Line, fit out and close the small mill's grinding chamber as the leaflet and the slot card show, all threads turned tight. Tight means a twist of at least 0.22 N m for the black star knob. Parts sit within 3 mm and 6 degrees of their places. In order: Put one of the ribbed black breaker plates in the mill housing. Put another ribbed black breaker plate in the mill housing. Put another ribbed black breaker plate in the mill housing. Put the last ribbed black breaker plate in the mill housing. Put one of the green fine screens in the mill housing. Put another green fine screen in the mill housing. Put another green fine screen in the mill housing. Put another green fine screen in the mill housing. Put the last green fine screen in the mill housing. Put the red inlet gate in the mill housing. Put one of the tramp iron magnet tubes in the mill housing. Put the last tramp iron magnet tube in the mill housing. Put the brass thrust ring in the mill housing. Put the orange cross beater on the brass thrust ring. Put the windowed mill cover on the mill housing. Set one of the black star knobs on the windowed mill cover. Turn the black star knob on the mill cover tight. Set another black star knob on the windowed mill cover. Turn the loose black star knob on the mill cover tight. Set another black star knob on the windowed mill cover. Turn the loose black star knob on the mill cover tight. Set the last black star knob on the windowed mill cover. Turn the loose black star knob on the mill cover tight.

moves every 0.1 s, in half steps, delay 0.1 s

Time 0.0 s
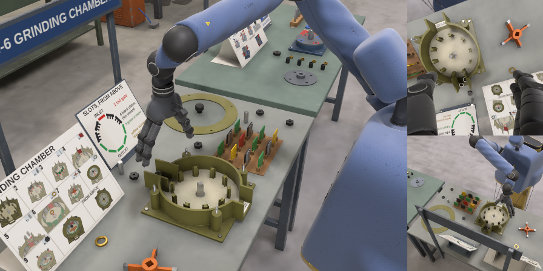C536 R473689506500600500427500432152t500408677i515590678m485590678e567585563

R501498498
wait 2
Re494500504
hold
Re493494506
Re491494507
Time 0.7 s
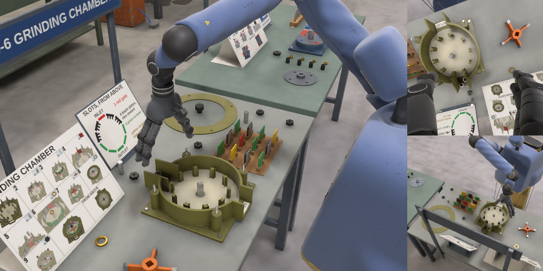C536 R473689506500600500427500432152t500408677i515590678m485590678e566584563

R502498496e490490509
R503502497e490492509
Re490490509
Re487490510
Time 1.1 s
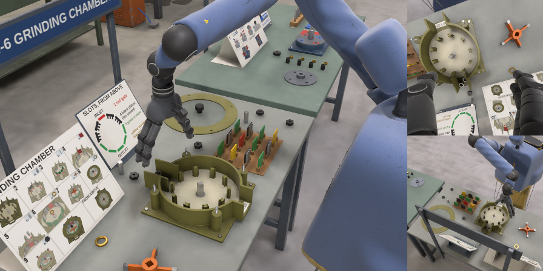C536 R473689505500600500427500431152t500408677i515590678m485590678e565582564

Re487488512
Re485486511
Re485484511
Re485484511
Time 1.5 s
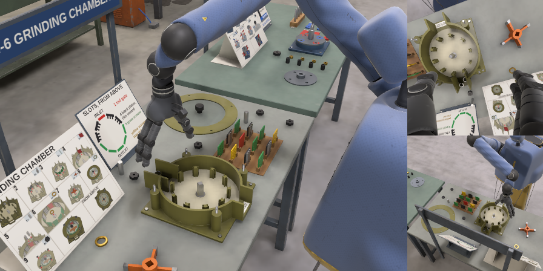C536 R473689506500600500427500432152t500408677i515590678m485590678e562578567

Re485484511
Re485484511
Re485484511
Re485484511
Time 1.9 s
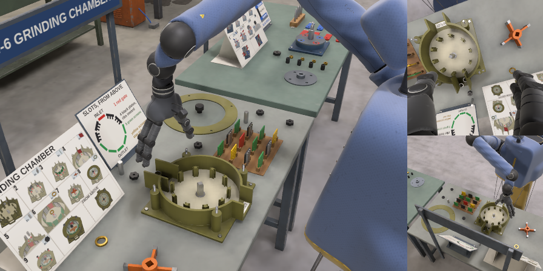C536 R473689506500600500427500432152t500408677i515590678m485590678e559574568

Re485484511
Re485484511
Re484484508
Re484484508
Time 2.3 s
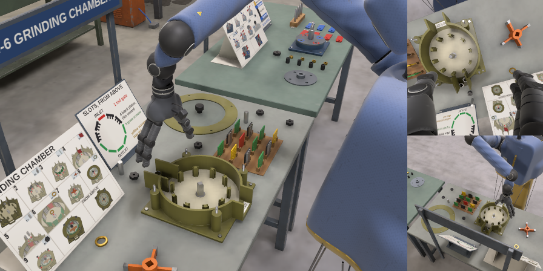C536 R473689506500600500427500431152t500408677i515590678m485590678e556571570

Re484484508
Re484484508
Re484484507
Re486486507
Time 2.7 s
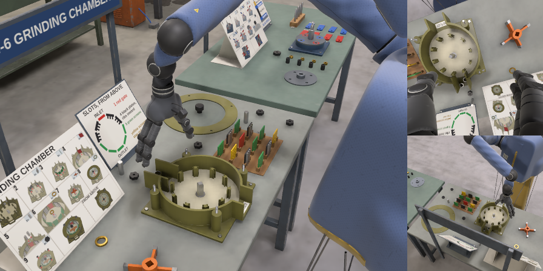C536 R473689506500600500427500432152t500408677i515590678m485590678e553567571

Re487486505
Re487486505
Re487486505
Re487486505
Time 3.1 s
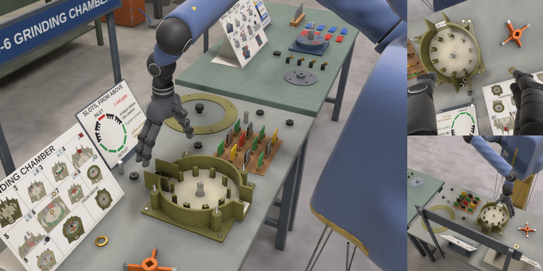C536 R473689506500600500427500432152t500408677i515590678m485590678e550562572

R501496498e487486505
Re487486505
Re487486505
Re490488504
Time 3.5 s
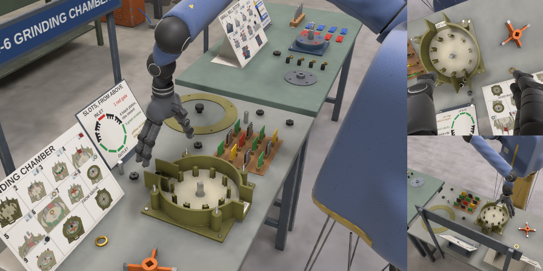C536 R473689506500600500427500431152t500408677i515590678m485590678e548560572

R503496497e492492503
Re494496504
Re495494502
R501496498e495496502
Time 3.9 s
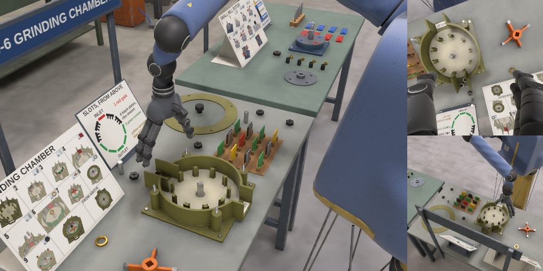C536 R473689506500600500427500432152t500408677i515590678m485590678e546557573

Re495498502
hold
hold
hold
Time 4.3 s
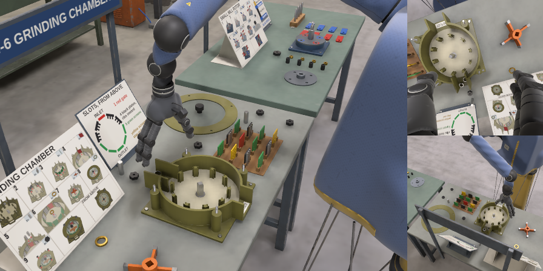C536 R473689506500600500427500432152t500408677i515590678m485590678e545556573

hold
hold
R512504513500490500500t500506500i500494500m500494500
R525514534500478500500t500512500i500488500m500488500
R540524560500464500500t500511500i500489500m500489500e529494546
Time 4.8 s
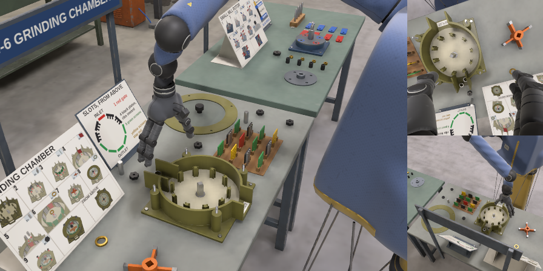C536 R474690507500600500431500428152t500412677i515586679m485586679e546556573

R554532580500452500500t500509499i500490499m500490499e539488557
R562536592500444500500t500507499i500489499m500489499e548488563
R565538594500442500500t500506500i500489500m500489500e550492564
R565538594500440500500t500506500i500488500m500488500e550494562
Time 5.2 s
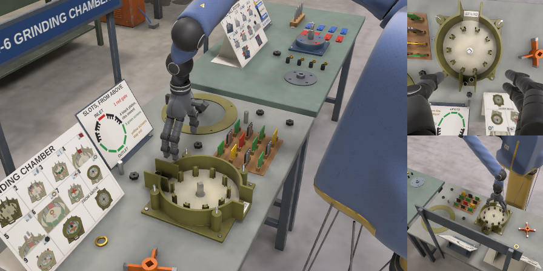C536 R487699527500600500465500406121t500426677i515569678m485569678e556553587

R568540593500440500500t500507500i500487500m500487500e551494560
R572540588500438500500t500508500i500488500m500488500e551494555
R578540584500436500500t500508500i500488500m500488500e550494551
R584540575500434500500t500509500i500488500m500488500e551494549
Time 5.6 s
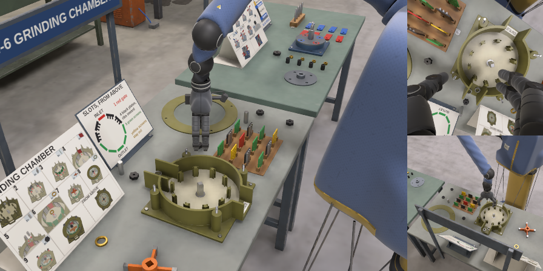C536 R502708546500600499510499401098t500434677i515555678m485555678e567551599

R589540569502432501500t500509500i500488500m500488500
R595536563503430499500t500510500i500488500m500488500
R599536558501428498500t500510500i500488500m500488500e549496539
R601536554500428500500t500510500i500488500m500488500e549496538
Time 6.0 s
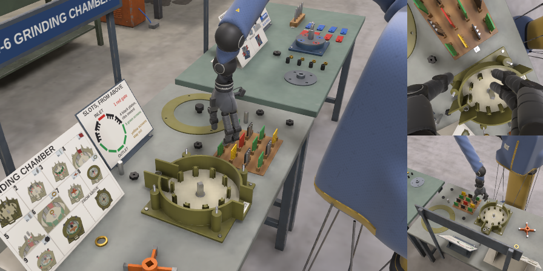C536 R519715559500600500552500415075t500444677i515542678m485542678e575550606

R600538552500430500500t500511500i500488500m500488500e553508545
R590546543501438498500t500512500i500488500m500488500e559554572
R573556532501450498500t500512500i500488500m500488500e565598594
R542556519500470500500t500512500i500495500m500495500e551608581
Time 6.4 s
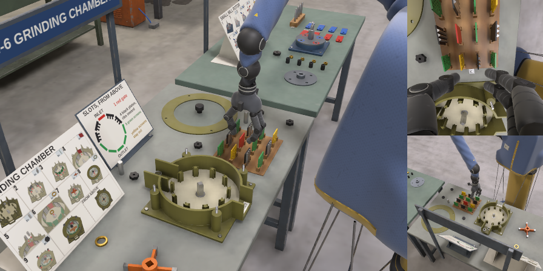C536 R540726570500600499588500452043t500460677i515526678m485526678e590559622

R515546506t500512500i500495500m500495500e526590552
R500524496t500512500i500496500m500496500e506552522
R497506492503500499500t500502500i500499500m500499500e503522510
Rt500506498i500493498m500493498e501506503
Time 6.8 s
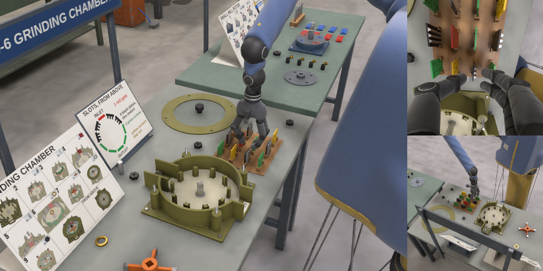C536 R542733571500600499590500457026t500473677i515521678m485521678e593571629

Rt500504500i500499500m500499500
hold
Rt500503501
Rt500505498i500497499m500497499
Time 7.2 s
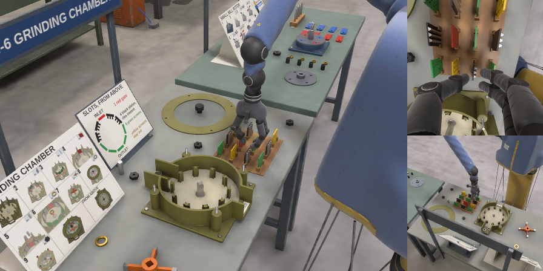C536 R542733571500600500590500457020t500477677i515519678m485519678e593571629

R500496496t500502500i500501500m500501500
Ri500501500m500501500
Rt500499501
hold
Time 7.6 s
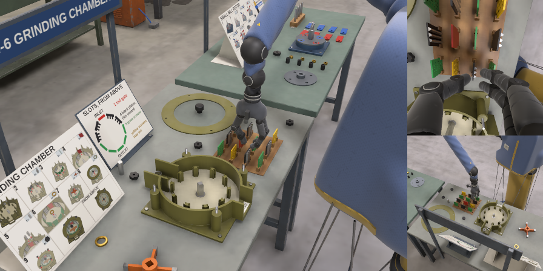C536 R542733571500600500590500456018t500479676i515519678m485519678e593571629

hold
R501510498e512534518
R501526498e518564529
R500542500500502500500e516586530
R500548500502502501500e515590528
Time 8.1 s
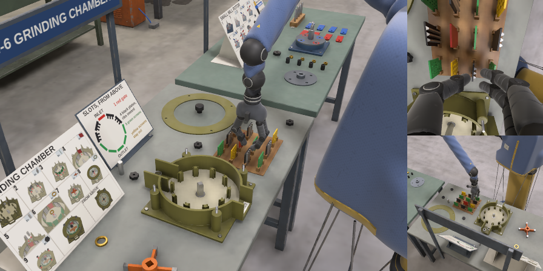C536 R542735571500600500590500456018t500479677i515520678m485520678e595577631

R499540497e514576523
R500528496e511554515
R500512496e506530507
Re507518505
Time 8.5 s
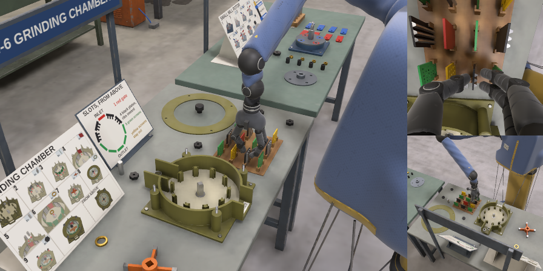C536 R542744571500600500590500456018t500479677i515520678m485520678e597591636

hold
hold
Rt500504500i500497500m500497500
Rt500505500i500496500m500496500e508510506
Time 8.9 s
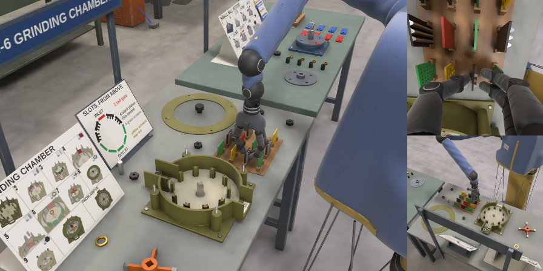C536 R542745571500600500590500456018t500479677i515520678m485520678e597593636

Rt500505500i500496500m500496500e515518511
Rt500505500i500496500m500496500
Rt500505500i500496500m500496500
Rt500502500i500496500m500496500
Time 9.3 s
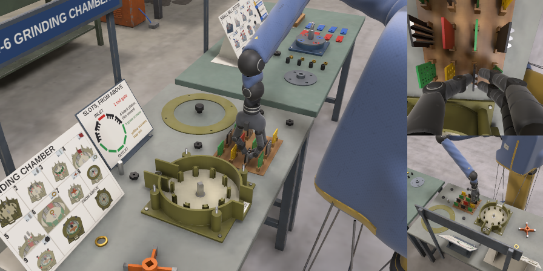C536 R542745571500600500590500456009t500484677i515516678m485516678e599595637

Rt500502499i500499500m500499500
Rt500507497i500496498m500496498
Rt500511495i500493497m500493497
Rt500512495i500492497m500492497
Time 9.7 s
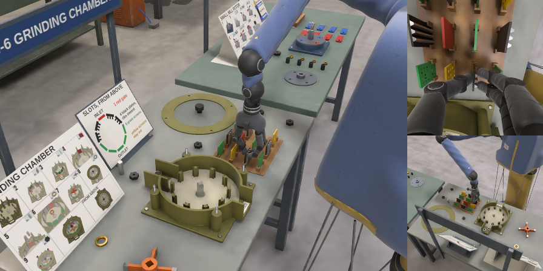C536 R542745571500600500590500456006t500486677i515514678m485514678e599595637

Rt500512495i500492497m500491497
hold
hold
hold
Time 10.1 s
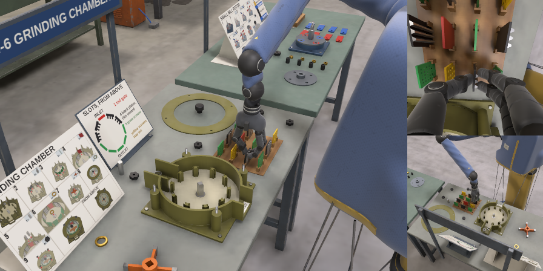C536 R542745571500600500590500456005t500487676i515514678m485514678e599595637

hold
R500496496
hold
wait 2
R499474497
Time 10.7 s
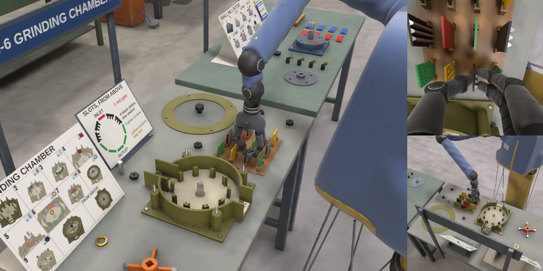C536 R542745571500600500590500456005t500487676i515514678m485514678e598595637

R499448497
R501412498
R498388495t500510496m500492497
R478384480501494498500t500511496i500491497e506416485
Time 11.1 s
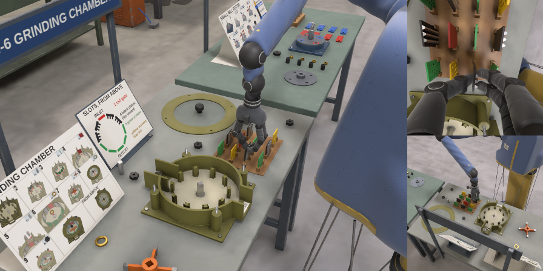C536 R542735571500600500590500456005t500487676i515514678m485514678e601588637

R455400462501488498500e471424466
R425438441502480496500t500511495m500491496e427454451
R406474425500476496500e401486442
R396496416499472497500e391504434
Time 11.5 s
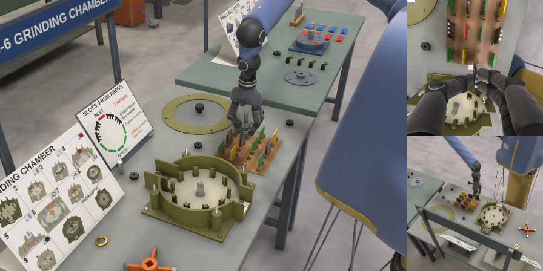C536 R531715562501600501594500466005t500487676i515514678m485514678e589573627

R396498416500472500500e396508432
R400498418500472500500e400506427
R399496415500472500500e403508421
R399496415500472500500e409508417
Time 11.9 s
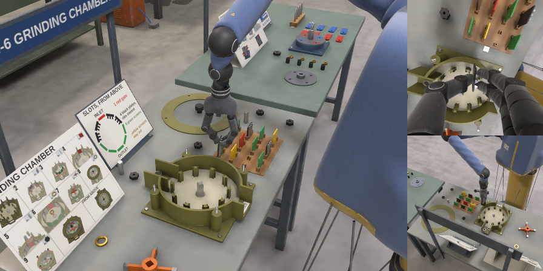C536 R509715546502600501599498485005t500487676i515514678m485514678e567574611

R397498415498472499500e414508415
R395496418498472499500
R399502420500472500500
R413526428499476502500
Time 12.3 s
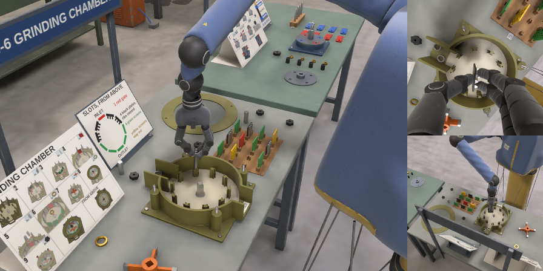C536 R490715531504600500600496503005t500487676i515514678m485514678e553575596

R429550441499480502500
R460558466
R486548488e482532482
R502528501e494520498
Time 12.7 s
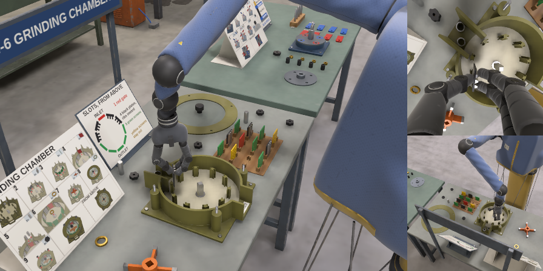C536 R475725518505600501598495517005t500487676i515514678m485513678e540584580

hold
hold
hold
hold
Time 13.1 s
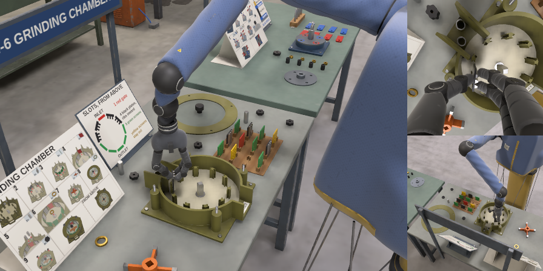C536 R475728519504600501598496517005t500487676i515514678m485514678e539584581

hold
R503498499
R504498502
hold
hold
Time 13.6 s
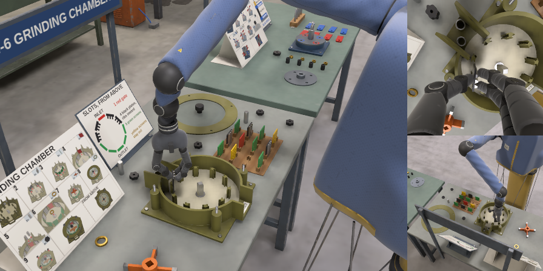C536 R475728519504600501599496517005t500487676i515514678m485514678e540584581

hold
R499500497500498500500
R496502500497494497500
R495504502497494497500
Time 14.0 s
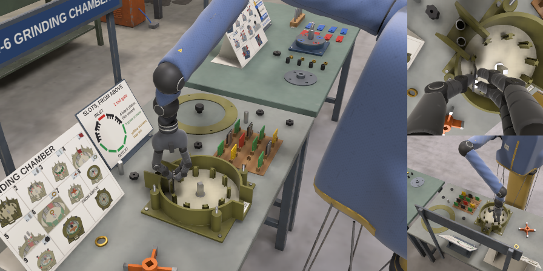C536 R475728519504600500598496519005t500487676i515514678m485514678e540585581

R497506503497496497500
R500508500
R500508500498498499500
R501508498i500490496m500492497
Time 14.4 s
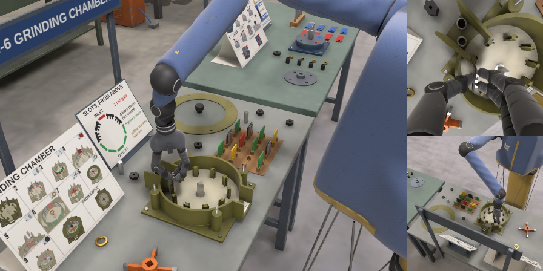C536 R474730520506600499598494521005t500487676i515514678m485514678e539586581

R501508498
R501510498
R501496498
hold
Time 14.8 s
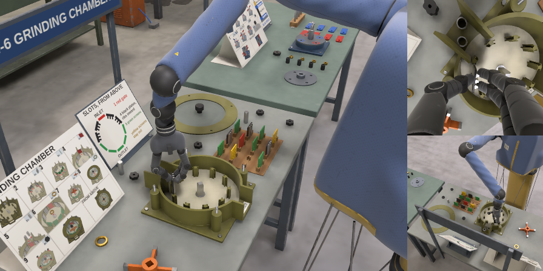C536 R474731520506600498598494521004t500487676i515514678m485514678e539588581

hold
hold
hold
hold
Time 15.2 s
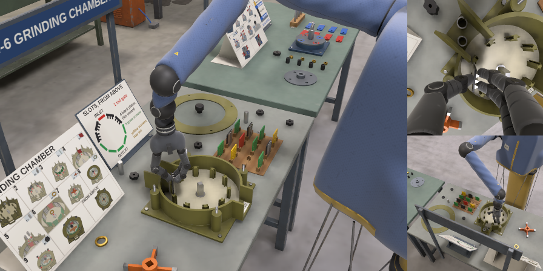C536 R474731520506600498598494521005t500487676i515514678m485514678e539587581

R502484494
R503472493
R502476494
hold
Rt500510496
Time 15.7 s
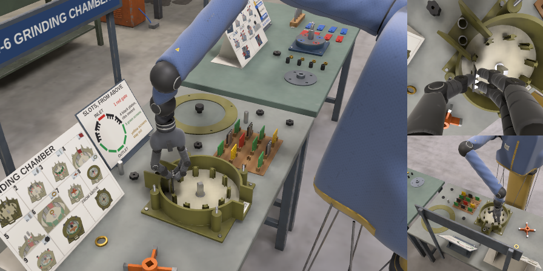C536 R474727519506600498598495521005t500487676i515514678m485514678e540585581

hold
R501498498502500501500
R501502498508500501500
R501504498514500502500
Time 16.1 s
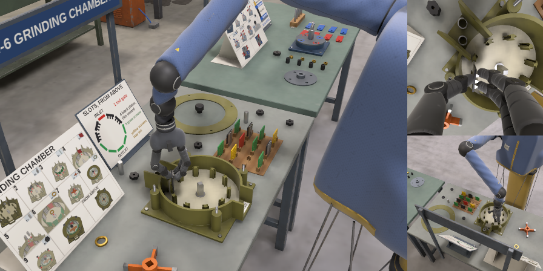C536 R474728519506600499598495521005t500487676i515514678m485514678e539585580

R499508497516498502500e479506466
R498508499514500502500e484516476
R500508500e492528494
R502508501e498528506
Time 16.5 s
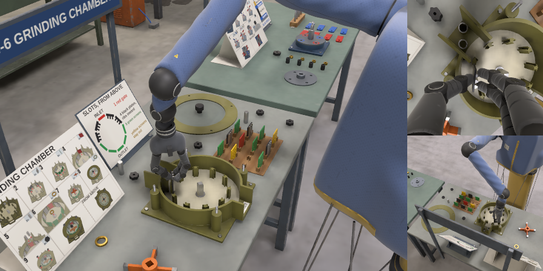C536 R474729520505600508598494521005t500487676i515514678m485514678e536586575

R502508501e500522506
R503508499e497518501
R502508496
R502510496
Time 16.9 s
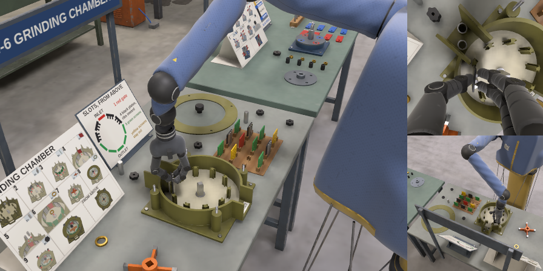C536 R474732520505599509598493521005t500487676i515514678m485514678e536590576

R501510498
R501508498
R503508499
R503508499
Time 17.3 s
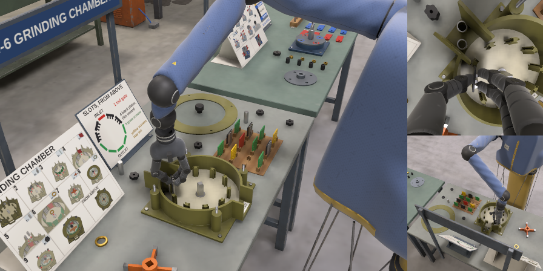C536 R474734520505599509598493521005t500487676i515514678m485514678e535592576

R503508499
R501508498
R501510498t500510496i500489495
R501508498
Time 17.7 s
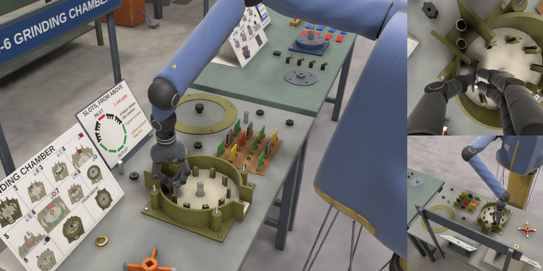C536 R474737520505599509598493521005t500487676i515514678m485514678e535594575

R503508499
R503508499
R501508498
R501508498
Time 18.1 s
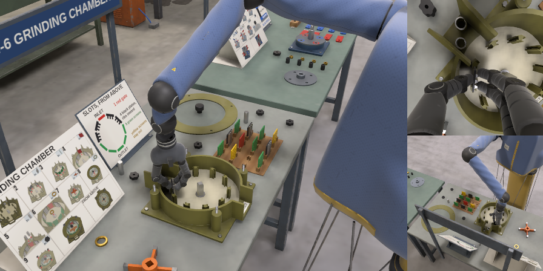C536 R474739520505599509598493521005t500487676i515514678m485514678e535595575

hold
hold
R501498498
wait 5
Rt500505498i500494497m500496498
Rt500501500i500499500m500499500
Rt500499500i500501500m500501500
R503494499500498500500t500497500i500502500m500503500
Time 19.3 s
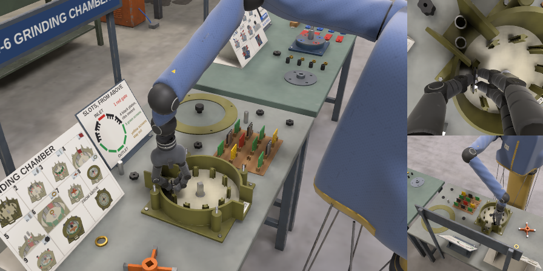C536 R474740520505599509598493521007t500486677i515515678m485515678e535596575

R503476499t500496500i500503500m500504500
R505452504500500500500t500494500i500505500m500505500
R516428524500506500500m500503500
R534420549499512502500i500502500
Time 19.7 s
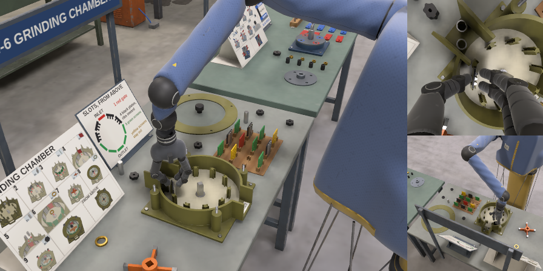C536 R475732522505599509598493520017t500480677i515520678m485519678e537590579

R553442578498520504500
R569476602498524504500
R575496613497526501500e581494604
R574498615497526501500e586492600
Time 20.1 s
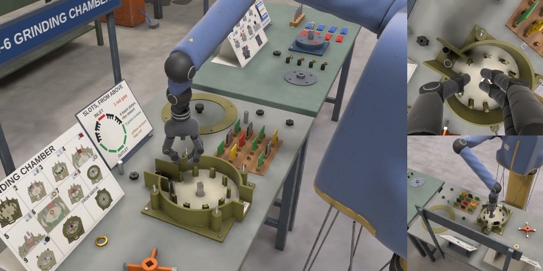C536 R486725538503600508600497507019t500479677i515520678m485519678e548585593

R571498611497526501500
R572498609497526503500
R572498609497526501500
R574498610497526501500e605502582
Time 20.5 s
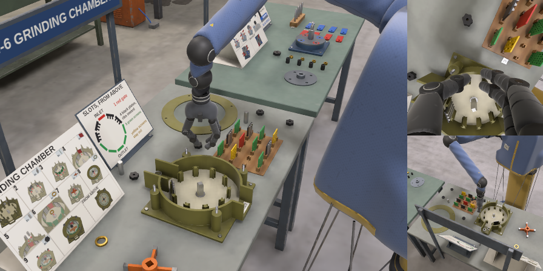C536 R501725562502600505599499488019t500479677i515520678m485519678e568584615

R572498609497526501500e606500574
R570498609499526502500e608500568
R570498609497526501500e612504563
R569504606497526501500e609506555
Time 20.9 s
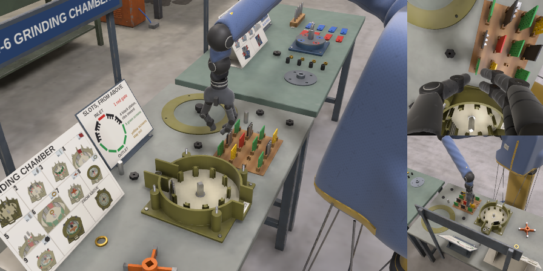C536 R518725588501600502594500467019t500479677i515520678m485519678e597584634

R557532588499520502500e582526542
R540562560499514502500
R520574530500508500500
R505566509
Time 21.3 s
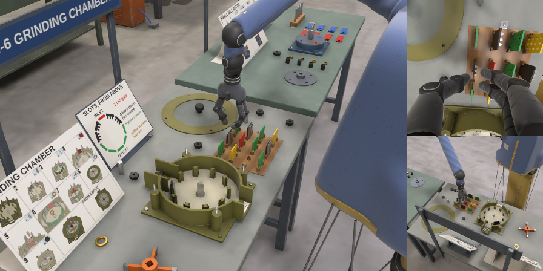C536 R527736603500600500590500456019t500479677i515520678m485520678e609591641

R499552497
R500540496
R502520494
hold
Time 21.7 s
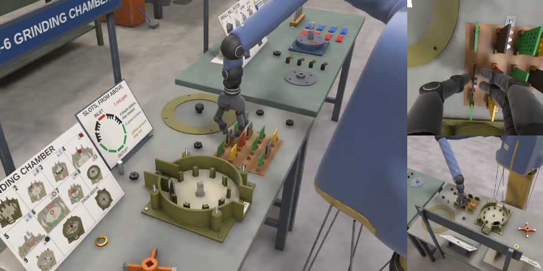C536 R527745603501600501590500456019t500479677i515520678m485519678e607597641

R501496498
hold
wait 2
R498496495
R498496495
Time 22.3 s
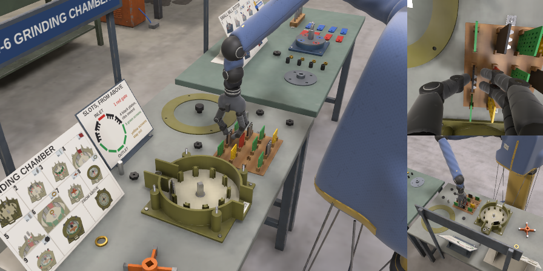C536 R527745603500600501590500456019t500479677i515520678m485520678e607598641

hold
hold
Rt500505500i500495500m500496500
hold
Rt500505500i500495500m500495500
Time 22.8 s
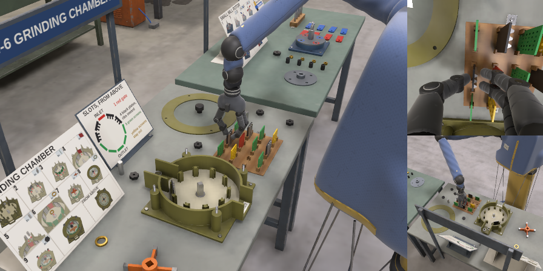C536 R527745603500600501590500456017t500480677i515519678m485519678e607598641

Rt500505500i500495500m500495500
Rt500505500i500495500m500495500
Rt500500499i500495500m500501500
Rt500504498i500497499m500497499
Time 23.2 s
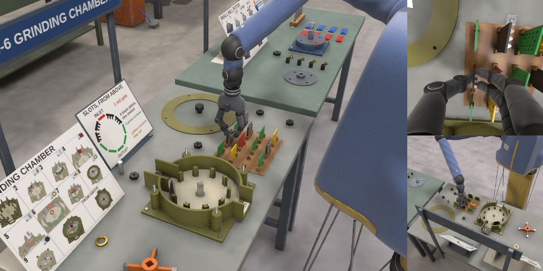C536 R527745603500600501590500456007t500485677i515514679m485514678e607598641

Rt500509496i500495497m500494497
Rt500514494i500493496m500491496
Rt500512495
Ri500491496m500492497
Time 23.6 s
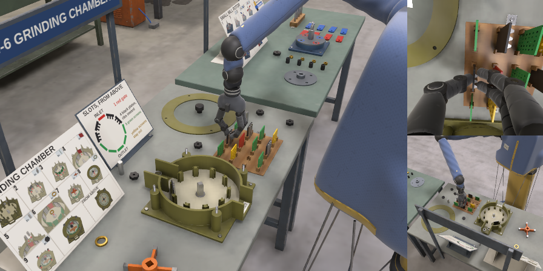C536 R527745603500600501590500456005t500486676i515513678m485513678e607598641

hold
hold
hold
R499474497
R499450497e507464499
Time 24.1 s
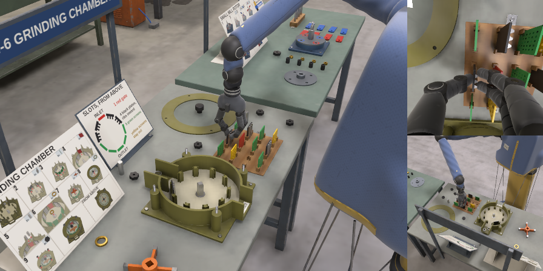C536 R527743603500600501590500456005t500486676i515513678m485513678e607597641

R499416497
R499394493
R491384479501494498500
R482394458501486498500
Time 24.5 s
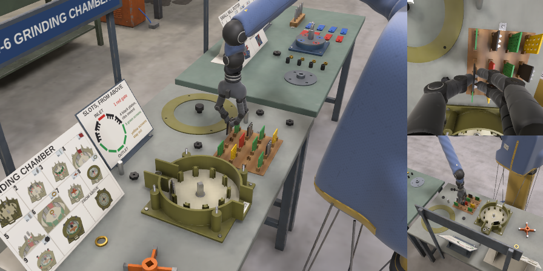C536 R527727602500600501590501456005t500486676i515513678m485513678e610587641

R464430425499472497500e450454469
R451468398499462497500e418474458
R444494382502458496500e399490450
R444498382501458498500e401496446
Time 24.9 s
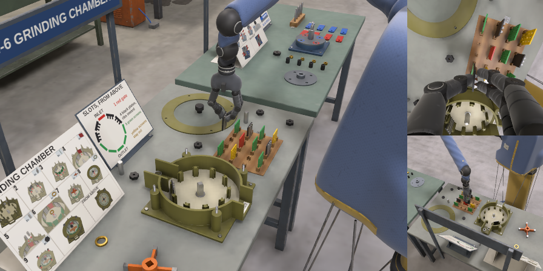C536 R519715586501600501597500477005t500486676i515513678m485513678e601576634

R446496383501458498500e404498444
R448496384498458499500e407498438
R449498382498456499500
R446496383500456500500
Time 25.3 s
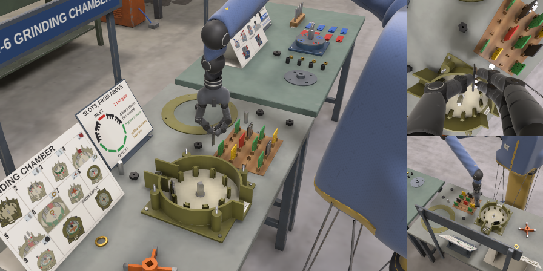C536 R506715559502600502599498512005t500486676i515513678m485513678e575575618

R446496385501458498500
R446498383499458497500
R446498383498458499500e419500413
R446496383500458500500
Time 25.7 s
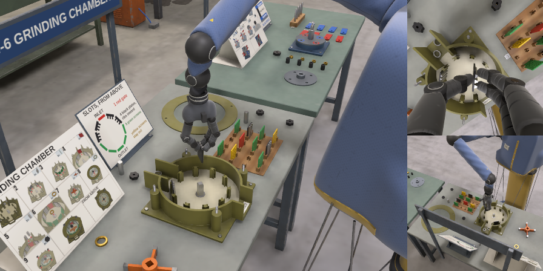C536 R495715535503600503591497542005t500486676i515513678m485513678e556574600

R447496386500458500500
R449502386498458499500
R456528402498464499500
R465552423500472500500
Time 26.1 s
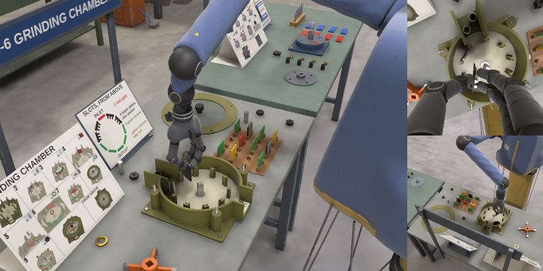C536 R485716514503600503577496564005t500486676i515513678m485513678e545574585

R481558458500484500500
R493548484e482534482
R502524501
R506506502
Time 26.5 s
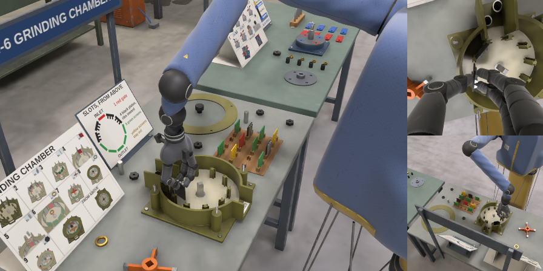C536 R481727507504600504570495571005t500486676i515513678m485513678e536583574

hold
R503496499499500502500
R501498498
hold
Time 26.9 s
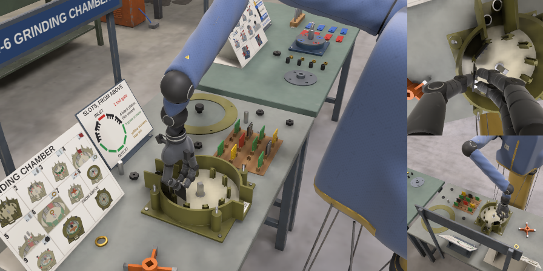C536 R481727507503600503570496571005t500486676i515513678m485513678e536583574

hold
hold
R503496499
R504496500
hold
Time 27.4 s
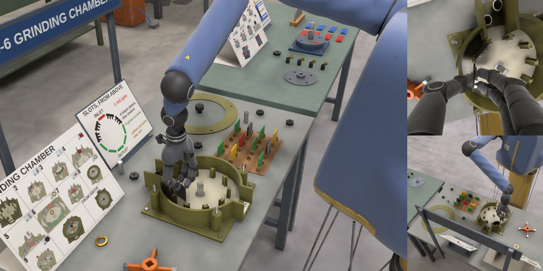C536 R481727507503600503570496571005t500486676i515513678m485513678e537583575

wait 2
R500500500
R497504501499498502500
R497506501499496502500
R498506499499496502500
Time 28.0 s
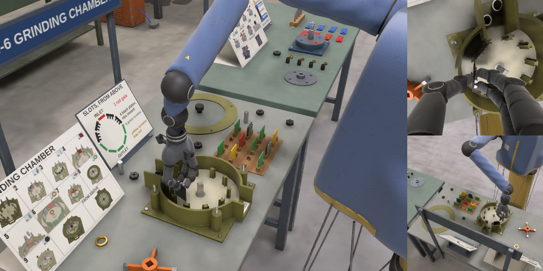C536 R481728507502600503570496572005t500486676i515513678m485513678e537583575

R499508497
R501508498
R503508499
R503508499
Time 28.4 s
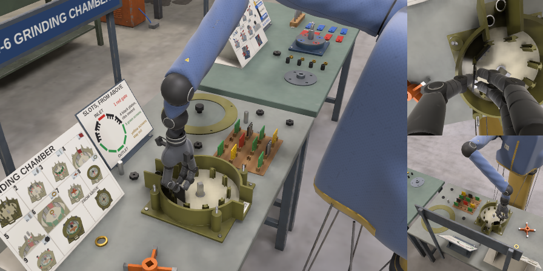C536 R480730507501600502568497573005t500486676i515513678m485513678e536585575

R503510499
R503508499
R501508498
R501508498
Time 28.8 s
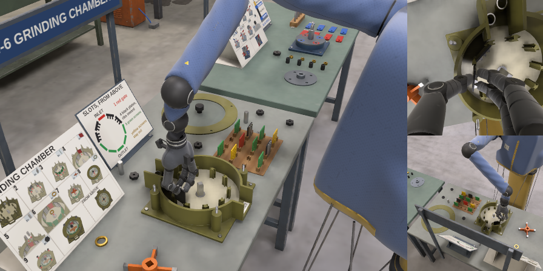C536 R481733507501600502568497573005t500486676i515513678m485513678e536587575

R501510498
R500508500
R501508498
R501508498e500522506
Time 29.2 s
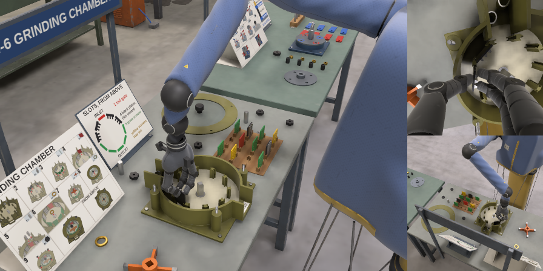C536 R480735507502600503568497573005t500486676i515513678m485513678e536588575

R501508498e503530514
R503508499e504534517
R503508499e502530512
R501508498e498524504
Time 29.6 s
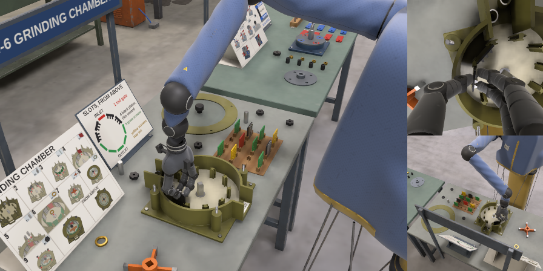C536 R481737507502600502568497573005t500486676i515513678m485513678e536593577

R501508498
R501508498
R501506498
hold
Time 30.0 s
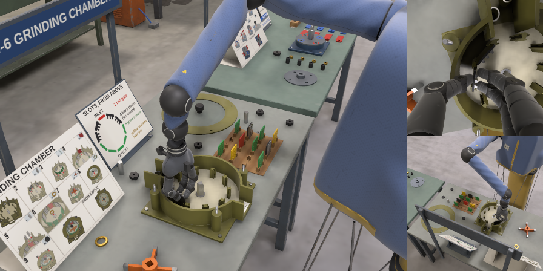C536 R480740507501600502568497573005t500486676i515513678m485513678e536597577

hold
R503498499
hold
Rt500506498i500495498m500496499
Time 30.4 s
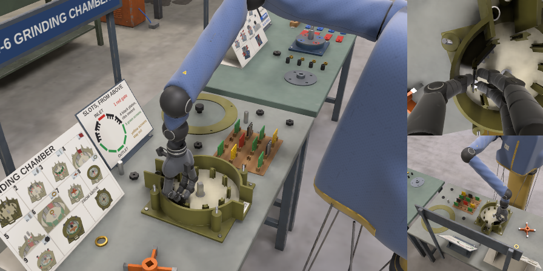C536 R481740507501600502568497573005t500486676i515513678m485514678e536597577

Rt500499500i500499500m500499500
Rt500498500i500501500m500501500
Rt500497500i500503500m500503500
R503486499t500497500i500504500m500504500
R503464499t500496500i500505500m500505500
R513438510502504501500
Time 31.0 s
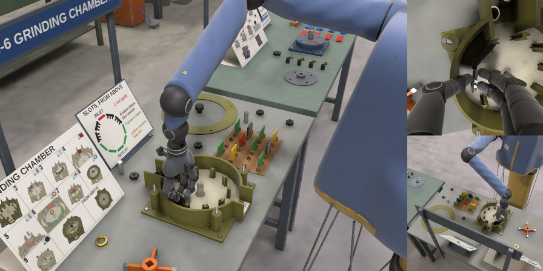C536 R481739508501600503568497573011t500482677i515516678m485516678e536596577

R532420528500514500500
R558430554500526500500t500499500
R584462575500536500500t500499500i500501500e566476592
R598490588500542500500e578496605
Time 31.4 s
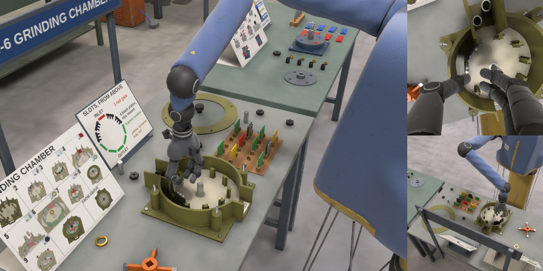C536 R487726513501600503575497566018t500479677i515519678m485519678e542587586

R600498593500544500500e584504606
R599500590500544500500e588508601
R600498588500544500500e593506594
R600498588501544498500e599504590
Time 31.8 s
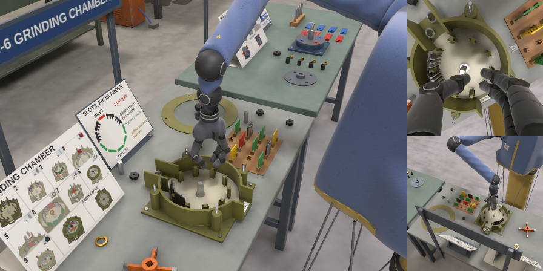C536 R507724532500600502592499540019t500479677i515520678m485520678e560586608

R598498588499544497500e604502584
R598500588501544498500e611500582
R598498588501542498500e617504578
R598498588501542498500e627506576
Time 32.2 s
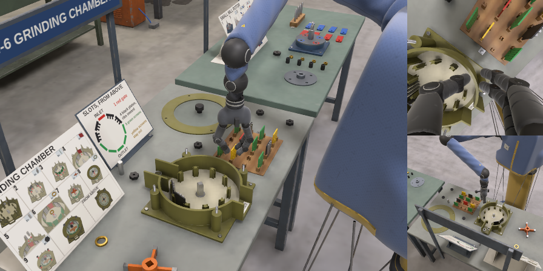C536 R531725554500600501600500505019t500479677i515520678m485520678e588586630

R597498590500544500500e634504568
R598498588500544500500e638502559
R598498588501542498500e641504551
R587518577501538498500e629520544
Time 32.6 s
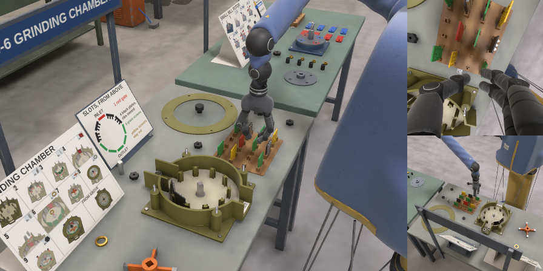C536 R552724573500600501596500473019t500479677i515520678m485520678e617587643

R566550560501530498500e593544532
R539572536501520498500e548556520
R516574513e511558509
R502558501e498544506
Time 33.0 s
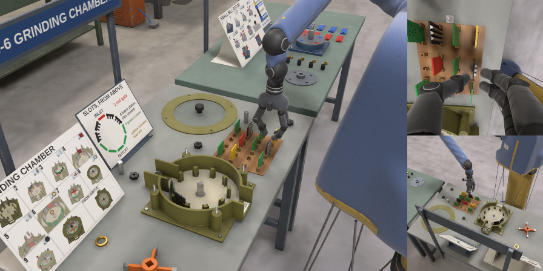C536 R564736584501600500589499455019t500479677i515520678m485520678e629596647

R500546496
R500528496
R502514496
hold
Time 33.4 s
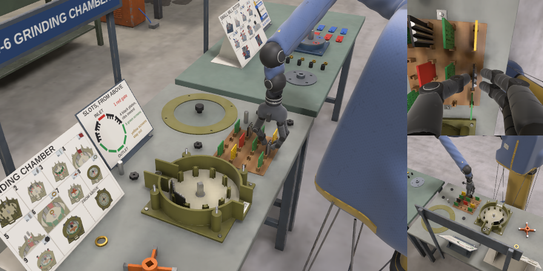C536 R564745584502600500590499455019t500479677i515520678m485520678e627602648

hold
hold
hold
hold
R498496495
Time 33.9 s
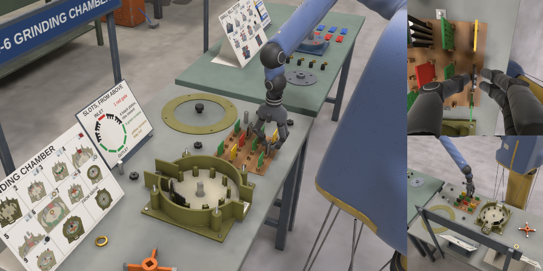C536 R564745584501600501590499455019t500479677i515520678m485520678e628602648

hold
hold
hold
Rt500505500i500495500m500495500
hold
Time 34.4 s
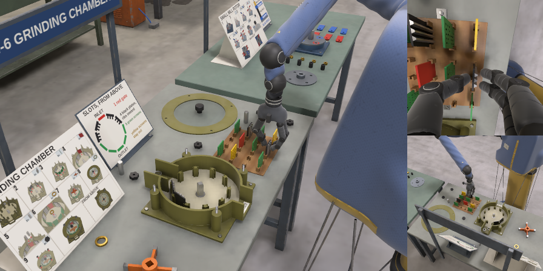C536 R564745584501600501590499456018t500479677i515520678m485520678e627602648

Rt500505500i500495500
Rt500505500i500495500m500495500
Rt500505500i500495500m500495500
Rt500499500i500499500m500499500
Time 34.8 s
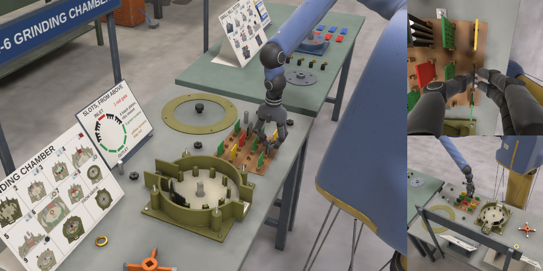C536 R564745584501600501590499455007t500485677i515514679m485514678e627602648

Rt500504498i500497499m500497499
Rt500509496i500494497m500494497
Rt500513494i500492496m500492496
Rt500512495
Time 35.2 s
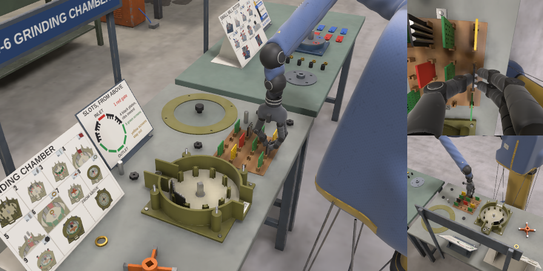C536 R564745584501600501590499455006t500485677i515513678m485513678e627602648

Rt500512495i500491497m500492497
hold
hold
hold
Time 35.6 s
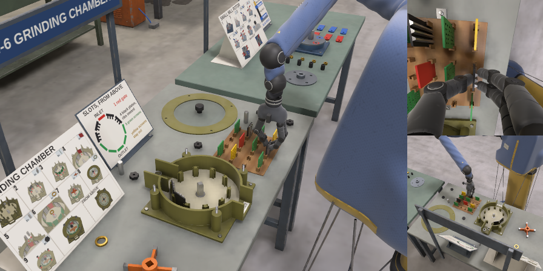C536 R564745584501600501590499455005t500486676i515513678m485513678e627602648

R499474497
R499446497
R500408496e528436501
R496386494e528418496
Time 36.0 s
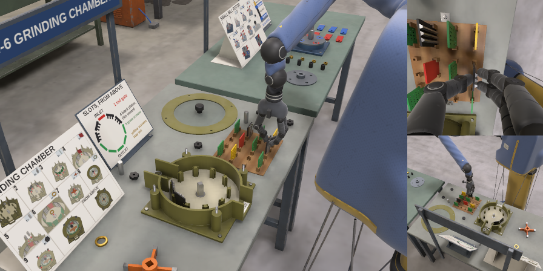C536 R564735584501600501590500455005t500486676i515513678m485513678e630595648

R475382483500506500500e500418485
R446398469500512500500e464432477
R413438454499520497500e419462471
R390476442499526497500e390494468
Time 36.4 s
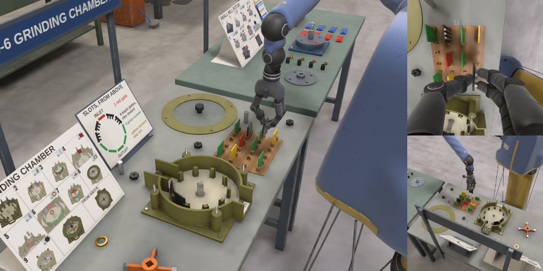C536 R556716580500600501587501450005t500486676i515513678m485513678e627582645

R380498434498528499500e378510461
R380500434500526500500e382512456
R384496435500526500500e390514453
R384496435499528502500e399520452
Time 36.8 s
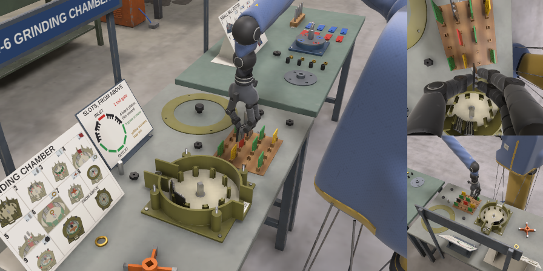C536 R531715568502600500575499434005t500486676i515513678m485513678e602581636

R382496434499528502500e399518446
R382496434499526502500e404520444
R380498434499526502500e405524437
R384502435499526502500e410526435
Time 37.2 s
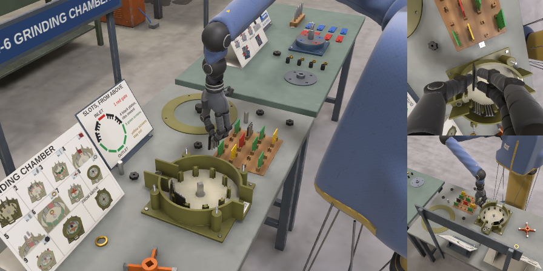C536 R504715553502600498559498419005t500486676i515513678m485513678e574586620

R396522442499524502500e419534439
R416546453499520502500
R450556473499512502500
R480550490
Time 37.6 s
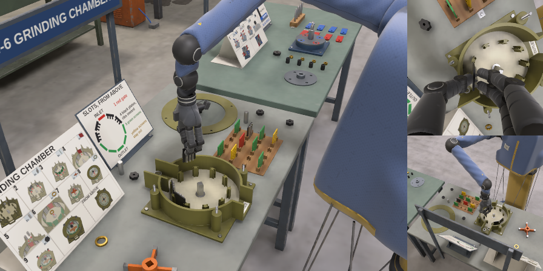C536 R485723543502600497547497412005t500486676i515513678m485513678e559594609

R500528500
R504508500501500503500
hold
hold
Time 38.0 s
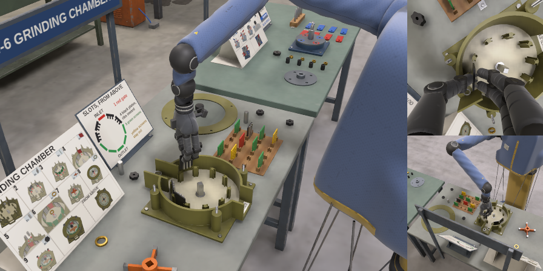C536 R485727543501600498546497411005t500486676i515513678m485513678e559597609

hold
hold
R501500498
hold
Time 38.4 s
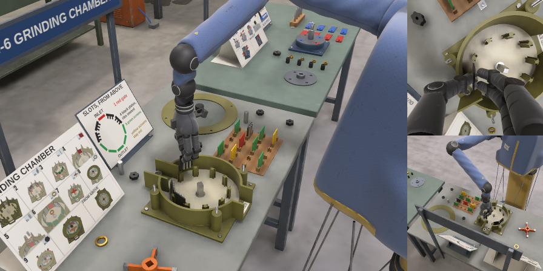C536 R485727543501600498547497412005t500486676i515513678m485513678e559597609

hold
hold
R501498498
R503502499499502497500
R504506502498502495500
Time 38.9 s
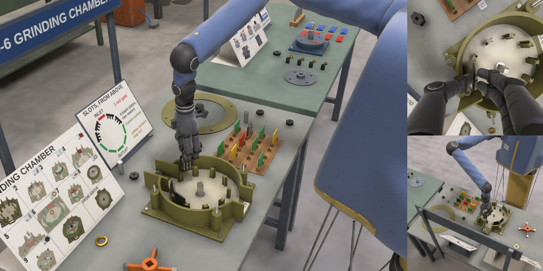C536 R486727544501600498546497411005t500486676i515513678m485513678e559597609

R504508502498502495500
R502508501
R503508497
R502508496
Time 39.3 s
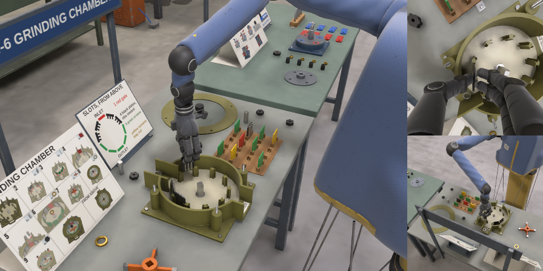C536 R486730544504600496545495411005t500486676i515513678m485513678e559599609

R502508496500500500500
R499510497
R499510497t500510496i500490495m500491496
R499510497
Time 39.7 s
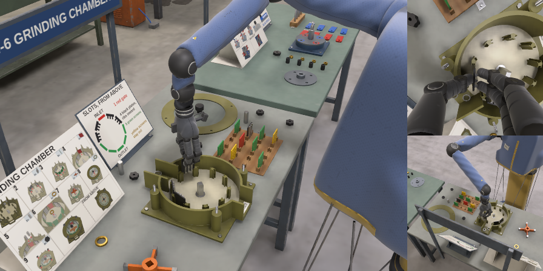C536 R486732544504600496545495411005t500486676i515513678m485513678e559601609

R501508498
R502508496
R502508496
R501510498
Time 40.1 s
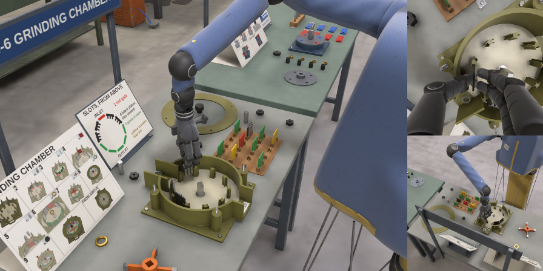C536 R486735544504600496545495411005t500486676i515513678m485513678e558603609

R499510497
R501508498
R502508496
R502508496
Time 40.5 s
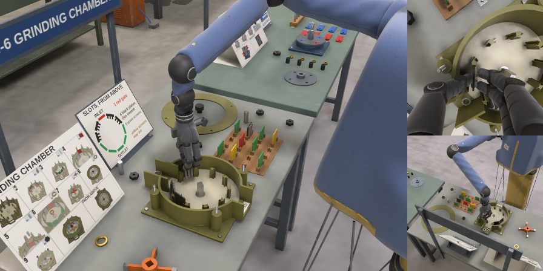C536 R486737544504600496545495411005t500486676i515513678m485513678e558604609

R501510498
R501510498
R501510498
R502506496
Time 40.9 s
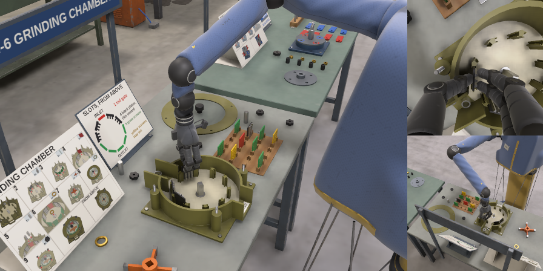C536 R486740544504600496545494411005t500486676i515513678m485513678e558606609

hold
R501498498
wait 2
Rt500505498i500495498m500496498
Rt500501500i500499500m500499500
Rt500498500i500501500m500501500
R502496496t500497500i500503500m500503500
R502476496t500496500i500504500m500504500e499482497
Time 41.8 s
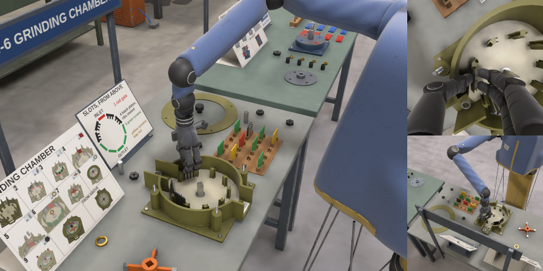C536 R486740544504600496545495411008t500484677i515514678m485515678e558607609

R503452499t500495500i500505500m500504500
R515428517500494500500m500503500
R536422539500490500500t500498500m500502500
R560442565500484500500
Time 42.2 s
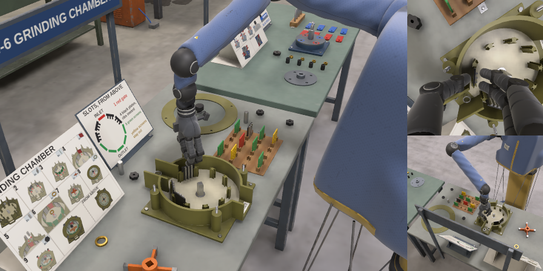C536 R489730547504600496548495412018t500479677i515519678m485519678e560600610

R577476586499478502500e582466564
R585496598501474503500
R585498598502474501500
R585498593502474501500
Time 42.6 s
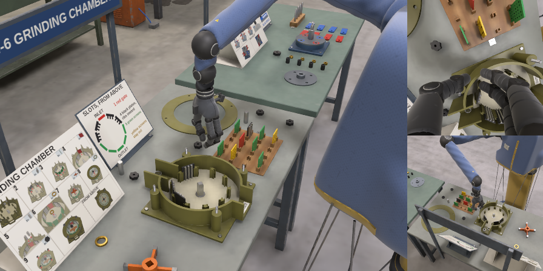C536 R507725568502600498563497422018t500479677i515520678m485519678e582590627

R584498595502476501500e597478553
R584496595502476501500
R584498595502474501500
R584498595502474501500
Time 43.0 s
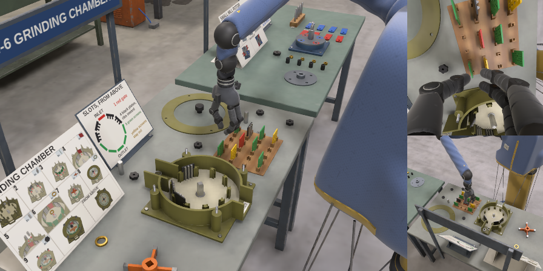C536 R525725588501600499576498435018t500479677i515520678m485520678e604586638

R586498596502476501500e610488538
R586498596502476501500e608484531
R581502592504476502500
R564534570502480501500e583536525
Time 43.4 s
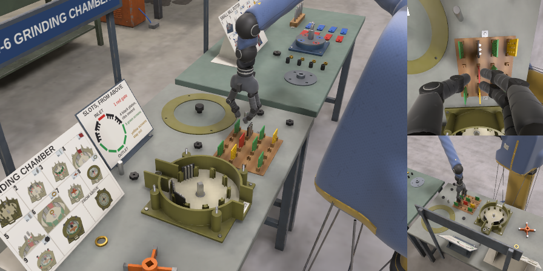C536 R541725606500600500586500448018t500479677i515520678m485520678e622584644

R543564548503486499500e553578524
R521576524e522578515
R506566507e500554506
R500550496e490536503
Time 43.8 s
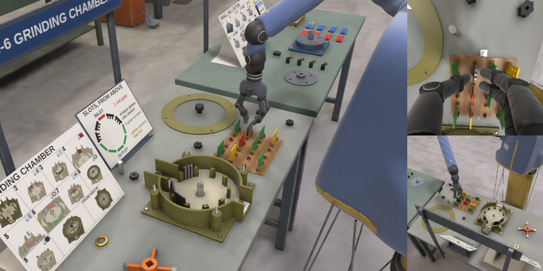C536 R549738616500600500590500456018t500479677i515520678m485520678e634594648

R498534495
R502520496
hold
hold
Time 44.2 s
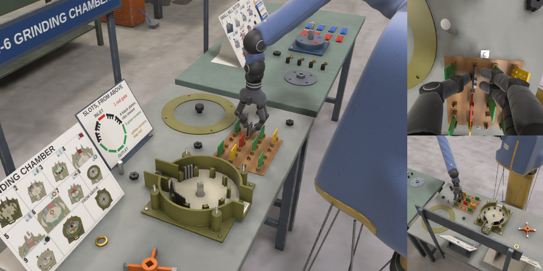C536 R549745616501600501590500455018t500479677i515520678m485520678e632600648

hold
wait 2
R498496495
hold
hold
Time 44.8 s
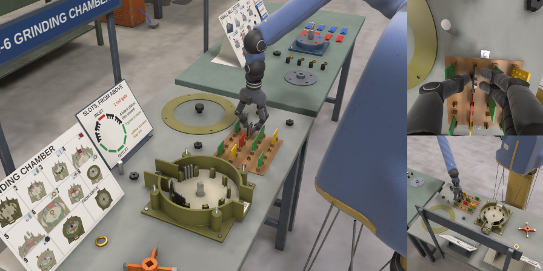C536 R549745616500600501590500455018t500479677i515520678m485520678e632600648

R499496497
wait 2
Rt500505500i500495500m500495500
hold
Rt500505500
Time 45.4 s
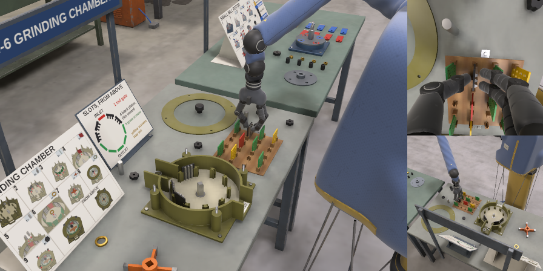C536 R548744616500600501590500455012t500482677i515516678m485516678e632600648

Rt500505500i500495500m500495500
Rt500505500i500495500m500495500
Rt500501500i500499500m500499500
Rt500505497i500497498m500497498
Rt500509496i500494497m500494497
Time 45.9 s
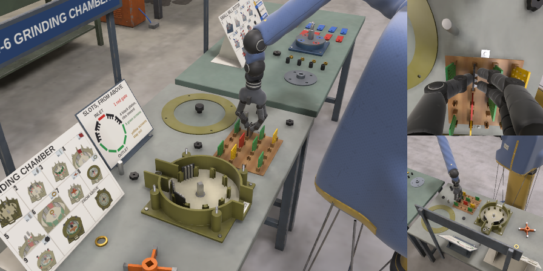C536 R548744616500600501590500455007t500485677i515514679m485514679e632599648

Rt500512494i500491496m500491496
Rt500511495
hold
hold
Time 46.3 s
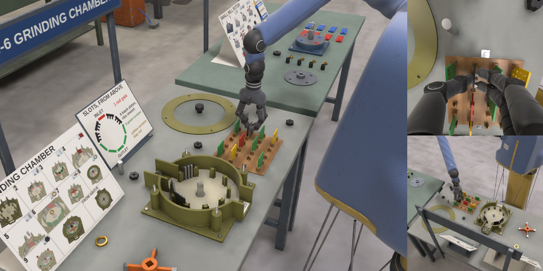C536 R548745616500600501590500455005t500486676i515514678m485514678e632600648

hold
hold
R501496498
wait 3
R502474496
R502446496
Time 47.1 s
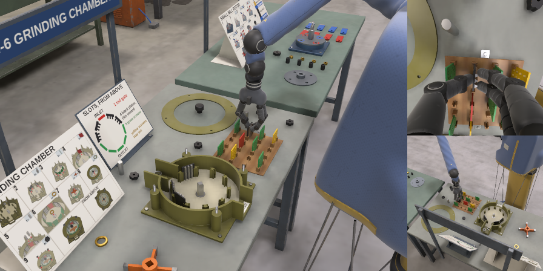C536 R549743616500600501590500455005t500486676i515514678m485514678e633599648

R499412497e524446499
R497390492500502500500e521436496
R484382476500510500500e506438492
R468398450498522499500e479450487
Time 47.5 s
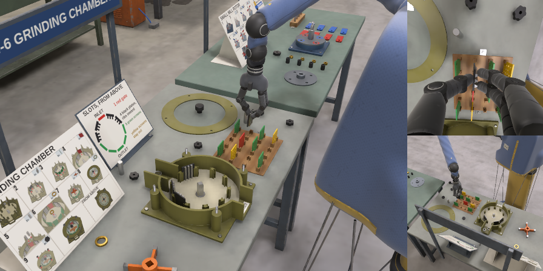C536 R548726615499600501589501454005t500486676i515514678m485514678e636590648

R447438422499538497500e440478484
R432474403499550497500e409500480
R424494391496556498500e394514474
R422496390498556499500e397518473
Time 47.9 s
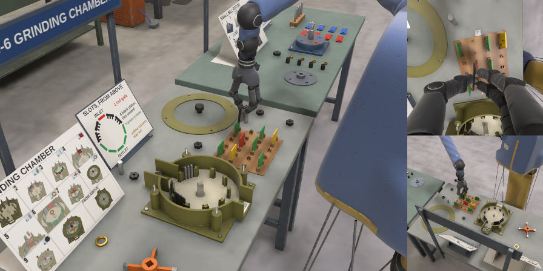C536 R534715596500600500568500427005t500486676i515514678m485514678e619583643

R426498390498556499500e398524469
R429496389497556501500e400522464
R429496389497556501500
R426498390498554499500
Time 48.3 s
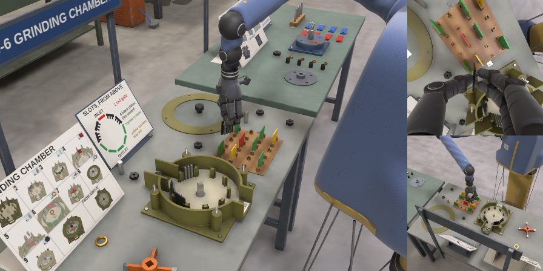C536 R519715573500600499533499406005t500486676i515514678m485514678e597588635

R424498391498554499500
R427502392498554499500e405532446
R437524405498548499500e418540451
R449550423497540501500e433552458
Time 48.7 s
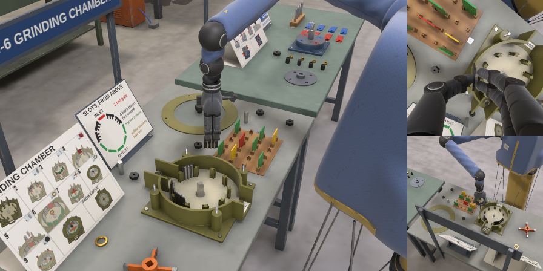C536 R504717552501600498496498400005t500486676i515514678m485514678e576594623

R471558456497524501500e460556475
R490548483
R501526498
hold
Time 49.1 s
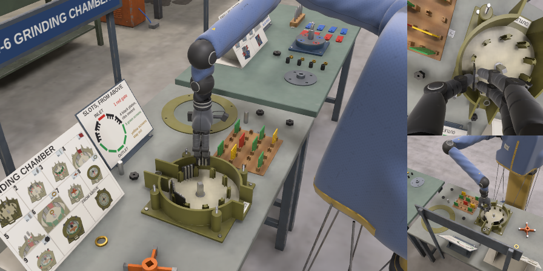C536 R500727546501600496485496401005t500486676i515514678m485514678e570603620

hold
hold
R499498497
R501502498
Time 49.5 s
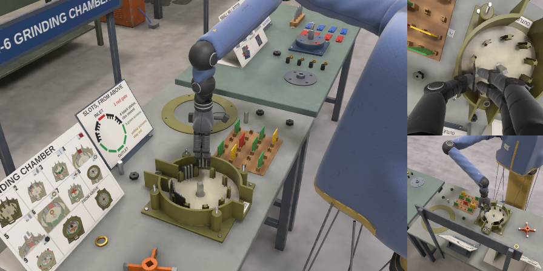C536 R500727546500600496486496401005t500486676i515514678m485514678e570603620

R503506499
R504508500501500498500
R503508499
R502510496
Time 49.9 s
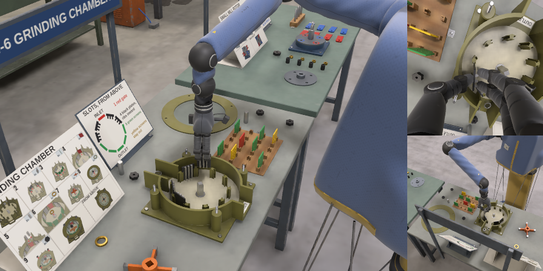C536 R500729547501600496486497401005t500486676i515514678m485514678e570604620

R500510496
R502508496
R501508498
R501508498
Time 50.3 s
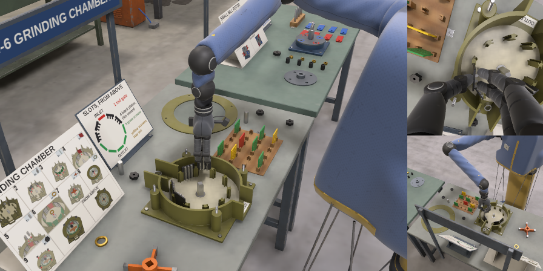C536 R501732547501600496486497401005t500486676i515514678m485514678e570606620

R499508497
R499508497
R501510498
R501508498
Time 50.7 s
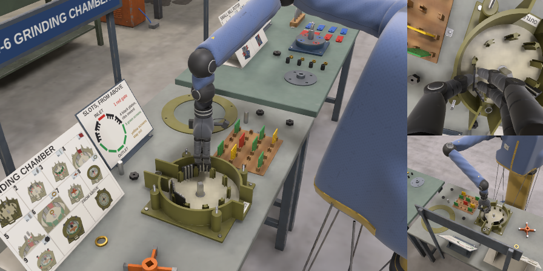C536 R500734547501600496486497401005t500486676i515514678m485514678e570607620

R501508498
R500508496
R500510496
R500508496
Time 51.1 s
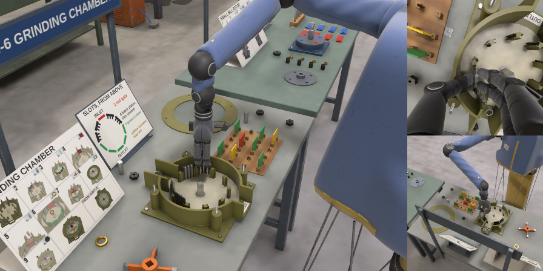C536 R500736547501600496486497401005t500486676i515514678m485514678e569609619

R502508496
R501508498
R499508497
R499508497
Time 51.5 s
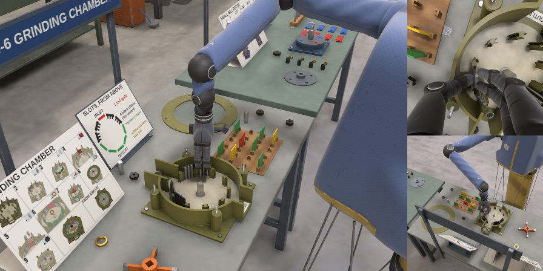C536 R501739547501600497486497401005t500486676i515514678m485514678e569611619

R500508496
hold
hold
hold
hold
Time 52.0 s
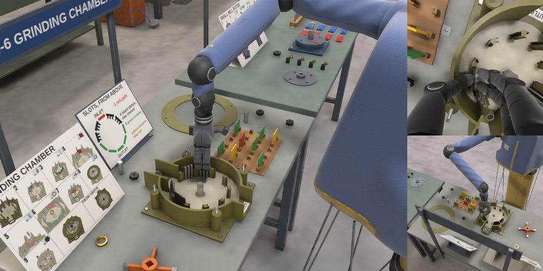C536 R500740547501600497486497401005t500486676i515513678m485514678e569612619

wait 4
Rt500506498i500494498m500494498
R499498497500498500500t500501500i500499500m500499500
Rt500499500i500501500m500501500
R502496496t500498500i500503500m500503500
R502476496t500497500i500504500m500504500
R502450501502496501500t500496500i500504500m500504500
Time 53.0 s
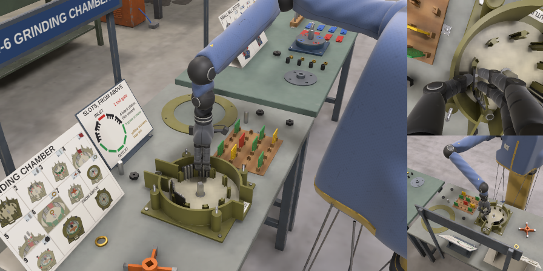C536 R500740546501600496486497401009t500484677i515515678m485515678e569612619

R512426524500474500500
R524422551501448498500t500497500i500502500
R534446576499430497500m500501500e553436535
R536480586499420497500e554450533
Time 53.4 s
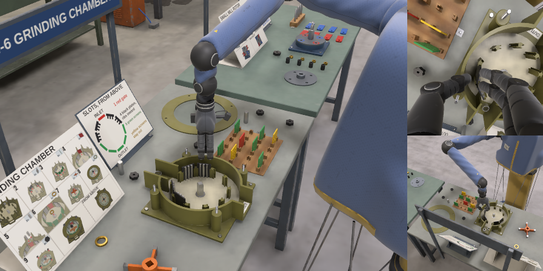C536 R504725554501600497511497401017t500480677i515519678m485519678e577598625

R537498589499416497500t500499500m500501500e555462533
R535498583496416498500e551468528
R535496583496416498500e548468524
R532524574498424499500e536488519
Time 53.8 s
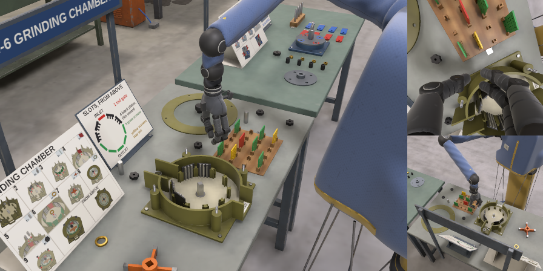C536 R511725572504600497566495425018t500479677i515519678m485520678e588590631

R528558563498436499500
R518578540498460499500
R508572516500482500500
R500558500
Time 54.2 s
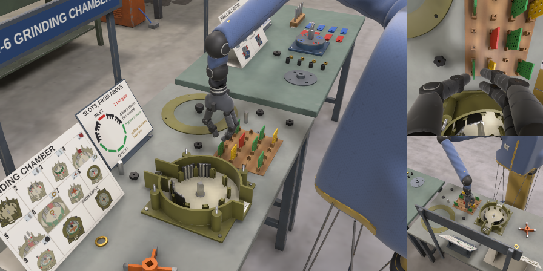C536 R517735584506600497589493455019t500479677i515520678m485520678e591594633

R500544496
R500526496
hold
hold
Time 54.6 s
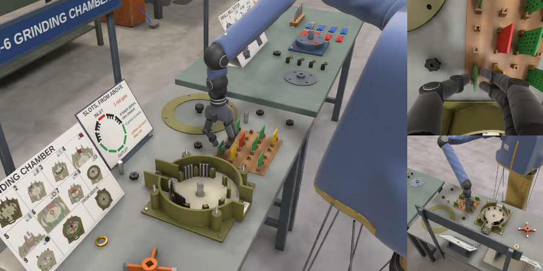C536 R517746584507600497590493456019t500479677i515520678m485520678e589601633

Rt500502500i500498500m500498500
Rt500505500i500495500m500495500
hold
Rt500505500i500495500m500495500
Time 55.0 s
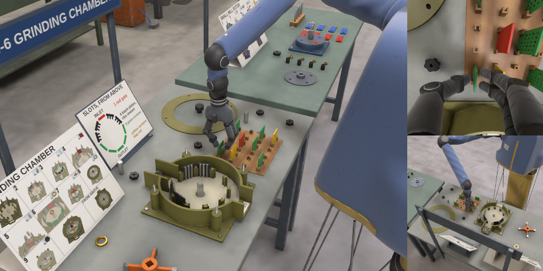C536 R517745584506600497590493456013t500482677i515517678m485517678e589601633

Rt500505500i500495500m500495500
Rt500505500i500495500m500495500
Rt500505500i500495500m500495500
Rt500501500i500498500m500495500
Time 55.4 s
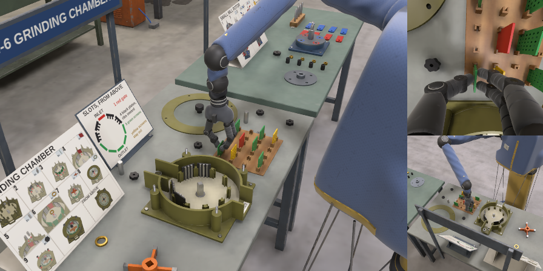C536 R517745584506600497590493456002t500487677i515512678m485512678e589601633

Rt500503499i500497499m500498499
Rt500507496i500494497m500495497
Rt500512494i500491496m500493496
Rm500492496
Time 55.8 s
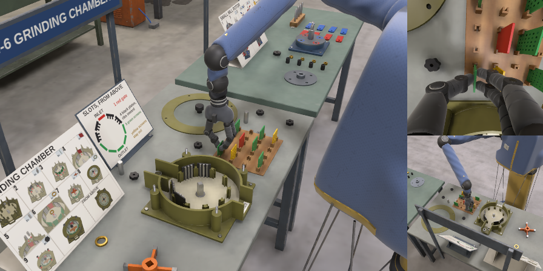C536 R517746584506600497590493456000t500488676i515510678m485510678e589601633

Rt500511495
hold
hold
R501474498i500491496
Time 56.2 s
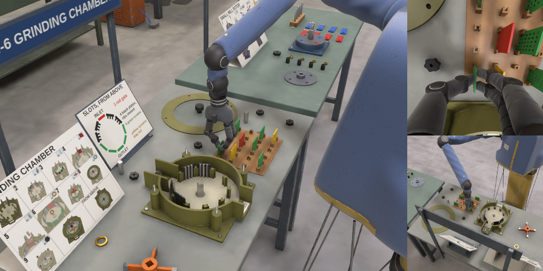C536 R517746584506600497590493456000t500489676i515510678m485510677e589601633

R501446498e508464501
R499410497e512438498
R500388489501502498500e516428498
R492384467501512498500e507436492
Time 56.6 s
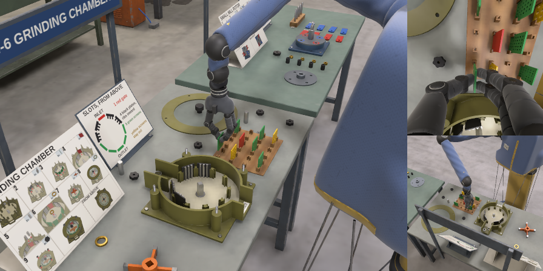C536 R517733584506600498590494456000t500489676i515510678m485510678e591593633

R485400437498526499500e491454485
R474440405498540499500e464486477
R466476382501550498500
R464498371501554498500
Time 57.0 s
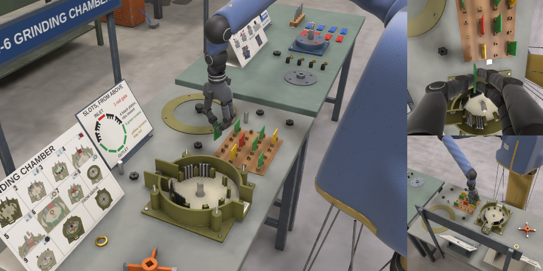C536 R513716570505600496578494438000t500489676i515510678m485510678e589583630

R464500366500554500500
R468498368498556499500e429536456
R468498368497556501500e428532449
R467496370497556501500e429530445
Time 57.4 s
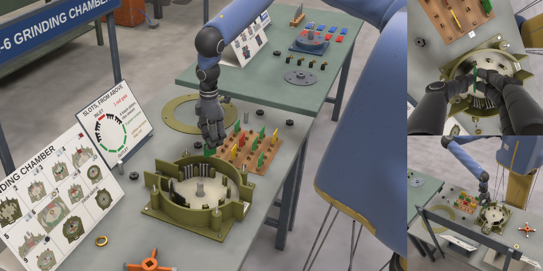C536 R504716540503600494543494410000t500489676i515510678m485510678e569591617

R465498369498556499500
R464498371498556499500
R466502372498554499500e427516425
R470524384497548501500e432508423
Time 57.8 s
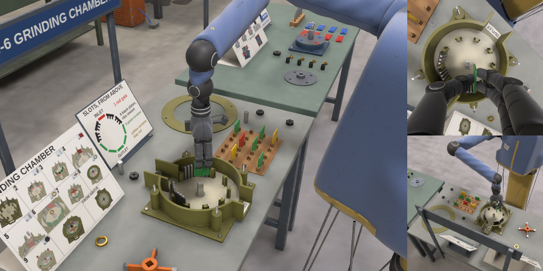C536 R498716516501600493509492401000t500489676i515510678m485510678e557596607

R476548406497538501500e446528437
R488558445497524501500e472548469
R495550481
R500528500
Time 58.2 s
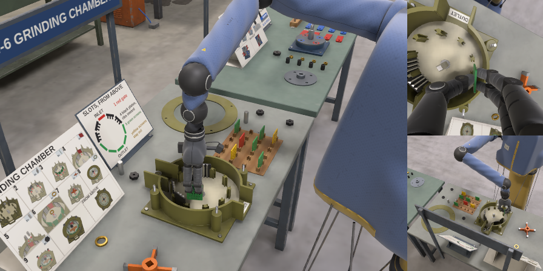C536 R493727500500600492485492402000t500489676i515510678m485510678e545603593

R502508501
hold
hold
R501498498500500500500
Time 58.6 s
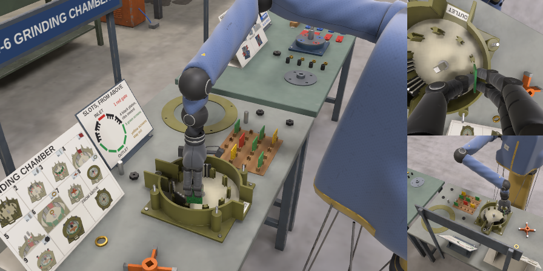C536 R493728500499600491485491402000t500489676i515510678m485510678e545604593

hold
R502500501
R502500501
hold
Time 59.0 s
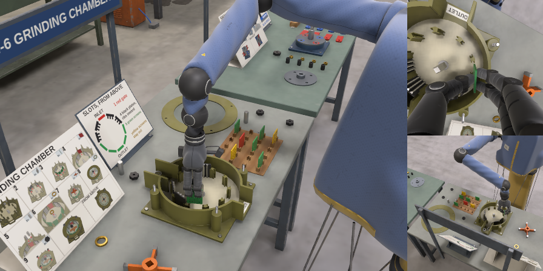C536 R493729500499600491485491402000t500489676i515510678m485510678e545604593

hold
R503500499
R504504500503500499500
R505506498503500497500
R503508497
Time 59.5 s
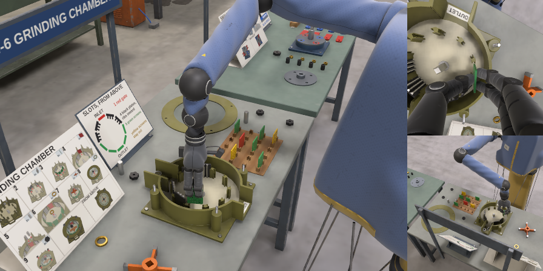C536 R494729501500600492485492401000t500489676i515510678m485510678e545605593

R502510496
R501510498
R501508498
R502508496
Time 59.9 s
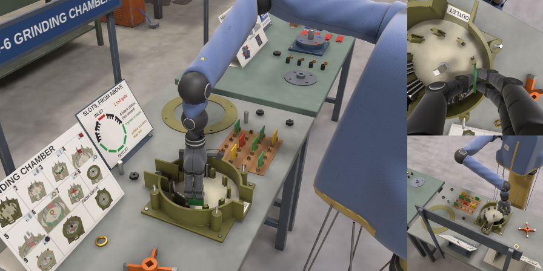C536 R494732501501600492485493401000t500489676i515510678m485510678e544606592

R502508496
R501508498
R501508498
R501510498
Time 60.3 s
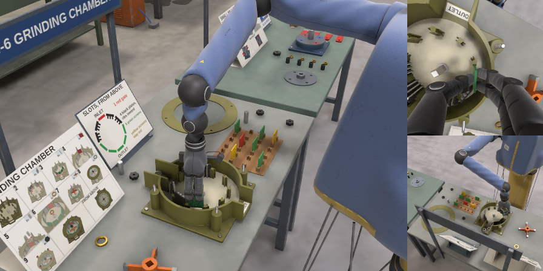C536 R494734500501600492485493401000t500489676i515510678m485510678e544608592

R501510498
R501510498
R503508499
R503508499
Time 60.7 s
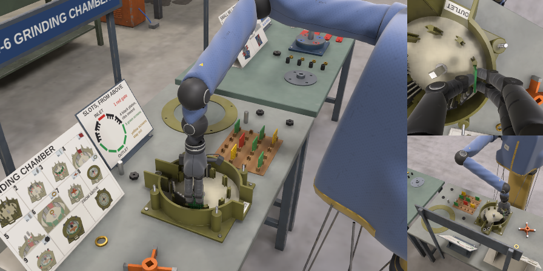C536 R494736500501600492485493401000t500489676i515510678m485510678e544609592

R501510498
R501510498
R501510498
R501508498
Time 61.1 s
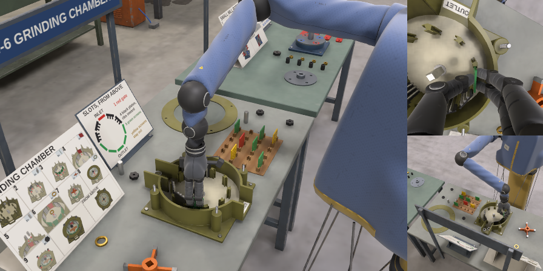C536 R494739500501600492485493401000t500489676i515510678m485510677e544612592

R501508498
R501508498
R501506498
hold
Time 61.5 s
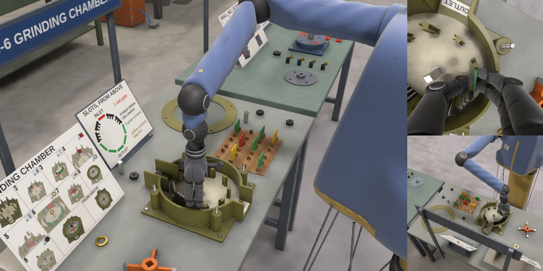C536 R494741500501600492485493401000t500489676i515510678m485510677e544613592

R501498498
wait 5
Rt500507497i500494498m500495498
Rt500502500i500499500m500499500
Rt500499500i500501500m500501500
R501496498t500498500i500502500m500502500
R501478498t500496499i500504499m500504499
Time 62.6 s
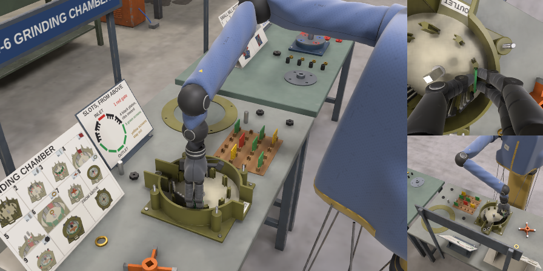C536 R494741501501600492485492401002t500487676i515512678m485512678e544613592

R503456499t500495500i500505500m500505500
R514428512502492501500i500505500m500505500
R531418530503482499500
R555438557502468501500t500498500e547438554
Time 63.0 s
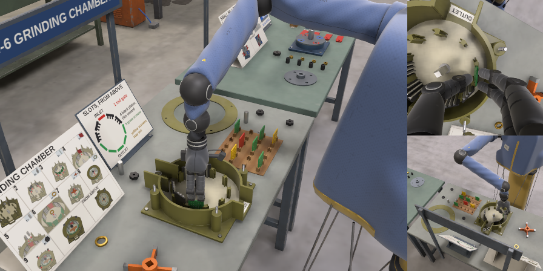C536 R497728504500600493491493401012t500483676i515517678m485517678e547603596

R573472580502456501500e564454571
R585492593500450500500e573466575
R585498593501448498500
R586500591501448498500
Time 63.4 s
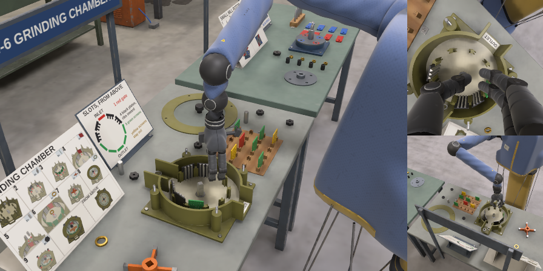C536 R511725519501600494520494402014t500481676i515517678m485518678e557596607

R584500591503448499500
R584498591503448499500e587472568
R585498589501448498500e588472560
R585498589501450498500e596474561
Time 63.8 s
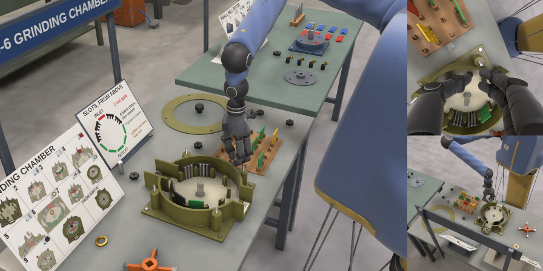C536 R531725541503600496559495419014t500481676i515517678m485518678e579589625

R584500591501450498500e599480558
R582498590501450498500e603480555
R578506584499452497500e598488546
R561540562499462497500
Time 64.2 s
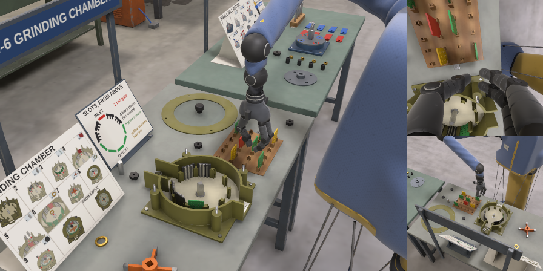C536 R549726560505600497584494446014t500481676i515517678m485518678e600585636

R539572537501476498500
R515576515
R503562503
R499546497502500501500
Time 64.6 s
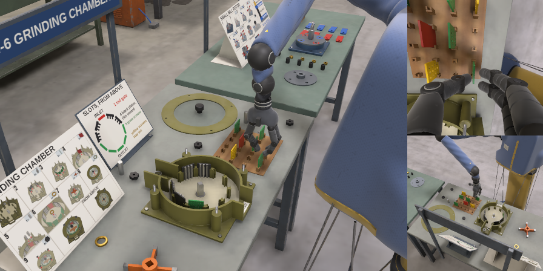C536 R554740566506600497589493455014t500481676i515517678m485518678e603596639

R502534496e494526500
R502518496
hold
R499498497500500500500
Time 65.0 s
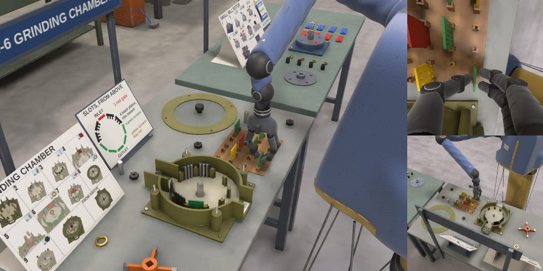C536 R554745566506600498589494455014t500481676i515517678m485518678e602599639

hold
Rt500503500i500496500m500497500
Rt500504500i500495500m500496500
Rt500504500i500495500m500496500
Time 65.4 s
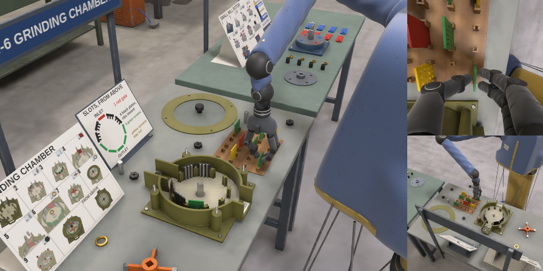C536 R554745566506600498589494455011t500482676i515516678m485516678e602599639

Rt500504500i500495500m500496500
Rt500504500i500495500m500496500
Rt500504500i500495500m500496500
Rt500499500i500499499m500496500
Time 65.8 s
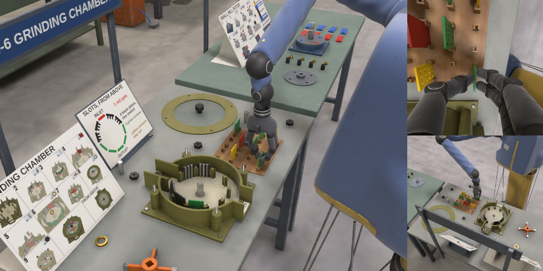C536 R554745566506600498589494455002t500487677i515510679m485511678e602599639

Rt500501500i500498499m500499500
Rt500505498i500495498m500497499
Rt500511495i500492497m500495497
Rt500512494i500491496m500493496
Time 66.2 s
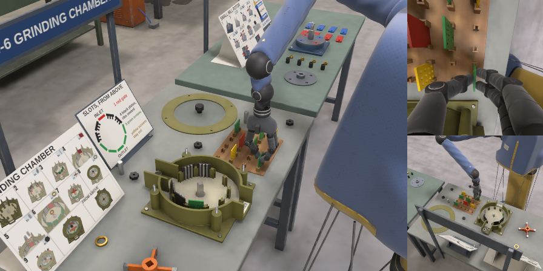C536 R554745566506600498589494455001t500487677i515510678m485510678e602599639

hold
Rt500511496m500492497
Ri500491497
hold
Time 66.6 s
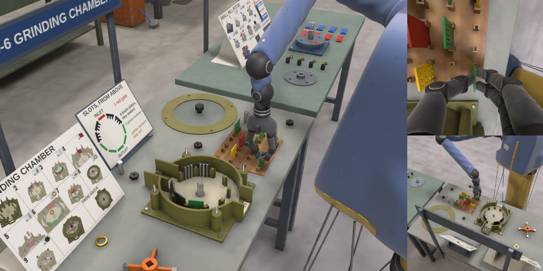C536 R554745566506600498589494455000t500488676i515509678m485510677e602599639

hold
hold
R500498496
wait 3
R502476496
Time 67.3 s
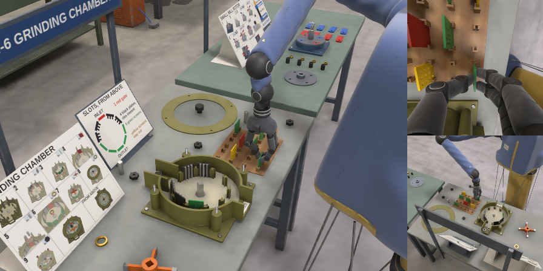C536 R554745566506600498589494455000t500488676i515509678m485510678e602599639

R502452496
R501418498
R500396496e527422498
R488386482500504500500e513414488
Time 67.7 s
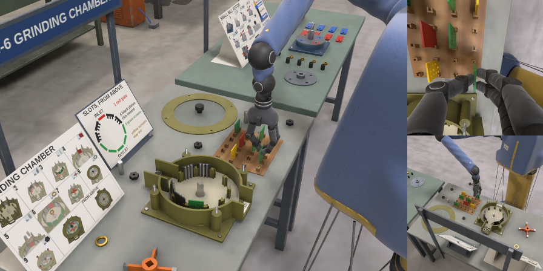C536 R554733566505600498589494455000t500488676i515509678m485510678e604593639

R475396462501510498500e490426481
R454432434501518498500e448462468
R435470411499524497500e414492456
R425494398499528497500e398510449
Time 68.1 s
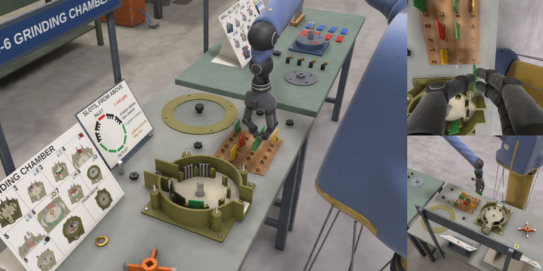C536 R545716554505600497583494445000t500488676i515509678m485510678e595578632

R426496396498528499500e400518444
R428498395498528499500e406520444
R430498396498528499500e412522445
R430498396497528501500e417524440
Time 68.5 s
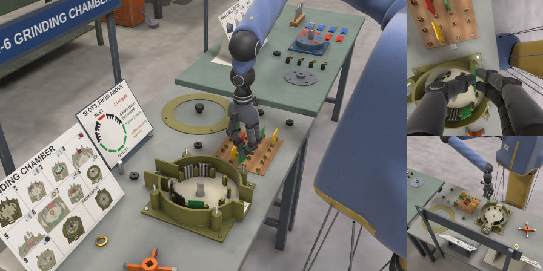C536 R530716532506600495570492429000t500488676i515509678m485510678e573581618

R428498397499528502500e417524434
R428498397500528500500e418526430
R429502400498528499500e427530431
R439526412497524501500e439540443
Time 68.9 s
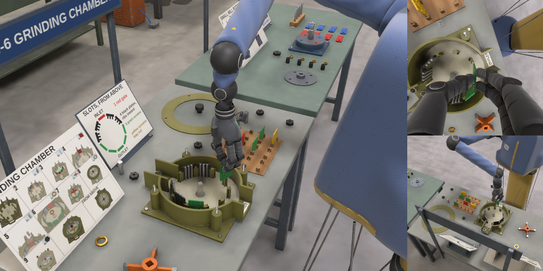C536 R515716511506600494554492416000t500488676i515509678m485510678e556586603

R452552433497518501500
R475558462499510502500
R493546486
R501526498
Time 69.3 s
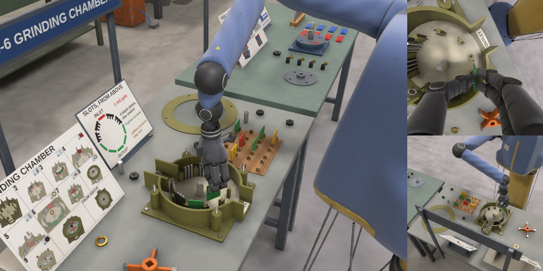C536 R508727502505600493546491412000t500488676i515509678m485510678e547596595

hold
hold
hold
R501498498
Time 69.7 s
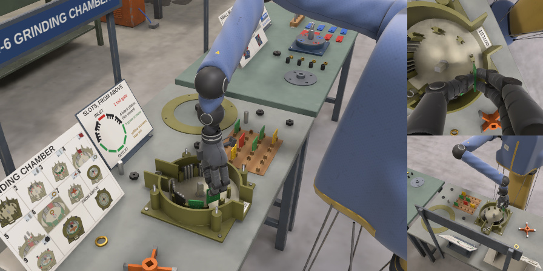C536 R508728502504600492546491412000t500488676i515509678m485510678e547597595

R502502501500504500500
R504506502503506499500
R504508502
R503508499503504499500
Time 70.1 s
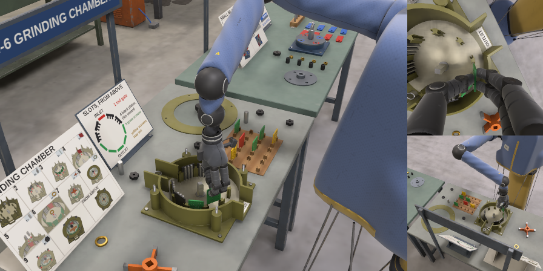C536 R508729503504600493544492411000t500488676i515509678m485510678e547597596

R501510498
R501510498
R501510498
R501508498
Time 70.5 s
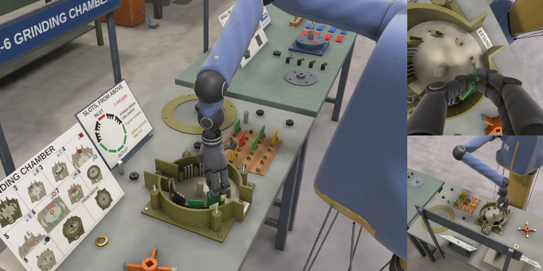C536 R508732503505600494543492410000t500488676i515509678m485510678e547600595

R501508498
R501508498
R502510496
R502510496
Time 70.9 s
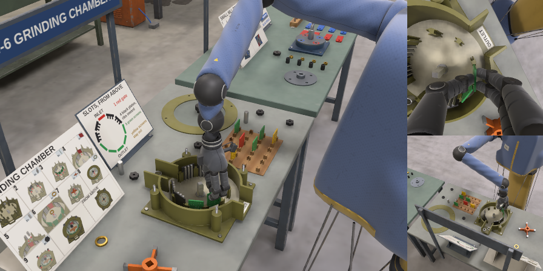C536 R508734503505600494543492410000t500488676i515509678m485510678e546601595

R499510497
R499508497
R501508498
R501508498
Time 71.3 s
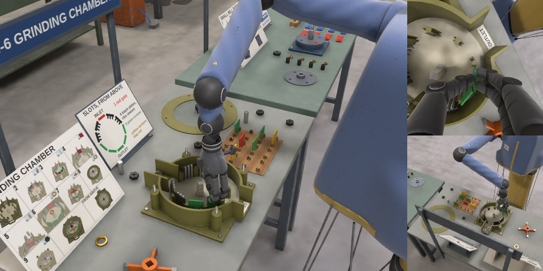C536 R508736503505600494543492410000t500488676i515509678m485510678e546603595

R501510498
R501510498
R501510498
R501508498
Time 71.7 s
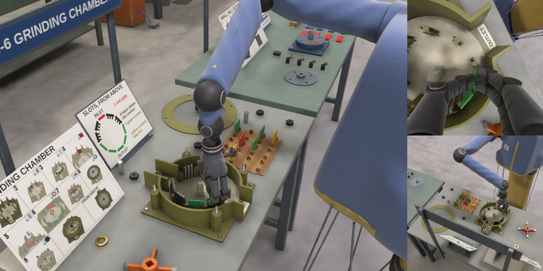C536 R508739503505600494543492410000t500488676i515509678m485510678e546605595

R501508498e500504500
R501508498e499504497
R500504496e499500502
R501498498e502502501
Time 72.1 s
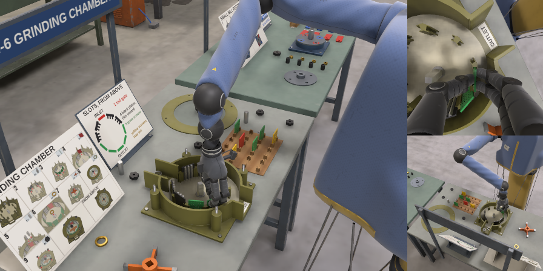C536 R508740503505600494543492410000t500488676i515509678m485510678e545605594

hold
hold
hold
hold
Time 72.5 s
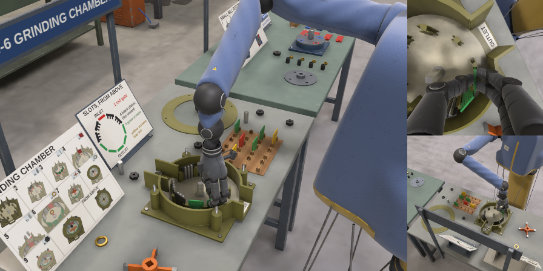C536 R508741503505600494543492410000t500488676i515509678m485510678e546606594

hold
Rt500510495i500491496
Rt500505498i500496498m500496498
Rt500499500i500501500m500501500
Rt500498500i500502500m500502500
R499494497t500497500i500503500m500503500
R500476496t500497500i500504500m500504500
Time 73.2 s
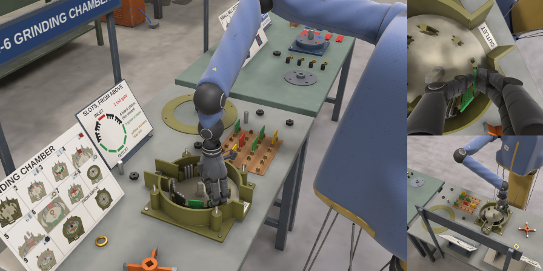C536 R508740503505600494543492410004t500486677i515511679m485512678e546605594

R504452502500498500500t500495500i500507500m500506500
R512428522502494501500i500505500m500504500
R525420549500490500500
R542444582500482500500e565446568
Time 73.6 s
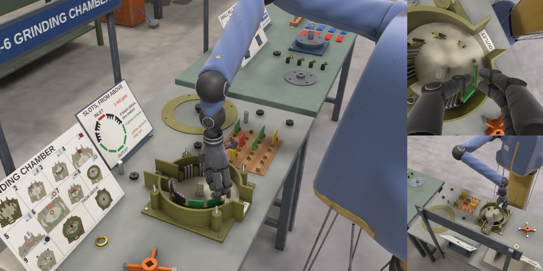C536 R510729506504600494545493411013t500481677i515517679m485517678e548599596

R553476608500476500500e580460580
R557496619500474500500e589474584
R557500619500474500500e594480582
R558498617500474500500e598480577
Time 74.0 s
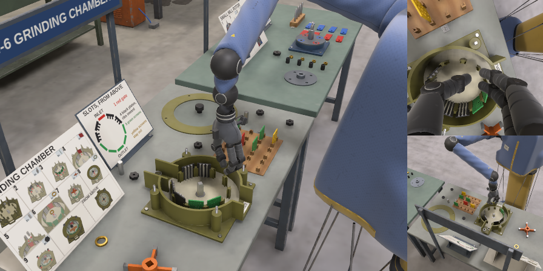C536 R522725532504600495562493422014t500481677i515518679m485518678e569589616

R556496616500474500500e600480571
R558498617503474499500e601478565
R558498617503474499500e601482559
R556498616501474498500e607484557
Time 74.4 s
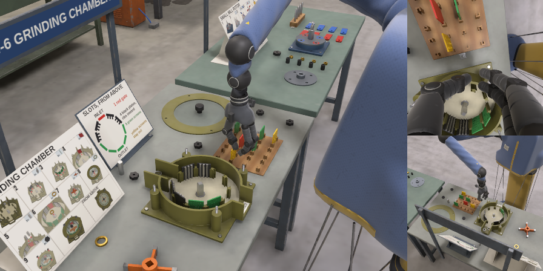C536 R533725554505600496574493433014t500481677i515518679m485518678e585585627

R556498616500474500500e606484548
R556498616502474501500e607484544
R556502611503476499500e603490540
R545532590501480498500e570514529
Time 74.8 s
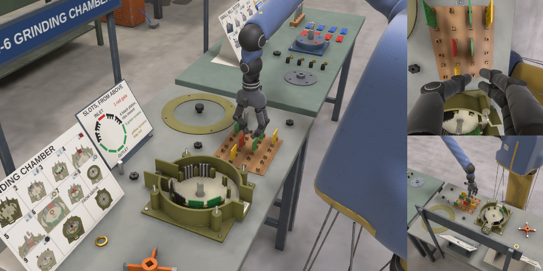C536 R545725579505600496585494448014t500481677i515518679m485518678e608581638

R531568562501486498500e548562530
R513576531e526590526
R505568509502498501500e507578514
R502552496e494552504
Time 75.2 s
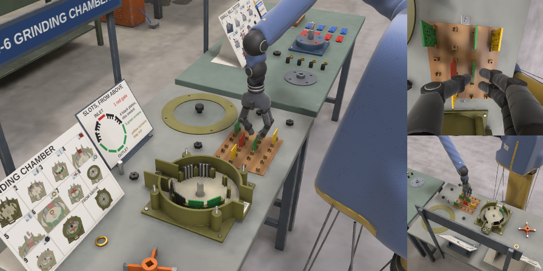C536 R551739591507600496589492456014t500481677i515518679m485518678e619594644

R499538493
R500520496502500501500
hold
hold
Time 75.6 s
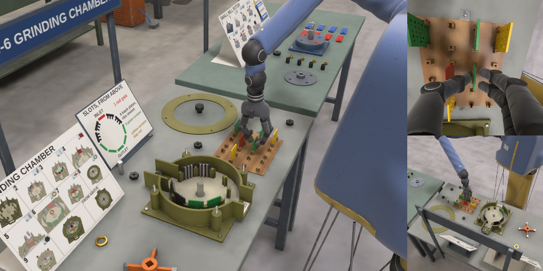C536 R551745591506600497590493456014t500481677i515518679m485518678e618598645

hold
Rt500505500i500494499m500496500
hold
Rt500505500i500494500m500496500
Rt500505500i500495500m500495500
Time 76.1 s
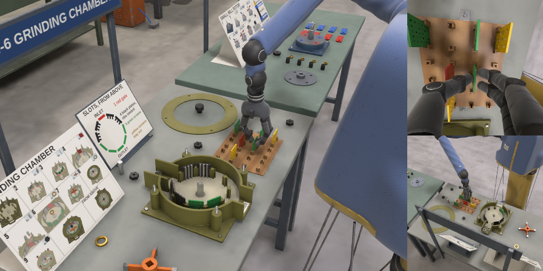C536 R551745591506600497590493456008t500484677i515514678m485515678e618598645

Rt500505500i500495500
Rt500500499i500499500m500495500
Rt500501499i500498499m500499500
Rt500506498i500495498m500497499
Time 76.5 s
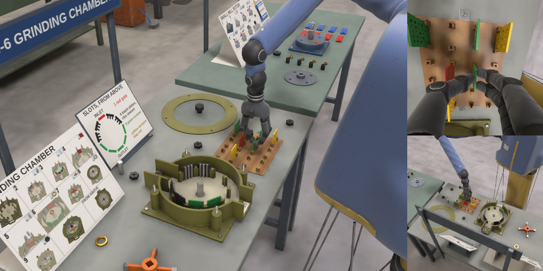C536 R551745591506600497589493456001t500487677i515511679m485511678e618598645

Rt500511496i500493497m500495497
Rt500513494i500491496m500492496
Rt500512495i500490496
hold
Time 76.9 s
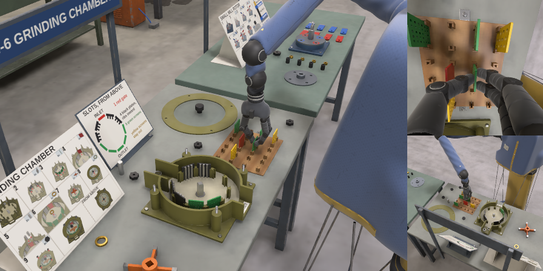C536 R551745591506600497589493456000t500489676i515510678m485511678e618598645

hold
R499474497
R499446497
R499412497
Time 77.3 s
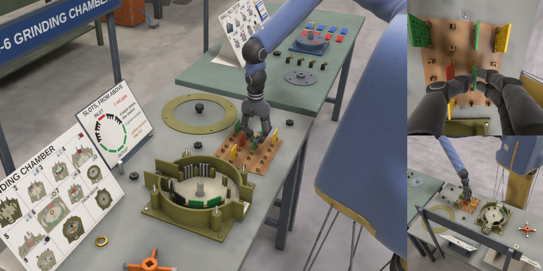C536 R551740591506600497589493456000t500489676i515510678m485511678e619595645

R499390493e524426495
R490384472e505424487
R477398445e477436478
R465438412e437462470
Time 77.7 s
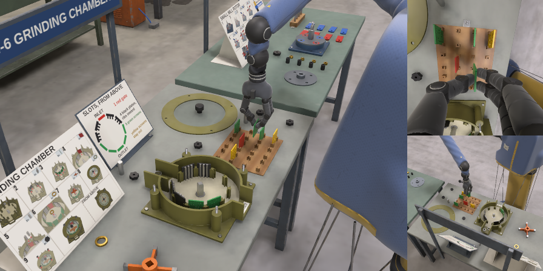C536 R550721587505600497590494456000t500489676i515510678m485511678e622583643

R453474388500500496500
R449494377
R447498375
R451498376e395512451
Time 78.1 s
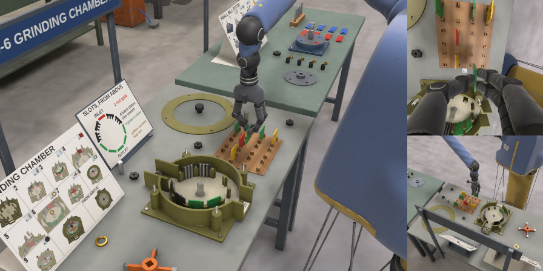C536 R539715562507600498589492456000t500489676i515510678m485511678e597579633

R453498377498500499500e394510442
R453496377e395512433
R451498376e399516431
R449498376e404518428
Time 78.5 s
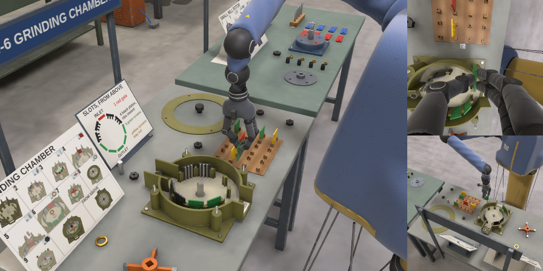C536 R530715540508600498589492456000t500489676i515510678m485511678e579580622

R450504380498500499500e409520426
R457526394
R467548413
R482556449
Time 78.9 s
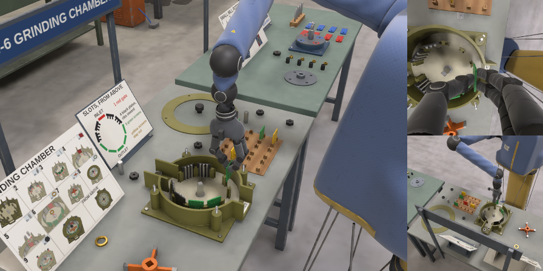C536 R519721515509600497589490456000t500489676i515510678m485511678e555588603

R493548480
R502528496
hold
R500498500
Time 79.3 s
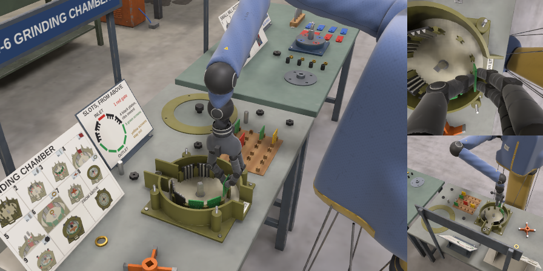C536 R518728512509600497589491456000t500489676i515510678m485511678e552593601

hold
hold
R501502498500502500500
R501506503502502501500
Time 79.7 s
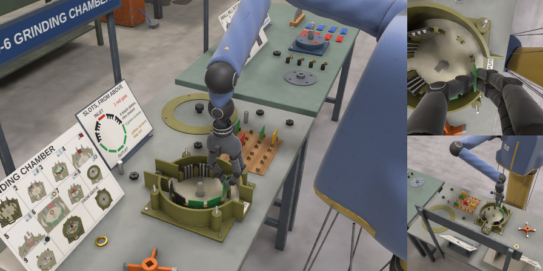C536 R518728513508600497589491456000t500489676i515510678m485511678e553594601

R501508503502502501500
R499508502502502501500
R500510500
R499510497
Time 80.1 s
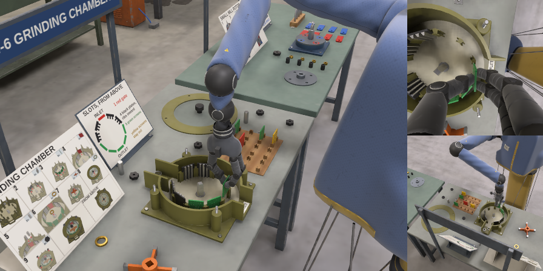C536 R518730514508600497588492454000t500489676i515510678m485511678e553595601

R499508497
R499508497
R501510498
R502510496
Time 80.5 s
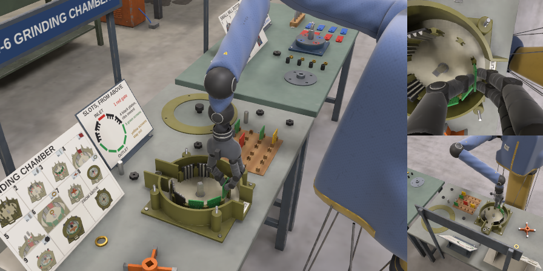C536 R518733514508600498588492454000t500489676i515510678m485511678e552597601

R502510496
R502510496e498504499
R499510497
R499508497
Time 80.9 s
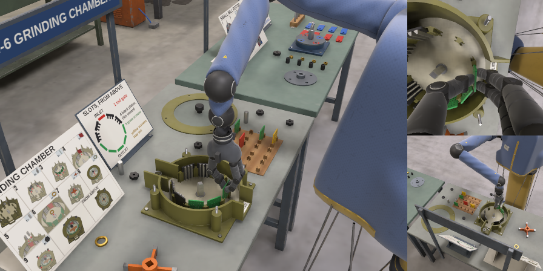C536 R518735514508600497588492454000t500489676i515510678m485511678e552598601

R501510498
R501508498
R501508498
R499508497
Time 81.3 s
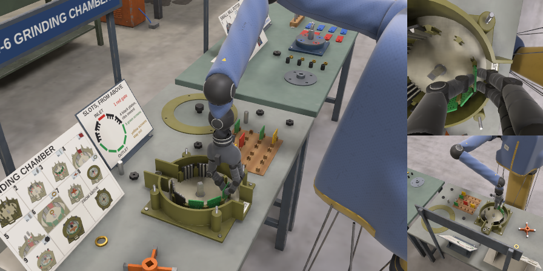C536 R518737514508600497588492454000t500489676i515510678m485511678e551600601

R499510497
R501510498
R501510498
R500508496
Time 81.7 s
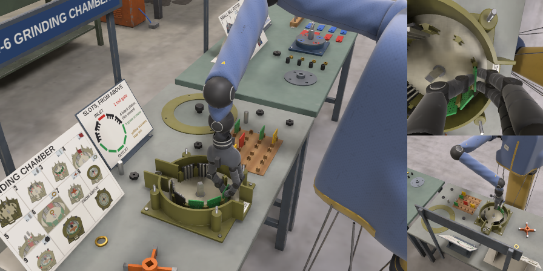C536 R518740514508600498588492454000t500489676i515510678m485511678e551602600

R500504496
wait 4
R501500498t500505498i500495498m500496498
Rt500499500i500499500m500499500
Rt500498500i500502500m500501500
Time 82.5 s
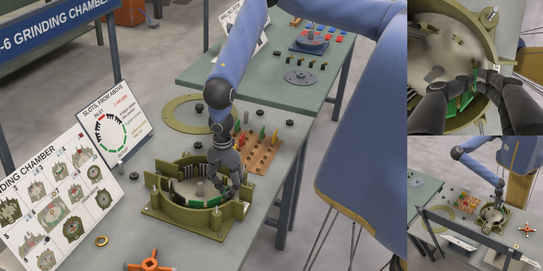C536 R518741514508600497588492454001t500487677i515510678m485511678e551603600

R499496497t500497500i500503500m500503500
R499476497t500497500i500504500m500504500
R499452502t500495500i500506500m500506500
R504428523m500504500
R509418551e551430545
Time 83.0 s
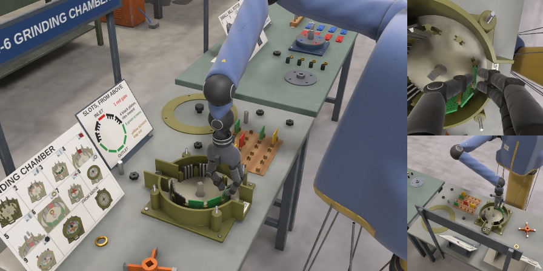C536 R518734514508600498588492454010t500483677i515516678m485516678e553596603

R516442587i500501500e571444564
R520476614e584470575
R521496628e589486578
R519498629500500500500e592488572
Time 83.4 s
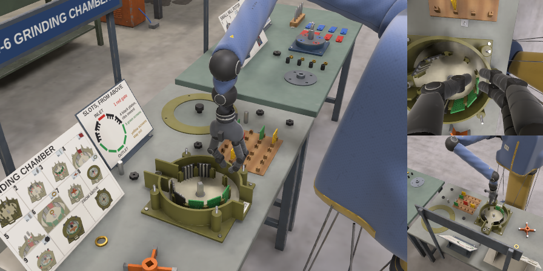C536 R522725534508600497589492454014t500481677i515517678m485517678e570588617

R519498629e590490565
R519498627e592488561
R522498626502498501500e588488553
R522498626e588492549
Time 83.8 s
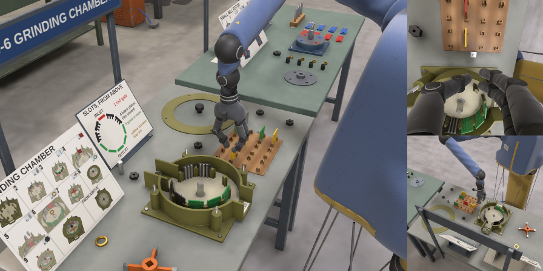C536 R525725558507600497589492454014t500481677i515517678m485517678e584585627

R521498628e584492543
R519498627e580494537
R519498627502500501500e574492530
R519496627
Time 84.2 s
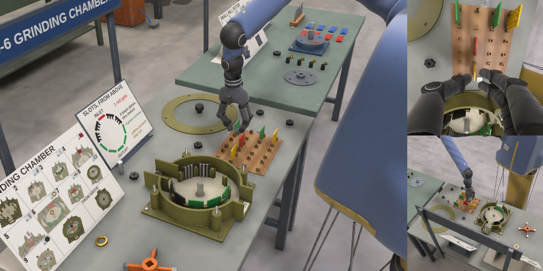C536 R530725586507600497589492455014t500481677i515517678m485517678e602583636

R519496627
R519504622
R516536597502500501500
R511566567e510544513
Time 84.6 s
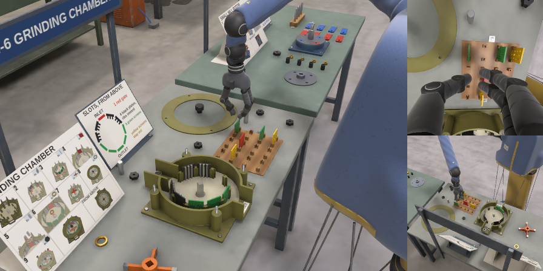C536 R534725613507600497589493455014t500481677i515517678m485517678e617583642

R504576532e496556509
R500566506e502572512
R500552494e504566510
R502536494e500544506
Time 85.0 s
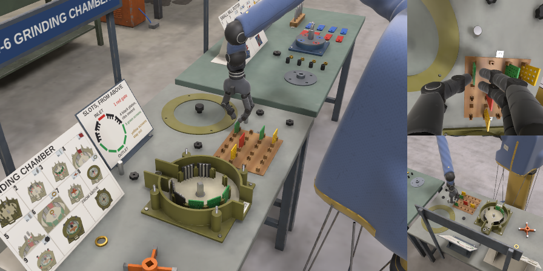C536 R536741622507600497589492455014t500481677i515517678m485517678e618597644

R500518496
hold
hold
hold
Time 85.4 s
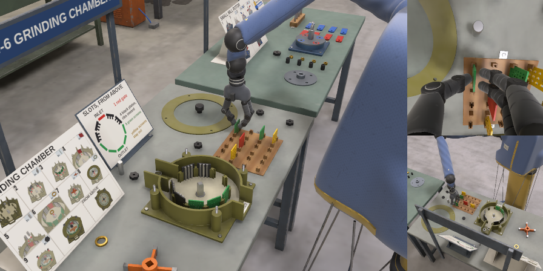C536 R536745622507600497589493455014t500481677i515517678m485517678e618599645

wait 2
Rt500505500i500494500m500496500
hold
Rt500505500i500494500m500496500
Rt500505500i500494500m500495500
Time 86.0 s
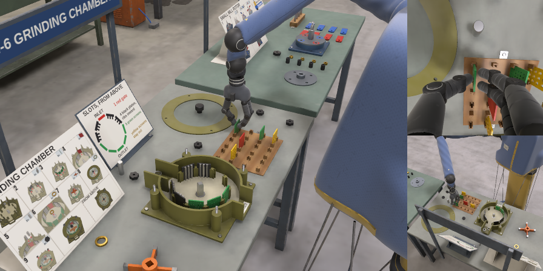C536 R536745622506600498589493455007t500485677i515514679m485515678e618599645

Rt500505500i500494500
Rt500500499i500499499m500495500
Rt500503498i500496498m500499499
Rt500508497i500493497m500496498
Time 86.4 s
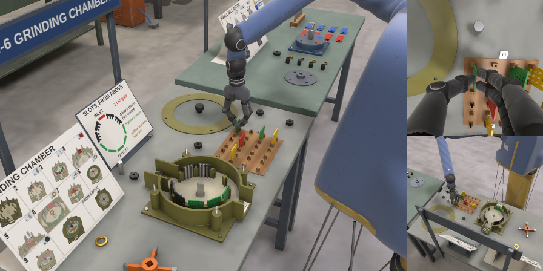C536 R536745622506600498589493455002t500487677i515510679m485511678e618599645

Rt500513495i500491496m500494497
Rt500513495i500490496m500492497
hold
hold
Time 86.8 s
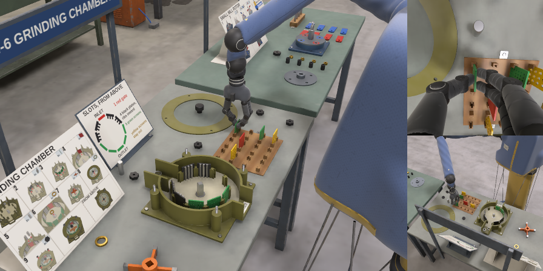C536 R536745622506600498589493455000t500489676i515510678m485511678e618599645

R501476498
R501450498
R499414497
R501390492500498500500e519438495
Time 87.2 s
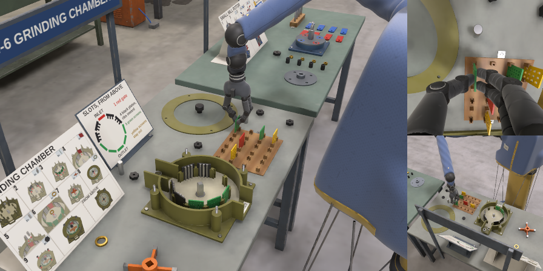C536 R536739622506600498589494455000t500489676i515510678m485511678e619596645

R496382472500494500500e513430490
R492396447501490498500e497436486
R484434411501484498500
R482472385499478497500
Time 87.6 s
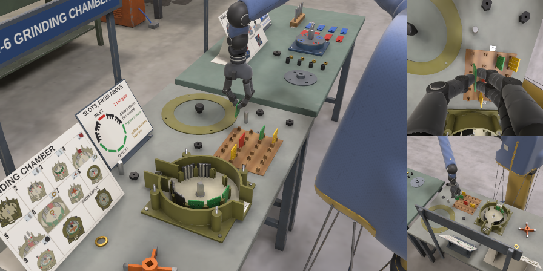C536 R535717615505600499591495460000t500489676i515510678m485511678e622582643

R479494371499476497500
R479498371499476497500e423498473
R480498369499476497500e417494466
R481496367498476499500
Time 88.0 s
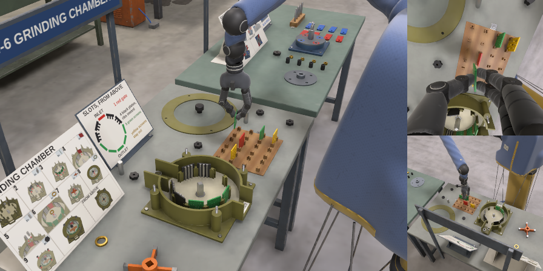C536 R530715586507600500597493478000t500489676i515510678m485511678e604579636

R483498368498476499500
R482498369498476499500
R479498371499474497500e407504447
R479498371498474499500e407500438
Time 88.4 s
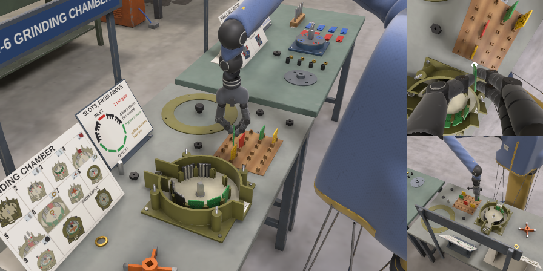C536 R526715562508600501600492494000t500489676i515510678m485511678e590580629

R479496371500476500500
R482502374498478499500
R483526389498480499500
R486550412498484499500
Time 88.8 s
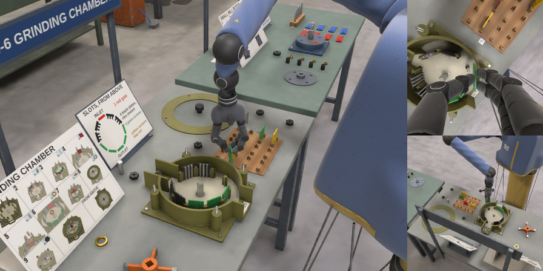C536 R521717534508600502599492513000t500489676i515510678m485511678e566581611

R493558448500490500500
R498548480500496500500
R502528496
hold
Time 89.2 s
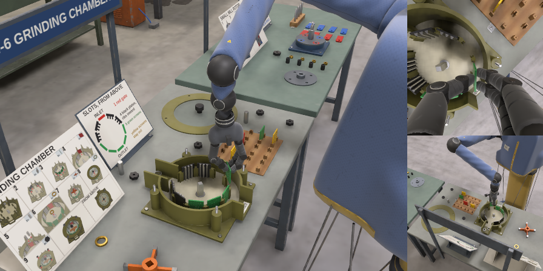C536 R520727527509600503598491517000t500489676i515510678m485511678e559589607

hold
hold
Rt500511495m500491496
R496502498500502500500
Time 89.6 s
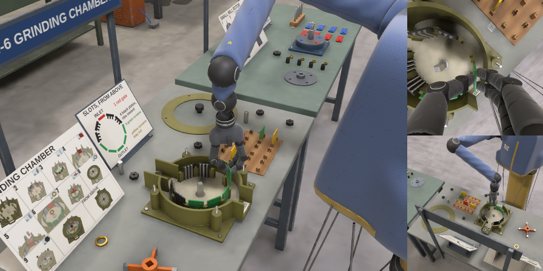C536 R521728527508600502598491517000t500489676i515510678m485511678e559590607

R496506500502506501500
R497508501502506501500
R498508499
R499508497500502500500e498504499
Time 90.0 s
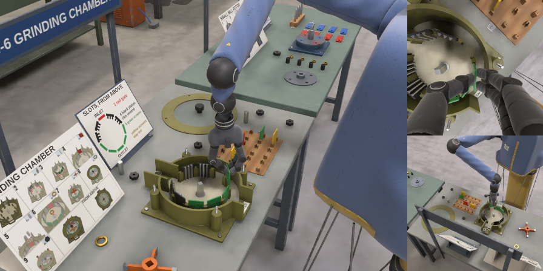C536 R520729528508600503599491514000t500489676i515510678m485511678e558591607

R499508497
R501508498
R501510498
R501508498
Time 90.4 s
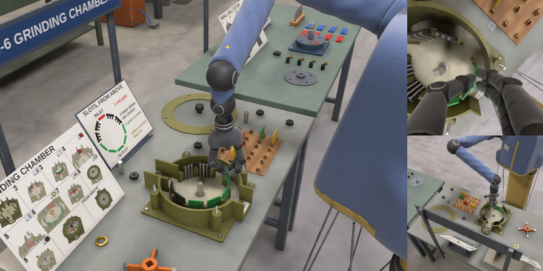C536 R520732528508600502599491513000t500489676i515510678m485511678e558592607

R500508496
R500510496
R500510496
R501510498
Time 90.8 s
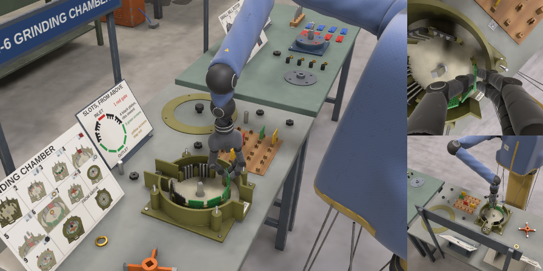C536 R520734528508600502599491513000t500489676i515510678m485511678e557595606

R501508498
R501508498
R500508496
R500510496
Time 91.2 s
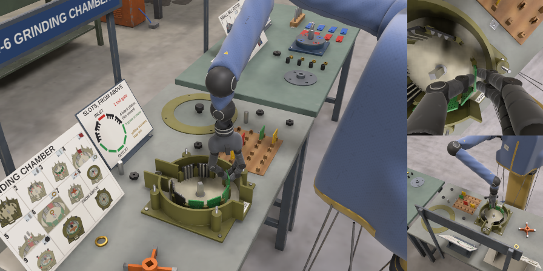C536 R520737528508600502599491513000t500489676i515510678m485511678e557596606

R499510497
R501510498
R502508496
R500508496
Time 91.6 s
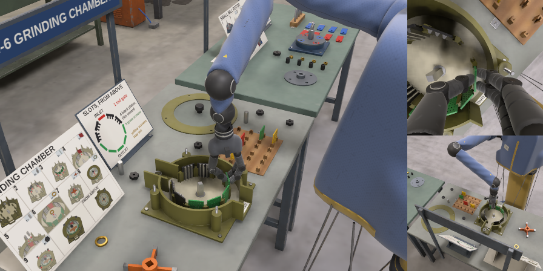C536 R520739528508600502599491513000t500489676i515510678m485511678e556598606

R499508497
hold
hold
hold
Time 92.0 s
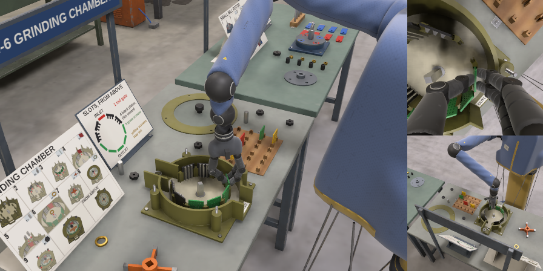C536 R520741528508600502599491513000t500489676i515510678m485511678e556599606

R500500496t500508496i500493497m500493497
Rt500503499i500497499m500498499
Rt500499500i500501500m500501500
R499496497t500498500i500502500m500502500
R499478497t500497500i500503500m500503500
R502454501t500496500i500504500m500504500
R510428517500504500500t500495500i500506500m500505500
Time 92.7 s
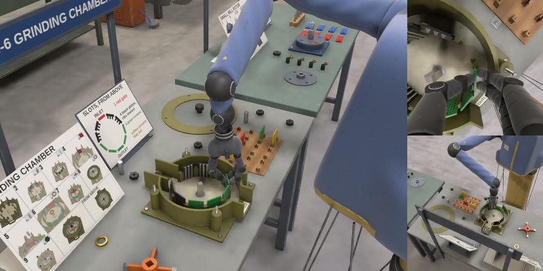C536 R520739528508600502599491513004t500486677i515512679m485513678e556598606

R522418541500510500500m500503500e553434539
R537440573500516500500
R550474600500520500500
R557494614500524500500
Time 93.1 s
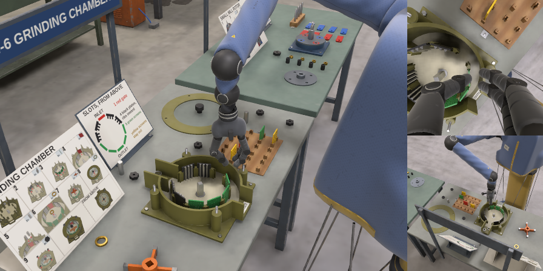C536 R524725536508600502599492507013t500482677i515517679m485517678e567587614

R556498616500524500500i500500499e615496579
R558498612500524500500e615492568
R556498611502524501500
R555496609502524501500
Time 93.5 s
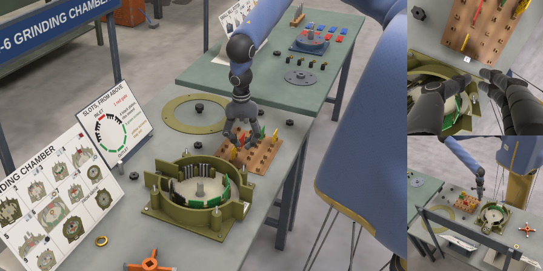C536 R537725564507600500599493488014t500481677i515518678m485517678e597585634

R556498611501524498500
R555498613501524498500e618500544
R555498613500524500500e620498538
R554498611502524501500e618502533
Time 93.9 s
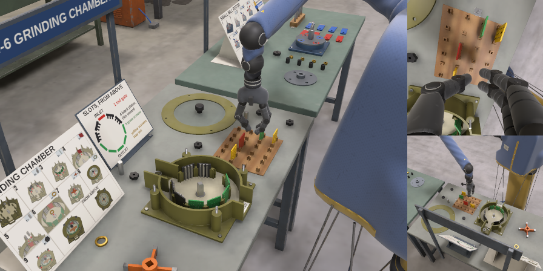C536 R549725588507600498595493471014t500481677i515518678m485517678e622585644

R554506606502522501500e607506524
R541538579501518498500
R526568552501512498500
R511576522e512574513
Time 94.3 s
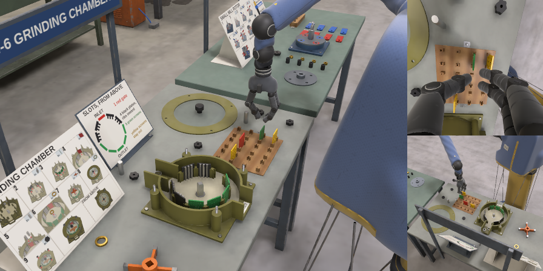C536 R559728606506600497590493458014t500481677i515518678m485517678e637587647

R502564505e508576512
R500548496e501560507
R502536496
R500520496
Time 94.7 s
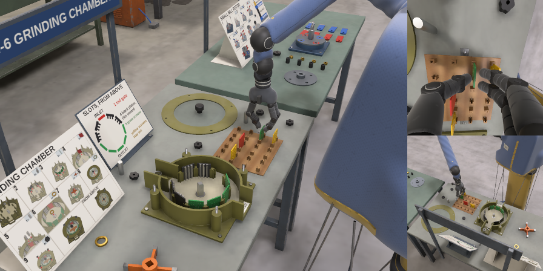C536 R560742610507600497589492456014t500481677i515518678m485517678e638600649

hold
hold
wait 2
Rt500504500i500497500m500496500
Rt500505500i500496500
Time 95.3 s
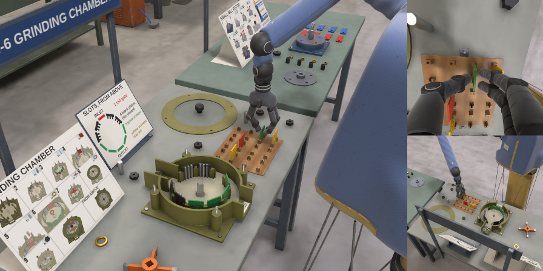C536 R560745610507600497589493456014t500481677i515518678m485517678e637603650

Rt500505500m500496500
Rt500505500i500496500m500495500
Rt500505500i500496500
Rt500505500i500496500m500495500
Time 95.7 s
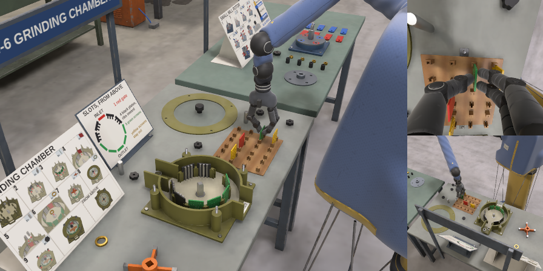C536 R560745610507600497589493456003t500488677i515513678m485512678e637603650

Rt500501500i500501500m500499500
Rt500505497i500497498m500496498
Rt500509495i500494497m500493496
Rt500512494i500491497m500490496
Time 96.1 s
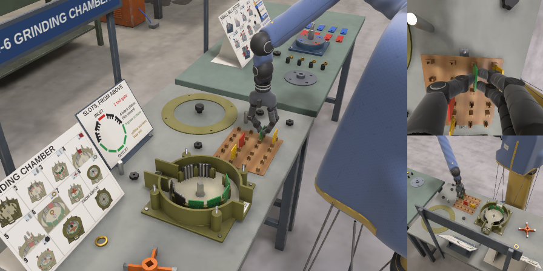C536 R560745610507600497590493456000t500489676i515512677m485511678e637603650

hold
hold
R502474496
R502448496
R499414497
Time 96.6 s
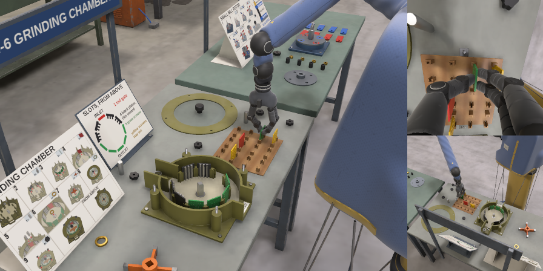C536 R560742610507600497590493456000t500489676i515511678m485511678e639600650

R499392493e523436496
R486384477500490500500e504428491
R470396453500478500500e474434485
R451436424501462498500
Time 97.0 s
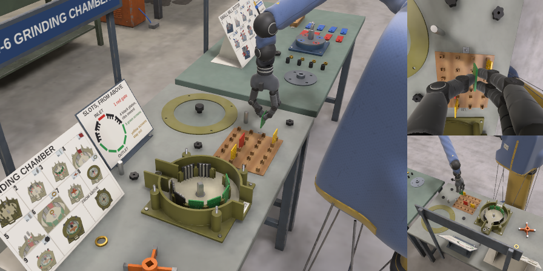C536 R559724608506600498591494458000t500489676i515511678m485511678e642589649

R434472402501450498500
R427494388501444498500e374492470
R429498389500444500500e375492462
R431496390500444500500e379492457
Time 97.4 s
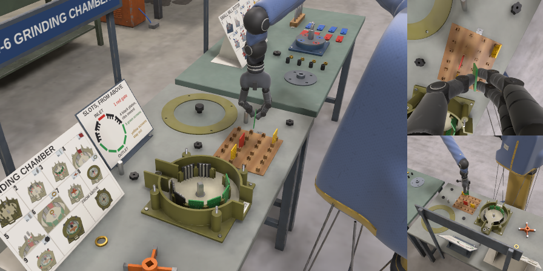C536 R545715587507600501600494495000t500489676i515511678m485511678e614582641

R431496388500444500500e377494447
R431498388500444500500e379496442
R429498389500444500500e382498434
R429498389498444499500e387498428
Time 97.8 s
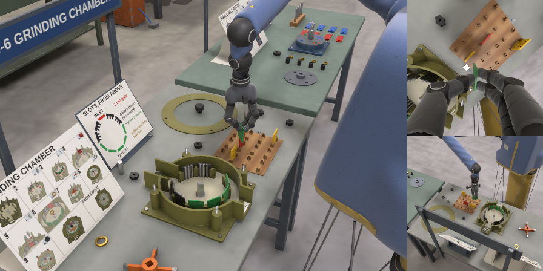C536 R532715568506600504595493530000t500489676i515511678m485511678e594580632

R432502392499446497500
R440524404501454498500
R452550422500462500500
R473558454499478502500
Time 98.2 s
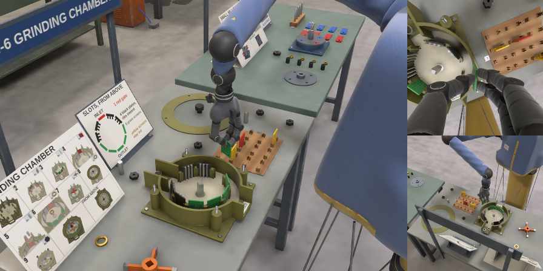C536 R518717546507600506577491563000t500489676i515511678m485511678e570581615

R490548483499492502500
R501526498
R503508499
hold
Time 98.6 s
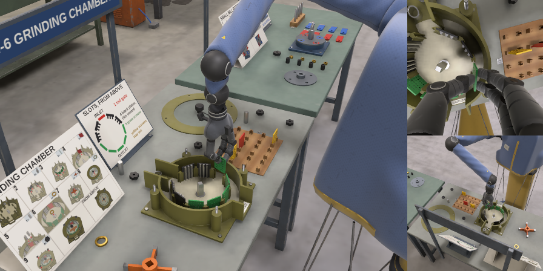C536 R514728540506600507570491571000t500489676i515511678m485511678e562588610

hold
hold
R496502498503498499500
R494506498503496499500
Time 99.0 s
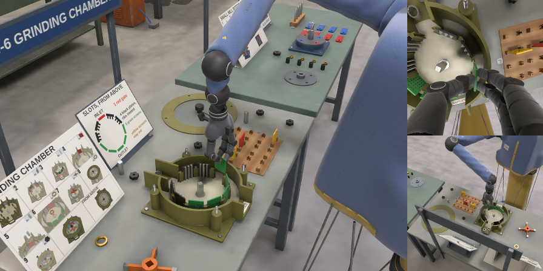C536 R514728540505600507570491571000t500489676i515511678m485511678e562589611

R494508498503496499500
R496508498503496499500
R499508497503498499500
R499508497
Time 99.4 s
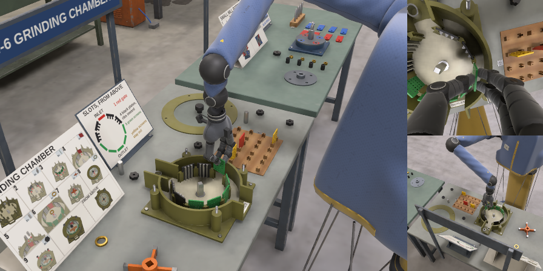C536 R513730540506599509568489573000t500489676i515511678m485511678e560590608

R499508497
R501510498
R502510496
R500508496
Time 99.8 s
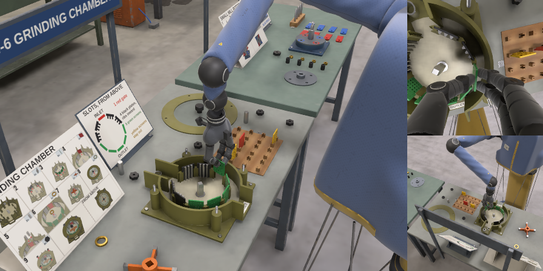C536 R513732540506599509568489573000t500489676i515511678m485511678e559591608

R499508497
R501510498
R502510496
R500508496e498502499
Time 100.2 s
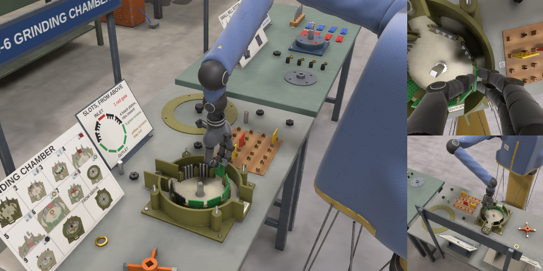C536 R513735541507599509568489573000t500489676i515511678m485511678e559593608

R500508496
R499508497
R501510498
R501510498
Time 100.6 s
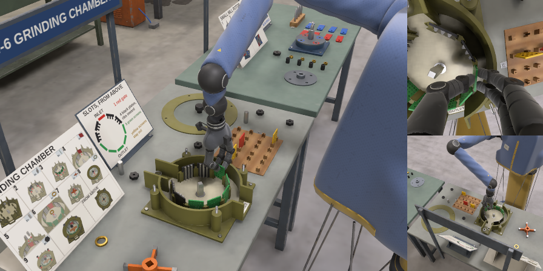C536 R513737540507599509568489573000t500489676i515511678m485511678e558594607

R501510498
R499508497
R499508497
R499508497
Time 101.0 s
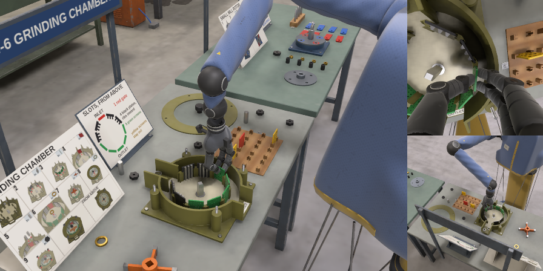C536 R513740540506599509568489573000t500489676i515511678m485511678e558596607

hold
hold
hold
Rt500510496i500492496m500491496
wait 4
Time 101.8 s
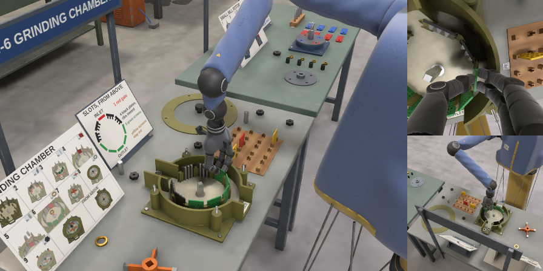C536 R513741540506599509568489573000t500489676i515512677m485511678e557597607

Rt500505498i500496498m500496498
Rt500499500i500499500m500499500
Rt500498500i500501500m500501500
R500494496t500497500i500503500m500503500
R500478496t500497500i500504500m500504500
R502456501500502500500t500495500i500505500m500505500
R510430519500512500500t500495500
R520420541499528502500i500501500
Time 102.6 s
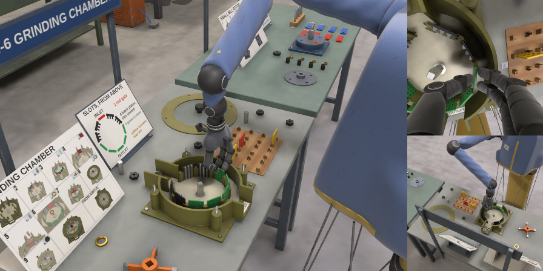C536 R513735541506599509569489572010t500484677i515517678m485516678e561591610

R533440572498548504500
R546474599498564504500e602494583
R551494612498572504500e612508585
R551498614499574502500e615514579
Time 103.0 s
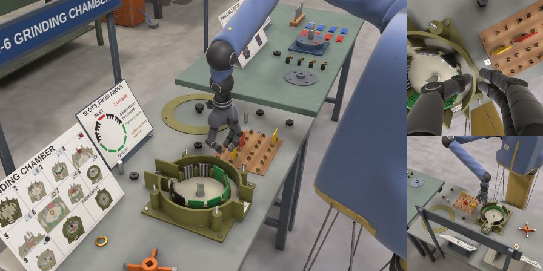C536 R520725555506600506588492548014t500481677i515517677m485517678e575587621

R551498612497574501500e619516573
R550498611498576499500
R552500610500574500500
R549508607501570498500
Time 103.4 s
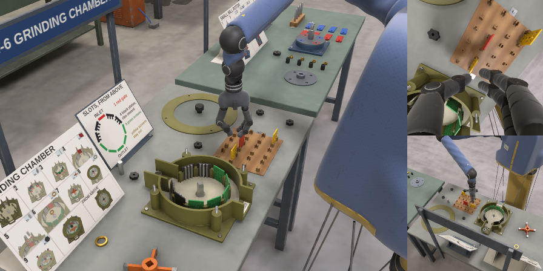C536 R530725579506600500600494495014t500481677i515517677m485517678e600590637

R537542580501552498500
R522574548500532500500e534554518
R508578516500514500500
R501560503
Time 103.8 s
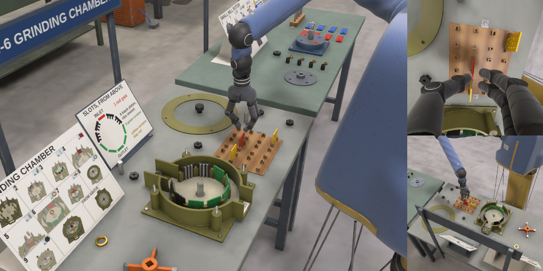C536 R539733596507600497590493458014t500481677i515517677m485517678e616598644

R500546496
R500534496502500501500
R502518496
hold
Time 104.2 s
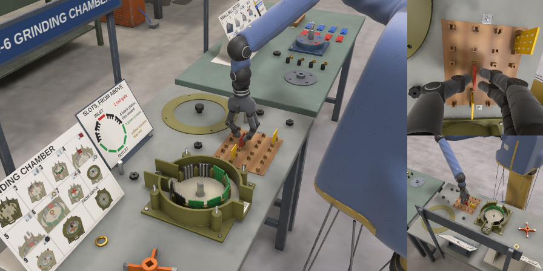C536 R539744597507600497589492456014t500481677i515517677m485517678e614605644

hold
hold
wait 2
Rt500505500i500496501m500495500
hold
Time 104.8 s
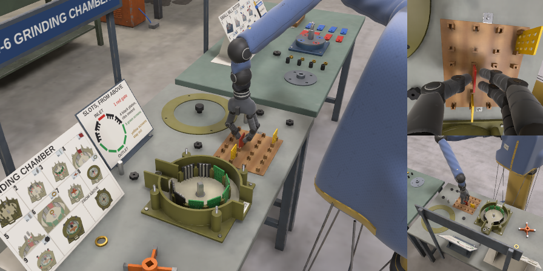C536 R539745597507600497589493456014t500481677i515517677m485517678e614606644

Rt500505500i500496500m500495500
Rt500505500i500494500m500495500
Rt500505500i500494500m500495500
Rt500501500i500495500m500498500
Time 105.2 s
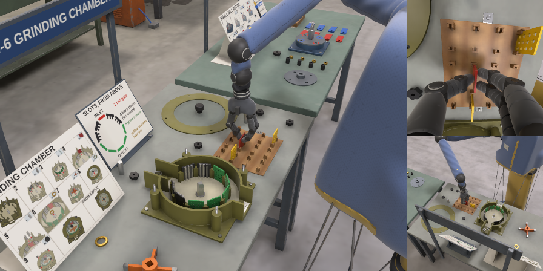C536 R539745597507600497589493456003t500487677i515512678m485512678e614606644

Rt500503499i500498499m500497499
Rt500508496i500495497m500494497
Rt500512494i500492496m500492496
Rt500512494m500491496
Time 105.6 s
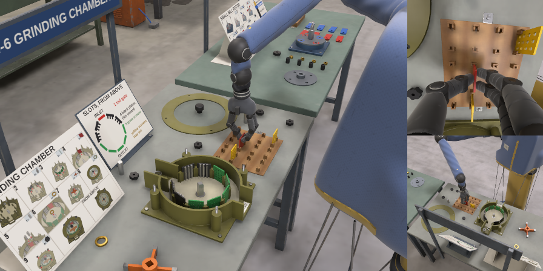C536 R539745597507600497589493456000t500488677i515510678m485510678e614606644

Rt500512495i500491496
hold
hold
R499474497
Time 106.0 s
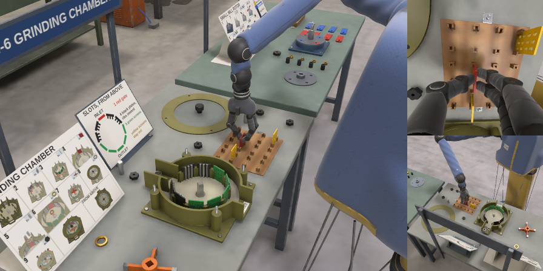C536 R539745597507600497589493456000t500489676i515510678m485510678e614606644

R499444497
R501408498e517440501
R499386493e518428499
R478382474e496432490
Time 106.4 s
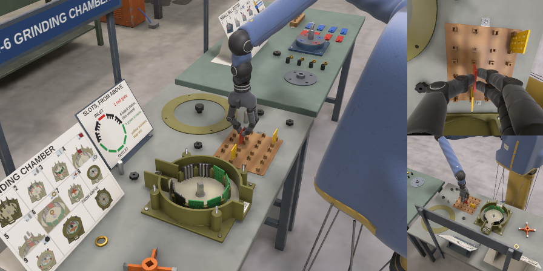C536 R539735597506600497589493456000t500489676i515510678m485510678e616599644

R455402451e458446476
R429442426e417472464
R410476409e393496456
R405498400e384514450
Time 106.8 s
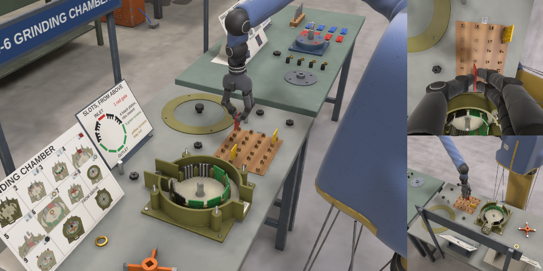C536 R528715586506600498589493456000t500489676i515510678m485510678e603587637

R404498402e388514446
R406498403e389512437
R406496401e397514436
R407496399e399516431
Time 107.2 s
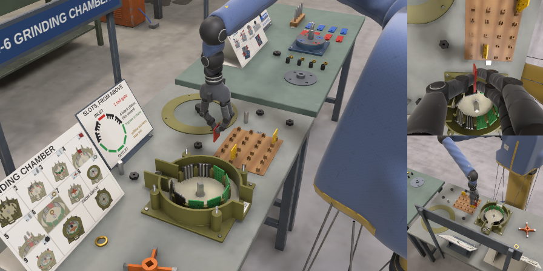C536 R510716569507600497589492456000t500489676i515510678m485510678e584588628

R406496401500500500500e401514425
R404498402e405512420
R406502403e409512415
R417524412499500502500e416498409
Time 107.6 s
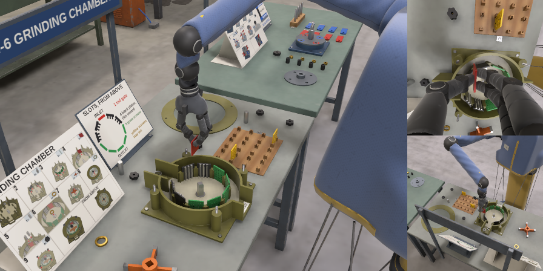C536 R490716549508600497589492456000t500489676i515510678m485510678e563591611

R430546428e426508416
R459556457
R485548483
R500530500
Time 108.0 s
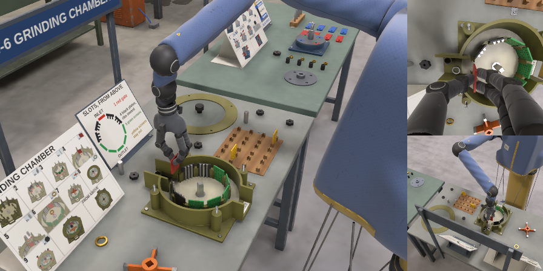C536 R475724534509600497589491456000t500489676i515510678m485510678e547593595

hold
hold
R503496497
hold
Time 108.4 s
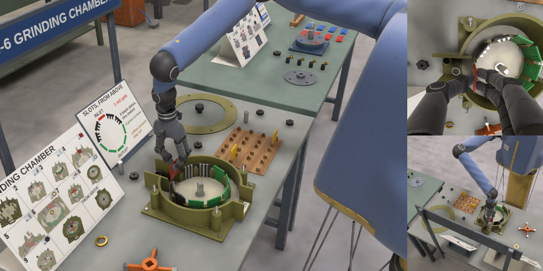C536 R475728534507600497589492456000t500489676i515510678m485510678e547596595

hold
R501500498
R504504502
R506506502501500498500
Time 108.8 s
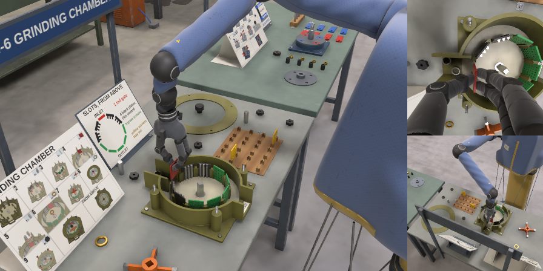C536 R475728534507600497589492456000t500489676i515510678m485510678e547596595

R504508502
R503508499
R501508498
R501508498
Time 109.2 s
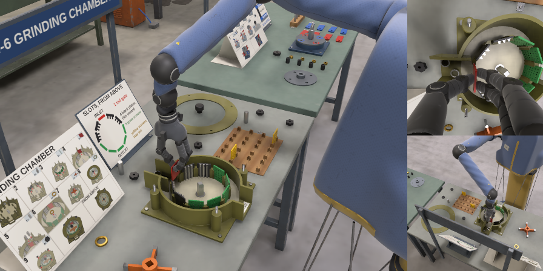C536 R476730535508600497589491456000t500489676i515510678m485510678e547598595

R501510498
R501510498
R499508497
R499508497
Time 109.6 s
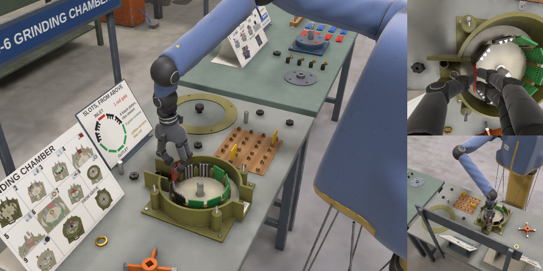C536 R476733535508600497589491456000t500489676i515510678m485510678e547599595

R501508498
R501508498
R501508498
R502510496
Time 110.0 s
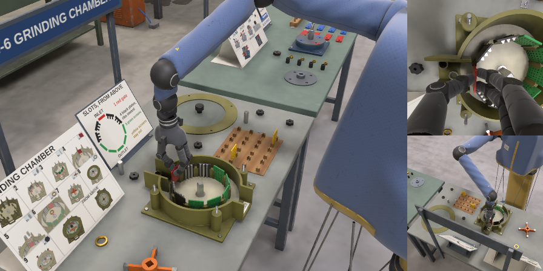C536 R476735535508600497589491456000t500489676i515510678m485510678e546601595

R502510496
R501510498
R501508498
R503508499
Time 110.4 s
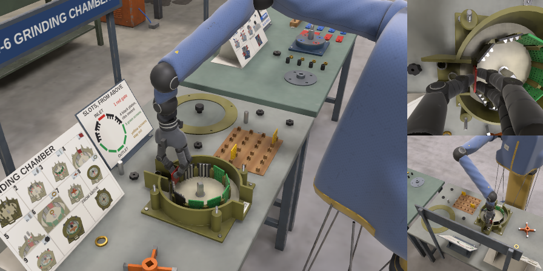C536 R476738535508600497589491456000t500489676i515510678m485510678e546603594

R503510499
R501510498
R499508497
R499504497
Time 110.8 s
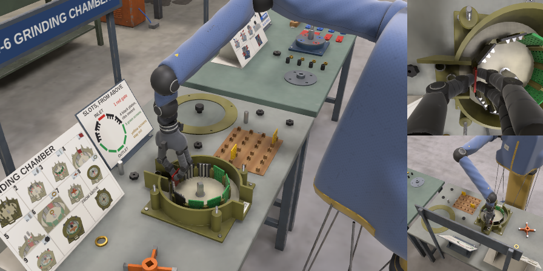C536 R476740535508600497589491456000t500489676i515510678m485510678e546604594

R501502498
hold
hold
Rt500506497i500495498m500496498
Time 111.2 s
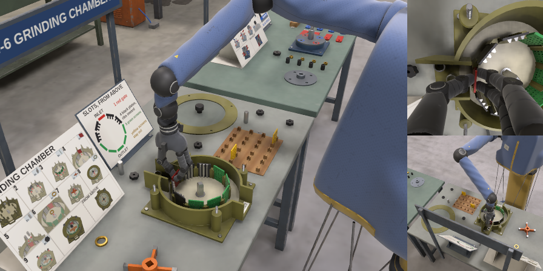C536 R476741535508600497589491456000t500489676i515510678m485510678e546605594

Rt500499500i500499500m500499500
Rt500498500i500501500m500501500
R502496496t500498500i500503500m500503500
R502478496t500497500i500504500m500504500
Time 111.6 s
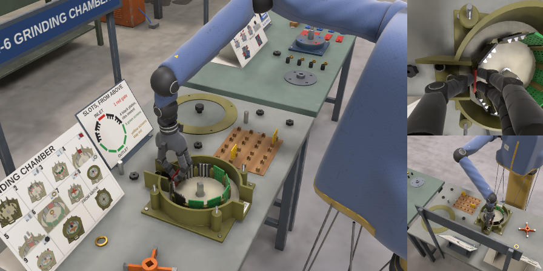C536 R476741535508600497589491456003t500486677i515512678m485512678e546605594

R502454501t500492500i500508500m500508500
R511428515t500487500i500513500m500513500e517444516
R525418534503500499500t500490500e531438530
R545438564503502499500t500494500e550454553
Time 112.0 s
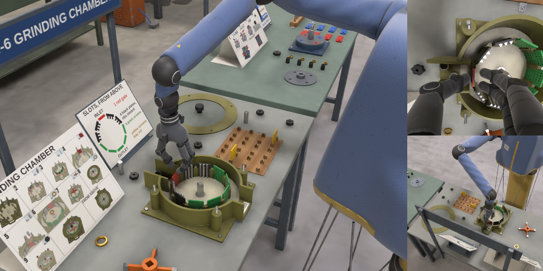C536 R478728538508600498589492456026t500475677i515523678m485523678e550595598

R561472590502504501500e566474570
R567492605502504501500
R567498605502504501500
R568498603502504501500
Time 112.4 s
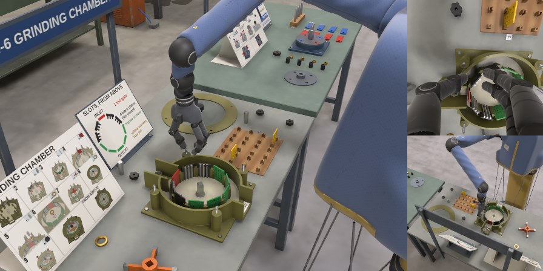C536 R489725556507600499588494453030t500473677i515526678m485526678e561590609

R568498603503504499500e581490566
R569496602503504499500e580488559
R567498601502504501500e583490556
R568498603502504501500e585492552
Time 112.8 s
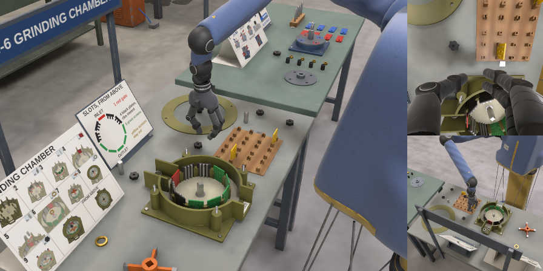C536 R504725578506600500587495451030t500473677i515526678m485526678e579588624

R566498603504504502500
R566496603504504502500
R567498601
R568498603503504499500e588496538
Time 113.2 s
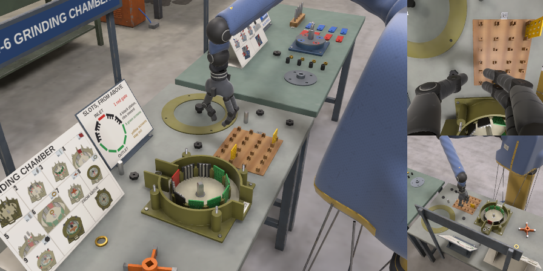C536 R520725603504600501586497448030t500473677i515526678m485526678e603586637

R568498603504504502500e585490530
R566496603504504502500
R567496601504504502500
R566496603504504502500
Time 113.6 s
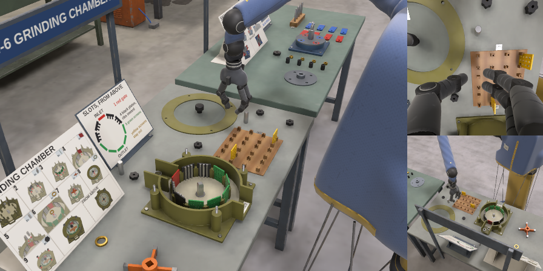C536 R534725625503600503584499446030t500473677i515526678m485526678e622584644

R565502600504504502500e574506520
R553524582e563532519
R540546560502502501500e546562519
R522556531e523562514
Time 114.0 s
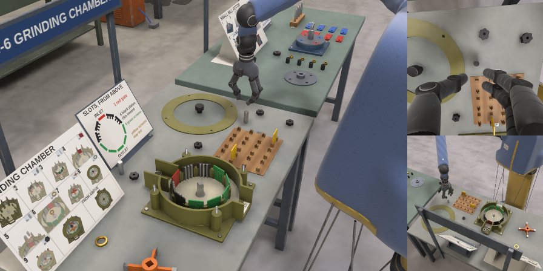C536 R545728642503600504583500444030t500473677i515526678m485526678e634586647

R507546509e498542506
R498526495e488526502
hold
hold
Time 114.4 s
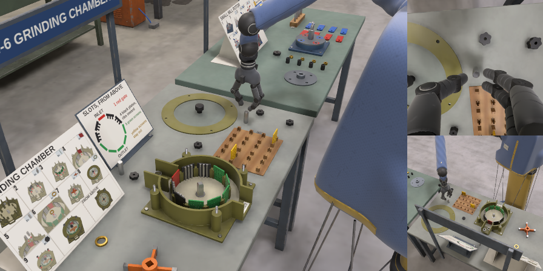C536 R546737645503600504583500444030t500473677i515526678m485526678e636595649

hold
R502518496500502500500
R500538496501502498500
R500546496
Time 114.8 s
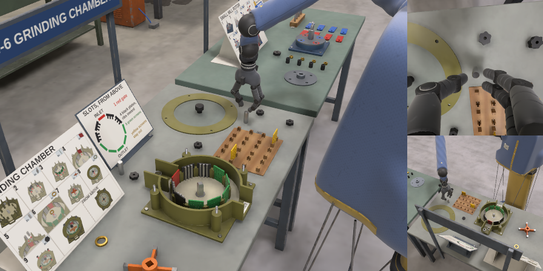C536 R547741644503600504582499443030t500473677i515526678m485526678e635598649

R499536497
R501520498
R502504496
hold
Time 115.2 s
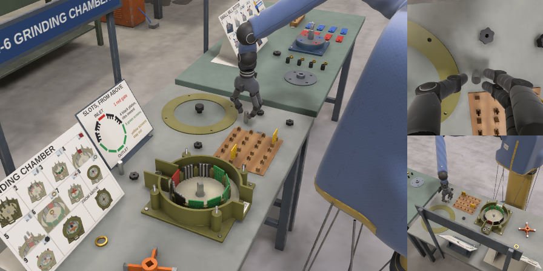C536 R546746645504600504582499443030t500473677i515526678m485526678e633601649

hold
Rt500505500i500495500m500496500
Rm500495500
Rt500505500i500495500m500495500
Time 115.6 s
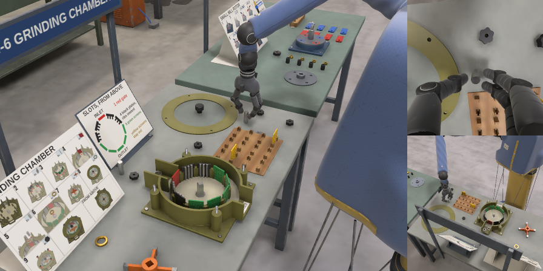C536 R547746644504600504582500443026t500475677i515524678m485524678e634601649

Rt500505500i500494500m500495500
Rt500505500i500495500m500495500
Rt500505500i500494500m500495500
Rt500505500i500494500m500495500
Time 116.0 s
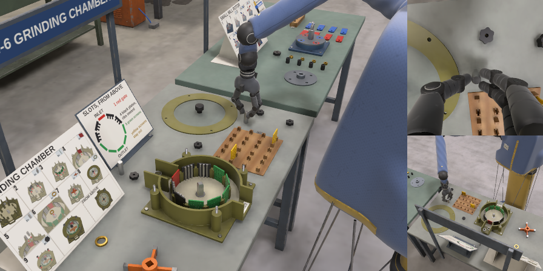C536 R547746644504600504582500443012t500482677i515517678m485517678e634601649

Rt500502500i500494500m500495500
Ri500498499m500499499
Rt500506497i500496498m500497498
Rt500511495i500494496m500494497
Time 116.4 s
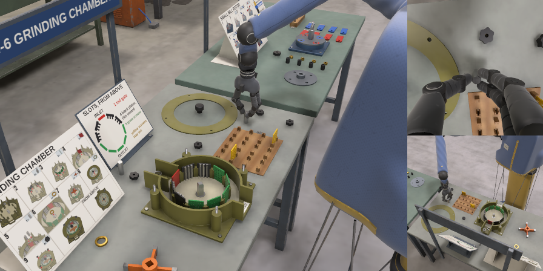C536 R547746644504600504582500443009t500483677i515514678m485515678e634601649

Rt500513494i500491496m500492497
Rt500512495
Rt500511496
Rt500510496
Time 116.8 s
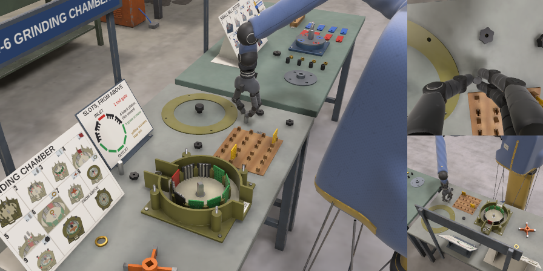C536 R547746644504600504582499443007t500485676i515514678m485514677e634601649

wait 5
R499494497
hold
hold
hold
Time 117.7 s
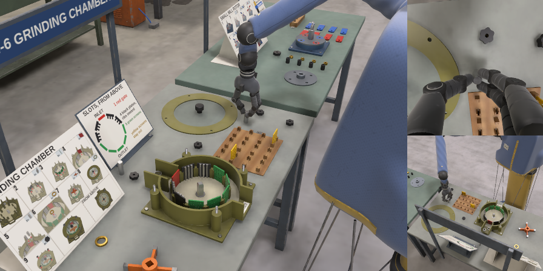C536 R546746645504600504582500443007t500485676i515514678m485514677e633601649

R502476496
R502450496
R499414497e514454497
R500390496e519436495
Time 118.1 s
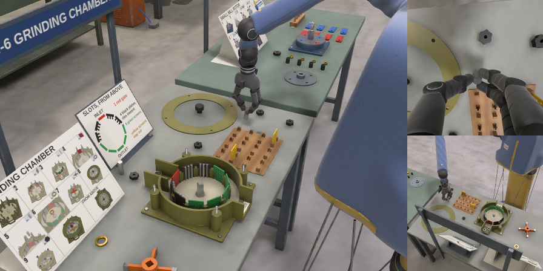C536 R547740644503600504582500443007t500485676i515514678m485514677e635598649

R489380485e512432492
R476388469e494440489
R450424443499502497500e452466485
R426464418500504496500e417486481
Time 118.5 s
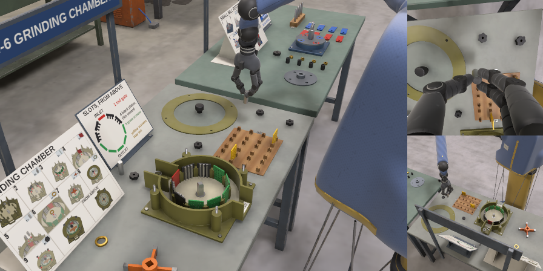C536 R541716638503600505582500443007t500485676i515514678m485514677e635583646

R416490405500504496500e395502477
R413496402501504498500e395504472
R415496401501504498500
R417496401501504498500
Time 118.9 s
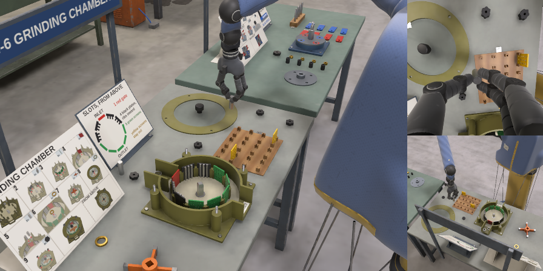C536 R523715619505600505580499440007t500485676i515514678m485514677e613583640

R417496401499504497500
R416498403e397512456
R415496402500504500500e398510449
R415496402500504500500e401512446
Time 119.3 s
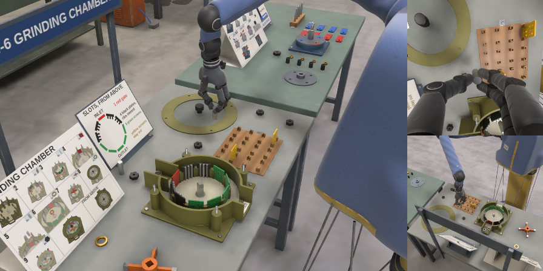C536 R506715599507600504578497438007t500485676i515514678m485514677e591584631

R417498401501504498500e404518444
R416496403e405516437
R416496403500504500500e405516431
R416496403500504500500
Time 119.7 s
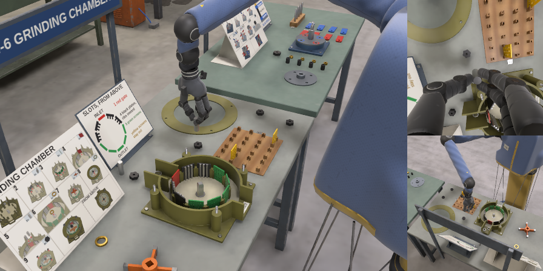C536 R488715579509600504577496436007t500485676i515514678m485514677e571587618

R418498404500504500500e408492413
R419498407501504498500e408484402
R418494406e413498402
R419500407502504501500e419520407
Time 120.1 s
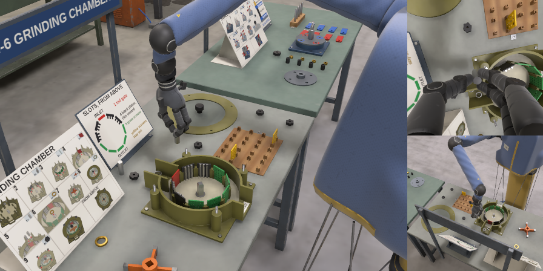C536 R473715562510599504575495434007t500485676i515514678m485514677e556585603

R426522416502504501500
R438544429
R462558454
R486560481
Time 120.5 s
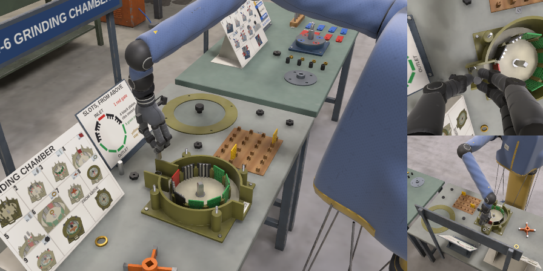C536 R458721546511599505573495432007t500485676i515514678m485514677e541591585

R501552498
R504540500
R504522500
hold
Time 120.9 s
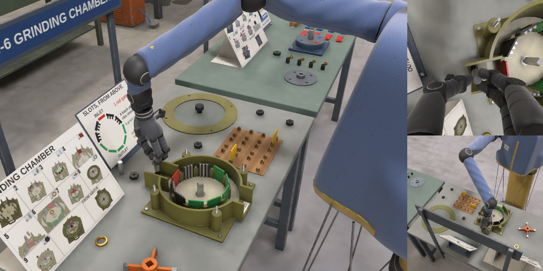C536 R457733545511599505574495432007t500485676i515514678m485514677e538600582

R501498498
hold
hold
hold
R502496501
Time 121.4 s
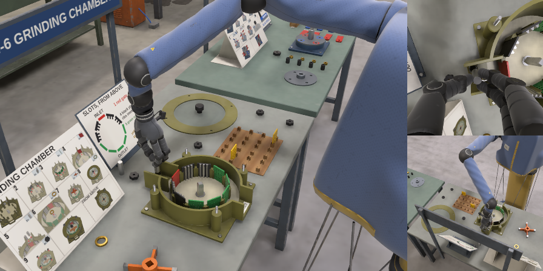C536 R457733545510599505574496432007t500485676i515514678m485514677e538601582

R504498502
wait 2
R501496498
hold
R501498498501502498500
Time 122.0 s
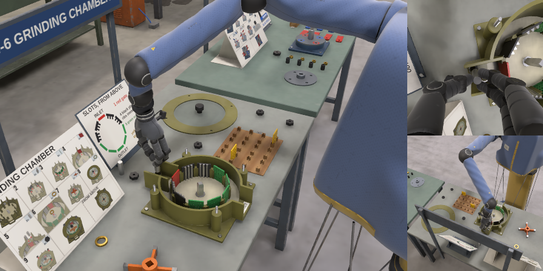C536 R458733546510599505574496432007t500485676i515514678m485514677e538601582

R498502499503506497500
R497506501506508496500
R497506501508506497500
R498506499508504497500
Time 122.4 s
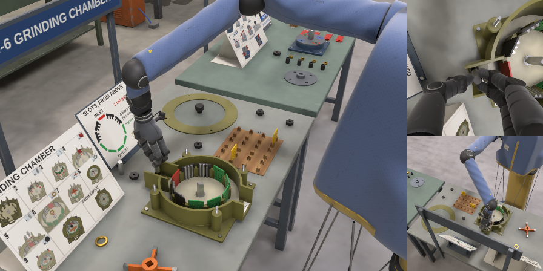C536 R457734546513599507571496429007t500485676i515514678m485514677e537602580

R500506500503504497500
R501508498
R502508501
R503508499499500502500
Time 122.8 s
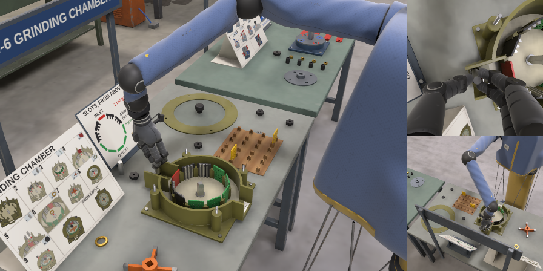C536 R457736546515599509569496428007t500485676i515514678m485514677e535604576

R502508501
R502508501499500502500
R503508499497500501500
R503506499
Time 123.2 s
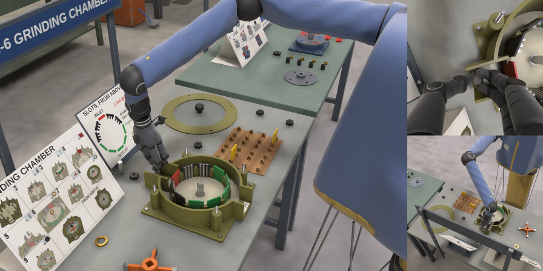C536 R457739547514599508569496428007t500485676i515514678m485514677e535606578

R502506501497500501500
R502506501
R503502499499500502500
hold
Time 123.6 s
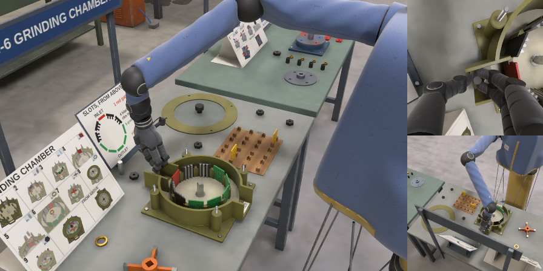C536 R457740547513599506569496428007t500485676i515514678m485514677e536607579

R501496498
hold
hold
hold
hold
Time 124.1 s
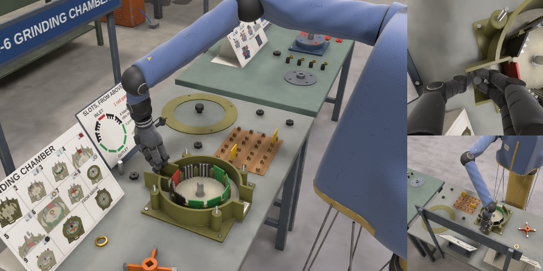C536 R457740547513599506569496428007t500485676i515514678m485514677e536607579

hold
R502498496t500505498i500495498m500496499
Rt500501500i500499500m500499500
Rt500498500i500502500m500502500
Rt500497500i500503500m500503500
R501498498500498500500t500496500i500504500m500504500
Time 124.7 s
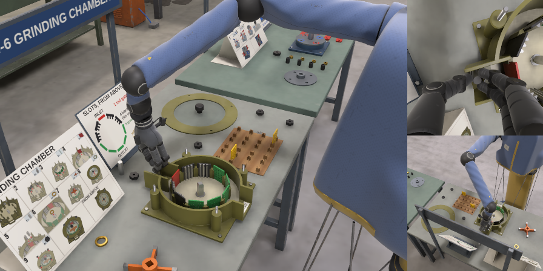C536 R457740547513599506569496428010t500483676i515516678m485515678e536607579

R501494498t500492500i500508500m500509500
R501478498t500492500i500510500m500508500
R503456499i500507500
R503426499499502502500t500497500i500503500
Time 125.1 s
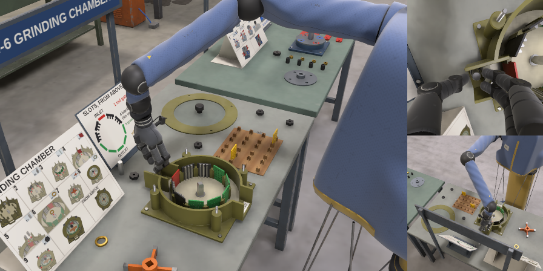C536 R457738547513599506570496429027t500475676i515525678m485523678e536606579

R503412499498502504500
R504430500492500514500
R504460500489500521500m500501500
R505484504491502518500
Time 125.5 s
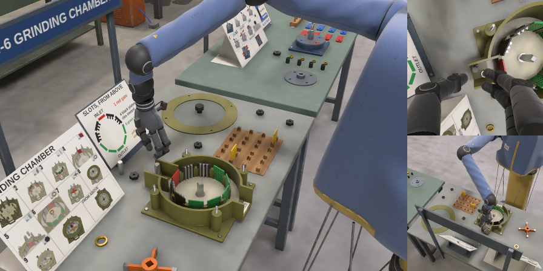C536 R457723547503600503570500428030t500473676i515526678m485525678e544595590

R502494501
hold
hold
hold
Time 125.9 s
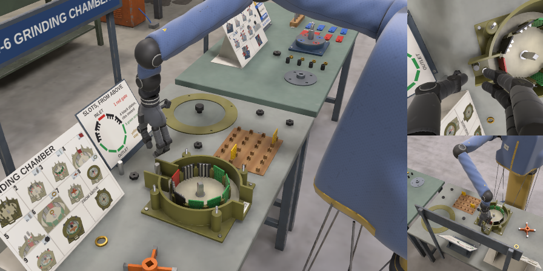C536 R457722547500600500569500428030t500473676i515526678m485526678e546596593

hold
B498504504
B493514514
B485527528
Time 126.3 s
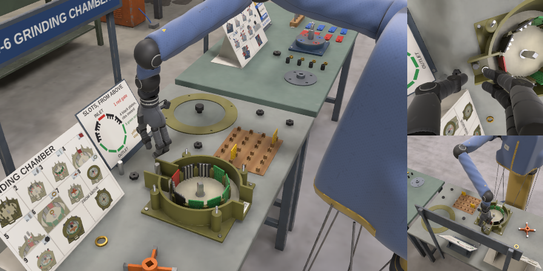C536 R456722545500600500570500428030t500473676i515526678m485526678e545596593

B478538541
B474545549
B473548550
B475544546
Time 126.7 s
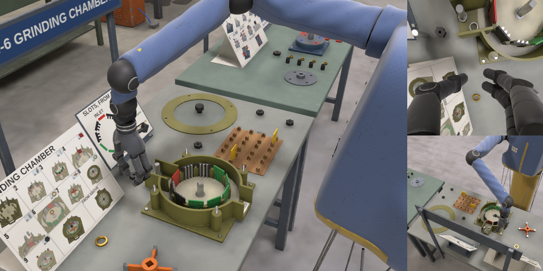C536 R440722497500600501579500439030t500473676i515526678m485526678e521596557

B480534537
B488521523
hold
hold
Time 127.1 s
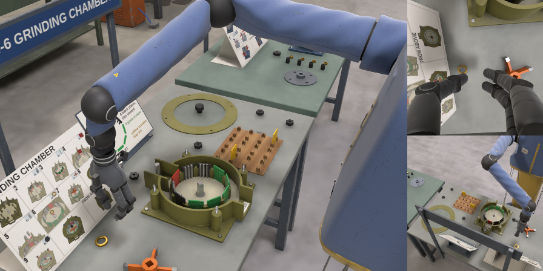C536 R435722474500600501583501444030t500473676i515526678m485526678e512595540

hold
hold
hold
hold
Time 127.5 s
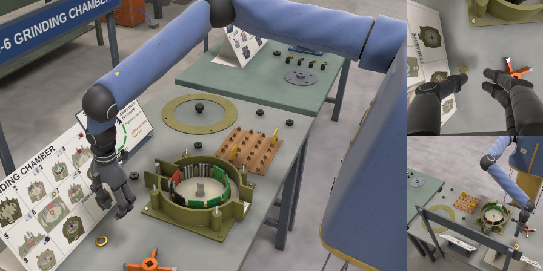C536 R434722475500600500583500444030t500473676i515526678m485526678e511596539

hold
hold
R500498522500498500500
R497498544500494500500
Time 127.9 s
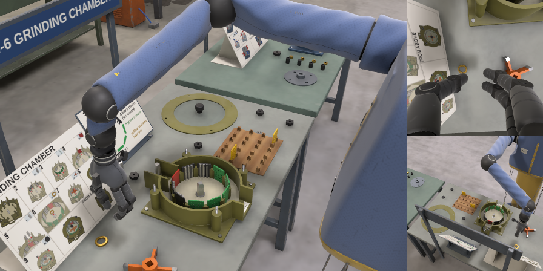C536 R434722476500600500583500445030t500473676i515526678m485526678e512595540

R495498576498488499500
R496498600496484498500
R497498618496482498500
R500496621498478499500
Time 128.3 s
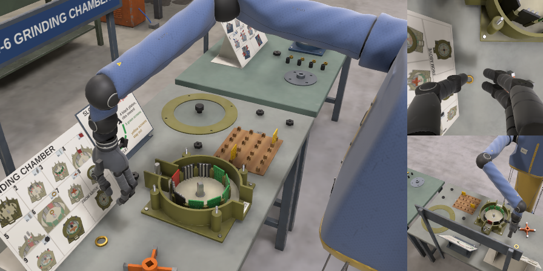C536 R433722496501600499589498454030t500473676i515526678m485526678e517594551

R502496622498476499500e534484553
R504496623496474498500e532484548
R502494622496468500500
R500494621496464500500
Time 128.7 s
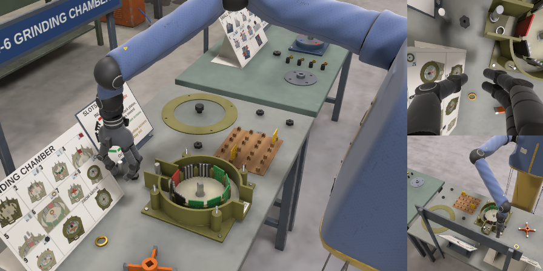C536 R434722518502600496595497469030t500473676i515526678m485526678e523591559

R496496620496456500500
R488498618496448500500
R471504613495434502500
R457510601494426504500
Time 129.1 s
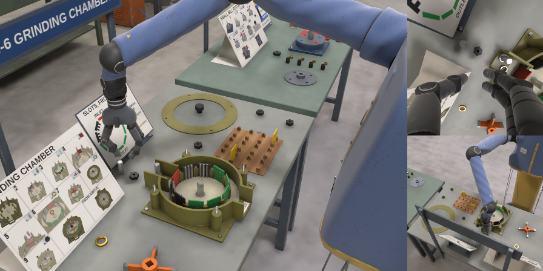C536 R432722544504600493600496504030t500473676i515526678m485526678e528588566

R451532573494434504500e463552459
R457556543496450505500e461588463
R476566516498472504500e473596476
R492552503501490503500e486576486
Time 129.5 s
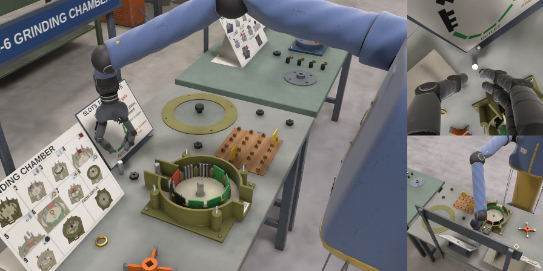C536 R423731558505599490589500545030t500473676i515526678m485526678e522597559

R502530494e494554493
R504508495
hold
hold
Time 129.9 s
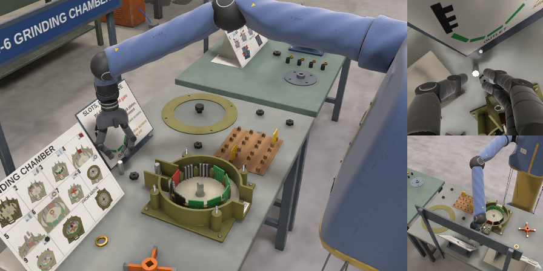C536 R423736559505599490588500547030t500473676i515526678m485526678e521606560

hold
hold
R500498496
R500498494
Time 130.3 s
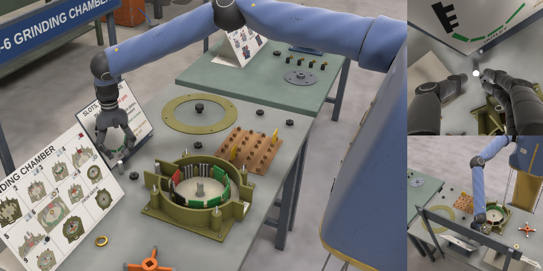C536 R422736559505599490588500547030t500473676i515526678m485526678e521606559

R501498492
hold
hold
R501500498
R503518499
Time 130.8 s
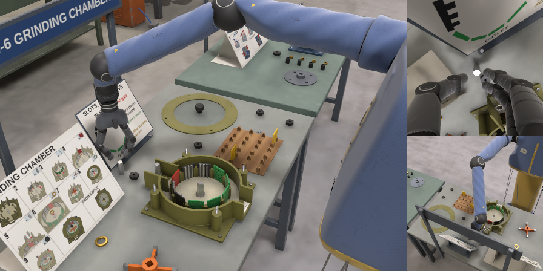C536 R422736558505599490588500547030t500473676i515526678m485526678e521606559

R503536499e489548485
R503546499e489562485
R503540499e490554483
R503524497e491536485
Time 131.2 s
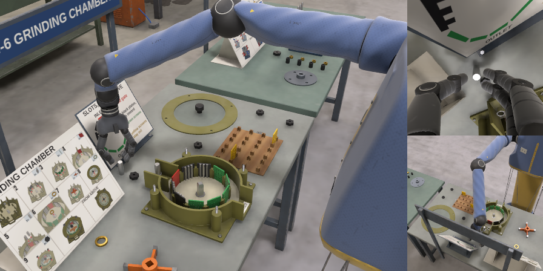C536 R422743558505599490588500547030t500473676i515526678m485526678e520612558

Re492516488
hold
hold
hold
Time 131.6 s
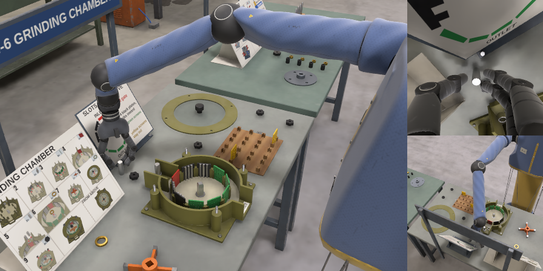C536 R422746559505599490588500547030t500473676i515526678m485526678e520615558

hold
Rt500504500i500495500m500496500
hold
Rt500504500i500495500m500496500
Rt500504500i500495500m500496500
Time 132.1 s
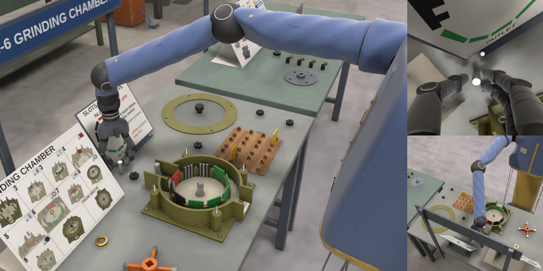C536 R422746558505599490588500547025t500476676i515523678m485523678e520615558

Rt500504500i500495500m500496500
Rt500504500i500495500m500496500
Rt500504500i500495500m500496500
Rt500504500i500495500m500496500
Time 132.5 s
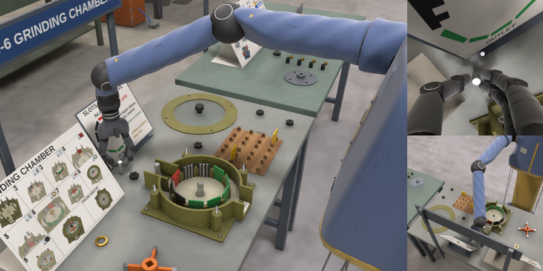C536 R422746559505599490588500547014t500481676i515517678m485518678e520615558

Rt500501500i500494500m500501500
Rt500499500i500494500m500501500
Ri500494500
Rt500503499i500498499m500497499
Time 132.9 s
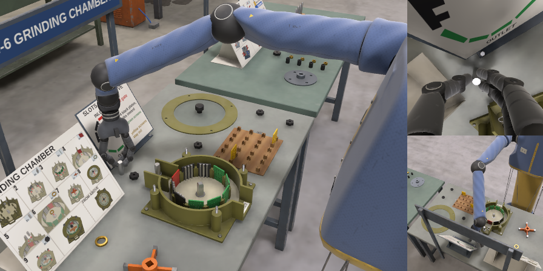C536 R422746558505599490588500547010t500482677i515511679m485519678e520615558

Rt500507498i500497498m500494499
hold
Rt500506498i500497498m500494498
Rt500506498m500493498
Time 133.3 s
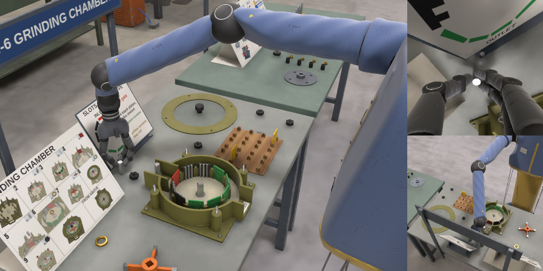C536 R422746558505599490588500547007t500484676i515508677m485518678e520615558

Rt500507497m500492497
hold
hold
Rm500492497
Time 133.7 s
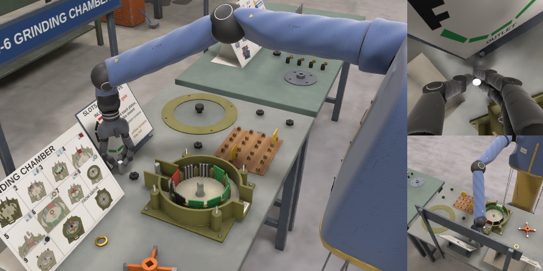C536 R422746558505599490588500547005t500485676i515507676m485518678e520615558

hold
R503496497
hold
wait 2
R502472496
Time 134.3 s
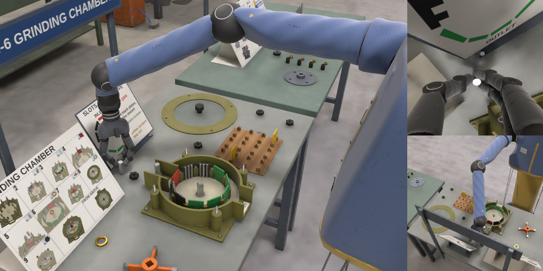C536 R423746558505599490588500547005t500485676i515507676m485518678e520615558

R502446496
R501408498t500507497i500499500m500490496
R505386498t500508497
R521376491501508498500t500509497i500498500m500489496
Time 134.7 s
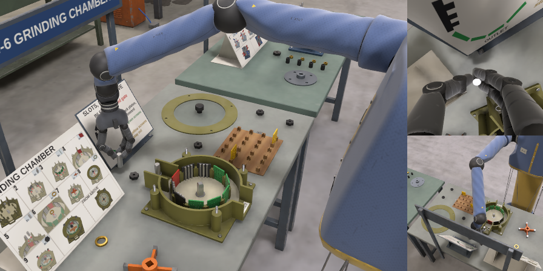C536 R422733558504599491588501547005t500485676i515507676m485518678e522608561

R544390477500520496500t500510496i500497499m500488495
R578432463498536495500
R607470451496550494500t500510496
R622494444496556494500i500499500e582510590
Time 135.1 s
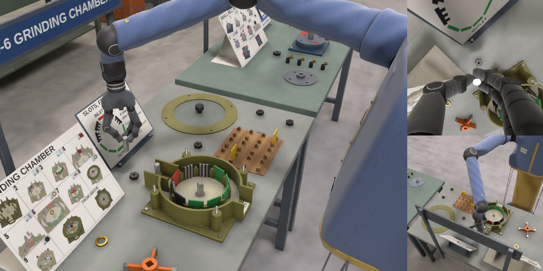C536 R434715553504599490596499529004t500485676i515506676m485518678e532593572

R620500443497556492500
R610522443497552492500
R591544451497544492500
R559560468496526494500
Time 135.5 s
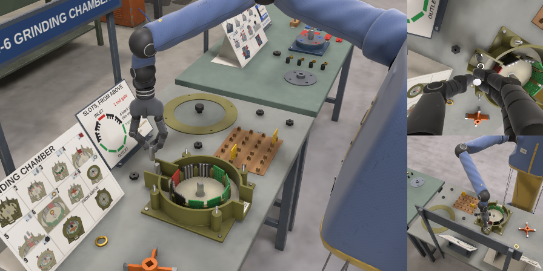C536 R457717542502599488600497491004t500486676i515506677m485518678e549596590

R525564486497512497500
R505558493
R502544496
R502522496m500486495
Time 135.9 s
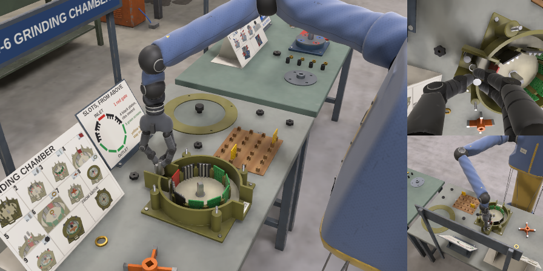C536 R462731539503599486598494483004t500486676i515506677m485518678e552608593

hold
hold
hold
hold
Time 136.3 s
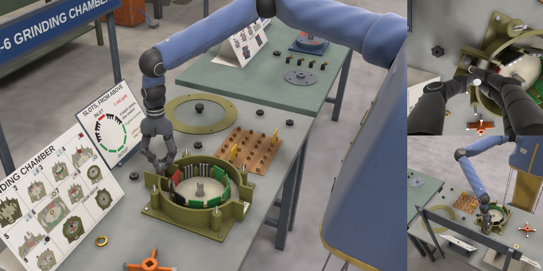C536 R462732539503599486598495483004t500486676i515506677m485518678e552608593

hold
R499498497
Ri500500501
hold
hold
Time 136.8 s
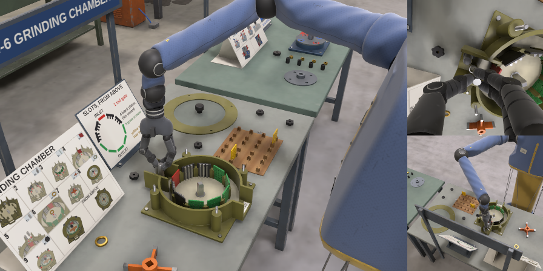C536 R462732539503599486598495483004t500486676i515506677m485518678e552609593

R499500497
R497504497498500504500
R498506495498500506500
R498506495500500506500
R498506495500500504500
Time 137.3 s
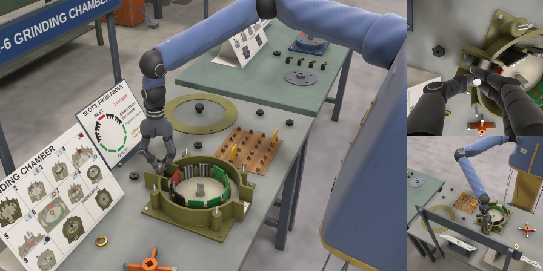C536 R462734539501599485598496483004t500486676i515506677m485518678e553610594

R498508495500500504500
R499508497
R501508498
R501508498
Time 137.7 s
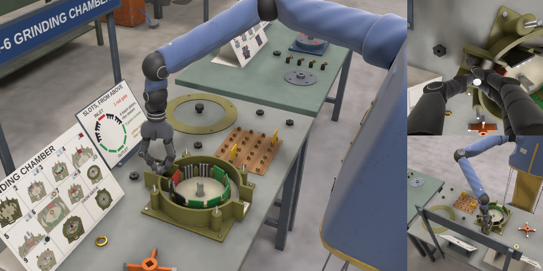C536 R461736539498599485599499483004t500486676i515506677m485518678e554612594

R500508496503500499500
R500508496
R500508496503500499500
R502508496503500499500
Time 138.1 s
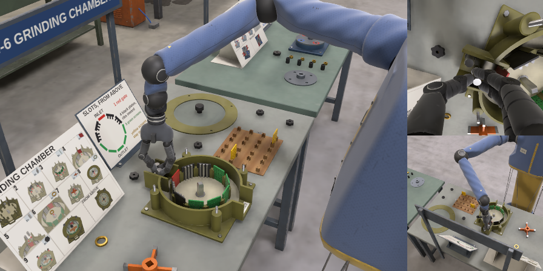C536 R461738539499599486599499483004t500486676i515506677m485518678e552613594

R500508496503500499500e487502490
R500506496503500499500
R501496498500500500500m500485494
R502496496
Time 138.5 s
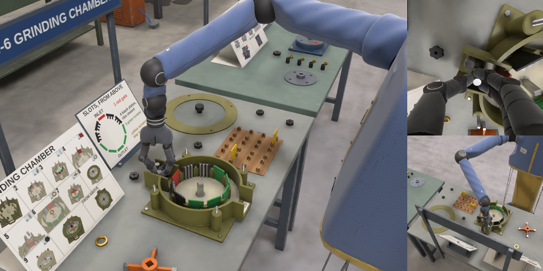C536 R461740538500599487599498483004t500486676i515506677m485518678e551613592

hold
hold
hold
hold
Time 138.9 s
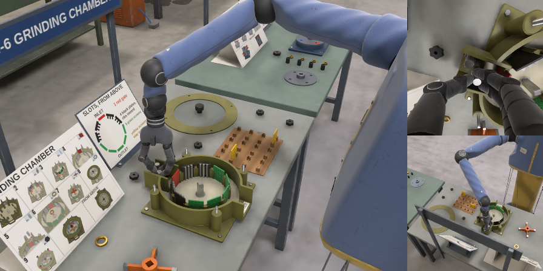C536 R461740538499599487599498483004t500486676i515506678m485518678e551613592

Rt500509497m500487495
Rt500504499m500494498
Rt500499500m500501500
Rt500498500i500502500m500502500
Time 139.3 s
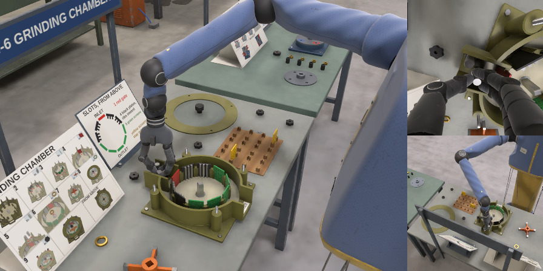C536 R461740538499599487599498483005t500485676i515506678m485519678e551613592

Rt500497500i500504500m500503500
R501494498t500496500i500505500m500503500
R501478498t500490500i500517501m500509500
R500456496i500517501
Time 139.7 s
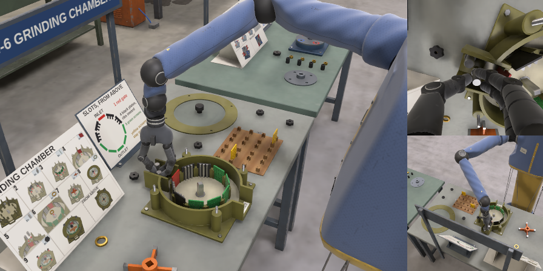C536 R461739538500599487599498483016t500479676i515512678m485524678e551612593

R495426487504500500500m500505499
R487412473507500499500i500506500m500499500
R469430444513500499500m500497500
R454462423518500499500
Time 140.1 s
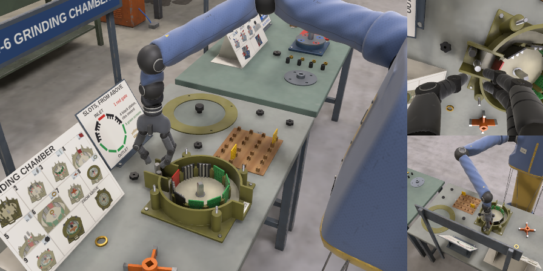C536 R459725535499599490598499483031t500473676i515525678m485528678e550605592

R455486425516498498500e420464420
R470494447512500498500e439458432
R488496476e471470464
Re491494490
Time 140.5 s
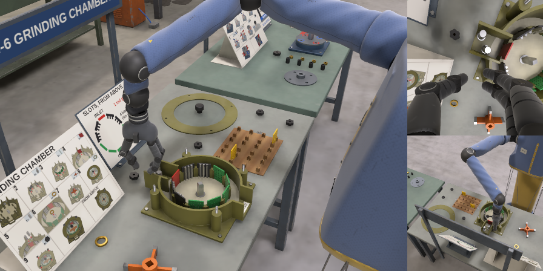C536 R450722522500600500599500483030t500473676i515525678m485526678e536597577

hold
hold
hold
hold
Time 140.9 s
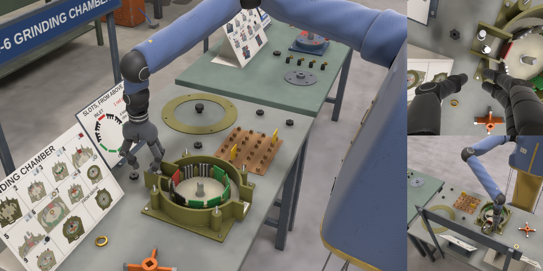C536 R451722523500600500598500483030t500473676i515525678m485526678e535595576

Rt500496502i500503501m500503501
Rt500482506i500519505m500518505
Rt500463506i500542505m500542505
Rt500445500i500550501m500550501
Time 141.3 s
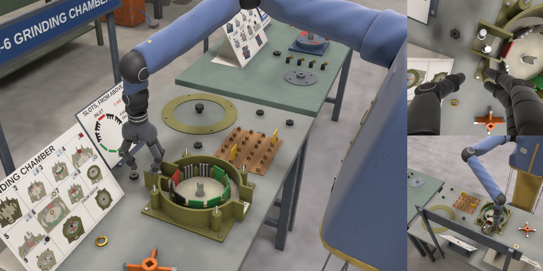C536 R451722523500600500598500483067t500455682i515545683m485544683e535595576

Rt500453495i500545495m500545495
Rt500474495i500528494m500528494
Rt500487495
hold
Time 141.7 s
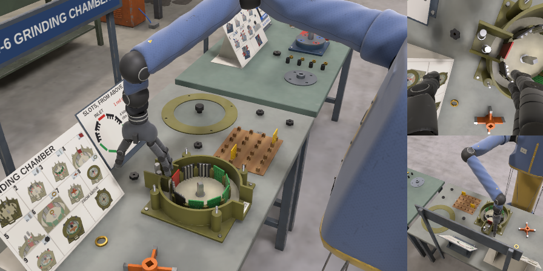C536 R451722523500600500598500483152t500411678i515588679m485588679e535595576

Rt500496498
R493498486502492501500t500509500i500492500m500492500
R481498466502480501500t500513501i500488500m500488500
R463500437500464500500t500512500m500489500
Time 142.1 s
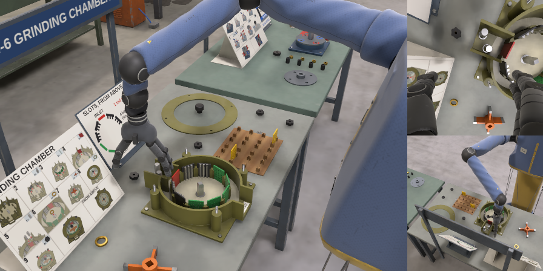C536 R450722521500600500599500487150t500412677i515585679m485585679e534595575

R445502408500446500500t500509499i500490499m500490499
R433504390502434501500t500507499i500490499m500490499
R429504382502428501500t500506500i500489500m500490500
R431504383500428500500t500506500i500489500m500488500e432492377
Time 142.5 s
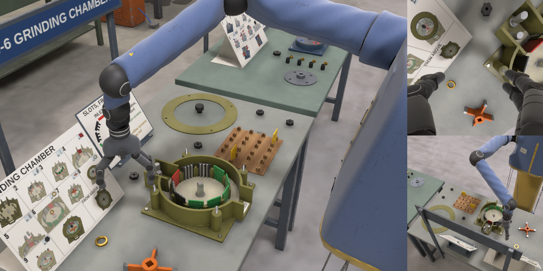C536 R437723502500600500596499527123t500425677i515571678m485571678e522594559

R430502385499428502500t500507500i500488500m500488500
R437522396501436503500t500508500i500489500m500489500
R447558413501448503500t500508500i500488500m500488500
R467594443499464502500t500508500i500488500m500488500
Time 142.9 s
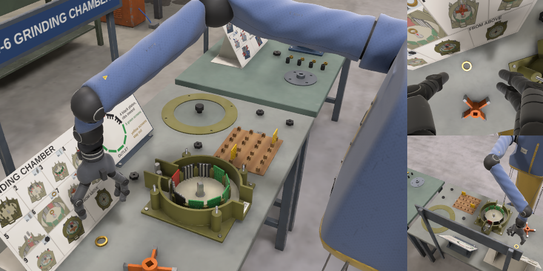C536 R422729478501600501569499572099t500435677i515556678m485556678e507596527

R487616473t500509500i500488496m500488496
R500608496t500509500i500488490m500488489
R504582502t500510500i500487483m500487483e497582497
R504548502t500509500i500490486m500491486e502564505
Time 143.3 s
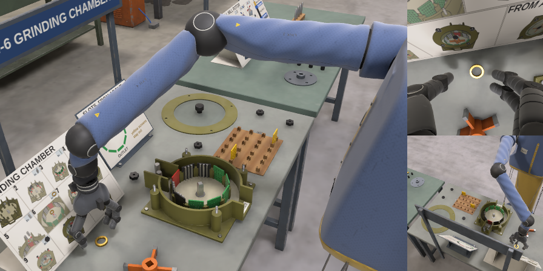C536 R420751474501600500564499577070t500446677i515538668m485538668e504612521

Rt500511493i500497493m500497493e502536505
R504502502501500503500t500512487i500499498m500499498
Rt500512484
Rt500508494i500498499m500498499
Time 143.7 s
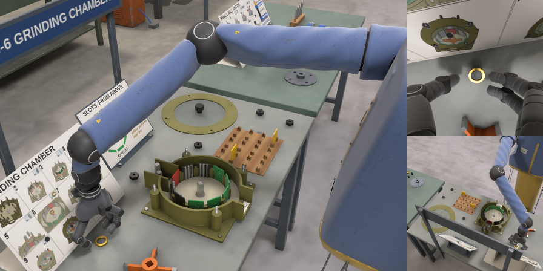C536 R420754475500600500564500577050t500461665i515534661m485534660e504616522

Rt500502504i500496499m500496499
Rt500498503i500500499m500499500
R504498502t500501494i500501500m500501500
R505498504t500502495i500499500m500499500
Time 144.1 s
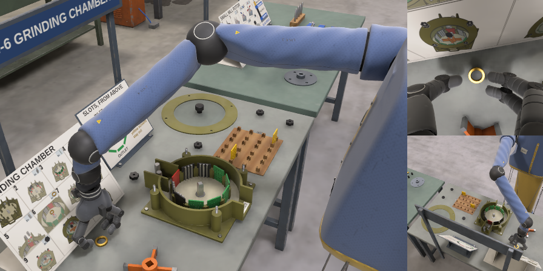C536 R420754475500600500564500577047t500463666i515532660m485532660e504616522

Rt500501495i500501500m500501500
Rt500501498
hold
Rt500500499
R501500498
R501504498e501524498
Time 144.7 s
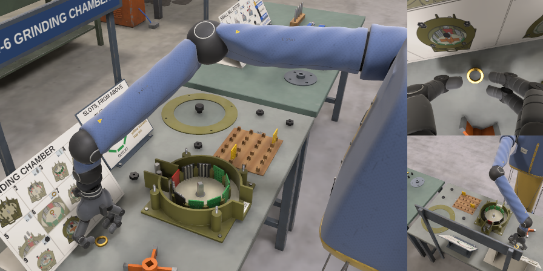C536 R420754476500600500564500577046t500465659i515534660m485533660e504616523

R501506498e502532501
R500508500e501530498
R497508501500502500500e500524494
R500508500e499520493
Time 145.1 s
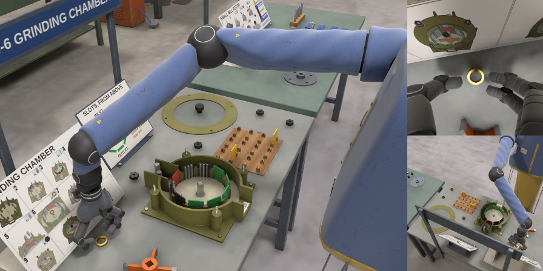C536 R420756476500600500564500577046t500465659i515534660m485533660e505620523

R502508496
R501506498500500500500
R501508498
R500508500
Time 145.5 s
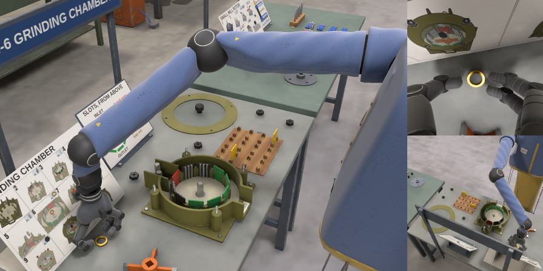C536 R420758476500600500564500576046t500465659i515534660m485533660e505622523

R501508498
R503508499
R503508499
R503508499
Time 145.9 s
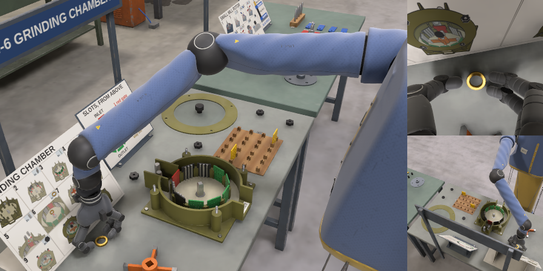C536 R420760476500600500565500576046t500465659i515534660m485533660e505624522

R503506499
hold
R503498499i500500501
Rm500501501
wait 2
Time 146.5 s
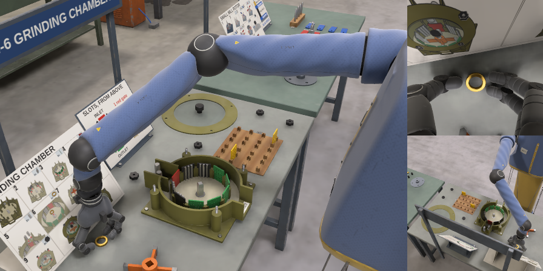C536 R420761476500600500565500576046t500465658i515533660m485533660e505624522

hold
R501498498
Rt500504500i500495500m500495500
hold
Rt500505500i500495500m500495500
R503498499t500505500i500495500m500495500
Ri500495500m500495500
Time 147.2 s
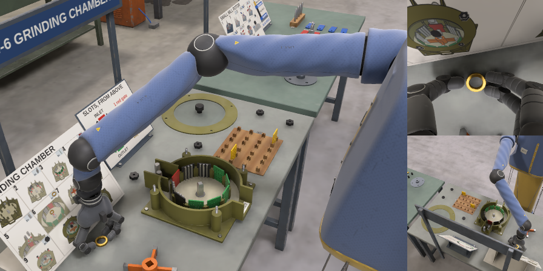C536 R420761476500600500565500576035t500470659i515528660m485528660e505624522

Rt500503500i500495500m500495500
Rt500498500i500495500m500501500
Rt500499500i500499500m500499500
R501500498t500501499m500498499
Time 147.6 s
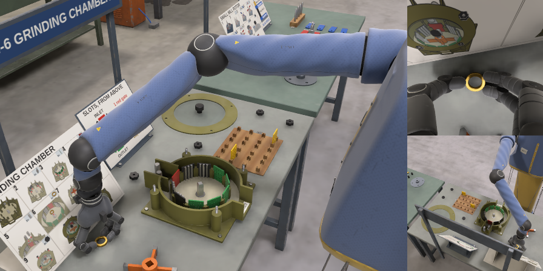C536 R420761476500600500565500576032t500470659i515523660m485526660e505624522

Rt500503499
R503500499i500499500
R503500499m500498500
Ri500498500m500497500
Rt500503499
Rt500504499i500498499
Ri500498499m500497499
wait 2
R503490499
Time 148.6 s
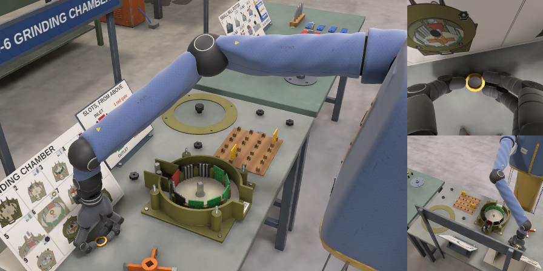C536 R420761476500600500565500576030t500472658i515523660m485525660e505624522

R503482499
R501474498
R501466498
R501440498
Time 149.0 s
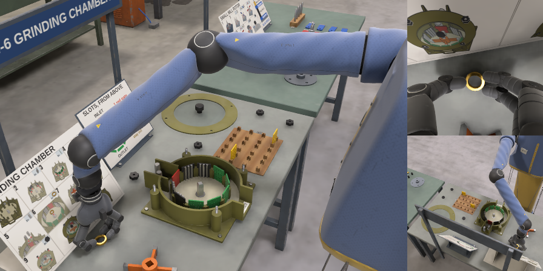C536 R420757476500600500564500576029t500472659i515523660m485524660e505621523

R502414501
R507392503
R516386509
R547410528
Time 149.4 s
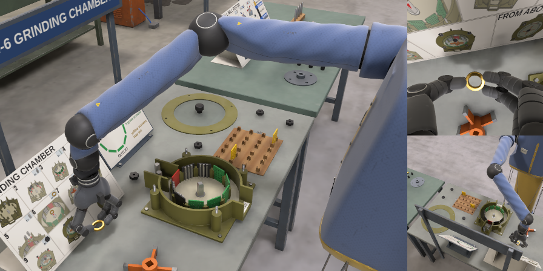C536 R420739476499600500565500576029t500472659i515523660m485524660e506612527

R582444549
R603474564
R608490568
R610500569
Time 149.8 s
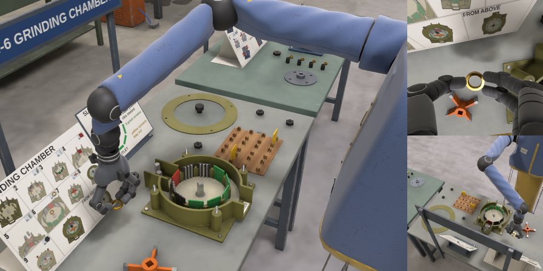C536 R440729488499600500564501576029t500472659i515523660m485524660e517599551

R609500566
R610500564e564488591
R612500565
R612500565
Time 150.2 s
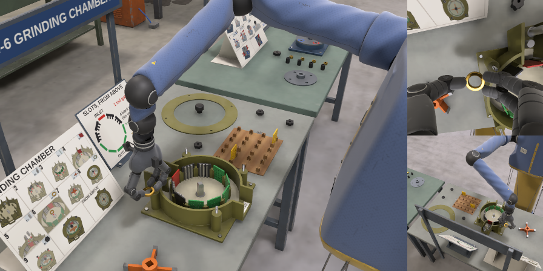C536 R462729502498600500564501576029t500472659i515523660m485524660e531596572

R612500565
R609500566
R607502565e585494578
R599516560e577504566
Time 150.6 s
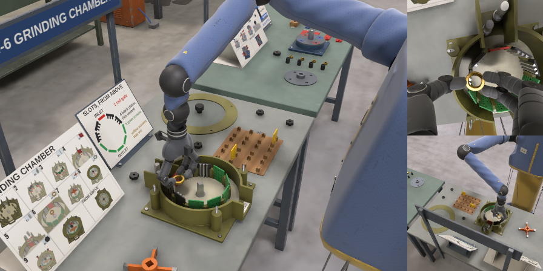C536 R482729515499600500564501576029t500472659i515523660m485524660e544595585

R584532549e566518555
R555544529e538530533
R525542512e514530514
R504524500
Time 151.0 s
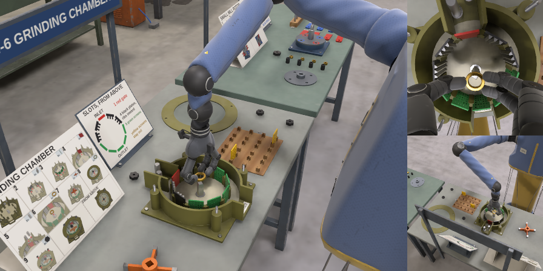C536 R497736524499600500564501577029t500472659i515523660m485524660e557598596

hold
R502498496500500500500
hold
R501498498
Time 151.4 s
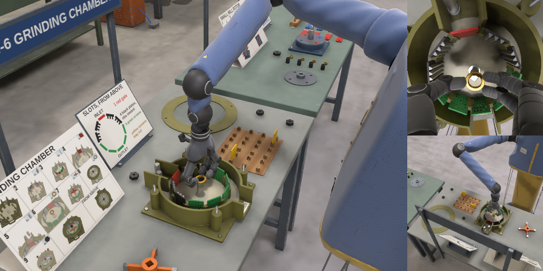C536 R498739524500600500564500576029t500472659i515523660m485524660e557600597

R499502497
R498508495
R498510495
R497508497
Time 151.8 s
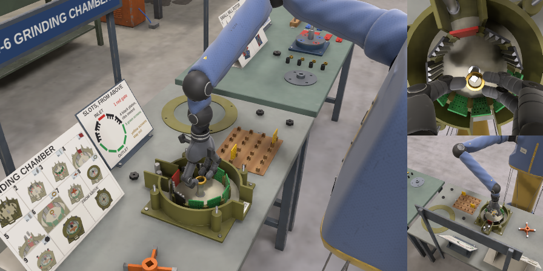C536 R497740524500600500564500576029t500472659i515523660m485524660e556601596

R499508497
R502508496
R502510496
R501510498
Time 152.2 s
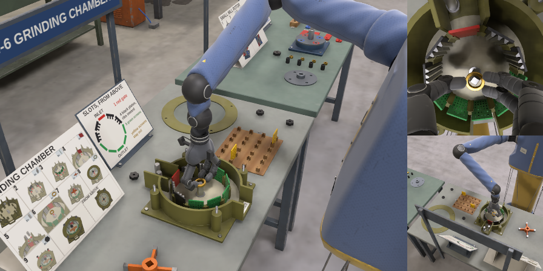C536 R497743524500600500564500576029t500472659i515523660m485524660e556603596

R501510498
R501508498
R502508496
R502508496
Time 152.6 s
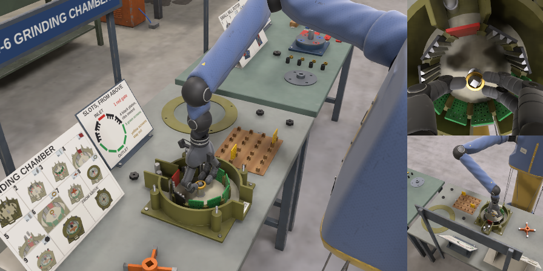C536 R497745524500600500564500576029t500472659i515523660m485524660e556605596

R499508497
R499508497
R501510498
R502510496
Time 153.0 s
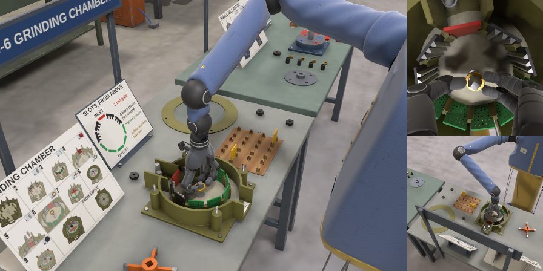C536 R497747524500600500564500576029t500472659i515523660m485524660e555606596

R502510496
R502510496
R501510498
R501508498
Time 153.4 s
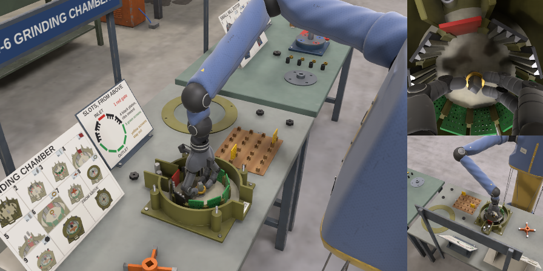C536 R497750524500600500564500577029t500472659i515523660m485524660e555609595

R501508498
R501508498
R501510498
R501508498
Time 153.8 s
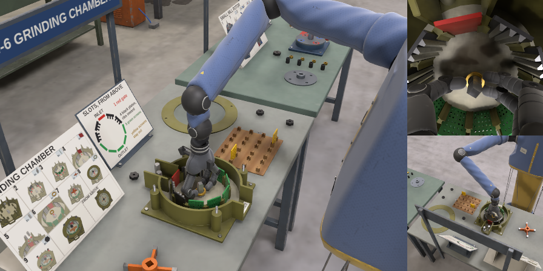C536 R497753524500600500564500576029t500472659i515523660m485524660e555610595

R502504496
hold
Rt500502499
hold
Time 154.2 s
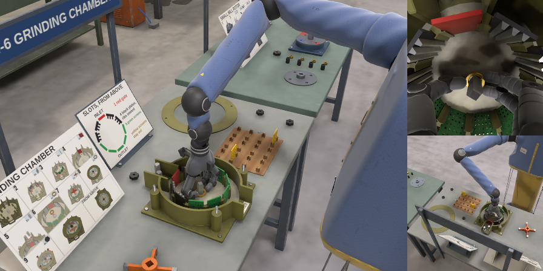C536 R497753524500600500564500576029t500472658i515523660m485524660e555611595

Rt500501500
Ri500499500m500499500
Rt500499500i500501500m500501500
Rt500498500i500503500m500503500
Rt500496500i500504500m500504500
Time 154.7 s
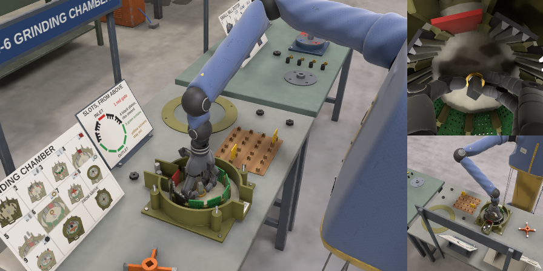C536 R497754524500600500564500576030t500472658i515524660m485525660e555611595

Rt500494500i500507500m500506500
R499494497500498500500t500496500i500506500m500505500
R499476497t500498500
R501452498500500500500e508466506
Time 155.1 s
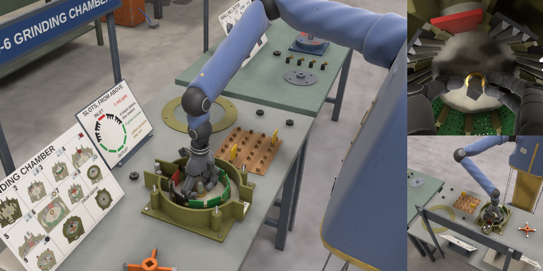C536 R497753524500600500564500577040t500467658i515530660m485530660e555611595

R501418498e514444508
R500392496e517428507
R492380482e506422496
R485388463e492428484
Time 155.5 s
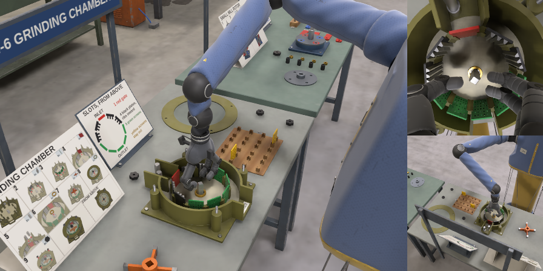C536 R497738524499600500564501577043t500466658i515531660m485531660e557600596

R472424432
R461464411
R463490416
R475496440
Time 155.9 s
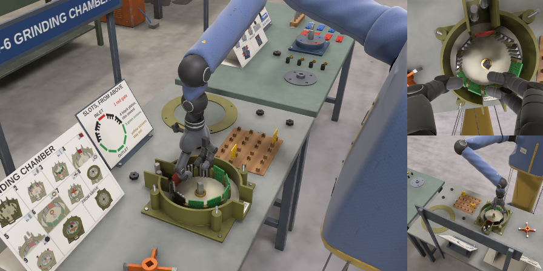C536 R491722510500600500564501577043t500466658i515531660m485532660e547590587

R489498469
hold
hold
hold
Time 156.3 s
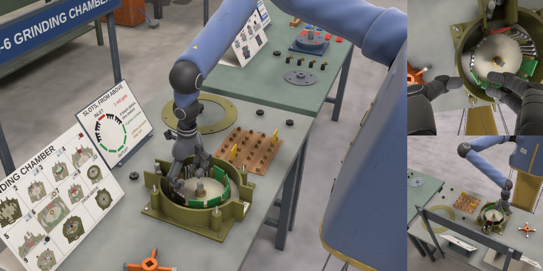C536 R488722505500600500564500577043t500466658i515531660m485532660e544591584

hold
hold
R498498495
R499496493
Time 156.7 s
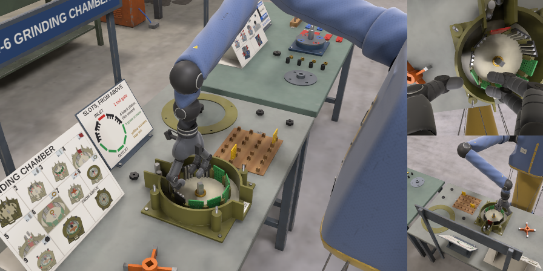C536 R488722504500600500564500577043t500466658i515531660m485532660e544591584

hold
R500498496
hold
hold
Rt500500501i500501501m500501501
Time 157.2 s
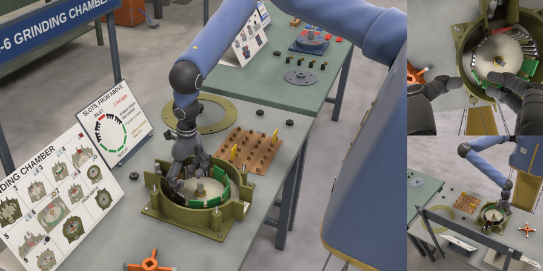C536 R488722504500600499564501577043t500466658i515531660m485532660e543591584

Rt500491510i500510509m500510509
Rt500471519i500530518m500530518
Rt500453517i500544517m500544517
Rt500455508i500546508m500546508
Rt500476501
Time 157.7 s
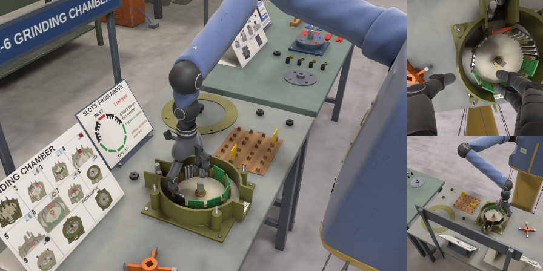C536 R488722504500600499564501577118t500429679i515569679m485569680e543591584

Rt500487497i500514498
Rt500494498m500503499
hold
hold
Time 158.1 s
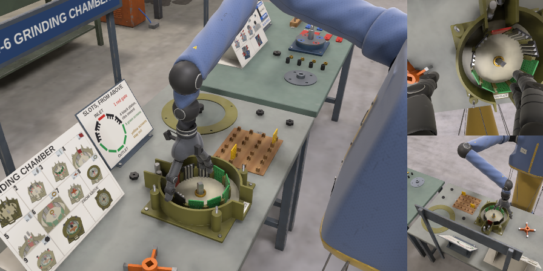C536 R488722504500600499564501577152t500409677i515590678m485590678e543591584

R492498477500502500500t500507500i500494500m500495500
R480500453500506500500t500513500i500488500m500488500
R467502422501508498500t500512500i500488500m500489500e442508442
R455502398503510499500t500509500i500489500m500490500
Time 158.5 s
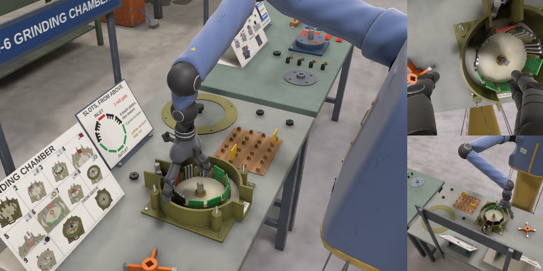C536 R485723498500600499566501575141t500418677i515581678m485581679e537592577

R449502382502510501500t500507500i500489500m500490500
R450504380500512500500t500506500i500489500m500490500
R451502383499512502500t500506500i500489500m500490500
R449502382499512502500t500506500i500489500m500490500e436518398
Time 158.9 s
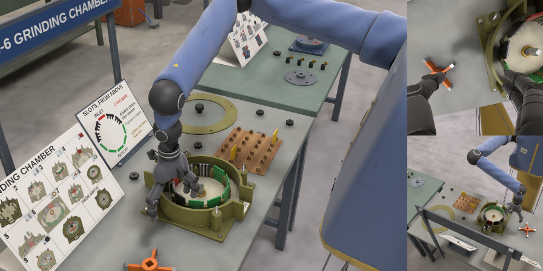C536 R476723478501600500571499570121t500426677i515569678m485570679e524595562

R449506382502512501500t500507500i500488500m500490500
R450514384502512501500t500508500i500488500m500490500
R463546411499508502500t500508500i500488500m500489500
R477576445t500509500i500488500m500489500
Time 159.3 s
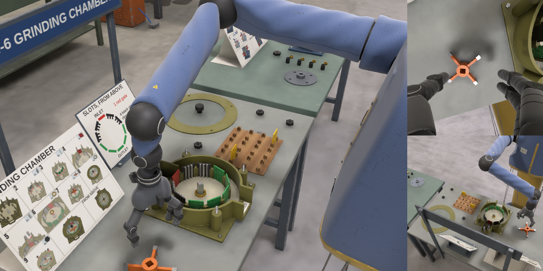C536 R465725453501600501577498564100t500434677i515555678m485558679e511599540

R492578477499502502500t500509500i500495500m500489500
R500556496t500509500i500495500m500495500
R503528503t500509500i500497500m500495500
R504508502t500511500m500496500
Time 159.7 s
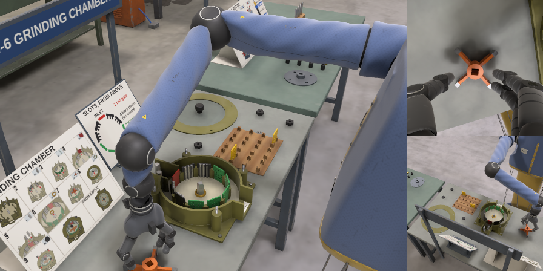C536 R461740446501600501579498562078t500445677i515546678m485546679e507610531

Rt500501499i500497499m500496499
Rt500503499i500495499m500494499
Ri500499500m500499500
Rt500506500i500499500m500498500
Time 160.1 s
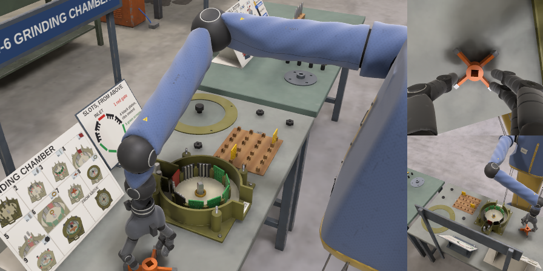C536 R462741446501600500578499562066t500452676i515541677m485541678e507611532

R502500501t500503500i500502500m500502500
R503500503i500502500
hold
hold
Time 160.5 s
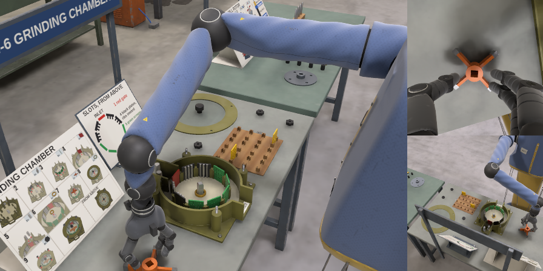C536 R462741447501600500578499562063t500456676i515542678m485542678e508611532

hold
R499514497501500503500
R497532497
R499540497
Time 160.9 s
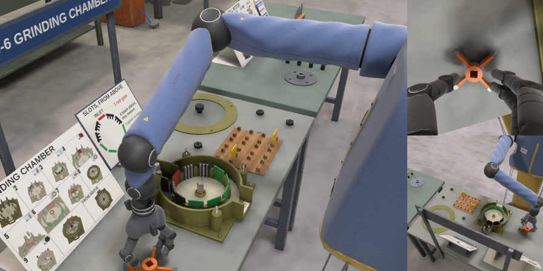C536 R462742447500600500578500562064t500456676i515543678m485542678e508611532

R501538498
R503536499
R503532499
R501516498
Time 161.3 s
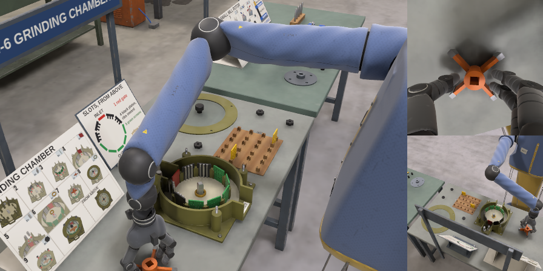C536 R461751447500600501578500562064t500456676i515543678m485542678e507617531

hold
hold
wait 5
Rt500508500i500492500m500492500
Rt500512500i500488500m500488500
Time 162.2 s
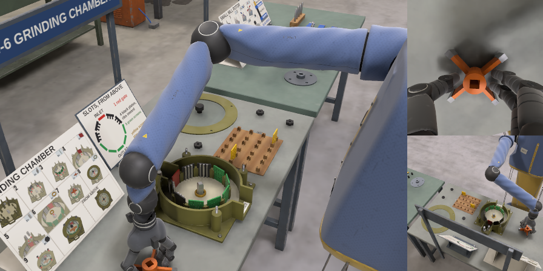C536 R461753447500600501578500562064t500456676i515542678m485542678e507619531

Rt500512500i500488500m500488500
Rt500512500i500488500m500488500
Rt500502499i500498499m500498499
Rt500511496i500491497m500492497
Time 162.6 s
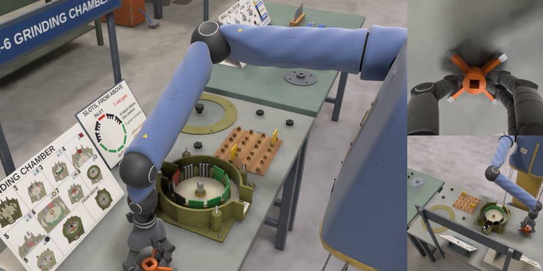C536 R461753447500600501579500562042t500467677i515533679m485531679e507619531

Rt500521492i500484495m500486495
Rt500523492i500482495m500484495
Rt500524492i500480495m500482495
hold
hold
Rt500524492i500480494
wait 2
R501486498
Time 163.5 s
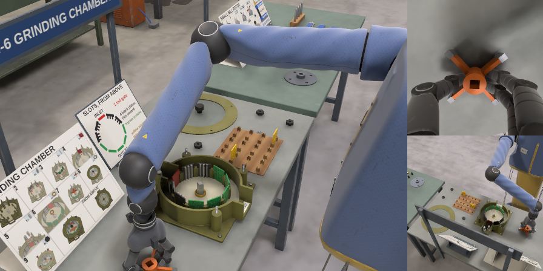C536 R461753447500600501579500562040t500469676i515532678m485530677e507619530

R501474498
R501446498499500502500
R503420499
R503388499
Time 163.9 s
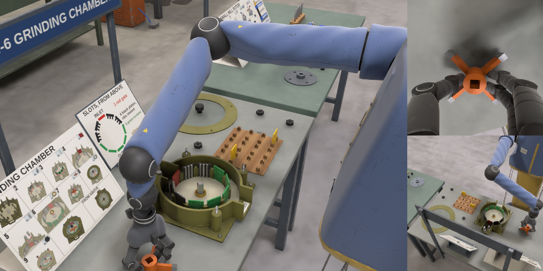C536 R461745447499600500579501562040t500469676i515532678m485530678e508613532

R505376504e510418519
R514384529501504498500e519424538
R528408559501508498500e531432560
R541444590501510498500e543426574
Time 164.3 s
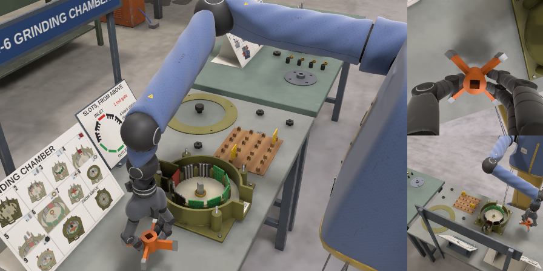C536 R464723452499600501580501560040t500469676i515532678m485530678e512598541

R550476609500512500500e553440587
R556492616500514500500e559474598
R556494616499516497500e564494602
R553494613499516497500e569494600
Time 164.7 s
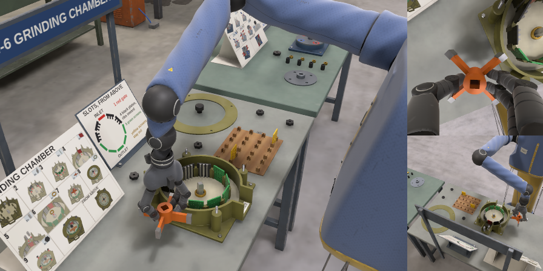C536 R474721473498600501585501553040t500469676i515532678m485530678e520590555

R553494613501514498500e574492595
R553494613501514498500e579496593
R552492610501514498500e581496587
R552494610500514500500e588492586
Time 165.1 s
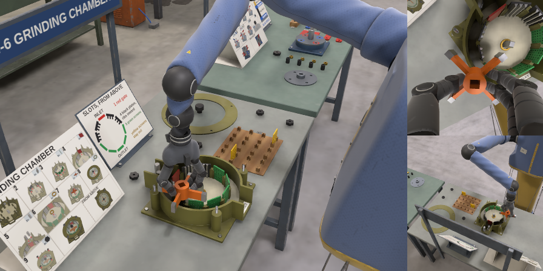C536 R485721497499600500590501543040t500469676i515532678m485530678e536589576

R552498610500514500500e591504583
R548514600503514499500e582532575
R540534581501512498500e565544557
R524546547
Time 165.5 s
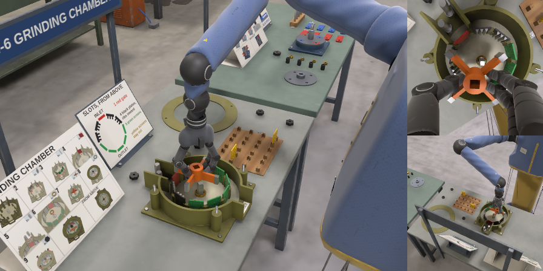C536 R496725521499600500594501533040t500469676i515532678m485530678e557593596

R508540518
R501520498503500499500
hold
hold
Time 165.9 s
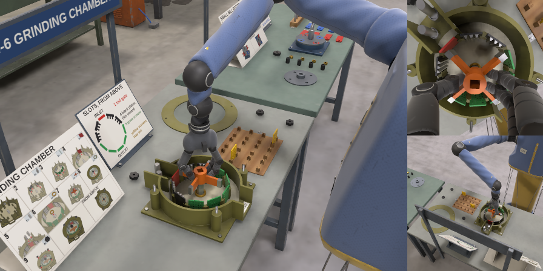C536 R497732524500600501595500532040t500469676i515532678m485530678e558597597

R503492497
hold
hold
hold
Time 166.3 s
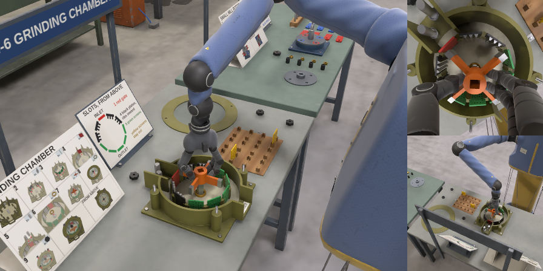C536 R498732524500600501595500532040t500469676i515532678m485530678e558597597

R498492495
hold
hold
hold
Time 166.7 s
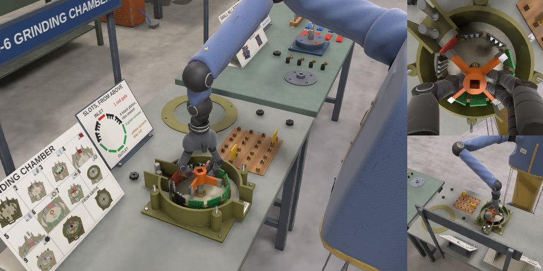C536 R497732524500600501595500532040t500469676i515532678m485530678e558597597

R501496498
R501500498500502500500
R501504498
R501504498
R501504498
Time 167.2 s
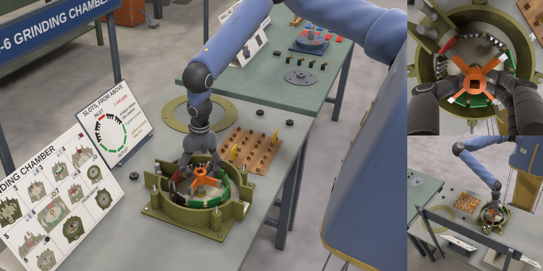C536 R497733524500600501595500532040t500469676i515532678m485530678e558599597

R502504496
R502504496
R501504498
R501504498
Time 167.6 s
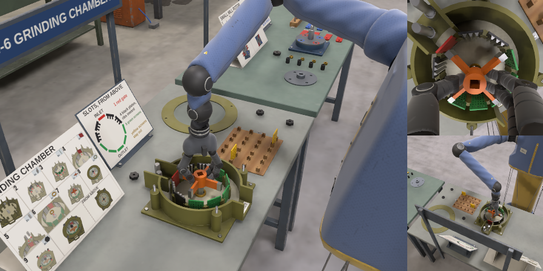C536 R497735524500600501595500532040t500469676i515532678m485530678e557600597

R501504498
R502504496
R502504496
R502504496
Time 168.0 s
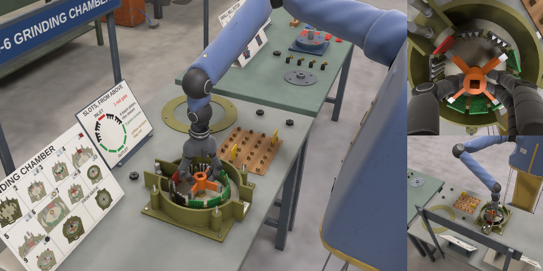C536 R497738524500600501595500532040t500469676i515532678m485530678e557602597

R502504496
R502504496
R500504496
R499504497
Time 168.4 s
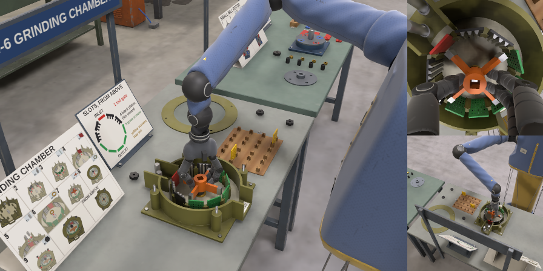C536 R497741524500600501595500532040t500469676i515532678m485530678e557604596

R501504498
R501504498
R502502496
R500502496e498502499
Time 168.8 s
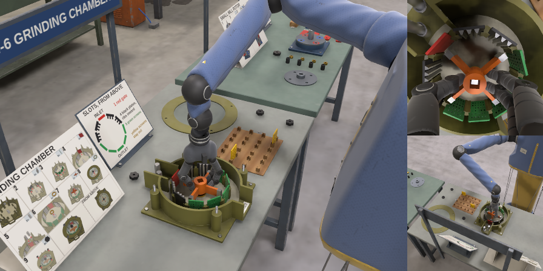C536 R497743524500600501595500532040t500469676i515532678m485530678e556606596

R499504497e498502499
R501502498
hold
R501494498
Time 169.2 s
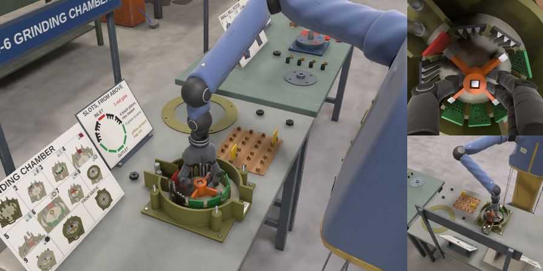C536 R497745524500600501595500532040t500469676i515532678m485530678e556606596

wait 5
R502498496t500518494i500485496m500486496
Rt500506498i500495499m500495499
Rt500499500i500501500m500501500
Rt500498500i500502500m500502500
Rt500497500i500503500m500503500
R502494496t500497500i500504500m500504500
R502476496t500495500i500505500m500505500
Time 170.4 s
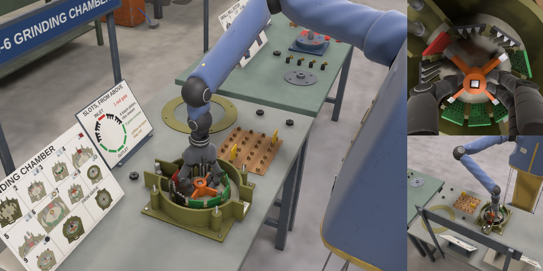C536 R497745524500600501595500532047t500465676i515535678m485534678e556606596

R500452500i500502500
R499418508m500502500
R499400523500502500500
R500422563500506500500e556448532
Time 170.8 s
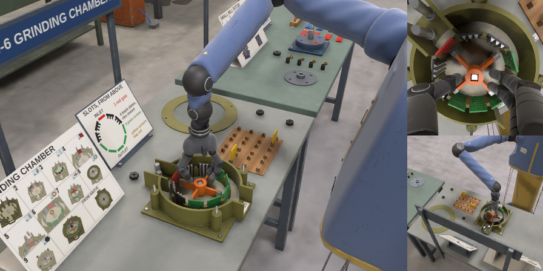C536 R497733525499600501595500532054t500461676i515538678m485538678e558600597

R500456601501510498500e571468542
R499482625501510498500e577486544
R497494628500510500500e571496538
R498498627500510500500e566498534
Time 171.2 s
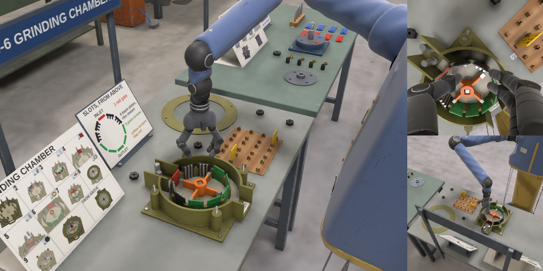C536 R497725547500600500597500526054t500461676i515538678m485538678e571592605

R499498625500510500500
R499496625502510501500
R498496627502510501500
R498496627502510501500e541504517
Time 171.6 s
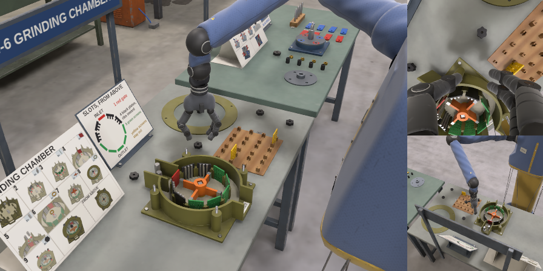C536 R496725577500600500598500518054t500461676i515538678m485538678e587592612

R498498627502512501500e533504514
R498496627502512501500e524506510
R499496625502510501500e517508507
R499496625502510501500e511508505
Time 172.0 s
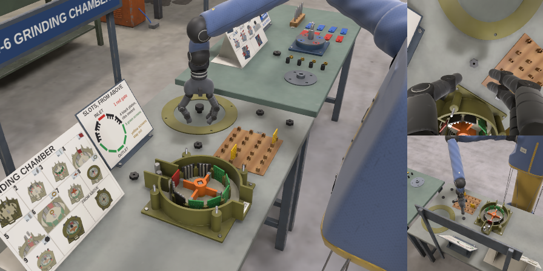C536 R496725605500600499600500510054t500461676i515538678m485538678e594593615

R498496627502510501500e506508502
R498494627502510501500
R498496627502510501500
R498496627502510501500
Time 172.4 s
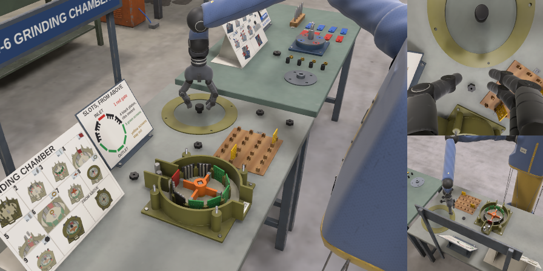C536 R496725632500600499600500502054t500461676i515538678m485538678e594594615

R499498625504510500500
R499502625504510500500
R498514616502510501500
R499550582502508501500e451572487
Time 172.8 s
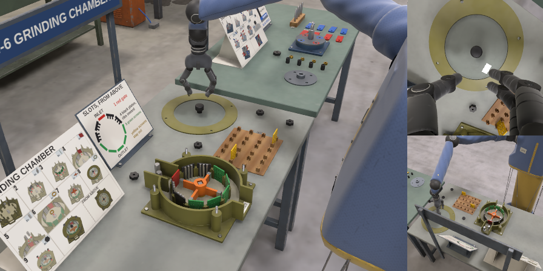C536 R496726659500600499600500495054t500461676i515538678m485538678e587599613

R498584542e456590486
R501584513e466574488
R500560500
R499526493
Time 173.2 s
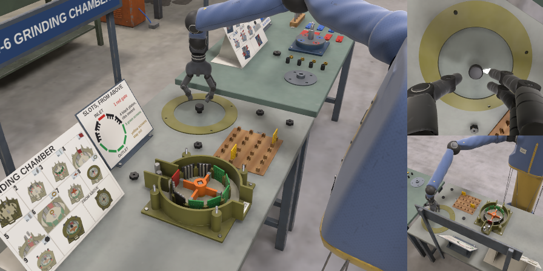C536 R495742665500600499600500493054t500461676i515538678m485538678e582611611

hold
hold
hold
hold
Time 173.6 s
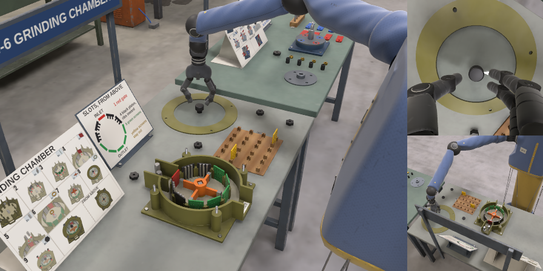C536 R495743665500600500600500494054t500461676i515538678m485538678e582612611

R501502498
R503506499502502501500
R503508497
R503506497
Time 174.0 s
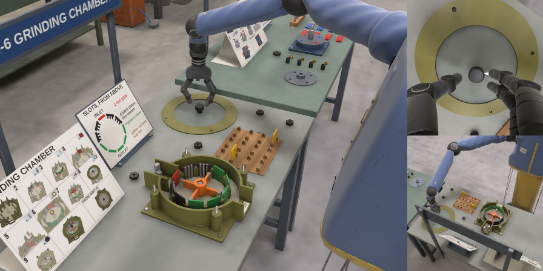C536 R495745665500600500600500493054t500461676i515538678m485538678e582613611

R502506496
R502506496
R502508496501502498500
R501508498
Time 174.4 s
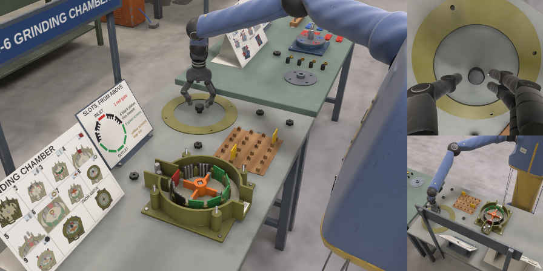C536 R496747665500600500600500493054t500461676i515538678m485538678e582614611

R502508496
R502508496
R502508496
R502508496
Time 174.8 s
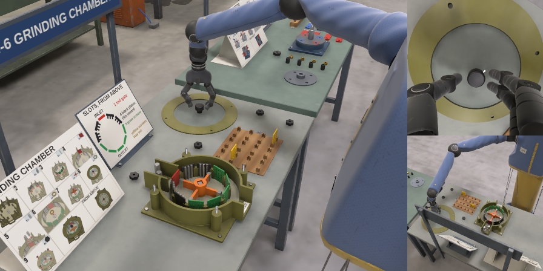C536 R495750665501600501600500492054t500461676i515538678m485538678e580617610

R502506496
R502506496
R502506496
R502508496
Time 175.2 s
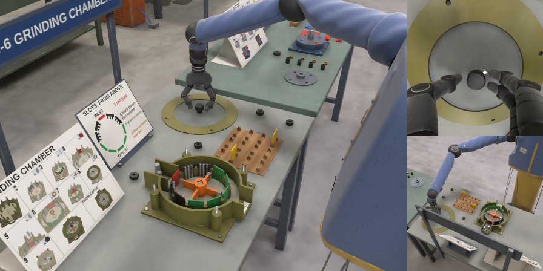C536 R496752665501600501600499492054t500461676i515538678m485538678e580618610

R502508496
R502508496
R500508496
R500506496
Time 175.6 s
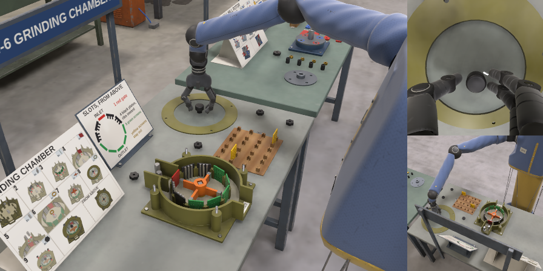C536 R496754665501600501600499492054t500461676i515538678m485538678e579619610

R502502496
R502496496
hold
hold
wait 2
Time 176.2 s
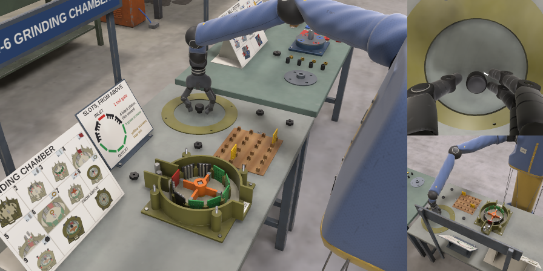C536 R495755665501600501600499492054t500461676i515538678m485538678e579620609

hold
Rt500503500i500496500m500496500
Rt500511500i500489500m500489500
Ri500489500m500488500
Rt500511500i500489500m500489500
Rt500511500i500489500m500489500
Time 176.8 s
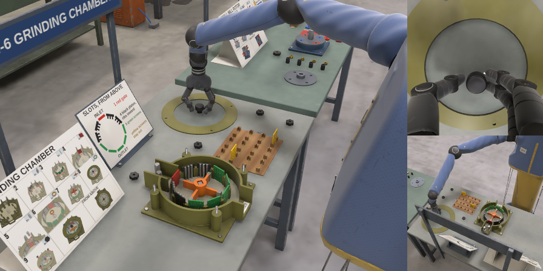C536 R495755665501600501600499492037t500469676i515529678m485529678e579620610

Rt500505499i500497499m500496499
Rt500513495i500491496m500490496
Rt500522490i500484493m500483493
hold
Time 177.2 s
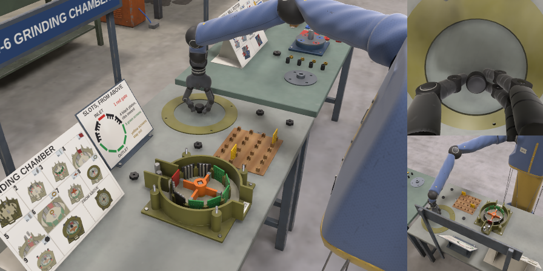C536 R495755665500600501600500492029t500474676i515525678m485525678e579620610

R503494497t500523491i500481494m500480494
Rt500523491
Ri500482494
hold
R502494496502500501500
hold
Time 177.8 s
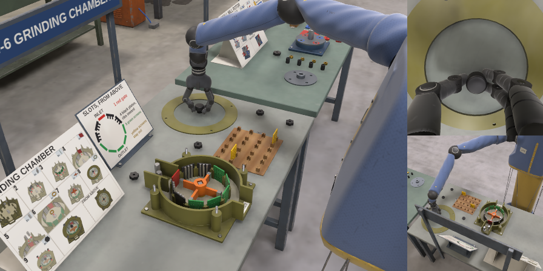C536 R495755665500600500600500492027t500475676i515523678m485524678e579620610

hold
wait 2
R503492497
R503490497
hold
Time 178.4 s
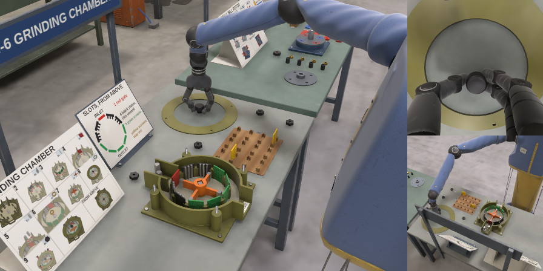C536 R496755665500600501600500492026t500475676i515523678m485524678e580620610

hold
R500480496
R500466496
R499438497
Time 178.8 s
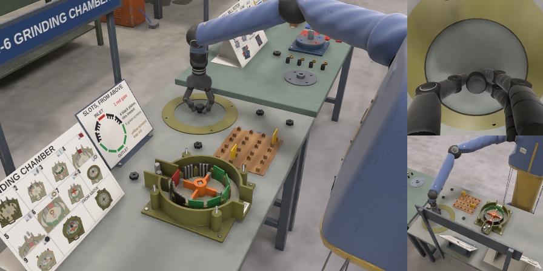C536 R496755665500600501600500492026t500475676i515523678m485524678e580619610

R501408498501500498500
R501388498
R500386494
R501388492
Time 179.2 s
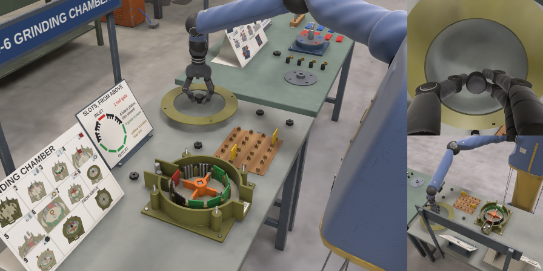C536 R495740665500600501600500492026t500475676i515523678m485524678e584610612

R501392483
R501414455
R501440423
R503466402
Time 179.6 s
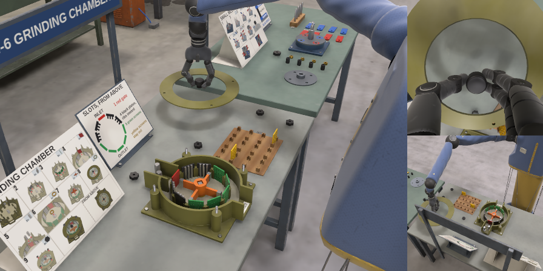C536 R495720661500600501600500492026t500475676i515523678m485524678e589598614

R502482395e517492505
R501490392e507498503
R501492392e506502502
R501494392e502502501
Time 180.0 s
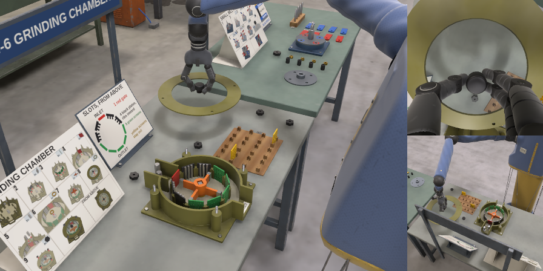C536 R496716641500600502600500492026t500475676i515523678m485524678e596594616

R501494392e500502500
R503490393e498498499
R503492393e494500498
R503492393e484506496
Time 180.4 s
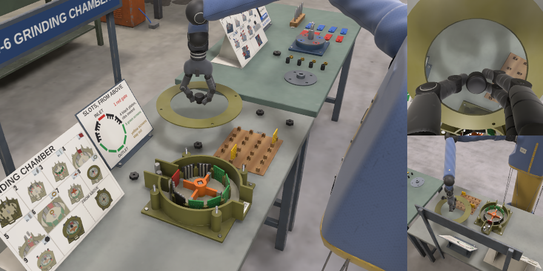C536 R496717619500600502600500492026t500475676i515523678m485524678e597593616

R501492392e483504495
R501490392e479502494
R501494392e475504492
R500492394e473504491
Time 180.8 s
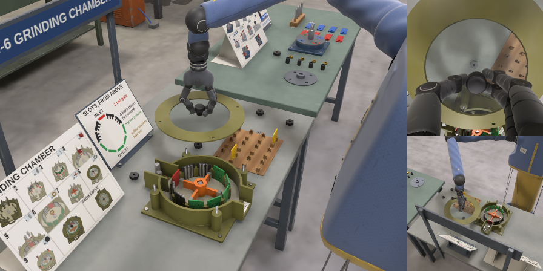C536 R496717595500600502600500492026t500475676i515523678m485524678e594593615

R502492395e470504490
R503490393e468506489
R503490393e464506487
R502492395e456484480
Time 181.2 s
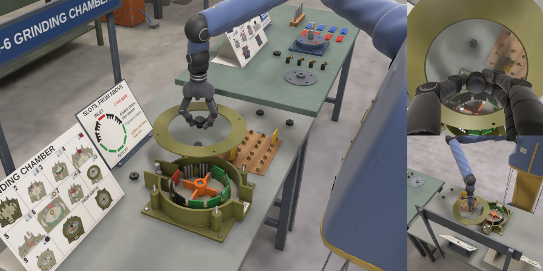C536 R496717576500600502600500492026t500475676i515523678m485524678e589593613

R500492394e447466472
R500492394e447478472
R503490393e447494472
R502490395e449498472
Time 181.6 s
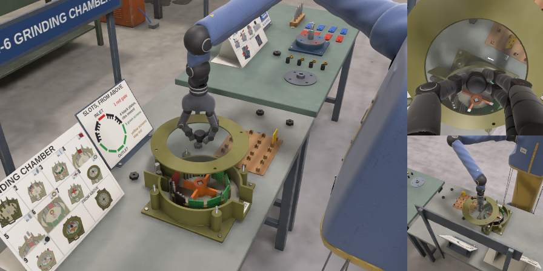C536 R496717551500600502600500492026t500475676i515523678m485524678e575589606

R502492395e444504468
R501500397e442514468
R503510404e446516469
R503524434e460526477
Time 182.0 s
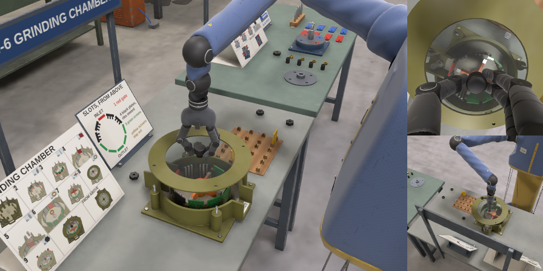C536 R496717532500600502600500492026t500475676i515523678m485524678e565590601

R501532466e477532488
R500520489e496520500
Re503506503
R503490499
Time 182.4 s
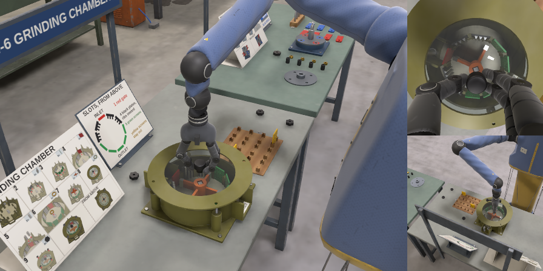C536 R496724523501600501600499492026t500475676i515523678m485524678e559595597

hold
hold
hold
R499494497
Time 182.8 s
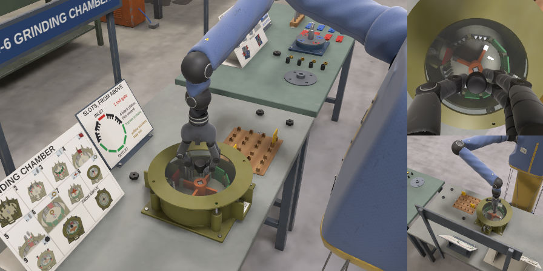C536 R496724523500600501600500492026t500475676i515523678m485524678e559595597

R498494499
hold
R501492498
R502492496
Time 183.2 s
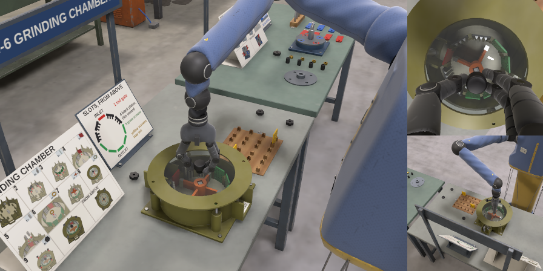C536 R496724524500600501600500492026t500475676i515523678m485524678e559595597

hold
R502494496
R502498496499500502500
R503502497497500501500
R503502499
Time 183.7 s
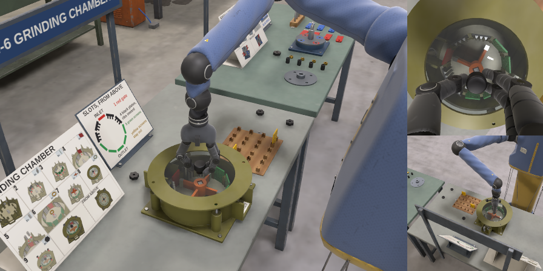C536 R496725524500600501600500492026t500475676i515523678m485524678e559596598

R501502498
R502504496
R502504494
R502504496
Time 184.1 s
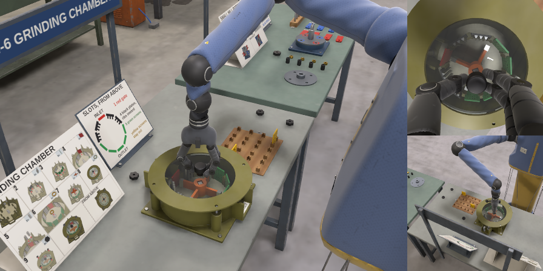C536 R497728524500600500600500492026t500475676i515523678m485524678e560598598

R499502497
R499502497
R502502496
R502502496e500504500
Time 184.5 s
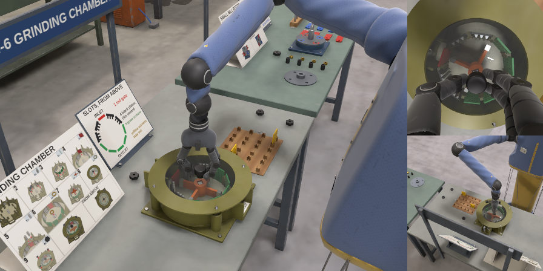C536 R497730524500600500600500492026t500475676i515523678m485524678e559600598

R502502496e500504500
R499502497e503502503
R501504498
R501502498
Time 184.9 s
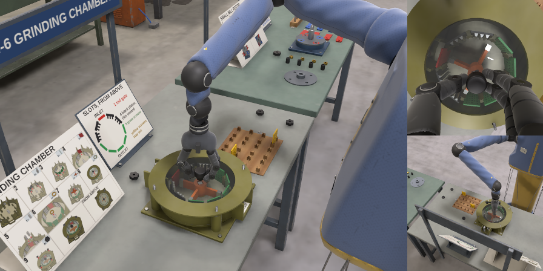C536 R496732524500600500600500492026t500475676i515523678m485524678e559600598

R502500496
hold
R502492496
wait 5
Rt500519493i500487496m500485495
R501498498t500507498i500495499m500494499
Rt500499500i500501500m500501500
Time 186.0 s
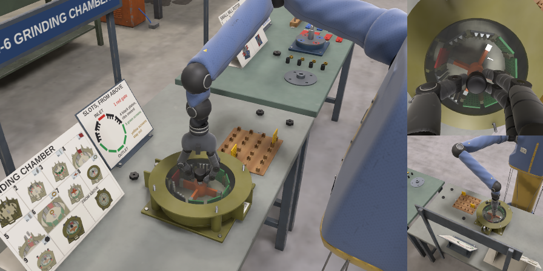C536 R497733524500600500600500492027t500475676i515523678m485524678e559601598

Rt500498500i500502500m500502500
Rt500497500i500503500m500503500
R501494498t500496500i500504500m500504500
R502474496t500492500i500509500m500508500
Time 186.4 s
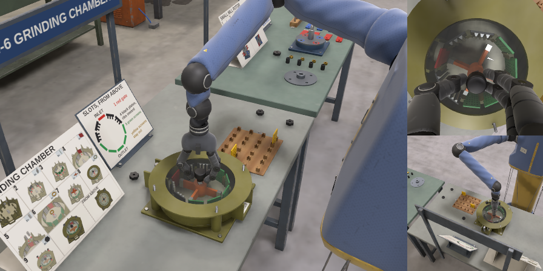C536 R497733524500600500600500492032t500472676i515526678m485527678e559601598

R496452498500504500500t500494500i500509500m500508500
R472438510500530500500t500497500i500505500m500505500
R443440524500562500500i500501500m500501500
R417462535500590500500e487496490
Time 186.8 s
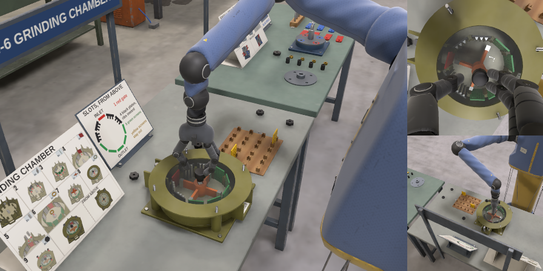C536 R491722526500600500596500471047t500465676i515534678m485535678e560596598

R401486542500604500500e468482474
R395496546501608498500e459488468
R395494546502610501500e460512471
R399496545502610501500e466532477
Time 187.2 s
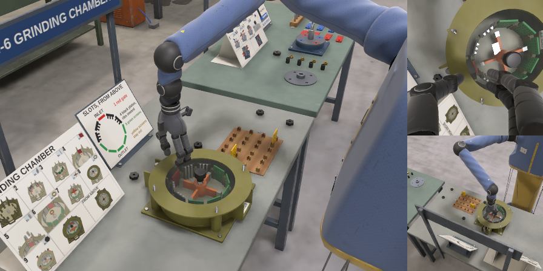C536 R472721535501600499556499417046t500465676i515534678m485534678e554594594

R401498546502610501500e454516464
R401498546502610501500e450512458
R398500543504608502500e443508449
R405524541504604502500e442524446
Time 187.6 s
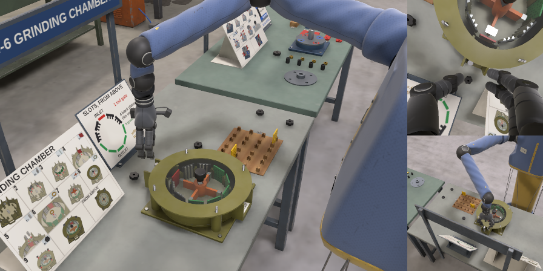C536 R448721546501600499470500405046t500465676i515534678m485534678e542598584

R416546537504590502500e448550453
R450582523501556503500e464576466
R481604510501522503500e477578478
R500596500503504503500
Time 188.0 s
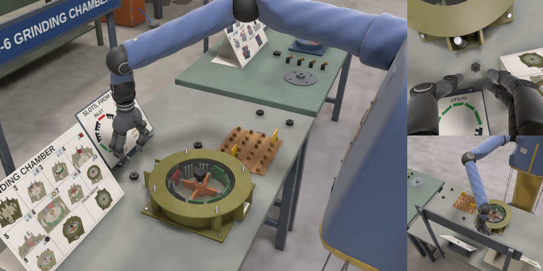C536 R436734552501600499432500426046t500465676i515534678m485534678e535606577

R503562497503500503500
R505534493
hold
hold
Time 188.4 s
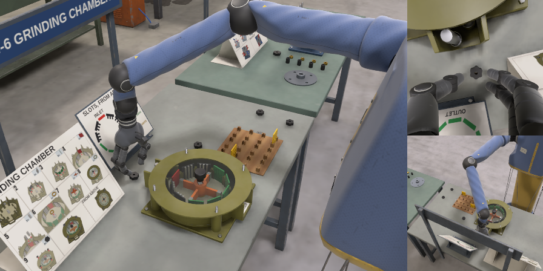C536 R436746552500600500432500427046t500465676i515534678m485534678e533615575

hold
R502520496500496500500
R502542494499492502500
R500550494
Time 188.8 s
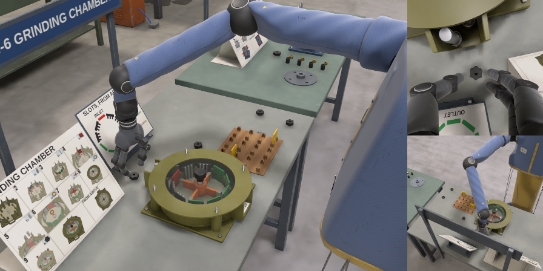C536 R437750552500600500434500425046t500465676i515534678m485534678e533618574

R502538496
R502522496
hold
hold
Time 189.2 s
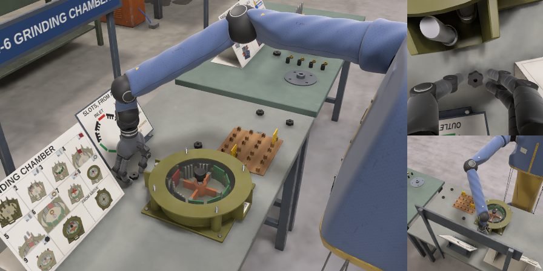C536 R436756552500600500434500424046t500465676i515534678m485534678e532622574

hold
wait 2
Rt500508500i500492500m500492500
Rt500511500i500488500m500488500
Rt500511500i500488500m500488500
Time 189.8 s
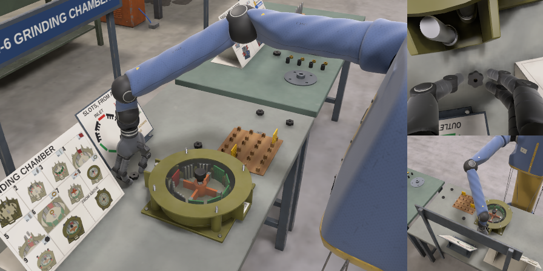C536 R437756552499600500434499425043t500467676i515532678m485532678e533622574

Rt500501500i500499500m500499500
Rt500503499i500499499m500498499
Rt500506498i500497499m500495498
Rt500508497i500495498m500493498
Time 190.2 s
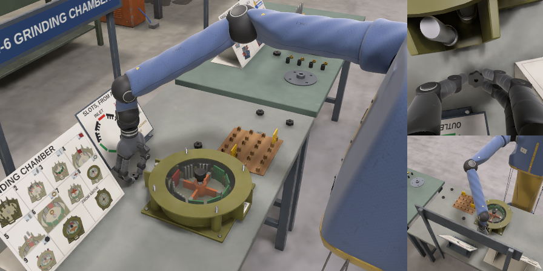C536 R437756552499600500434499425028t500475676i515524678m485525678e533622574

hold
Rt500508498i500494499m500492498
hold
Rt500505499i500496499m500494498
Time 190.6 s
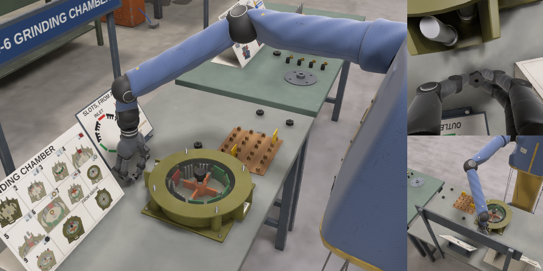C536 R437756552499600500434499424025t500476676i515523677m485525678e533622574

hold
Ri500497499
R501484498
R501464498
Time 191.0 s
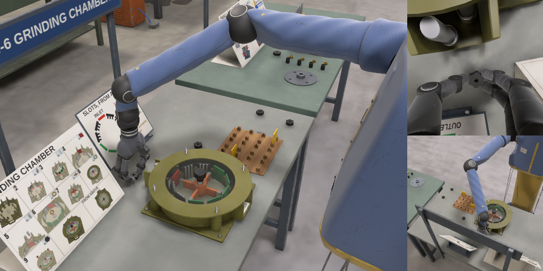C536 R437756552499600500434499424025t500476676i515522678m485524678e533622574

R502434496e496462505
R502402496e502442505
R502378496501498498500e503428508
R502368494501492498500t500507497i500496498m500493498
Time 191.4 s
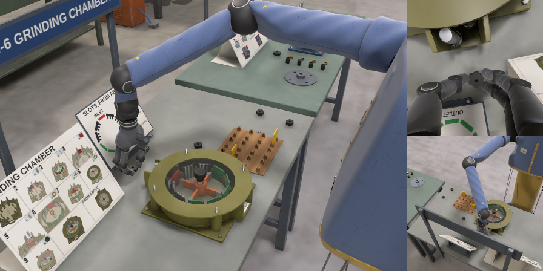C536 R437744552499600500434499424025t500476676i515522678m485524678e534614576

R511396485501466498500t500508497i500495498
R514426477500430500500t500509497m500492498
R522466468501404498500e497446490
R523486466501396498500e492452484
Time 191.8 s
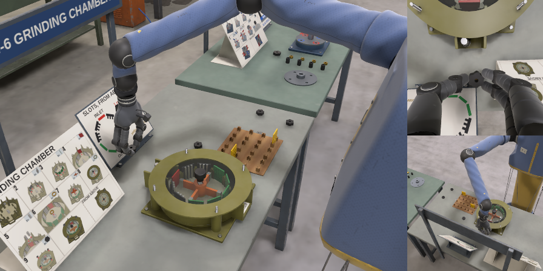C536 R439722548499600500464500407025t500476676i515522677m485524678e537595578

R521494463501394498500e493458484
R523498464500394500500e496464488
R525496465500394500500e495462485
R524496467500394500500e494460482
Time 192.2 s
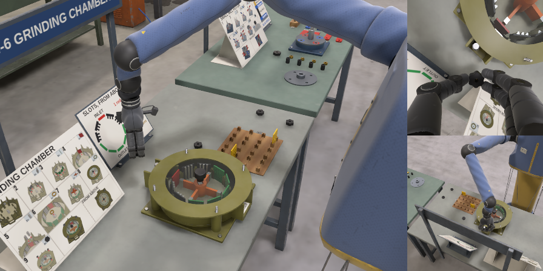C536 R443721541499600500540500408025t500476676i515522677m485524678e536585575

R525496465500394500500e493460480
R525496465500396500500e492460477
R523496464500396500500e491460475
R523496466500394500500e490460472
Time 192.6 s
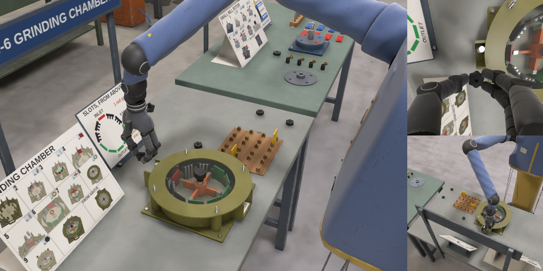C536 R448721535499600500588501453025t500476676i515522677m485524678e535578572

R524498467500394500500e489460469
R524498467500394500500
R523496464500394500500
R523496464500394500500
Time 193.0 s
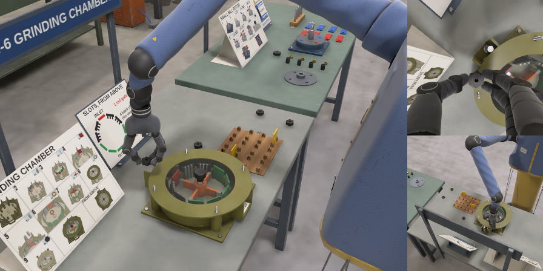C536 R453721528499600500593501537025t500476676i515522677m485524678e533566563

R523496464500396500500e486460455
R523498464500396500500e486460451
R523496464500394500500e484462448
R524496467500394500500e484464448
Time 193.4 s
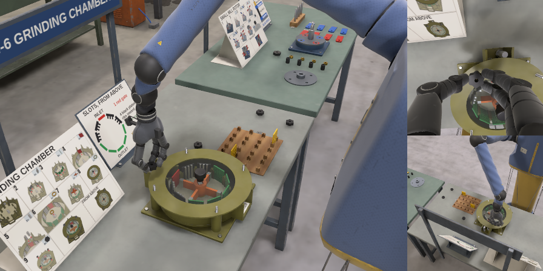C536 R458721521499600500541500591025t500476676i515522677m485524678e530556553

R523498466498396499500e484466448
R522500468498400499500
R518510473500418500500e484494465
R511526483500450500500e487526499
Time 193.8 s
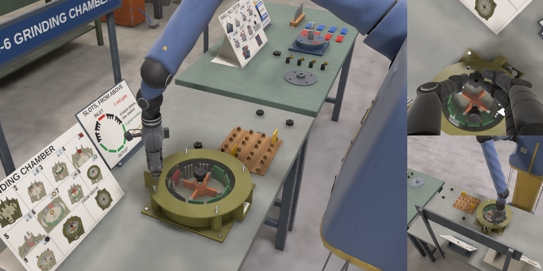C536 R462721515500600500469500595025t500476676i515522677m485524678e528549543

R506530490500478500500e490542520
Re495530517
R501500498500498500500t500505498i500497499m500494498
hold
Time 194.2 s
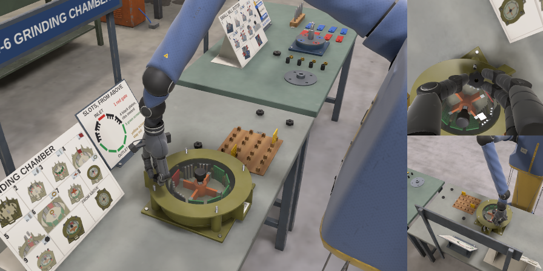C536 R463726513500600499454500589025t500476676i515522677m485524678e527554545

hold
R500498494500498500500
R497500492500492500500e494516504
R493500491500488500500e494520508
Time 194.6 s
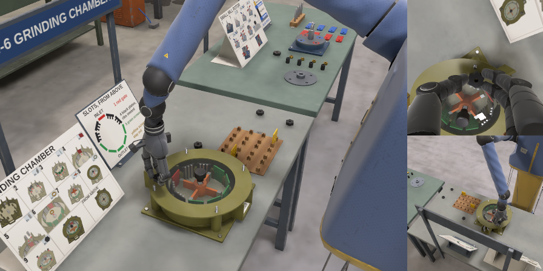C536 R463726513500600499453501588025t500476676i515522677m485524678e527554545

R491500490502486501500e494522508
R492500488502484501500e493520506
R494500489500484500500e493520506
R494498489500486500500e494520508
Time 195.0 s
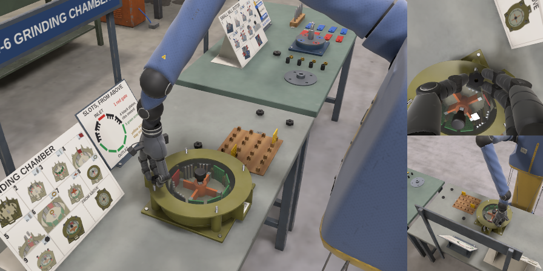C536 R461726511500600500443500582025t500476676i515522677m485524678e526557547

R494500489502486501500e494524508
R493502491502488501500e494520504
R496506494
R500508496
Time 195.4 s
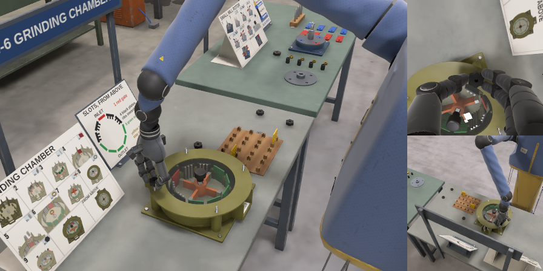C536 R460727510500600500436500577025t500476676i515522677m485524678e525560548

R502510496e497526514
R502508496e500530522
R502510496e500532522
R501496498t500507498i500496499m500493498e498498495
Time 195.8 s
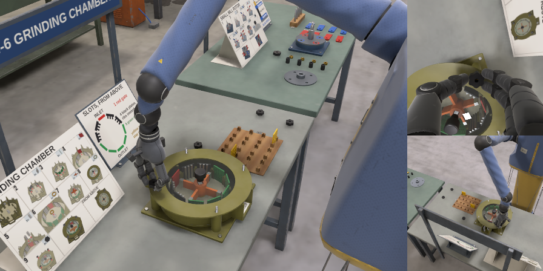C536 R460729510500600500436500577025t500476676i515523677m485525678e525565551

Re496490488
hold
hold
hold
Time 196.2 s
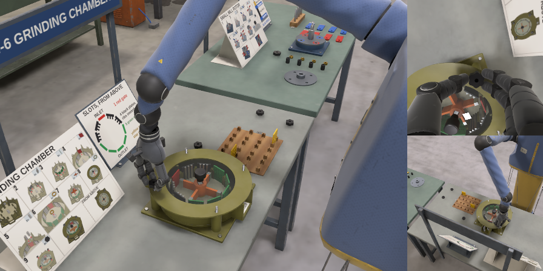C536 R460729510500600500436500577025t500476676i515523677m485525678e525562549

hold
hold
R502502496
R502506496
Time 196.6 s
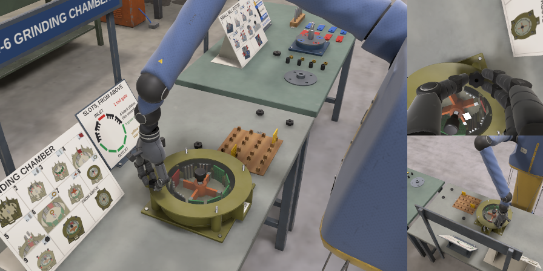C536 R460729510500600500436500577025t500476676i515523677m485525678e525563549

R502510496500498500500
R502510496
R501510498
R499508497i500495499m500492498
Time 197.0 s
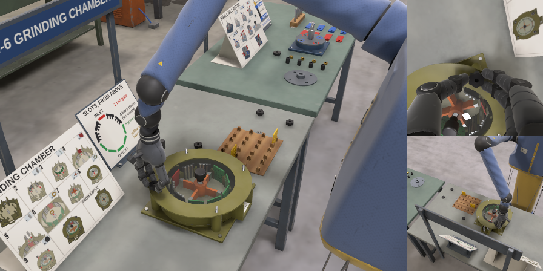C536 R460731510500600500435500576025t500476676i515523677m485525678e524565549

R500506496
Rt500507498i500495499
R502498496t500508498
hold
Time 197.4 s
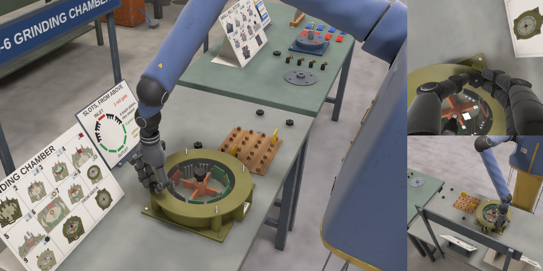C536 R460732510500600500435500576025t500476676i515522677m485525678e524565549

Rm500491498
hold
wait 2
R502498496500530500500t500511497i500492498m500489497e509540541
R502498496500560500500t500511496i500491497
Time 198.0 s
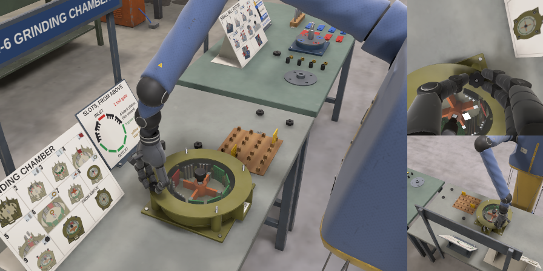C536 R460732510500600500436500577025t500476676i515522677m485525678e524565549

R501500498498586499500t500511496m500488496
R502500496500600500500
R502498494500606500500
R504498495500606500500
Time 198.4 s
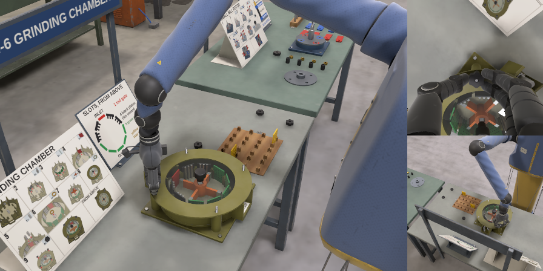C536 R460732510500600500495500600024t500477676i515522677m485524678e527575559

R504500495500606500500
R506498496501608498500
R507498494501608498500
R507500494500608500500e509550525
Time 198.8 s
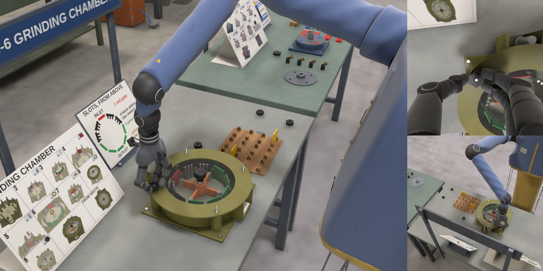C536 R459732510500600500566500575024t500476676i515522677m485523677e529585567

R507498492500606500500e510546523
R507498492498608499500e508546518
R506498490499606497500i500493498m500492498
R506498490501598498500
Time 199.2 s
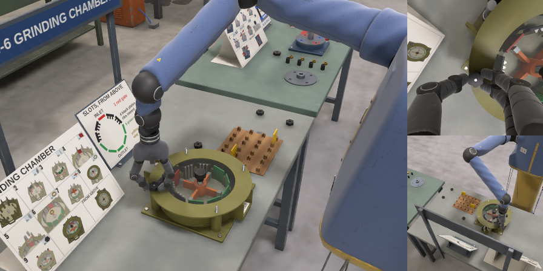C536 R460732511499600500600501508024t500475676i515521677m485522677e532593572

R505498489501592498500e500524504
R505500489500590500500e499524502
R505498489500594500500e503534508
R505498489498600499500e506542511
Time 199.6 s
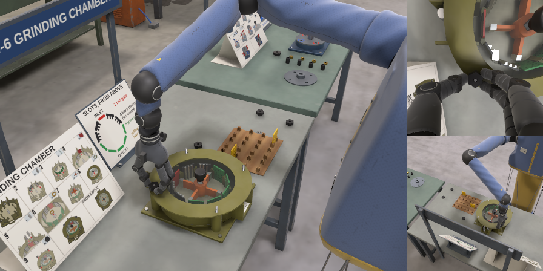C536 R460732511499600501578501437024t500474677i515520677m485521677e534601575

R503500488498602499500
R503498488498602499500t500515495i500496499m500495498
R503500488499602497500
R502500490499602497500e503538503
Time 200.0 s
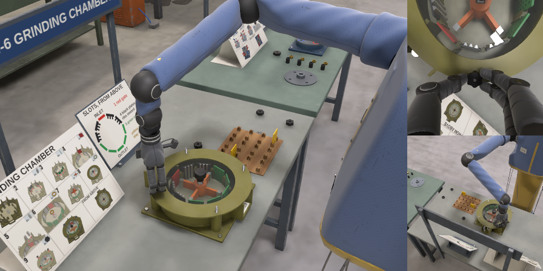C536 R460732511500600500515500401024t500474677i515519677m485521677e535609577

R500498489500602500500e505536504
R500498489500602500500e505538504
R502498490500602500500e507540505
R502498490498602499500e502538501
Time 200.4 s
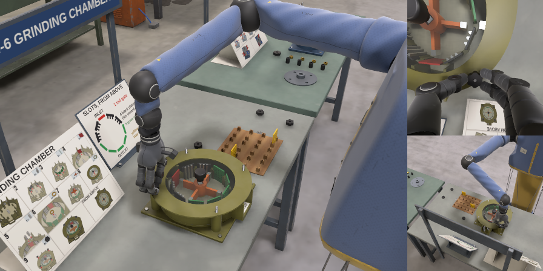C536 R460732511500600501445500417024t500474676i515519677m485522677e536616578

R500498489498602499500e504534502
R500498489500602500500e506532502
R499498491500602500500e506532502
R501500492500596500500e502508501
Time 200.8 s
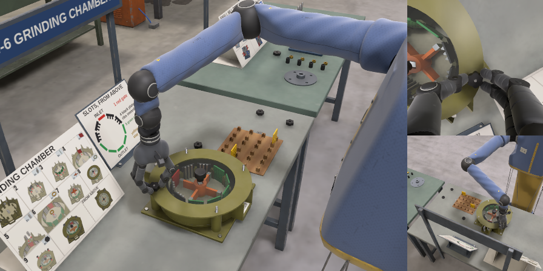C536 R460732511500600500403500475023t500475676i515520677m485523677e537622579

R501498492500584500500t500514495i500495498m500492498e492468494
R499498493500560500500e489456491
R500498494500530500500
hold
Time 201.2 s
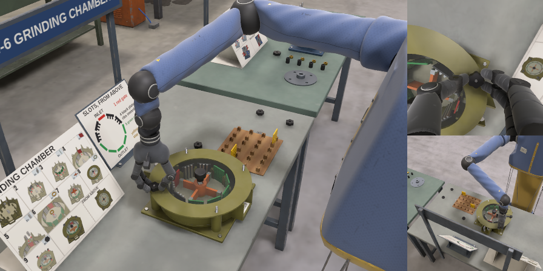C536 R460732510500600500402500519023t500476676i515521677m485524678e536615578

hold
hold
R501498498500500500500
hold
hold
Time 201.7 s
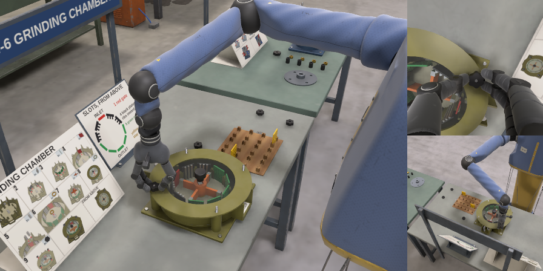C536 R460733510500600500402500520023t500477676i515521677m485524678e536616578

hold
R500498496t500507498i500496499m500494499e497494497
R499498493t500501500i500499500m500499500e492482493
R499498493500498500500t500499500i500501500m500501500e490482492
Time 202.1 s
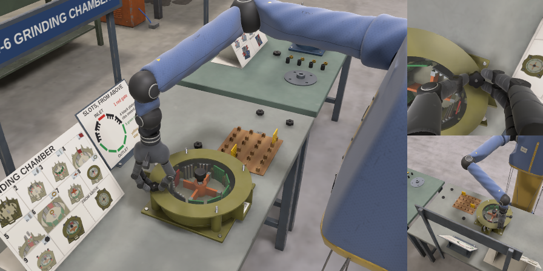C536 R460732510500600500402500520025t500476676i515521677m485524678e536613578

Rt500498500i500503500m500503500e493484495
R500498496498494499500t500497500i500504500m500504500
R502498496500488500500t500494500i500507500m500506500
R501494498500468500500t500494500i500507501m500506500
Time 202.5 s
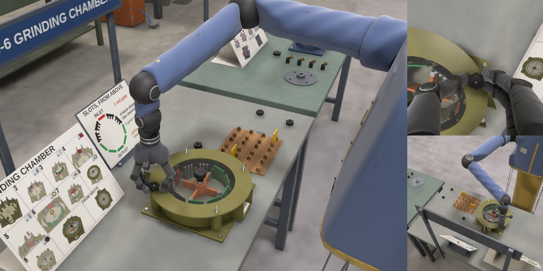C536 R460733510500600500401500515033t500472677i515525677m485529678e535611577

R501498498500444500500m500503500e496500498
R501498498500420500500t500498500i500503500
R501498498500406500500t500499500i500502500
R502498496500398500500e491466490
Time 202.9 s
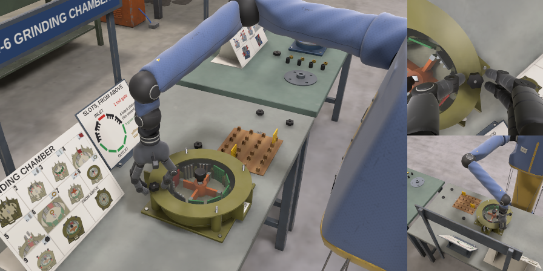C536 R460733510500600500404500471041t500468677i515530678m485532678e535609577

R499496497500398500500
R499496497500398500500
R502498496500396500500e492466488
R501496498499396502500
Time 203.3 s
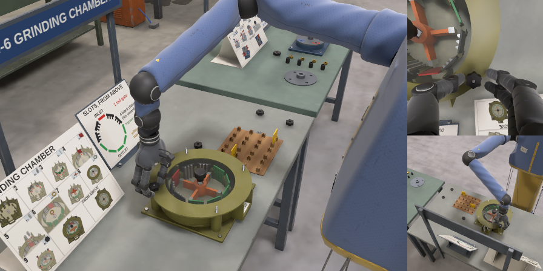C536 R460733510500600500458500409042t500467677i515531678m485532678e532600574

R499496497499398502500e490462483
R501498498500398500500
R499496497502396501500e488460478
R502498496500396500500
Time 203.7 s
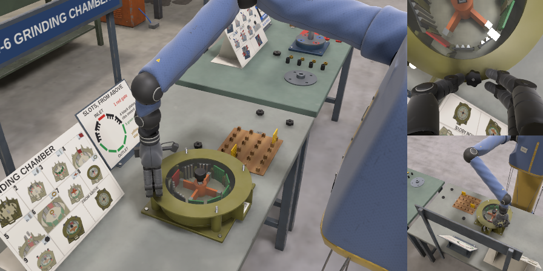C536 R460733510500600500522500402042t500467677i515531678m485532678e531593571

R502496496500398500500e488460476
R501496498500398500500
R499496497500396500500e488458471
R499496497500394500500
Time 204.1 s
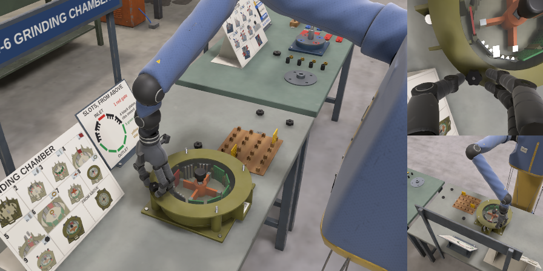C536 R460732510500600500588500452042t500467677i515531678m485532678e528582565

R501496498500394500500
R501496498499394502500e488460467
R501498498499392502500
R500496496500392500500
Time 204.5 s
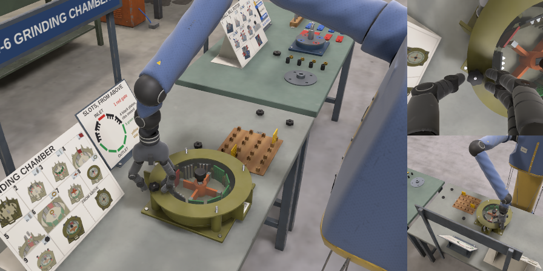C536 R460732510500600500596500528042t500467677i515531678m485532678e526572557

R502498496500392500500e485466457
R500496496500392500500
R501496498500392500500e486462451
R501496498500394500500
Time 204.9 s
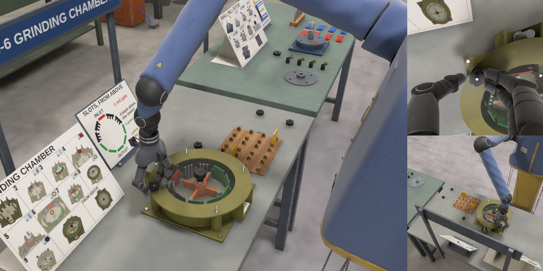C536 R460732509500600500548500588042t500467677i515531678m485532678e523564547

R499496497500396500500
R501496498500400500500
R501496498498410499500e498502495
R499498497498428499500e505524530
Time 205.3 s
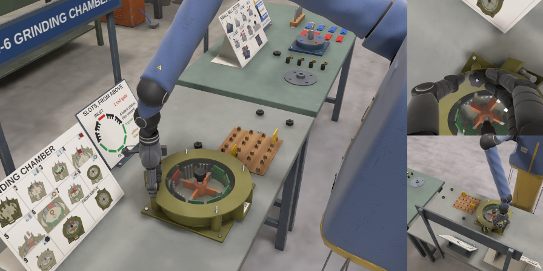C536 R460732509500600500479500598042t500467677i515531678m485532678e521558540

R500500500500460500500
Re500514511
hold
R502496494500500500500
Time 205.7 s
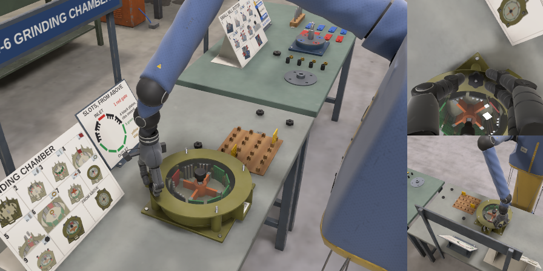C536 R459732510500600500462500592042t500467677i515531678m485532678e522561544

hold
hold
R500498500t500505500i500495500m500495500e500514511
R499498502500502500500t500512500i500488500m500488500e502520520
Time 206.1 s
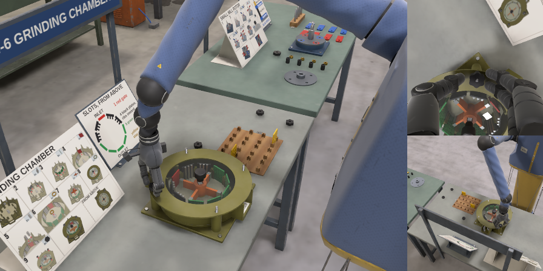C536 R460732510500600500461500592040t500468677i515531678m485531678e522561545

Rt500512500i500488500m500488500e504522523
R500498500500502500500t500503499i500498499m500497499e502522520
R501498498500504500500t500505497i500499498m500496498e504524523
R501500498502512501500t500511495i500496497m500493496e504526523
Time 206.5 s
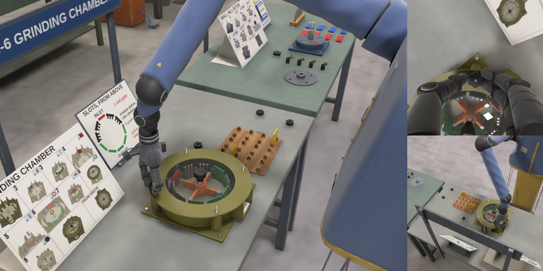C536 R459732510500600499463501593027t500474677i515522678m485525679e523563548

R502498496502536501500t500513495i500493498m500491497
R501496498500560500500i500493498m500490497
R501496498500584500500t500512496
R503498499500598500500
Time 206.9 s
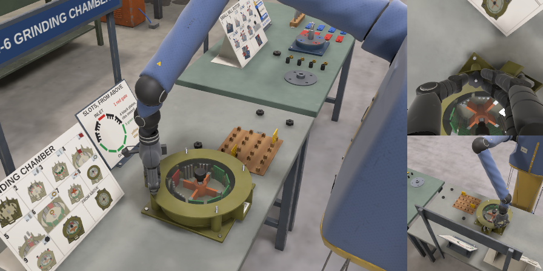C536 R459732510500600499493501600024t500476676i515521676m485524677e525568554

R503498497500606500500
R503496497501606498500t500512496e510548534
R504498495501606498500
R504496495500606500500
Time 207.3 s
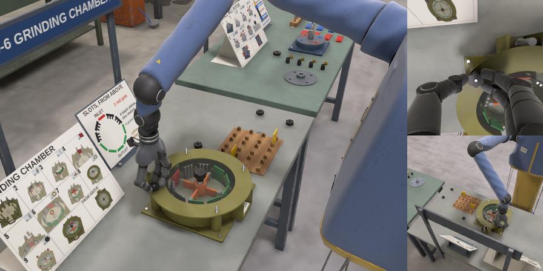C536 R459732511500600500571500570024t500476676i515521676m485523677e528580564

R505496493500608500500e508550527
R505498493500606500500e505546519
R503498493500606500500e507546520
R504496491500604500500
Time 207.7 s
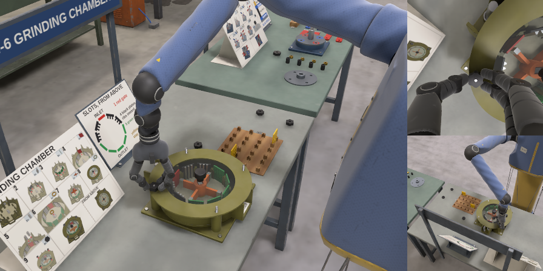C536 R459732511499600500599501510024t500476676i515520676m485523677e530586569

R504496491501604498500
R504498491501602498500
R502498490500602500500e508542516
R502498490500602500500e507538514
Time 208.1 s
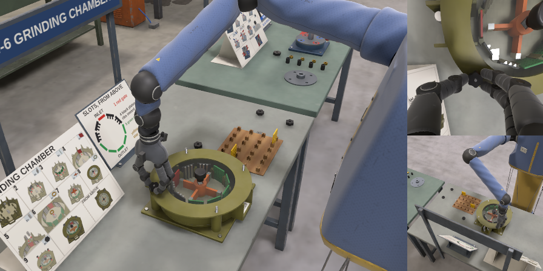C536 R460732511500600500579500439024t500475676i515520676m485522677e532596573

R502496490500600500500e507540514
R500498489500600500500e506546511
R499498491500602500500m500493498e505542509
R499496491498602499500e505538509
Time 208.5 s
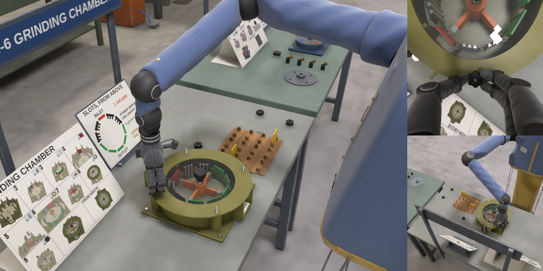C536 R460732511500600501508501400024t500475676i515520676m485522677e534606577

R499496491498602499500
R499498491500602500500
R499498493500602500500e505534504
R499498493500602500500
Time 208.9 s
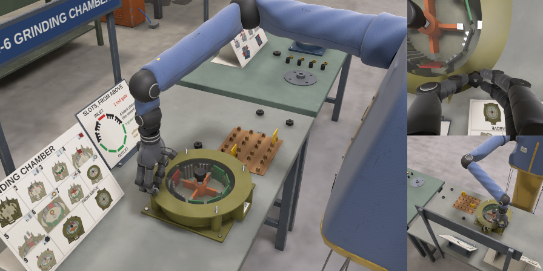C536 R460732511500600500446500416024t500475676i515520676m485523677e536612578

R499496493500602500500
R500498496500602500500
R500498496500598500500e504524502
R500496496500588500500e493482495
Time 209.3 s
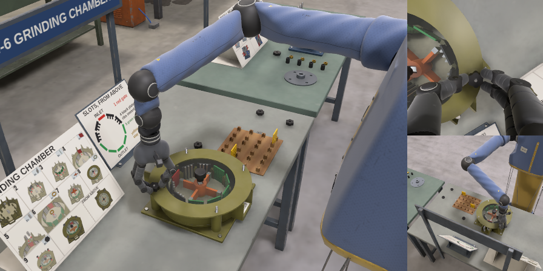C536 R460732511500600500403500474024t500476676i515520676m485523678e537619579

R500496496500572500500e487450490
R500496496500540500500
R501496498500514500500
R501498498
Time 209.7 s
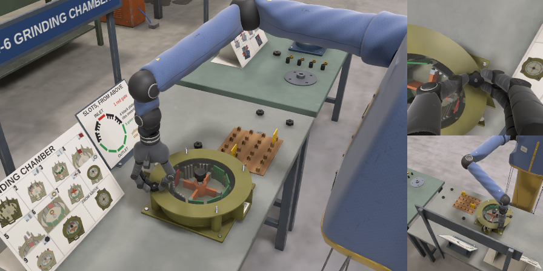C536 R460732510500600500401500516024t500476676i515521676m485523678e536613578

Rt500508497i500496499m500495498
Rt500506498i500497499m500496499
Rt500502500i500499500m500499500e495490496
R501498498500498500500t500499500i500501500m500501500
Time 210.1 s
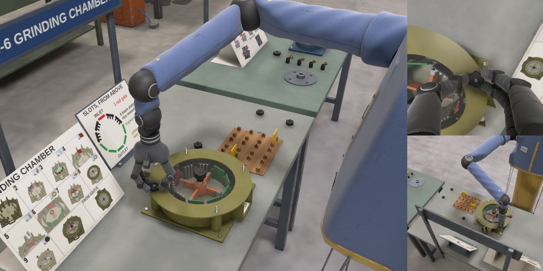C536 R460732510500600500401500516024t500476676i515521677m485524678e536613578

Rt500498500i500502500m500502500e495480496
R501498498500496500500t500497500i500504500m500503500e492476494
R501496498502494501500t500496500i500505500m500505500
R502498496500486500500t500494500i500508501m500506500
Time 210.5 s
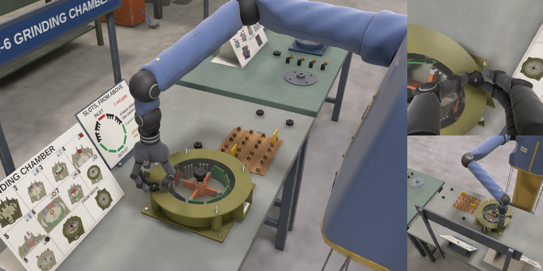C536 R460732511500600500401500515030t500472676i515524677m485526678e535609577

R502496496500464500500i500506501
R501496498500442500500
R499496497500420500500e491470490
R500498496500404500500i500501500
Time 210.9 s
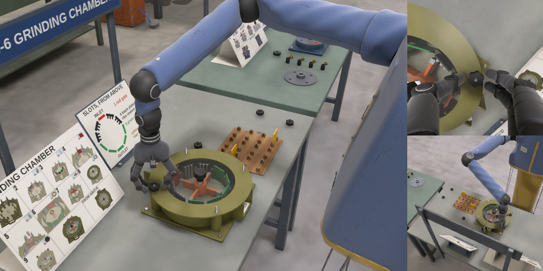C536 R460732511500600500401500484041t500467676i515530678m485531678e534606577

R500498496500402500500e490464487
R502498496500408500500
R501496498500410500500e496484494
R501496498500406500500
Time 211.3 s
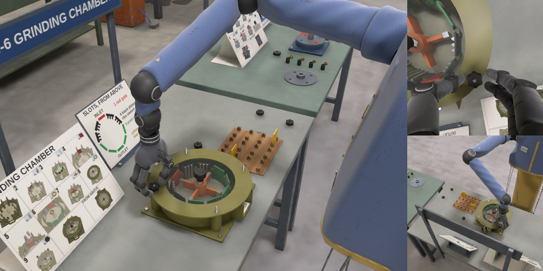C536 R460732510500600500441500419042t500467676i515531678m485532678e532597574

R501500498500400500500
R499496497499398502500e490466483
R499496497499398502500
R502496496500398500500e489456478
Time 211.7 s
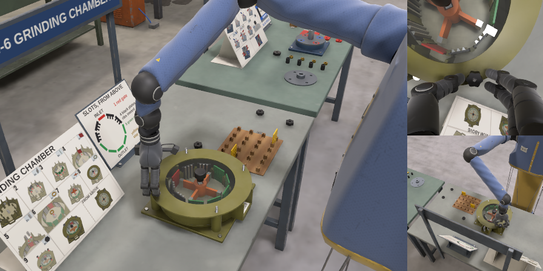C536 R460732510500600500510500401042t500467676i515531678m485532678e531591571

R502498496502396501500
R501496498502396501500
R499496497500394500500e486462471
R499496497500394500500
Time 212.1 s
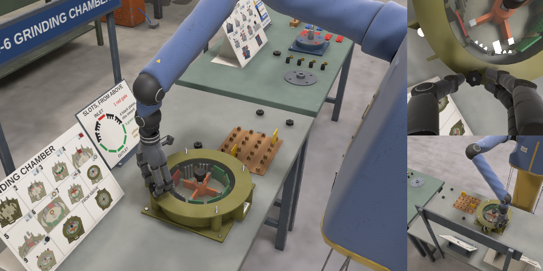C536 R460732510500600500570500428042t500467676i515531678m485532678e529584567

R501498498500394500500e486460466
R501498498500392500500
R501496498500392500500e485462462
R499496497500392500500
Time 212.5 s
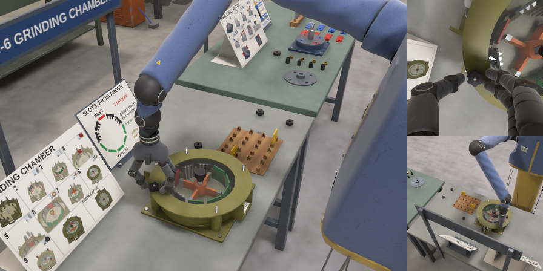C536 R460732510500600500600500508042t500467676i515531678m485532678e525572557

R501496498500392500500e487460458
R501498498498392499500
R501496498500394500500e485466453
R502498496500394500500
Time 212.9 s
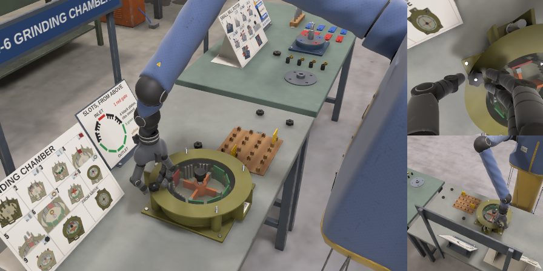C536 R460732510500600500572500570042t500467676i515531678m485532678e523565550

R502496496500394500500e485468446
R501498498498396499500e488480461
R499496497500400500500e494494482
R501498498499410502500e500516515
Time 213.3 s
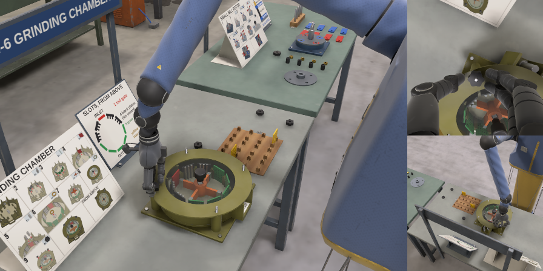C536 R459732510500600500504500600042t500467676i515531678m485532678e520558540

R501498498500422500500e506530537
R500498500500450500500
Re501516513
hold
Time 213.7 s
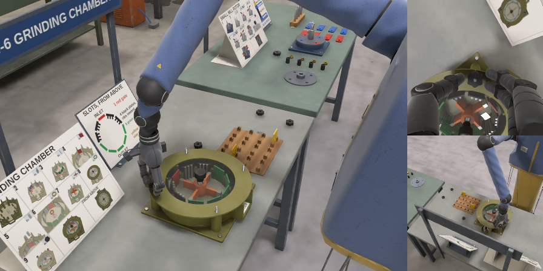C536 R459732510500600500458500591042t500467676i515531678m485532678e522560544

R500496494500500500500
hold
Rt500502500i500498500m500498500
Rt500511500i500490500m500489500e499512508
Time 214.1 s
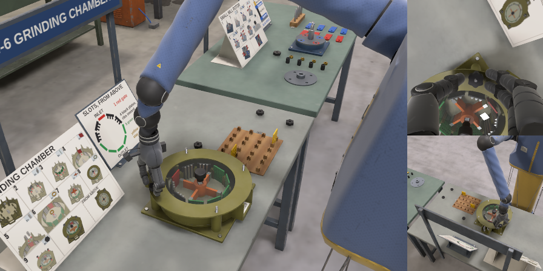C536 R459732510500600500458500591042t500467676i515531678m485532678e522561544

R501498498500502500500t500512500i500489500m500488500e502518516
Rt500504500i500498500m500497500e502522520
R501498498500502500500t500503498i500499499m500498499e504524523
R502498496500504500500t500508496i500497498m500494497e504526523
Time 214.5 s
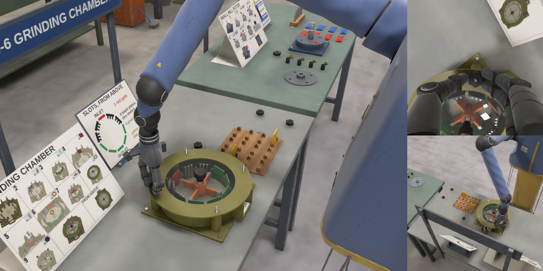C536 R459732510500600500459500591028t500474677i515523678m485525678e522562547

R502500496500510500500t500513495i500492497m500491496e504528523
R501498498500530500500t500511496m500491497e505530526
R501496498500554500500t500511496i500493498m500490497
R501496498502580501500i500494499
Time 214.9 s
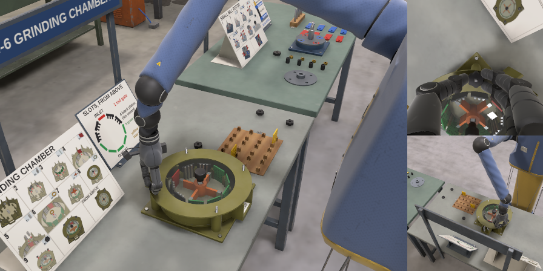C536 R459732510500600499473501596024t500476675i515521676m485524677e524567552

R501498498503598499500
R503498497501606498500
R503496497500608500500
R503498497500608500500e511548532
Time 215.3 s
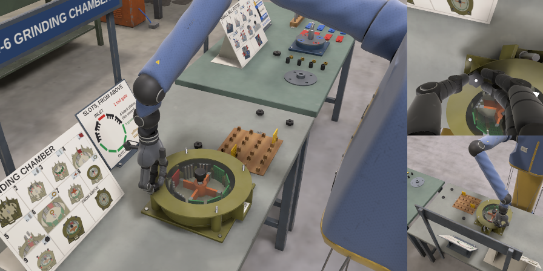C536 R459732510500600500542500591024t500476675i515521677m485523677e526575560

R504498495500608500500
R505498493500606500500
R505498493500604500500
R505498493500604500500e510546523
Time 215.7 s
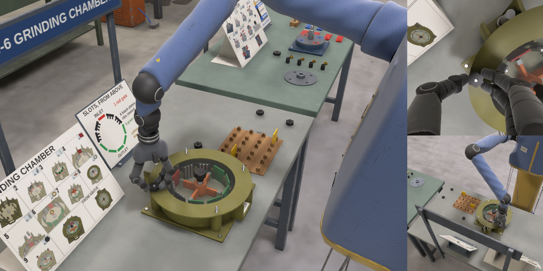C536 R459732511499600500597501526024t500476676i515521677m485523677e530587569

R506498492500602500500e508544518
R504498491501602498500e508546518
R504498491499602497500e505548513
R502498490500604500500e508546516
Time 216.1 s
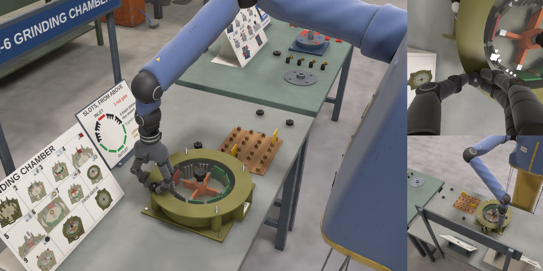C536 R460732511500600500592500462024t500475676i515520677m485522677e532593572

R502498490500604500500e506546511
R502498490500602500500e506542511
R502496490500602500500
R500498489500602500500
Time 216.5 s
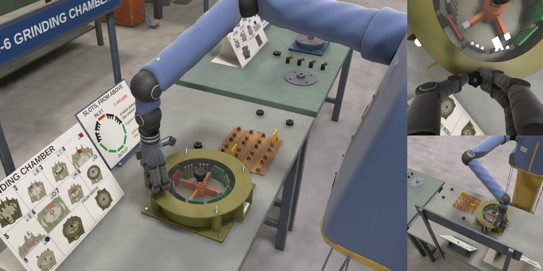C536 R460732511500600500541500409024t500475676i515520677m485522677e533602575

R499498491500602500500t500513496m500493498
R499498491500602500500e505538504
R499498491500604500500e507534505
R499498491500604500500e507534505
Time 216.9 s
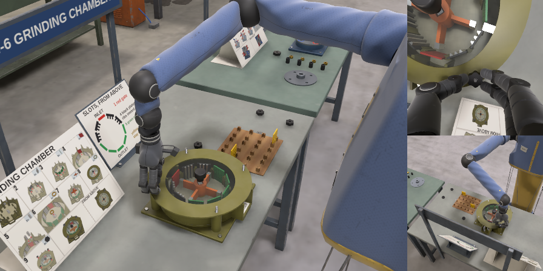C536 R460732511500600501459501409024t500475676i515520677m485522677e535611578

R500498494500602500500e507538505
R500498494500602500500
R499498493500602500500
R500498496500602500500e506528502
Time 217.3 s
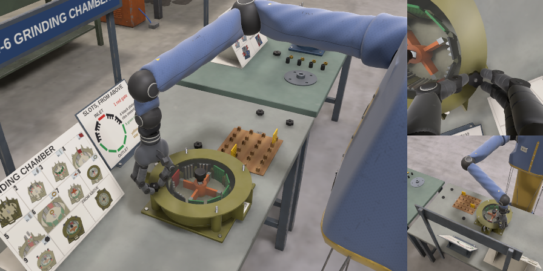C536 R460732511500600500408500461023t500476676i515520677m485523677e537619579

R500498496500592500500e500494500
R500498496500580500500i500494497e490456494
R500498496500550500500e490456494
R502498496500520500500
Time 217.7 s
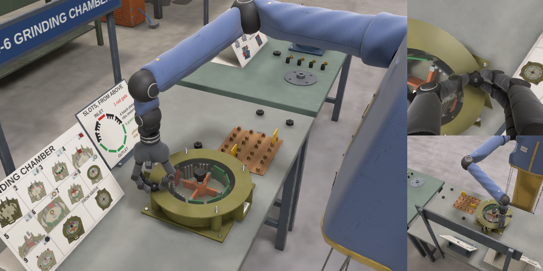C536 R460732510500600500401500515023t500476676i515520676m485523677e536613578

R501498498500504500500
hold
Rt500509497i500494498m500493498
Rt500504499i500497499m500497499e497492497
R501498498500498500500t500499500i500501500m500501500
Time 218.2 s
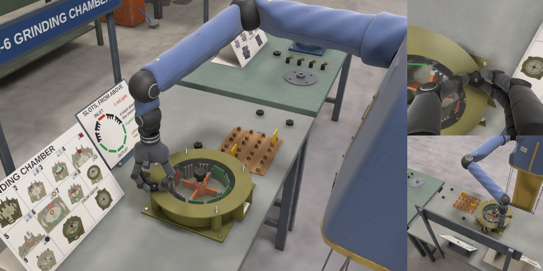C536 R460733510500600500401500517024t500476676i515521676m485523677e536612578

Rt500498500i500502500m500502500e495480496
R501498498500498500500t500498500i500503500m500503500e493480495
R501496498500496500500t500496500i500504500m500504500e495482496
R502496496500490500500t500494500i500507501m500505500
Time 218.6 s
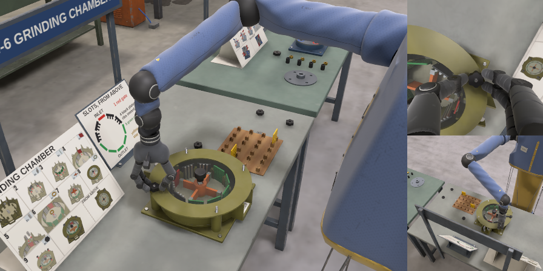C536 R460733510500600500401500516028t500474676i515523677m485526677e535609577

R502496496500472500500i500507501
R501496498500448500500m500503500
R501498498500424500500e494476493
R500498496500408500500
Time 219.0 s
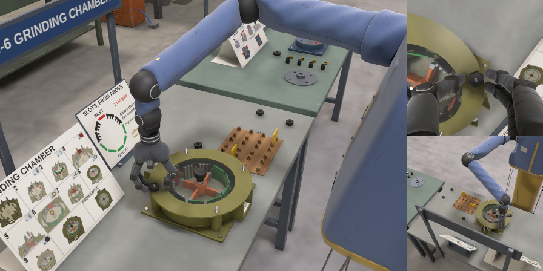C536 R460732511500600500400500495040t500468676i515530677m485530678e534606577

R500496496500404500500e490464487
R499498497500406500500
R501498498499410502500e496484494
R501498498500408500500m500500501
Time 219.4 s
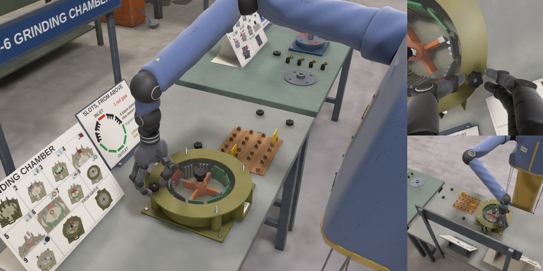C536 R460732510500600500425500434041t500468676i515531677m485531678e532598574

R501498498500402500500
R500498496500398500500
R501496498499396502500e492462484
R499496497499396502500
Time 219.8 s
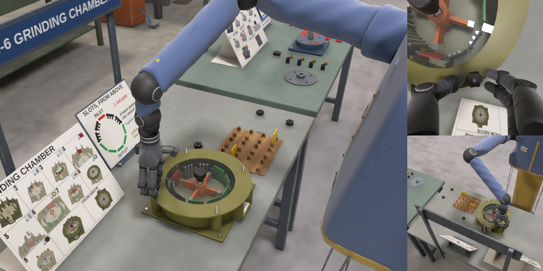C536 R460733510500600500485500401041t500468676i515531677m485531678e531594572

R499496497502398501500e488456476
R502498496500398500500
R502496496500396500500e486462471
R501498498500394500500
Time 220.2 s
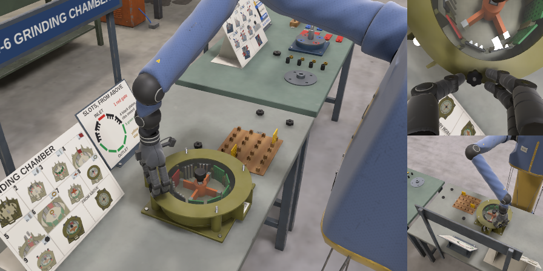C536 R460733510500600500565500424041t500468676i515531677m485531678e528582565

R501496498500392500500e486458466
R501498498500392500500
R499496497499392502500e485460462
R499496497499392502500
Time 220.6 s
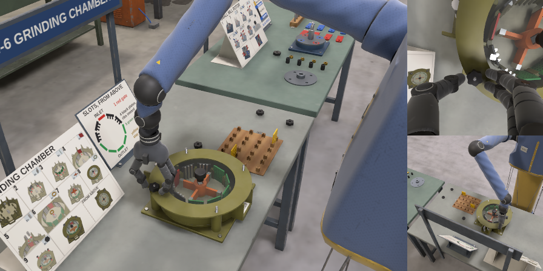C536 R460733510500600500600500492041t500468676i515531677m485531678e525572558

R501496498500394500500
R502498496500394500500e485462453
R501498498500392500500
R500496496500392500500
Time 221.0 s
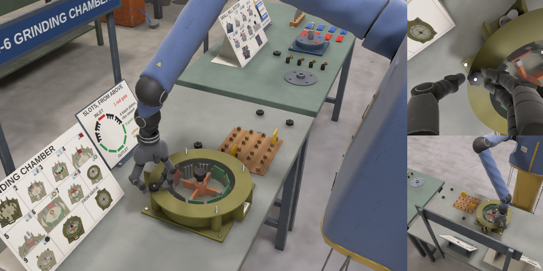C536 R460733510500600500577500564041t500468676i515531677m485531678e522563548

R501496498500392500500
R501498498500396500500
R501498498500400500500e492492477
R499498497500408500500e499510508
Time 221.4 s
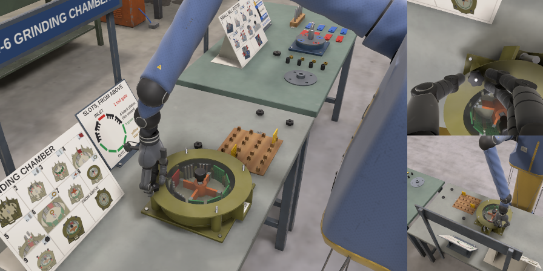C536 R460732510500600500510500600041t500468676i515531677m485531678e520558539

R501498498500418500500e506524533
R501498498500440500500e506526533
R501498498500472500500
hold
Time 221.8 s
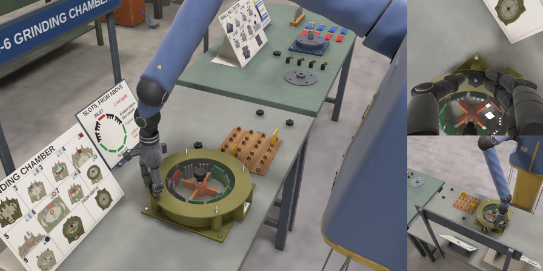C536 R460733510500600500462500592041t500468676i515531677m485531678e521560544

R500498494500500500500
hold
R502498496t500507501i500493501m500491500e501512509
R502496496t500511501i500489501m500487500e502518516
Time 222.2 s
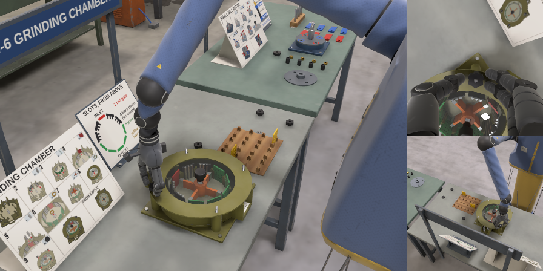C536 R459732510500600500459500591041t500468676i515531678m485531678e522561545

Rt500511500i500489500m500488499e502522520
R502498496500502500500t500502499i500499499m500497499e502522520
R502500496500504500500t500508495i500496497m500491496e502528522
R502500496500506500500t500514493i500492496m500487494e504528523
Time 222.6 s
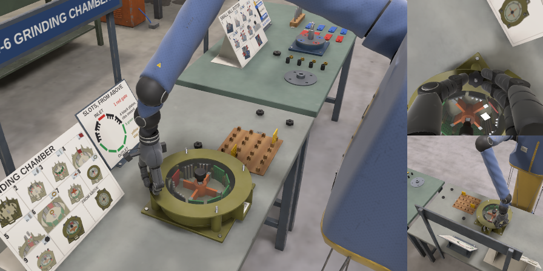C536 R459732510500600500460500592027t500475677i515523678m485525679e523564549

R500498496500522500500t500515494i500491497m500486495e509544541
R500496496500548500500t500515495i500491497m500485495e521574571
R502496496500572500500t500516494i500490497m500483495e526600584
R502496496500590500500t500518493i500488496m500481493
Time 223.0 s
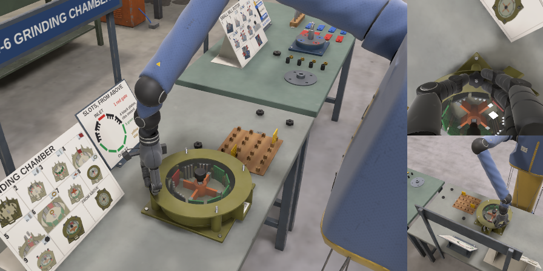C536 R459733510500600500482500598023t500477675i515521677m485524678e527577562

R502496496500600500500t500521491i500485495m500478492
R502496494501606498500
R505496493501608498500
R505496493500606500500
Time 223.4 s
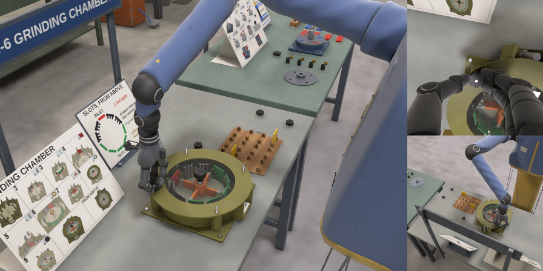C536 R459733510500600500552500585022t500477675i515521677m485524678e530589569

R507496492500606500500
R507496492500606500500
R506496490500604500500e507538514
R506496490500598500500t500523491m500481493e502524505
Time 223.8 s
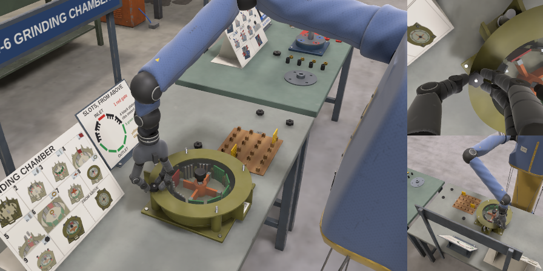C536 R459733511499600500597500526022t500476676i515520677m485522678e532597574

R505496489498592499500e501524503
R505496487498592499500
R505496487500598500500
R503498488500602500500
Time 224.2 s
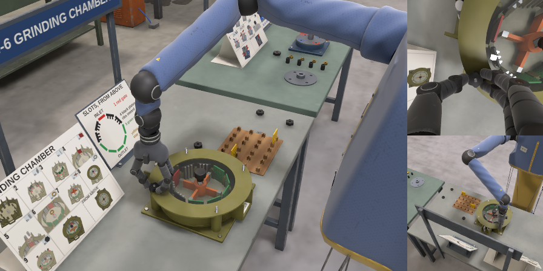C536 R460733511499600500595501467022t500476676i515519677m485522678e533601575

R503496488498602499500t500524490i500489496
R501496487498602499500
R501498487499602497500e504530502
R501496487498600499500e500526500
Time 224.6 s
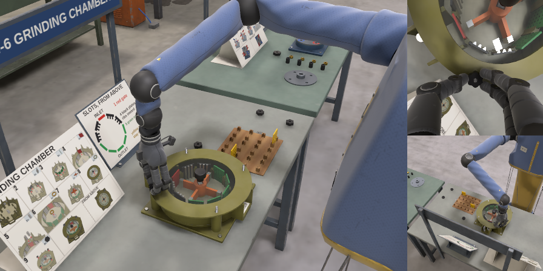C536 R460733511499600500548501412022t500475676i515519677m485521678e535610578

R501496487500584500500e497508497
R500496489500564500500e492486493
R500496489498552499500e490472492
R500496489498548499500e492476493
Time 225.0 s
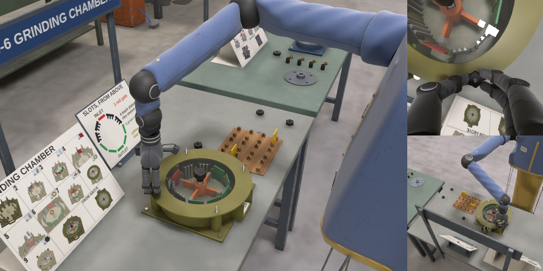C536 R460733511500600501485501401022t500475676i515518677m485521678e535609577

R500496489498548499500
R499496491499548502500
R499496491499550502500e503516503
R499496491500550500500e504514502
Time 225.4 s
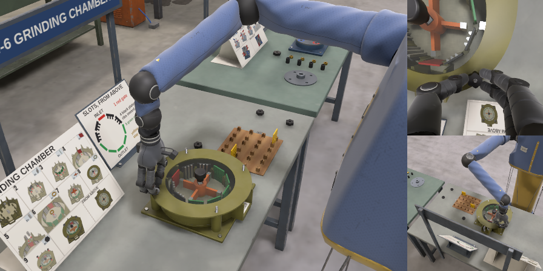C536 R460733511500600501457501410022t500475676i515518676m485522678e535609577

R499496491498548499500
R499496493498548499500e495484496
R499496493500540500500t500525489i500492497
R499496493500528500500
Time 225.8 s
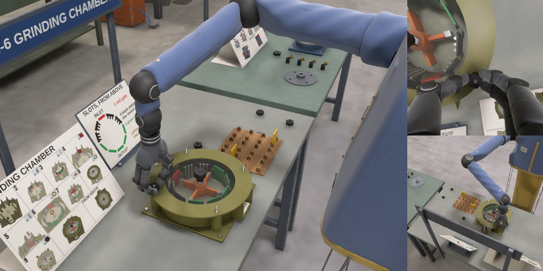C536 R461733510501600500426501432022t500476676i515517676m485522678e534607576

R501498498500498500500
R501498498500490500500
hold
hold
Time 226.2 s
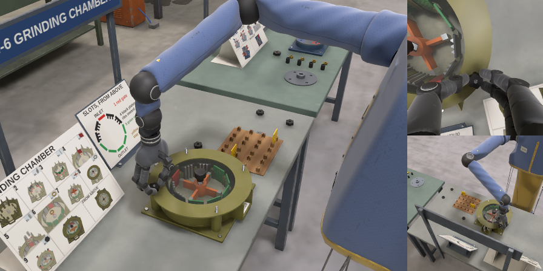C536 R461733510500600500425501433022t500476676i515518676m485523678e534608577

hold
R500498496500522500500
R500498496500540500500
R499496497500534500500
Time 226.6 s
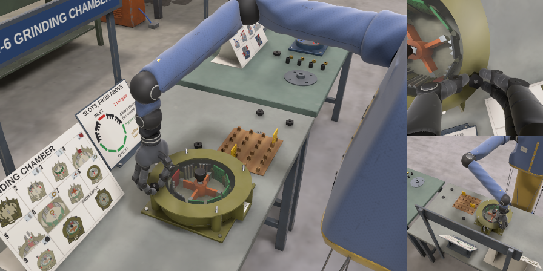C536 R461733510500600500419500441022t500476676i515517676m485523678e535608577

Rt500523490m500479492e489464485
Re487460484
Re485458483
Re485458483
Re485458483
R501498498500500500500t500518493i500494498m500484494
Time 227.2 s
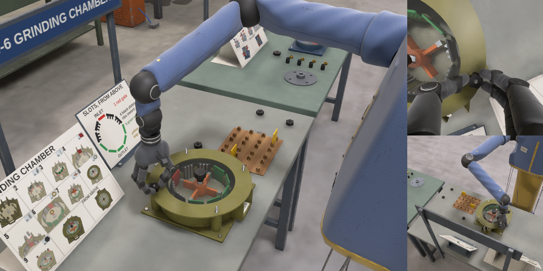C536 R461733510500600500414500448022t500477676i515518676m485524678e535610578

Rt500506498i500498499m500494498e495494496
R499498497503504499500t500499500i500501500m500501500
R499498497503504499500t500498500i500502500m500502500e488476487
Rt500497500i500503500m500503500
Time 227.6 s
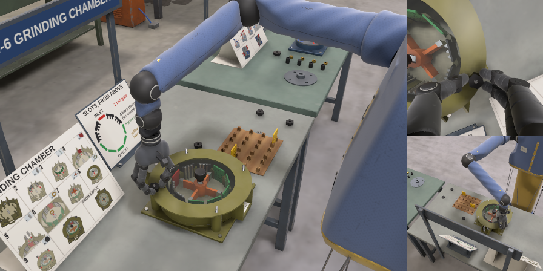C536 R461733510501600500414501448025t500474676i515519676m485526678e534608576

R501496498500500500500t500496500i500505500m500504500
R501496498t500491500i500513501m500507500
R501476498t500493500i500513501e500476500
R503454503500496500500i500509501
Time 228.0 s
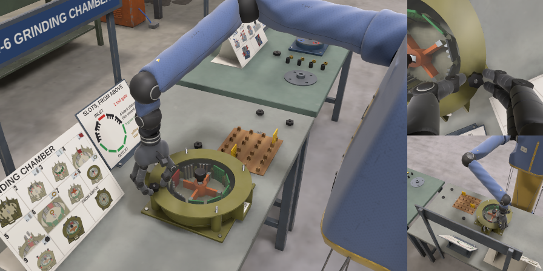C536 R461732510501600500414501448042t500466676i515530677m485532678e534604576

R511440526500474500500
R523442555500448500500
R530460579500428500500
R536484591501418498500e553458545
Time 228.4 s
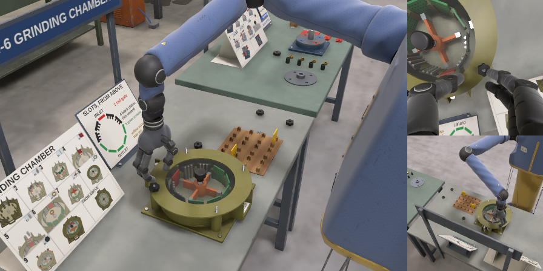C536 R465721521500600500436500423045t500465676i515533678m485533678e542593583

R535498590501416498500e549466539
R529498581500420500500e551478540
R529498577500422500500e551490540
R532496580500422500500
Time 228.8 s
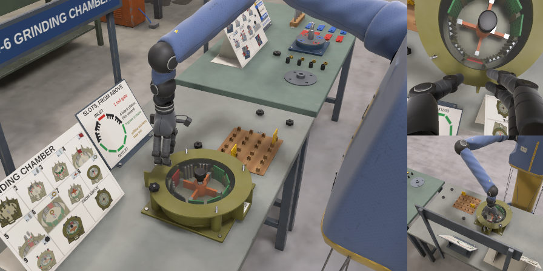C536 R471721537500600500482500402045t500465676i515533678m485533678e550588590

R534496585500418500500
R535498588500416500500
R535498588502416501500e548472526
R533496587502416501500e544464520
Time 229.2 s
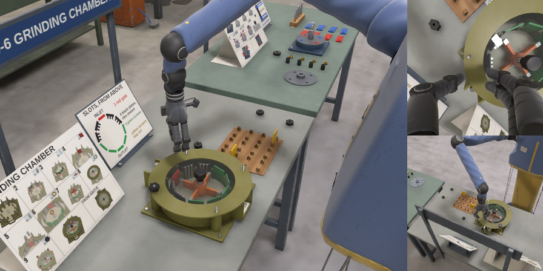C536 R479721558500600500548500412045t500465676i515533678m485533678e564582599

R533496587502416501500
R533496587500416500500
R533496587500416500500
R533496587502416501500e536474513
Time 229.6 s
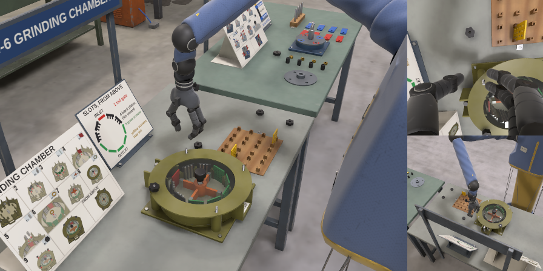C536 R485721576500600499590500456045t500465676i515533678m485533678e574576603

R535498588502416501500e531472508
R532520585500418500500e522492509
R530548579500422500500e511518511
R522578552502446501500e507564520
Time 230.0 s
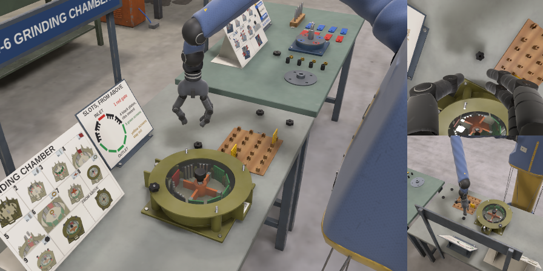C536 R491724593500600499600500507045t500465676i515533678m485533678e579572605

R511598522502476501500e503602525
R504592502e497602518
R500566496e499582513
R500532494e508558512
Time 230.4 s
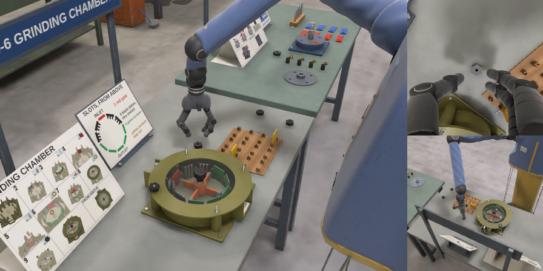C536 R494744598500600499597500524045t500465676i515533678m485533678e579590609

Re506530507
R502498496
hold
R499498497
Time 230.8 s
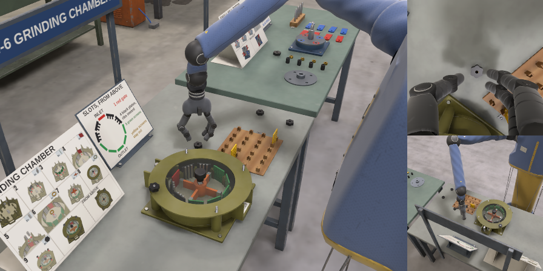C536 R494746598500600499597500524045t500465676i515533678m485533678e580593610

R500512500e505534504
R503532503e511558509
R507546505502502501500e510574508
R501540503e510566508
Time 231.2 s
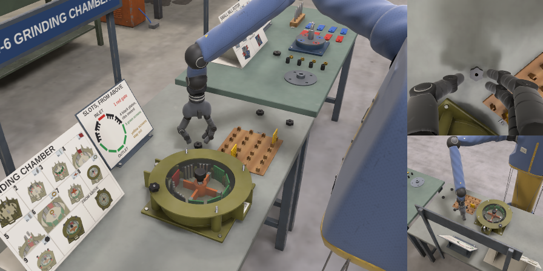C536 R494752599500600500597500523045t500465676i515533678m485533678e582602611

R502528496e506550507
R502510496500500500500
hold
hold
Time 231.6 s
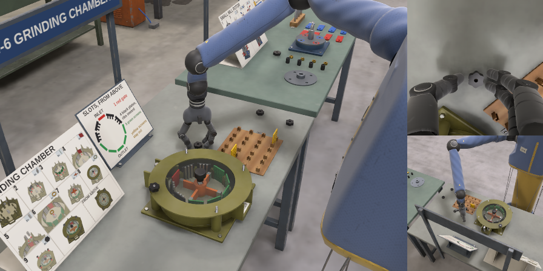C536 R494756599500600500597500523045t500465676i515533678m485533678e583608612

Ri500499501m500498500
Rt500509501i500491501m500490500
Rt500511500i500488500m500488500
Rt500511500i500487500m500488500
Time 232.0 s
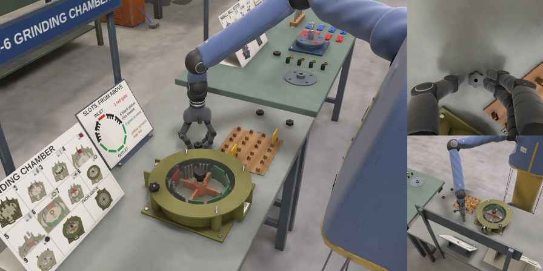C536 R494756599500600500597500523037t500470677i515529679m485528678e583608612

Rt500502499i500497499m500498499
Rt500504498i500498498m500497498
Rt500508497i500497498m500494497
Rt500506498i500497499m500495498
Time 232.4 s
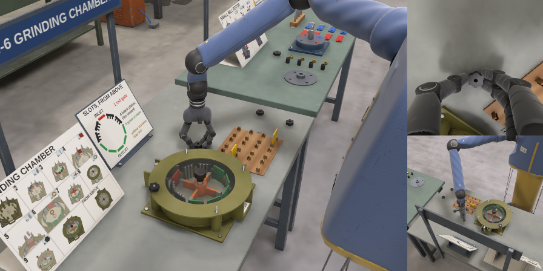C536 R494756599500600500597500523026t500475676i515522677m485524678e583608612

Rm500494499
hold
hold
R499474497
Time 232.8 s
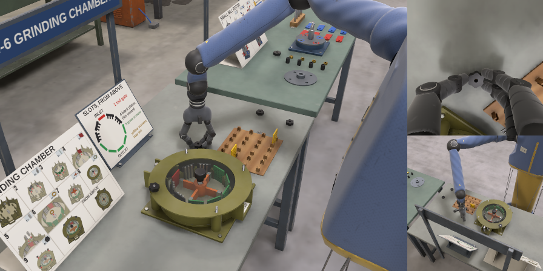C536 R494756599500600500597500523026t500475676i515522677m485524678e583608612

R499448497
R499412497
R502388494
R503372488500494500500
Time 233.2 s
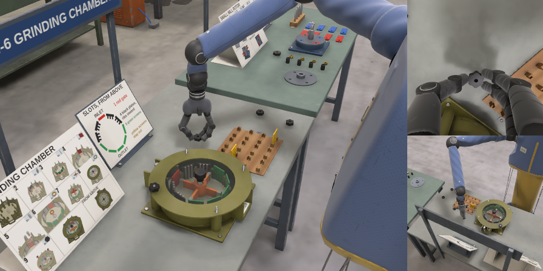C536 R494743599499600500597501523026t500475676i515522677m485524678e586602613

R504378474501486498500t500507498i500496499m500492498e516430498
R511412437501464498500t500508498i500495499m500492497e501440492
R516450398501440498500m500491497e486458488
R521480375499426497500t500509498i500495499e474472485
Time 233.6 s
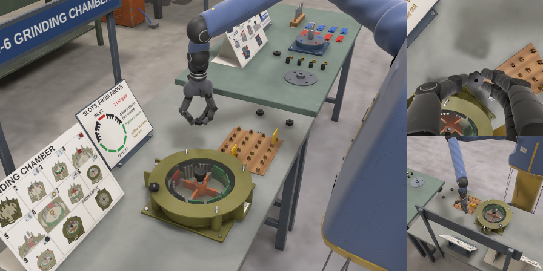C536 R496722587499600501589501546025t500475676i515521677m485524678e590586612

R520492368499424497500
R522498366499424497500
R521498368500424500500
R521498368498422499500e449484472
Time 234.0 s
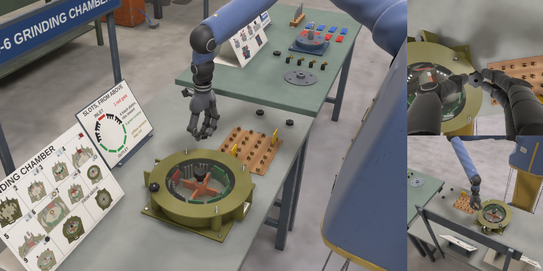C536 R500721564500600501557500582025t500475676i515521678m485524678e584582609

R522498366498422499500e442486468
R521498368498424499500e439486464
R523498369498424499500
R523498369498424499500
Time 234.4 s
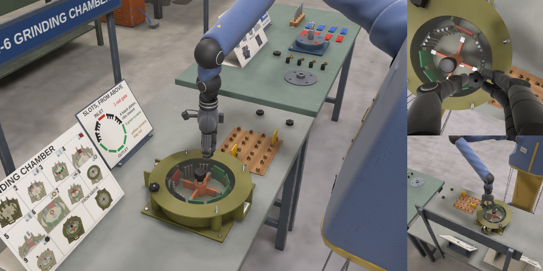C536 R504721537499600500504500600025t500475676i515521678m485524678e571578602

R523498369498424499500
R521498368500424500500
R521498368500426500500e415490428
R522500373499428497500
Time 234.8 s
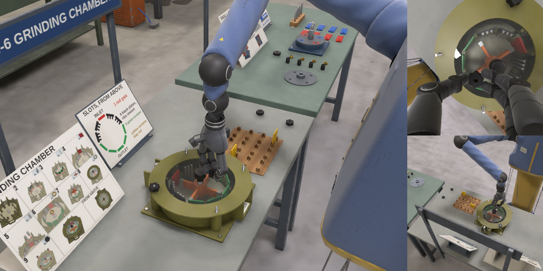C536 R508721510499600500450499587025t500475676i515521678m485524678e554577590

R520504383499432497500
R514518419498454499500
R507528457498476499500
R503522486
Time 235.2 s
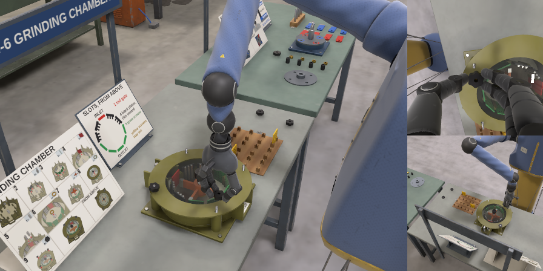C536 R512724489500600500420500560025t500475676i515521678m485524678e538576575

Rt500506498i500498499m500494498
R501498498499500502500
hold
hold
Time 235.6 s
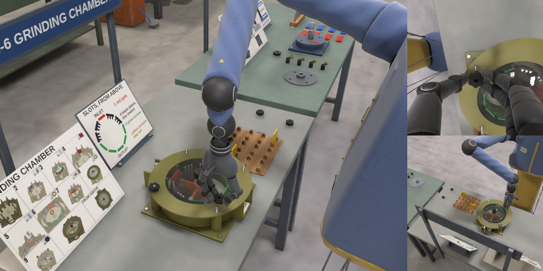C536 R512726489500600500418500558025t500475676i515522678m485524678e536579574

R500498496
R499500493
R496500490
R495500487
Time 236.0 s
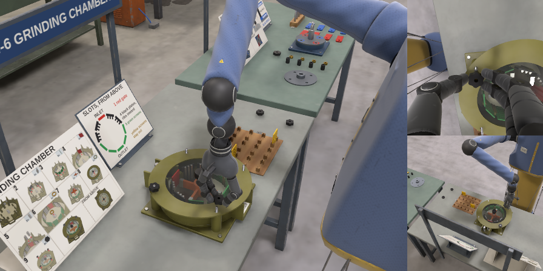C536 R511726488500600499419500558025t500475676i515522678m485524678e536580573

R495500487
R495500487
R494502489503500499500
R497504492
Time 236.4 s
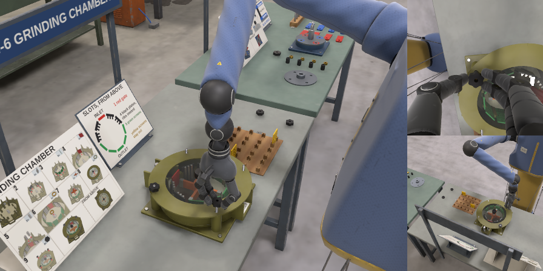C536 R510727486500600500419500558025t500475676i515522678m485524678e533580571

R499506493
R500508496
R499510497
R501510498
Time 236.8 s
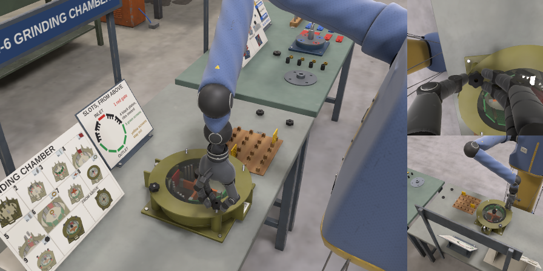C536 R510728485500600501419500558025t500475676i515522678m485524678e532581570

R502510496
R502510496
R500510496
R500510496
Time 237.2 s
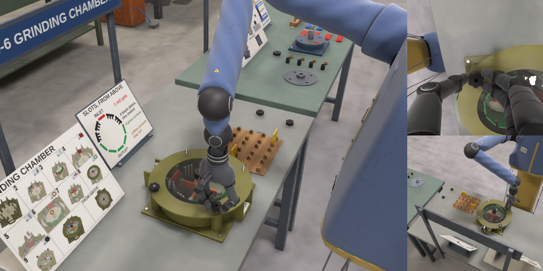C536 R510731485500600501419500558025t500475676i515522677m485524678e532584570

R501498498t500507498m500492498
Ri500497500
R500492496
R500494496t500509497i500497500m500492498
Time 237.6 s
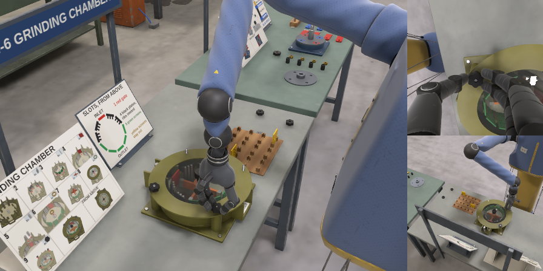C536 R510732485500600501419500558025t500475677i515521678m485524678e532584570

hold
hold
R502498496500530500500t500507498
R500498496500560500500t500508497i500496499m500490497
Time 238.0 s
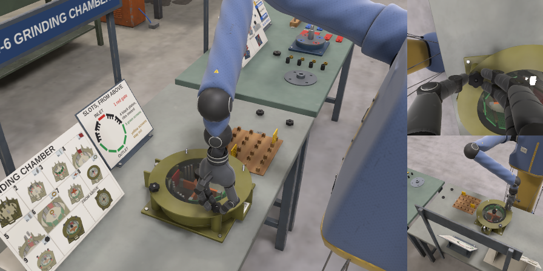C536 R510731485500600501420500560025t500476676i515521678m485524678e532584570

R501498498500582500500t500510496i500495498m500489496
R501498498500594500500t500511496i500493498m500488496e510524517
R502498496500600500500t500513495i500492497m500486495
R502498496502602501500
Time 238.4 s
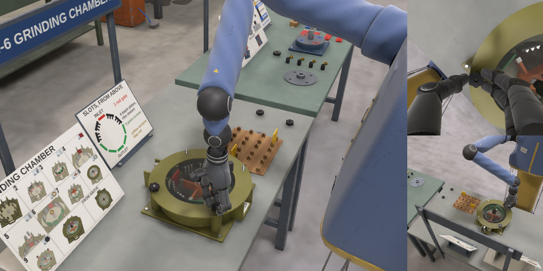C536 R510731485501600500478500598024t500476676i515521678m485524678e534589573

R502498496502602501500e507526514
R502498496500602500500t500512496
R502498494500600500500i500493498e510524517
R504498495500600500500
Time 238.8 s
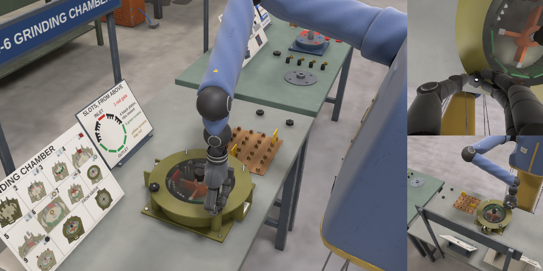C536 R509731486500600500542500591024t500477676i515521678m485524678e535593575

R504498495501602498500
R505500493501602498500e506522511
R505500493500602500500
R504498491500600500500
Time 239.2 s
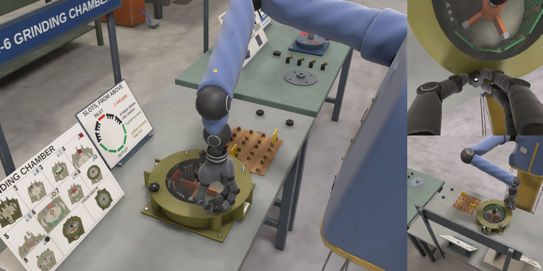C536 R509731486500600500595500531024t500476676i515521678m485523678e536599578

R504498491500600500500
R504500491500600500500e508524512
R504500491500600500500m500489496e507520509
R502498490500598500500e507520509
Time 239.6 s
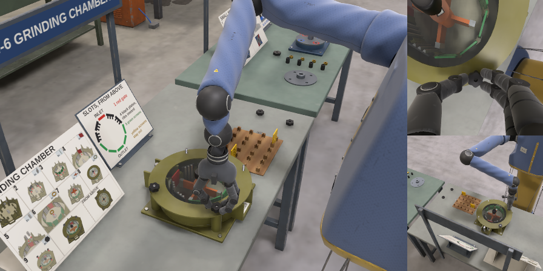C536 R510731486500600500595500468023t500475676i515520677m485522677e537603580

R502498490498596499500
R500498489498596499500
R499498491500598500500
R499498491500598500500t500515495i500496499m500491497e504518506
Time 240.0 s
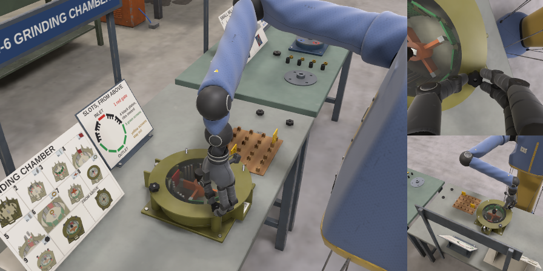C536 R510731486500600500543500410023t500474677i515519677m485522677e539608581

R499498491500596500500e506516507
R499498491500596500500
R497498490500596500500e506520507
R497498492499598502500e508518507
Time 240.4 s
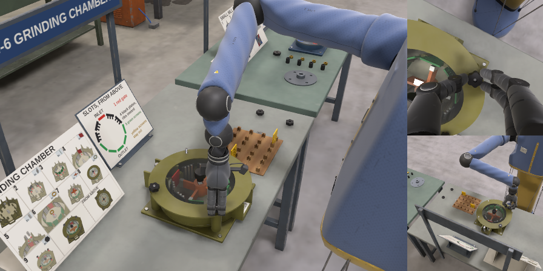C536 R510731486500600500483500402024t500474677i515519677m485522677e539611581

R499498493499598502500
R499498493500596500500e509514510
R499500493500594500500
R496496494500594500500e496468498
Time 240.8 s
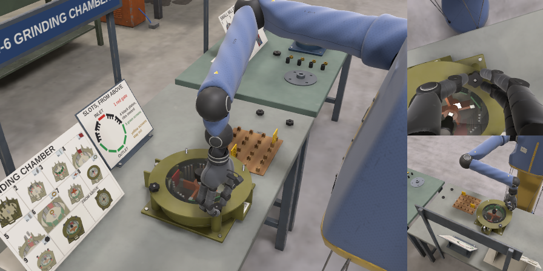C536 R510732486500600501423500436023t500475677i515519677m485522677e540614582

R498496495499588502500
R498496495499576502500
R498496495500552500500
R497496497500524500500
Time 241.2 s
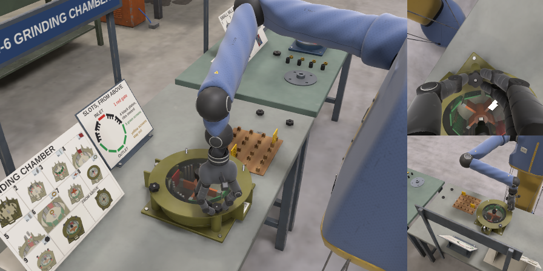C536 R510732486500600500400500490023t500475677i515519678m485522677e539612582

hold
hold
R502498496500500500500
hold
hold
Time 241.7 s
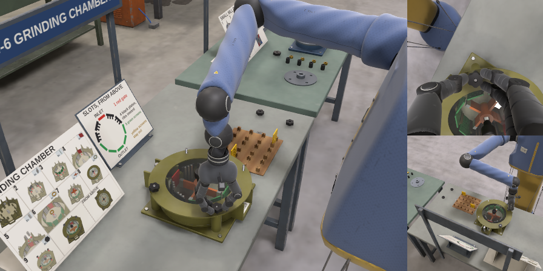C536 R510732486500600500400500497023t500475676i515520678m485523677e539613582

hold
R502498496500500500500
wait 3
R497496497500498500500t500512496m500490498e500486500
R495496496502496501500t500505498i500498499m500496499e493472495
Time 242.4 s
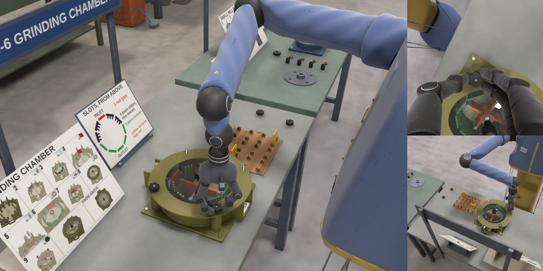C536 R510732486500600500400500497023t500476676i515520678m485523677e540613582

Rt500499500i500501500m500501500e492470493
R498496495500498500500t500499500i500502500m500502500e497474497
R499496497500494500500t500498500i500504500m500504500e497484501
R499496497500488500500t500497500i500505500m500504500e503490503
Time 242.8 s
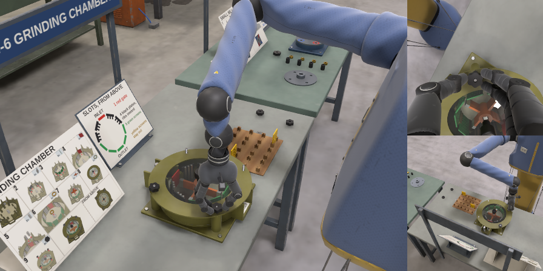C536 R510732486500600500400500494028t500473677i515521678m485525678e538606580

R499498497500468500500t500494499i500509500m500507500
R499496497500444500500m500505500
R502500496500422500500
R501498498500408500500t500499500e502484501
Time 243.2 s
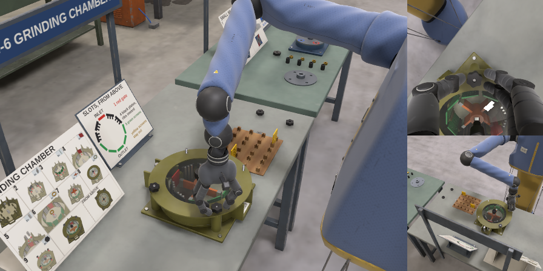C536 R510731486500600500406500465041t500467676i515530678m485531678e537605580

R501498498500402500500i500501500
R500496496500402500500e499480497
R500496496500402500500
R500498496500404500500e496476494
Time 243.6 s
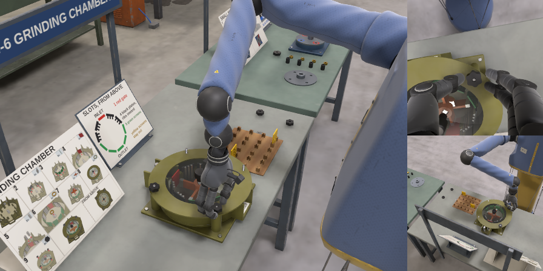C536 R510731486500600500444500417042t500467676i515531678m485531678e537602579

R502498496500408500500e499488497
R499496497500408500500e506504507
R501500498500404500500
R501498498500402500500e499488497
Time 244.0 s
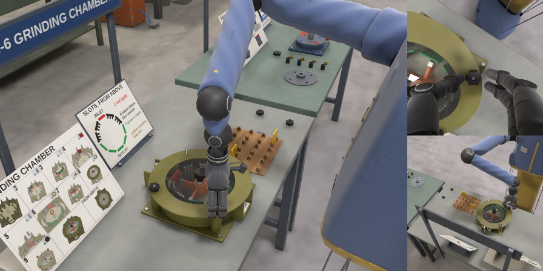C536 R510732485500600500517500402042t500467676i515531678m485531678e536599578

R500494496500402500500
R500498496500402500500
R502500496500400500500e498478495
R501496498499402502500
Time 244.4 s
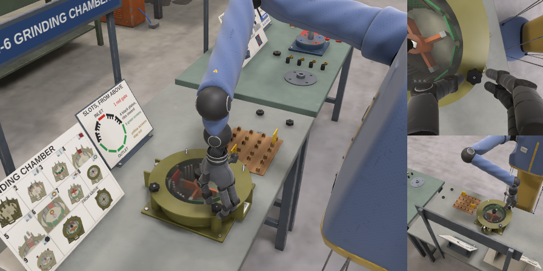C536 R510731485500600500578500437042t500467676i515531678m485531678e535594576

R501496498499402502500
R499496497500402500500e500480496
R499498497500400500500
R502498496500402500500e496476490
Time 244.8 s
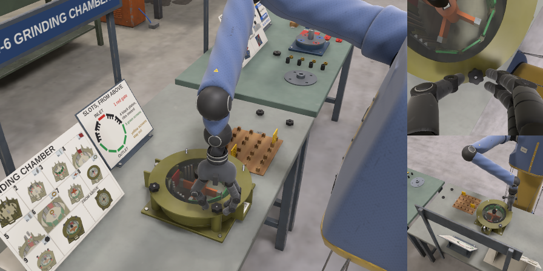C536 R509731485500600500600500505042t500467676i515531678m485531678e534590574

R500496496500402500500
R500498496500402500500
R502500496500400500500e497478490
R501496498500402500500
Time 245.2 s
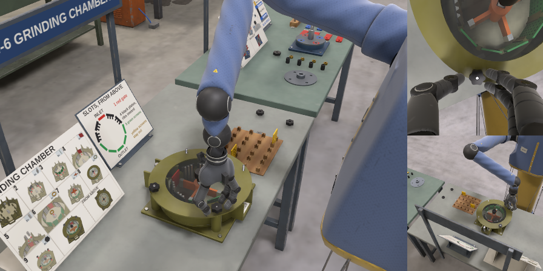C536 R509731485501600500578500562042t500467676i515531678m485531678e532586571

R501496498500402500500
R501496498500402500500e497476490
R499498497500400500500
R500498496500400500500e495474487
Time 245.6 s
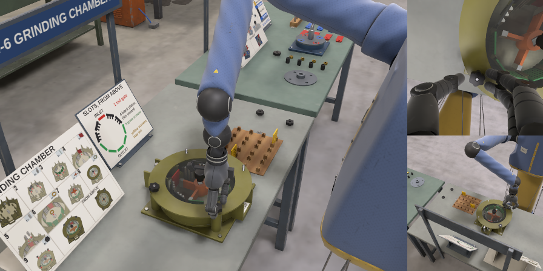C536 R509731485500600500518500598042t500467676i515531678m485531678e531580568

R502498496500406500500
R499496497500418500500
R501498498500438500500
R501498498500468500500e501492498
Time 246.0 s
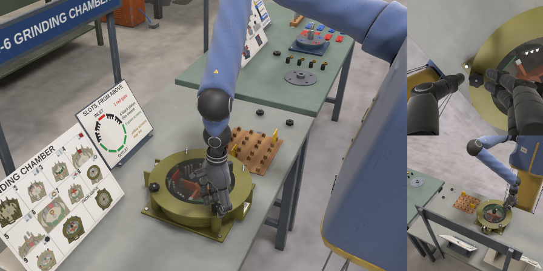C536 R509731485500600501447499585042t500467676i515531678m485531678e529575564

R502498496
hold
hold
R503498499500504500500t500507500i500493500m500493500
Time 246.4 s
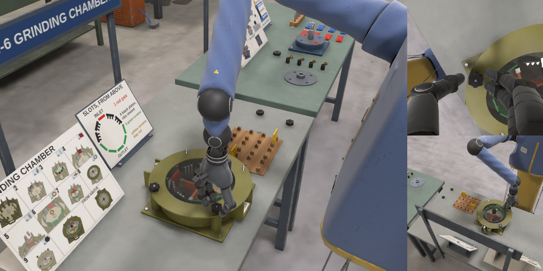C536 R509731485500600501440500580042t500467676i515531678m485531678e529574563

R504498500500506500500t500511500i500489500m500488500
R504498500500506500500t500511500i500489500m500488500
R501498498500504500500t500501500i500499500m500499500
R501498498500506500500t500503498i500500499m500497498
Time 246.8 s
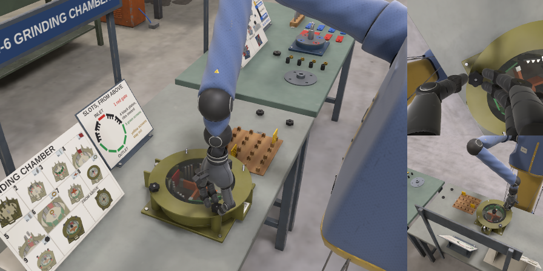C536 R510731485500600500443500582026t500475677i515522678m485524679e530574564

R502498496500512500500t500507497i500497498m500494497
R502498496500534500500
R501498498500560500500t500508498i500495499m500492498e506516511
R501498498500582500500
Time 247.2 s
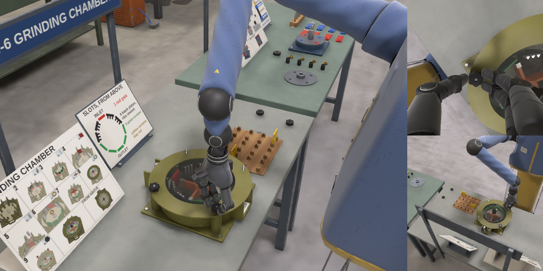C536 R510731485500600500458500591025t500476676i515522677m485524678e530576565

R501498498500594500500t500509497i500494498m500491497
R502498496500600500500t500511496i500493498m500490497e509528521
R502498496500602500500i500492498m500490497
R503498497501602498500t500511496
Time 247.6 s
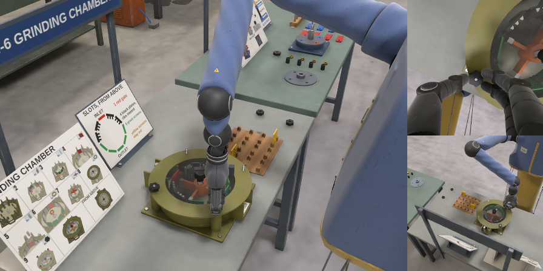C536 R509731486500600500525500597024t500476676i515521677m485523678e532581570

R504498495501602498500e507526516
R504498495503602499500
R505498493502602501500
R505498493500602500500e508528516
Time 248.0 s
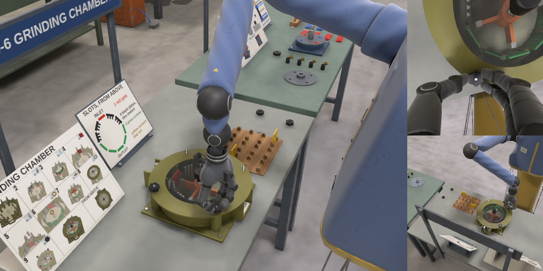C536 R509731486500600500579500562023t500476676i515521677m485523678e533585572

R505498493500600500500e508526516
R505500493500598500500e507528514
R504498491500598500500e507528514
R504498491498598499500e508524512
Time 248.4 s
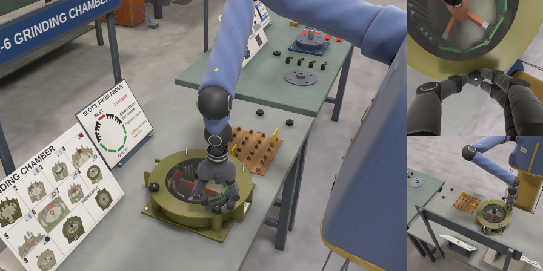C536 R510731486500600500600500493023t500476676i515521677m485522677e534590575

R504500491499598497500
R502498490500596500500
R501498492500598500500
R501500492500598500500e509526515
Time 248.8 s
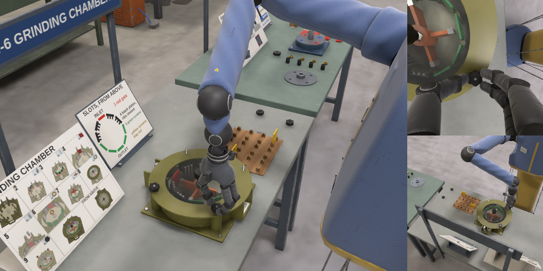C536 R510731486499600500565501424023t500475676i515520677m485521677e536596577

R501500492498598499500e506522507
R499498491500596500500
R499498491500598500500i500495498m500494498
R499500493500598500500e508524512
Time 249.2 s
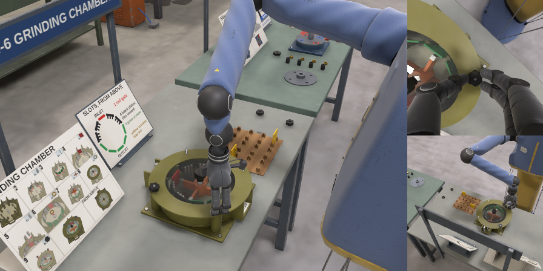C536 R510731486500600500499500400023t500475676i515519677m485521677e537601579

R499498493498598499500
R500498494500596500500
R500500494500598500500
R499498493500598500500
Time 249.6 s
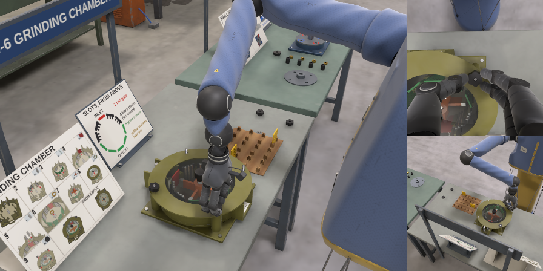C536 R510731486500600500441500419023t500475676i515520677m485522677e537604580

R500498496500596500500
R500500496500586500500
R500500496500574500500
R500498496500544500500
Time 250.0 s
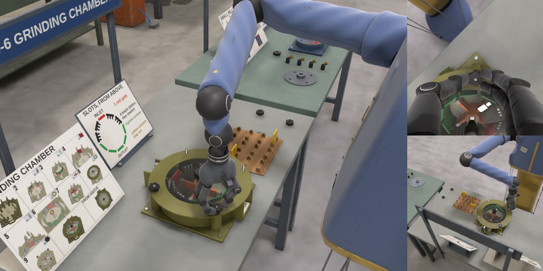C536 R510731486500600500402500481023t500476676i515520677m485522677e539611582

R500498496499516502500
Re487432484
hold
hold
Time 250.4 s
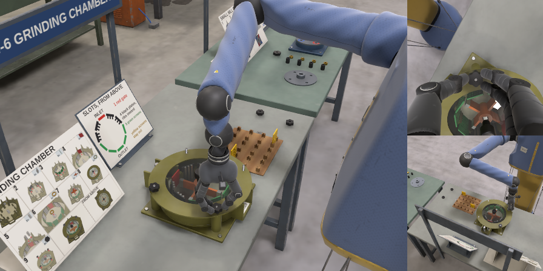C536 R510731486500600500400500494023t500476676i515520677m485523677e538606581

hold
R501498498500500500500
hold
hold
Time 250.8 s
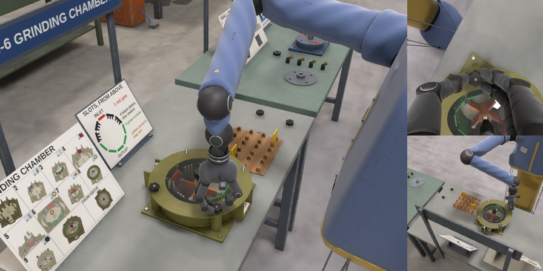C536 R510731486500600500400500494023t500476676i515520677m485522677e537602579

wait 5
Ri500493497
Rt500505498i500497499m500496499
R499498497500498500500t500499500i500501500m500501500
Rt500498500i500502500m500502500
R500500496500498500500t500498500i500503500m500503500
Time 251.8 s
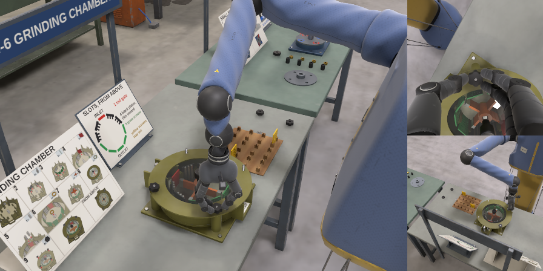C536 R510731486500600500400500493025t500475676i515521677m485523678e537602579

R502500496500496500500t500497500i500504500m500504500
R501498498500488500500t500494500i500508500m500506500
R501498498500468500500t500494500m500506500
R501498498500444500500t500497501i500506501
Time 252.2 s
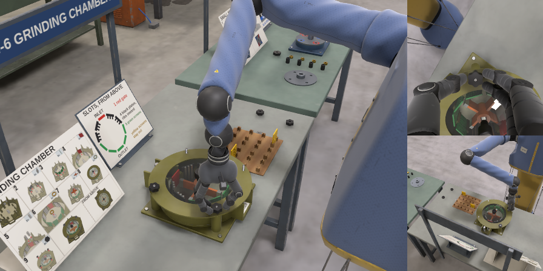C536 R510731486500600500401500486036t500469676i515527677m485528678e537602579

R500498496500422500500e499484497
R500498496500408500500
R500498496502402501500e497478497
R501498498500402500500
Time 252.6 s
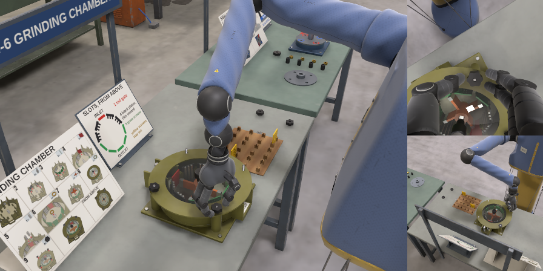C536 R510731486500600500419500441041t500467677i515531678m485531678e536599578

R501498498500402500500e498478495
R501498498500402500500
R500496496500400500500e499478497
R502498496500400500500
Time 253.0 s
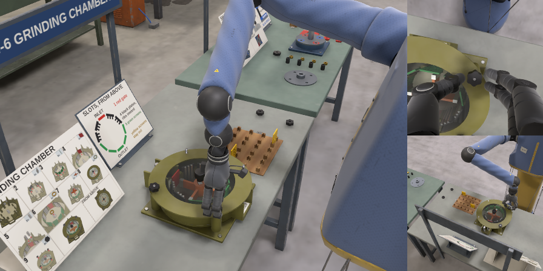C536 R510731486500600500478500402041t500467677i515531678m485531678e535594576

R499496497500402500500e497476492
R499498497500402500500
R499498497500402500500e497478492
R502500496500402500500
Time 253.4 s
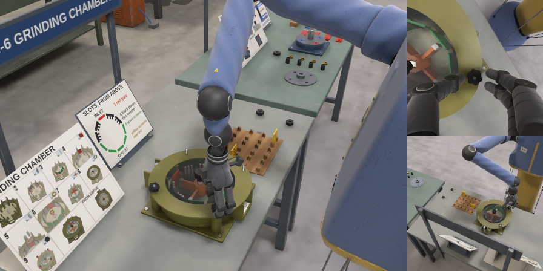C536 R510731486500600500548500412041t500467677i515531678m485531678e534590574

R499496497499402502500e499476491
R501498498500400500500
R502498496500400500500
R500498496500402500500e496476490
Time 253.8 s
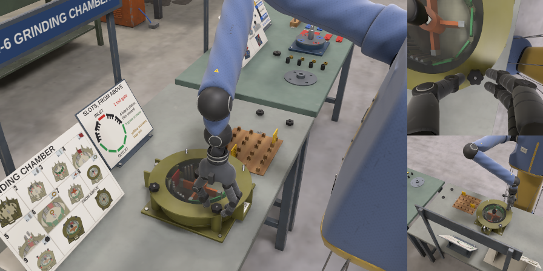C536 R510731486500600500594500466041t500468677i515531678m485531678e533585571

R500498496500402500500
R499496497500402500500
R501498498500402500500e497476490
R501498498500402500500
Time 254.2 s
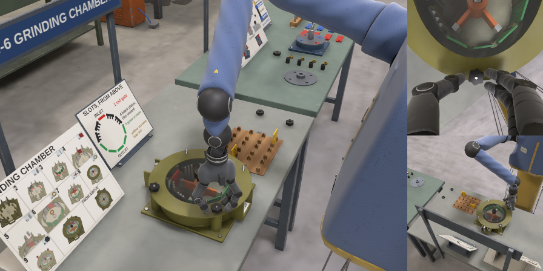C536 R509731485500600500590500544041t500468677i515531678m485531678e531578567

R502498496500400500500e495476485
R501498498500400500500
R499498497500402500500e496476488
R499498497500402500500
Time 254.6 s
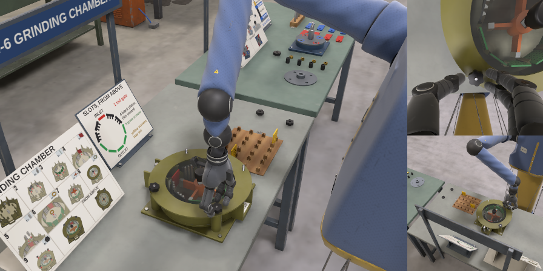C536 R509731486500600500538500593041t500468677i515531678m485531678e529573563

R499498497500402500500e495474481
R502498496500402500500
R502496496500408500500e504502506
R501496498500418500500e508520523
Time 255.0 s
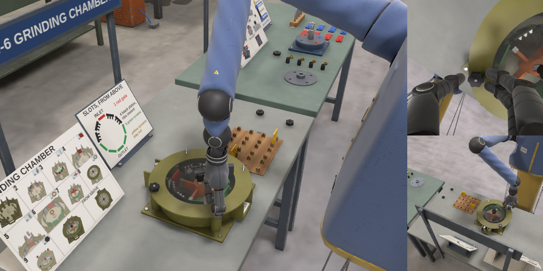C536 R509731485500600501468499595041t500468677i515531678m485531678e528569560

R501498498498444499500
R501500498500474500500
hold
hold
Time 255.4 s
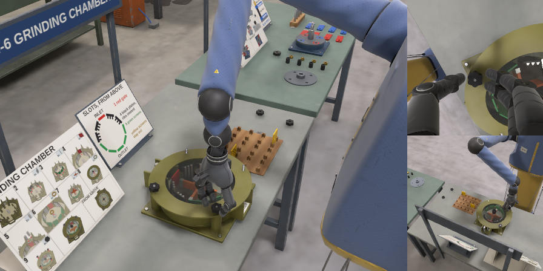C536 R509731486500600500438500579041t500468677i515531678m485531678e529571561

Rt500502499i500499500
R502498496500502500500t500510499i500491500m500492500
R503498497t500512500i500488500m500489500
R503498497500502500500i500489500m500489500
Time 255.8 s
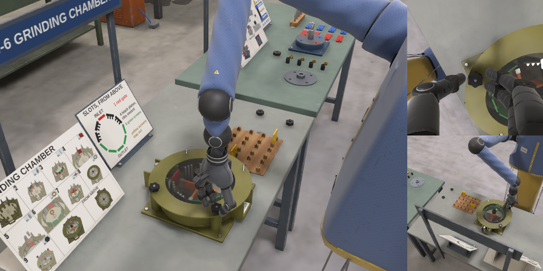C536 R509731485500600500439500579037t500470676i515529678m485530678e529571561

Rt500498500i500495500m500500501
R501498498500506500500t500504498i500499499m500498499
R501498498500512500500t500510497i500496498m500493498
R501498498500534500500t500514495i500493497m500490496
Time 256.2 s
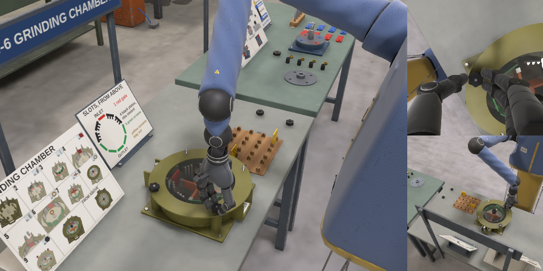C536 R510731485500600500441500581026t500474677i515521678m485525679e529571561

R501498498501560498500t500510496i500495498m500492497
R501498498501580498500t500511496i500494498m500491497e506522518
R501498498502592501500t500512496i500493498m500490497
R503498499502598501500t500513495i500492497m500489496
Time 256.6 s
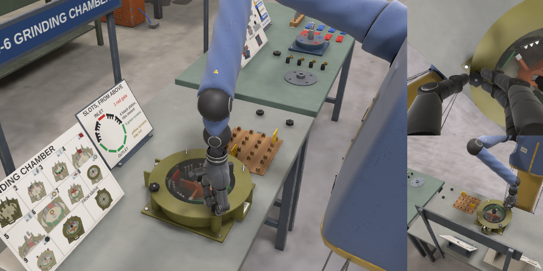C536 R509731485501600500483500599024t500477676i515521678m485525678e530576565

R503498497500600500500e511526522
R505498498500600500500
R506498496500598500500m500490497
R506498496501598498500e508528518
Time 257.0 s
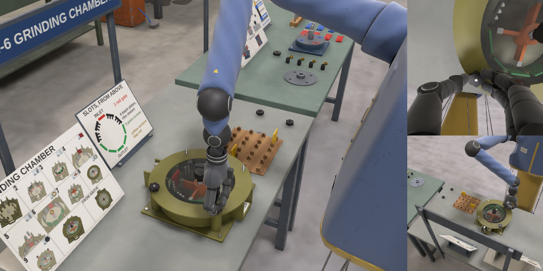C536 R509731486500600500545500589023t500477676i515520677m485524678e531579568

R507498494501598498500
R507498492501598498500
R507498492500598500500e507526516
R507498492500600500500e507522514
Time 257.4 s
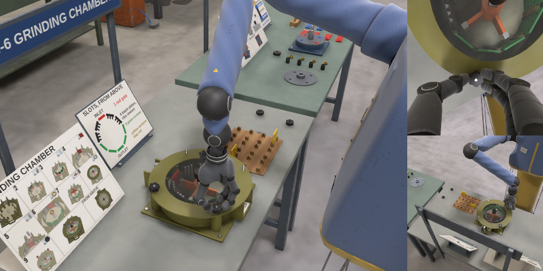C536 R509731486500600500596500530023t500476676i515520677m485523677e533586573

R506498490501600498500e505526513
R506498490501598498500e505528513
R505498489500598500500e505526513
R505498489500598500500e508528516
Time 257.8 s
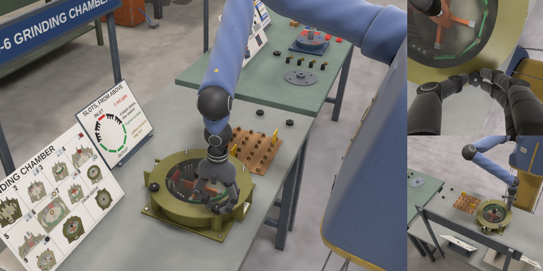C536 R510731487500600500595500467023t500476676i515520677m485523677e534589574

R502496490498598499500e508528512
R502498490498598499500e508524512
R502498490498598499500
R502496490500598500500
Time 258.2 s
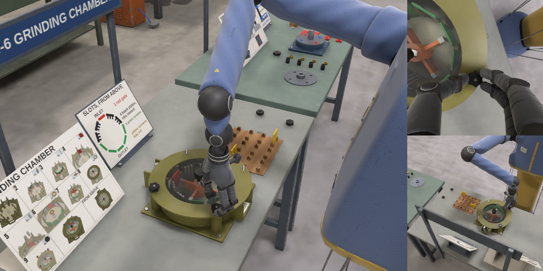C536 R510732487499600500542500409023t500475676i515519677m485522677e536595577

R500498489500600500500
R499498491500600500500e505522509
R499496491498598499500e510518513
R499498491498598499500e509522510
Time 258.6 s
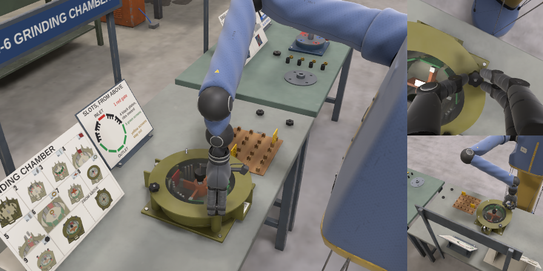C536 R510731486500600500472500404023t500475676i515519677m485523677e536600578

R500498494500600500500e511524515
R500496494500598500500t500515495i500495498
R500498496500598500500
R500498496500592500500
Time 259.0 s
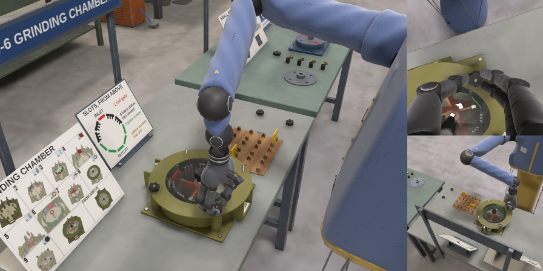C536 R511732486500600500416500446023t500476676i515520677m485523677e538605580

R500496496500582500500
R500496496500556500500
R499498497500526500500e502494501
hold
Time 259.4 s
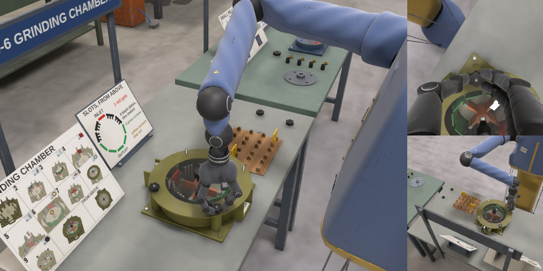C536 R511732486500600500400500493023t500477676i515521677m485524678e538607581

hold
Rt500513496i500493498
Rt500506498i500497499m500495499
Rt500499500i500501500m500501500
R501498498500498500500t500498500i500502500m500502500
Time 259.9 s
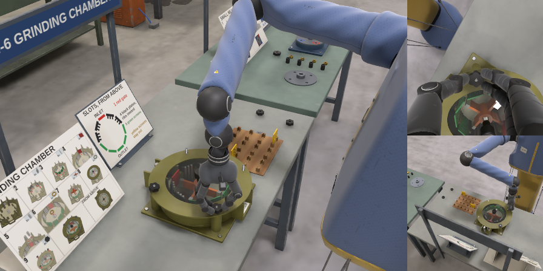C536 R511732486500600500400500494024t500476676i515521677m485524678e538607580

Rt500498500i500503500m500503500
R501498498502494501500t500497500i500504500m500504500
R501498498502488501500t500493500i500508500m500507500
R502498496500468500500i500509500m500504500
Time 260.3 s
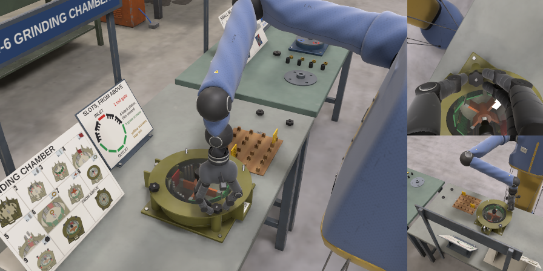C536 R510732486500600501400500490031t500473676i515525677m485528678e538606580

R502498496500444500500i500506500
R499496497500422500500e500484500
R499496497500408500500
R500498496500402500500
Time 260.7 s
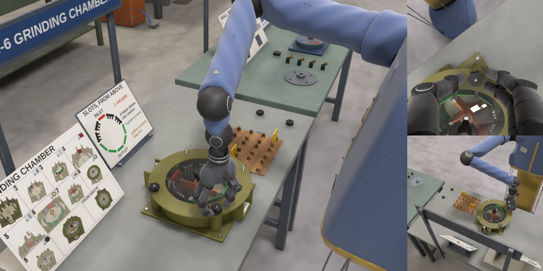C536 R510731486500600500414500449042t500467676i515532677m485531678e537605580

R502500496500400500500e499484497
R501498498500402500500
R499496497500402500500e499476497
R500496496500402500500
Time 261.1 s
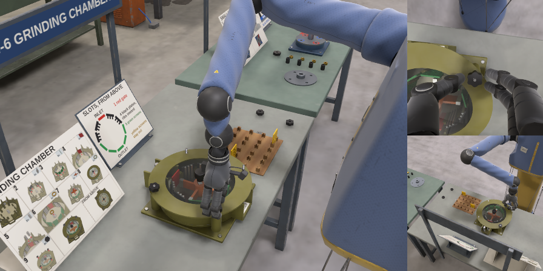C536 R510732486500600500469500405042t500467676i515532677m485531678e536601578

R500498496500400500500
R502500496500400500500e502484501
R498498499500402500500e502476501
R499496497500402500500
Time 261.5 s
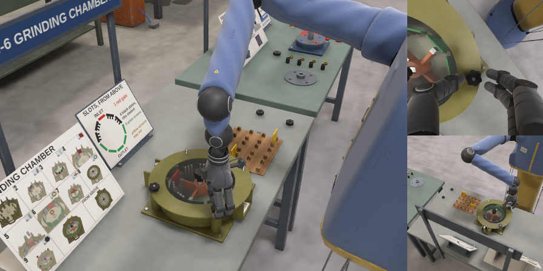C536 R510732486500600500540500408042t500467676i515532677m485531678e535596577

R501496498500402500500e498476495
R501498498500402500500
R500496496500402500500e497476492
R502500496500402500500
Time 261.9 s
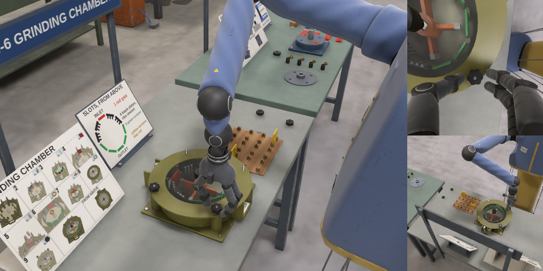C536 R510731486500600500590500457042t500467676i515532677m485531678e534591575

R499498497500400500500e499478493
R499496497500400500500
R501496498500402500500e497476490
R502498496500402500500
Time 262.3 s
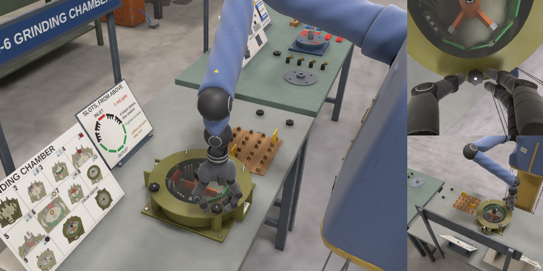C536 R510731486500600500596500528042t500467676i515532677m485531678e533586572

R499498497500402500500e496476490
R500498496498402499500
R499496497500402500500
R501498498500400500500e496476488
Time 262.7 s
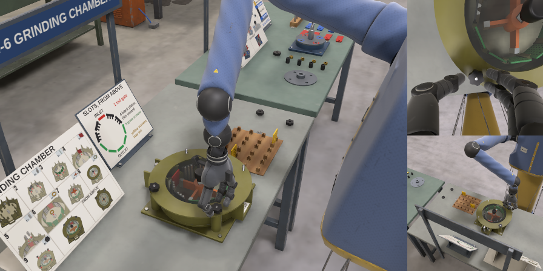C536 R510731486501600500554500584042t500467676i515532677m485531678e531581569

R501498498500400500500
R502498496500402500500e495474485
R501498498500402500500
R499496497500408500500
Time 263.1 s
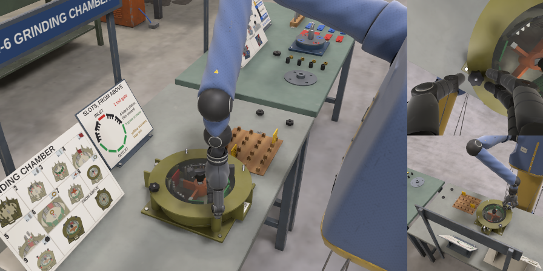C536 R510731486500600500476500597042t500467676i515532677m485531678e529574564

R499498497500420500500e498482488
R501498498500444500500
hold
R502498496500494500500
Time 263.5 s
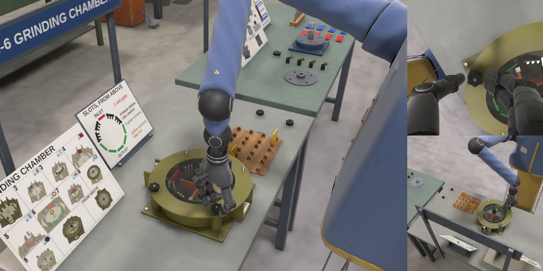C536 R509731486500600501439500579042t500467676i515532677m485531678e529571561

hold
hold
Rt500509500i500492500m500491500
R502498496500502500500t500512500i500489500m500489500
Rt500512500i500489500m500488500
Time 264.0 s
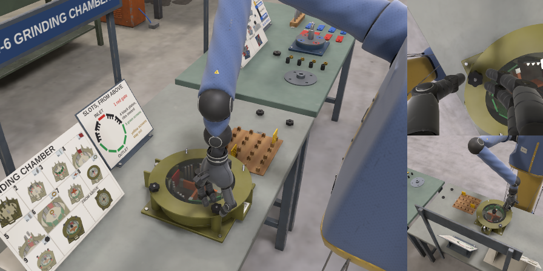C536 R509731486500600500439500579034t500472677i515528678m485527678e529571561

R501498498500502500500t500499500i500495500m500499500
R501498498500504500500t500509496i500497498m500493497
R501498498500508500500t500519492i500491496m500486494
R501498498500524500500t500526489i500486495m500481493
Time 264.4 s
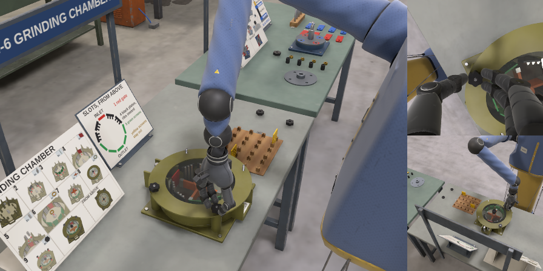C536 R510731485500600500441500581025t500475676i515521677m485524678e529572562

R501498498500550500500i500487495
R501498498502574501500t500524490i500486495m500480493e505518515
R501498498502590501500
R501498498501598498500e507524520
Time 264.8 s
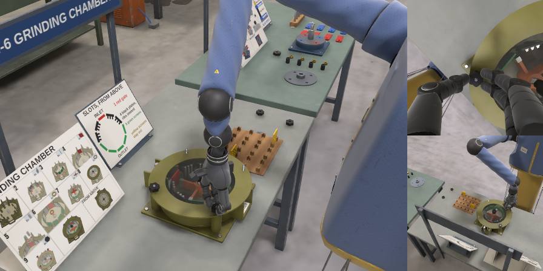C536 R510731485500600500469500595022t500477676i515520676m485523678e530574564

R503498499500602500500
R503498497500604500500
R505498498500602500500e510528519
R506498496501602498500
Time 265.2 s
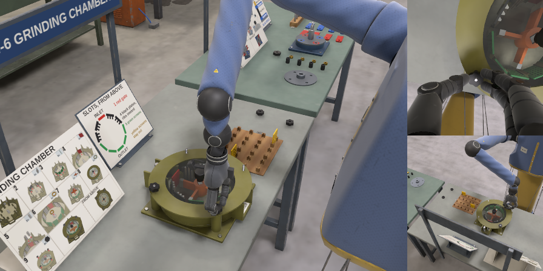C536 R509731486500600500540500592022t500478676i515520676m485523678e531580568

R507498494501602498500
R507500494501602498500e507528516
R507500492501602498500e505526513
R507500492501602498500e507528516
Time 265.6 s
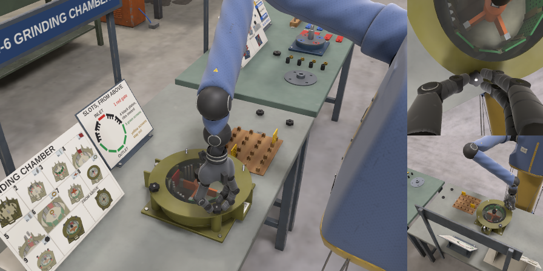C536 R509731486500600499591500541021t500477676i515520676m485523678e533585572

R507500492500602500500e508530516
R506500490500602500500e505530513
R506500490501602498500e507532516
R506500490499602497500e506532511
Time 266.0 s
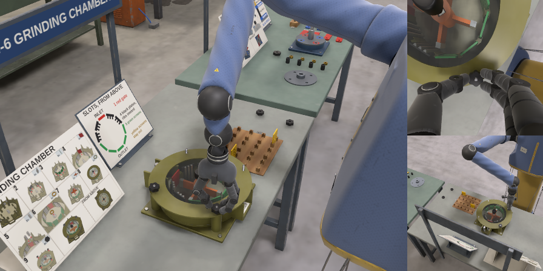C536 R510731487499600500595501469021t500477676i515519676m485522678e534589574

R505500489498602499500e509530515
R505500489500602500500e507530514
R505500489500598500500i500488496e506528511
R502500490498580499500e507522509
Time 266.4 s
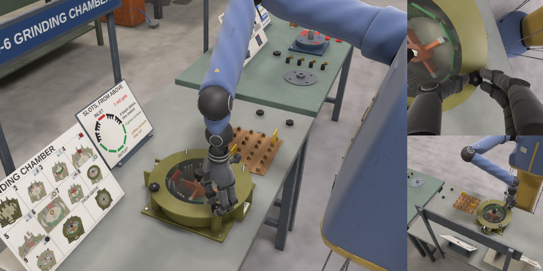C536 R510731487499600500549501413021t500477676i515519676m485522678e535594577

R502500490498562499500
R502500490498552499500
R502500490498548499500
R502500490498546499500
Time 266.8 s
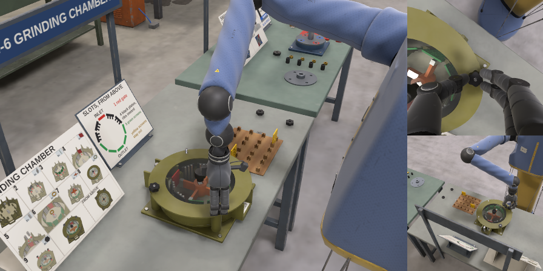C536 R510731487500600500498500400021t500477676i515519676m485522678e536598578

R502500490500548500500
R501500492500548500500e503512503
R501500492498548499500e505510504
R501500492498548499500
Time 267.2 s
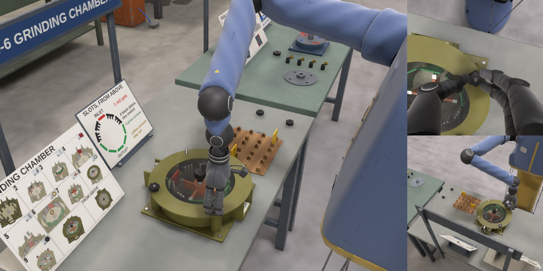C536 R511731486500600501464501407021t500477676i515519677m485522678e536600578

R501500492499548502500
R501500492499548502500
R501500492500548500500
R500500494498548499500
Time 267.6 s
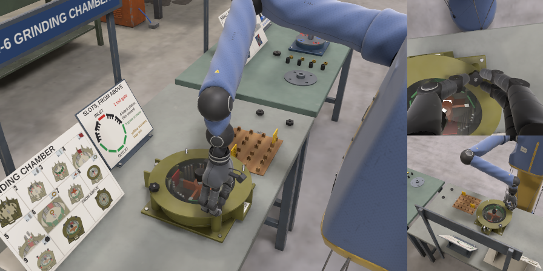C536 R511731486499600501438500422021t500477676i515519677m485522678e537602579

R500502494498548499500e508514507
R500500494500548500500
R500500494500548500500
R500502494500548500500
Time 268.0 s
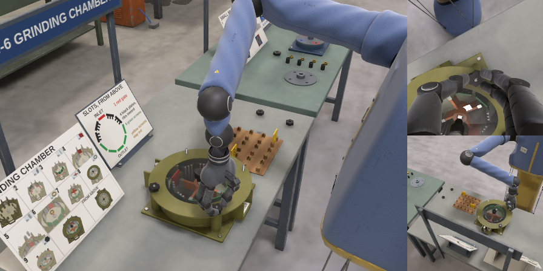C536 R511731486500600501413500452021t500477676i515519677m485522678e537605580

R502502494500548500500
R502500494500548500500e506510507
R502500496500546500500
R502502496500530500500m500479492
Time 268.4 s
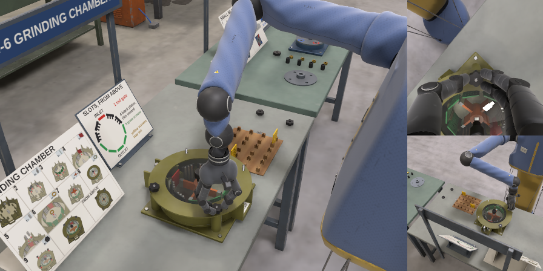C536 R511731486500600501402500480021t500477676i515519677m485523678e538607580

hold
hold
R501498498
hold
hold
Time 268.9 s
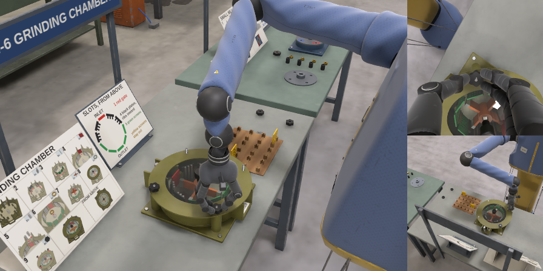C536 R511731486500600500400500493021t500478676i515519677m485523678e538607581

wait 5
Rt500522491i500488496m500480492
R502500496t500511496i500494498m500490497
R502502496t500499500i500501500m500500501
Rt500498500i500501500m500501500
R502502496500498500500t500497500i500502500m500502500
R502502496500494500500t500497500i500503500m500503499
R502500496500488500500t500492500i500509500m500507499
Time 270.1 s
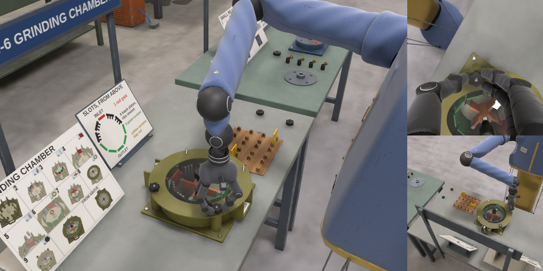C536 R511732486500600500400500491028t500474676i515522677m485526678e538607581

R502498496500468500500i500511501m500507500
R500498496500444500500i500508501m500505500
R499498497500422500500i500503500m500501500e500484500
R499498497500406500500
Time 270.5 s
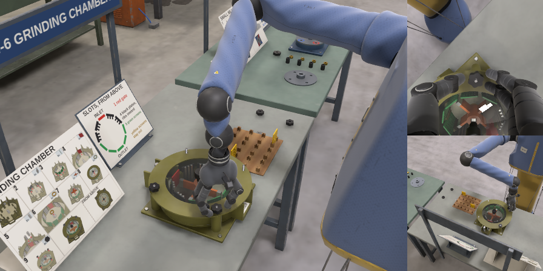C536 R511732485500600500407500463042t500467676i515532678m485532678e538607580

R499496497499400502500
R500496496499400502500e501482498
R499496497500400500500
R499498497500400500500e498478495
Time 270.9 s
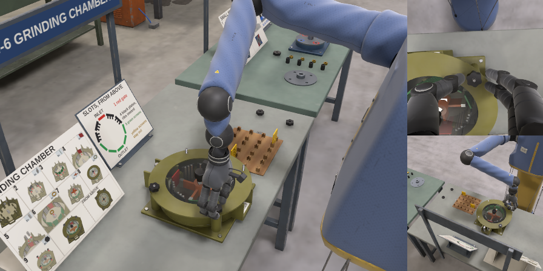C536 R510732485500600500463500407042t500467676i515531677m485532678e537602579

R497496497500400500500
R497498497500400500500i500500501e496478494
R500498496500402500500
R499498497500412500500
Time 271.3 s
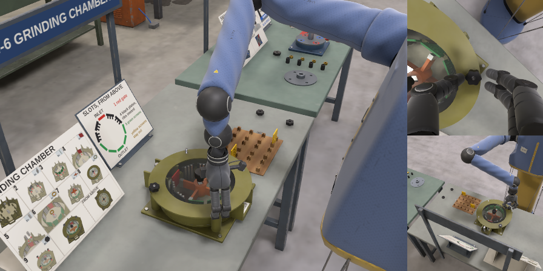C536 R510732485500600500534500406042t500467676i515532678m485532678e535596577

R499498497500432500500
R499496497500464500500e502488501
hold
hold
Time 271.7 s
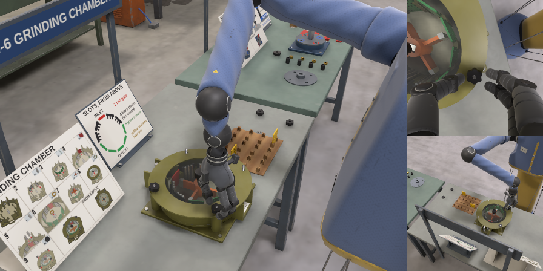C536 R509731485500600499561499421042t500467676i515532678m485532678e535595576

R501498498
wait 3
R501500498
hold
hold
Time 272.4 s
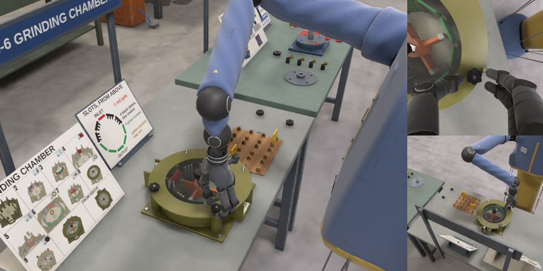C536 R510732485500600499561499421042t500467676i515532678m485532678e535594576

R502498496
Ri500498500
R502498501t500509501i500489500m500491501
R504498506t500511501i500487500m500489501
Rt500511500i500489500m500488500
R504498500t500499499m500494499
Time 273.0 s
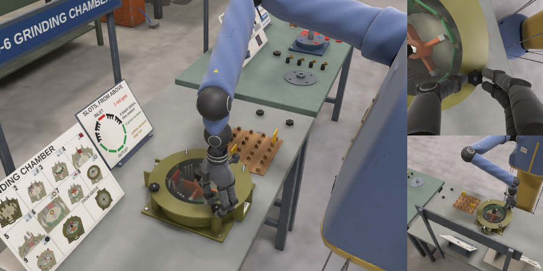C536 R510732487500600499561499421026t500474678i515522679m485523679e536594577

R503498497500504500500t500504499i500497499m500497499
R502498496500508500500t500514495i500491496m500491496
R501498498502528501500t500524491i500486494m500485494
R502498496502552501500t500527488i500482492m500481492
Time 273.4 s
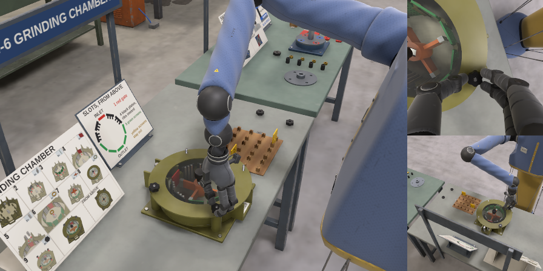C536 R510732487500600499557499418024t500475677i515520678m485522678e536595577

R502496496500566500500t500526489m500481493e507514509
R502496494500570500500
R502496494500570500500i500482493m500480493
R502496494500570500500e507514509
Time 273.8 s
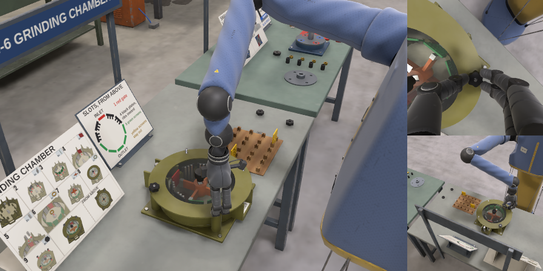C536 R510732487500600500513500401022t500476676i515519678m485522678e536598578

R502496496500564500500
R500496496500554500500
R500496496500548500500
R500496496500548500500
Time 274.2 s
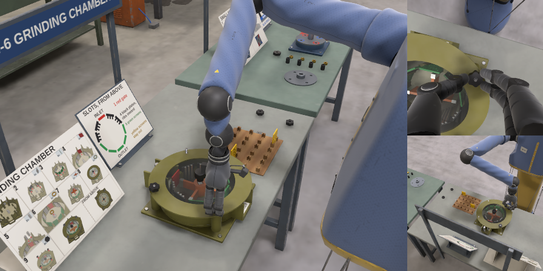C536 R510732486500600500470500405022t500476676i515519678m485522678e537601579

R500494496500548500500e505508504
R500494496500548500500
R502496496500548500500
R502494496500548500500
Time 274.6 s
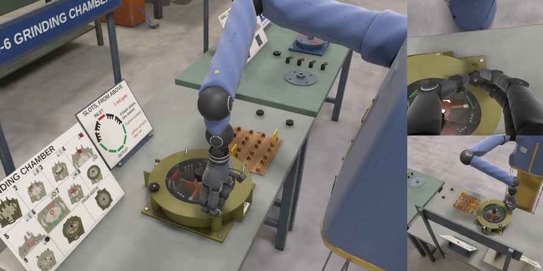C536 R510732486500600500439500421022t500476676i515519678m485522678e538603580

R502494496500546500500e505508504
R502496496500546500500
R500494496500548500500
R502494496500548500500
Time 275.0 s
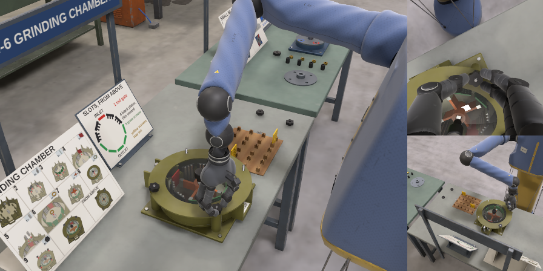C536 R511732486500600500416499446022t500476676i515519678m485522678e538605580

R502494496500548500500e501506503
R502494496501548498500
R502494496501546498500t500523490i500483493m500480492
R502494496500546500500
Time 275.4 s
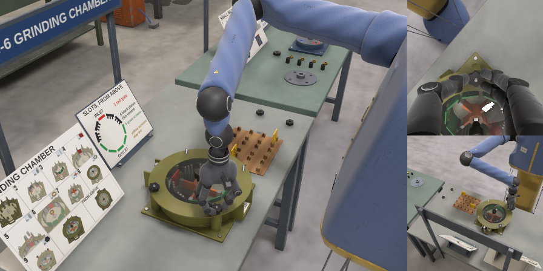C536 R510732486500600500401500483022t500477676i515520678m485522678e538607581

R502494496502534501500
hold
hold
Rt500521492i500484494m500482493
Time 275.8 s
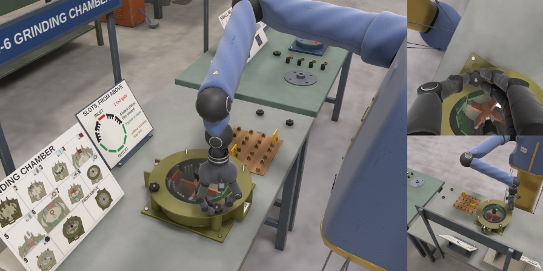C536 R510732486500600501400500498022t500477676i515520678m485523678e538608581

Rt500509497i500493498m500492498
Rt500499500i500501500m500501500
R502496496500496500500t500498500i500501500m500501500
R502496496500494500500t500497500i500502500m500502500
R501496498500488500500t500496499i500503499m500503499e503496503
R501498498500468500500t500492500i500510499m500507499
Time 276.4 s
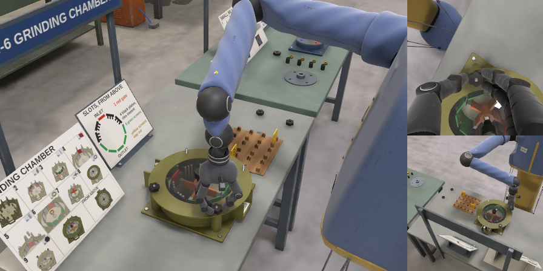C536 R511731486500600501400500494029t500473676i515523679m485526679e538608581

R501498498499444502500t500494500i500511499m500507499e505488504
R501500498499420502500i500507500m500504500
R500496500500406500500i500502500e502482501
R500494500500400500500
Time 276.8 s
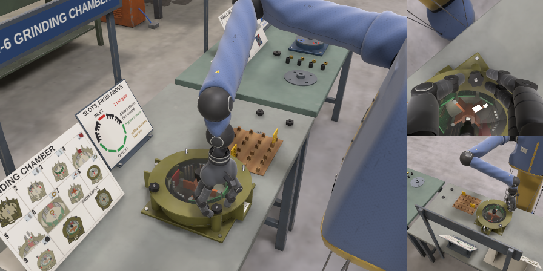C536 R511731486499600500417500444043t500467676i515532678m485532678e538605580

R499498497500400500500i500499500e499478497
R501498498500400500500
R501496498500400500500
R501498498500400500500e501482498
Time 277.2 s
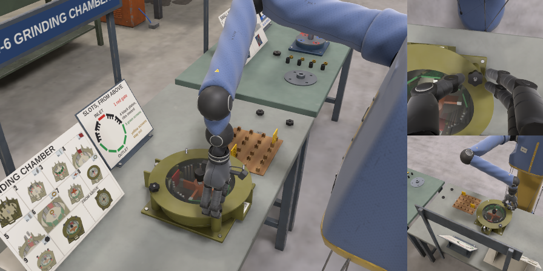C536 R510731486500600500476500403042t500467676i515532678m485532678e537600579

R501498498500400500500
R499498497500402500500e499478497
R498496499500414500500
R501496498500432500500
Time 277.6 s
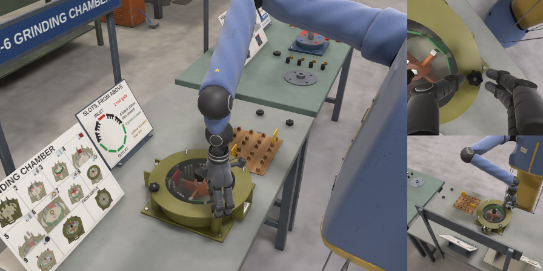C536 R510731487500600499543500410042t500467676i515532678m485532678e536595578

R502498496500462500500
hold
hold
R500498500t500501500i500499500m500498500
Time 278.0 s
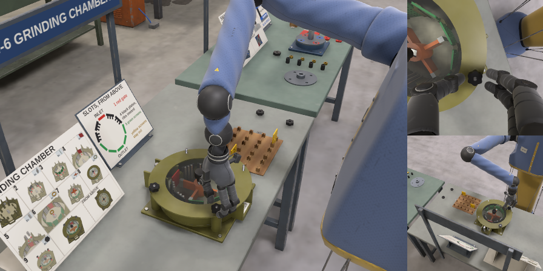C536 R510731486500600499558499418042t500467676i515532678m485532678e536595577

R502498501t500509500i500490500m500489500
R503498499500502500500t500511500i500489500m500488500
Rt500511500i500488500m500488500
R499498497502506501500t500501500i500499500m500498499
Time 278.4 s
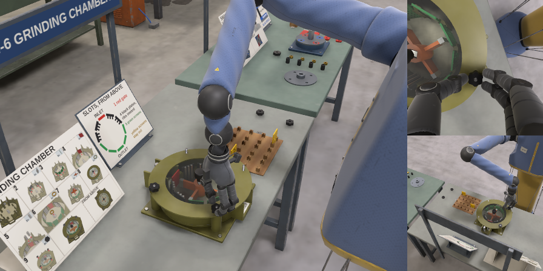C536 R510731487500600499557499418025t500475677i515522678m485524679e537595578

R499498497502512501500t500509496i500496498m500492496
R502500496500534500500t500518492i500490495m500484493e503506503
R502500496500558500500t500521490i500486494m500482493
R502500496500568500500t500519493i500488496
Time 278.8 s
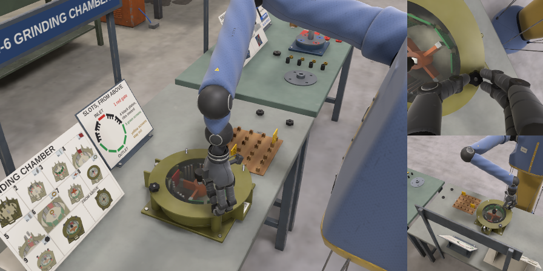C536 R510731487500600500536500407015t500482674i515518676m485521677e537596578

R502502496500566500500t500511496i500492497m500488496
R499502497500566500500i500493498e507518509
R499504497500564500500t500508497i500492497m500488496
R499504497500558500500t500509497m500487496
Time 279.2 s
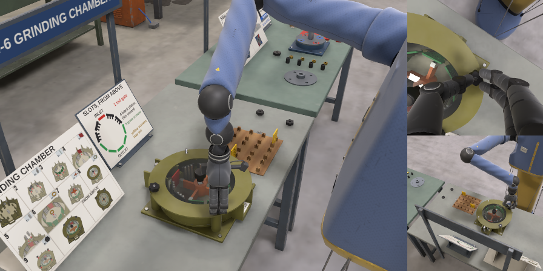C536 R511731487500600500495500400010t500486672i515517676m485520677e537598579

R499504497500552500500
R499504497500550500500t500510496i500490496m500486495e507514509
R499504497500550500500
R499504497500548500500t500512495i500489496m500485495
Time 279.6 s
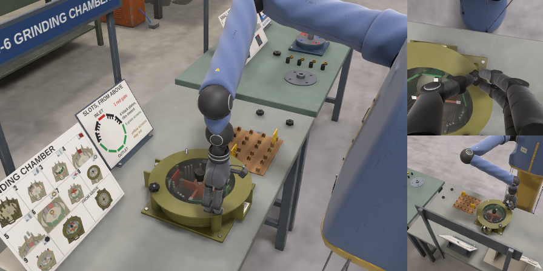C536 R511731486500600500458500409010t500485673i515517676m485520677e537600579

R499504497500548500500
R501504498499548502500e509514510
R501504498499548502500
R501504498500548500500
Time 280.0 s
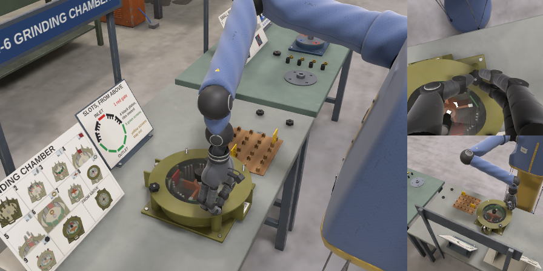C536 R511731486500600500427500432010t500485673i515517676m485519677e538603580

R501506498500550500500
R501506498500550500500
R501506498500546500500t500511495i500490496m500486495e507514509
R503506499500536500500i500491496
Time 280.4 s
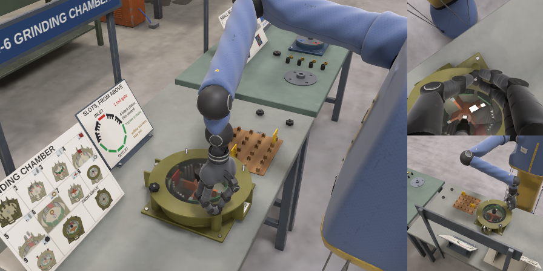C536 R510731486500600500408500460010t500485673i515516676m485520677e538605580

R502506501500526500500
R501498498500490500500t500510496
hold
hold
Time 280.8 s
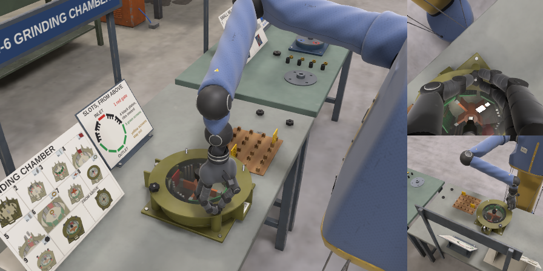C536 R510730485501600500408500461010t500485673i515515675m485520677e538605580

hold
hold
R500500500502524501500
R500500500502546501500
R500500500500536500500
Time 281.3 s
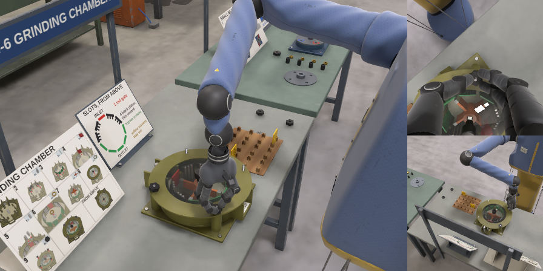C536 R510730485500600500406500467009t500485673i515514675m485520677e538606580

R501500503500516500500
R501500503t500509496i500495498m500487495
Ri500496498
R501498498500500500500m500487496
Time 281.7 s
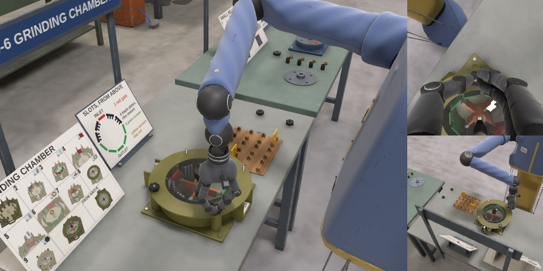C536 R510730485500600500402500482009t500485673i515513675m485520677e538607581

hold
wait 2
R502498496500500500500
hold
hold
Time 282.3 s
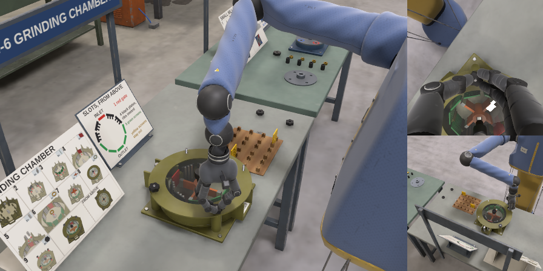C536 R510730485500600499402500482009t500485673i515513675m485520677e538607581

hold
hold
R500500500t500505498i500499499m500491497e502488501
R501500503t500495501i500508501m500500499e501478498
R501502503503500499500t500484503i500517503m500510501e497478497
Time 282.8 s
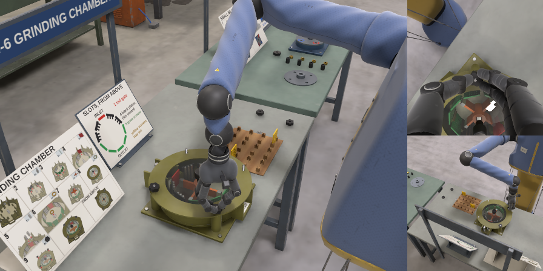C536 R510730485500600499402500482009t500485673i515513675m485520677e538606581

Rt500480503i500519503m500514501e496480494
R500500500t500481503i500514502m500515501
R499492497500500500500t500491501m500508501
R502474496t500498500m500502500
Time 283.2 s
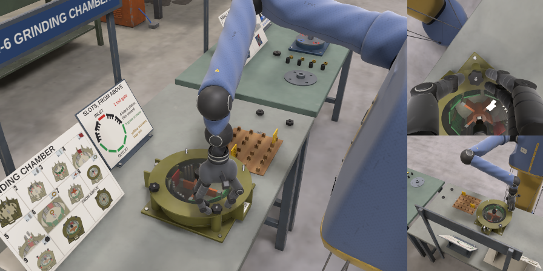C536 R510730486500600500402500482046t500465677i515532678m485533678e537601579

R505456504500498500500i500501500e514464512
R521450534500482500500e541454536
R538458572500464500500t500501500m500499500e580476574
R555478598500450500500e607498593
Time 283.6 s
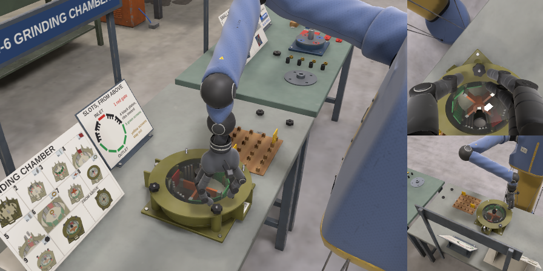C536 R514722493500600500405500469047t500464676i515534678m485534678e545594586

R562492614500442500500e618498592
R562498614500440500500e625492586
R560498611500440500500e633490581
R563498610503438499500e636492573
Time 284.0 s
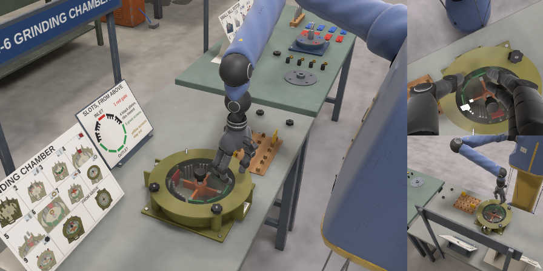C536 R527721517499600499426499432046t500465676i515534678m485533678e571592605

R562498612503438499500e645496568
R562496614503438499500e649496559
R563498615502438501500e656496551
R562498614502438501500
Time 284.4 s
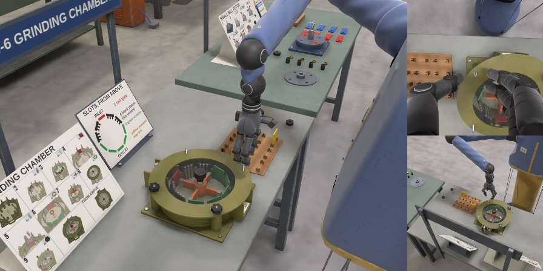C536 R541721542499600500464499407046t500465676i515534678m485533678e603591617

R562498614503438499500
R562498612503438499500e650508520
R562496614503440499500e650506514
R560496613502440501500e647510504
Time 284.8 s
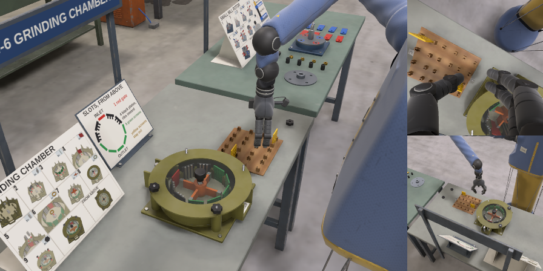C536 R554721566499600499507500400046t500465676i515534678m485533678e635592622

R562496614502438501500e640514497
R562498614503438499500e630518493
R562496614503438499500e617516488
R562498614503438499500e608520484
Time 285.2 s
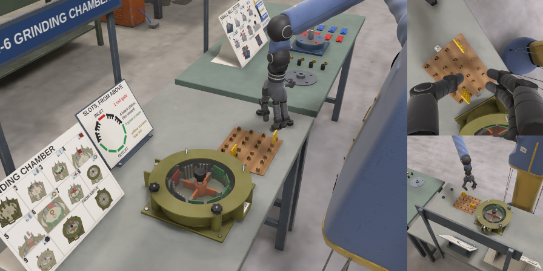C536 R565721588499600499545499411046t500465676i515534678m485533678e656594622

R562496614502438501500e603522480
R562496614503438499500e590522481
R562496614504438500500e577524480
R561496616504438500500e568518480
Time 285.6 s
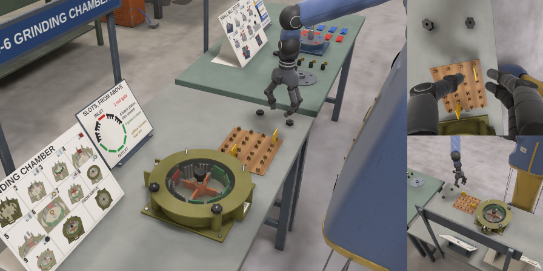C536 R580721615499600499583500444046t500465676i515534678m485533678e682600617

R560500613503440499500e554518483
R555520604503444499500e535516488
R546550588503452499500e512516496
R527582554504470500500e490514504
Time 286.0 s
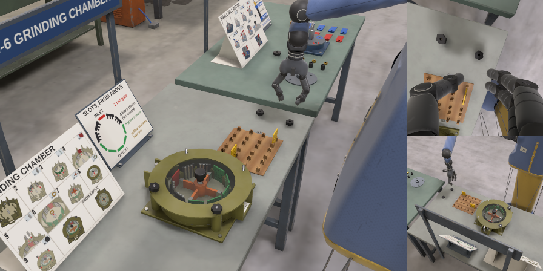C536 R591725635499600498597500477046t500465676i515534678m485533678e689602614

R511600520504488500500
R502590501
R498560495502500501500e482524508
R498528495
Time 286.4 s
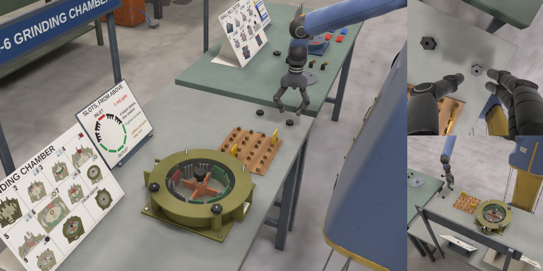C536 R593744640500600499599500486046t500465676i515534678m485533678e685606616

hold
R500496496
hold
hold
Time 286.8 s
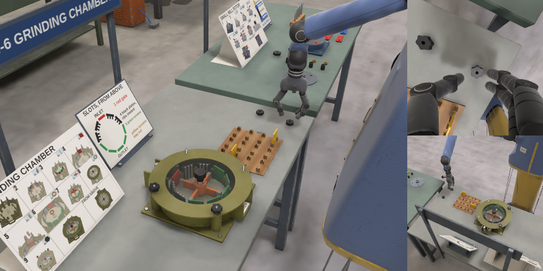C536 R594746640500600499599500486046t500465676i515534678m485533678e685607616

hold
R499496497
hold
R499494497
hold
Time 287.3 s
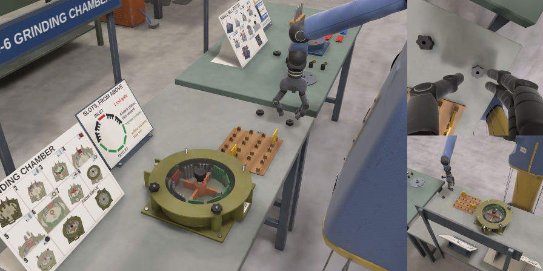C536 R593746640500600499599500486046t500465676i515534678m485533678e685607616

hold
hold
R505510498502502501500
R511522500502504501500e504520502
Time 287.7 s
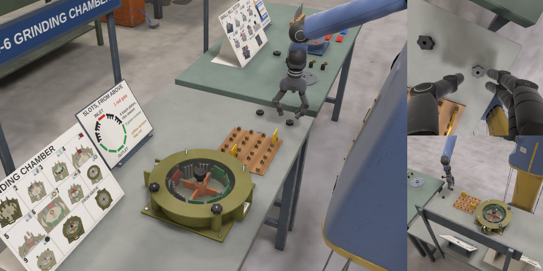C536 R593746640500600500599500486046t500465676i515534678m485533678e685608616

R511530500
R505532498500502500500
R499530497
R500524496
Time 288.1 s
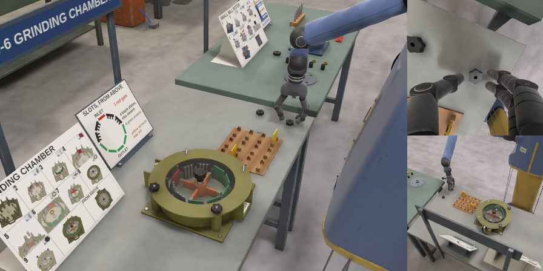C536 R595754641500600500599500484046t500465676i515534678m485533678e683611616

R500510496
R502500496
hold
hold
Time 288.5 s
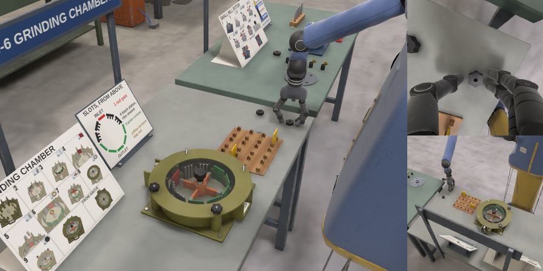C536 R595755641500600500599500484046t500465676i515534678m485533678e683611617

hold
hold
Rt500508500i500492500m500491500
Rt500512500i500488500m500488500
Rt500512500i500488500m500488500
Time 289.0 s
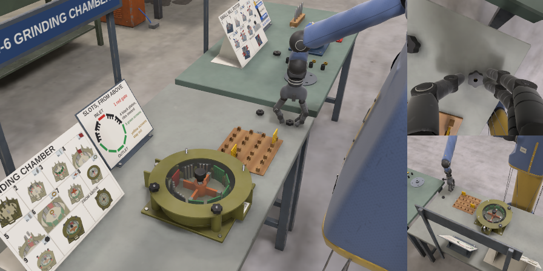C536 R595755641500600500599500484033t500472677i515528678m485527678e683611617

Rt500501500i500499500m500498500
Rt500503499i500499499m500497499
Rt500507497i500496498m500494497
Rt500509497i500494498m500492497
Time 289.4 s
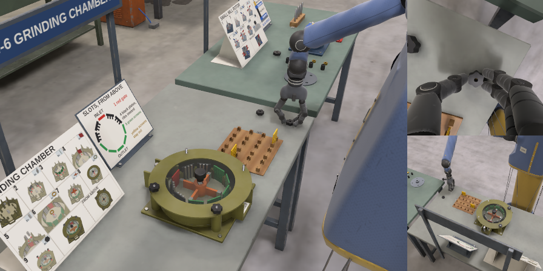C536 R595755641500600500599500484026t500475676i515523677m485524678e683611617

hold
Rm500493498
Rt500506498i500497499m500494498
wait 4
R502496496
hold
hold
R501496498
hold
R501492498
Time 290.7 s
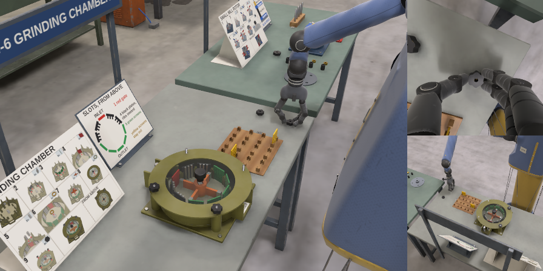C536 R595755641500600500599500484025t500475676i515522677m485524678e683611616

R501476498
R502452496
R502420496
R502392496
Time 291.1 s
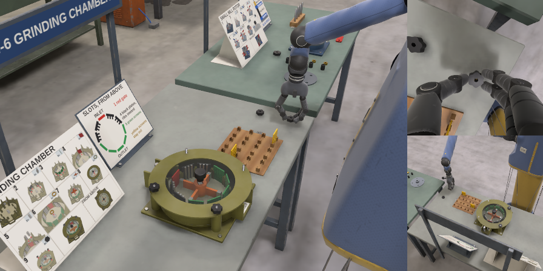C536 R595747641499600500599501484025t500475676i515522677m485524678e688610615

R498378495500498500500t500507498i500496499m500493498
R491380485499492497500t500508498i500495499m500492498
R476406453499472497500t500509497
R455438419499450497500
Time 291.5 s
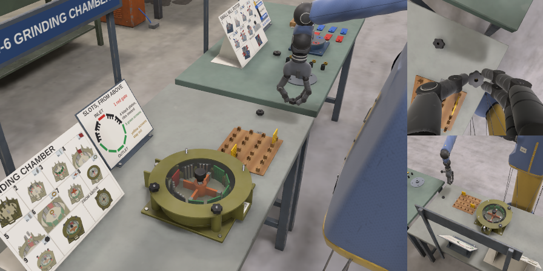C536 R593724637499600500600501493025t500476676i515522677m485524678e694608613

R445470397501436498500i500494498
R439488391501430498500
R438498386498428499500
R438498386498430499500
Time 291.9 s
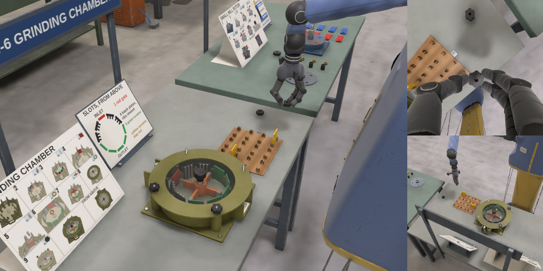C536 R582720618500600501594500534025t500476676i515522677m485524678e687606615

R440496387498430499500e426488522
R441496385498428499500e420484521
R441498385498428499500e412486520
R440498387498430499500e402488518
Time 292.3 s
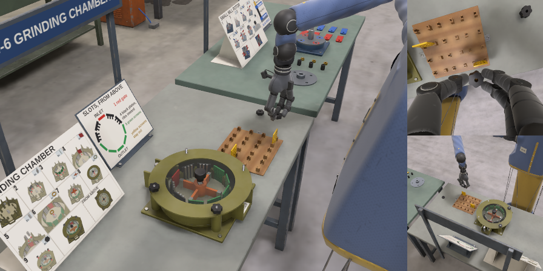C536 R568720593500600501560499580025t500476676i515522677m485524678e665602621

R440498387497430501500e400486513
R438498386497430501500
R442498388498430499500
R440494389498430499500
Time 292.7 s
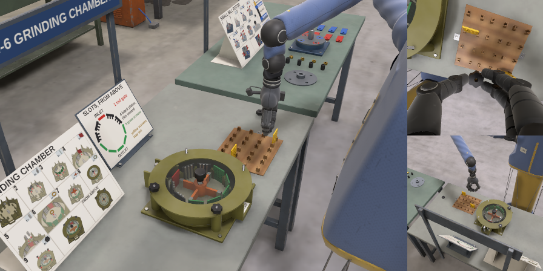C536 R555720570500600501513499599025t500476676i515522677m485524678e639599623

R440498389497430501500e376492492
R442498388497430501500e371490484
R444500393499434502500e375496479
R450506402499440502500e385506475
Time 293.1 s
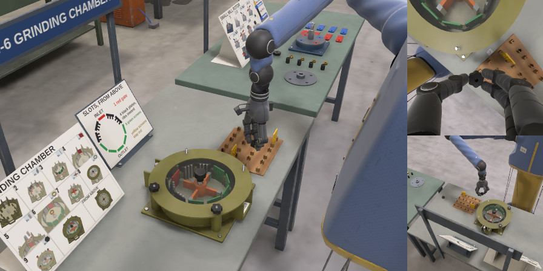C536 R544720550500600500468500595025t500476676i515522677m485524678e617597621

R467520433498458499500
R484530465498478499500
R496520490
Rt500507498i500495499
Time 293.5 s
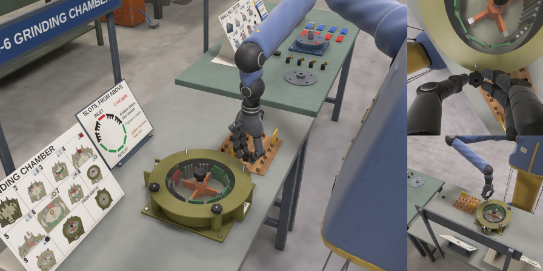C536 R538725538501600500445500583025t500476676i515522677m485524678e597600617

Rt500505498i500497499m500493498
R502498496
R500498496
R496500494m500494498
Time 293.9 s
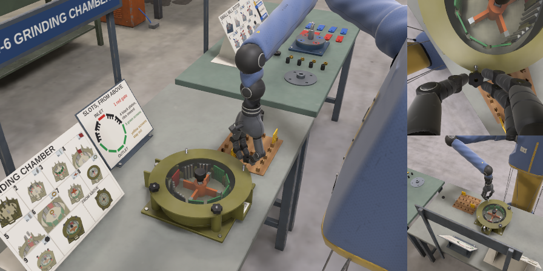C536 R538725538500600500445500583025t500475676i515522677m485524678e597601617

R492500493
R493500491
R491500490
R491500490501500503500
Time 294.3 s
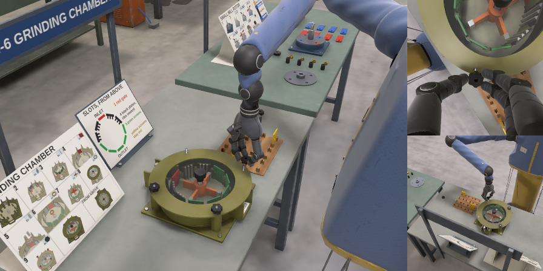C536 R536726537500600500445500584025t500475676i515522677m485524678e596601616

R491502490
R495504491
R497506492
R500508496
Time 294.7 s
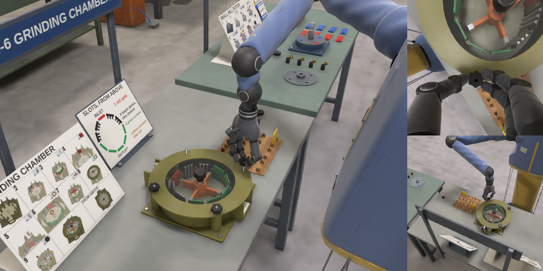C536 R535727536499600500445500584025t500475676i515522677m485524678e593602615

R501510498
R501510498
R502508496
R500508496
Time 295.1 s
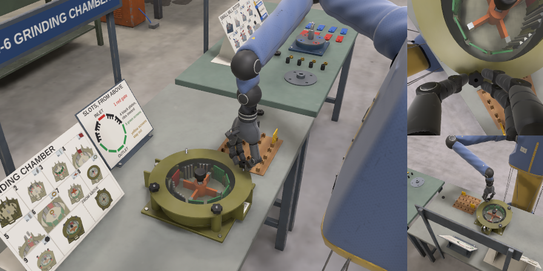C536 R535730536499600500445500584025t500475676i515522677m485524678e593604616

R499508497
R501510498
R502508496
R502504496
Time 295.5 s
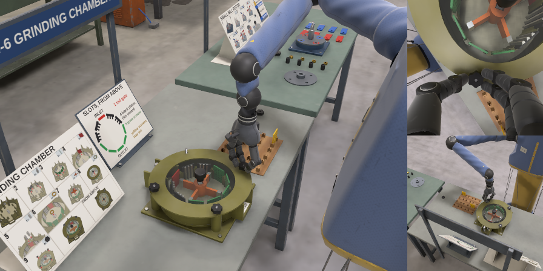C536 R535732536499600500445500583025t500475676i515522677m485524678e593605615

R502496496
hold
hold
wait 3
R500498496500528500500t500507498i500496499m500493498
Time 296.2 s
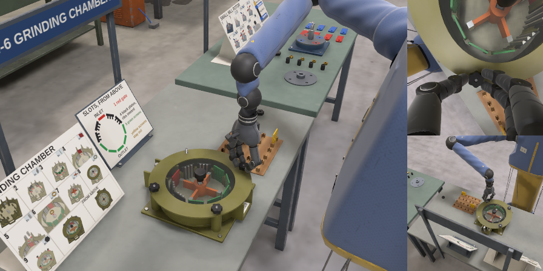C536 R535732536499600500445499584025t500475676i515522677m485524678e593606616

R500498496500560500500t500508498i500495499m500492498
R502498496501582498500t500509498m500491498
R502498496501592498500t500510497i500493498m500490497
R502498496500598500500t500511496i500492497m500488496e507508503
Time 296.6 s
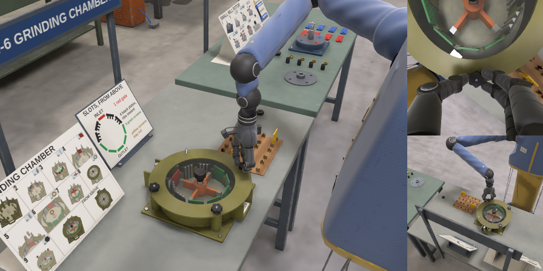C536 R534732536500600500486500599024t500476676i515522677m485524678e593607616

R502498496500598500500t500512496i500491497
R503498497500598500500
R504498495500598500500e509510504
R504498495500598500500m500489497
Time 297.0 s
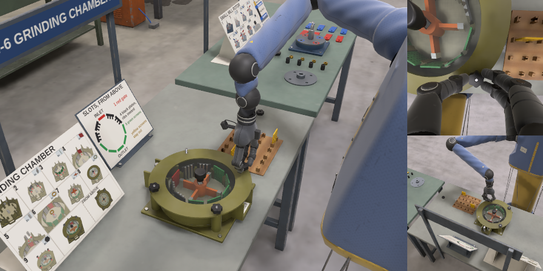C536 R534732536500600500562500579024t500476676i515522677m485523677e593609616

R504498495501598498500
R505498493501598498500
R505498493500598500500e508510501
R505498493500598500500e511506505
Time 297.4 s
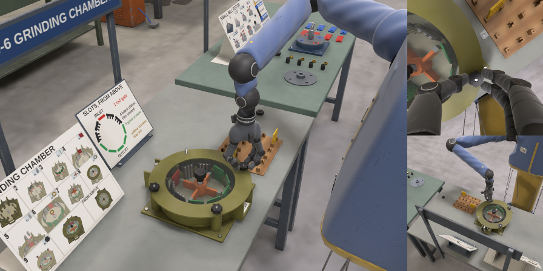C536 R534732536500600501598500519024t500476676i515522677m485522678e594611616

R506498492500598500500e509506504
R506498492500598500500e508514501
R504498491499598497500e509512504
R504498491499596497500e509512504
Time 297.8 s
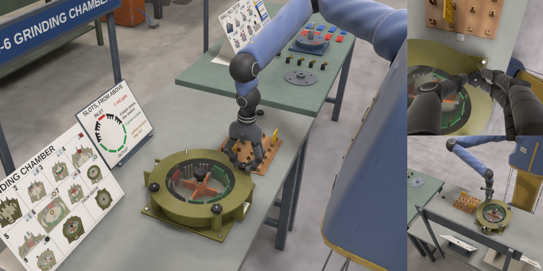C536 R534732537500600501591501458024t500475677i515520677m485521677e595612616

R502498490500598500500e509510504
R502498490500598500500i500494498m500493497e508512501
R502498490498598499500e512512503
R501498492498598499500e512510503
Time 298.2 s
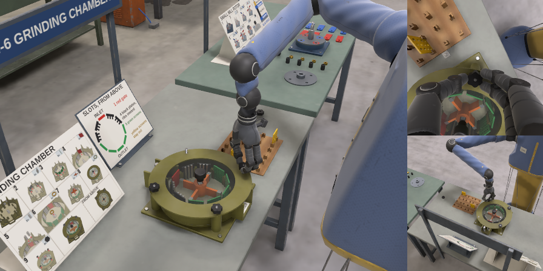C536 R535732537500600500533500405024t500474677i515520677m485521677e596614617

R501498492498598499500e512510503
R499498491498596499500
R499498491498598499500
R499498491500598500500
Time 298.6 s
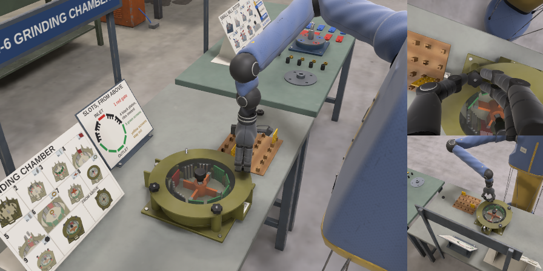C536 R535732536500600500472500404024t500474677i515520677m485521677e596616617

R499498491500598500500e508512501
R499498493498598499500e512506503
R500498494498598499500
R500498494500598500500
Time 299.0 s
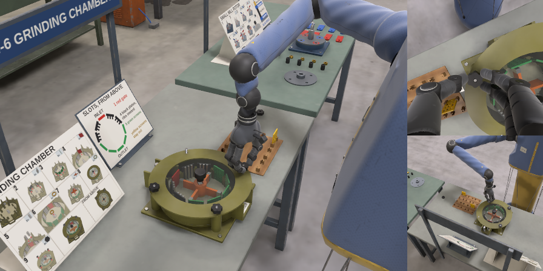C536 R535732536500600500411500454024t500475676i515520677m485522677e597618617

R500498494499598502500e511510500
R499498493499594502500e509492504
R500498496500584500500e494462500
R500498496500568500500e486444497
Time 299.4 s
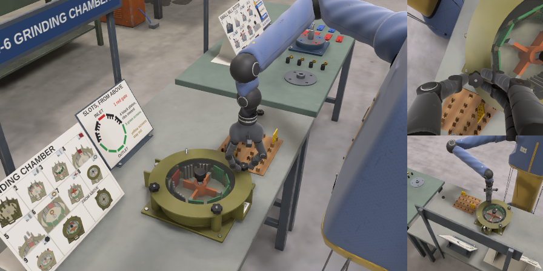C536 R535732536500600500401500513024t500476676i515520677m485523677e597618617

R500498496500538500500
Re505484504
hold
hold
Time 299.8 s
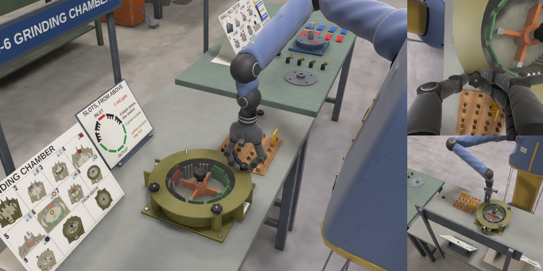C536 R535732536500600500407500536024t500476676i515521677m485523677e594610616

Rt500508498i500495499m500493499
Rt500502500i500499500m500498500
R500498496500498500500t500499500i500501500m500501500
Rt500498500i500502500m500502500
R499498497500494500500t500497500i500504500m500504500
R501498498500488500500t500495500i500507500m500505500
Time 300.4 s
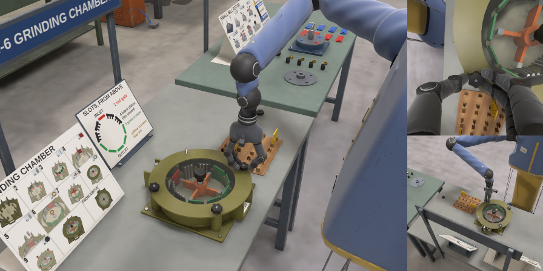C536 R535732536500600500406500535028t500474677i515523677m485525678e594610616

R501498498500468500500t500493500i500508501m500507500
R502498496500444500500t500495500m500504500
R500498496500422500500
R499496497500408500500e500490500
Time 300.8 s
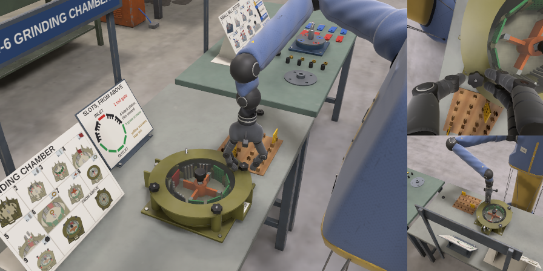C536 R535732536500600499400500505041t500467677i515530678m485531678e594610616

R499496497501402503500
R499496497499402502500
R502498496500402500500e502490501
R501498498500400500500
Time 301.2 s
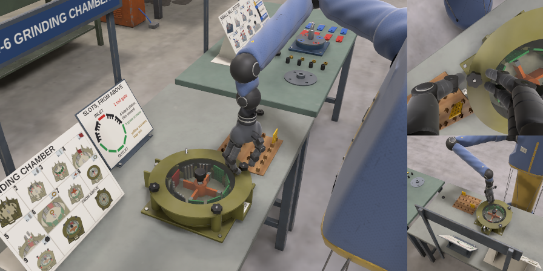C536 R535732536500600499420499439042t500467677i515531678m485531678e594607616

R499498497502400501500e496486498
R499498497500402500500
R499496497500402500500
R501496498500402500500e502488501
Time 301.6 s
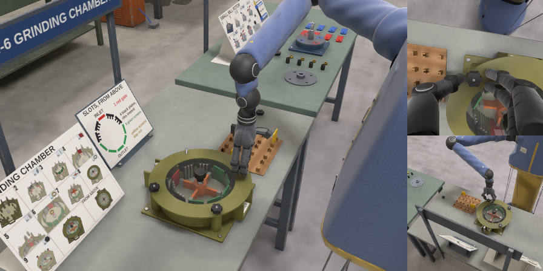C536 R534732536500600499481499402042t500467677i515531678m485531678e592605615

R502498496500402500500
R500496496500402500500
R502498496500402500500e502494501
R501496498500402500500
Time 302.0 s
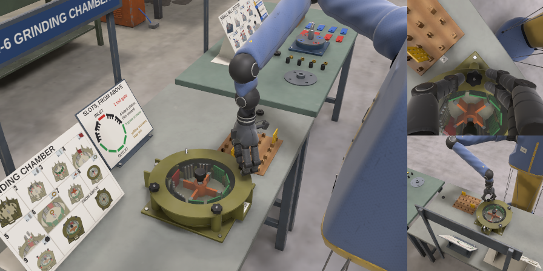C536 R534732536501600500550499413042t500467677i515531678m485531678e591603615

R501498498499400502500e501486498
R499498497499400502500
R499496497501402503500
R502496496502402501500
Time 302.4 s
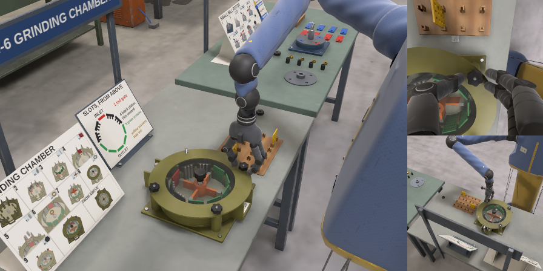C536 R534732536500600500592499460042t500467677i515531678m485531678e590600614

R502498496500402500500e497490497
R499498497500402500500
R499496497500402500500
R502496496500400500500e504488502
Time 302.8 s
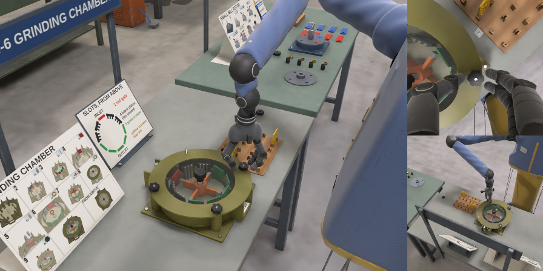C536 R534732536500600500595500530042t500467677i515531678m485531678e588598614

R502498496500400500500
R501498498500402500500
R499498497500402500500e506492502
R499496497499402502500
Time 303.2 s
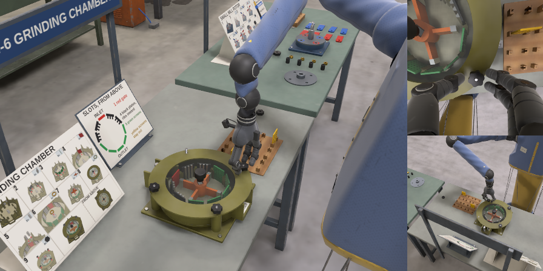C536 R534732536500600500544500590042t500467677i515531678m485531678e587596613

R500496496500408500500
R502496496500418500500e501490498
R501498498500444500500
R501498498500476500500
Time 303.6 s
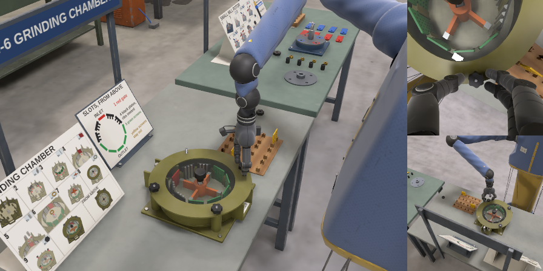C536 R534732536500600500483500598042t500467677i515531678m485531678e587593612

hold
R502498496500500500500
hold
R499496497t500501500i500499500
R499496497t500510500i500490500m500491500
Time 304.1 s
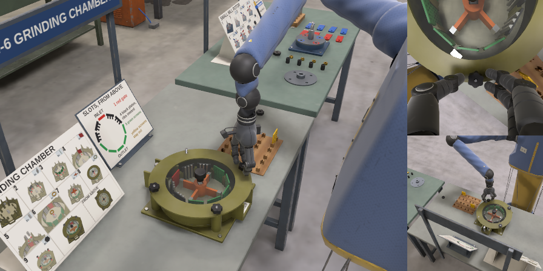C536 R534732536500600500477500597042t500467677i515531678m485531678e587593612

Rt500512500i500488500m500488500
R503498497500502500500t500511500i500493500m500489500
Rt500503498i500499499m500499499
R501498498500504500500t500507497i500497498m500496498
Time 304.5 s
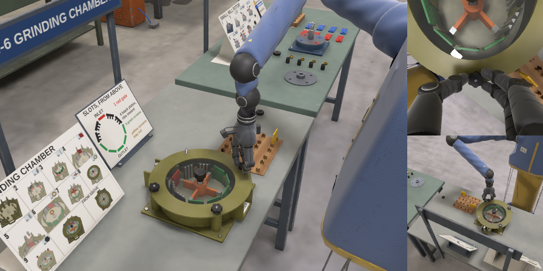C536 R534732536500600500478500598026t500475678i515522678m485525679e587593613

R501498498502508501500t500512494i500493496m500492496
R501498498502524501500i500493497m500491497
R501498498500550500500t500514495i500492498m500490497
R501496498500574500500m500490497e509510504
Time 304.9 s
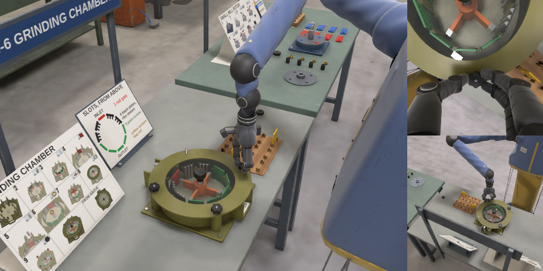C536 R534732536500600500497500600024t500476676i515520677m485524677e587595613

R503496499500588500500
R503496497500596500500e509512504
R503496497500598500500
R504496495501598498500e508512506
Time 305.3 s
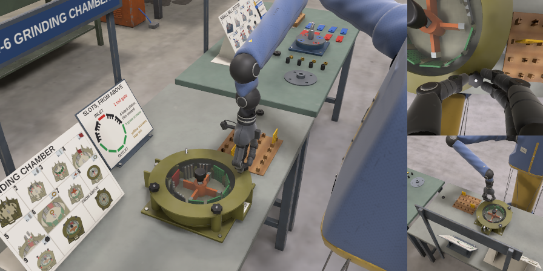C536 R534732536500600500552500585024t500476676i515520677m485524677e588596613

R504496495501598498500
R504498495500600500500e509512504
R505496493500600500500
R505496493500598500500
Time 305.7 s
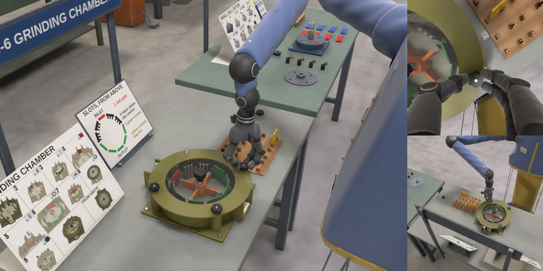C536 R534732537500600501598500521024t500476676i515520677m485523677e589599614

R503498493500598500500e509516504
R503498493500598500500e507510503
R504496491500598500500e507510503
R502496490498598499500e513514505
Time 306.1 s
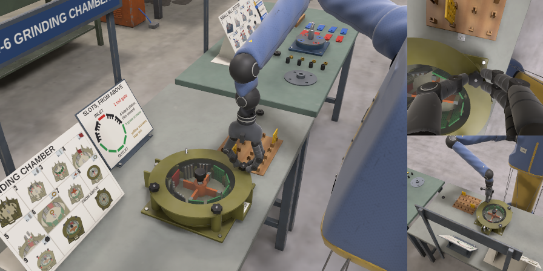C536 R534732537500600501592500460023t500476676i515520677m485523677e590600614

R501498492498600499500e515516506
R501496492500600500500e511514505
R499496491500598500500e511514505
R499498491500598500500e511516505
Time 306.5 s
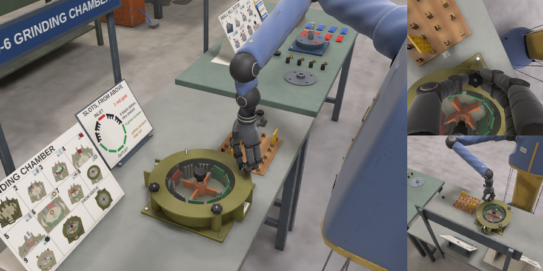C536 R535732537500600500543500410023t500475676i515519677m485523677e591602615

R499498491500598500500e511516505
R499496493500598500500e511512505
R499496493500598500500
R499498493500600500500
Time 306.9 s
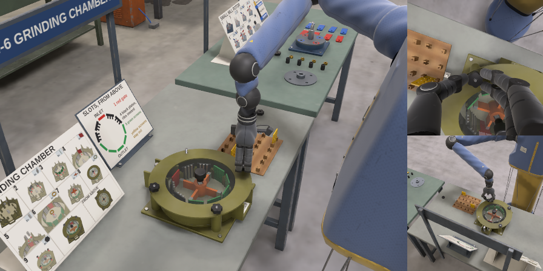C536 R535732537501600500465500406023t500475676i515519677m485523677e592605615

R498498495499598502500e516512504
R498496495499598502500i500495498
R498496495500598500500
R497498497500600500500e509512504
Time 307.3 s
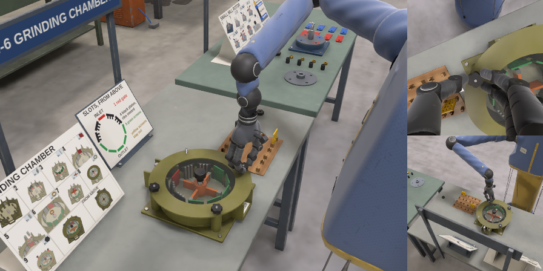C536 R535732536500600499412500452023t500475676i515519677m485523677e594608616

R497498497500600500500
R499496497500596500500
R499496497500586500500e511508505
R499498497500568500500
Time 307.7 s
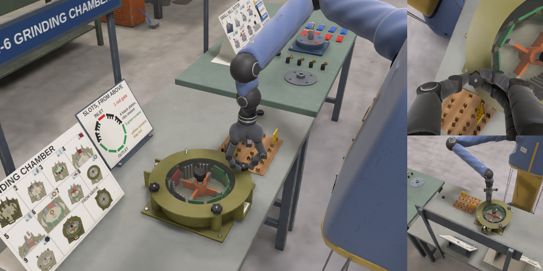C536 R535732536500600499402500519023t500476676i515520677m485523677e595610616

R499496497502538501500
hold
hold
R501496498500498500500t500512496
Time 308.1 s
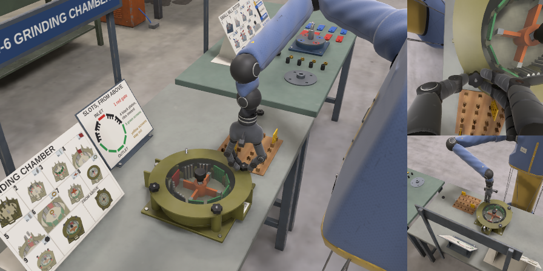C536 R535732536500600500406500535023t500476676i515520677m485523677e594610616

Rt500506498i500497499m500496499
R500496500500498500500t500499500i500501500m500501500
R501498498500496500500t500498500i500502500m500502500
R501498498500494500500t500497500i500503500m500503500
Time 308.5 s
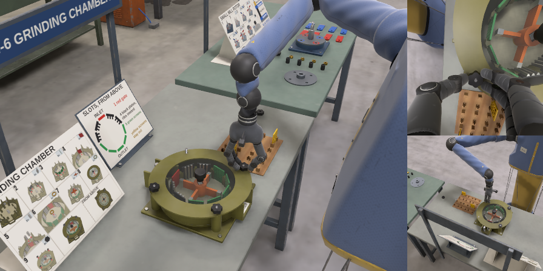C536 R535732536500600500406500535026t500474676i515521677m485524678e595610616

R501498498500486500500t500497500i500504500m500504500
R501498498500466500500t500494500i500509500m500507500
R501498498500444500500i500509500m500505500e504492502
R500496496502422501500i500506501
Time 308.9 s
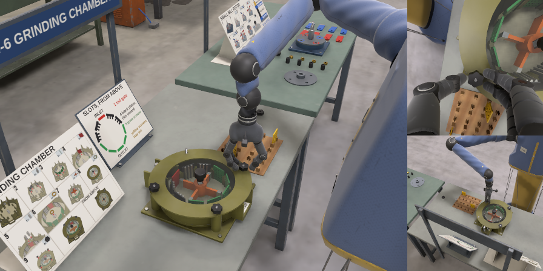C536 R535732536500600499401500512039t500468677i515529677m485530678e595609616

R500496496502408501500
R500498496500402500500e504496502
R501498498500402500500
R501496498500402500500e502488501
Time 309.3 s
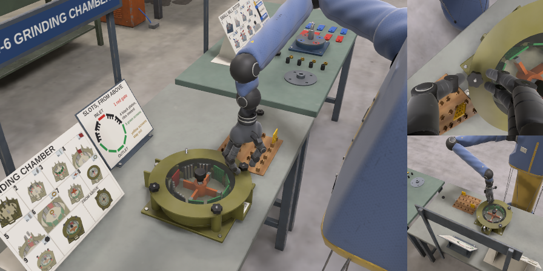C536 R535732536500600499412500453042t500467676i515532678m485531678e594608616

R501498498500402500500
R499496497500402500500
R500498496500400500500e500492500
R499496497500400500500
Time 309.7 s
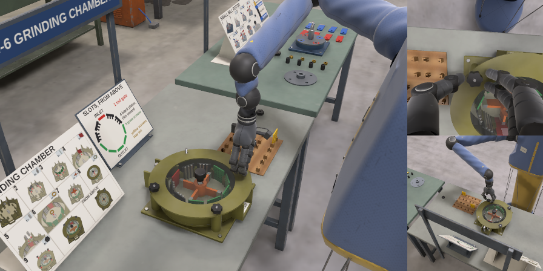C536 R535732536500600499473500404042t500467676i515532678m485531678e593606616

R501498498500402500500e502488501
R501498498500402500500
R502496496500402500500
R500496496500402500500e498488499
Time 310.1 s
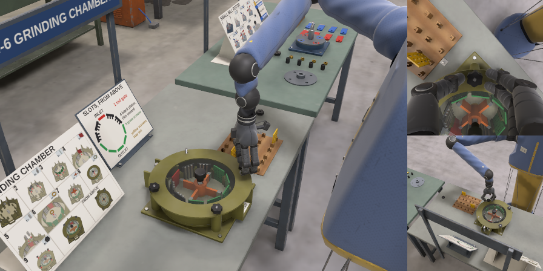C536 R535732536501600500535499406042t500467676i515532678m485531678e592604615

R502498496499400502500
R501498498499400502500
R501498498500402500500e502488501
R499496497502402501500
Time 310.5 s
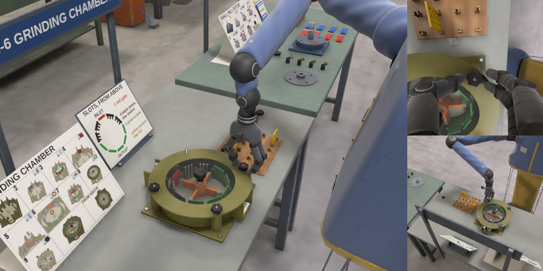C536 R535732536501600500588499452042t500467676i515532678m485531678e591602615

R500496496502402501500
R502498496500402500500e504490502
R502498496500400500500
R499498497500400500500
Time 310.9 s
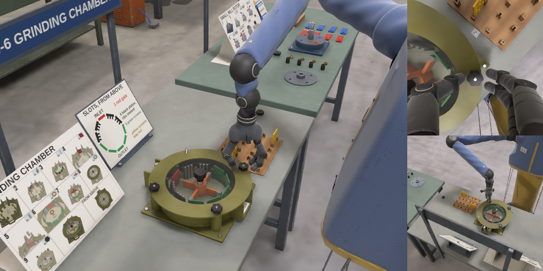C536 R534732536500600501595500531042t500467676i515532678m485531678e589598614

R501498498500402500500e506490502
R501496498500402500500
R502496496500402500500
R500498496500402500500e504492502
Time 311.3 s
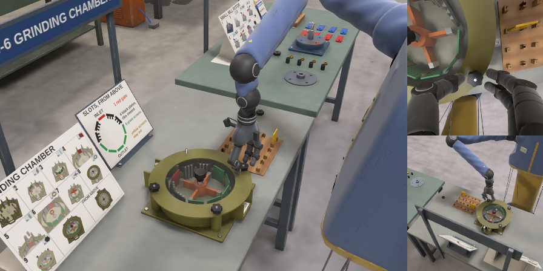C536 R534732536500600501551499586042t500467676i515532678m485531678e588596613

R499498497500402500500
R499498497500408500500
R502498496500418500500e507494503
R502496496500444500500
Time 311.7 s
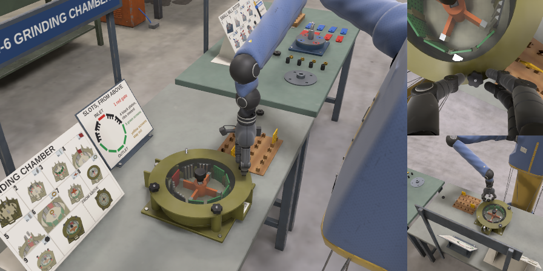C536 R534732536500600500487500599042t500467676i515532678m485531678e587594613

R501496498500474500500
hold
hold
hold
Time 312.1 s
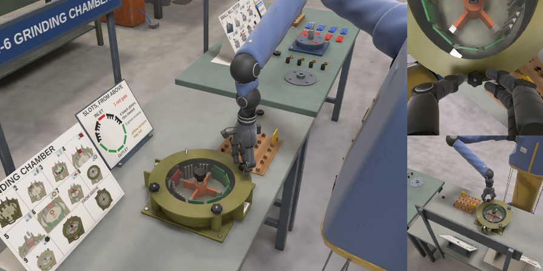C536 R534732536500600500476500597042t500467676i515532678m485531678e587594613

hold
R500498496
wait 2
R502498496t500501500i500499500
Rt500509500i500490500m500492500
R502498496500502500500t500512500i500488500m500489500
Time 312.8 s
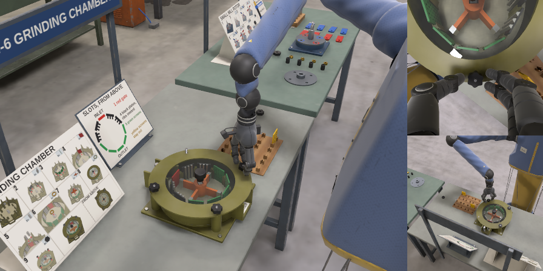C536 R534732536500600500476500597042t500467676i515531678m485531678e587594613

R500498496t500511500i500489500m500489500
R500498496500502500500t500501499i500500499m500501500
R499498497500504500500t500505497i500498498m500499498
R501498498500512500500t500510495i500494497m500494497
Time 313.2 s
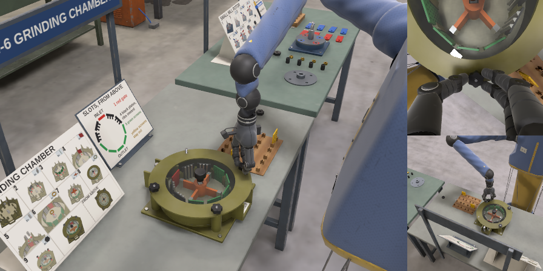C536 R534732536500600500477500597026t500475677i515523679m485524678e587594613

R501498498500534500500t500512495i500493497m500492497
R501496498502560501500t500513496i500491498m500491498e506506502
R501496498502580501500t500512496
R501496498500592500500i500492498e509508504
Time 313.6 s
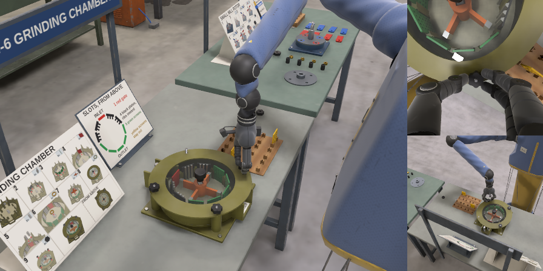C536 R534733536500600501508500600024t500476676i515522677m485523677e587595613

R502496496500598500500
R503496497500600500500
R503496497500600500500e511516505
R504496495500598500500
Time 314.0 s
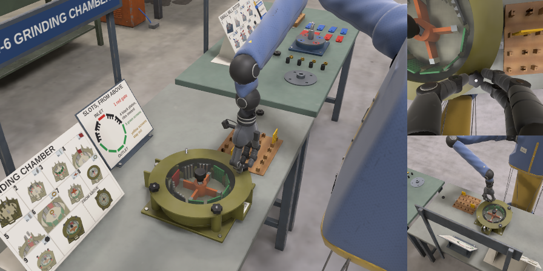C536 R534733536500600500571500570024t500476676i515522678m485523677e589598614

R504496495500598500500e509508504
R505496493500598500500
R505496493501598498500
R503498493500598500500e509516504
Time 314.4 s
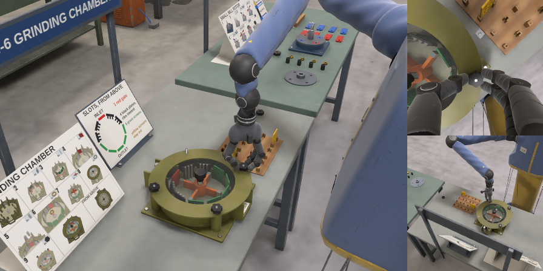C536 R534733536500600501600500506024t500475676i515521678m485522677e589600614

R503498493500600500500e509514504
R504496491500600500500e514512508
R504498491498598499500e513514505
R502498490500598500500e511516505
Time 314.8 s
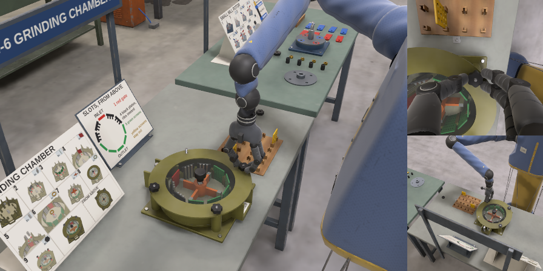C536 R534733537500600500584500446024t500475676i515521677m485522677e590602614

R502496490500598500500e511516505
R502496490498598499500e513512505
R501498492498598499500e513512505
R501498492500598500500i500495498m500496498e511514505
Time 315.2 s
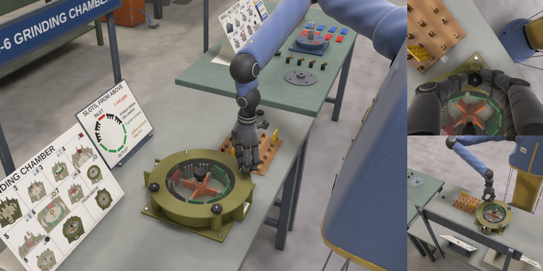C536 R535733536500600500519500402024t500474676i515520677m485521677e592604615

R501496492500598500500e512514503
R501498492500598500500
R501496492500598500500
R501496492498598499500e511512505
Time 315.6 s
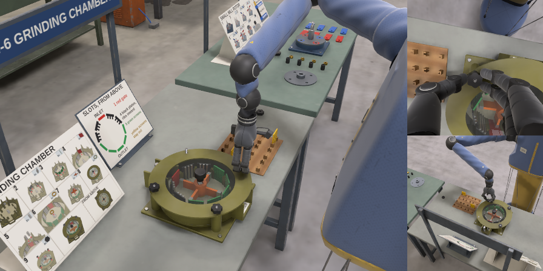C536 R535733536500600500450500413024t500474676i515520677m485522676e593607616

R501498492498598499500e511510505
R501496492500598500500e511512505
R500496494500600500500e513514505
R500498494500598500500
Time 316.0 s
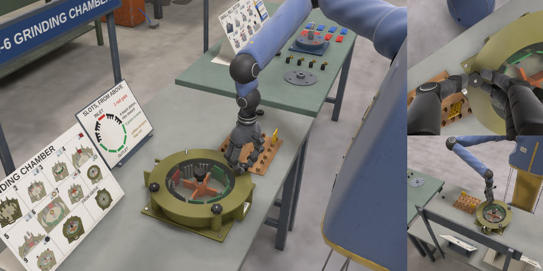C536 R535733536500600500405500467024t500475676i515520677m485523677e594609616

R500496494500592500500m500493498
R500496494500582500500e511508505
R500498494500556500500
R500496496500524500500
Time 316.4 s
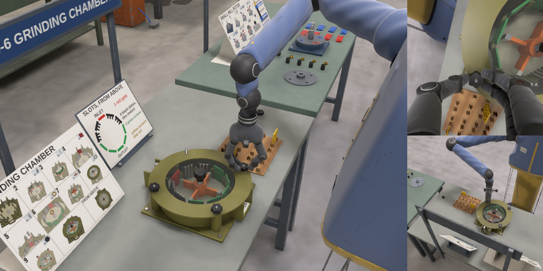C536 R535733536500600500404500530024t500476676i515521677m485523677e594610616

R500496496
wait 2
Rt500505498i500497499m500496499
Rt500499500i500501500m500501500
Rt500498500i500502500m500502500
R500496496500498500500t500497500i500503500m500503500
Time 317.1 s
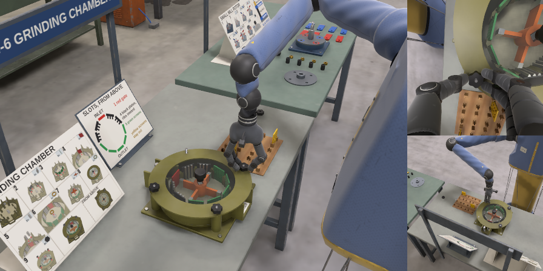C536 R535733536500600499406500535027t500474676i515523677m485525677e594611616

R500498496500496500500t500497500i500504500m500504500
R502498496500492500500t500495500i500507500m500506500
R501498498502476501500t500495500
R501496498502454501500i500505501m500502501
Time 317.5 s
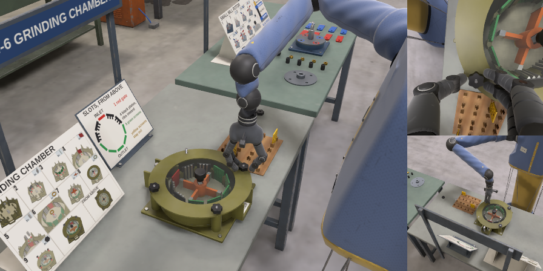C536 R535733536500600500404500527038t500469676i515529677m485531677e594611616

R502496496500430500500m500501501e504490502
R502498496500412500500t500499501
R499498497500404500500
R499496497500402500500e504492502
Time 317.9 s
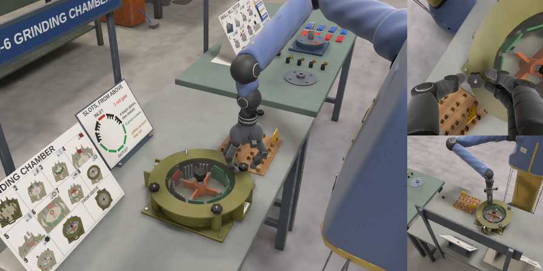C536 R535733536500600500403500477042t500467676i515531678m485532678e594609616

R499496497500402500500
R499498497500402500500e500488500
R501498498500402500500
R499496497500402500500
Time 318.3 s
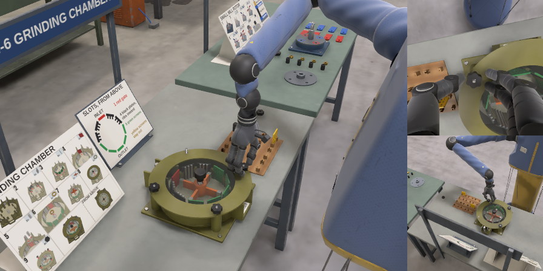C536 R535733536500600499449500414042t500467677i515531678m485532678e592606615

R502498496500400500500e502494501
R502498496500400500500
R499496497500402500500e500488500
R499498497500402500500
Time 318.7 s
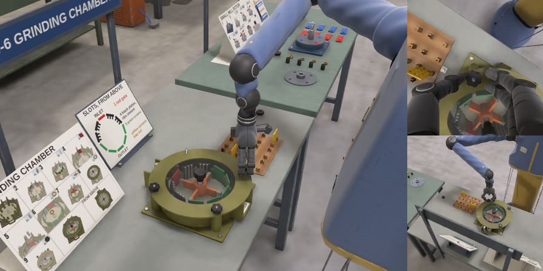C536 R535733536501600500510499401042t500467677i515531678m485532678e592605615

R499498497499402502500e499488497
R502496496499402502500
R502496496500402500500
R502498496500402500500e500490500
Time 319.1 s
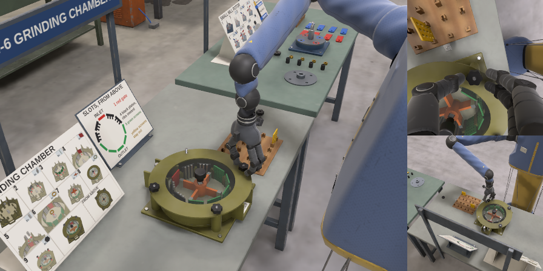C536 R535733536501600500573499432042t500467677i515531678m485532678e591602615

R499498497500400500500
R499496497502400501500
R501498498502402501500e502490501
R501496498499402502500
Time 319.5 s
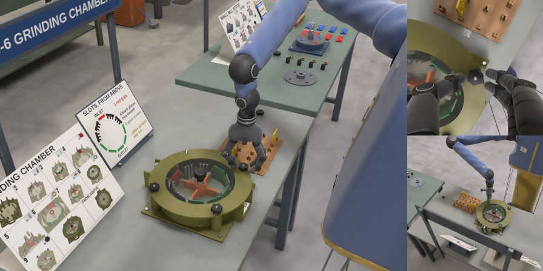C536 R534733536501600501600499497042t500467677i515531678m485532678e589600614

R499496497500402500500
R500496496500402500500e502488501
R500498496500402500500
R501498498500400500500
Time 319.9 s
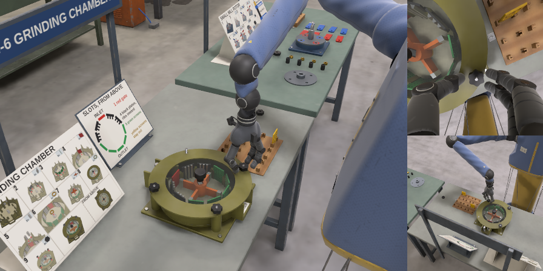C536 R534732536500600501577500563042t500467677i515531678m485532678e588598613

R501498498500400500500e507492503
R501496498500402500500
R500496496500406500500
R500498496500414500500e504492502
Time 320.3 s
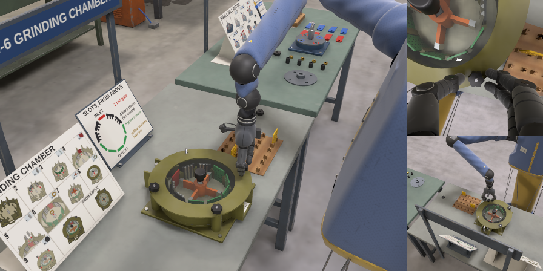C536 R534732536500600501516499599042t500467677i515531678m485532678e587595613

R501498498500432500500
R501496498500462500500
hold
hold
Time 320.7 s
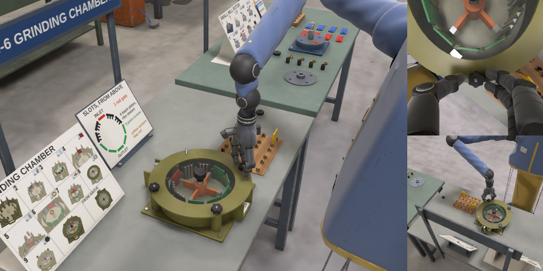C536 R534732536500600500476500597042t500467677i515531678m485532678e587594612

R501498498t500503500i500498500m500498500
R501498498500502500500t500511500i500489500m500490500
Rt500513500i500487500m500488500
R501498498500502500500t500506500i500489500m500488500
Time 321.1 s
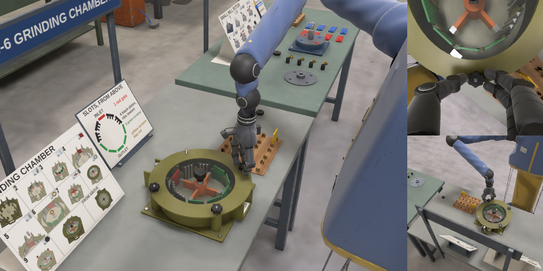C536 R534732536500600500477500597027t500475677i515523679m485525678e587594613

R501498498500506500500t500500499m500500499
R501498498500512500500t500511495i500494497m500493497
R502498496500534500500t500521492i500489495m500487495
R502498496502560501500e504508502
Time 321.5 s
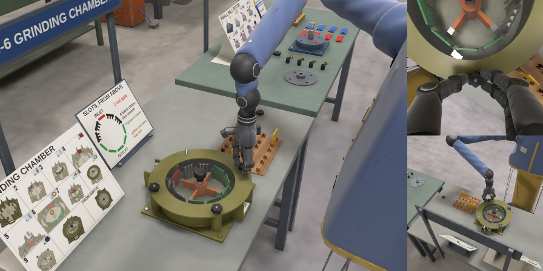C536 R534732536500600500483500599024t500475677i515520678m485523678e588594613

R502496496502580501500t500521492i500488495m500486495
R501496498500592500500t500523491i500485494m500483494e509508504
R503498499500596500500t500525489i500482493m500481493
R503496497500596500500m500480493
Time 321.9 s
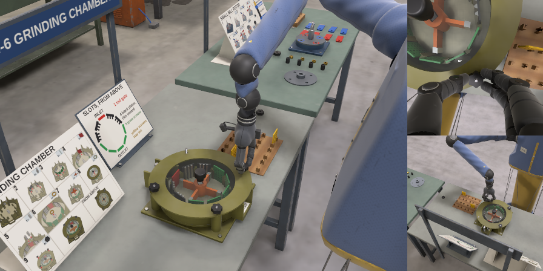C536 R534733536499600500550500587022t500477676i515520678m485523678e588596613

R504496495500598500500e507512503
R504496495500598500500t500525489
R504496495501596498500m500481493
R505496493501596498500e510516506
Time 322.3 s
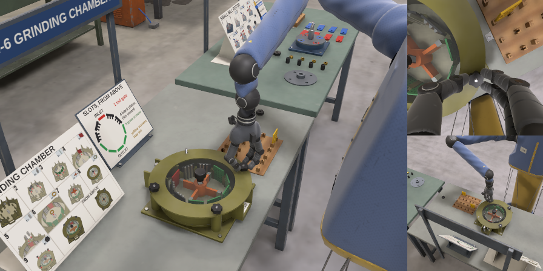C536 R534733536500600501591500542022t500477676i515520678m485523678e589598614

R505496493500598500500e511514505
R506496492500598500500e511512505
R506496492500598500500e509510504
R504496491500596500500e514512508
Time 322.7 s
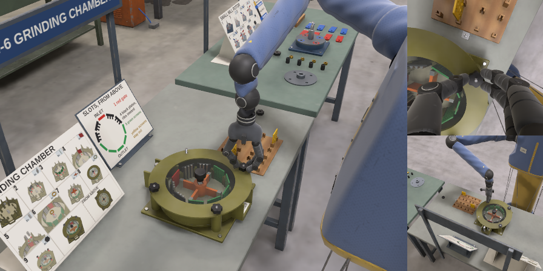C536 R534733537500600501593500465022t500477676i515520678m485522678e590601614

R504496491498596499500e515514506
R502496490498598499500e515514506
R502496490500598500500e511514505
R502496490500596500500e511514505
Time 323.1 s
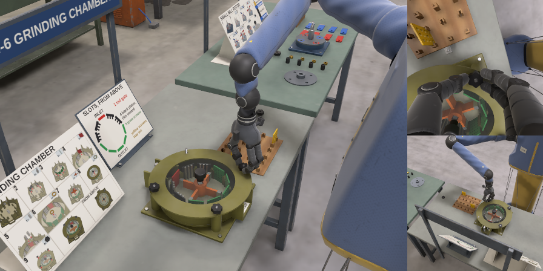C536 R535733537500600500548500412022t500476677i515519678m485522678e591603615

R500498489500596500500e509516504
R500496489500598500500e511516505
R499496491500584500500e511512505
R499498491498566499500e513508505
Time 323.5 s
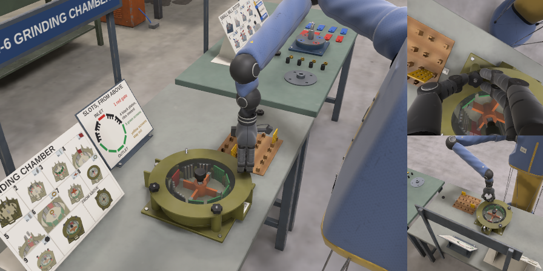C536 R535733537500600500489500401022t500476677i515519678m485522677e592605615

R499496491498552499500
R499496493500548500500
R499496493499548502500
R499496493499548502500
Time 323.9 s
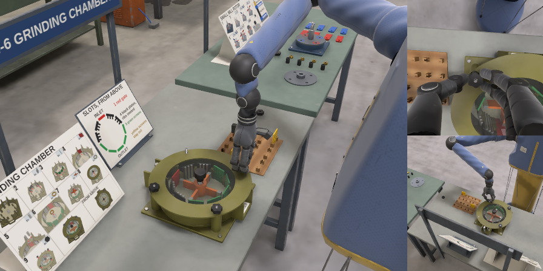C536 R535733536500600500448500414022t500476677i515518678m485522677e593607616

R499496493500548500500
R498496495500548500500
R498496495500540500500
R498496495500528500500
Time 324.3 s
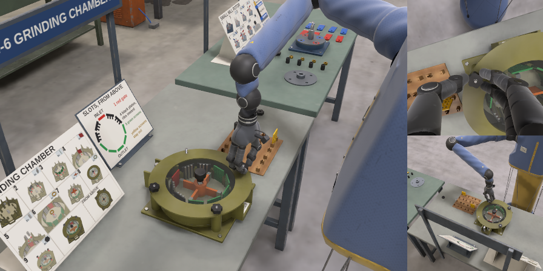C536 R535733536500600500424500435022t500476676i515518677m485523678e594609616

R501498498500500500500t500526489i500486494
hold
hold
hold
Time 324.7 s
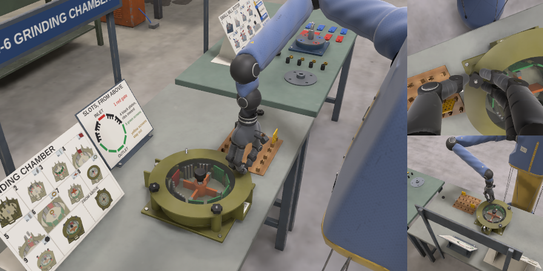C536 R535733536500600500424500435021t500477676i515518677m485523678e594609616

hold
R499498497500504500500
R499498497500522500500
R499498497500540500500
R499498497500532500500
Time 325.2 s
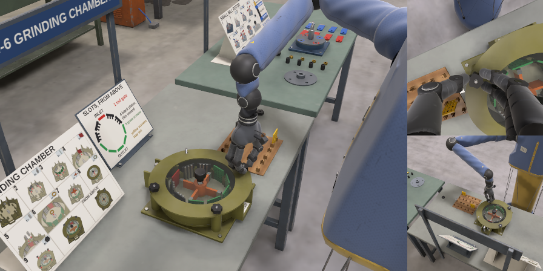C536 R536733536500600499416500446021t500477676i515518677m485524678e595610616

R499496497500516500500
hold
hold
R499498497502502501500t500519493i500489496m500484495
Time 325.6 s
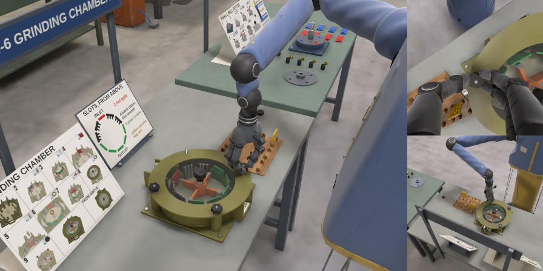C536 R536733536500600499413500451022t500477676i515518677m485524678e595610616

R499498497502500501500t500507498i500496499m500494499
Rt500499500i500501500m500501500
Rt500498500i500502500m500502500
R500498500500500500500t500497500i500503500m500503500
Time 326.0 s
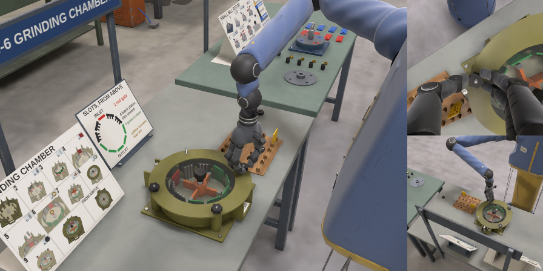C536 R535733536500600500413500450026t500474677i515519678m485526678e594610616

R500494500t500497500i500504500m500504500
R501476498t500491500i500514500m500509500e504478502
R502454501i500515500m500506500e504446500
R505442524500490500500i500510500e528426505
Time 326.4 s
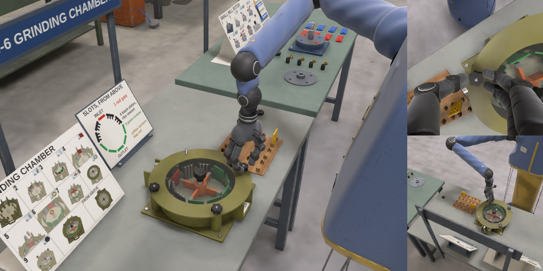C536 R535730536500600500413500450039t500468677i515528678m485531678e595608616

R513444548500480500500i500503500e563438515
R519456579500466500500i500499500e596458524
R528480606501452498500
R528496622501444498500
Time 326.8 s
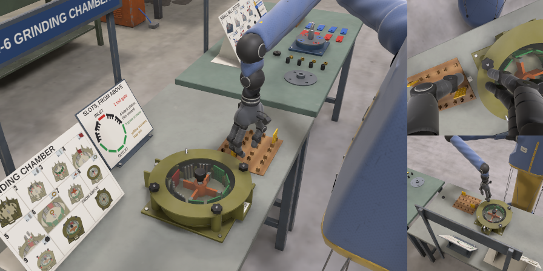C536 R539720552500600500428500431046t500465677i515534678m485533678e611595620

R527500625500444500500e616500517
R527496625502442501500
R528496622502442501500
R528496622502442501500e592502503
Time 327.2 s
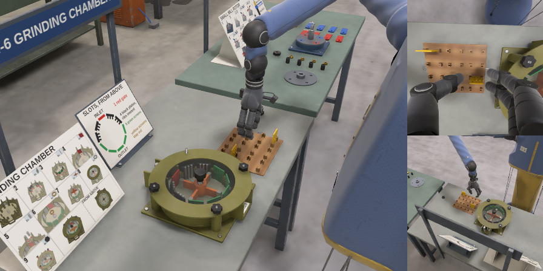C536 R545721579500600499462499407046t500465677i515534678m485533678e634595623

R527496624502442501500e580506500
R527496624504442502500e576514499
R527496624504444502500e562512497
R529498624502442501500e549508496
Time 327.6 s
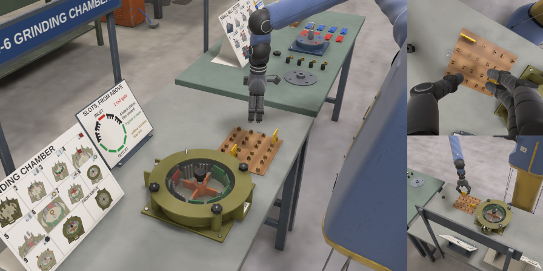C536 R550721602499600499498499400046t500465677i515534678m485533678e647596623

R527496624502442501500e538500496
R527498624504442502500
R527496624504442500500
R527494624504442500500
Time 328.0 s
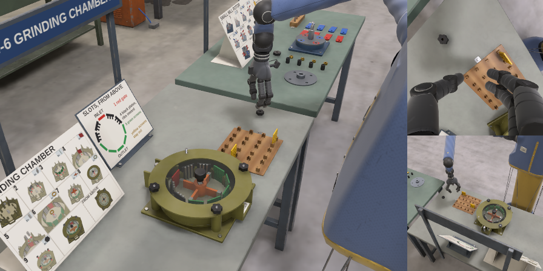C536 R556721629499600498539499408046t500465677i515534678m485533678e656596622

R527496624504442502500e503494499
R527514615504446502500
R523538602504452502500
R514572571503466499500
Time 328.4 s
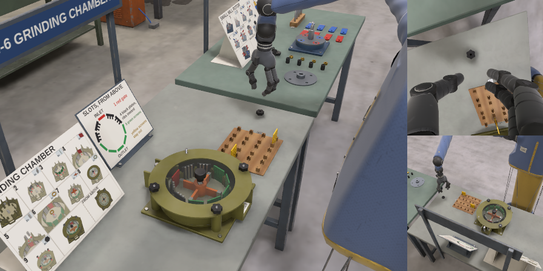C536 R563724657499600499575500433046t500465677i515534678m485533678e657597622

R505598530503484499500
R501596503
R500572494
R500540494
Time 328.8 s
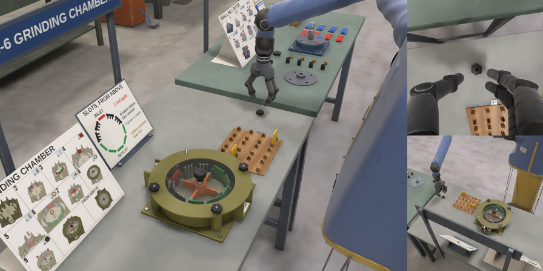C536 R564742662500600499579499439046t500465677i515534678m485533678e651602623

hold
hold
hold
hold
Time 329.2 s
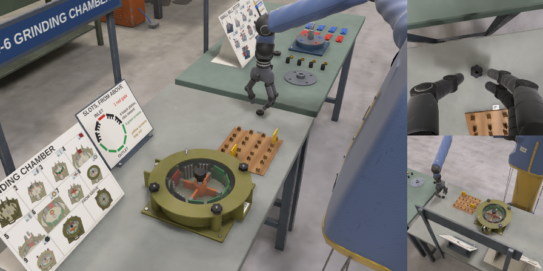C536 R563745661500600499579500439046t500465677i515534678m485533678e650605623

hold
R499498497
hold
R500496496
hold
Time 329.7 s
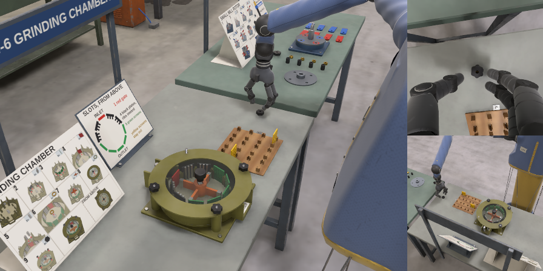C536 R563745661500600500579500439046t500465677i515534678m485533678e650605623

hold
R505508498e504530500
R509522499502502501500e510542502
R512532498e504540502
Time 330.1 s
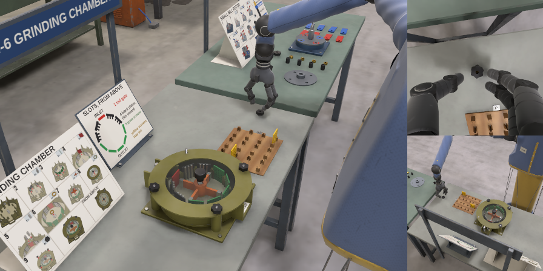C536 R564747661500600500579500439046t500465677i515534678m485533678e651606623

R503528497
R502532494
R499524497
R501512498
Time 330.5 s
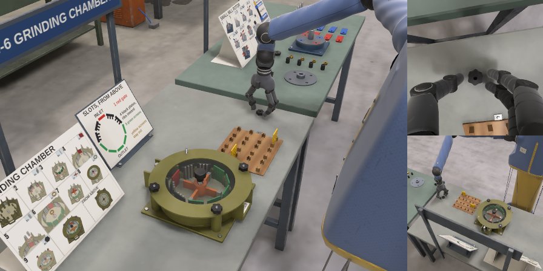C536 R565755661500600500579500438046t500465677i515534678m485533678e651613623

hold
R502496496
hold
hold
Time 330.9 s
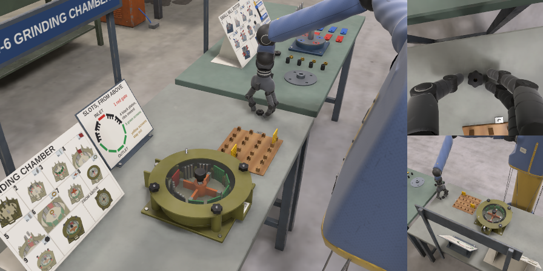C536 R565755661500600500579501438046t500465677i515534678m485533678e651613623

hold
Rt500509500i500492500m500491500
Rt500513500i500488500m500488500
Rt500513500i500488500m500488500
Rt500502500i500499500m500498500
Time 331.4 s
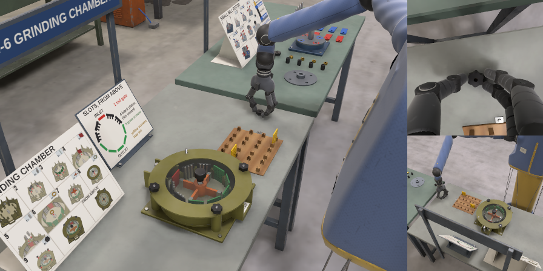C536 R565755661500600500579501438029t500474677i515526678m485525678e651613623

Rt500503498i500499499m500497498
Rt500507496i500497498m500494497
Rt500510496i500494498m500492497
Rt500508497
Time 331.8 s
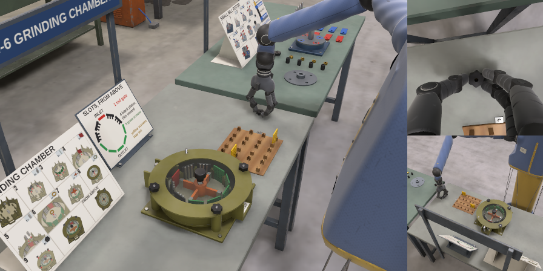C536 R565755661500600500579501438025t500476676i515524677m485524678e651613623

Rt500507498m500493498
Rt500505499i500497499m500494499
hold
hold
hold
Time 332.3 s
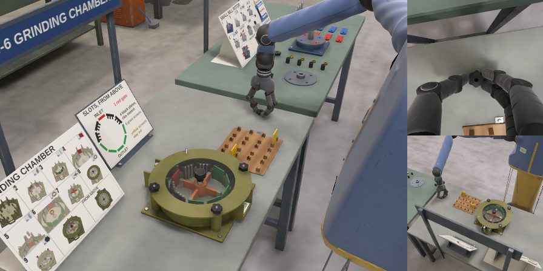C536 R565755661500600500579501438026t500476676i515523677m485524678e651613623

hold
R503494499
hold
hold
hold
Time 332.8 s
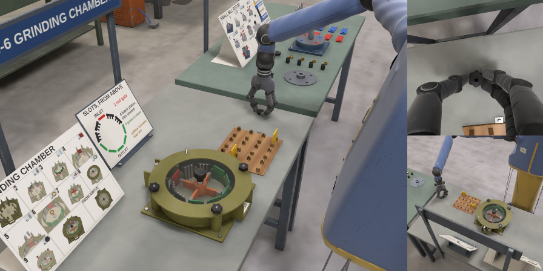C536 R565755662499600500579501438026t500476676i515523677m485524678e651613623

R500474496
R500446496
R500410496
R500386494e517458496
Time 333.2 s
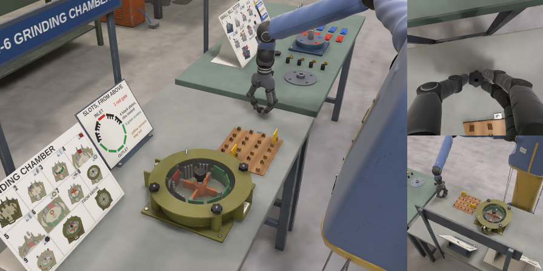C536 R565748662499600501579501438026t500476676i515523677m485524678e655609623

R497372492501496498500t500507498i500496499m500493498e519458497
R485376479499488497500t500508498i500495499m500492498e510462497
R463412448499466497500t500509497m500492497e485470500
R436450418499444497500i500494498m500491497e455472503
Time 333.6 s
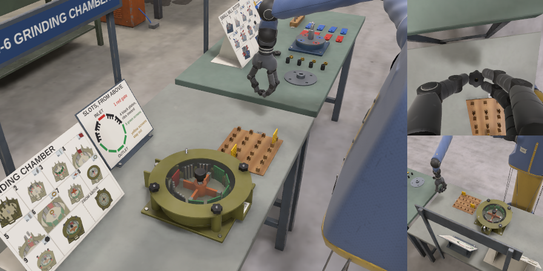C536 R563724659499600501582501443025t500476676i515523677m485524678e658601622

R423480397499430497500t500509497e438478505
R418490393501426498500
R423496393500426500500
R423496393498426499500
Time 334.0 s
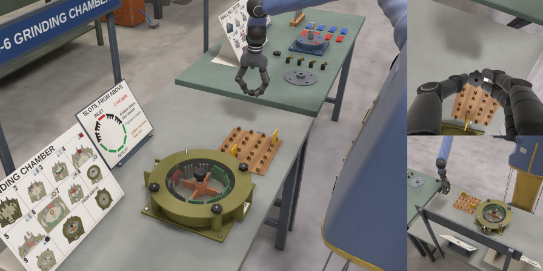C536 R547720639500600501599500490025t500476676i515523677m485524678e646597623

R425496394498428499500e420486500
R421498392498426499500e413484497
R421498392498426499500e412486494
R421498392500428500500e409488491
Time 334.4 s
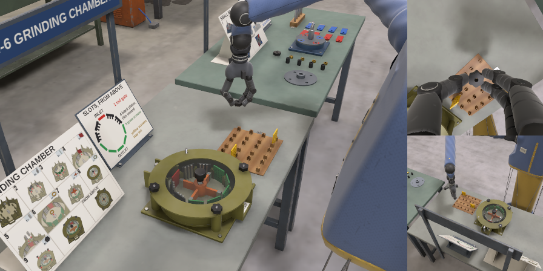C536 R532720619500600501593500536025t500476676i515523677m485524678e632594622

R423496393499428502500e408484486
R425496394497426501500
R423496393498426499500
R422496395500428500500
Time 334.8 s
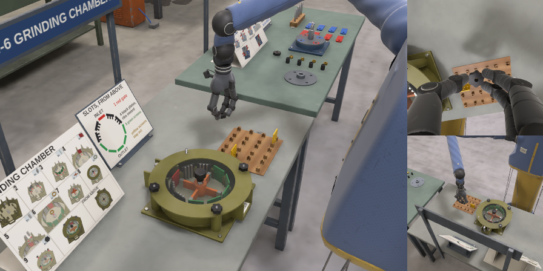C536 R514720595500600500556500583025t500476676i515523677m485524678e606589618

R420496394499428502500e393486465
R422496395499428502500
R424498395499430502500
R433504406498436499500
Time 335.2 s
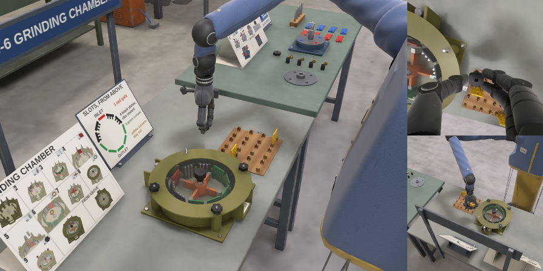C536 R499720576500600501513500599025t500476676i515523677m485524678e589586612

R454516434498454499500
R476526464499476502500
R495520487499492502500
R502506496t500508497i500495499
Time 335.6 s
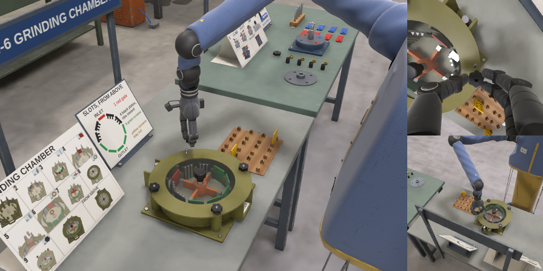C536 R488724561500600500478500597025t500476676i515523677m485524678e573588605

R501498498t500506498i500497499m500493498
hold
hold
hold
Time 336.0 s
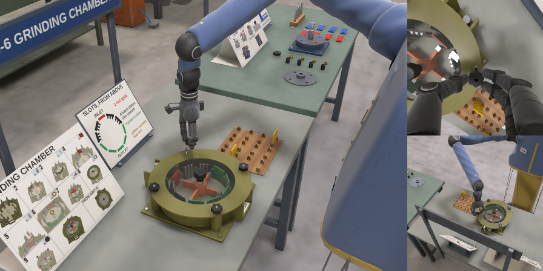C536 R488725561500600500477500597025t500476676i515523677m485524678e573588605

R499498497
R495500496
R492502494
R490502492
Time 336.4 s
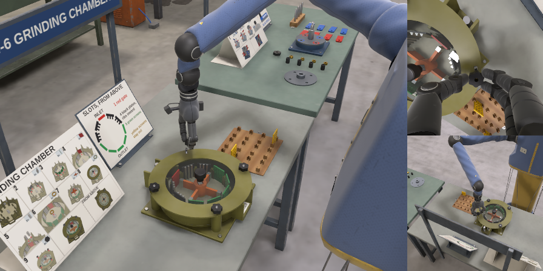C536 R488725561500600500478500597025t500476676i515523677m485524678e573589605

R490502492502500501500
R490500494
R492502494
R493504495
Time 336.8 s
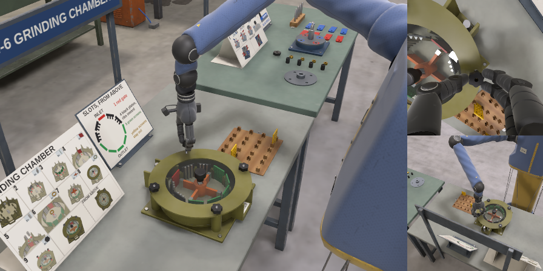C536 R485726561500600500478500597025t500476676i515523677m485524678e570589604

R497508497
R499508497
R502510496
R502510496
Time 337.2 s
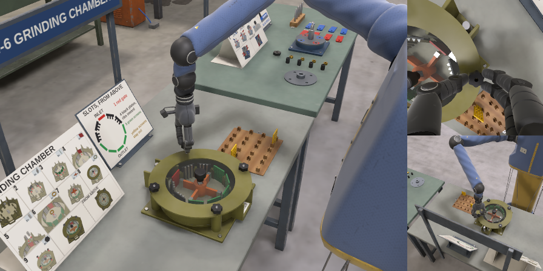C536 R484728560500600500478500597025t500476676i515523677m485524678e569591603

R502510496
R499508497
R499508497
R502508496
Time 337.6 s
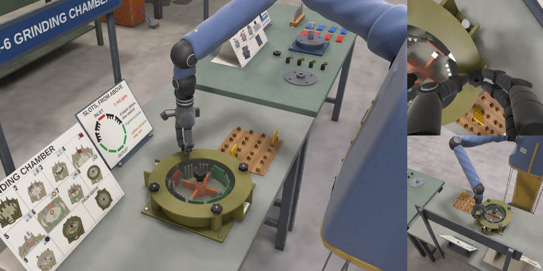C536 R484731560500600500478500597025t500476676i515523677m485524678e569592603

R502506496
R501498498
Rt500508498i500496500m500492498
hold
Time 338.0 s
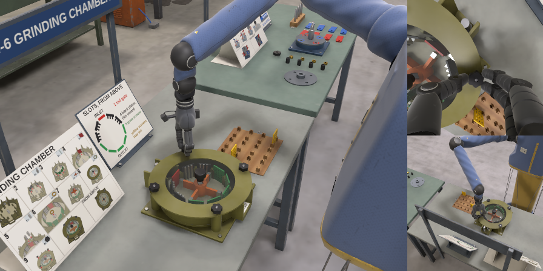C536 R484732560500600500478500597025t500475677i515522678m485523678e568593603

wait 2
R500498496
hold
R500498496500518500500t500513496i500493498m500489497
R502498496500546500500i500492497m500488496
R501498498500572500500t500514495m500487496
R501498498500590500500
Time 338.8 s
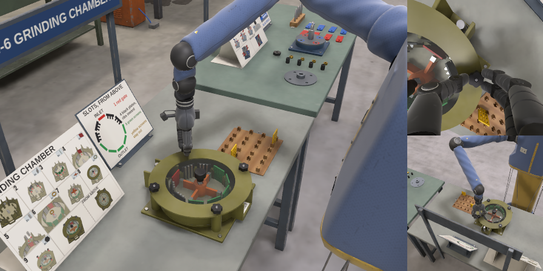C536 R484732560500600500499500600024t500476676i515522678m485523678e569596604

R502498496500598500500
R502498496500600500500e508530507
R502498496500602500500
R504498495500602500500
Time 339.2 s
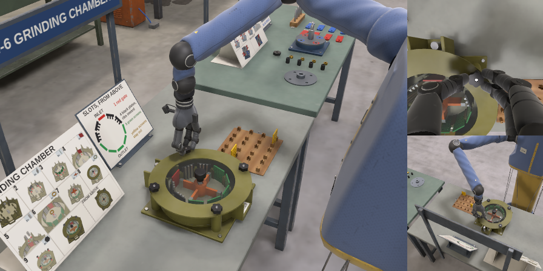C536 R484732560500600500557500582024t500476676i515522677m485523678e571601605

R504498495500600500500
R504498495500600500500
R505498493499602497500
R505498493499602497500e501522503
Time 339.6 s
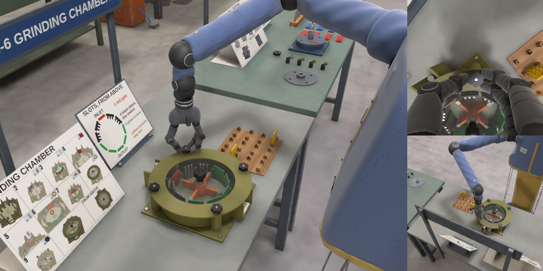C536 R484732561500600500597500523024t500476676i515522677m485522678e573607607

R503498493500600500500
R504498491500600500500
R504498491500600500500
R502498490501600498500m500491497e502528501
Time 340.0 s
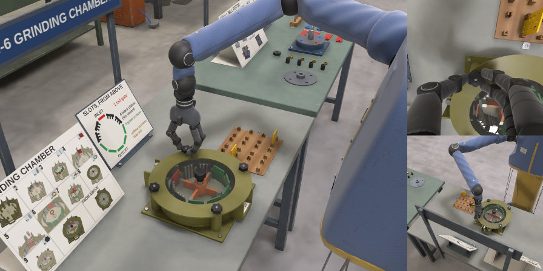C536 R484732561500600500587500451024t500475677i515521677m485521678e575612608

R502498490499600497500e501524498
R502498490498600499500e502524501
R501498492500602500500
R502500490500602500500
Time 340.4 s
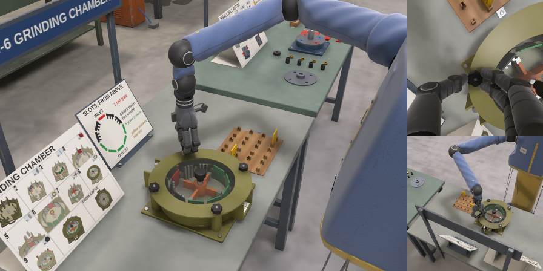C536 R484732561500600500532500405024t500474677i515521677m485521678e576616608

R499498491498600499500i500495499
R499498491498600499500e503524499
R499500491500600500500e503520499
R499498491500600500500e503522499
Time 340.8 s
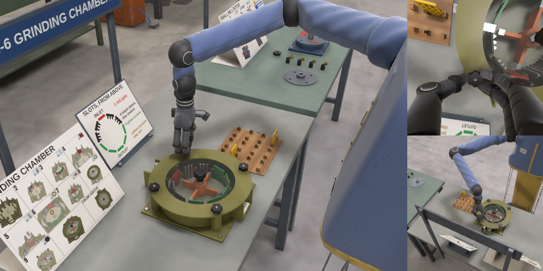C536 R485732561500600500452500412024t500474677i515520677m485521677e577622608

R499498491500600500500e504526500
R499500493500598500500e503520499
R499498493500594500500e496492498
R499498493500590500500e498490499
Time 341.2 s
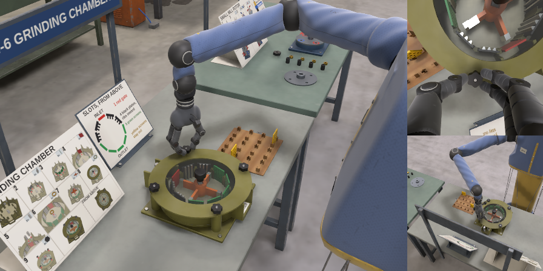C536 R485732561500600500409500458024t500474677i515520677m485521678e577625608

R499498493499594502500e502504501
R499500493499598502500
R499498493500592500500e496496498
R498498495500578500500e486458497
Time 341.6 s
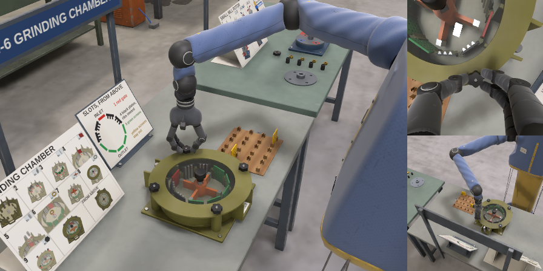C536 R485732561500600500403499525024t500475677i515521677m485522678e577625608

R498498495500552500500e489452500
R500498496499524502500
hold
hold
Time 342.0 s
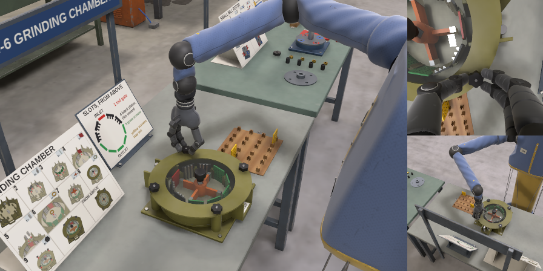C536 R485732560499600501421499561024t500476676i515522677m485523678e576618608

Rt500513496e494494498
R498498495501498498500t500506498i500497499m500495498e493484497
Rt500499500i500501500m500501500e490478494
R499498497498496499500t500498500i500502500m500502500e496482498
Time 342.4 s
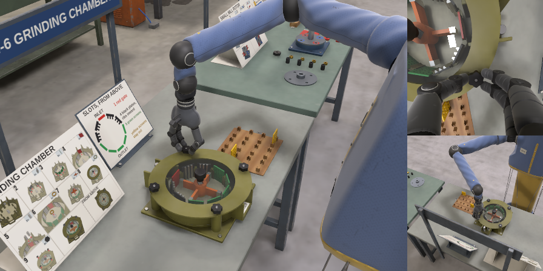C536 R485732561499600501421499561024t500476677i515522677m485523678e575616608

R499498497498492499500t500497500i500503500m500503500e496486498
R502500496500486500500t500497500i500504500m500504500e496496500
R500496496502468501500t500494500i500507500m500507500
R501496498500444500500
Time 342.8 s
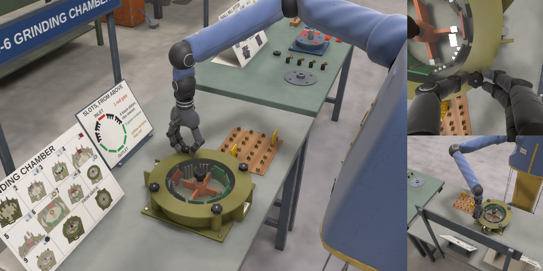C536 R484732560500600500417500557031t500472677i515525677m485526678e574613608

R501496498500422500500i500505500e496484498
R499496497499408502500m500501500
R500496496500402500500e494476498
R501498498500402500500
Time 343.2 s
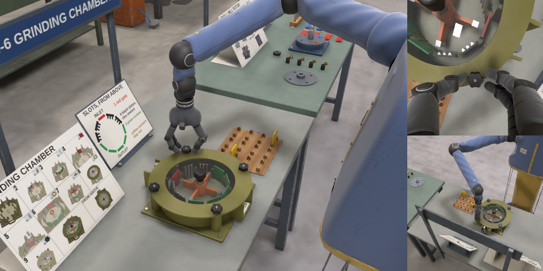C536 R484732560500600500400500508042t500467677i515531678m485532678e574610607

R499496497500402500500e492474494
R501498498500402500500
R501496498500402500500
R501496498500404500500e493476495
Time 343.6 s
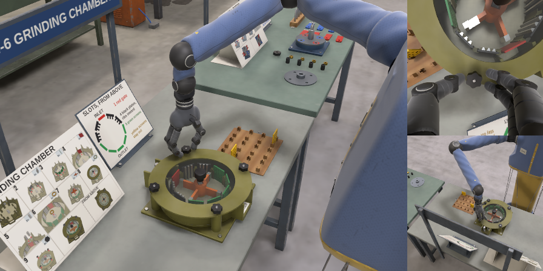C536 R484732560500600500420500441042t500467677i515532678m485532678e572604606

R499496497500408500500
R499496497502410501500e493490495
R502498496500406500500
R503496499500402500500
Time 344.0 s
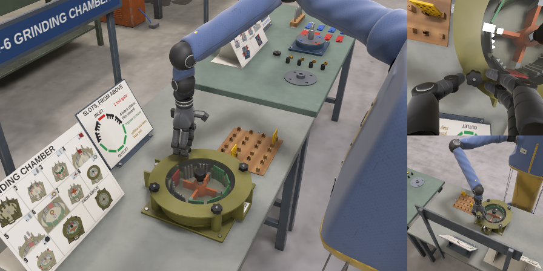C536 R484732560500600500483500401042t500467677i515532678m485532678e570599605

R501494498500398500500e489474491
R500498496500398500500
R500498496500396500500e486470488
R499498497499396502500
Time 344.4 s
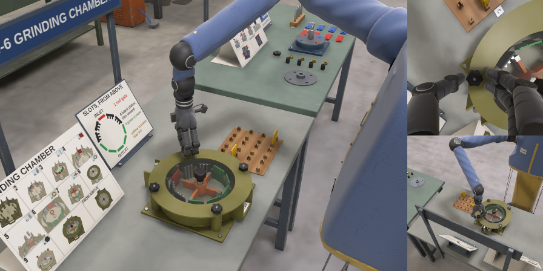C536 R484732560501600500554499416042t500467677i515532678m485532678e568593602

R499494497499398502500e488468487
R501496498500398500500
R501496498502396501500
R502496496500396500500e483470482
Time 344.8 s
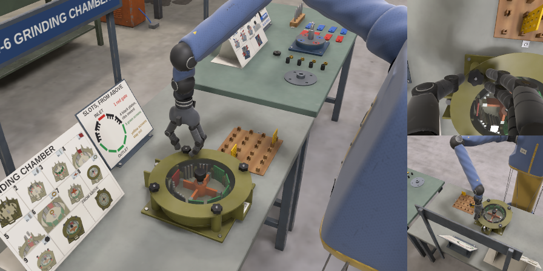C536 R484732560501600500594499467042t500467677i515532678m485532678e566587600

R502496496500398500500
R499496497500398500500e482468480
R499498497500398500500
R501496498500396500500e481468477
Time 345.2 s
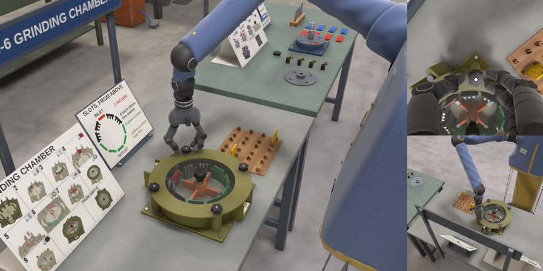C536 R484732560501600500587499549042t500467677i515532678m485532678e561578595

R501496498499396502500
R501496498499400502500
R501496498500410500500e501504503
R500498496500426500500e511534520
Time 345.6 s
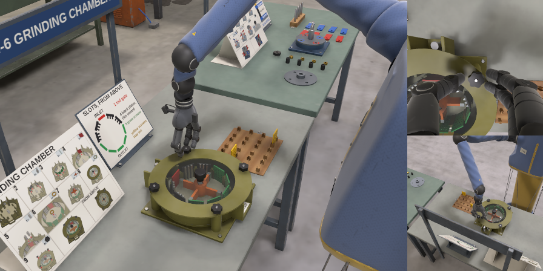C536 R484732561500600500540500592042t500467677i515532678m485532678e559573591

R501500498500456500500e511536520
hold
hold
R500496494
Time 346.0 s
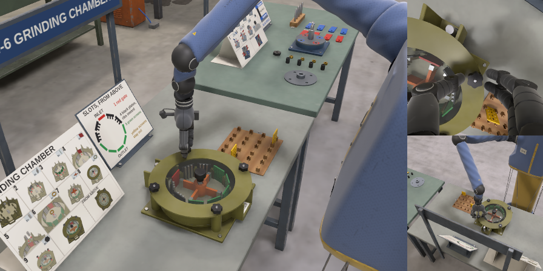C536 R484732561500600500505500600042t500467677i515532678m485532678e561577594

hold
hold
R503498499500502500500t500509500i500493500m500492500e503516508
R503498497t500512500i500489500m500488500e506522511
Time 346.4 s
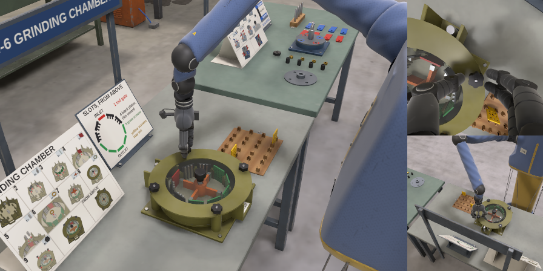C536 R484732560500600500506500600042t500467677i515532678m485531678e561577595

R502498496500502500500t500511500i500489501m500488500e508520512
R502496496500504500500t500500499i500496501m500495500
R501496498500506500500t500502499m500498499
R501498498500512500500t500509497i500497498m500495498
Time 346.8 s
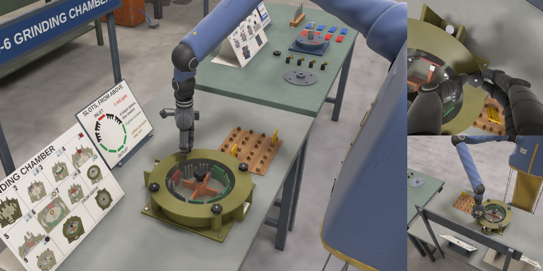C536 R484732560500600500508500600026t500474678i515522679m485524679e563579596

R500498496500534500500t500514496i500493497m500491497
R502496496500560500500t500517494i500490496m500488496
R501496498500584500500t500511496i500493498m500491497
R501498498500598500500t500513495i500492497m500489496e511534515
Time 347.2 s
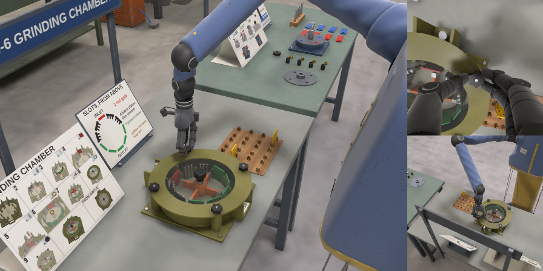C536 R484732560500600500531500595024t500477677i515522678m485524678e564582598

R503496497501602498500t500514495i500491497m500488496
R504496495501602498500t500515495i500490497
R502496494500602500500
R504496495500600500500e512536513
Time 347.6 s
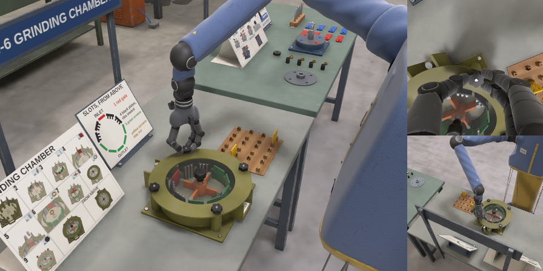C536 R484732561500600500591500542024t500477677i515522678m485523678e568591602

R505496493501600498500
R503496493501600498500
R503496493500600500500e511536511
R504496491500602500500e506532507
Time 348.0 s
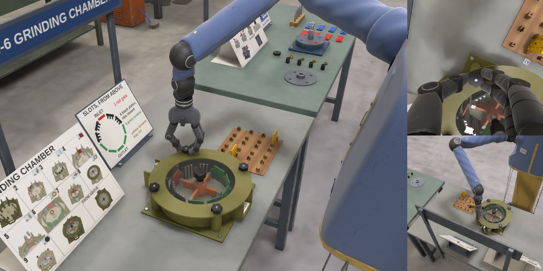C536 R484732561500600500598500480023t500476677i515521678m485523678e569596604

R504496491500602500500e508530507
R502496490500600500500
R500496489498600499500
R500496489498600499500
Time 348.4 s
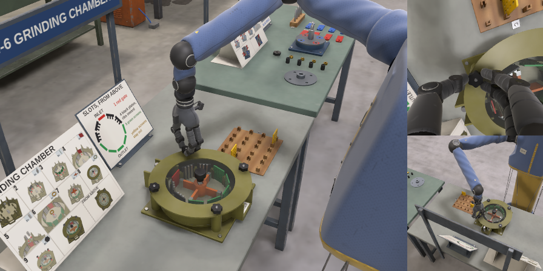C536 R484732561500600500559500419023t500476677i515521678m485522678e572601606

R499496491498600499500e505528504
R499496491500600500500
R499496491500600500500
R499496491498600499500
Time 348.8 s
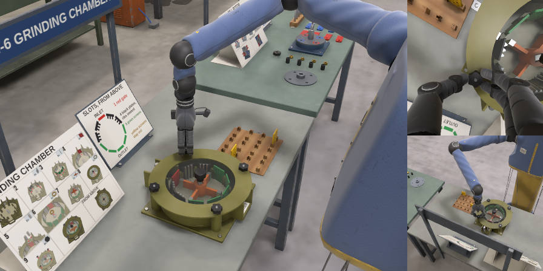C536 R485732561500600500490500401023t500475677i515520678m485522678e573607607

R497496492498600499500e503526503
R497496492500600500500
R497496492500602500500
R499496493500602500500i500492497m500491497e506526502
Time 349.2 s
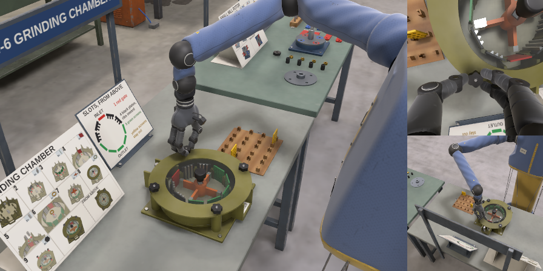C536 R485732561500600500426500433023t500475677i515520678m485522678e575613608

R499496493499600502500
R498496495499600502500
R498496495500600500500e502520501
R498496495500592500500e494488498
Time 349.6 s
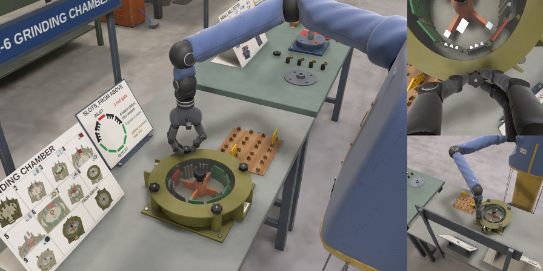C536 R485732561500600500400500500023t500476677i515521678m485522678e576618608

R498494495500578500500e489454495
R499494497500550500500e491458496
hold
hold
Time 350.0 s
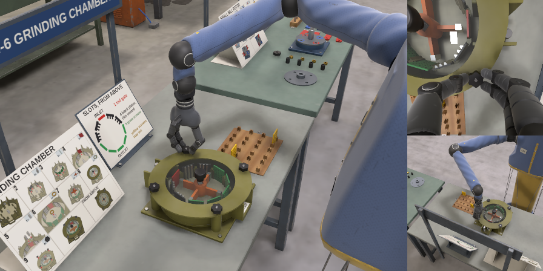C536 R485732560500600500416500554023t500476677i515521678m485523678e574612608

Rt500512496i500493498m500492498
R499496497t500510497i500495498m500493499
Rt500504499i500498499m500497499
Rt500499500i500501500m500500499
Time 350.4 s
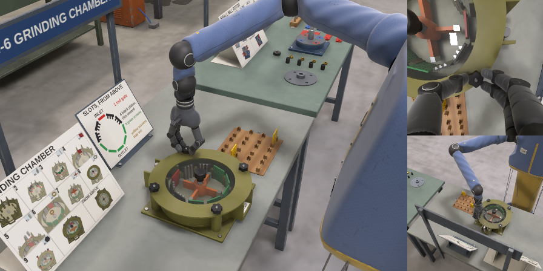C536 R485732560500600500416500554024t500476677i515522678m485523679e574612608

Rt500498500i500502500m500502500
R499496497502498501500t500498500i500503500m500503500
R501496498502496501500t500497500i500504500m500504500
R502496496500490500500t500493499i500508500m500507500
R502498496500472500500t500493499
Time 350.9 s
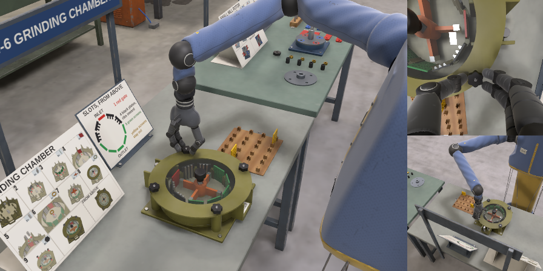C536 R485732561500600500414500552032t500472678i515525678m485527678e574612608

R502498496500448500500t500496499e499488502
R500498496500426500500
R499496497500410500500t500501500e492480494
R499496497500404500500
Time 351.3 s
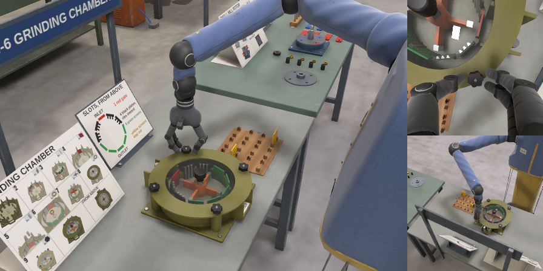C536 R485732560500600500402500521043t500466676i515531678m485532678e574609607

R501496498500402500500e493474495
R501498498500402500500
R501496498500400500500
R502496496500398500500e493472495
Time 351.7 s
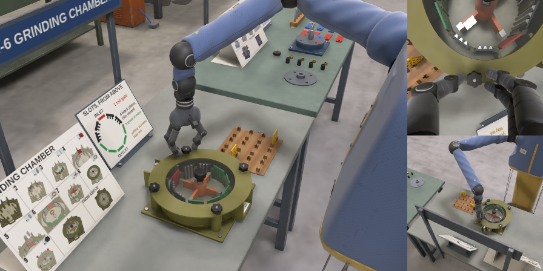C536 R484732561500600500417500444042t500467677i515531678m485532678e572603606

R499496497500396500500
R499496497500396500500
R502500496500396500500e490474492
R501496498499398502500
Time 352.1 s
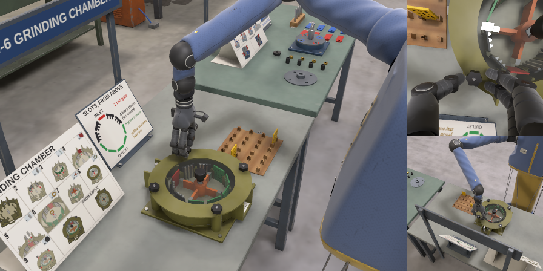C536 R484732560500600500469500405042t500467677i515531678m485532678e570598604

R501496498500398500500e487470488
R501496498500398500500
R500496496500396500500e485468485
R500496496500396500500
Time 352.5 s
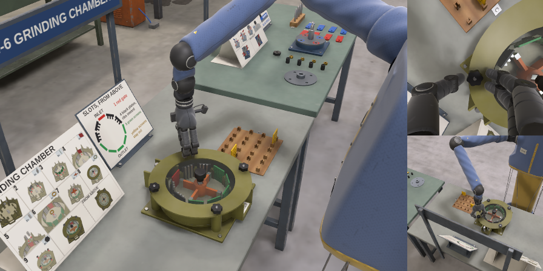C536 R484732561501600499550499413042t500467677i515531678m485532678e567589601

R499496497502398501500
R501498498500398500500e483470482
R501496498499398502500
R501496498499396502500e484468481
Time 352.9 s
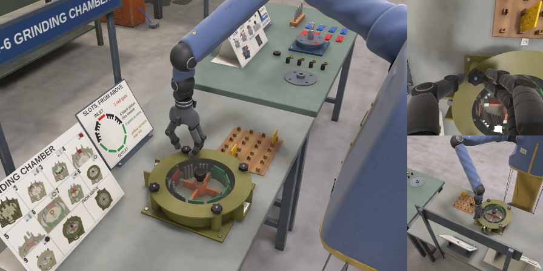C536 R484732560501600500596499471042t500467677i515531678m485532678e564582597

R500496496500396500500
R500496496500398500500
R501496498500398500500e481470477
R501498498500398500500
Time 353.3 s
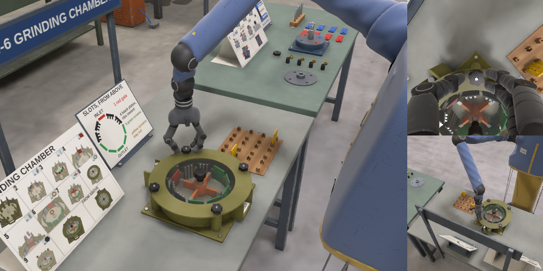C536 R484732560501600500593499536042t500467677i515531678m485532678e561576594

R499496497500396500500
R502498496500396500500e479470472
R501496498499402502500e485478479
R499496497499414502500e505512509
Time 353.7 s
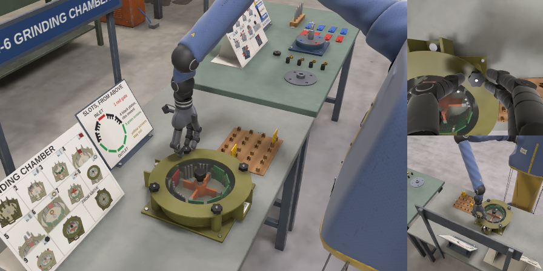C536 R484732560500600500535499594042t500467677i515531678m485532678e556567587

R501496498500434500500e518536529
R502498501500466500500
hold
hold
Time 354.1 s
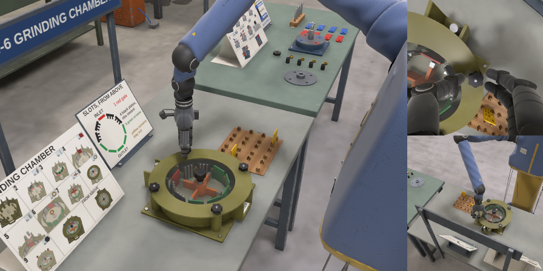C536 R484732561500600500497500600042t500467677i515531678m485532678e558571590

R500496494
hold
hold
hold
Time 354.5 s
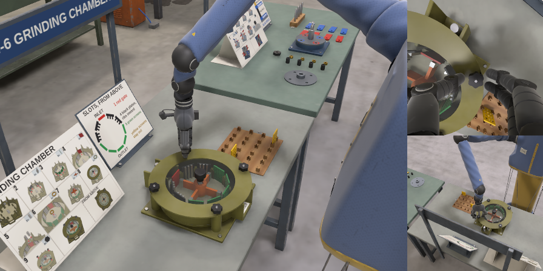C536 R484732560500600500498500600042t500467677i515531678m485532678e558571590

hold
R502498496
R502498496
hold
Rt500503500i500497500m500497500
Rt500511500i500489500m500489500e503516508
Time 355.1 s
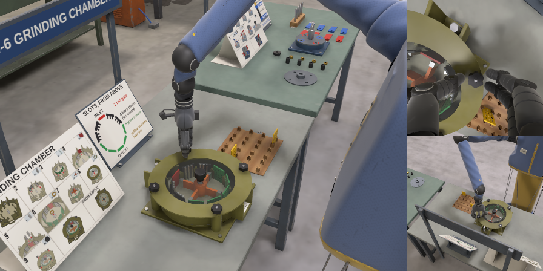C536 R484732560500600500498500600041t500468677i515531678m485531678e558571590

Rt500512500i500488500m500488500e507522514
R503498499t500502499i500498499m500498499e507524514
R501498498500502500500t500504498i500498499m500497498e507526514
R502498496500506500500t500510496i500496498m500493497e510532517
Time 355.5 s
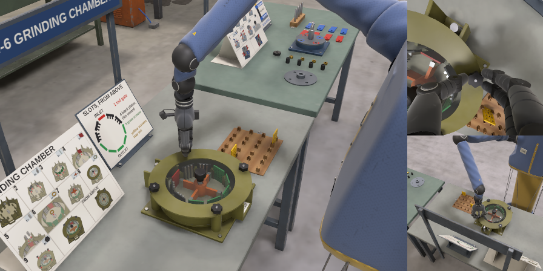C536 R484732560500600500498500600028t500474677i515523678m485525678e560574592

R501498498500510500500t500513495i500492497m500490497e510530517
R501496498502530501500t500512496e509528515
R501496498502554501500t500513496i500493498m500490497
R501496498500578500500
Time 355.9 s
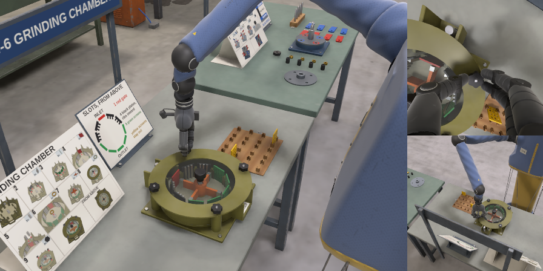C536 R484732560500600500520500598024t500476676i515521677m485524678e563580596

R503496499500592500500
R503498497500600500500e509536515
R503498497501602498500m500490497
R504498495501602498500
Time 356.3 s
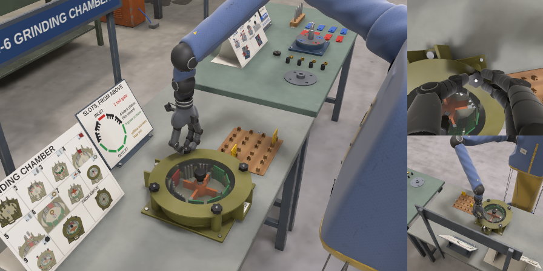C536 R484732561500600500578500562024t500476676i515521677m485524677e566587600

R504496495500602500500
R505498493500602500500e510536513
R505498493500602500500
R503498493500602500500
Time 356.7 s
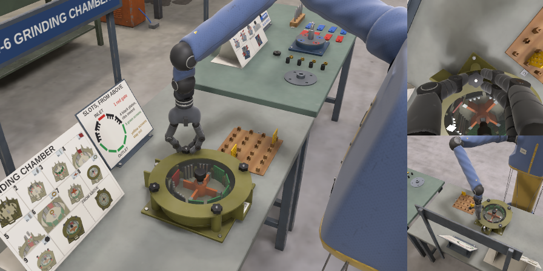C536 R484732561500600500600500493024t500476676i515520677m485523677e569594603

R504498491500602500500
R504498491499602497500e504532506
R502498490498602499500
R502498490500602500500
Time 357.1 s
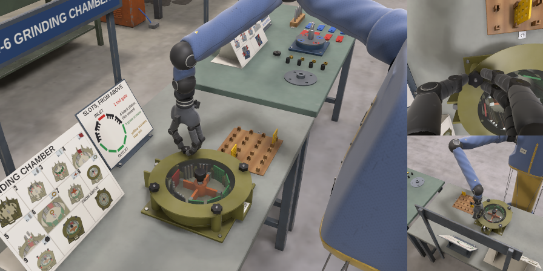C536 R484732561500600500568500427024t500475676i515520677m485523677e571600605

R502498490500602500500e505534504
R501498492498602499500e505528504
R499498491498600499500
R499498491500600500500
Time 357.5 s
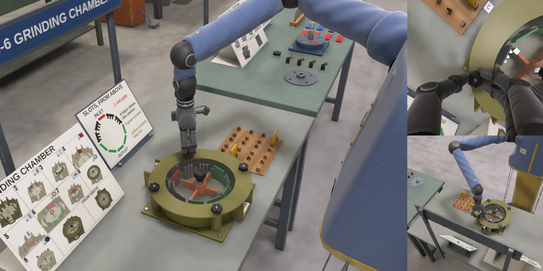C536 R485732561500600500501500400024t500475676i515520677m485523677e573606607

R499498491500602500500
R499498493500602500500e505528504
R499498493500602500500
R499496493500602500500
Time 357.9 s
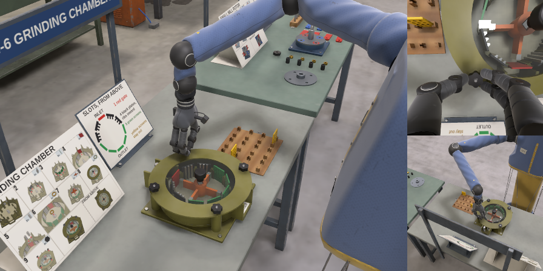C536 R485732561500600500433500426023t500475676i515520677m485523677e575612608

R498498495498602499500e507530503
R500498496498602499500
R500498496500600500500e504524502
R500498496502598501500
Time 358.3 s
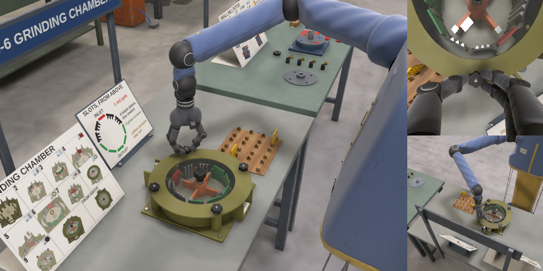C536 R485733561500600500400500490023t500476676i515520677m485523677e576617608

R502498496500594500500e502504501
R501498498500584500500e494468498
R501498498500562500500
R501496498500532500500e494472498
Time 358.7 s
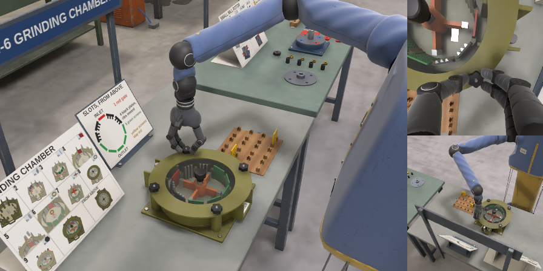C536 R485733560500600500410500544023t500476676i515521677m485523677e575615608

hold
hold
hold
Rt500507498i500496499m500495499
R503498499502498501500t500501500i500499500m500499500
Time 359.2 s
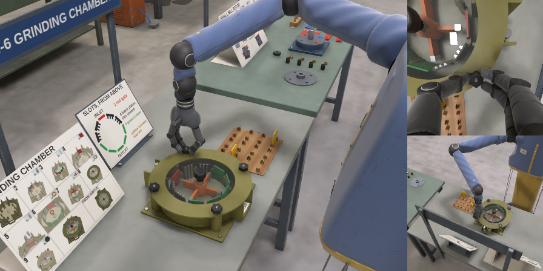C536 R485733560500600499414500551024t500476676i515521677m485524677e575612608

Rt500499500i500501500m500501500
R503498499500496500500t500497500i500503500m500503500
R503498499500494500500t500496500i500504500m500504500
R501498498500486500500t500493500i500508500m500507500
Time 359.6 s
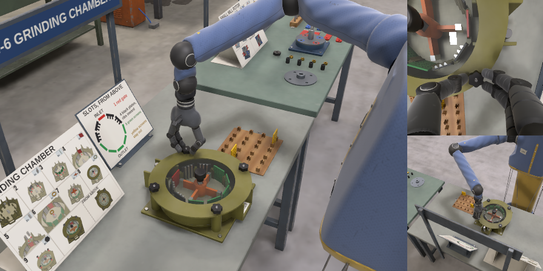C536 R485732561499600500413500550030t500473677i515524678m485527678e575611608

R501498498500466500500i500508500m500505500
R500498496500444500500
R500496496502422501500i500503500e490478494
R500496496502408501500
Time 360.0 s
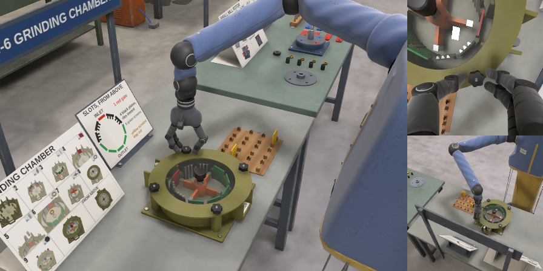C536 R485733561499600499403500523042t500467677i515532678m485531678e575611608

R499494497500402500500
R503500497500402500500e493478495
R501496498500400500500
R501496498500400500500
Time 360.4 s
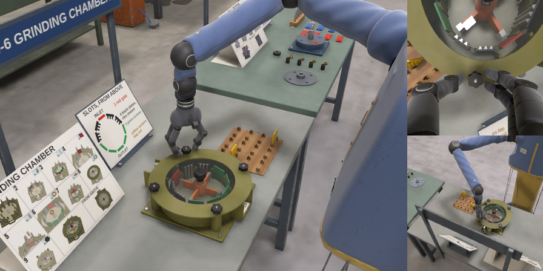C536 R485733561500600500416500445042t500467677i515532678m485532678e572603606

R499496497500398500500e489476491
R499496497500398500500
R499496497500396500500e489474491
R501496498500396500500
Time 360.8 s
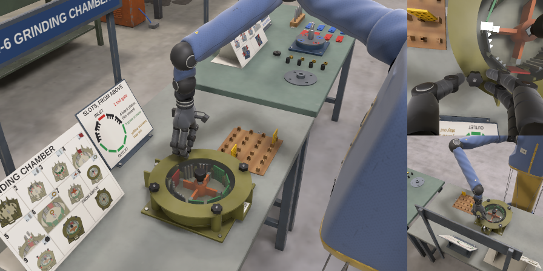C536 R485733561500600499476499403042t500467677i515532678m485532678e570597604

R501496498500398500500e486470488
R502498496502398501500
R499496497501398503500e486468486
R502496496500396500500
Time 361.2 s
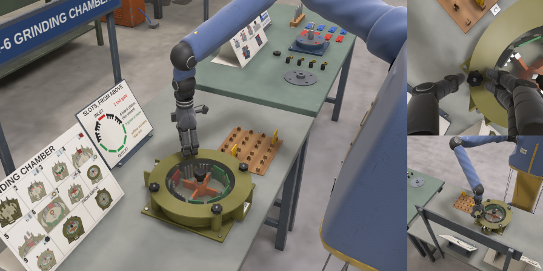C536 R485733561500600500548500412042t500467677i515532678m485532678e567590602

R501496498500396500500
R499496497500398500500e486472486
R499496497500398500500
R502496496500396500500e482466480
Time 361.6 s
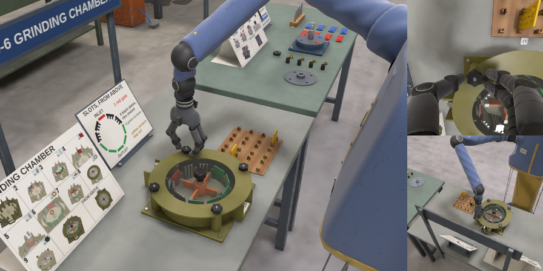C536 R484732561501600500595499469042t500467677i515532678m485532678e564583598

R501498498500396500500
R499496497500398500500e484468481
R499496497500398500500
R501496498500396500500e480466475
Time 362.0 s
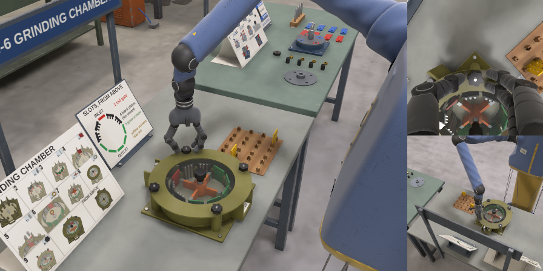C536 R484732561501600500594499534042t500467677i515532678m485532678e561577595

R501496498499398502500
R501496498499398502500
R502498496500396500500e477470471
R502496496500404500500e484482481
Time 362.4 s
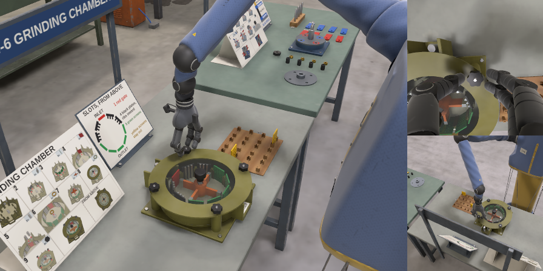C536 R484732561500600500546500589042t500467677i515532678m485532678e558570590

R500496496500416500500e504518510
R501498498500440500500e518538529
R502498501500472500500
hold
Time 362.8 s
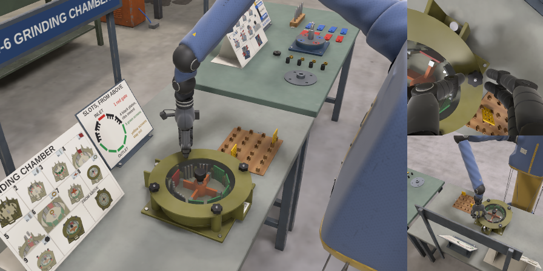C536 R484732561500600500494500600042t500467677i515532678m485532678e558571590

hold
hold
hold
R500498496t500504500i500497500m500496500e501516507
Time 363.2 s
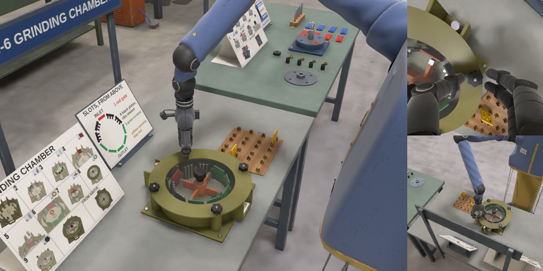C536 R484732561500600500494500600042t500467677i515532678m485532678e558571590

R498498495t500512500i500489500m500488500e505524513
R500498496500502500500t500512500e508528516
Rt500505500i500489500m500490500e510526517
R502498496500506500500t500504498i500499499m500497498e510528517
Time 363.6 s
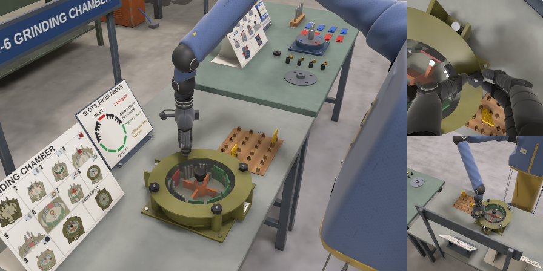C536 R484732560500600500495500600026t500475677i515522678m485524679e560575593

R499498497500512500500t500514494i500494497m500489495e513536521
R500498496500534500500t500523490i500488495m500483493e523564533
R502498496500560500500t500525490i500486495m500480493e526576537
R501496498500582500500t500524490i500485495m500479493
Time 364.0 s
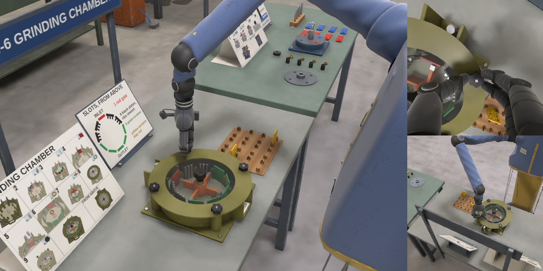C536 R484732560500600500519500598023t500478676i515521677m485524678e565585599

R501496498500596500500
R502496496503602499500
R504496495501602498500m500479492
R504496495500602500500
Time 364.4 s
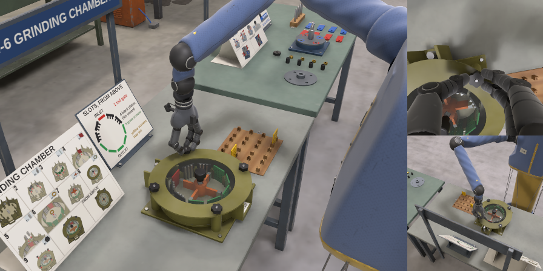C536 R484732561500600500578499562022t500478676i515521677m485524678e568593602

R507496494500604500500e511534511
R505496493500602500500e508528507
R506498492500596500500
R506496492500590500500e503518503
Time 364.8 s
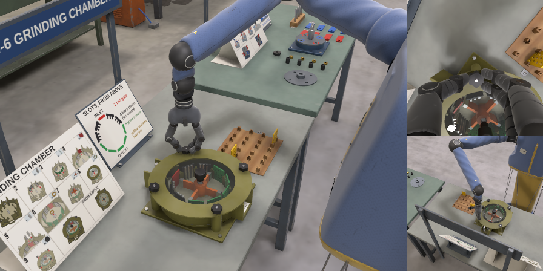C536 R484733561500600500600500502022t500477676i515521677m485523678e570598604

R505496489500590500500e501516503
R503496488498594499500e501524503
R503496488498600499500e508532507
R503498488498602499500e505536504
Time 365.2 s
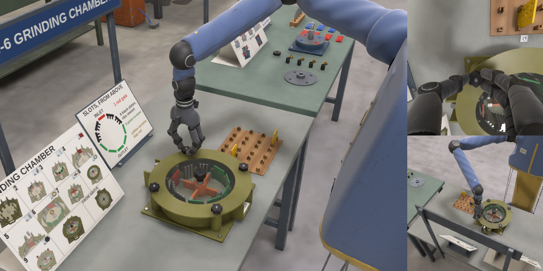C536 R484732562500600500573500432022t500477676i515520677m485523678e572603606

R503498488500602500500e507532505
R501496487500602500500e507534505
R500496489498602499500
R500496489498602499500e507532505
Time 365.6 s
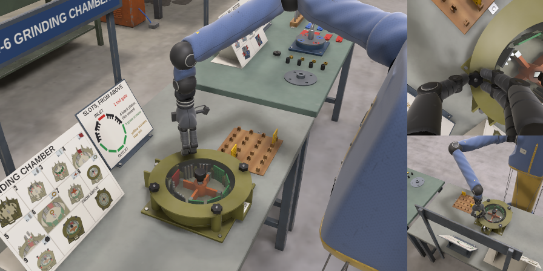C536 R485732561500600500517500401022t500476676i515519677m485522677e573607607

R498496488500602500500
R497498490500596500500e499518502
R497496490498576499500e494488498
R497496490497558501500
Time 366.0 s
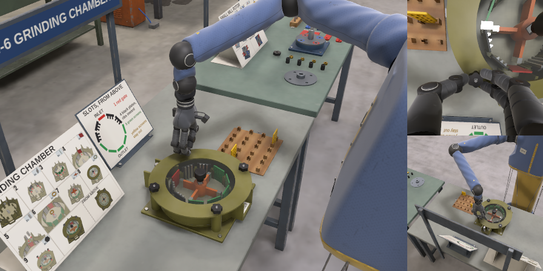C536 R485733561500600500444500417022t500476676i515519677m485522677e574611607

R497498492499548502500i500488496m500481493e502500501
R499496493500546500500
R499496493500548500500
R499498493500548500500e494480498
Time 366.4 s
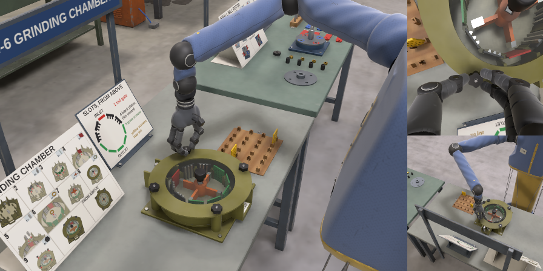C536 R485733561500600500422500438022t500476676i515519677m485523678e574611608

R499498493499548502500
R498496495500548500500
R497496497500548500500e503514503
R497498497500544500500
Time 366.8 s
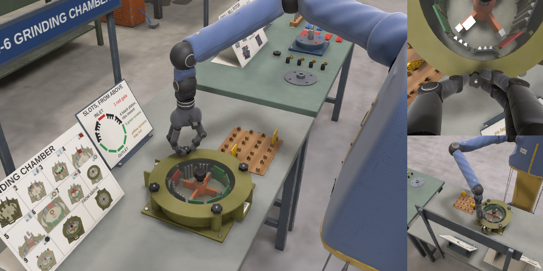C536 R485733560500600500405500468022t500477676i515518677m485523678e574609607

R497496497499534502500
R501498498500494500500
Rt500525489i500491496m500479492
hold
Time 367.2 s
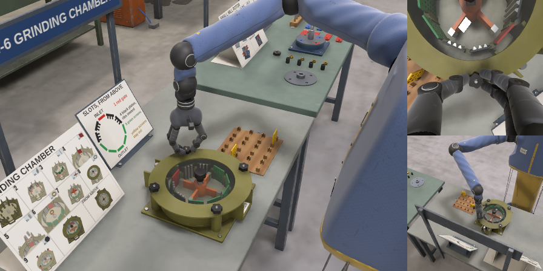C536 R485733560500600500403500477021t500477676i515518677m485523678e574610607

hold
hold
R501496498500524500500
R501496498500546500500
R501498498500536500500
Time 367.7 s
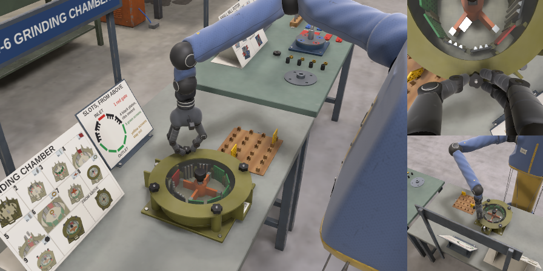C536 R485733560500600500401500483022t500477676i515519676m485524678e574611608

Re487462490
Re484458491
R500496500501504498500e484456491
hold
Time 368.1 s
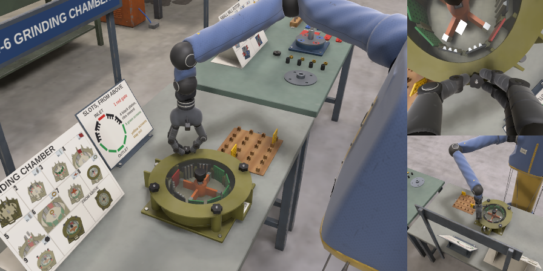C536 R485733560500600499400500498022t500478676i515518676m485525678e575613608

hold
hold
R501498498500500500500
hold
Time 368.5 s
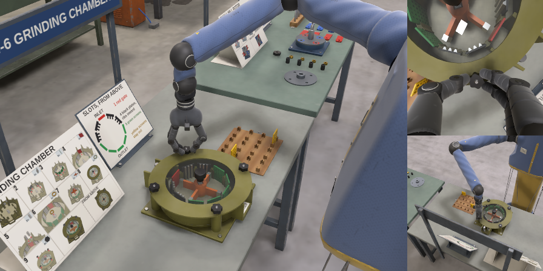C536 R485733560500600500400500498021t500478676i515518676m485525678e573607607

hold
Ri500491497m500476491
Rt500520492i500492498m500479493
Rt500509497i500497499m500491498
R500496500t500499500i500501500m500501500
Rt500498500i500502500m500502500
Rt500497500i500503500m500503500
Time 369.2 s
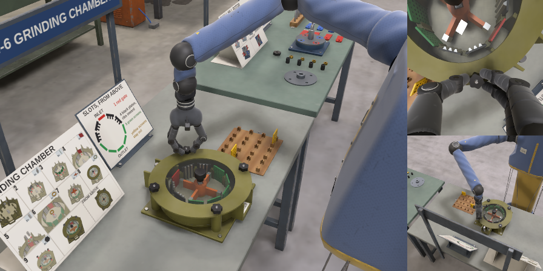C536 R485733560500600500400500498025t500476676i515519677m485527678e573607607

R500498500500500500500t500497500i500504500m500503500
Rt500489500i500513501m500509500
R501480498502498501500t500484500i500521501m500513500
R502458496t500487500i500517501m500510500
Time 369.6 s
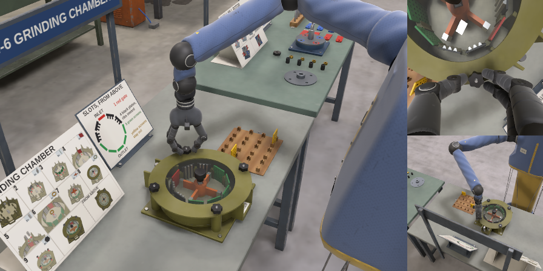C536 R485733560500600500400500498034t500471676i515525677m485531678e573607607

R511426489i500509500
R523404481i500502500e523444507
R544402471e528416505
R566416460e534418505
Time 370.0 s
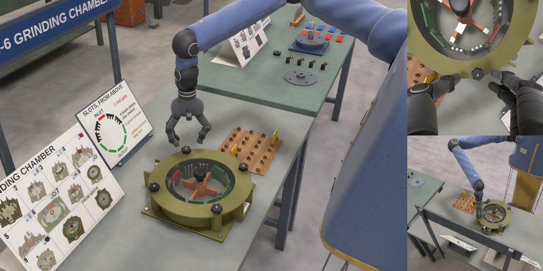C536 R488717558499600500400499497060t500458676i515541678m485540678e578594608

R564440459e533434505
R547462470e519444497
R525480482e507460494
hold
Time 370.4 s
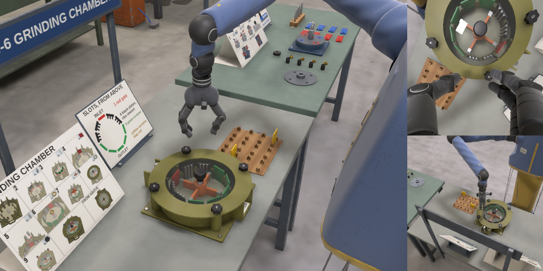C536 R500706552499600501400499497060t500458676i515541678m485540678e582581608

R502498496
hold
R502498496t500502500i500498500m500497500
R504500480500488500500t500505500i500495500m500495500
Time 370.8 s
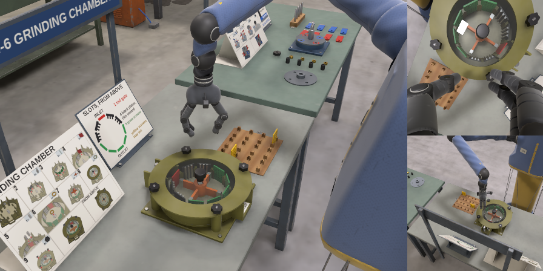C536 R500706551500600500400500497060t500458676i515541678m485540678e582581608

R506504459500472500500m500495500
R509510430500448500500t500505500i500495500m500494500
R513514404500428500500t500504500i500495500e452498476
R516518386500414500500t500504499i500497499m500496499e436496465
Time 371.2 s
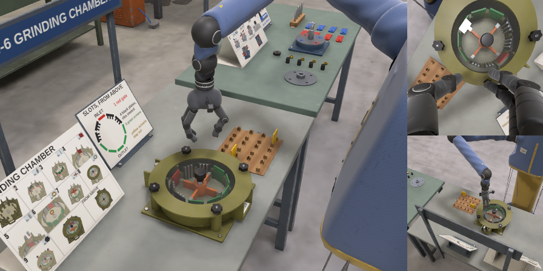C536 R501707544500600500403500477050t500463677i515536678m485535678e578581606

R517518379500408500500t500501500i500499500m500499500e429498458
R520520378500406500500t500503500i500498500m500497500e426504454
R519520380500408500500t500500501i500500501m500501500e424504449
R519520380498408499500i500499500m500501500e420504441
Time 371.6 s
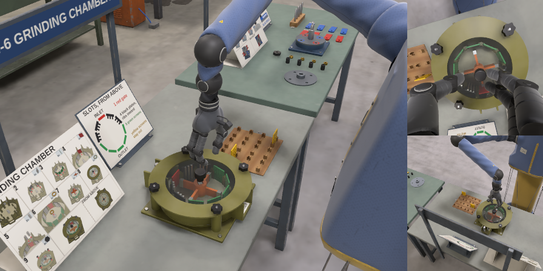C536 R505712517500600501444500417043t500467676i515533678m485531678e558580593

R517520379498408499500t500499500
R516526386498412499500
R516536397498422499500e426526437
R512540429500446500500
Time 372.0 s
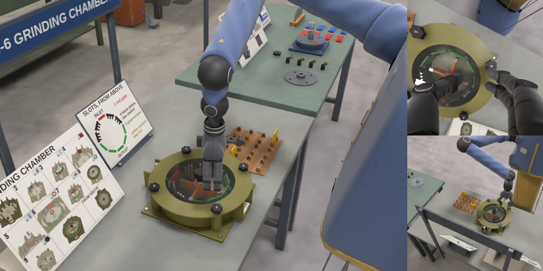C536 R508718493500600500505500400044t500466677i515532678m485533678e540582579

R505540466500474500500
R502526490497492501500
R503510499
hold
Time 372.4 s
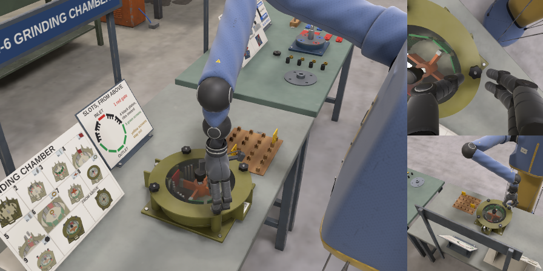C536 R509725486500600500524500403044t500466677i515532678m485533678e536587575

hold
hold
hold
hold
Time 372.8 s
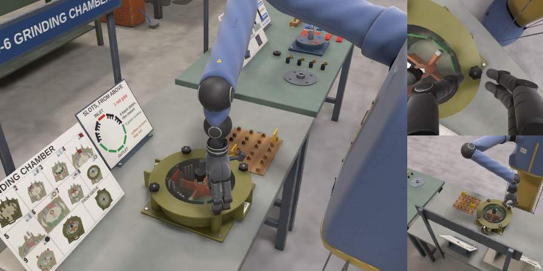C536 R509725486500600499524499403044t500466677i515532678m485533678e537587576

R499498497
hold
hold
R503504497503512499500
R505512498503522499500
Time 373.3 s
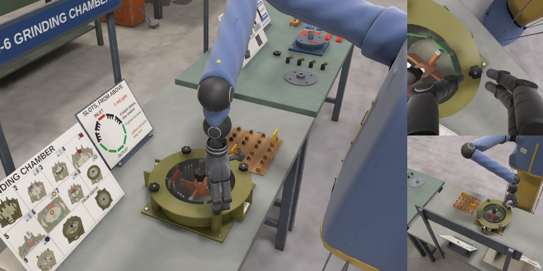C536 R509725486500600499523500403044t500466677i515532678m485533678e537587576

R505522498502524501500
R504528500500520500500
R505530498500512500500e497526501
R503526499
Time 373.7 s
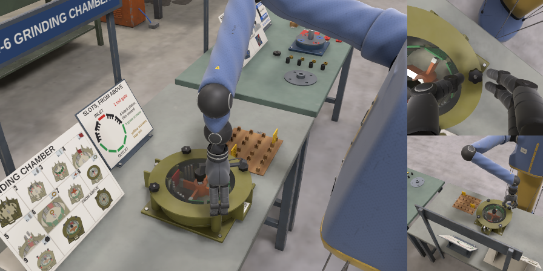C536 R510730487500600500507500400044t500466677i515532678m485533678e536592576

R502514496
hold
hold
hold
R502496496t500508500i500492500m500492500
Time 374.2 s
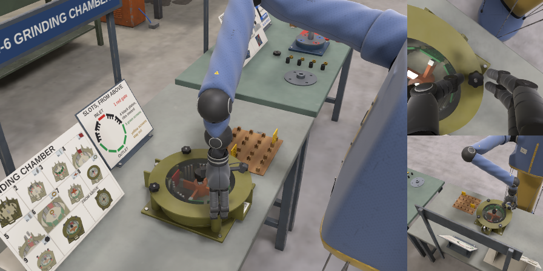C536 R510733487500600500506500400044t500466677i515532678m485533678e535594576

Rt500512500i500489500m500488500
R502496496500502500500t500512500i500489500m500488500
Rt500502500i500499500m500499500
R502498496500502500500t500508496i500497498m500495497
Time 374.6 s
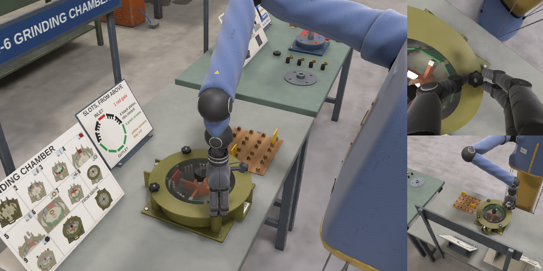C536 R510733487500600500506500400027t500474677i515523678m485524679e535594576

Rt500517492i500490495m500487494
R502498496500502500500t500524489i500485494m500482493
Rt500522491
R500496494500506500500t500523491i500486496m500482494
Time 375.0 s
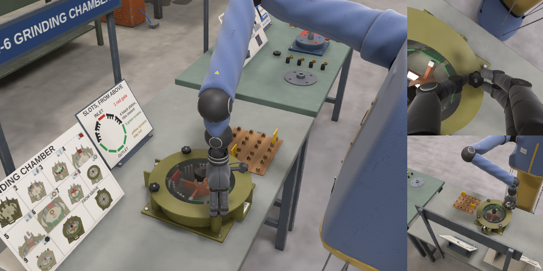C536 R510733487500600500504500400023t500476675i515520676m485523677e535594576

R500496494500510500500
R500496494500514500500m500482494
R500496496500516500500
R500496496502518501500
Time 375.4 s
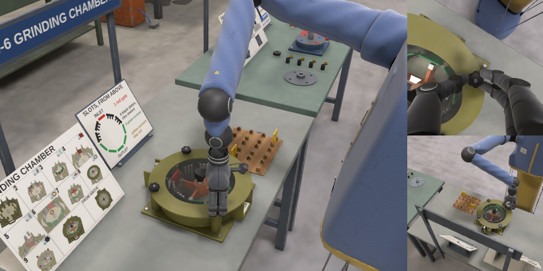C536 R510733487500600500495500400022t500476676i515519676m485523677e535595576

R500496496502520501500
R500496496500520500500
R497496497500520500500
R497496497500516500500
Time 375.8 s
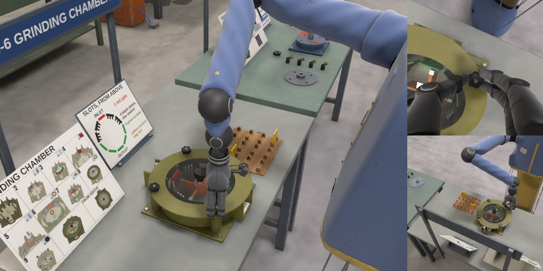C536 R511733486500600500484500401022t500476676i515518676m485523677e535596576

R497496497500512500500
R499498497500498500500
hold
hold
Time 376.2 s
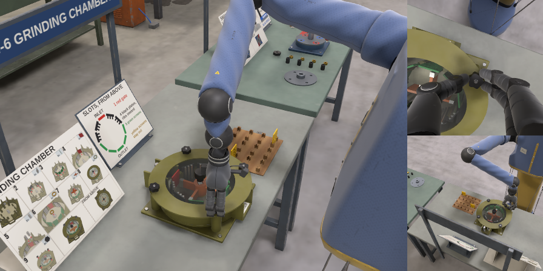C536 R511733487501600500482500402022t500477676i515518676m485523677e536596577

hold
hold
R499498497500514500500
R499498497500526500500
R499498497502522501500
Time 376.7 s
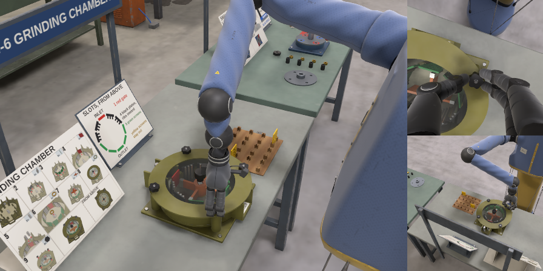C536 R511733487501600500474500403022t500477676i515518676m485524678e536597577

Ri500490496m500480493
hold
hold
R501498498500500500500
hold
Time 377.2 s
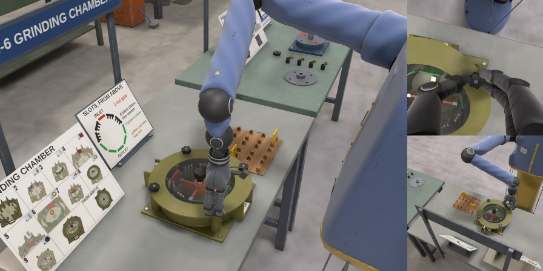C536 R511733486500600500471500404022t500477676i515518676m485524678e536597577

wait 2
R499498497t500513495i500494498m500487496
Rt500502500i500499500m500498500
Rt500499500i500501500m500501500
Rt500498500i500502500m500502500
Rt500497500i500504500m500503500
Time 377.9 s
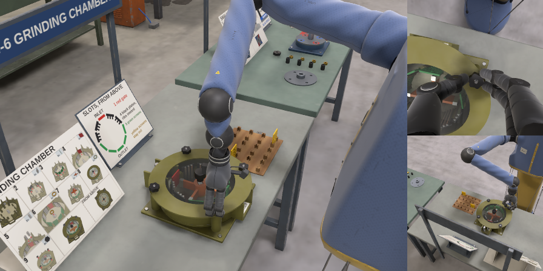C536 R511733487500600500471500404026t500475676i515519676m485526678e536597577

R497496497500500500500t500494500i500509501m500506500
R499478497t500485500i500520501m500514500
R500452494t500486500i500520501
R501422483i500513501m500508500
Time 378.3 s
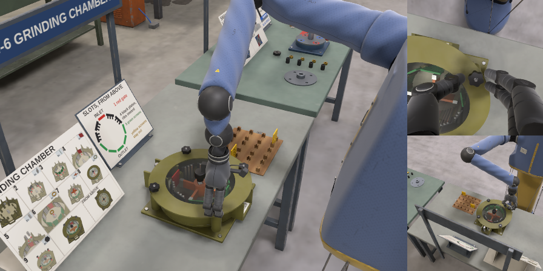C536 R511729486500600500471500404052t500462676i515536678m485538678e537594578

R500402468i500504500e502426486
R499406439e483430463
R498424419e466450445
R500448426e468468450
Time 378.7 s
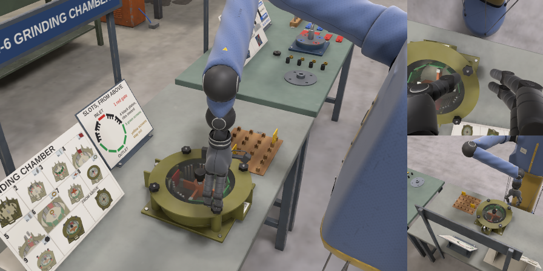C536 R511710476500600500471500404059t500458676i515540678m485540678e533581570

R500464448
R501482472
hold
hold
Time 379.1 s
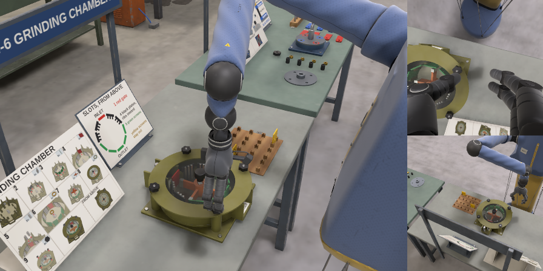C536 R510706469500600500471500404059t500458676i515540678m485540678e530577565

hold
hold
hold
hold
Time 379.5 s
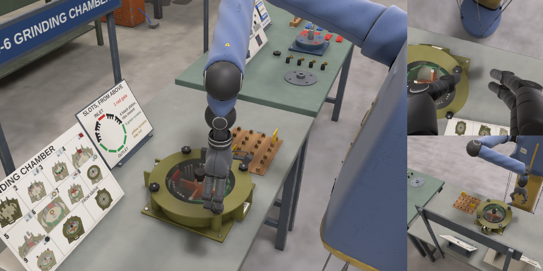C536 R510706469500600500471500404059t500458676i515540678m485540678e530577565

R502498496
R502498496
hold
hold
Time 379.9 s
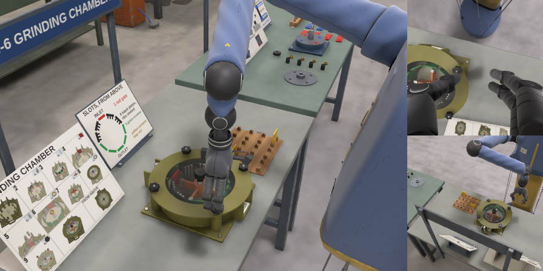C536 R510706469500600500471500404059t500458676i515540678m485540678e530577565

hold
hold
hold
hold
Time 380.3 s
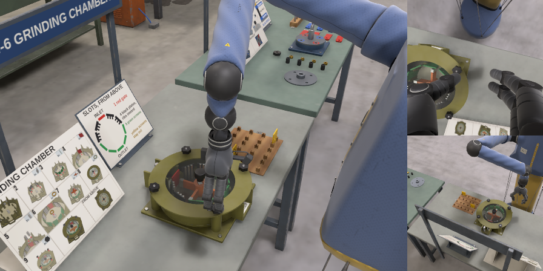C536 R510706469500600500471500404059t500458676i515540678m485540678e530577565

done
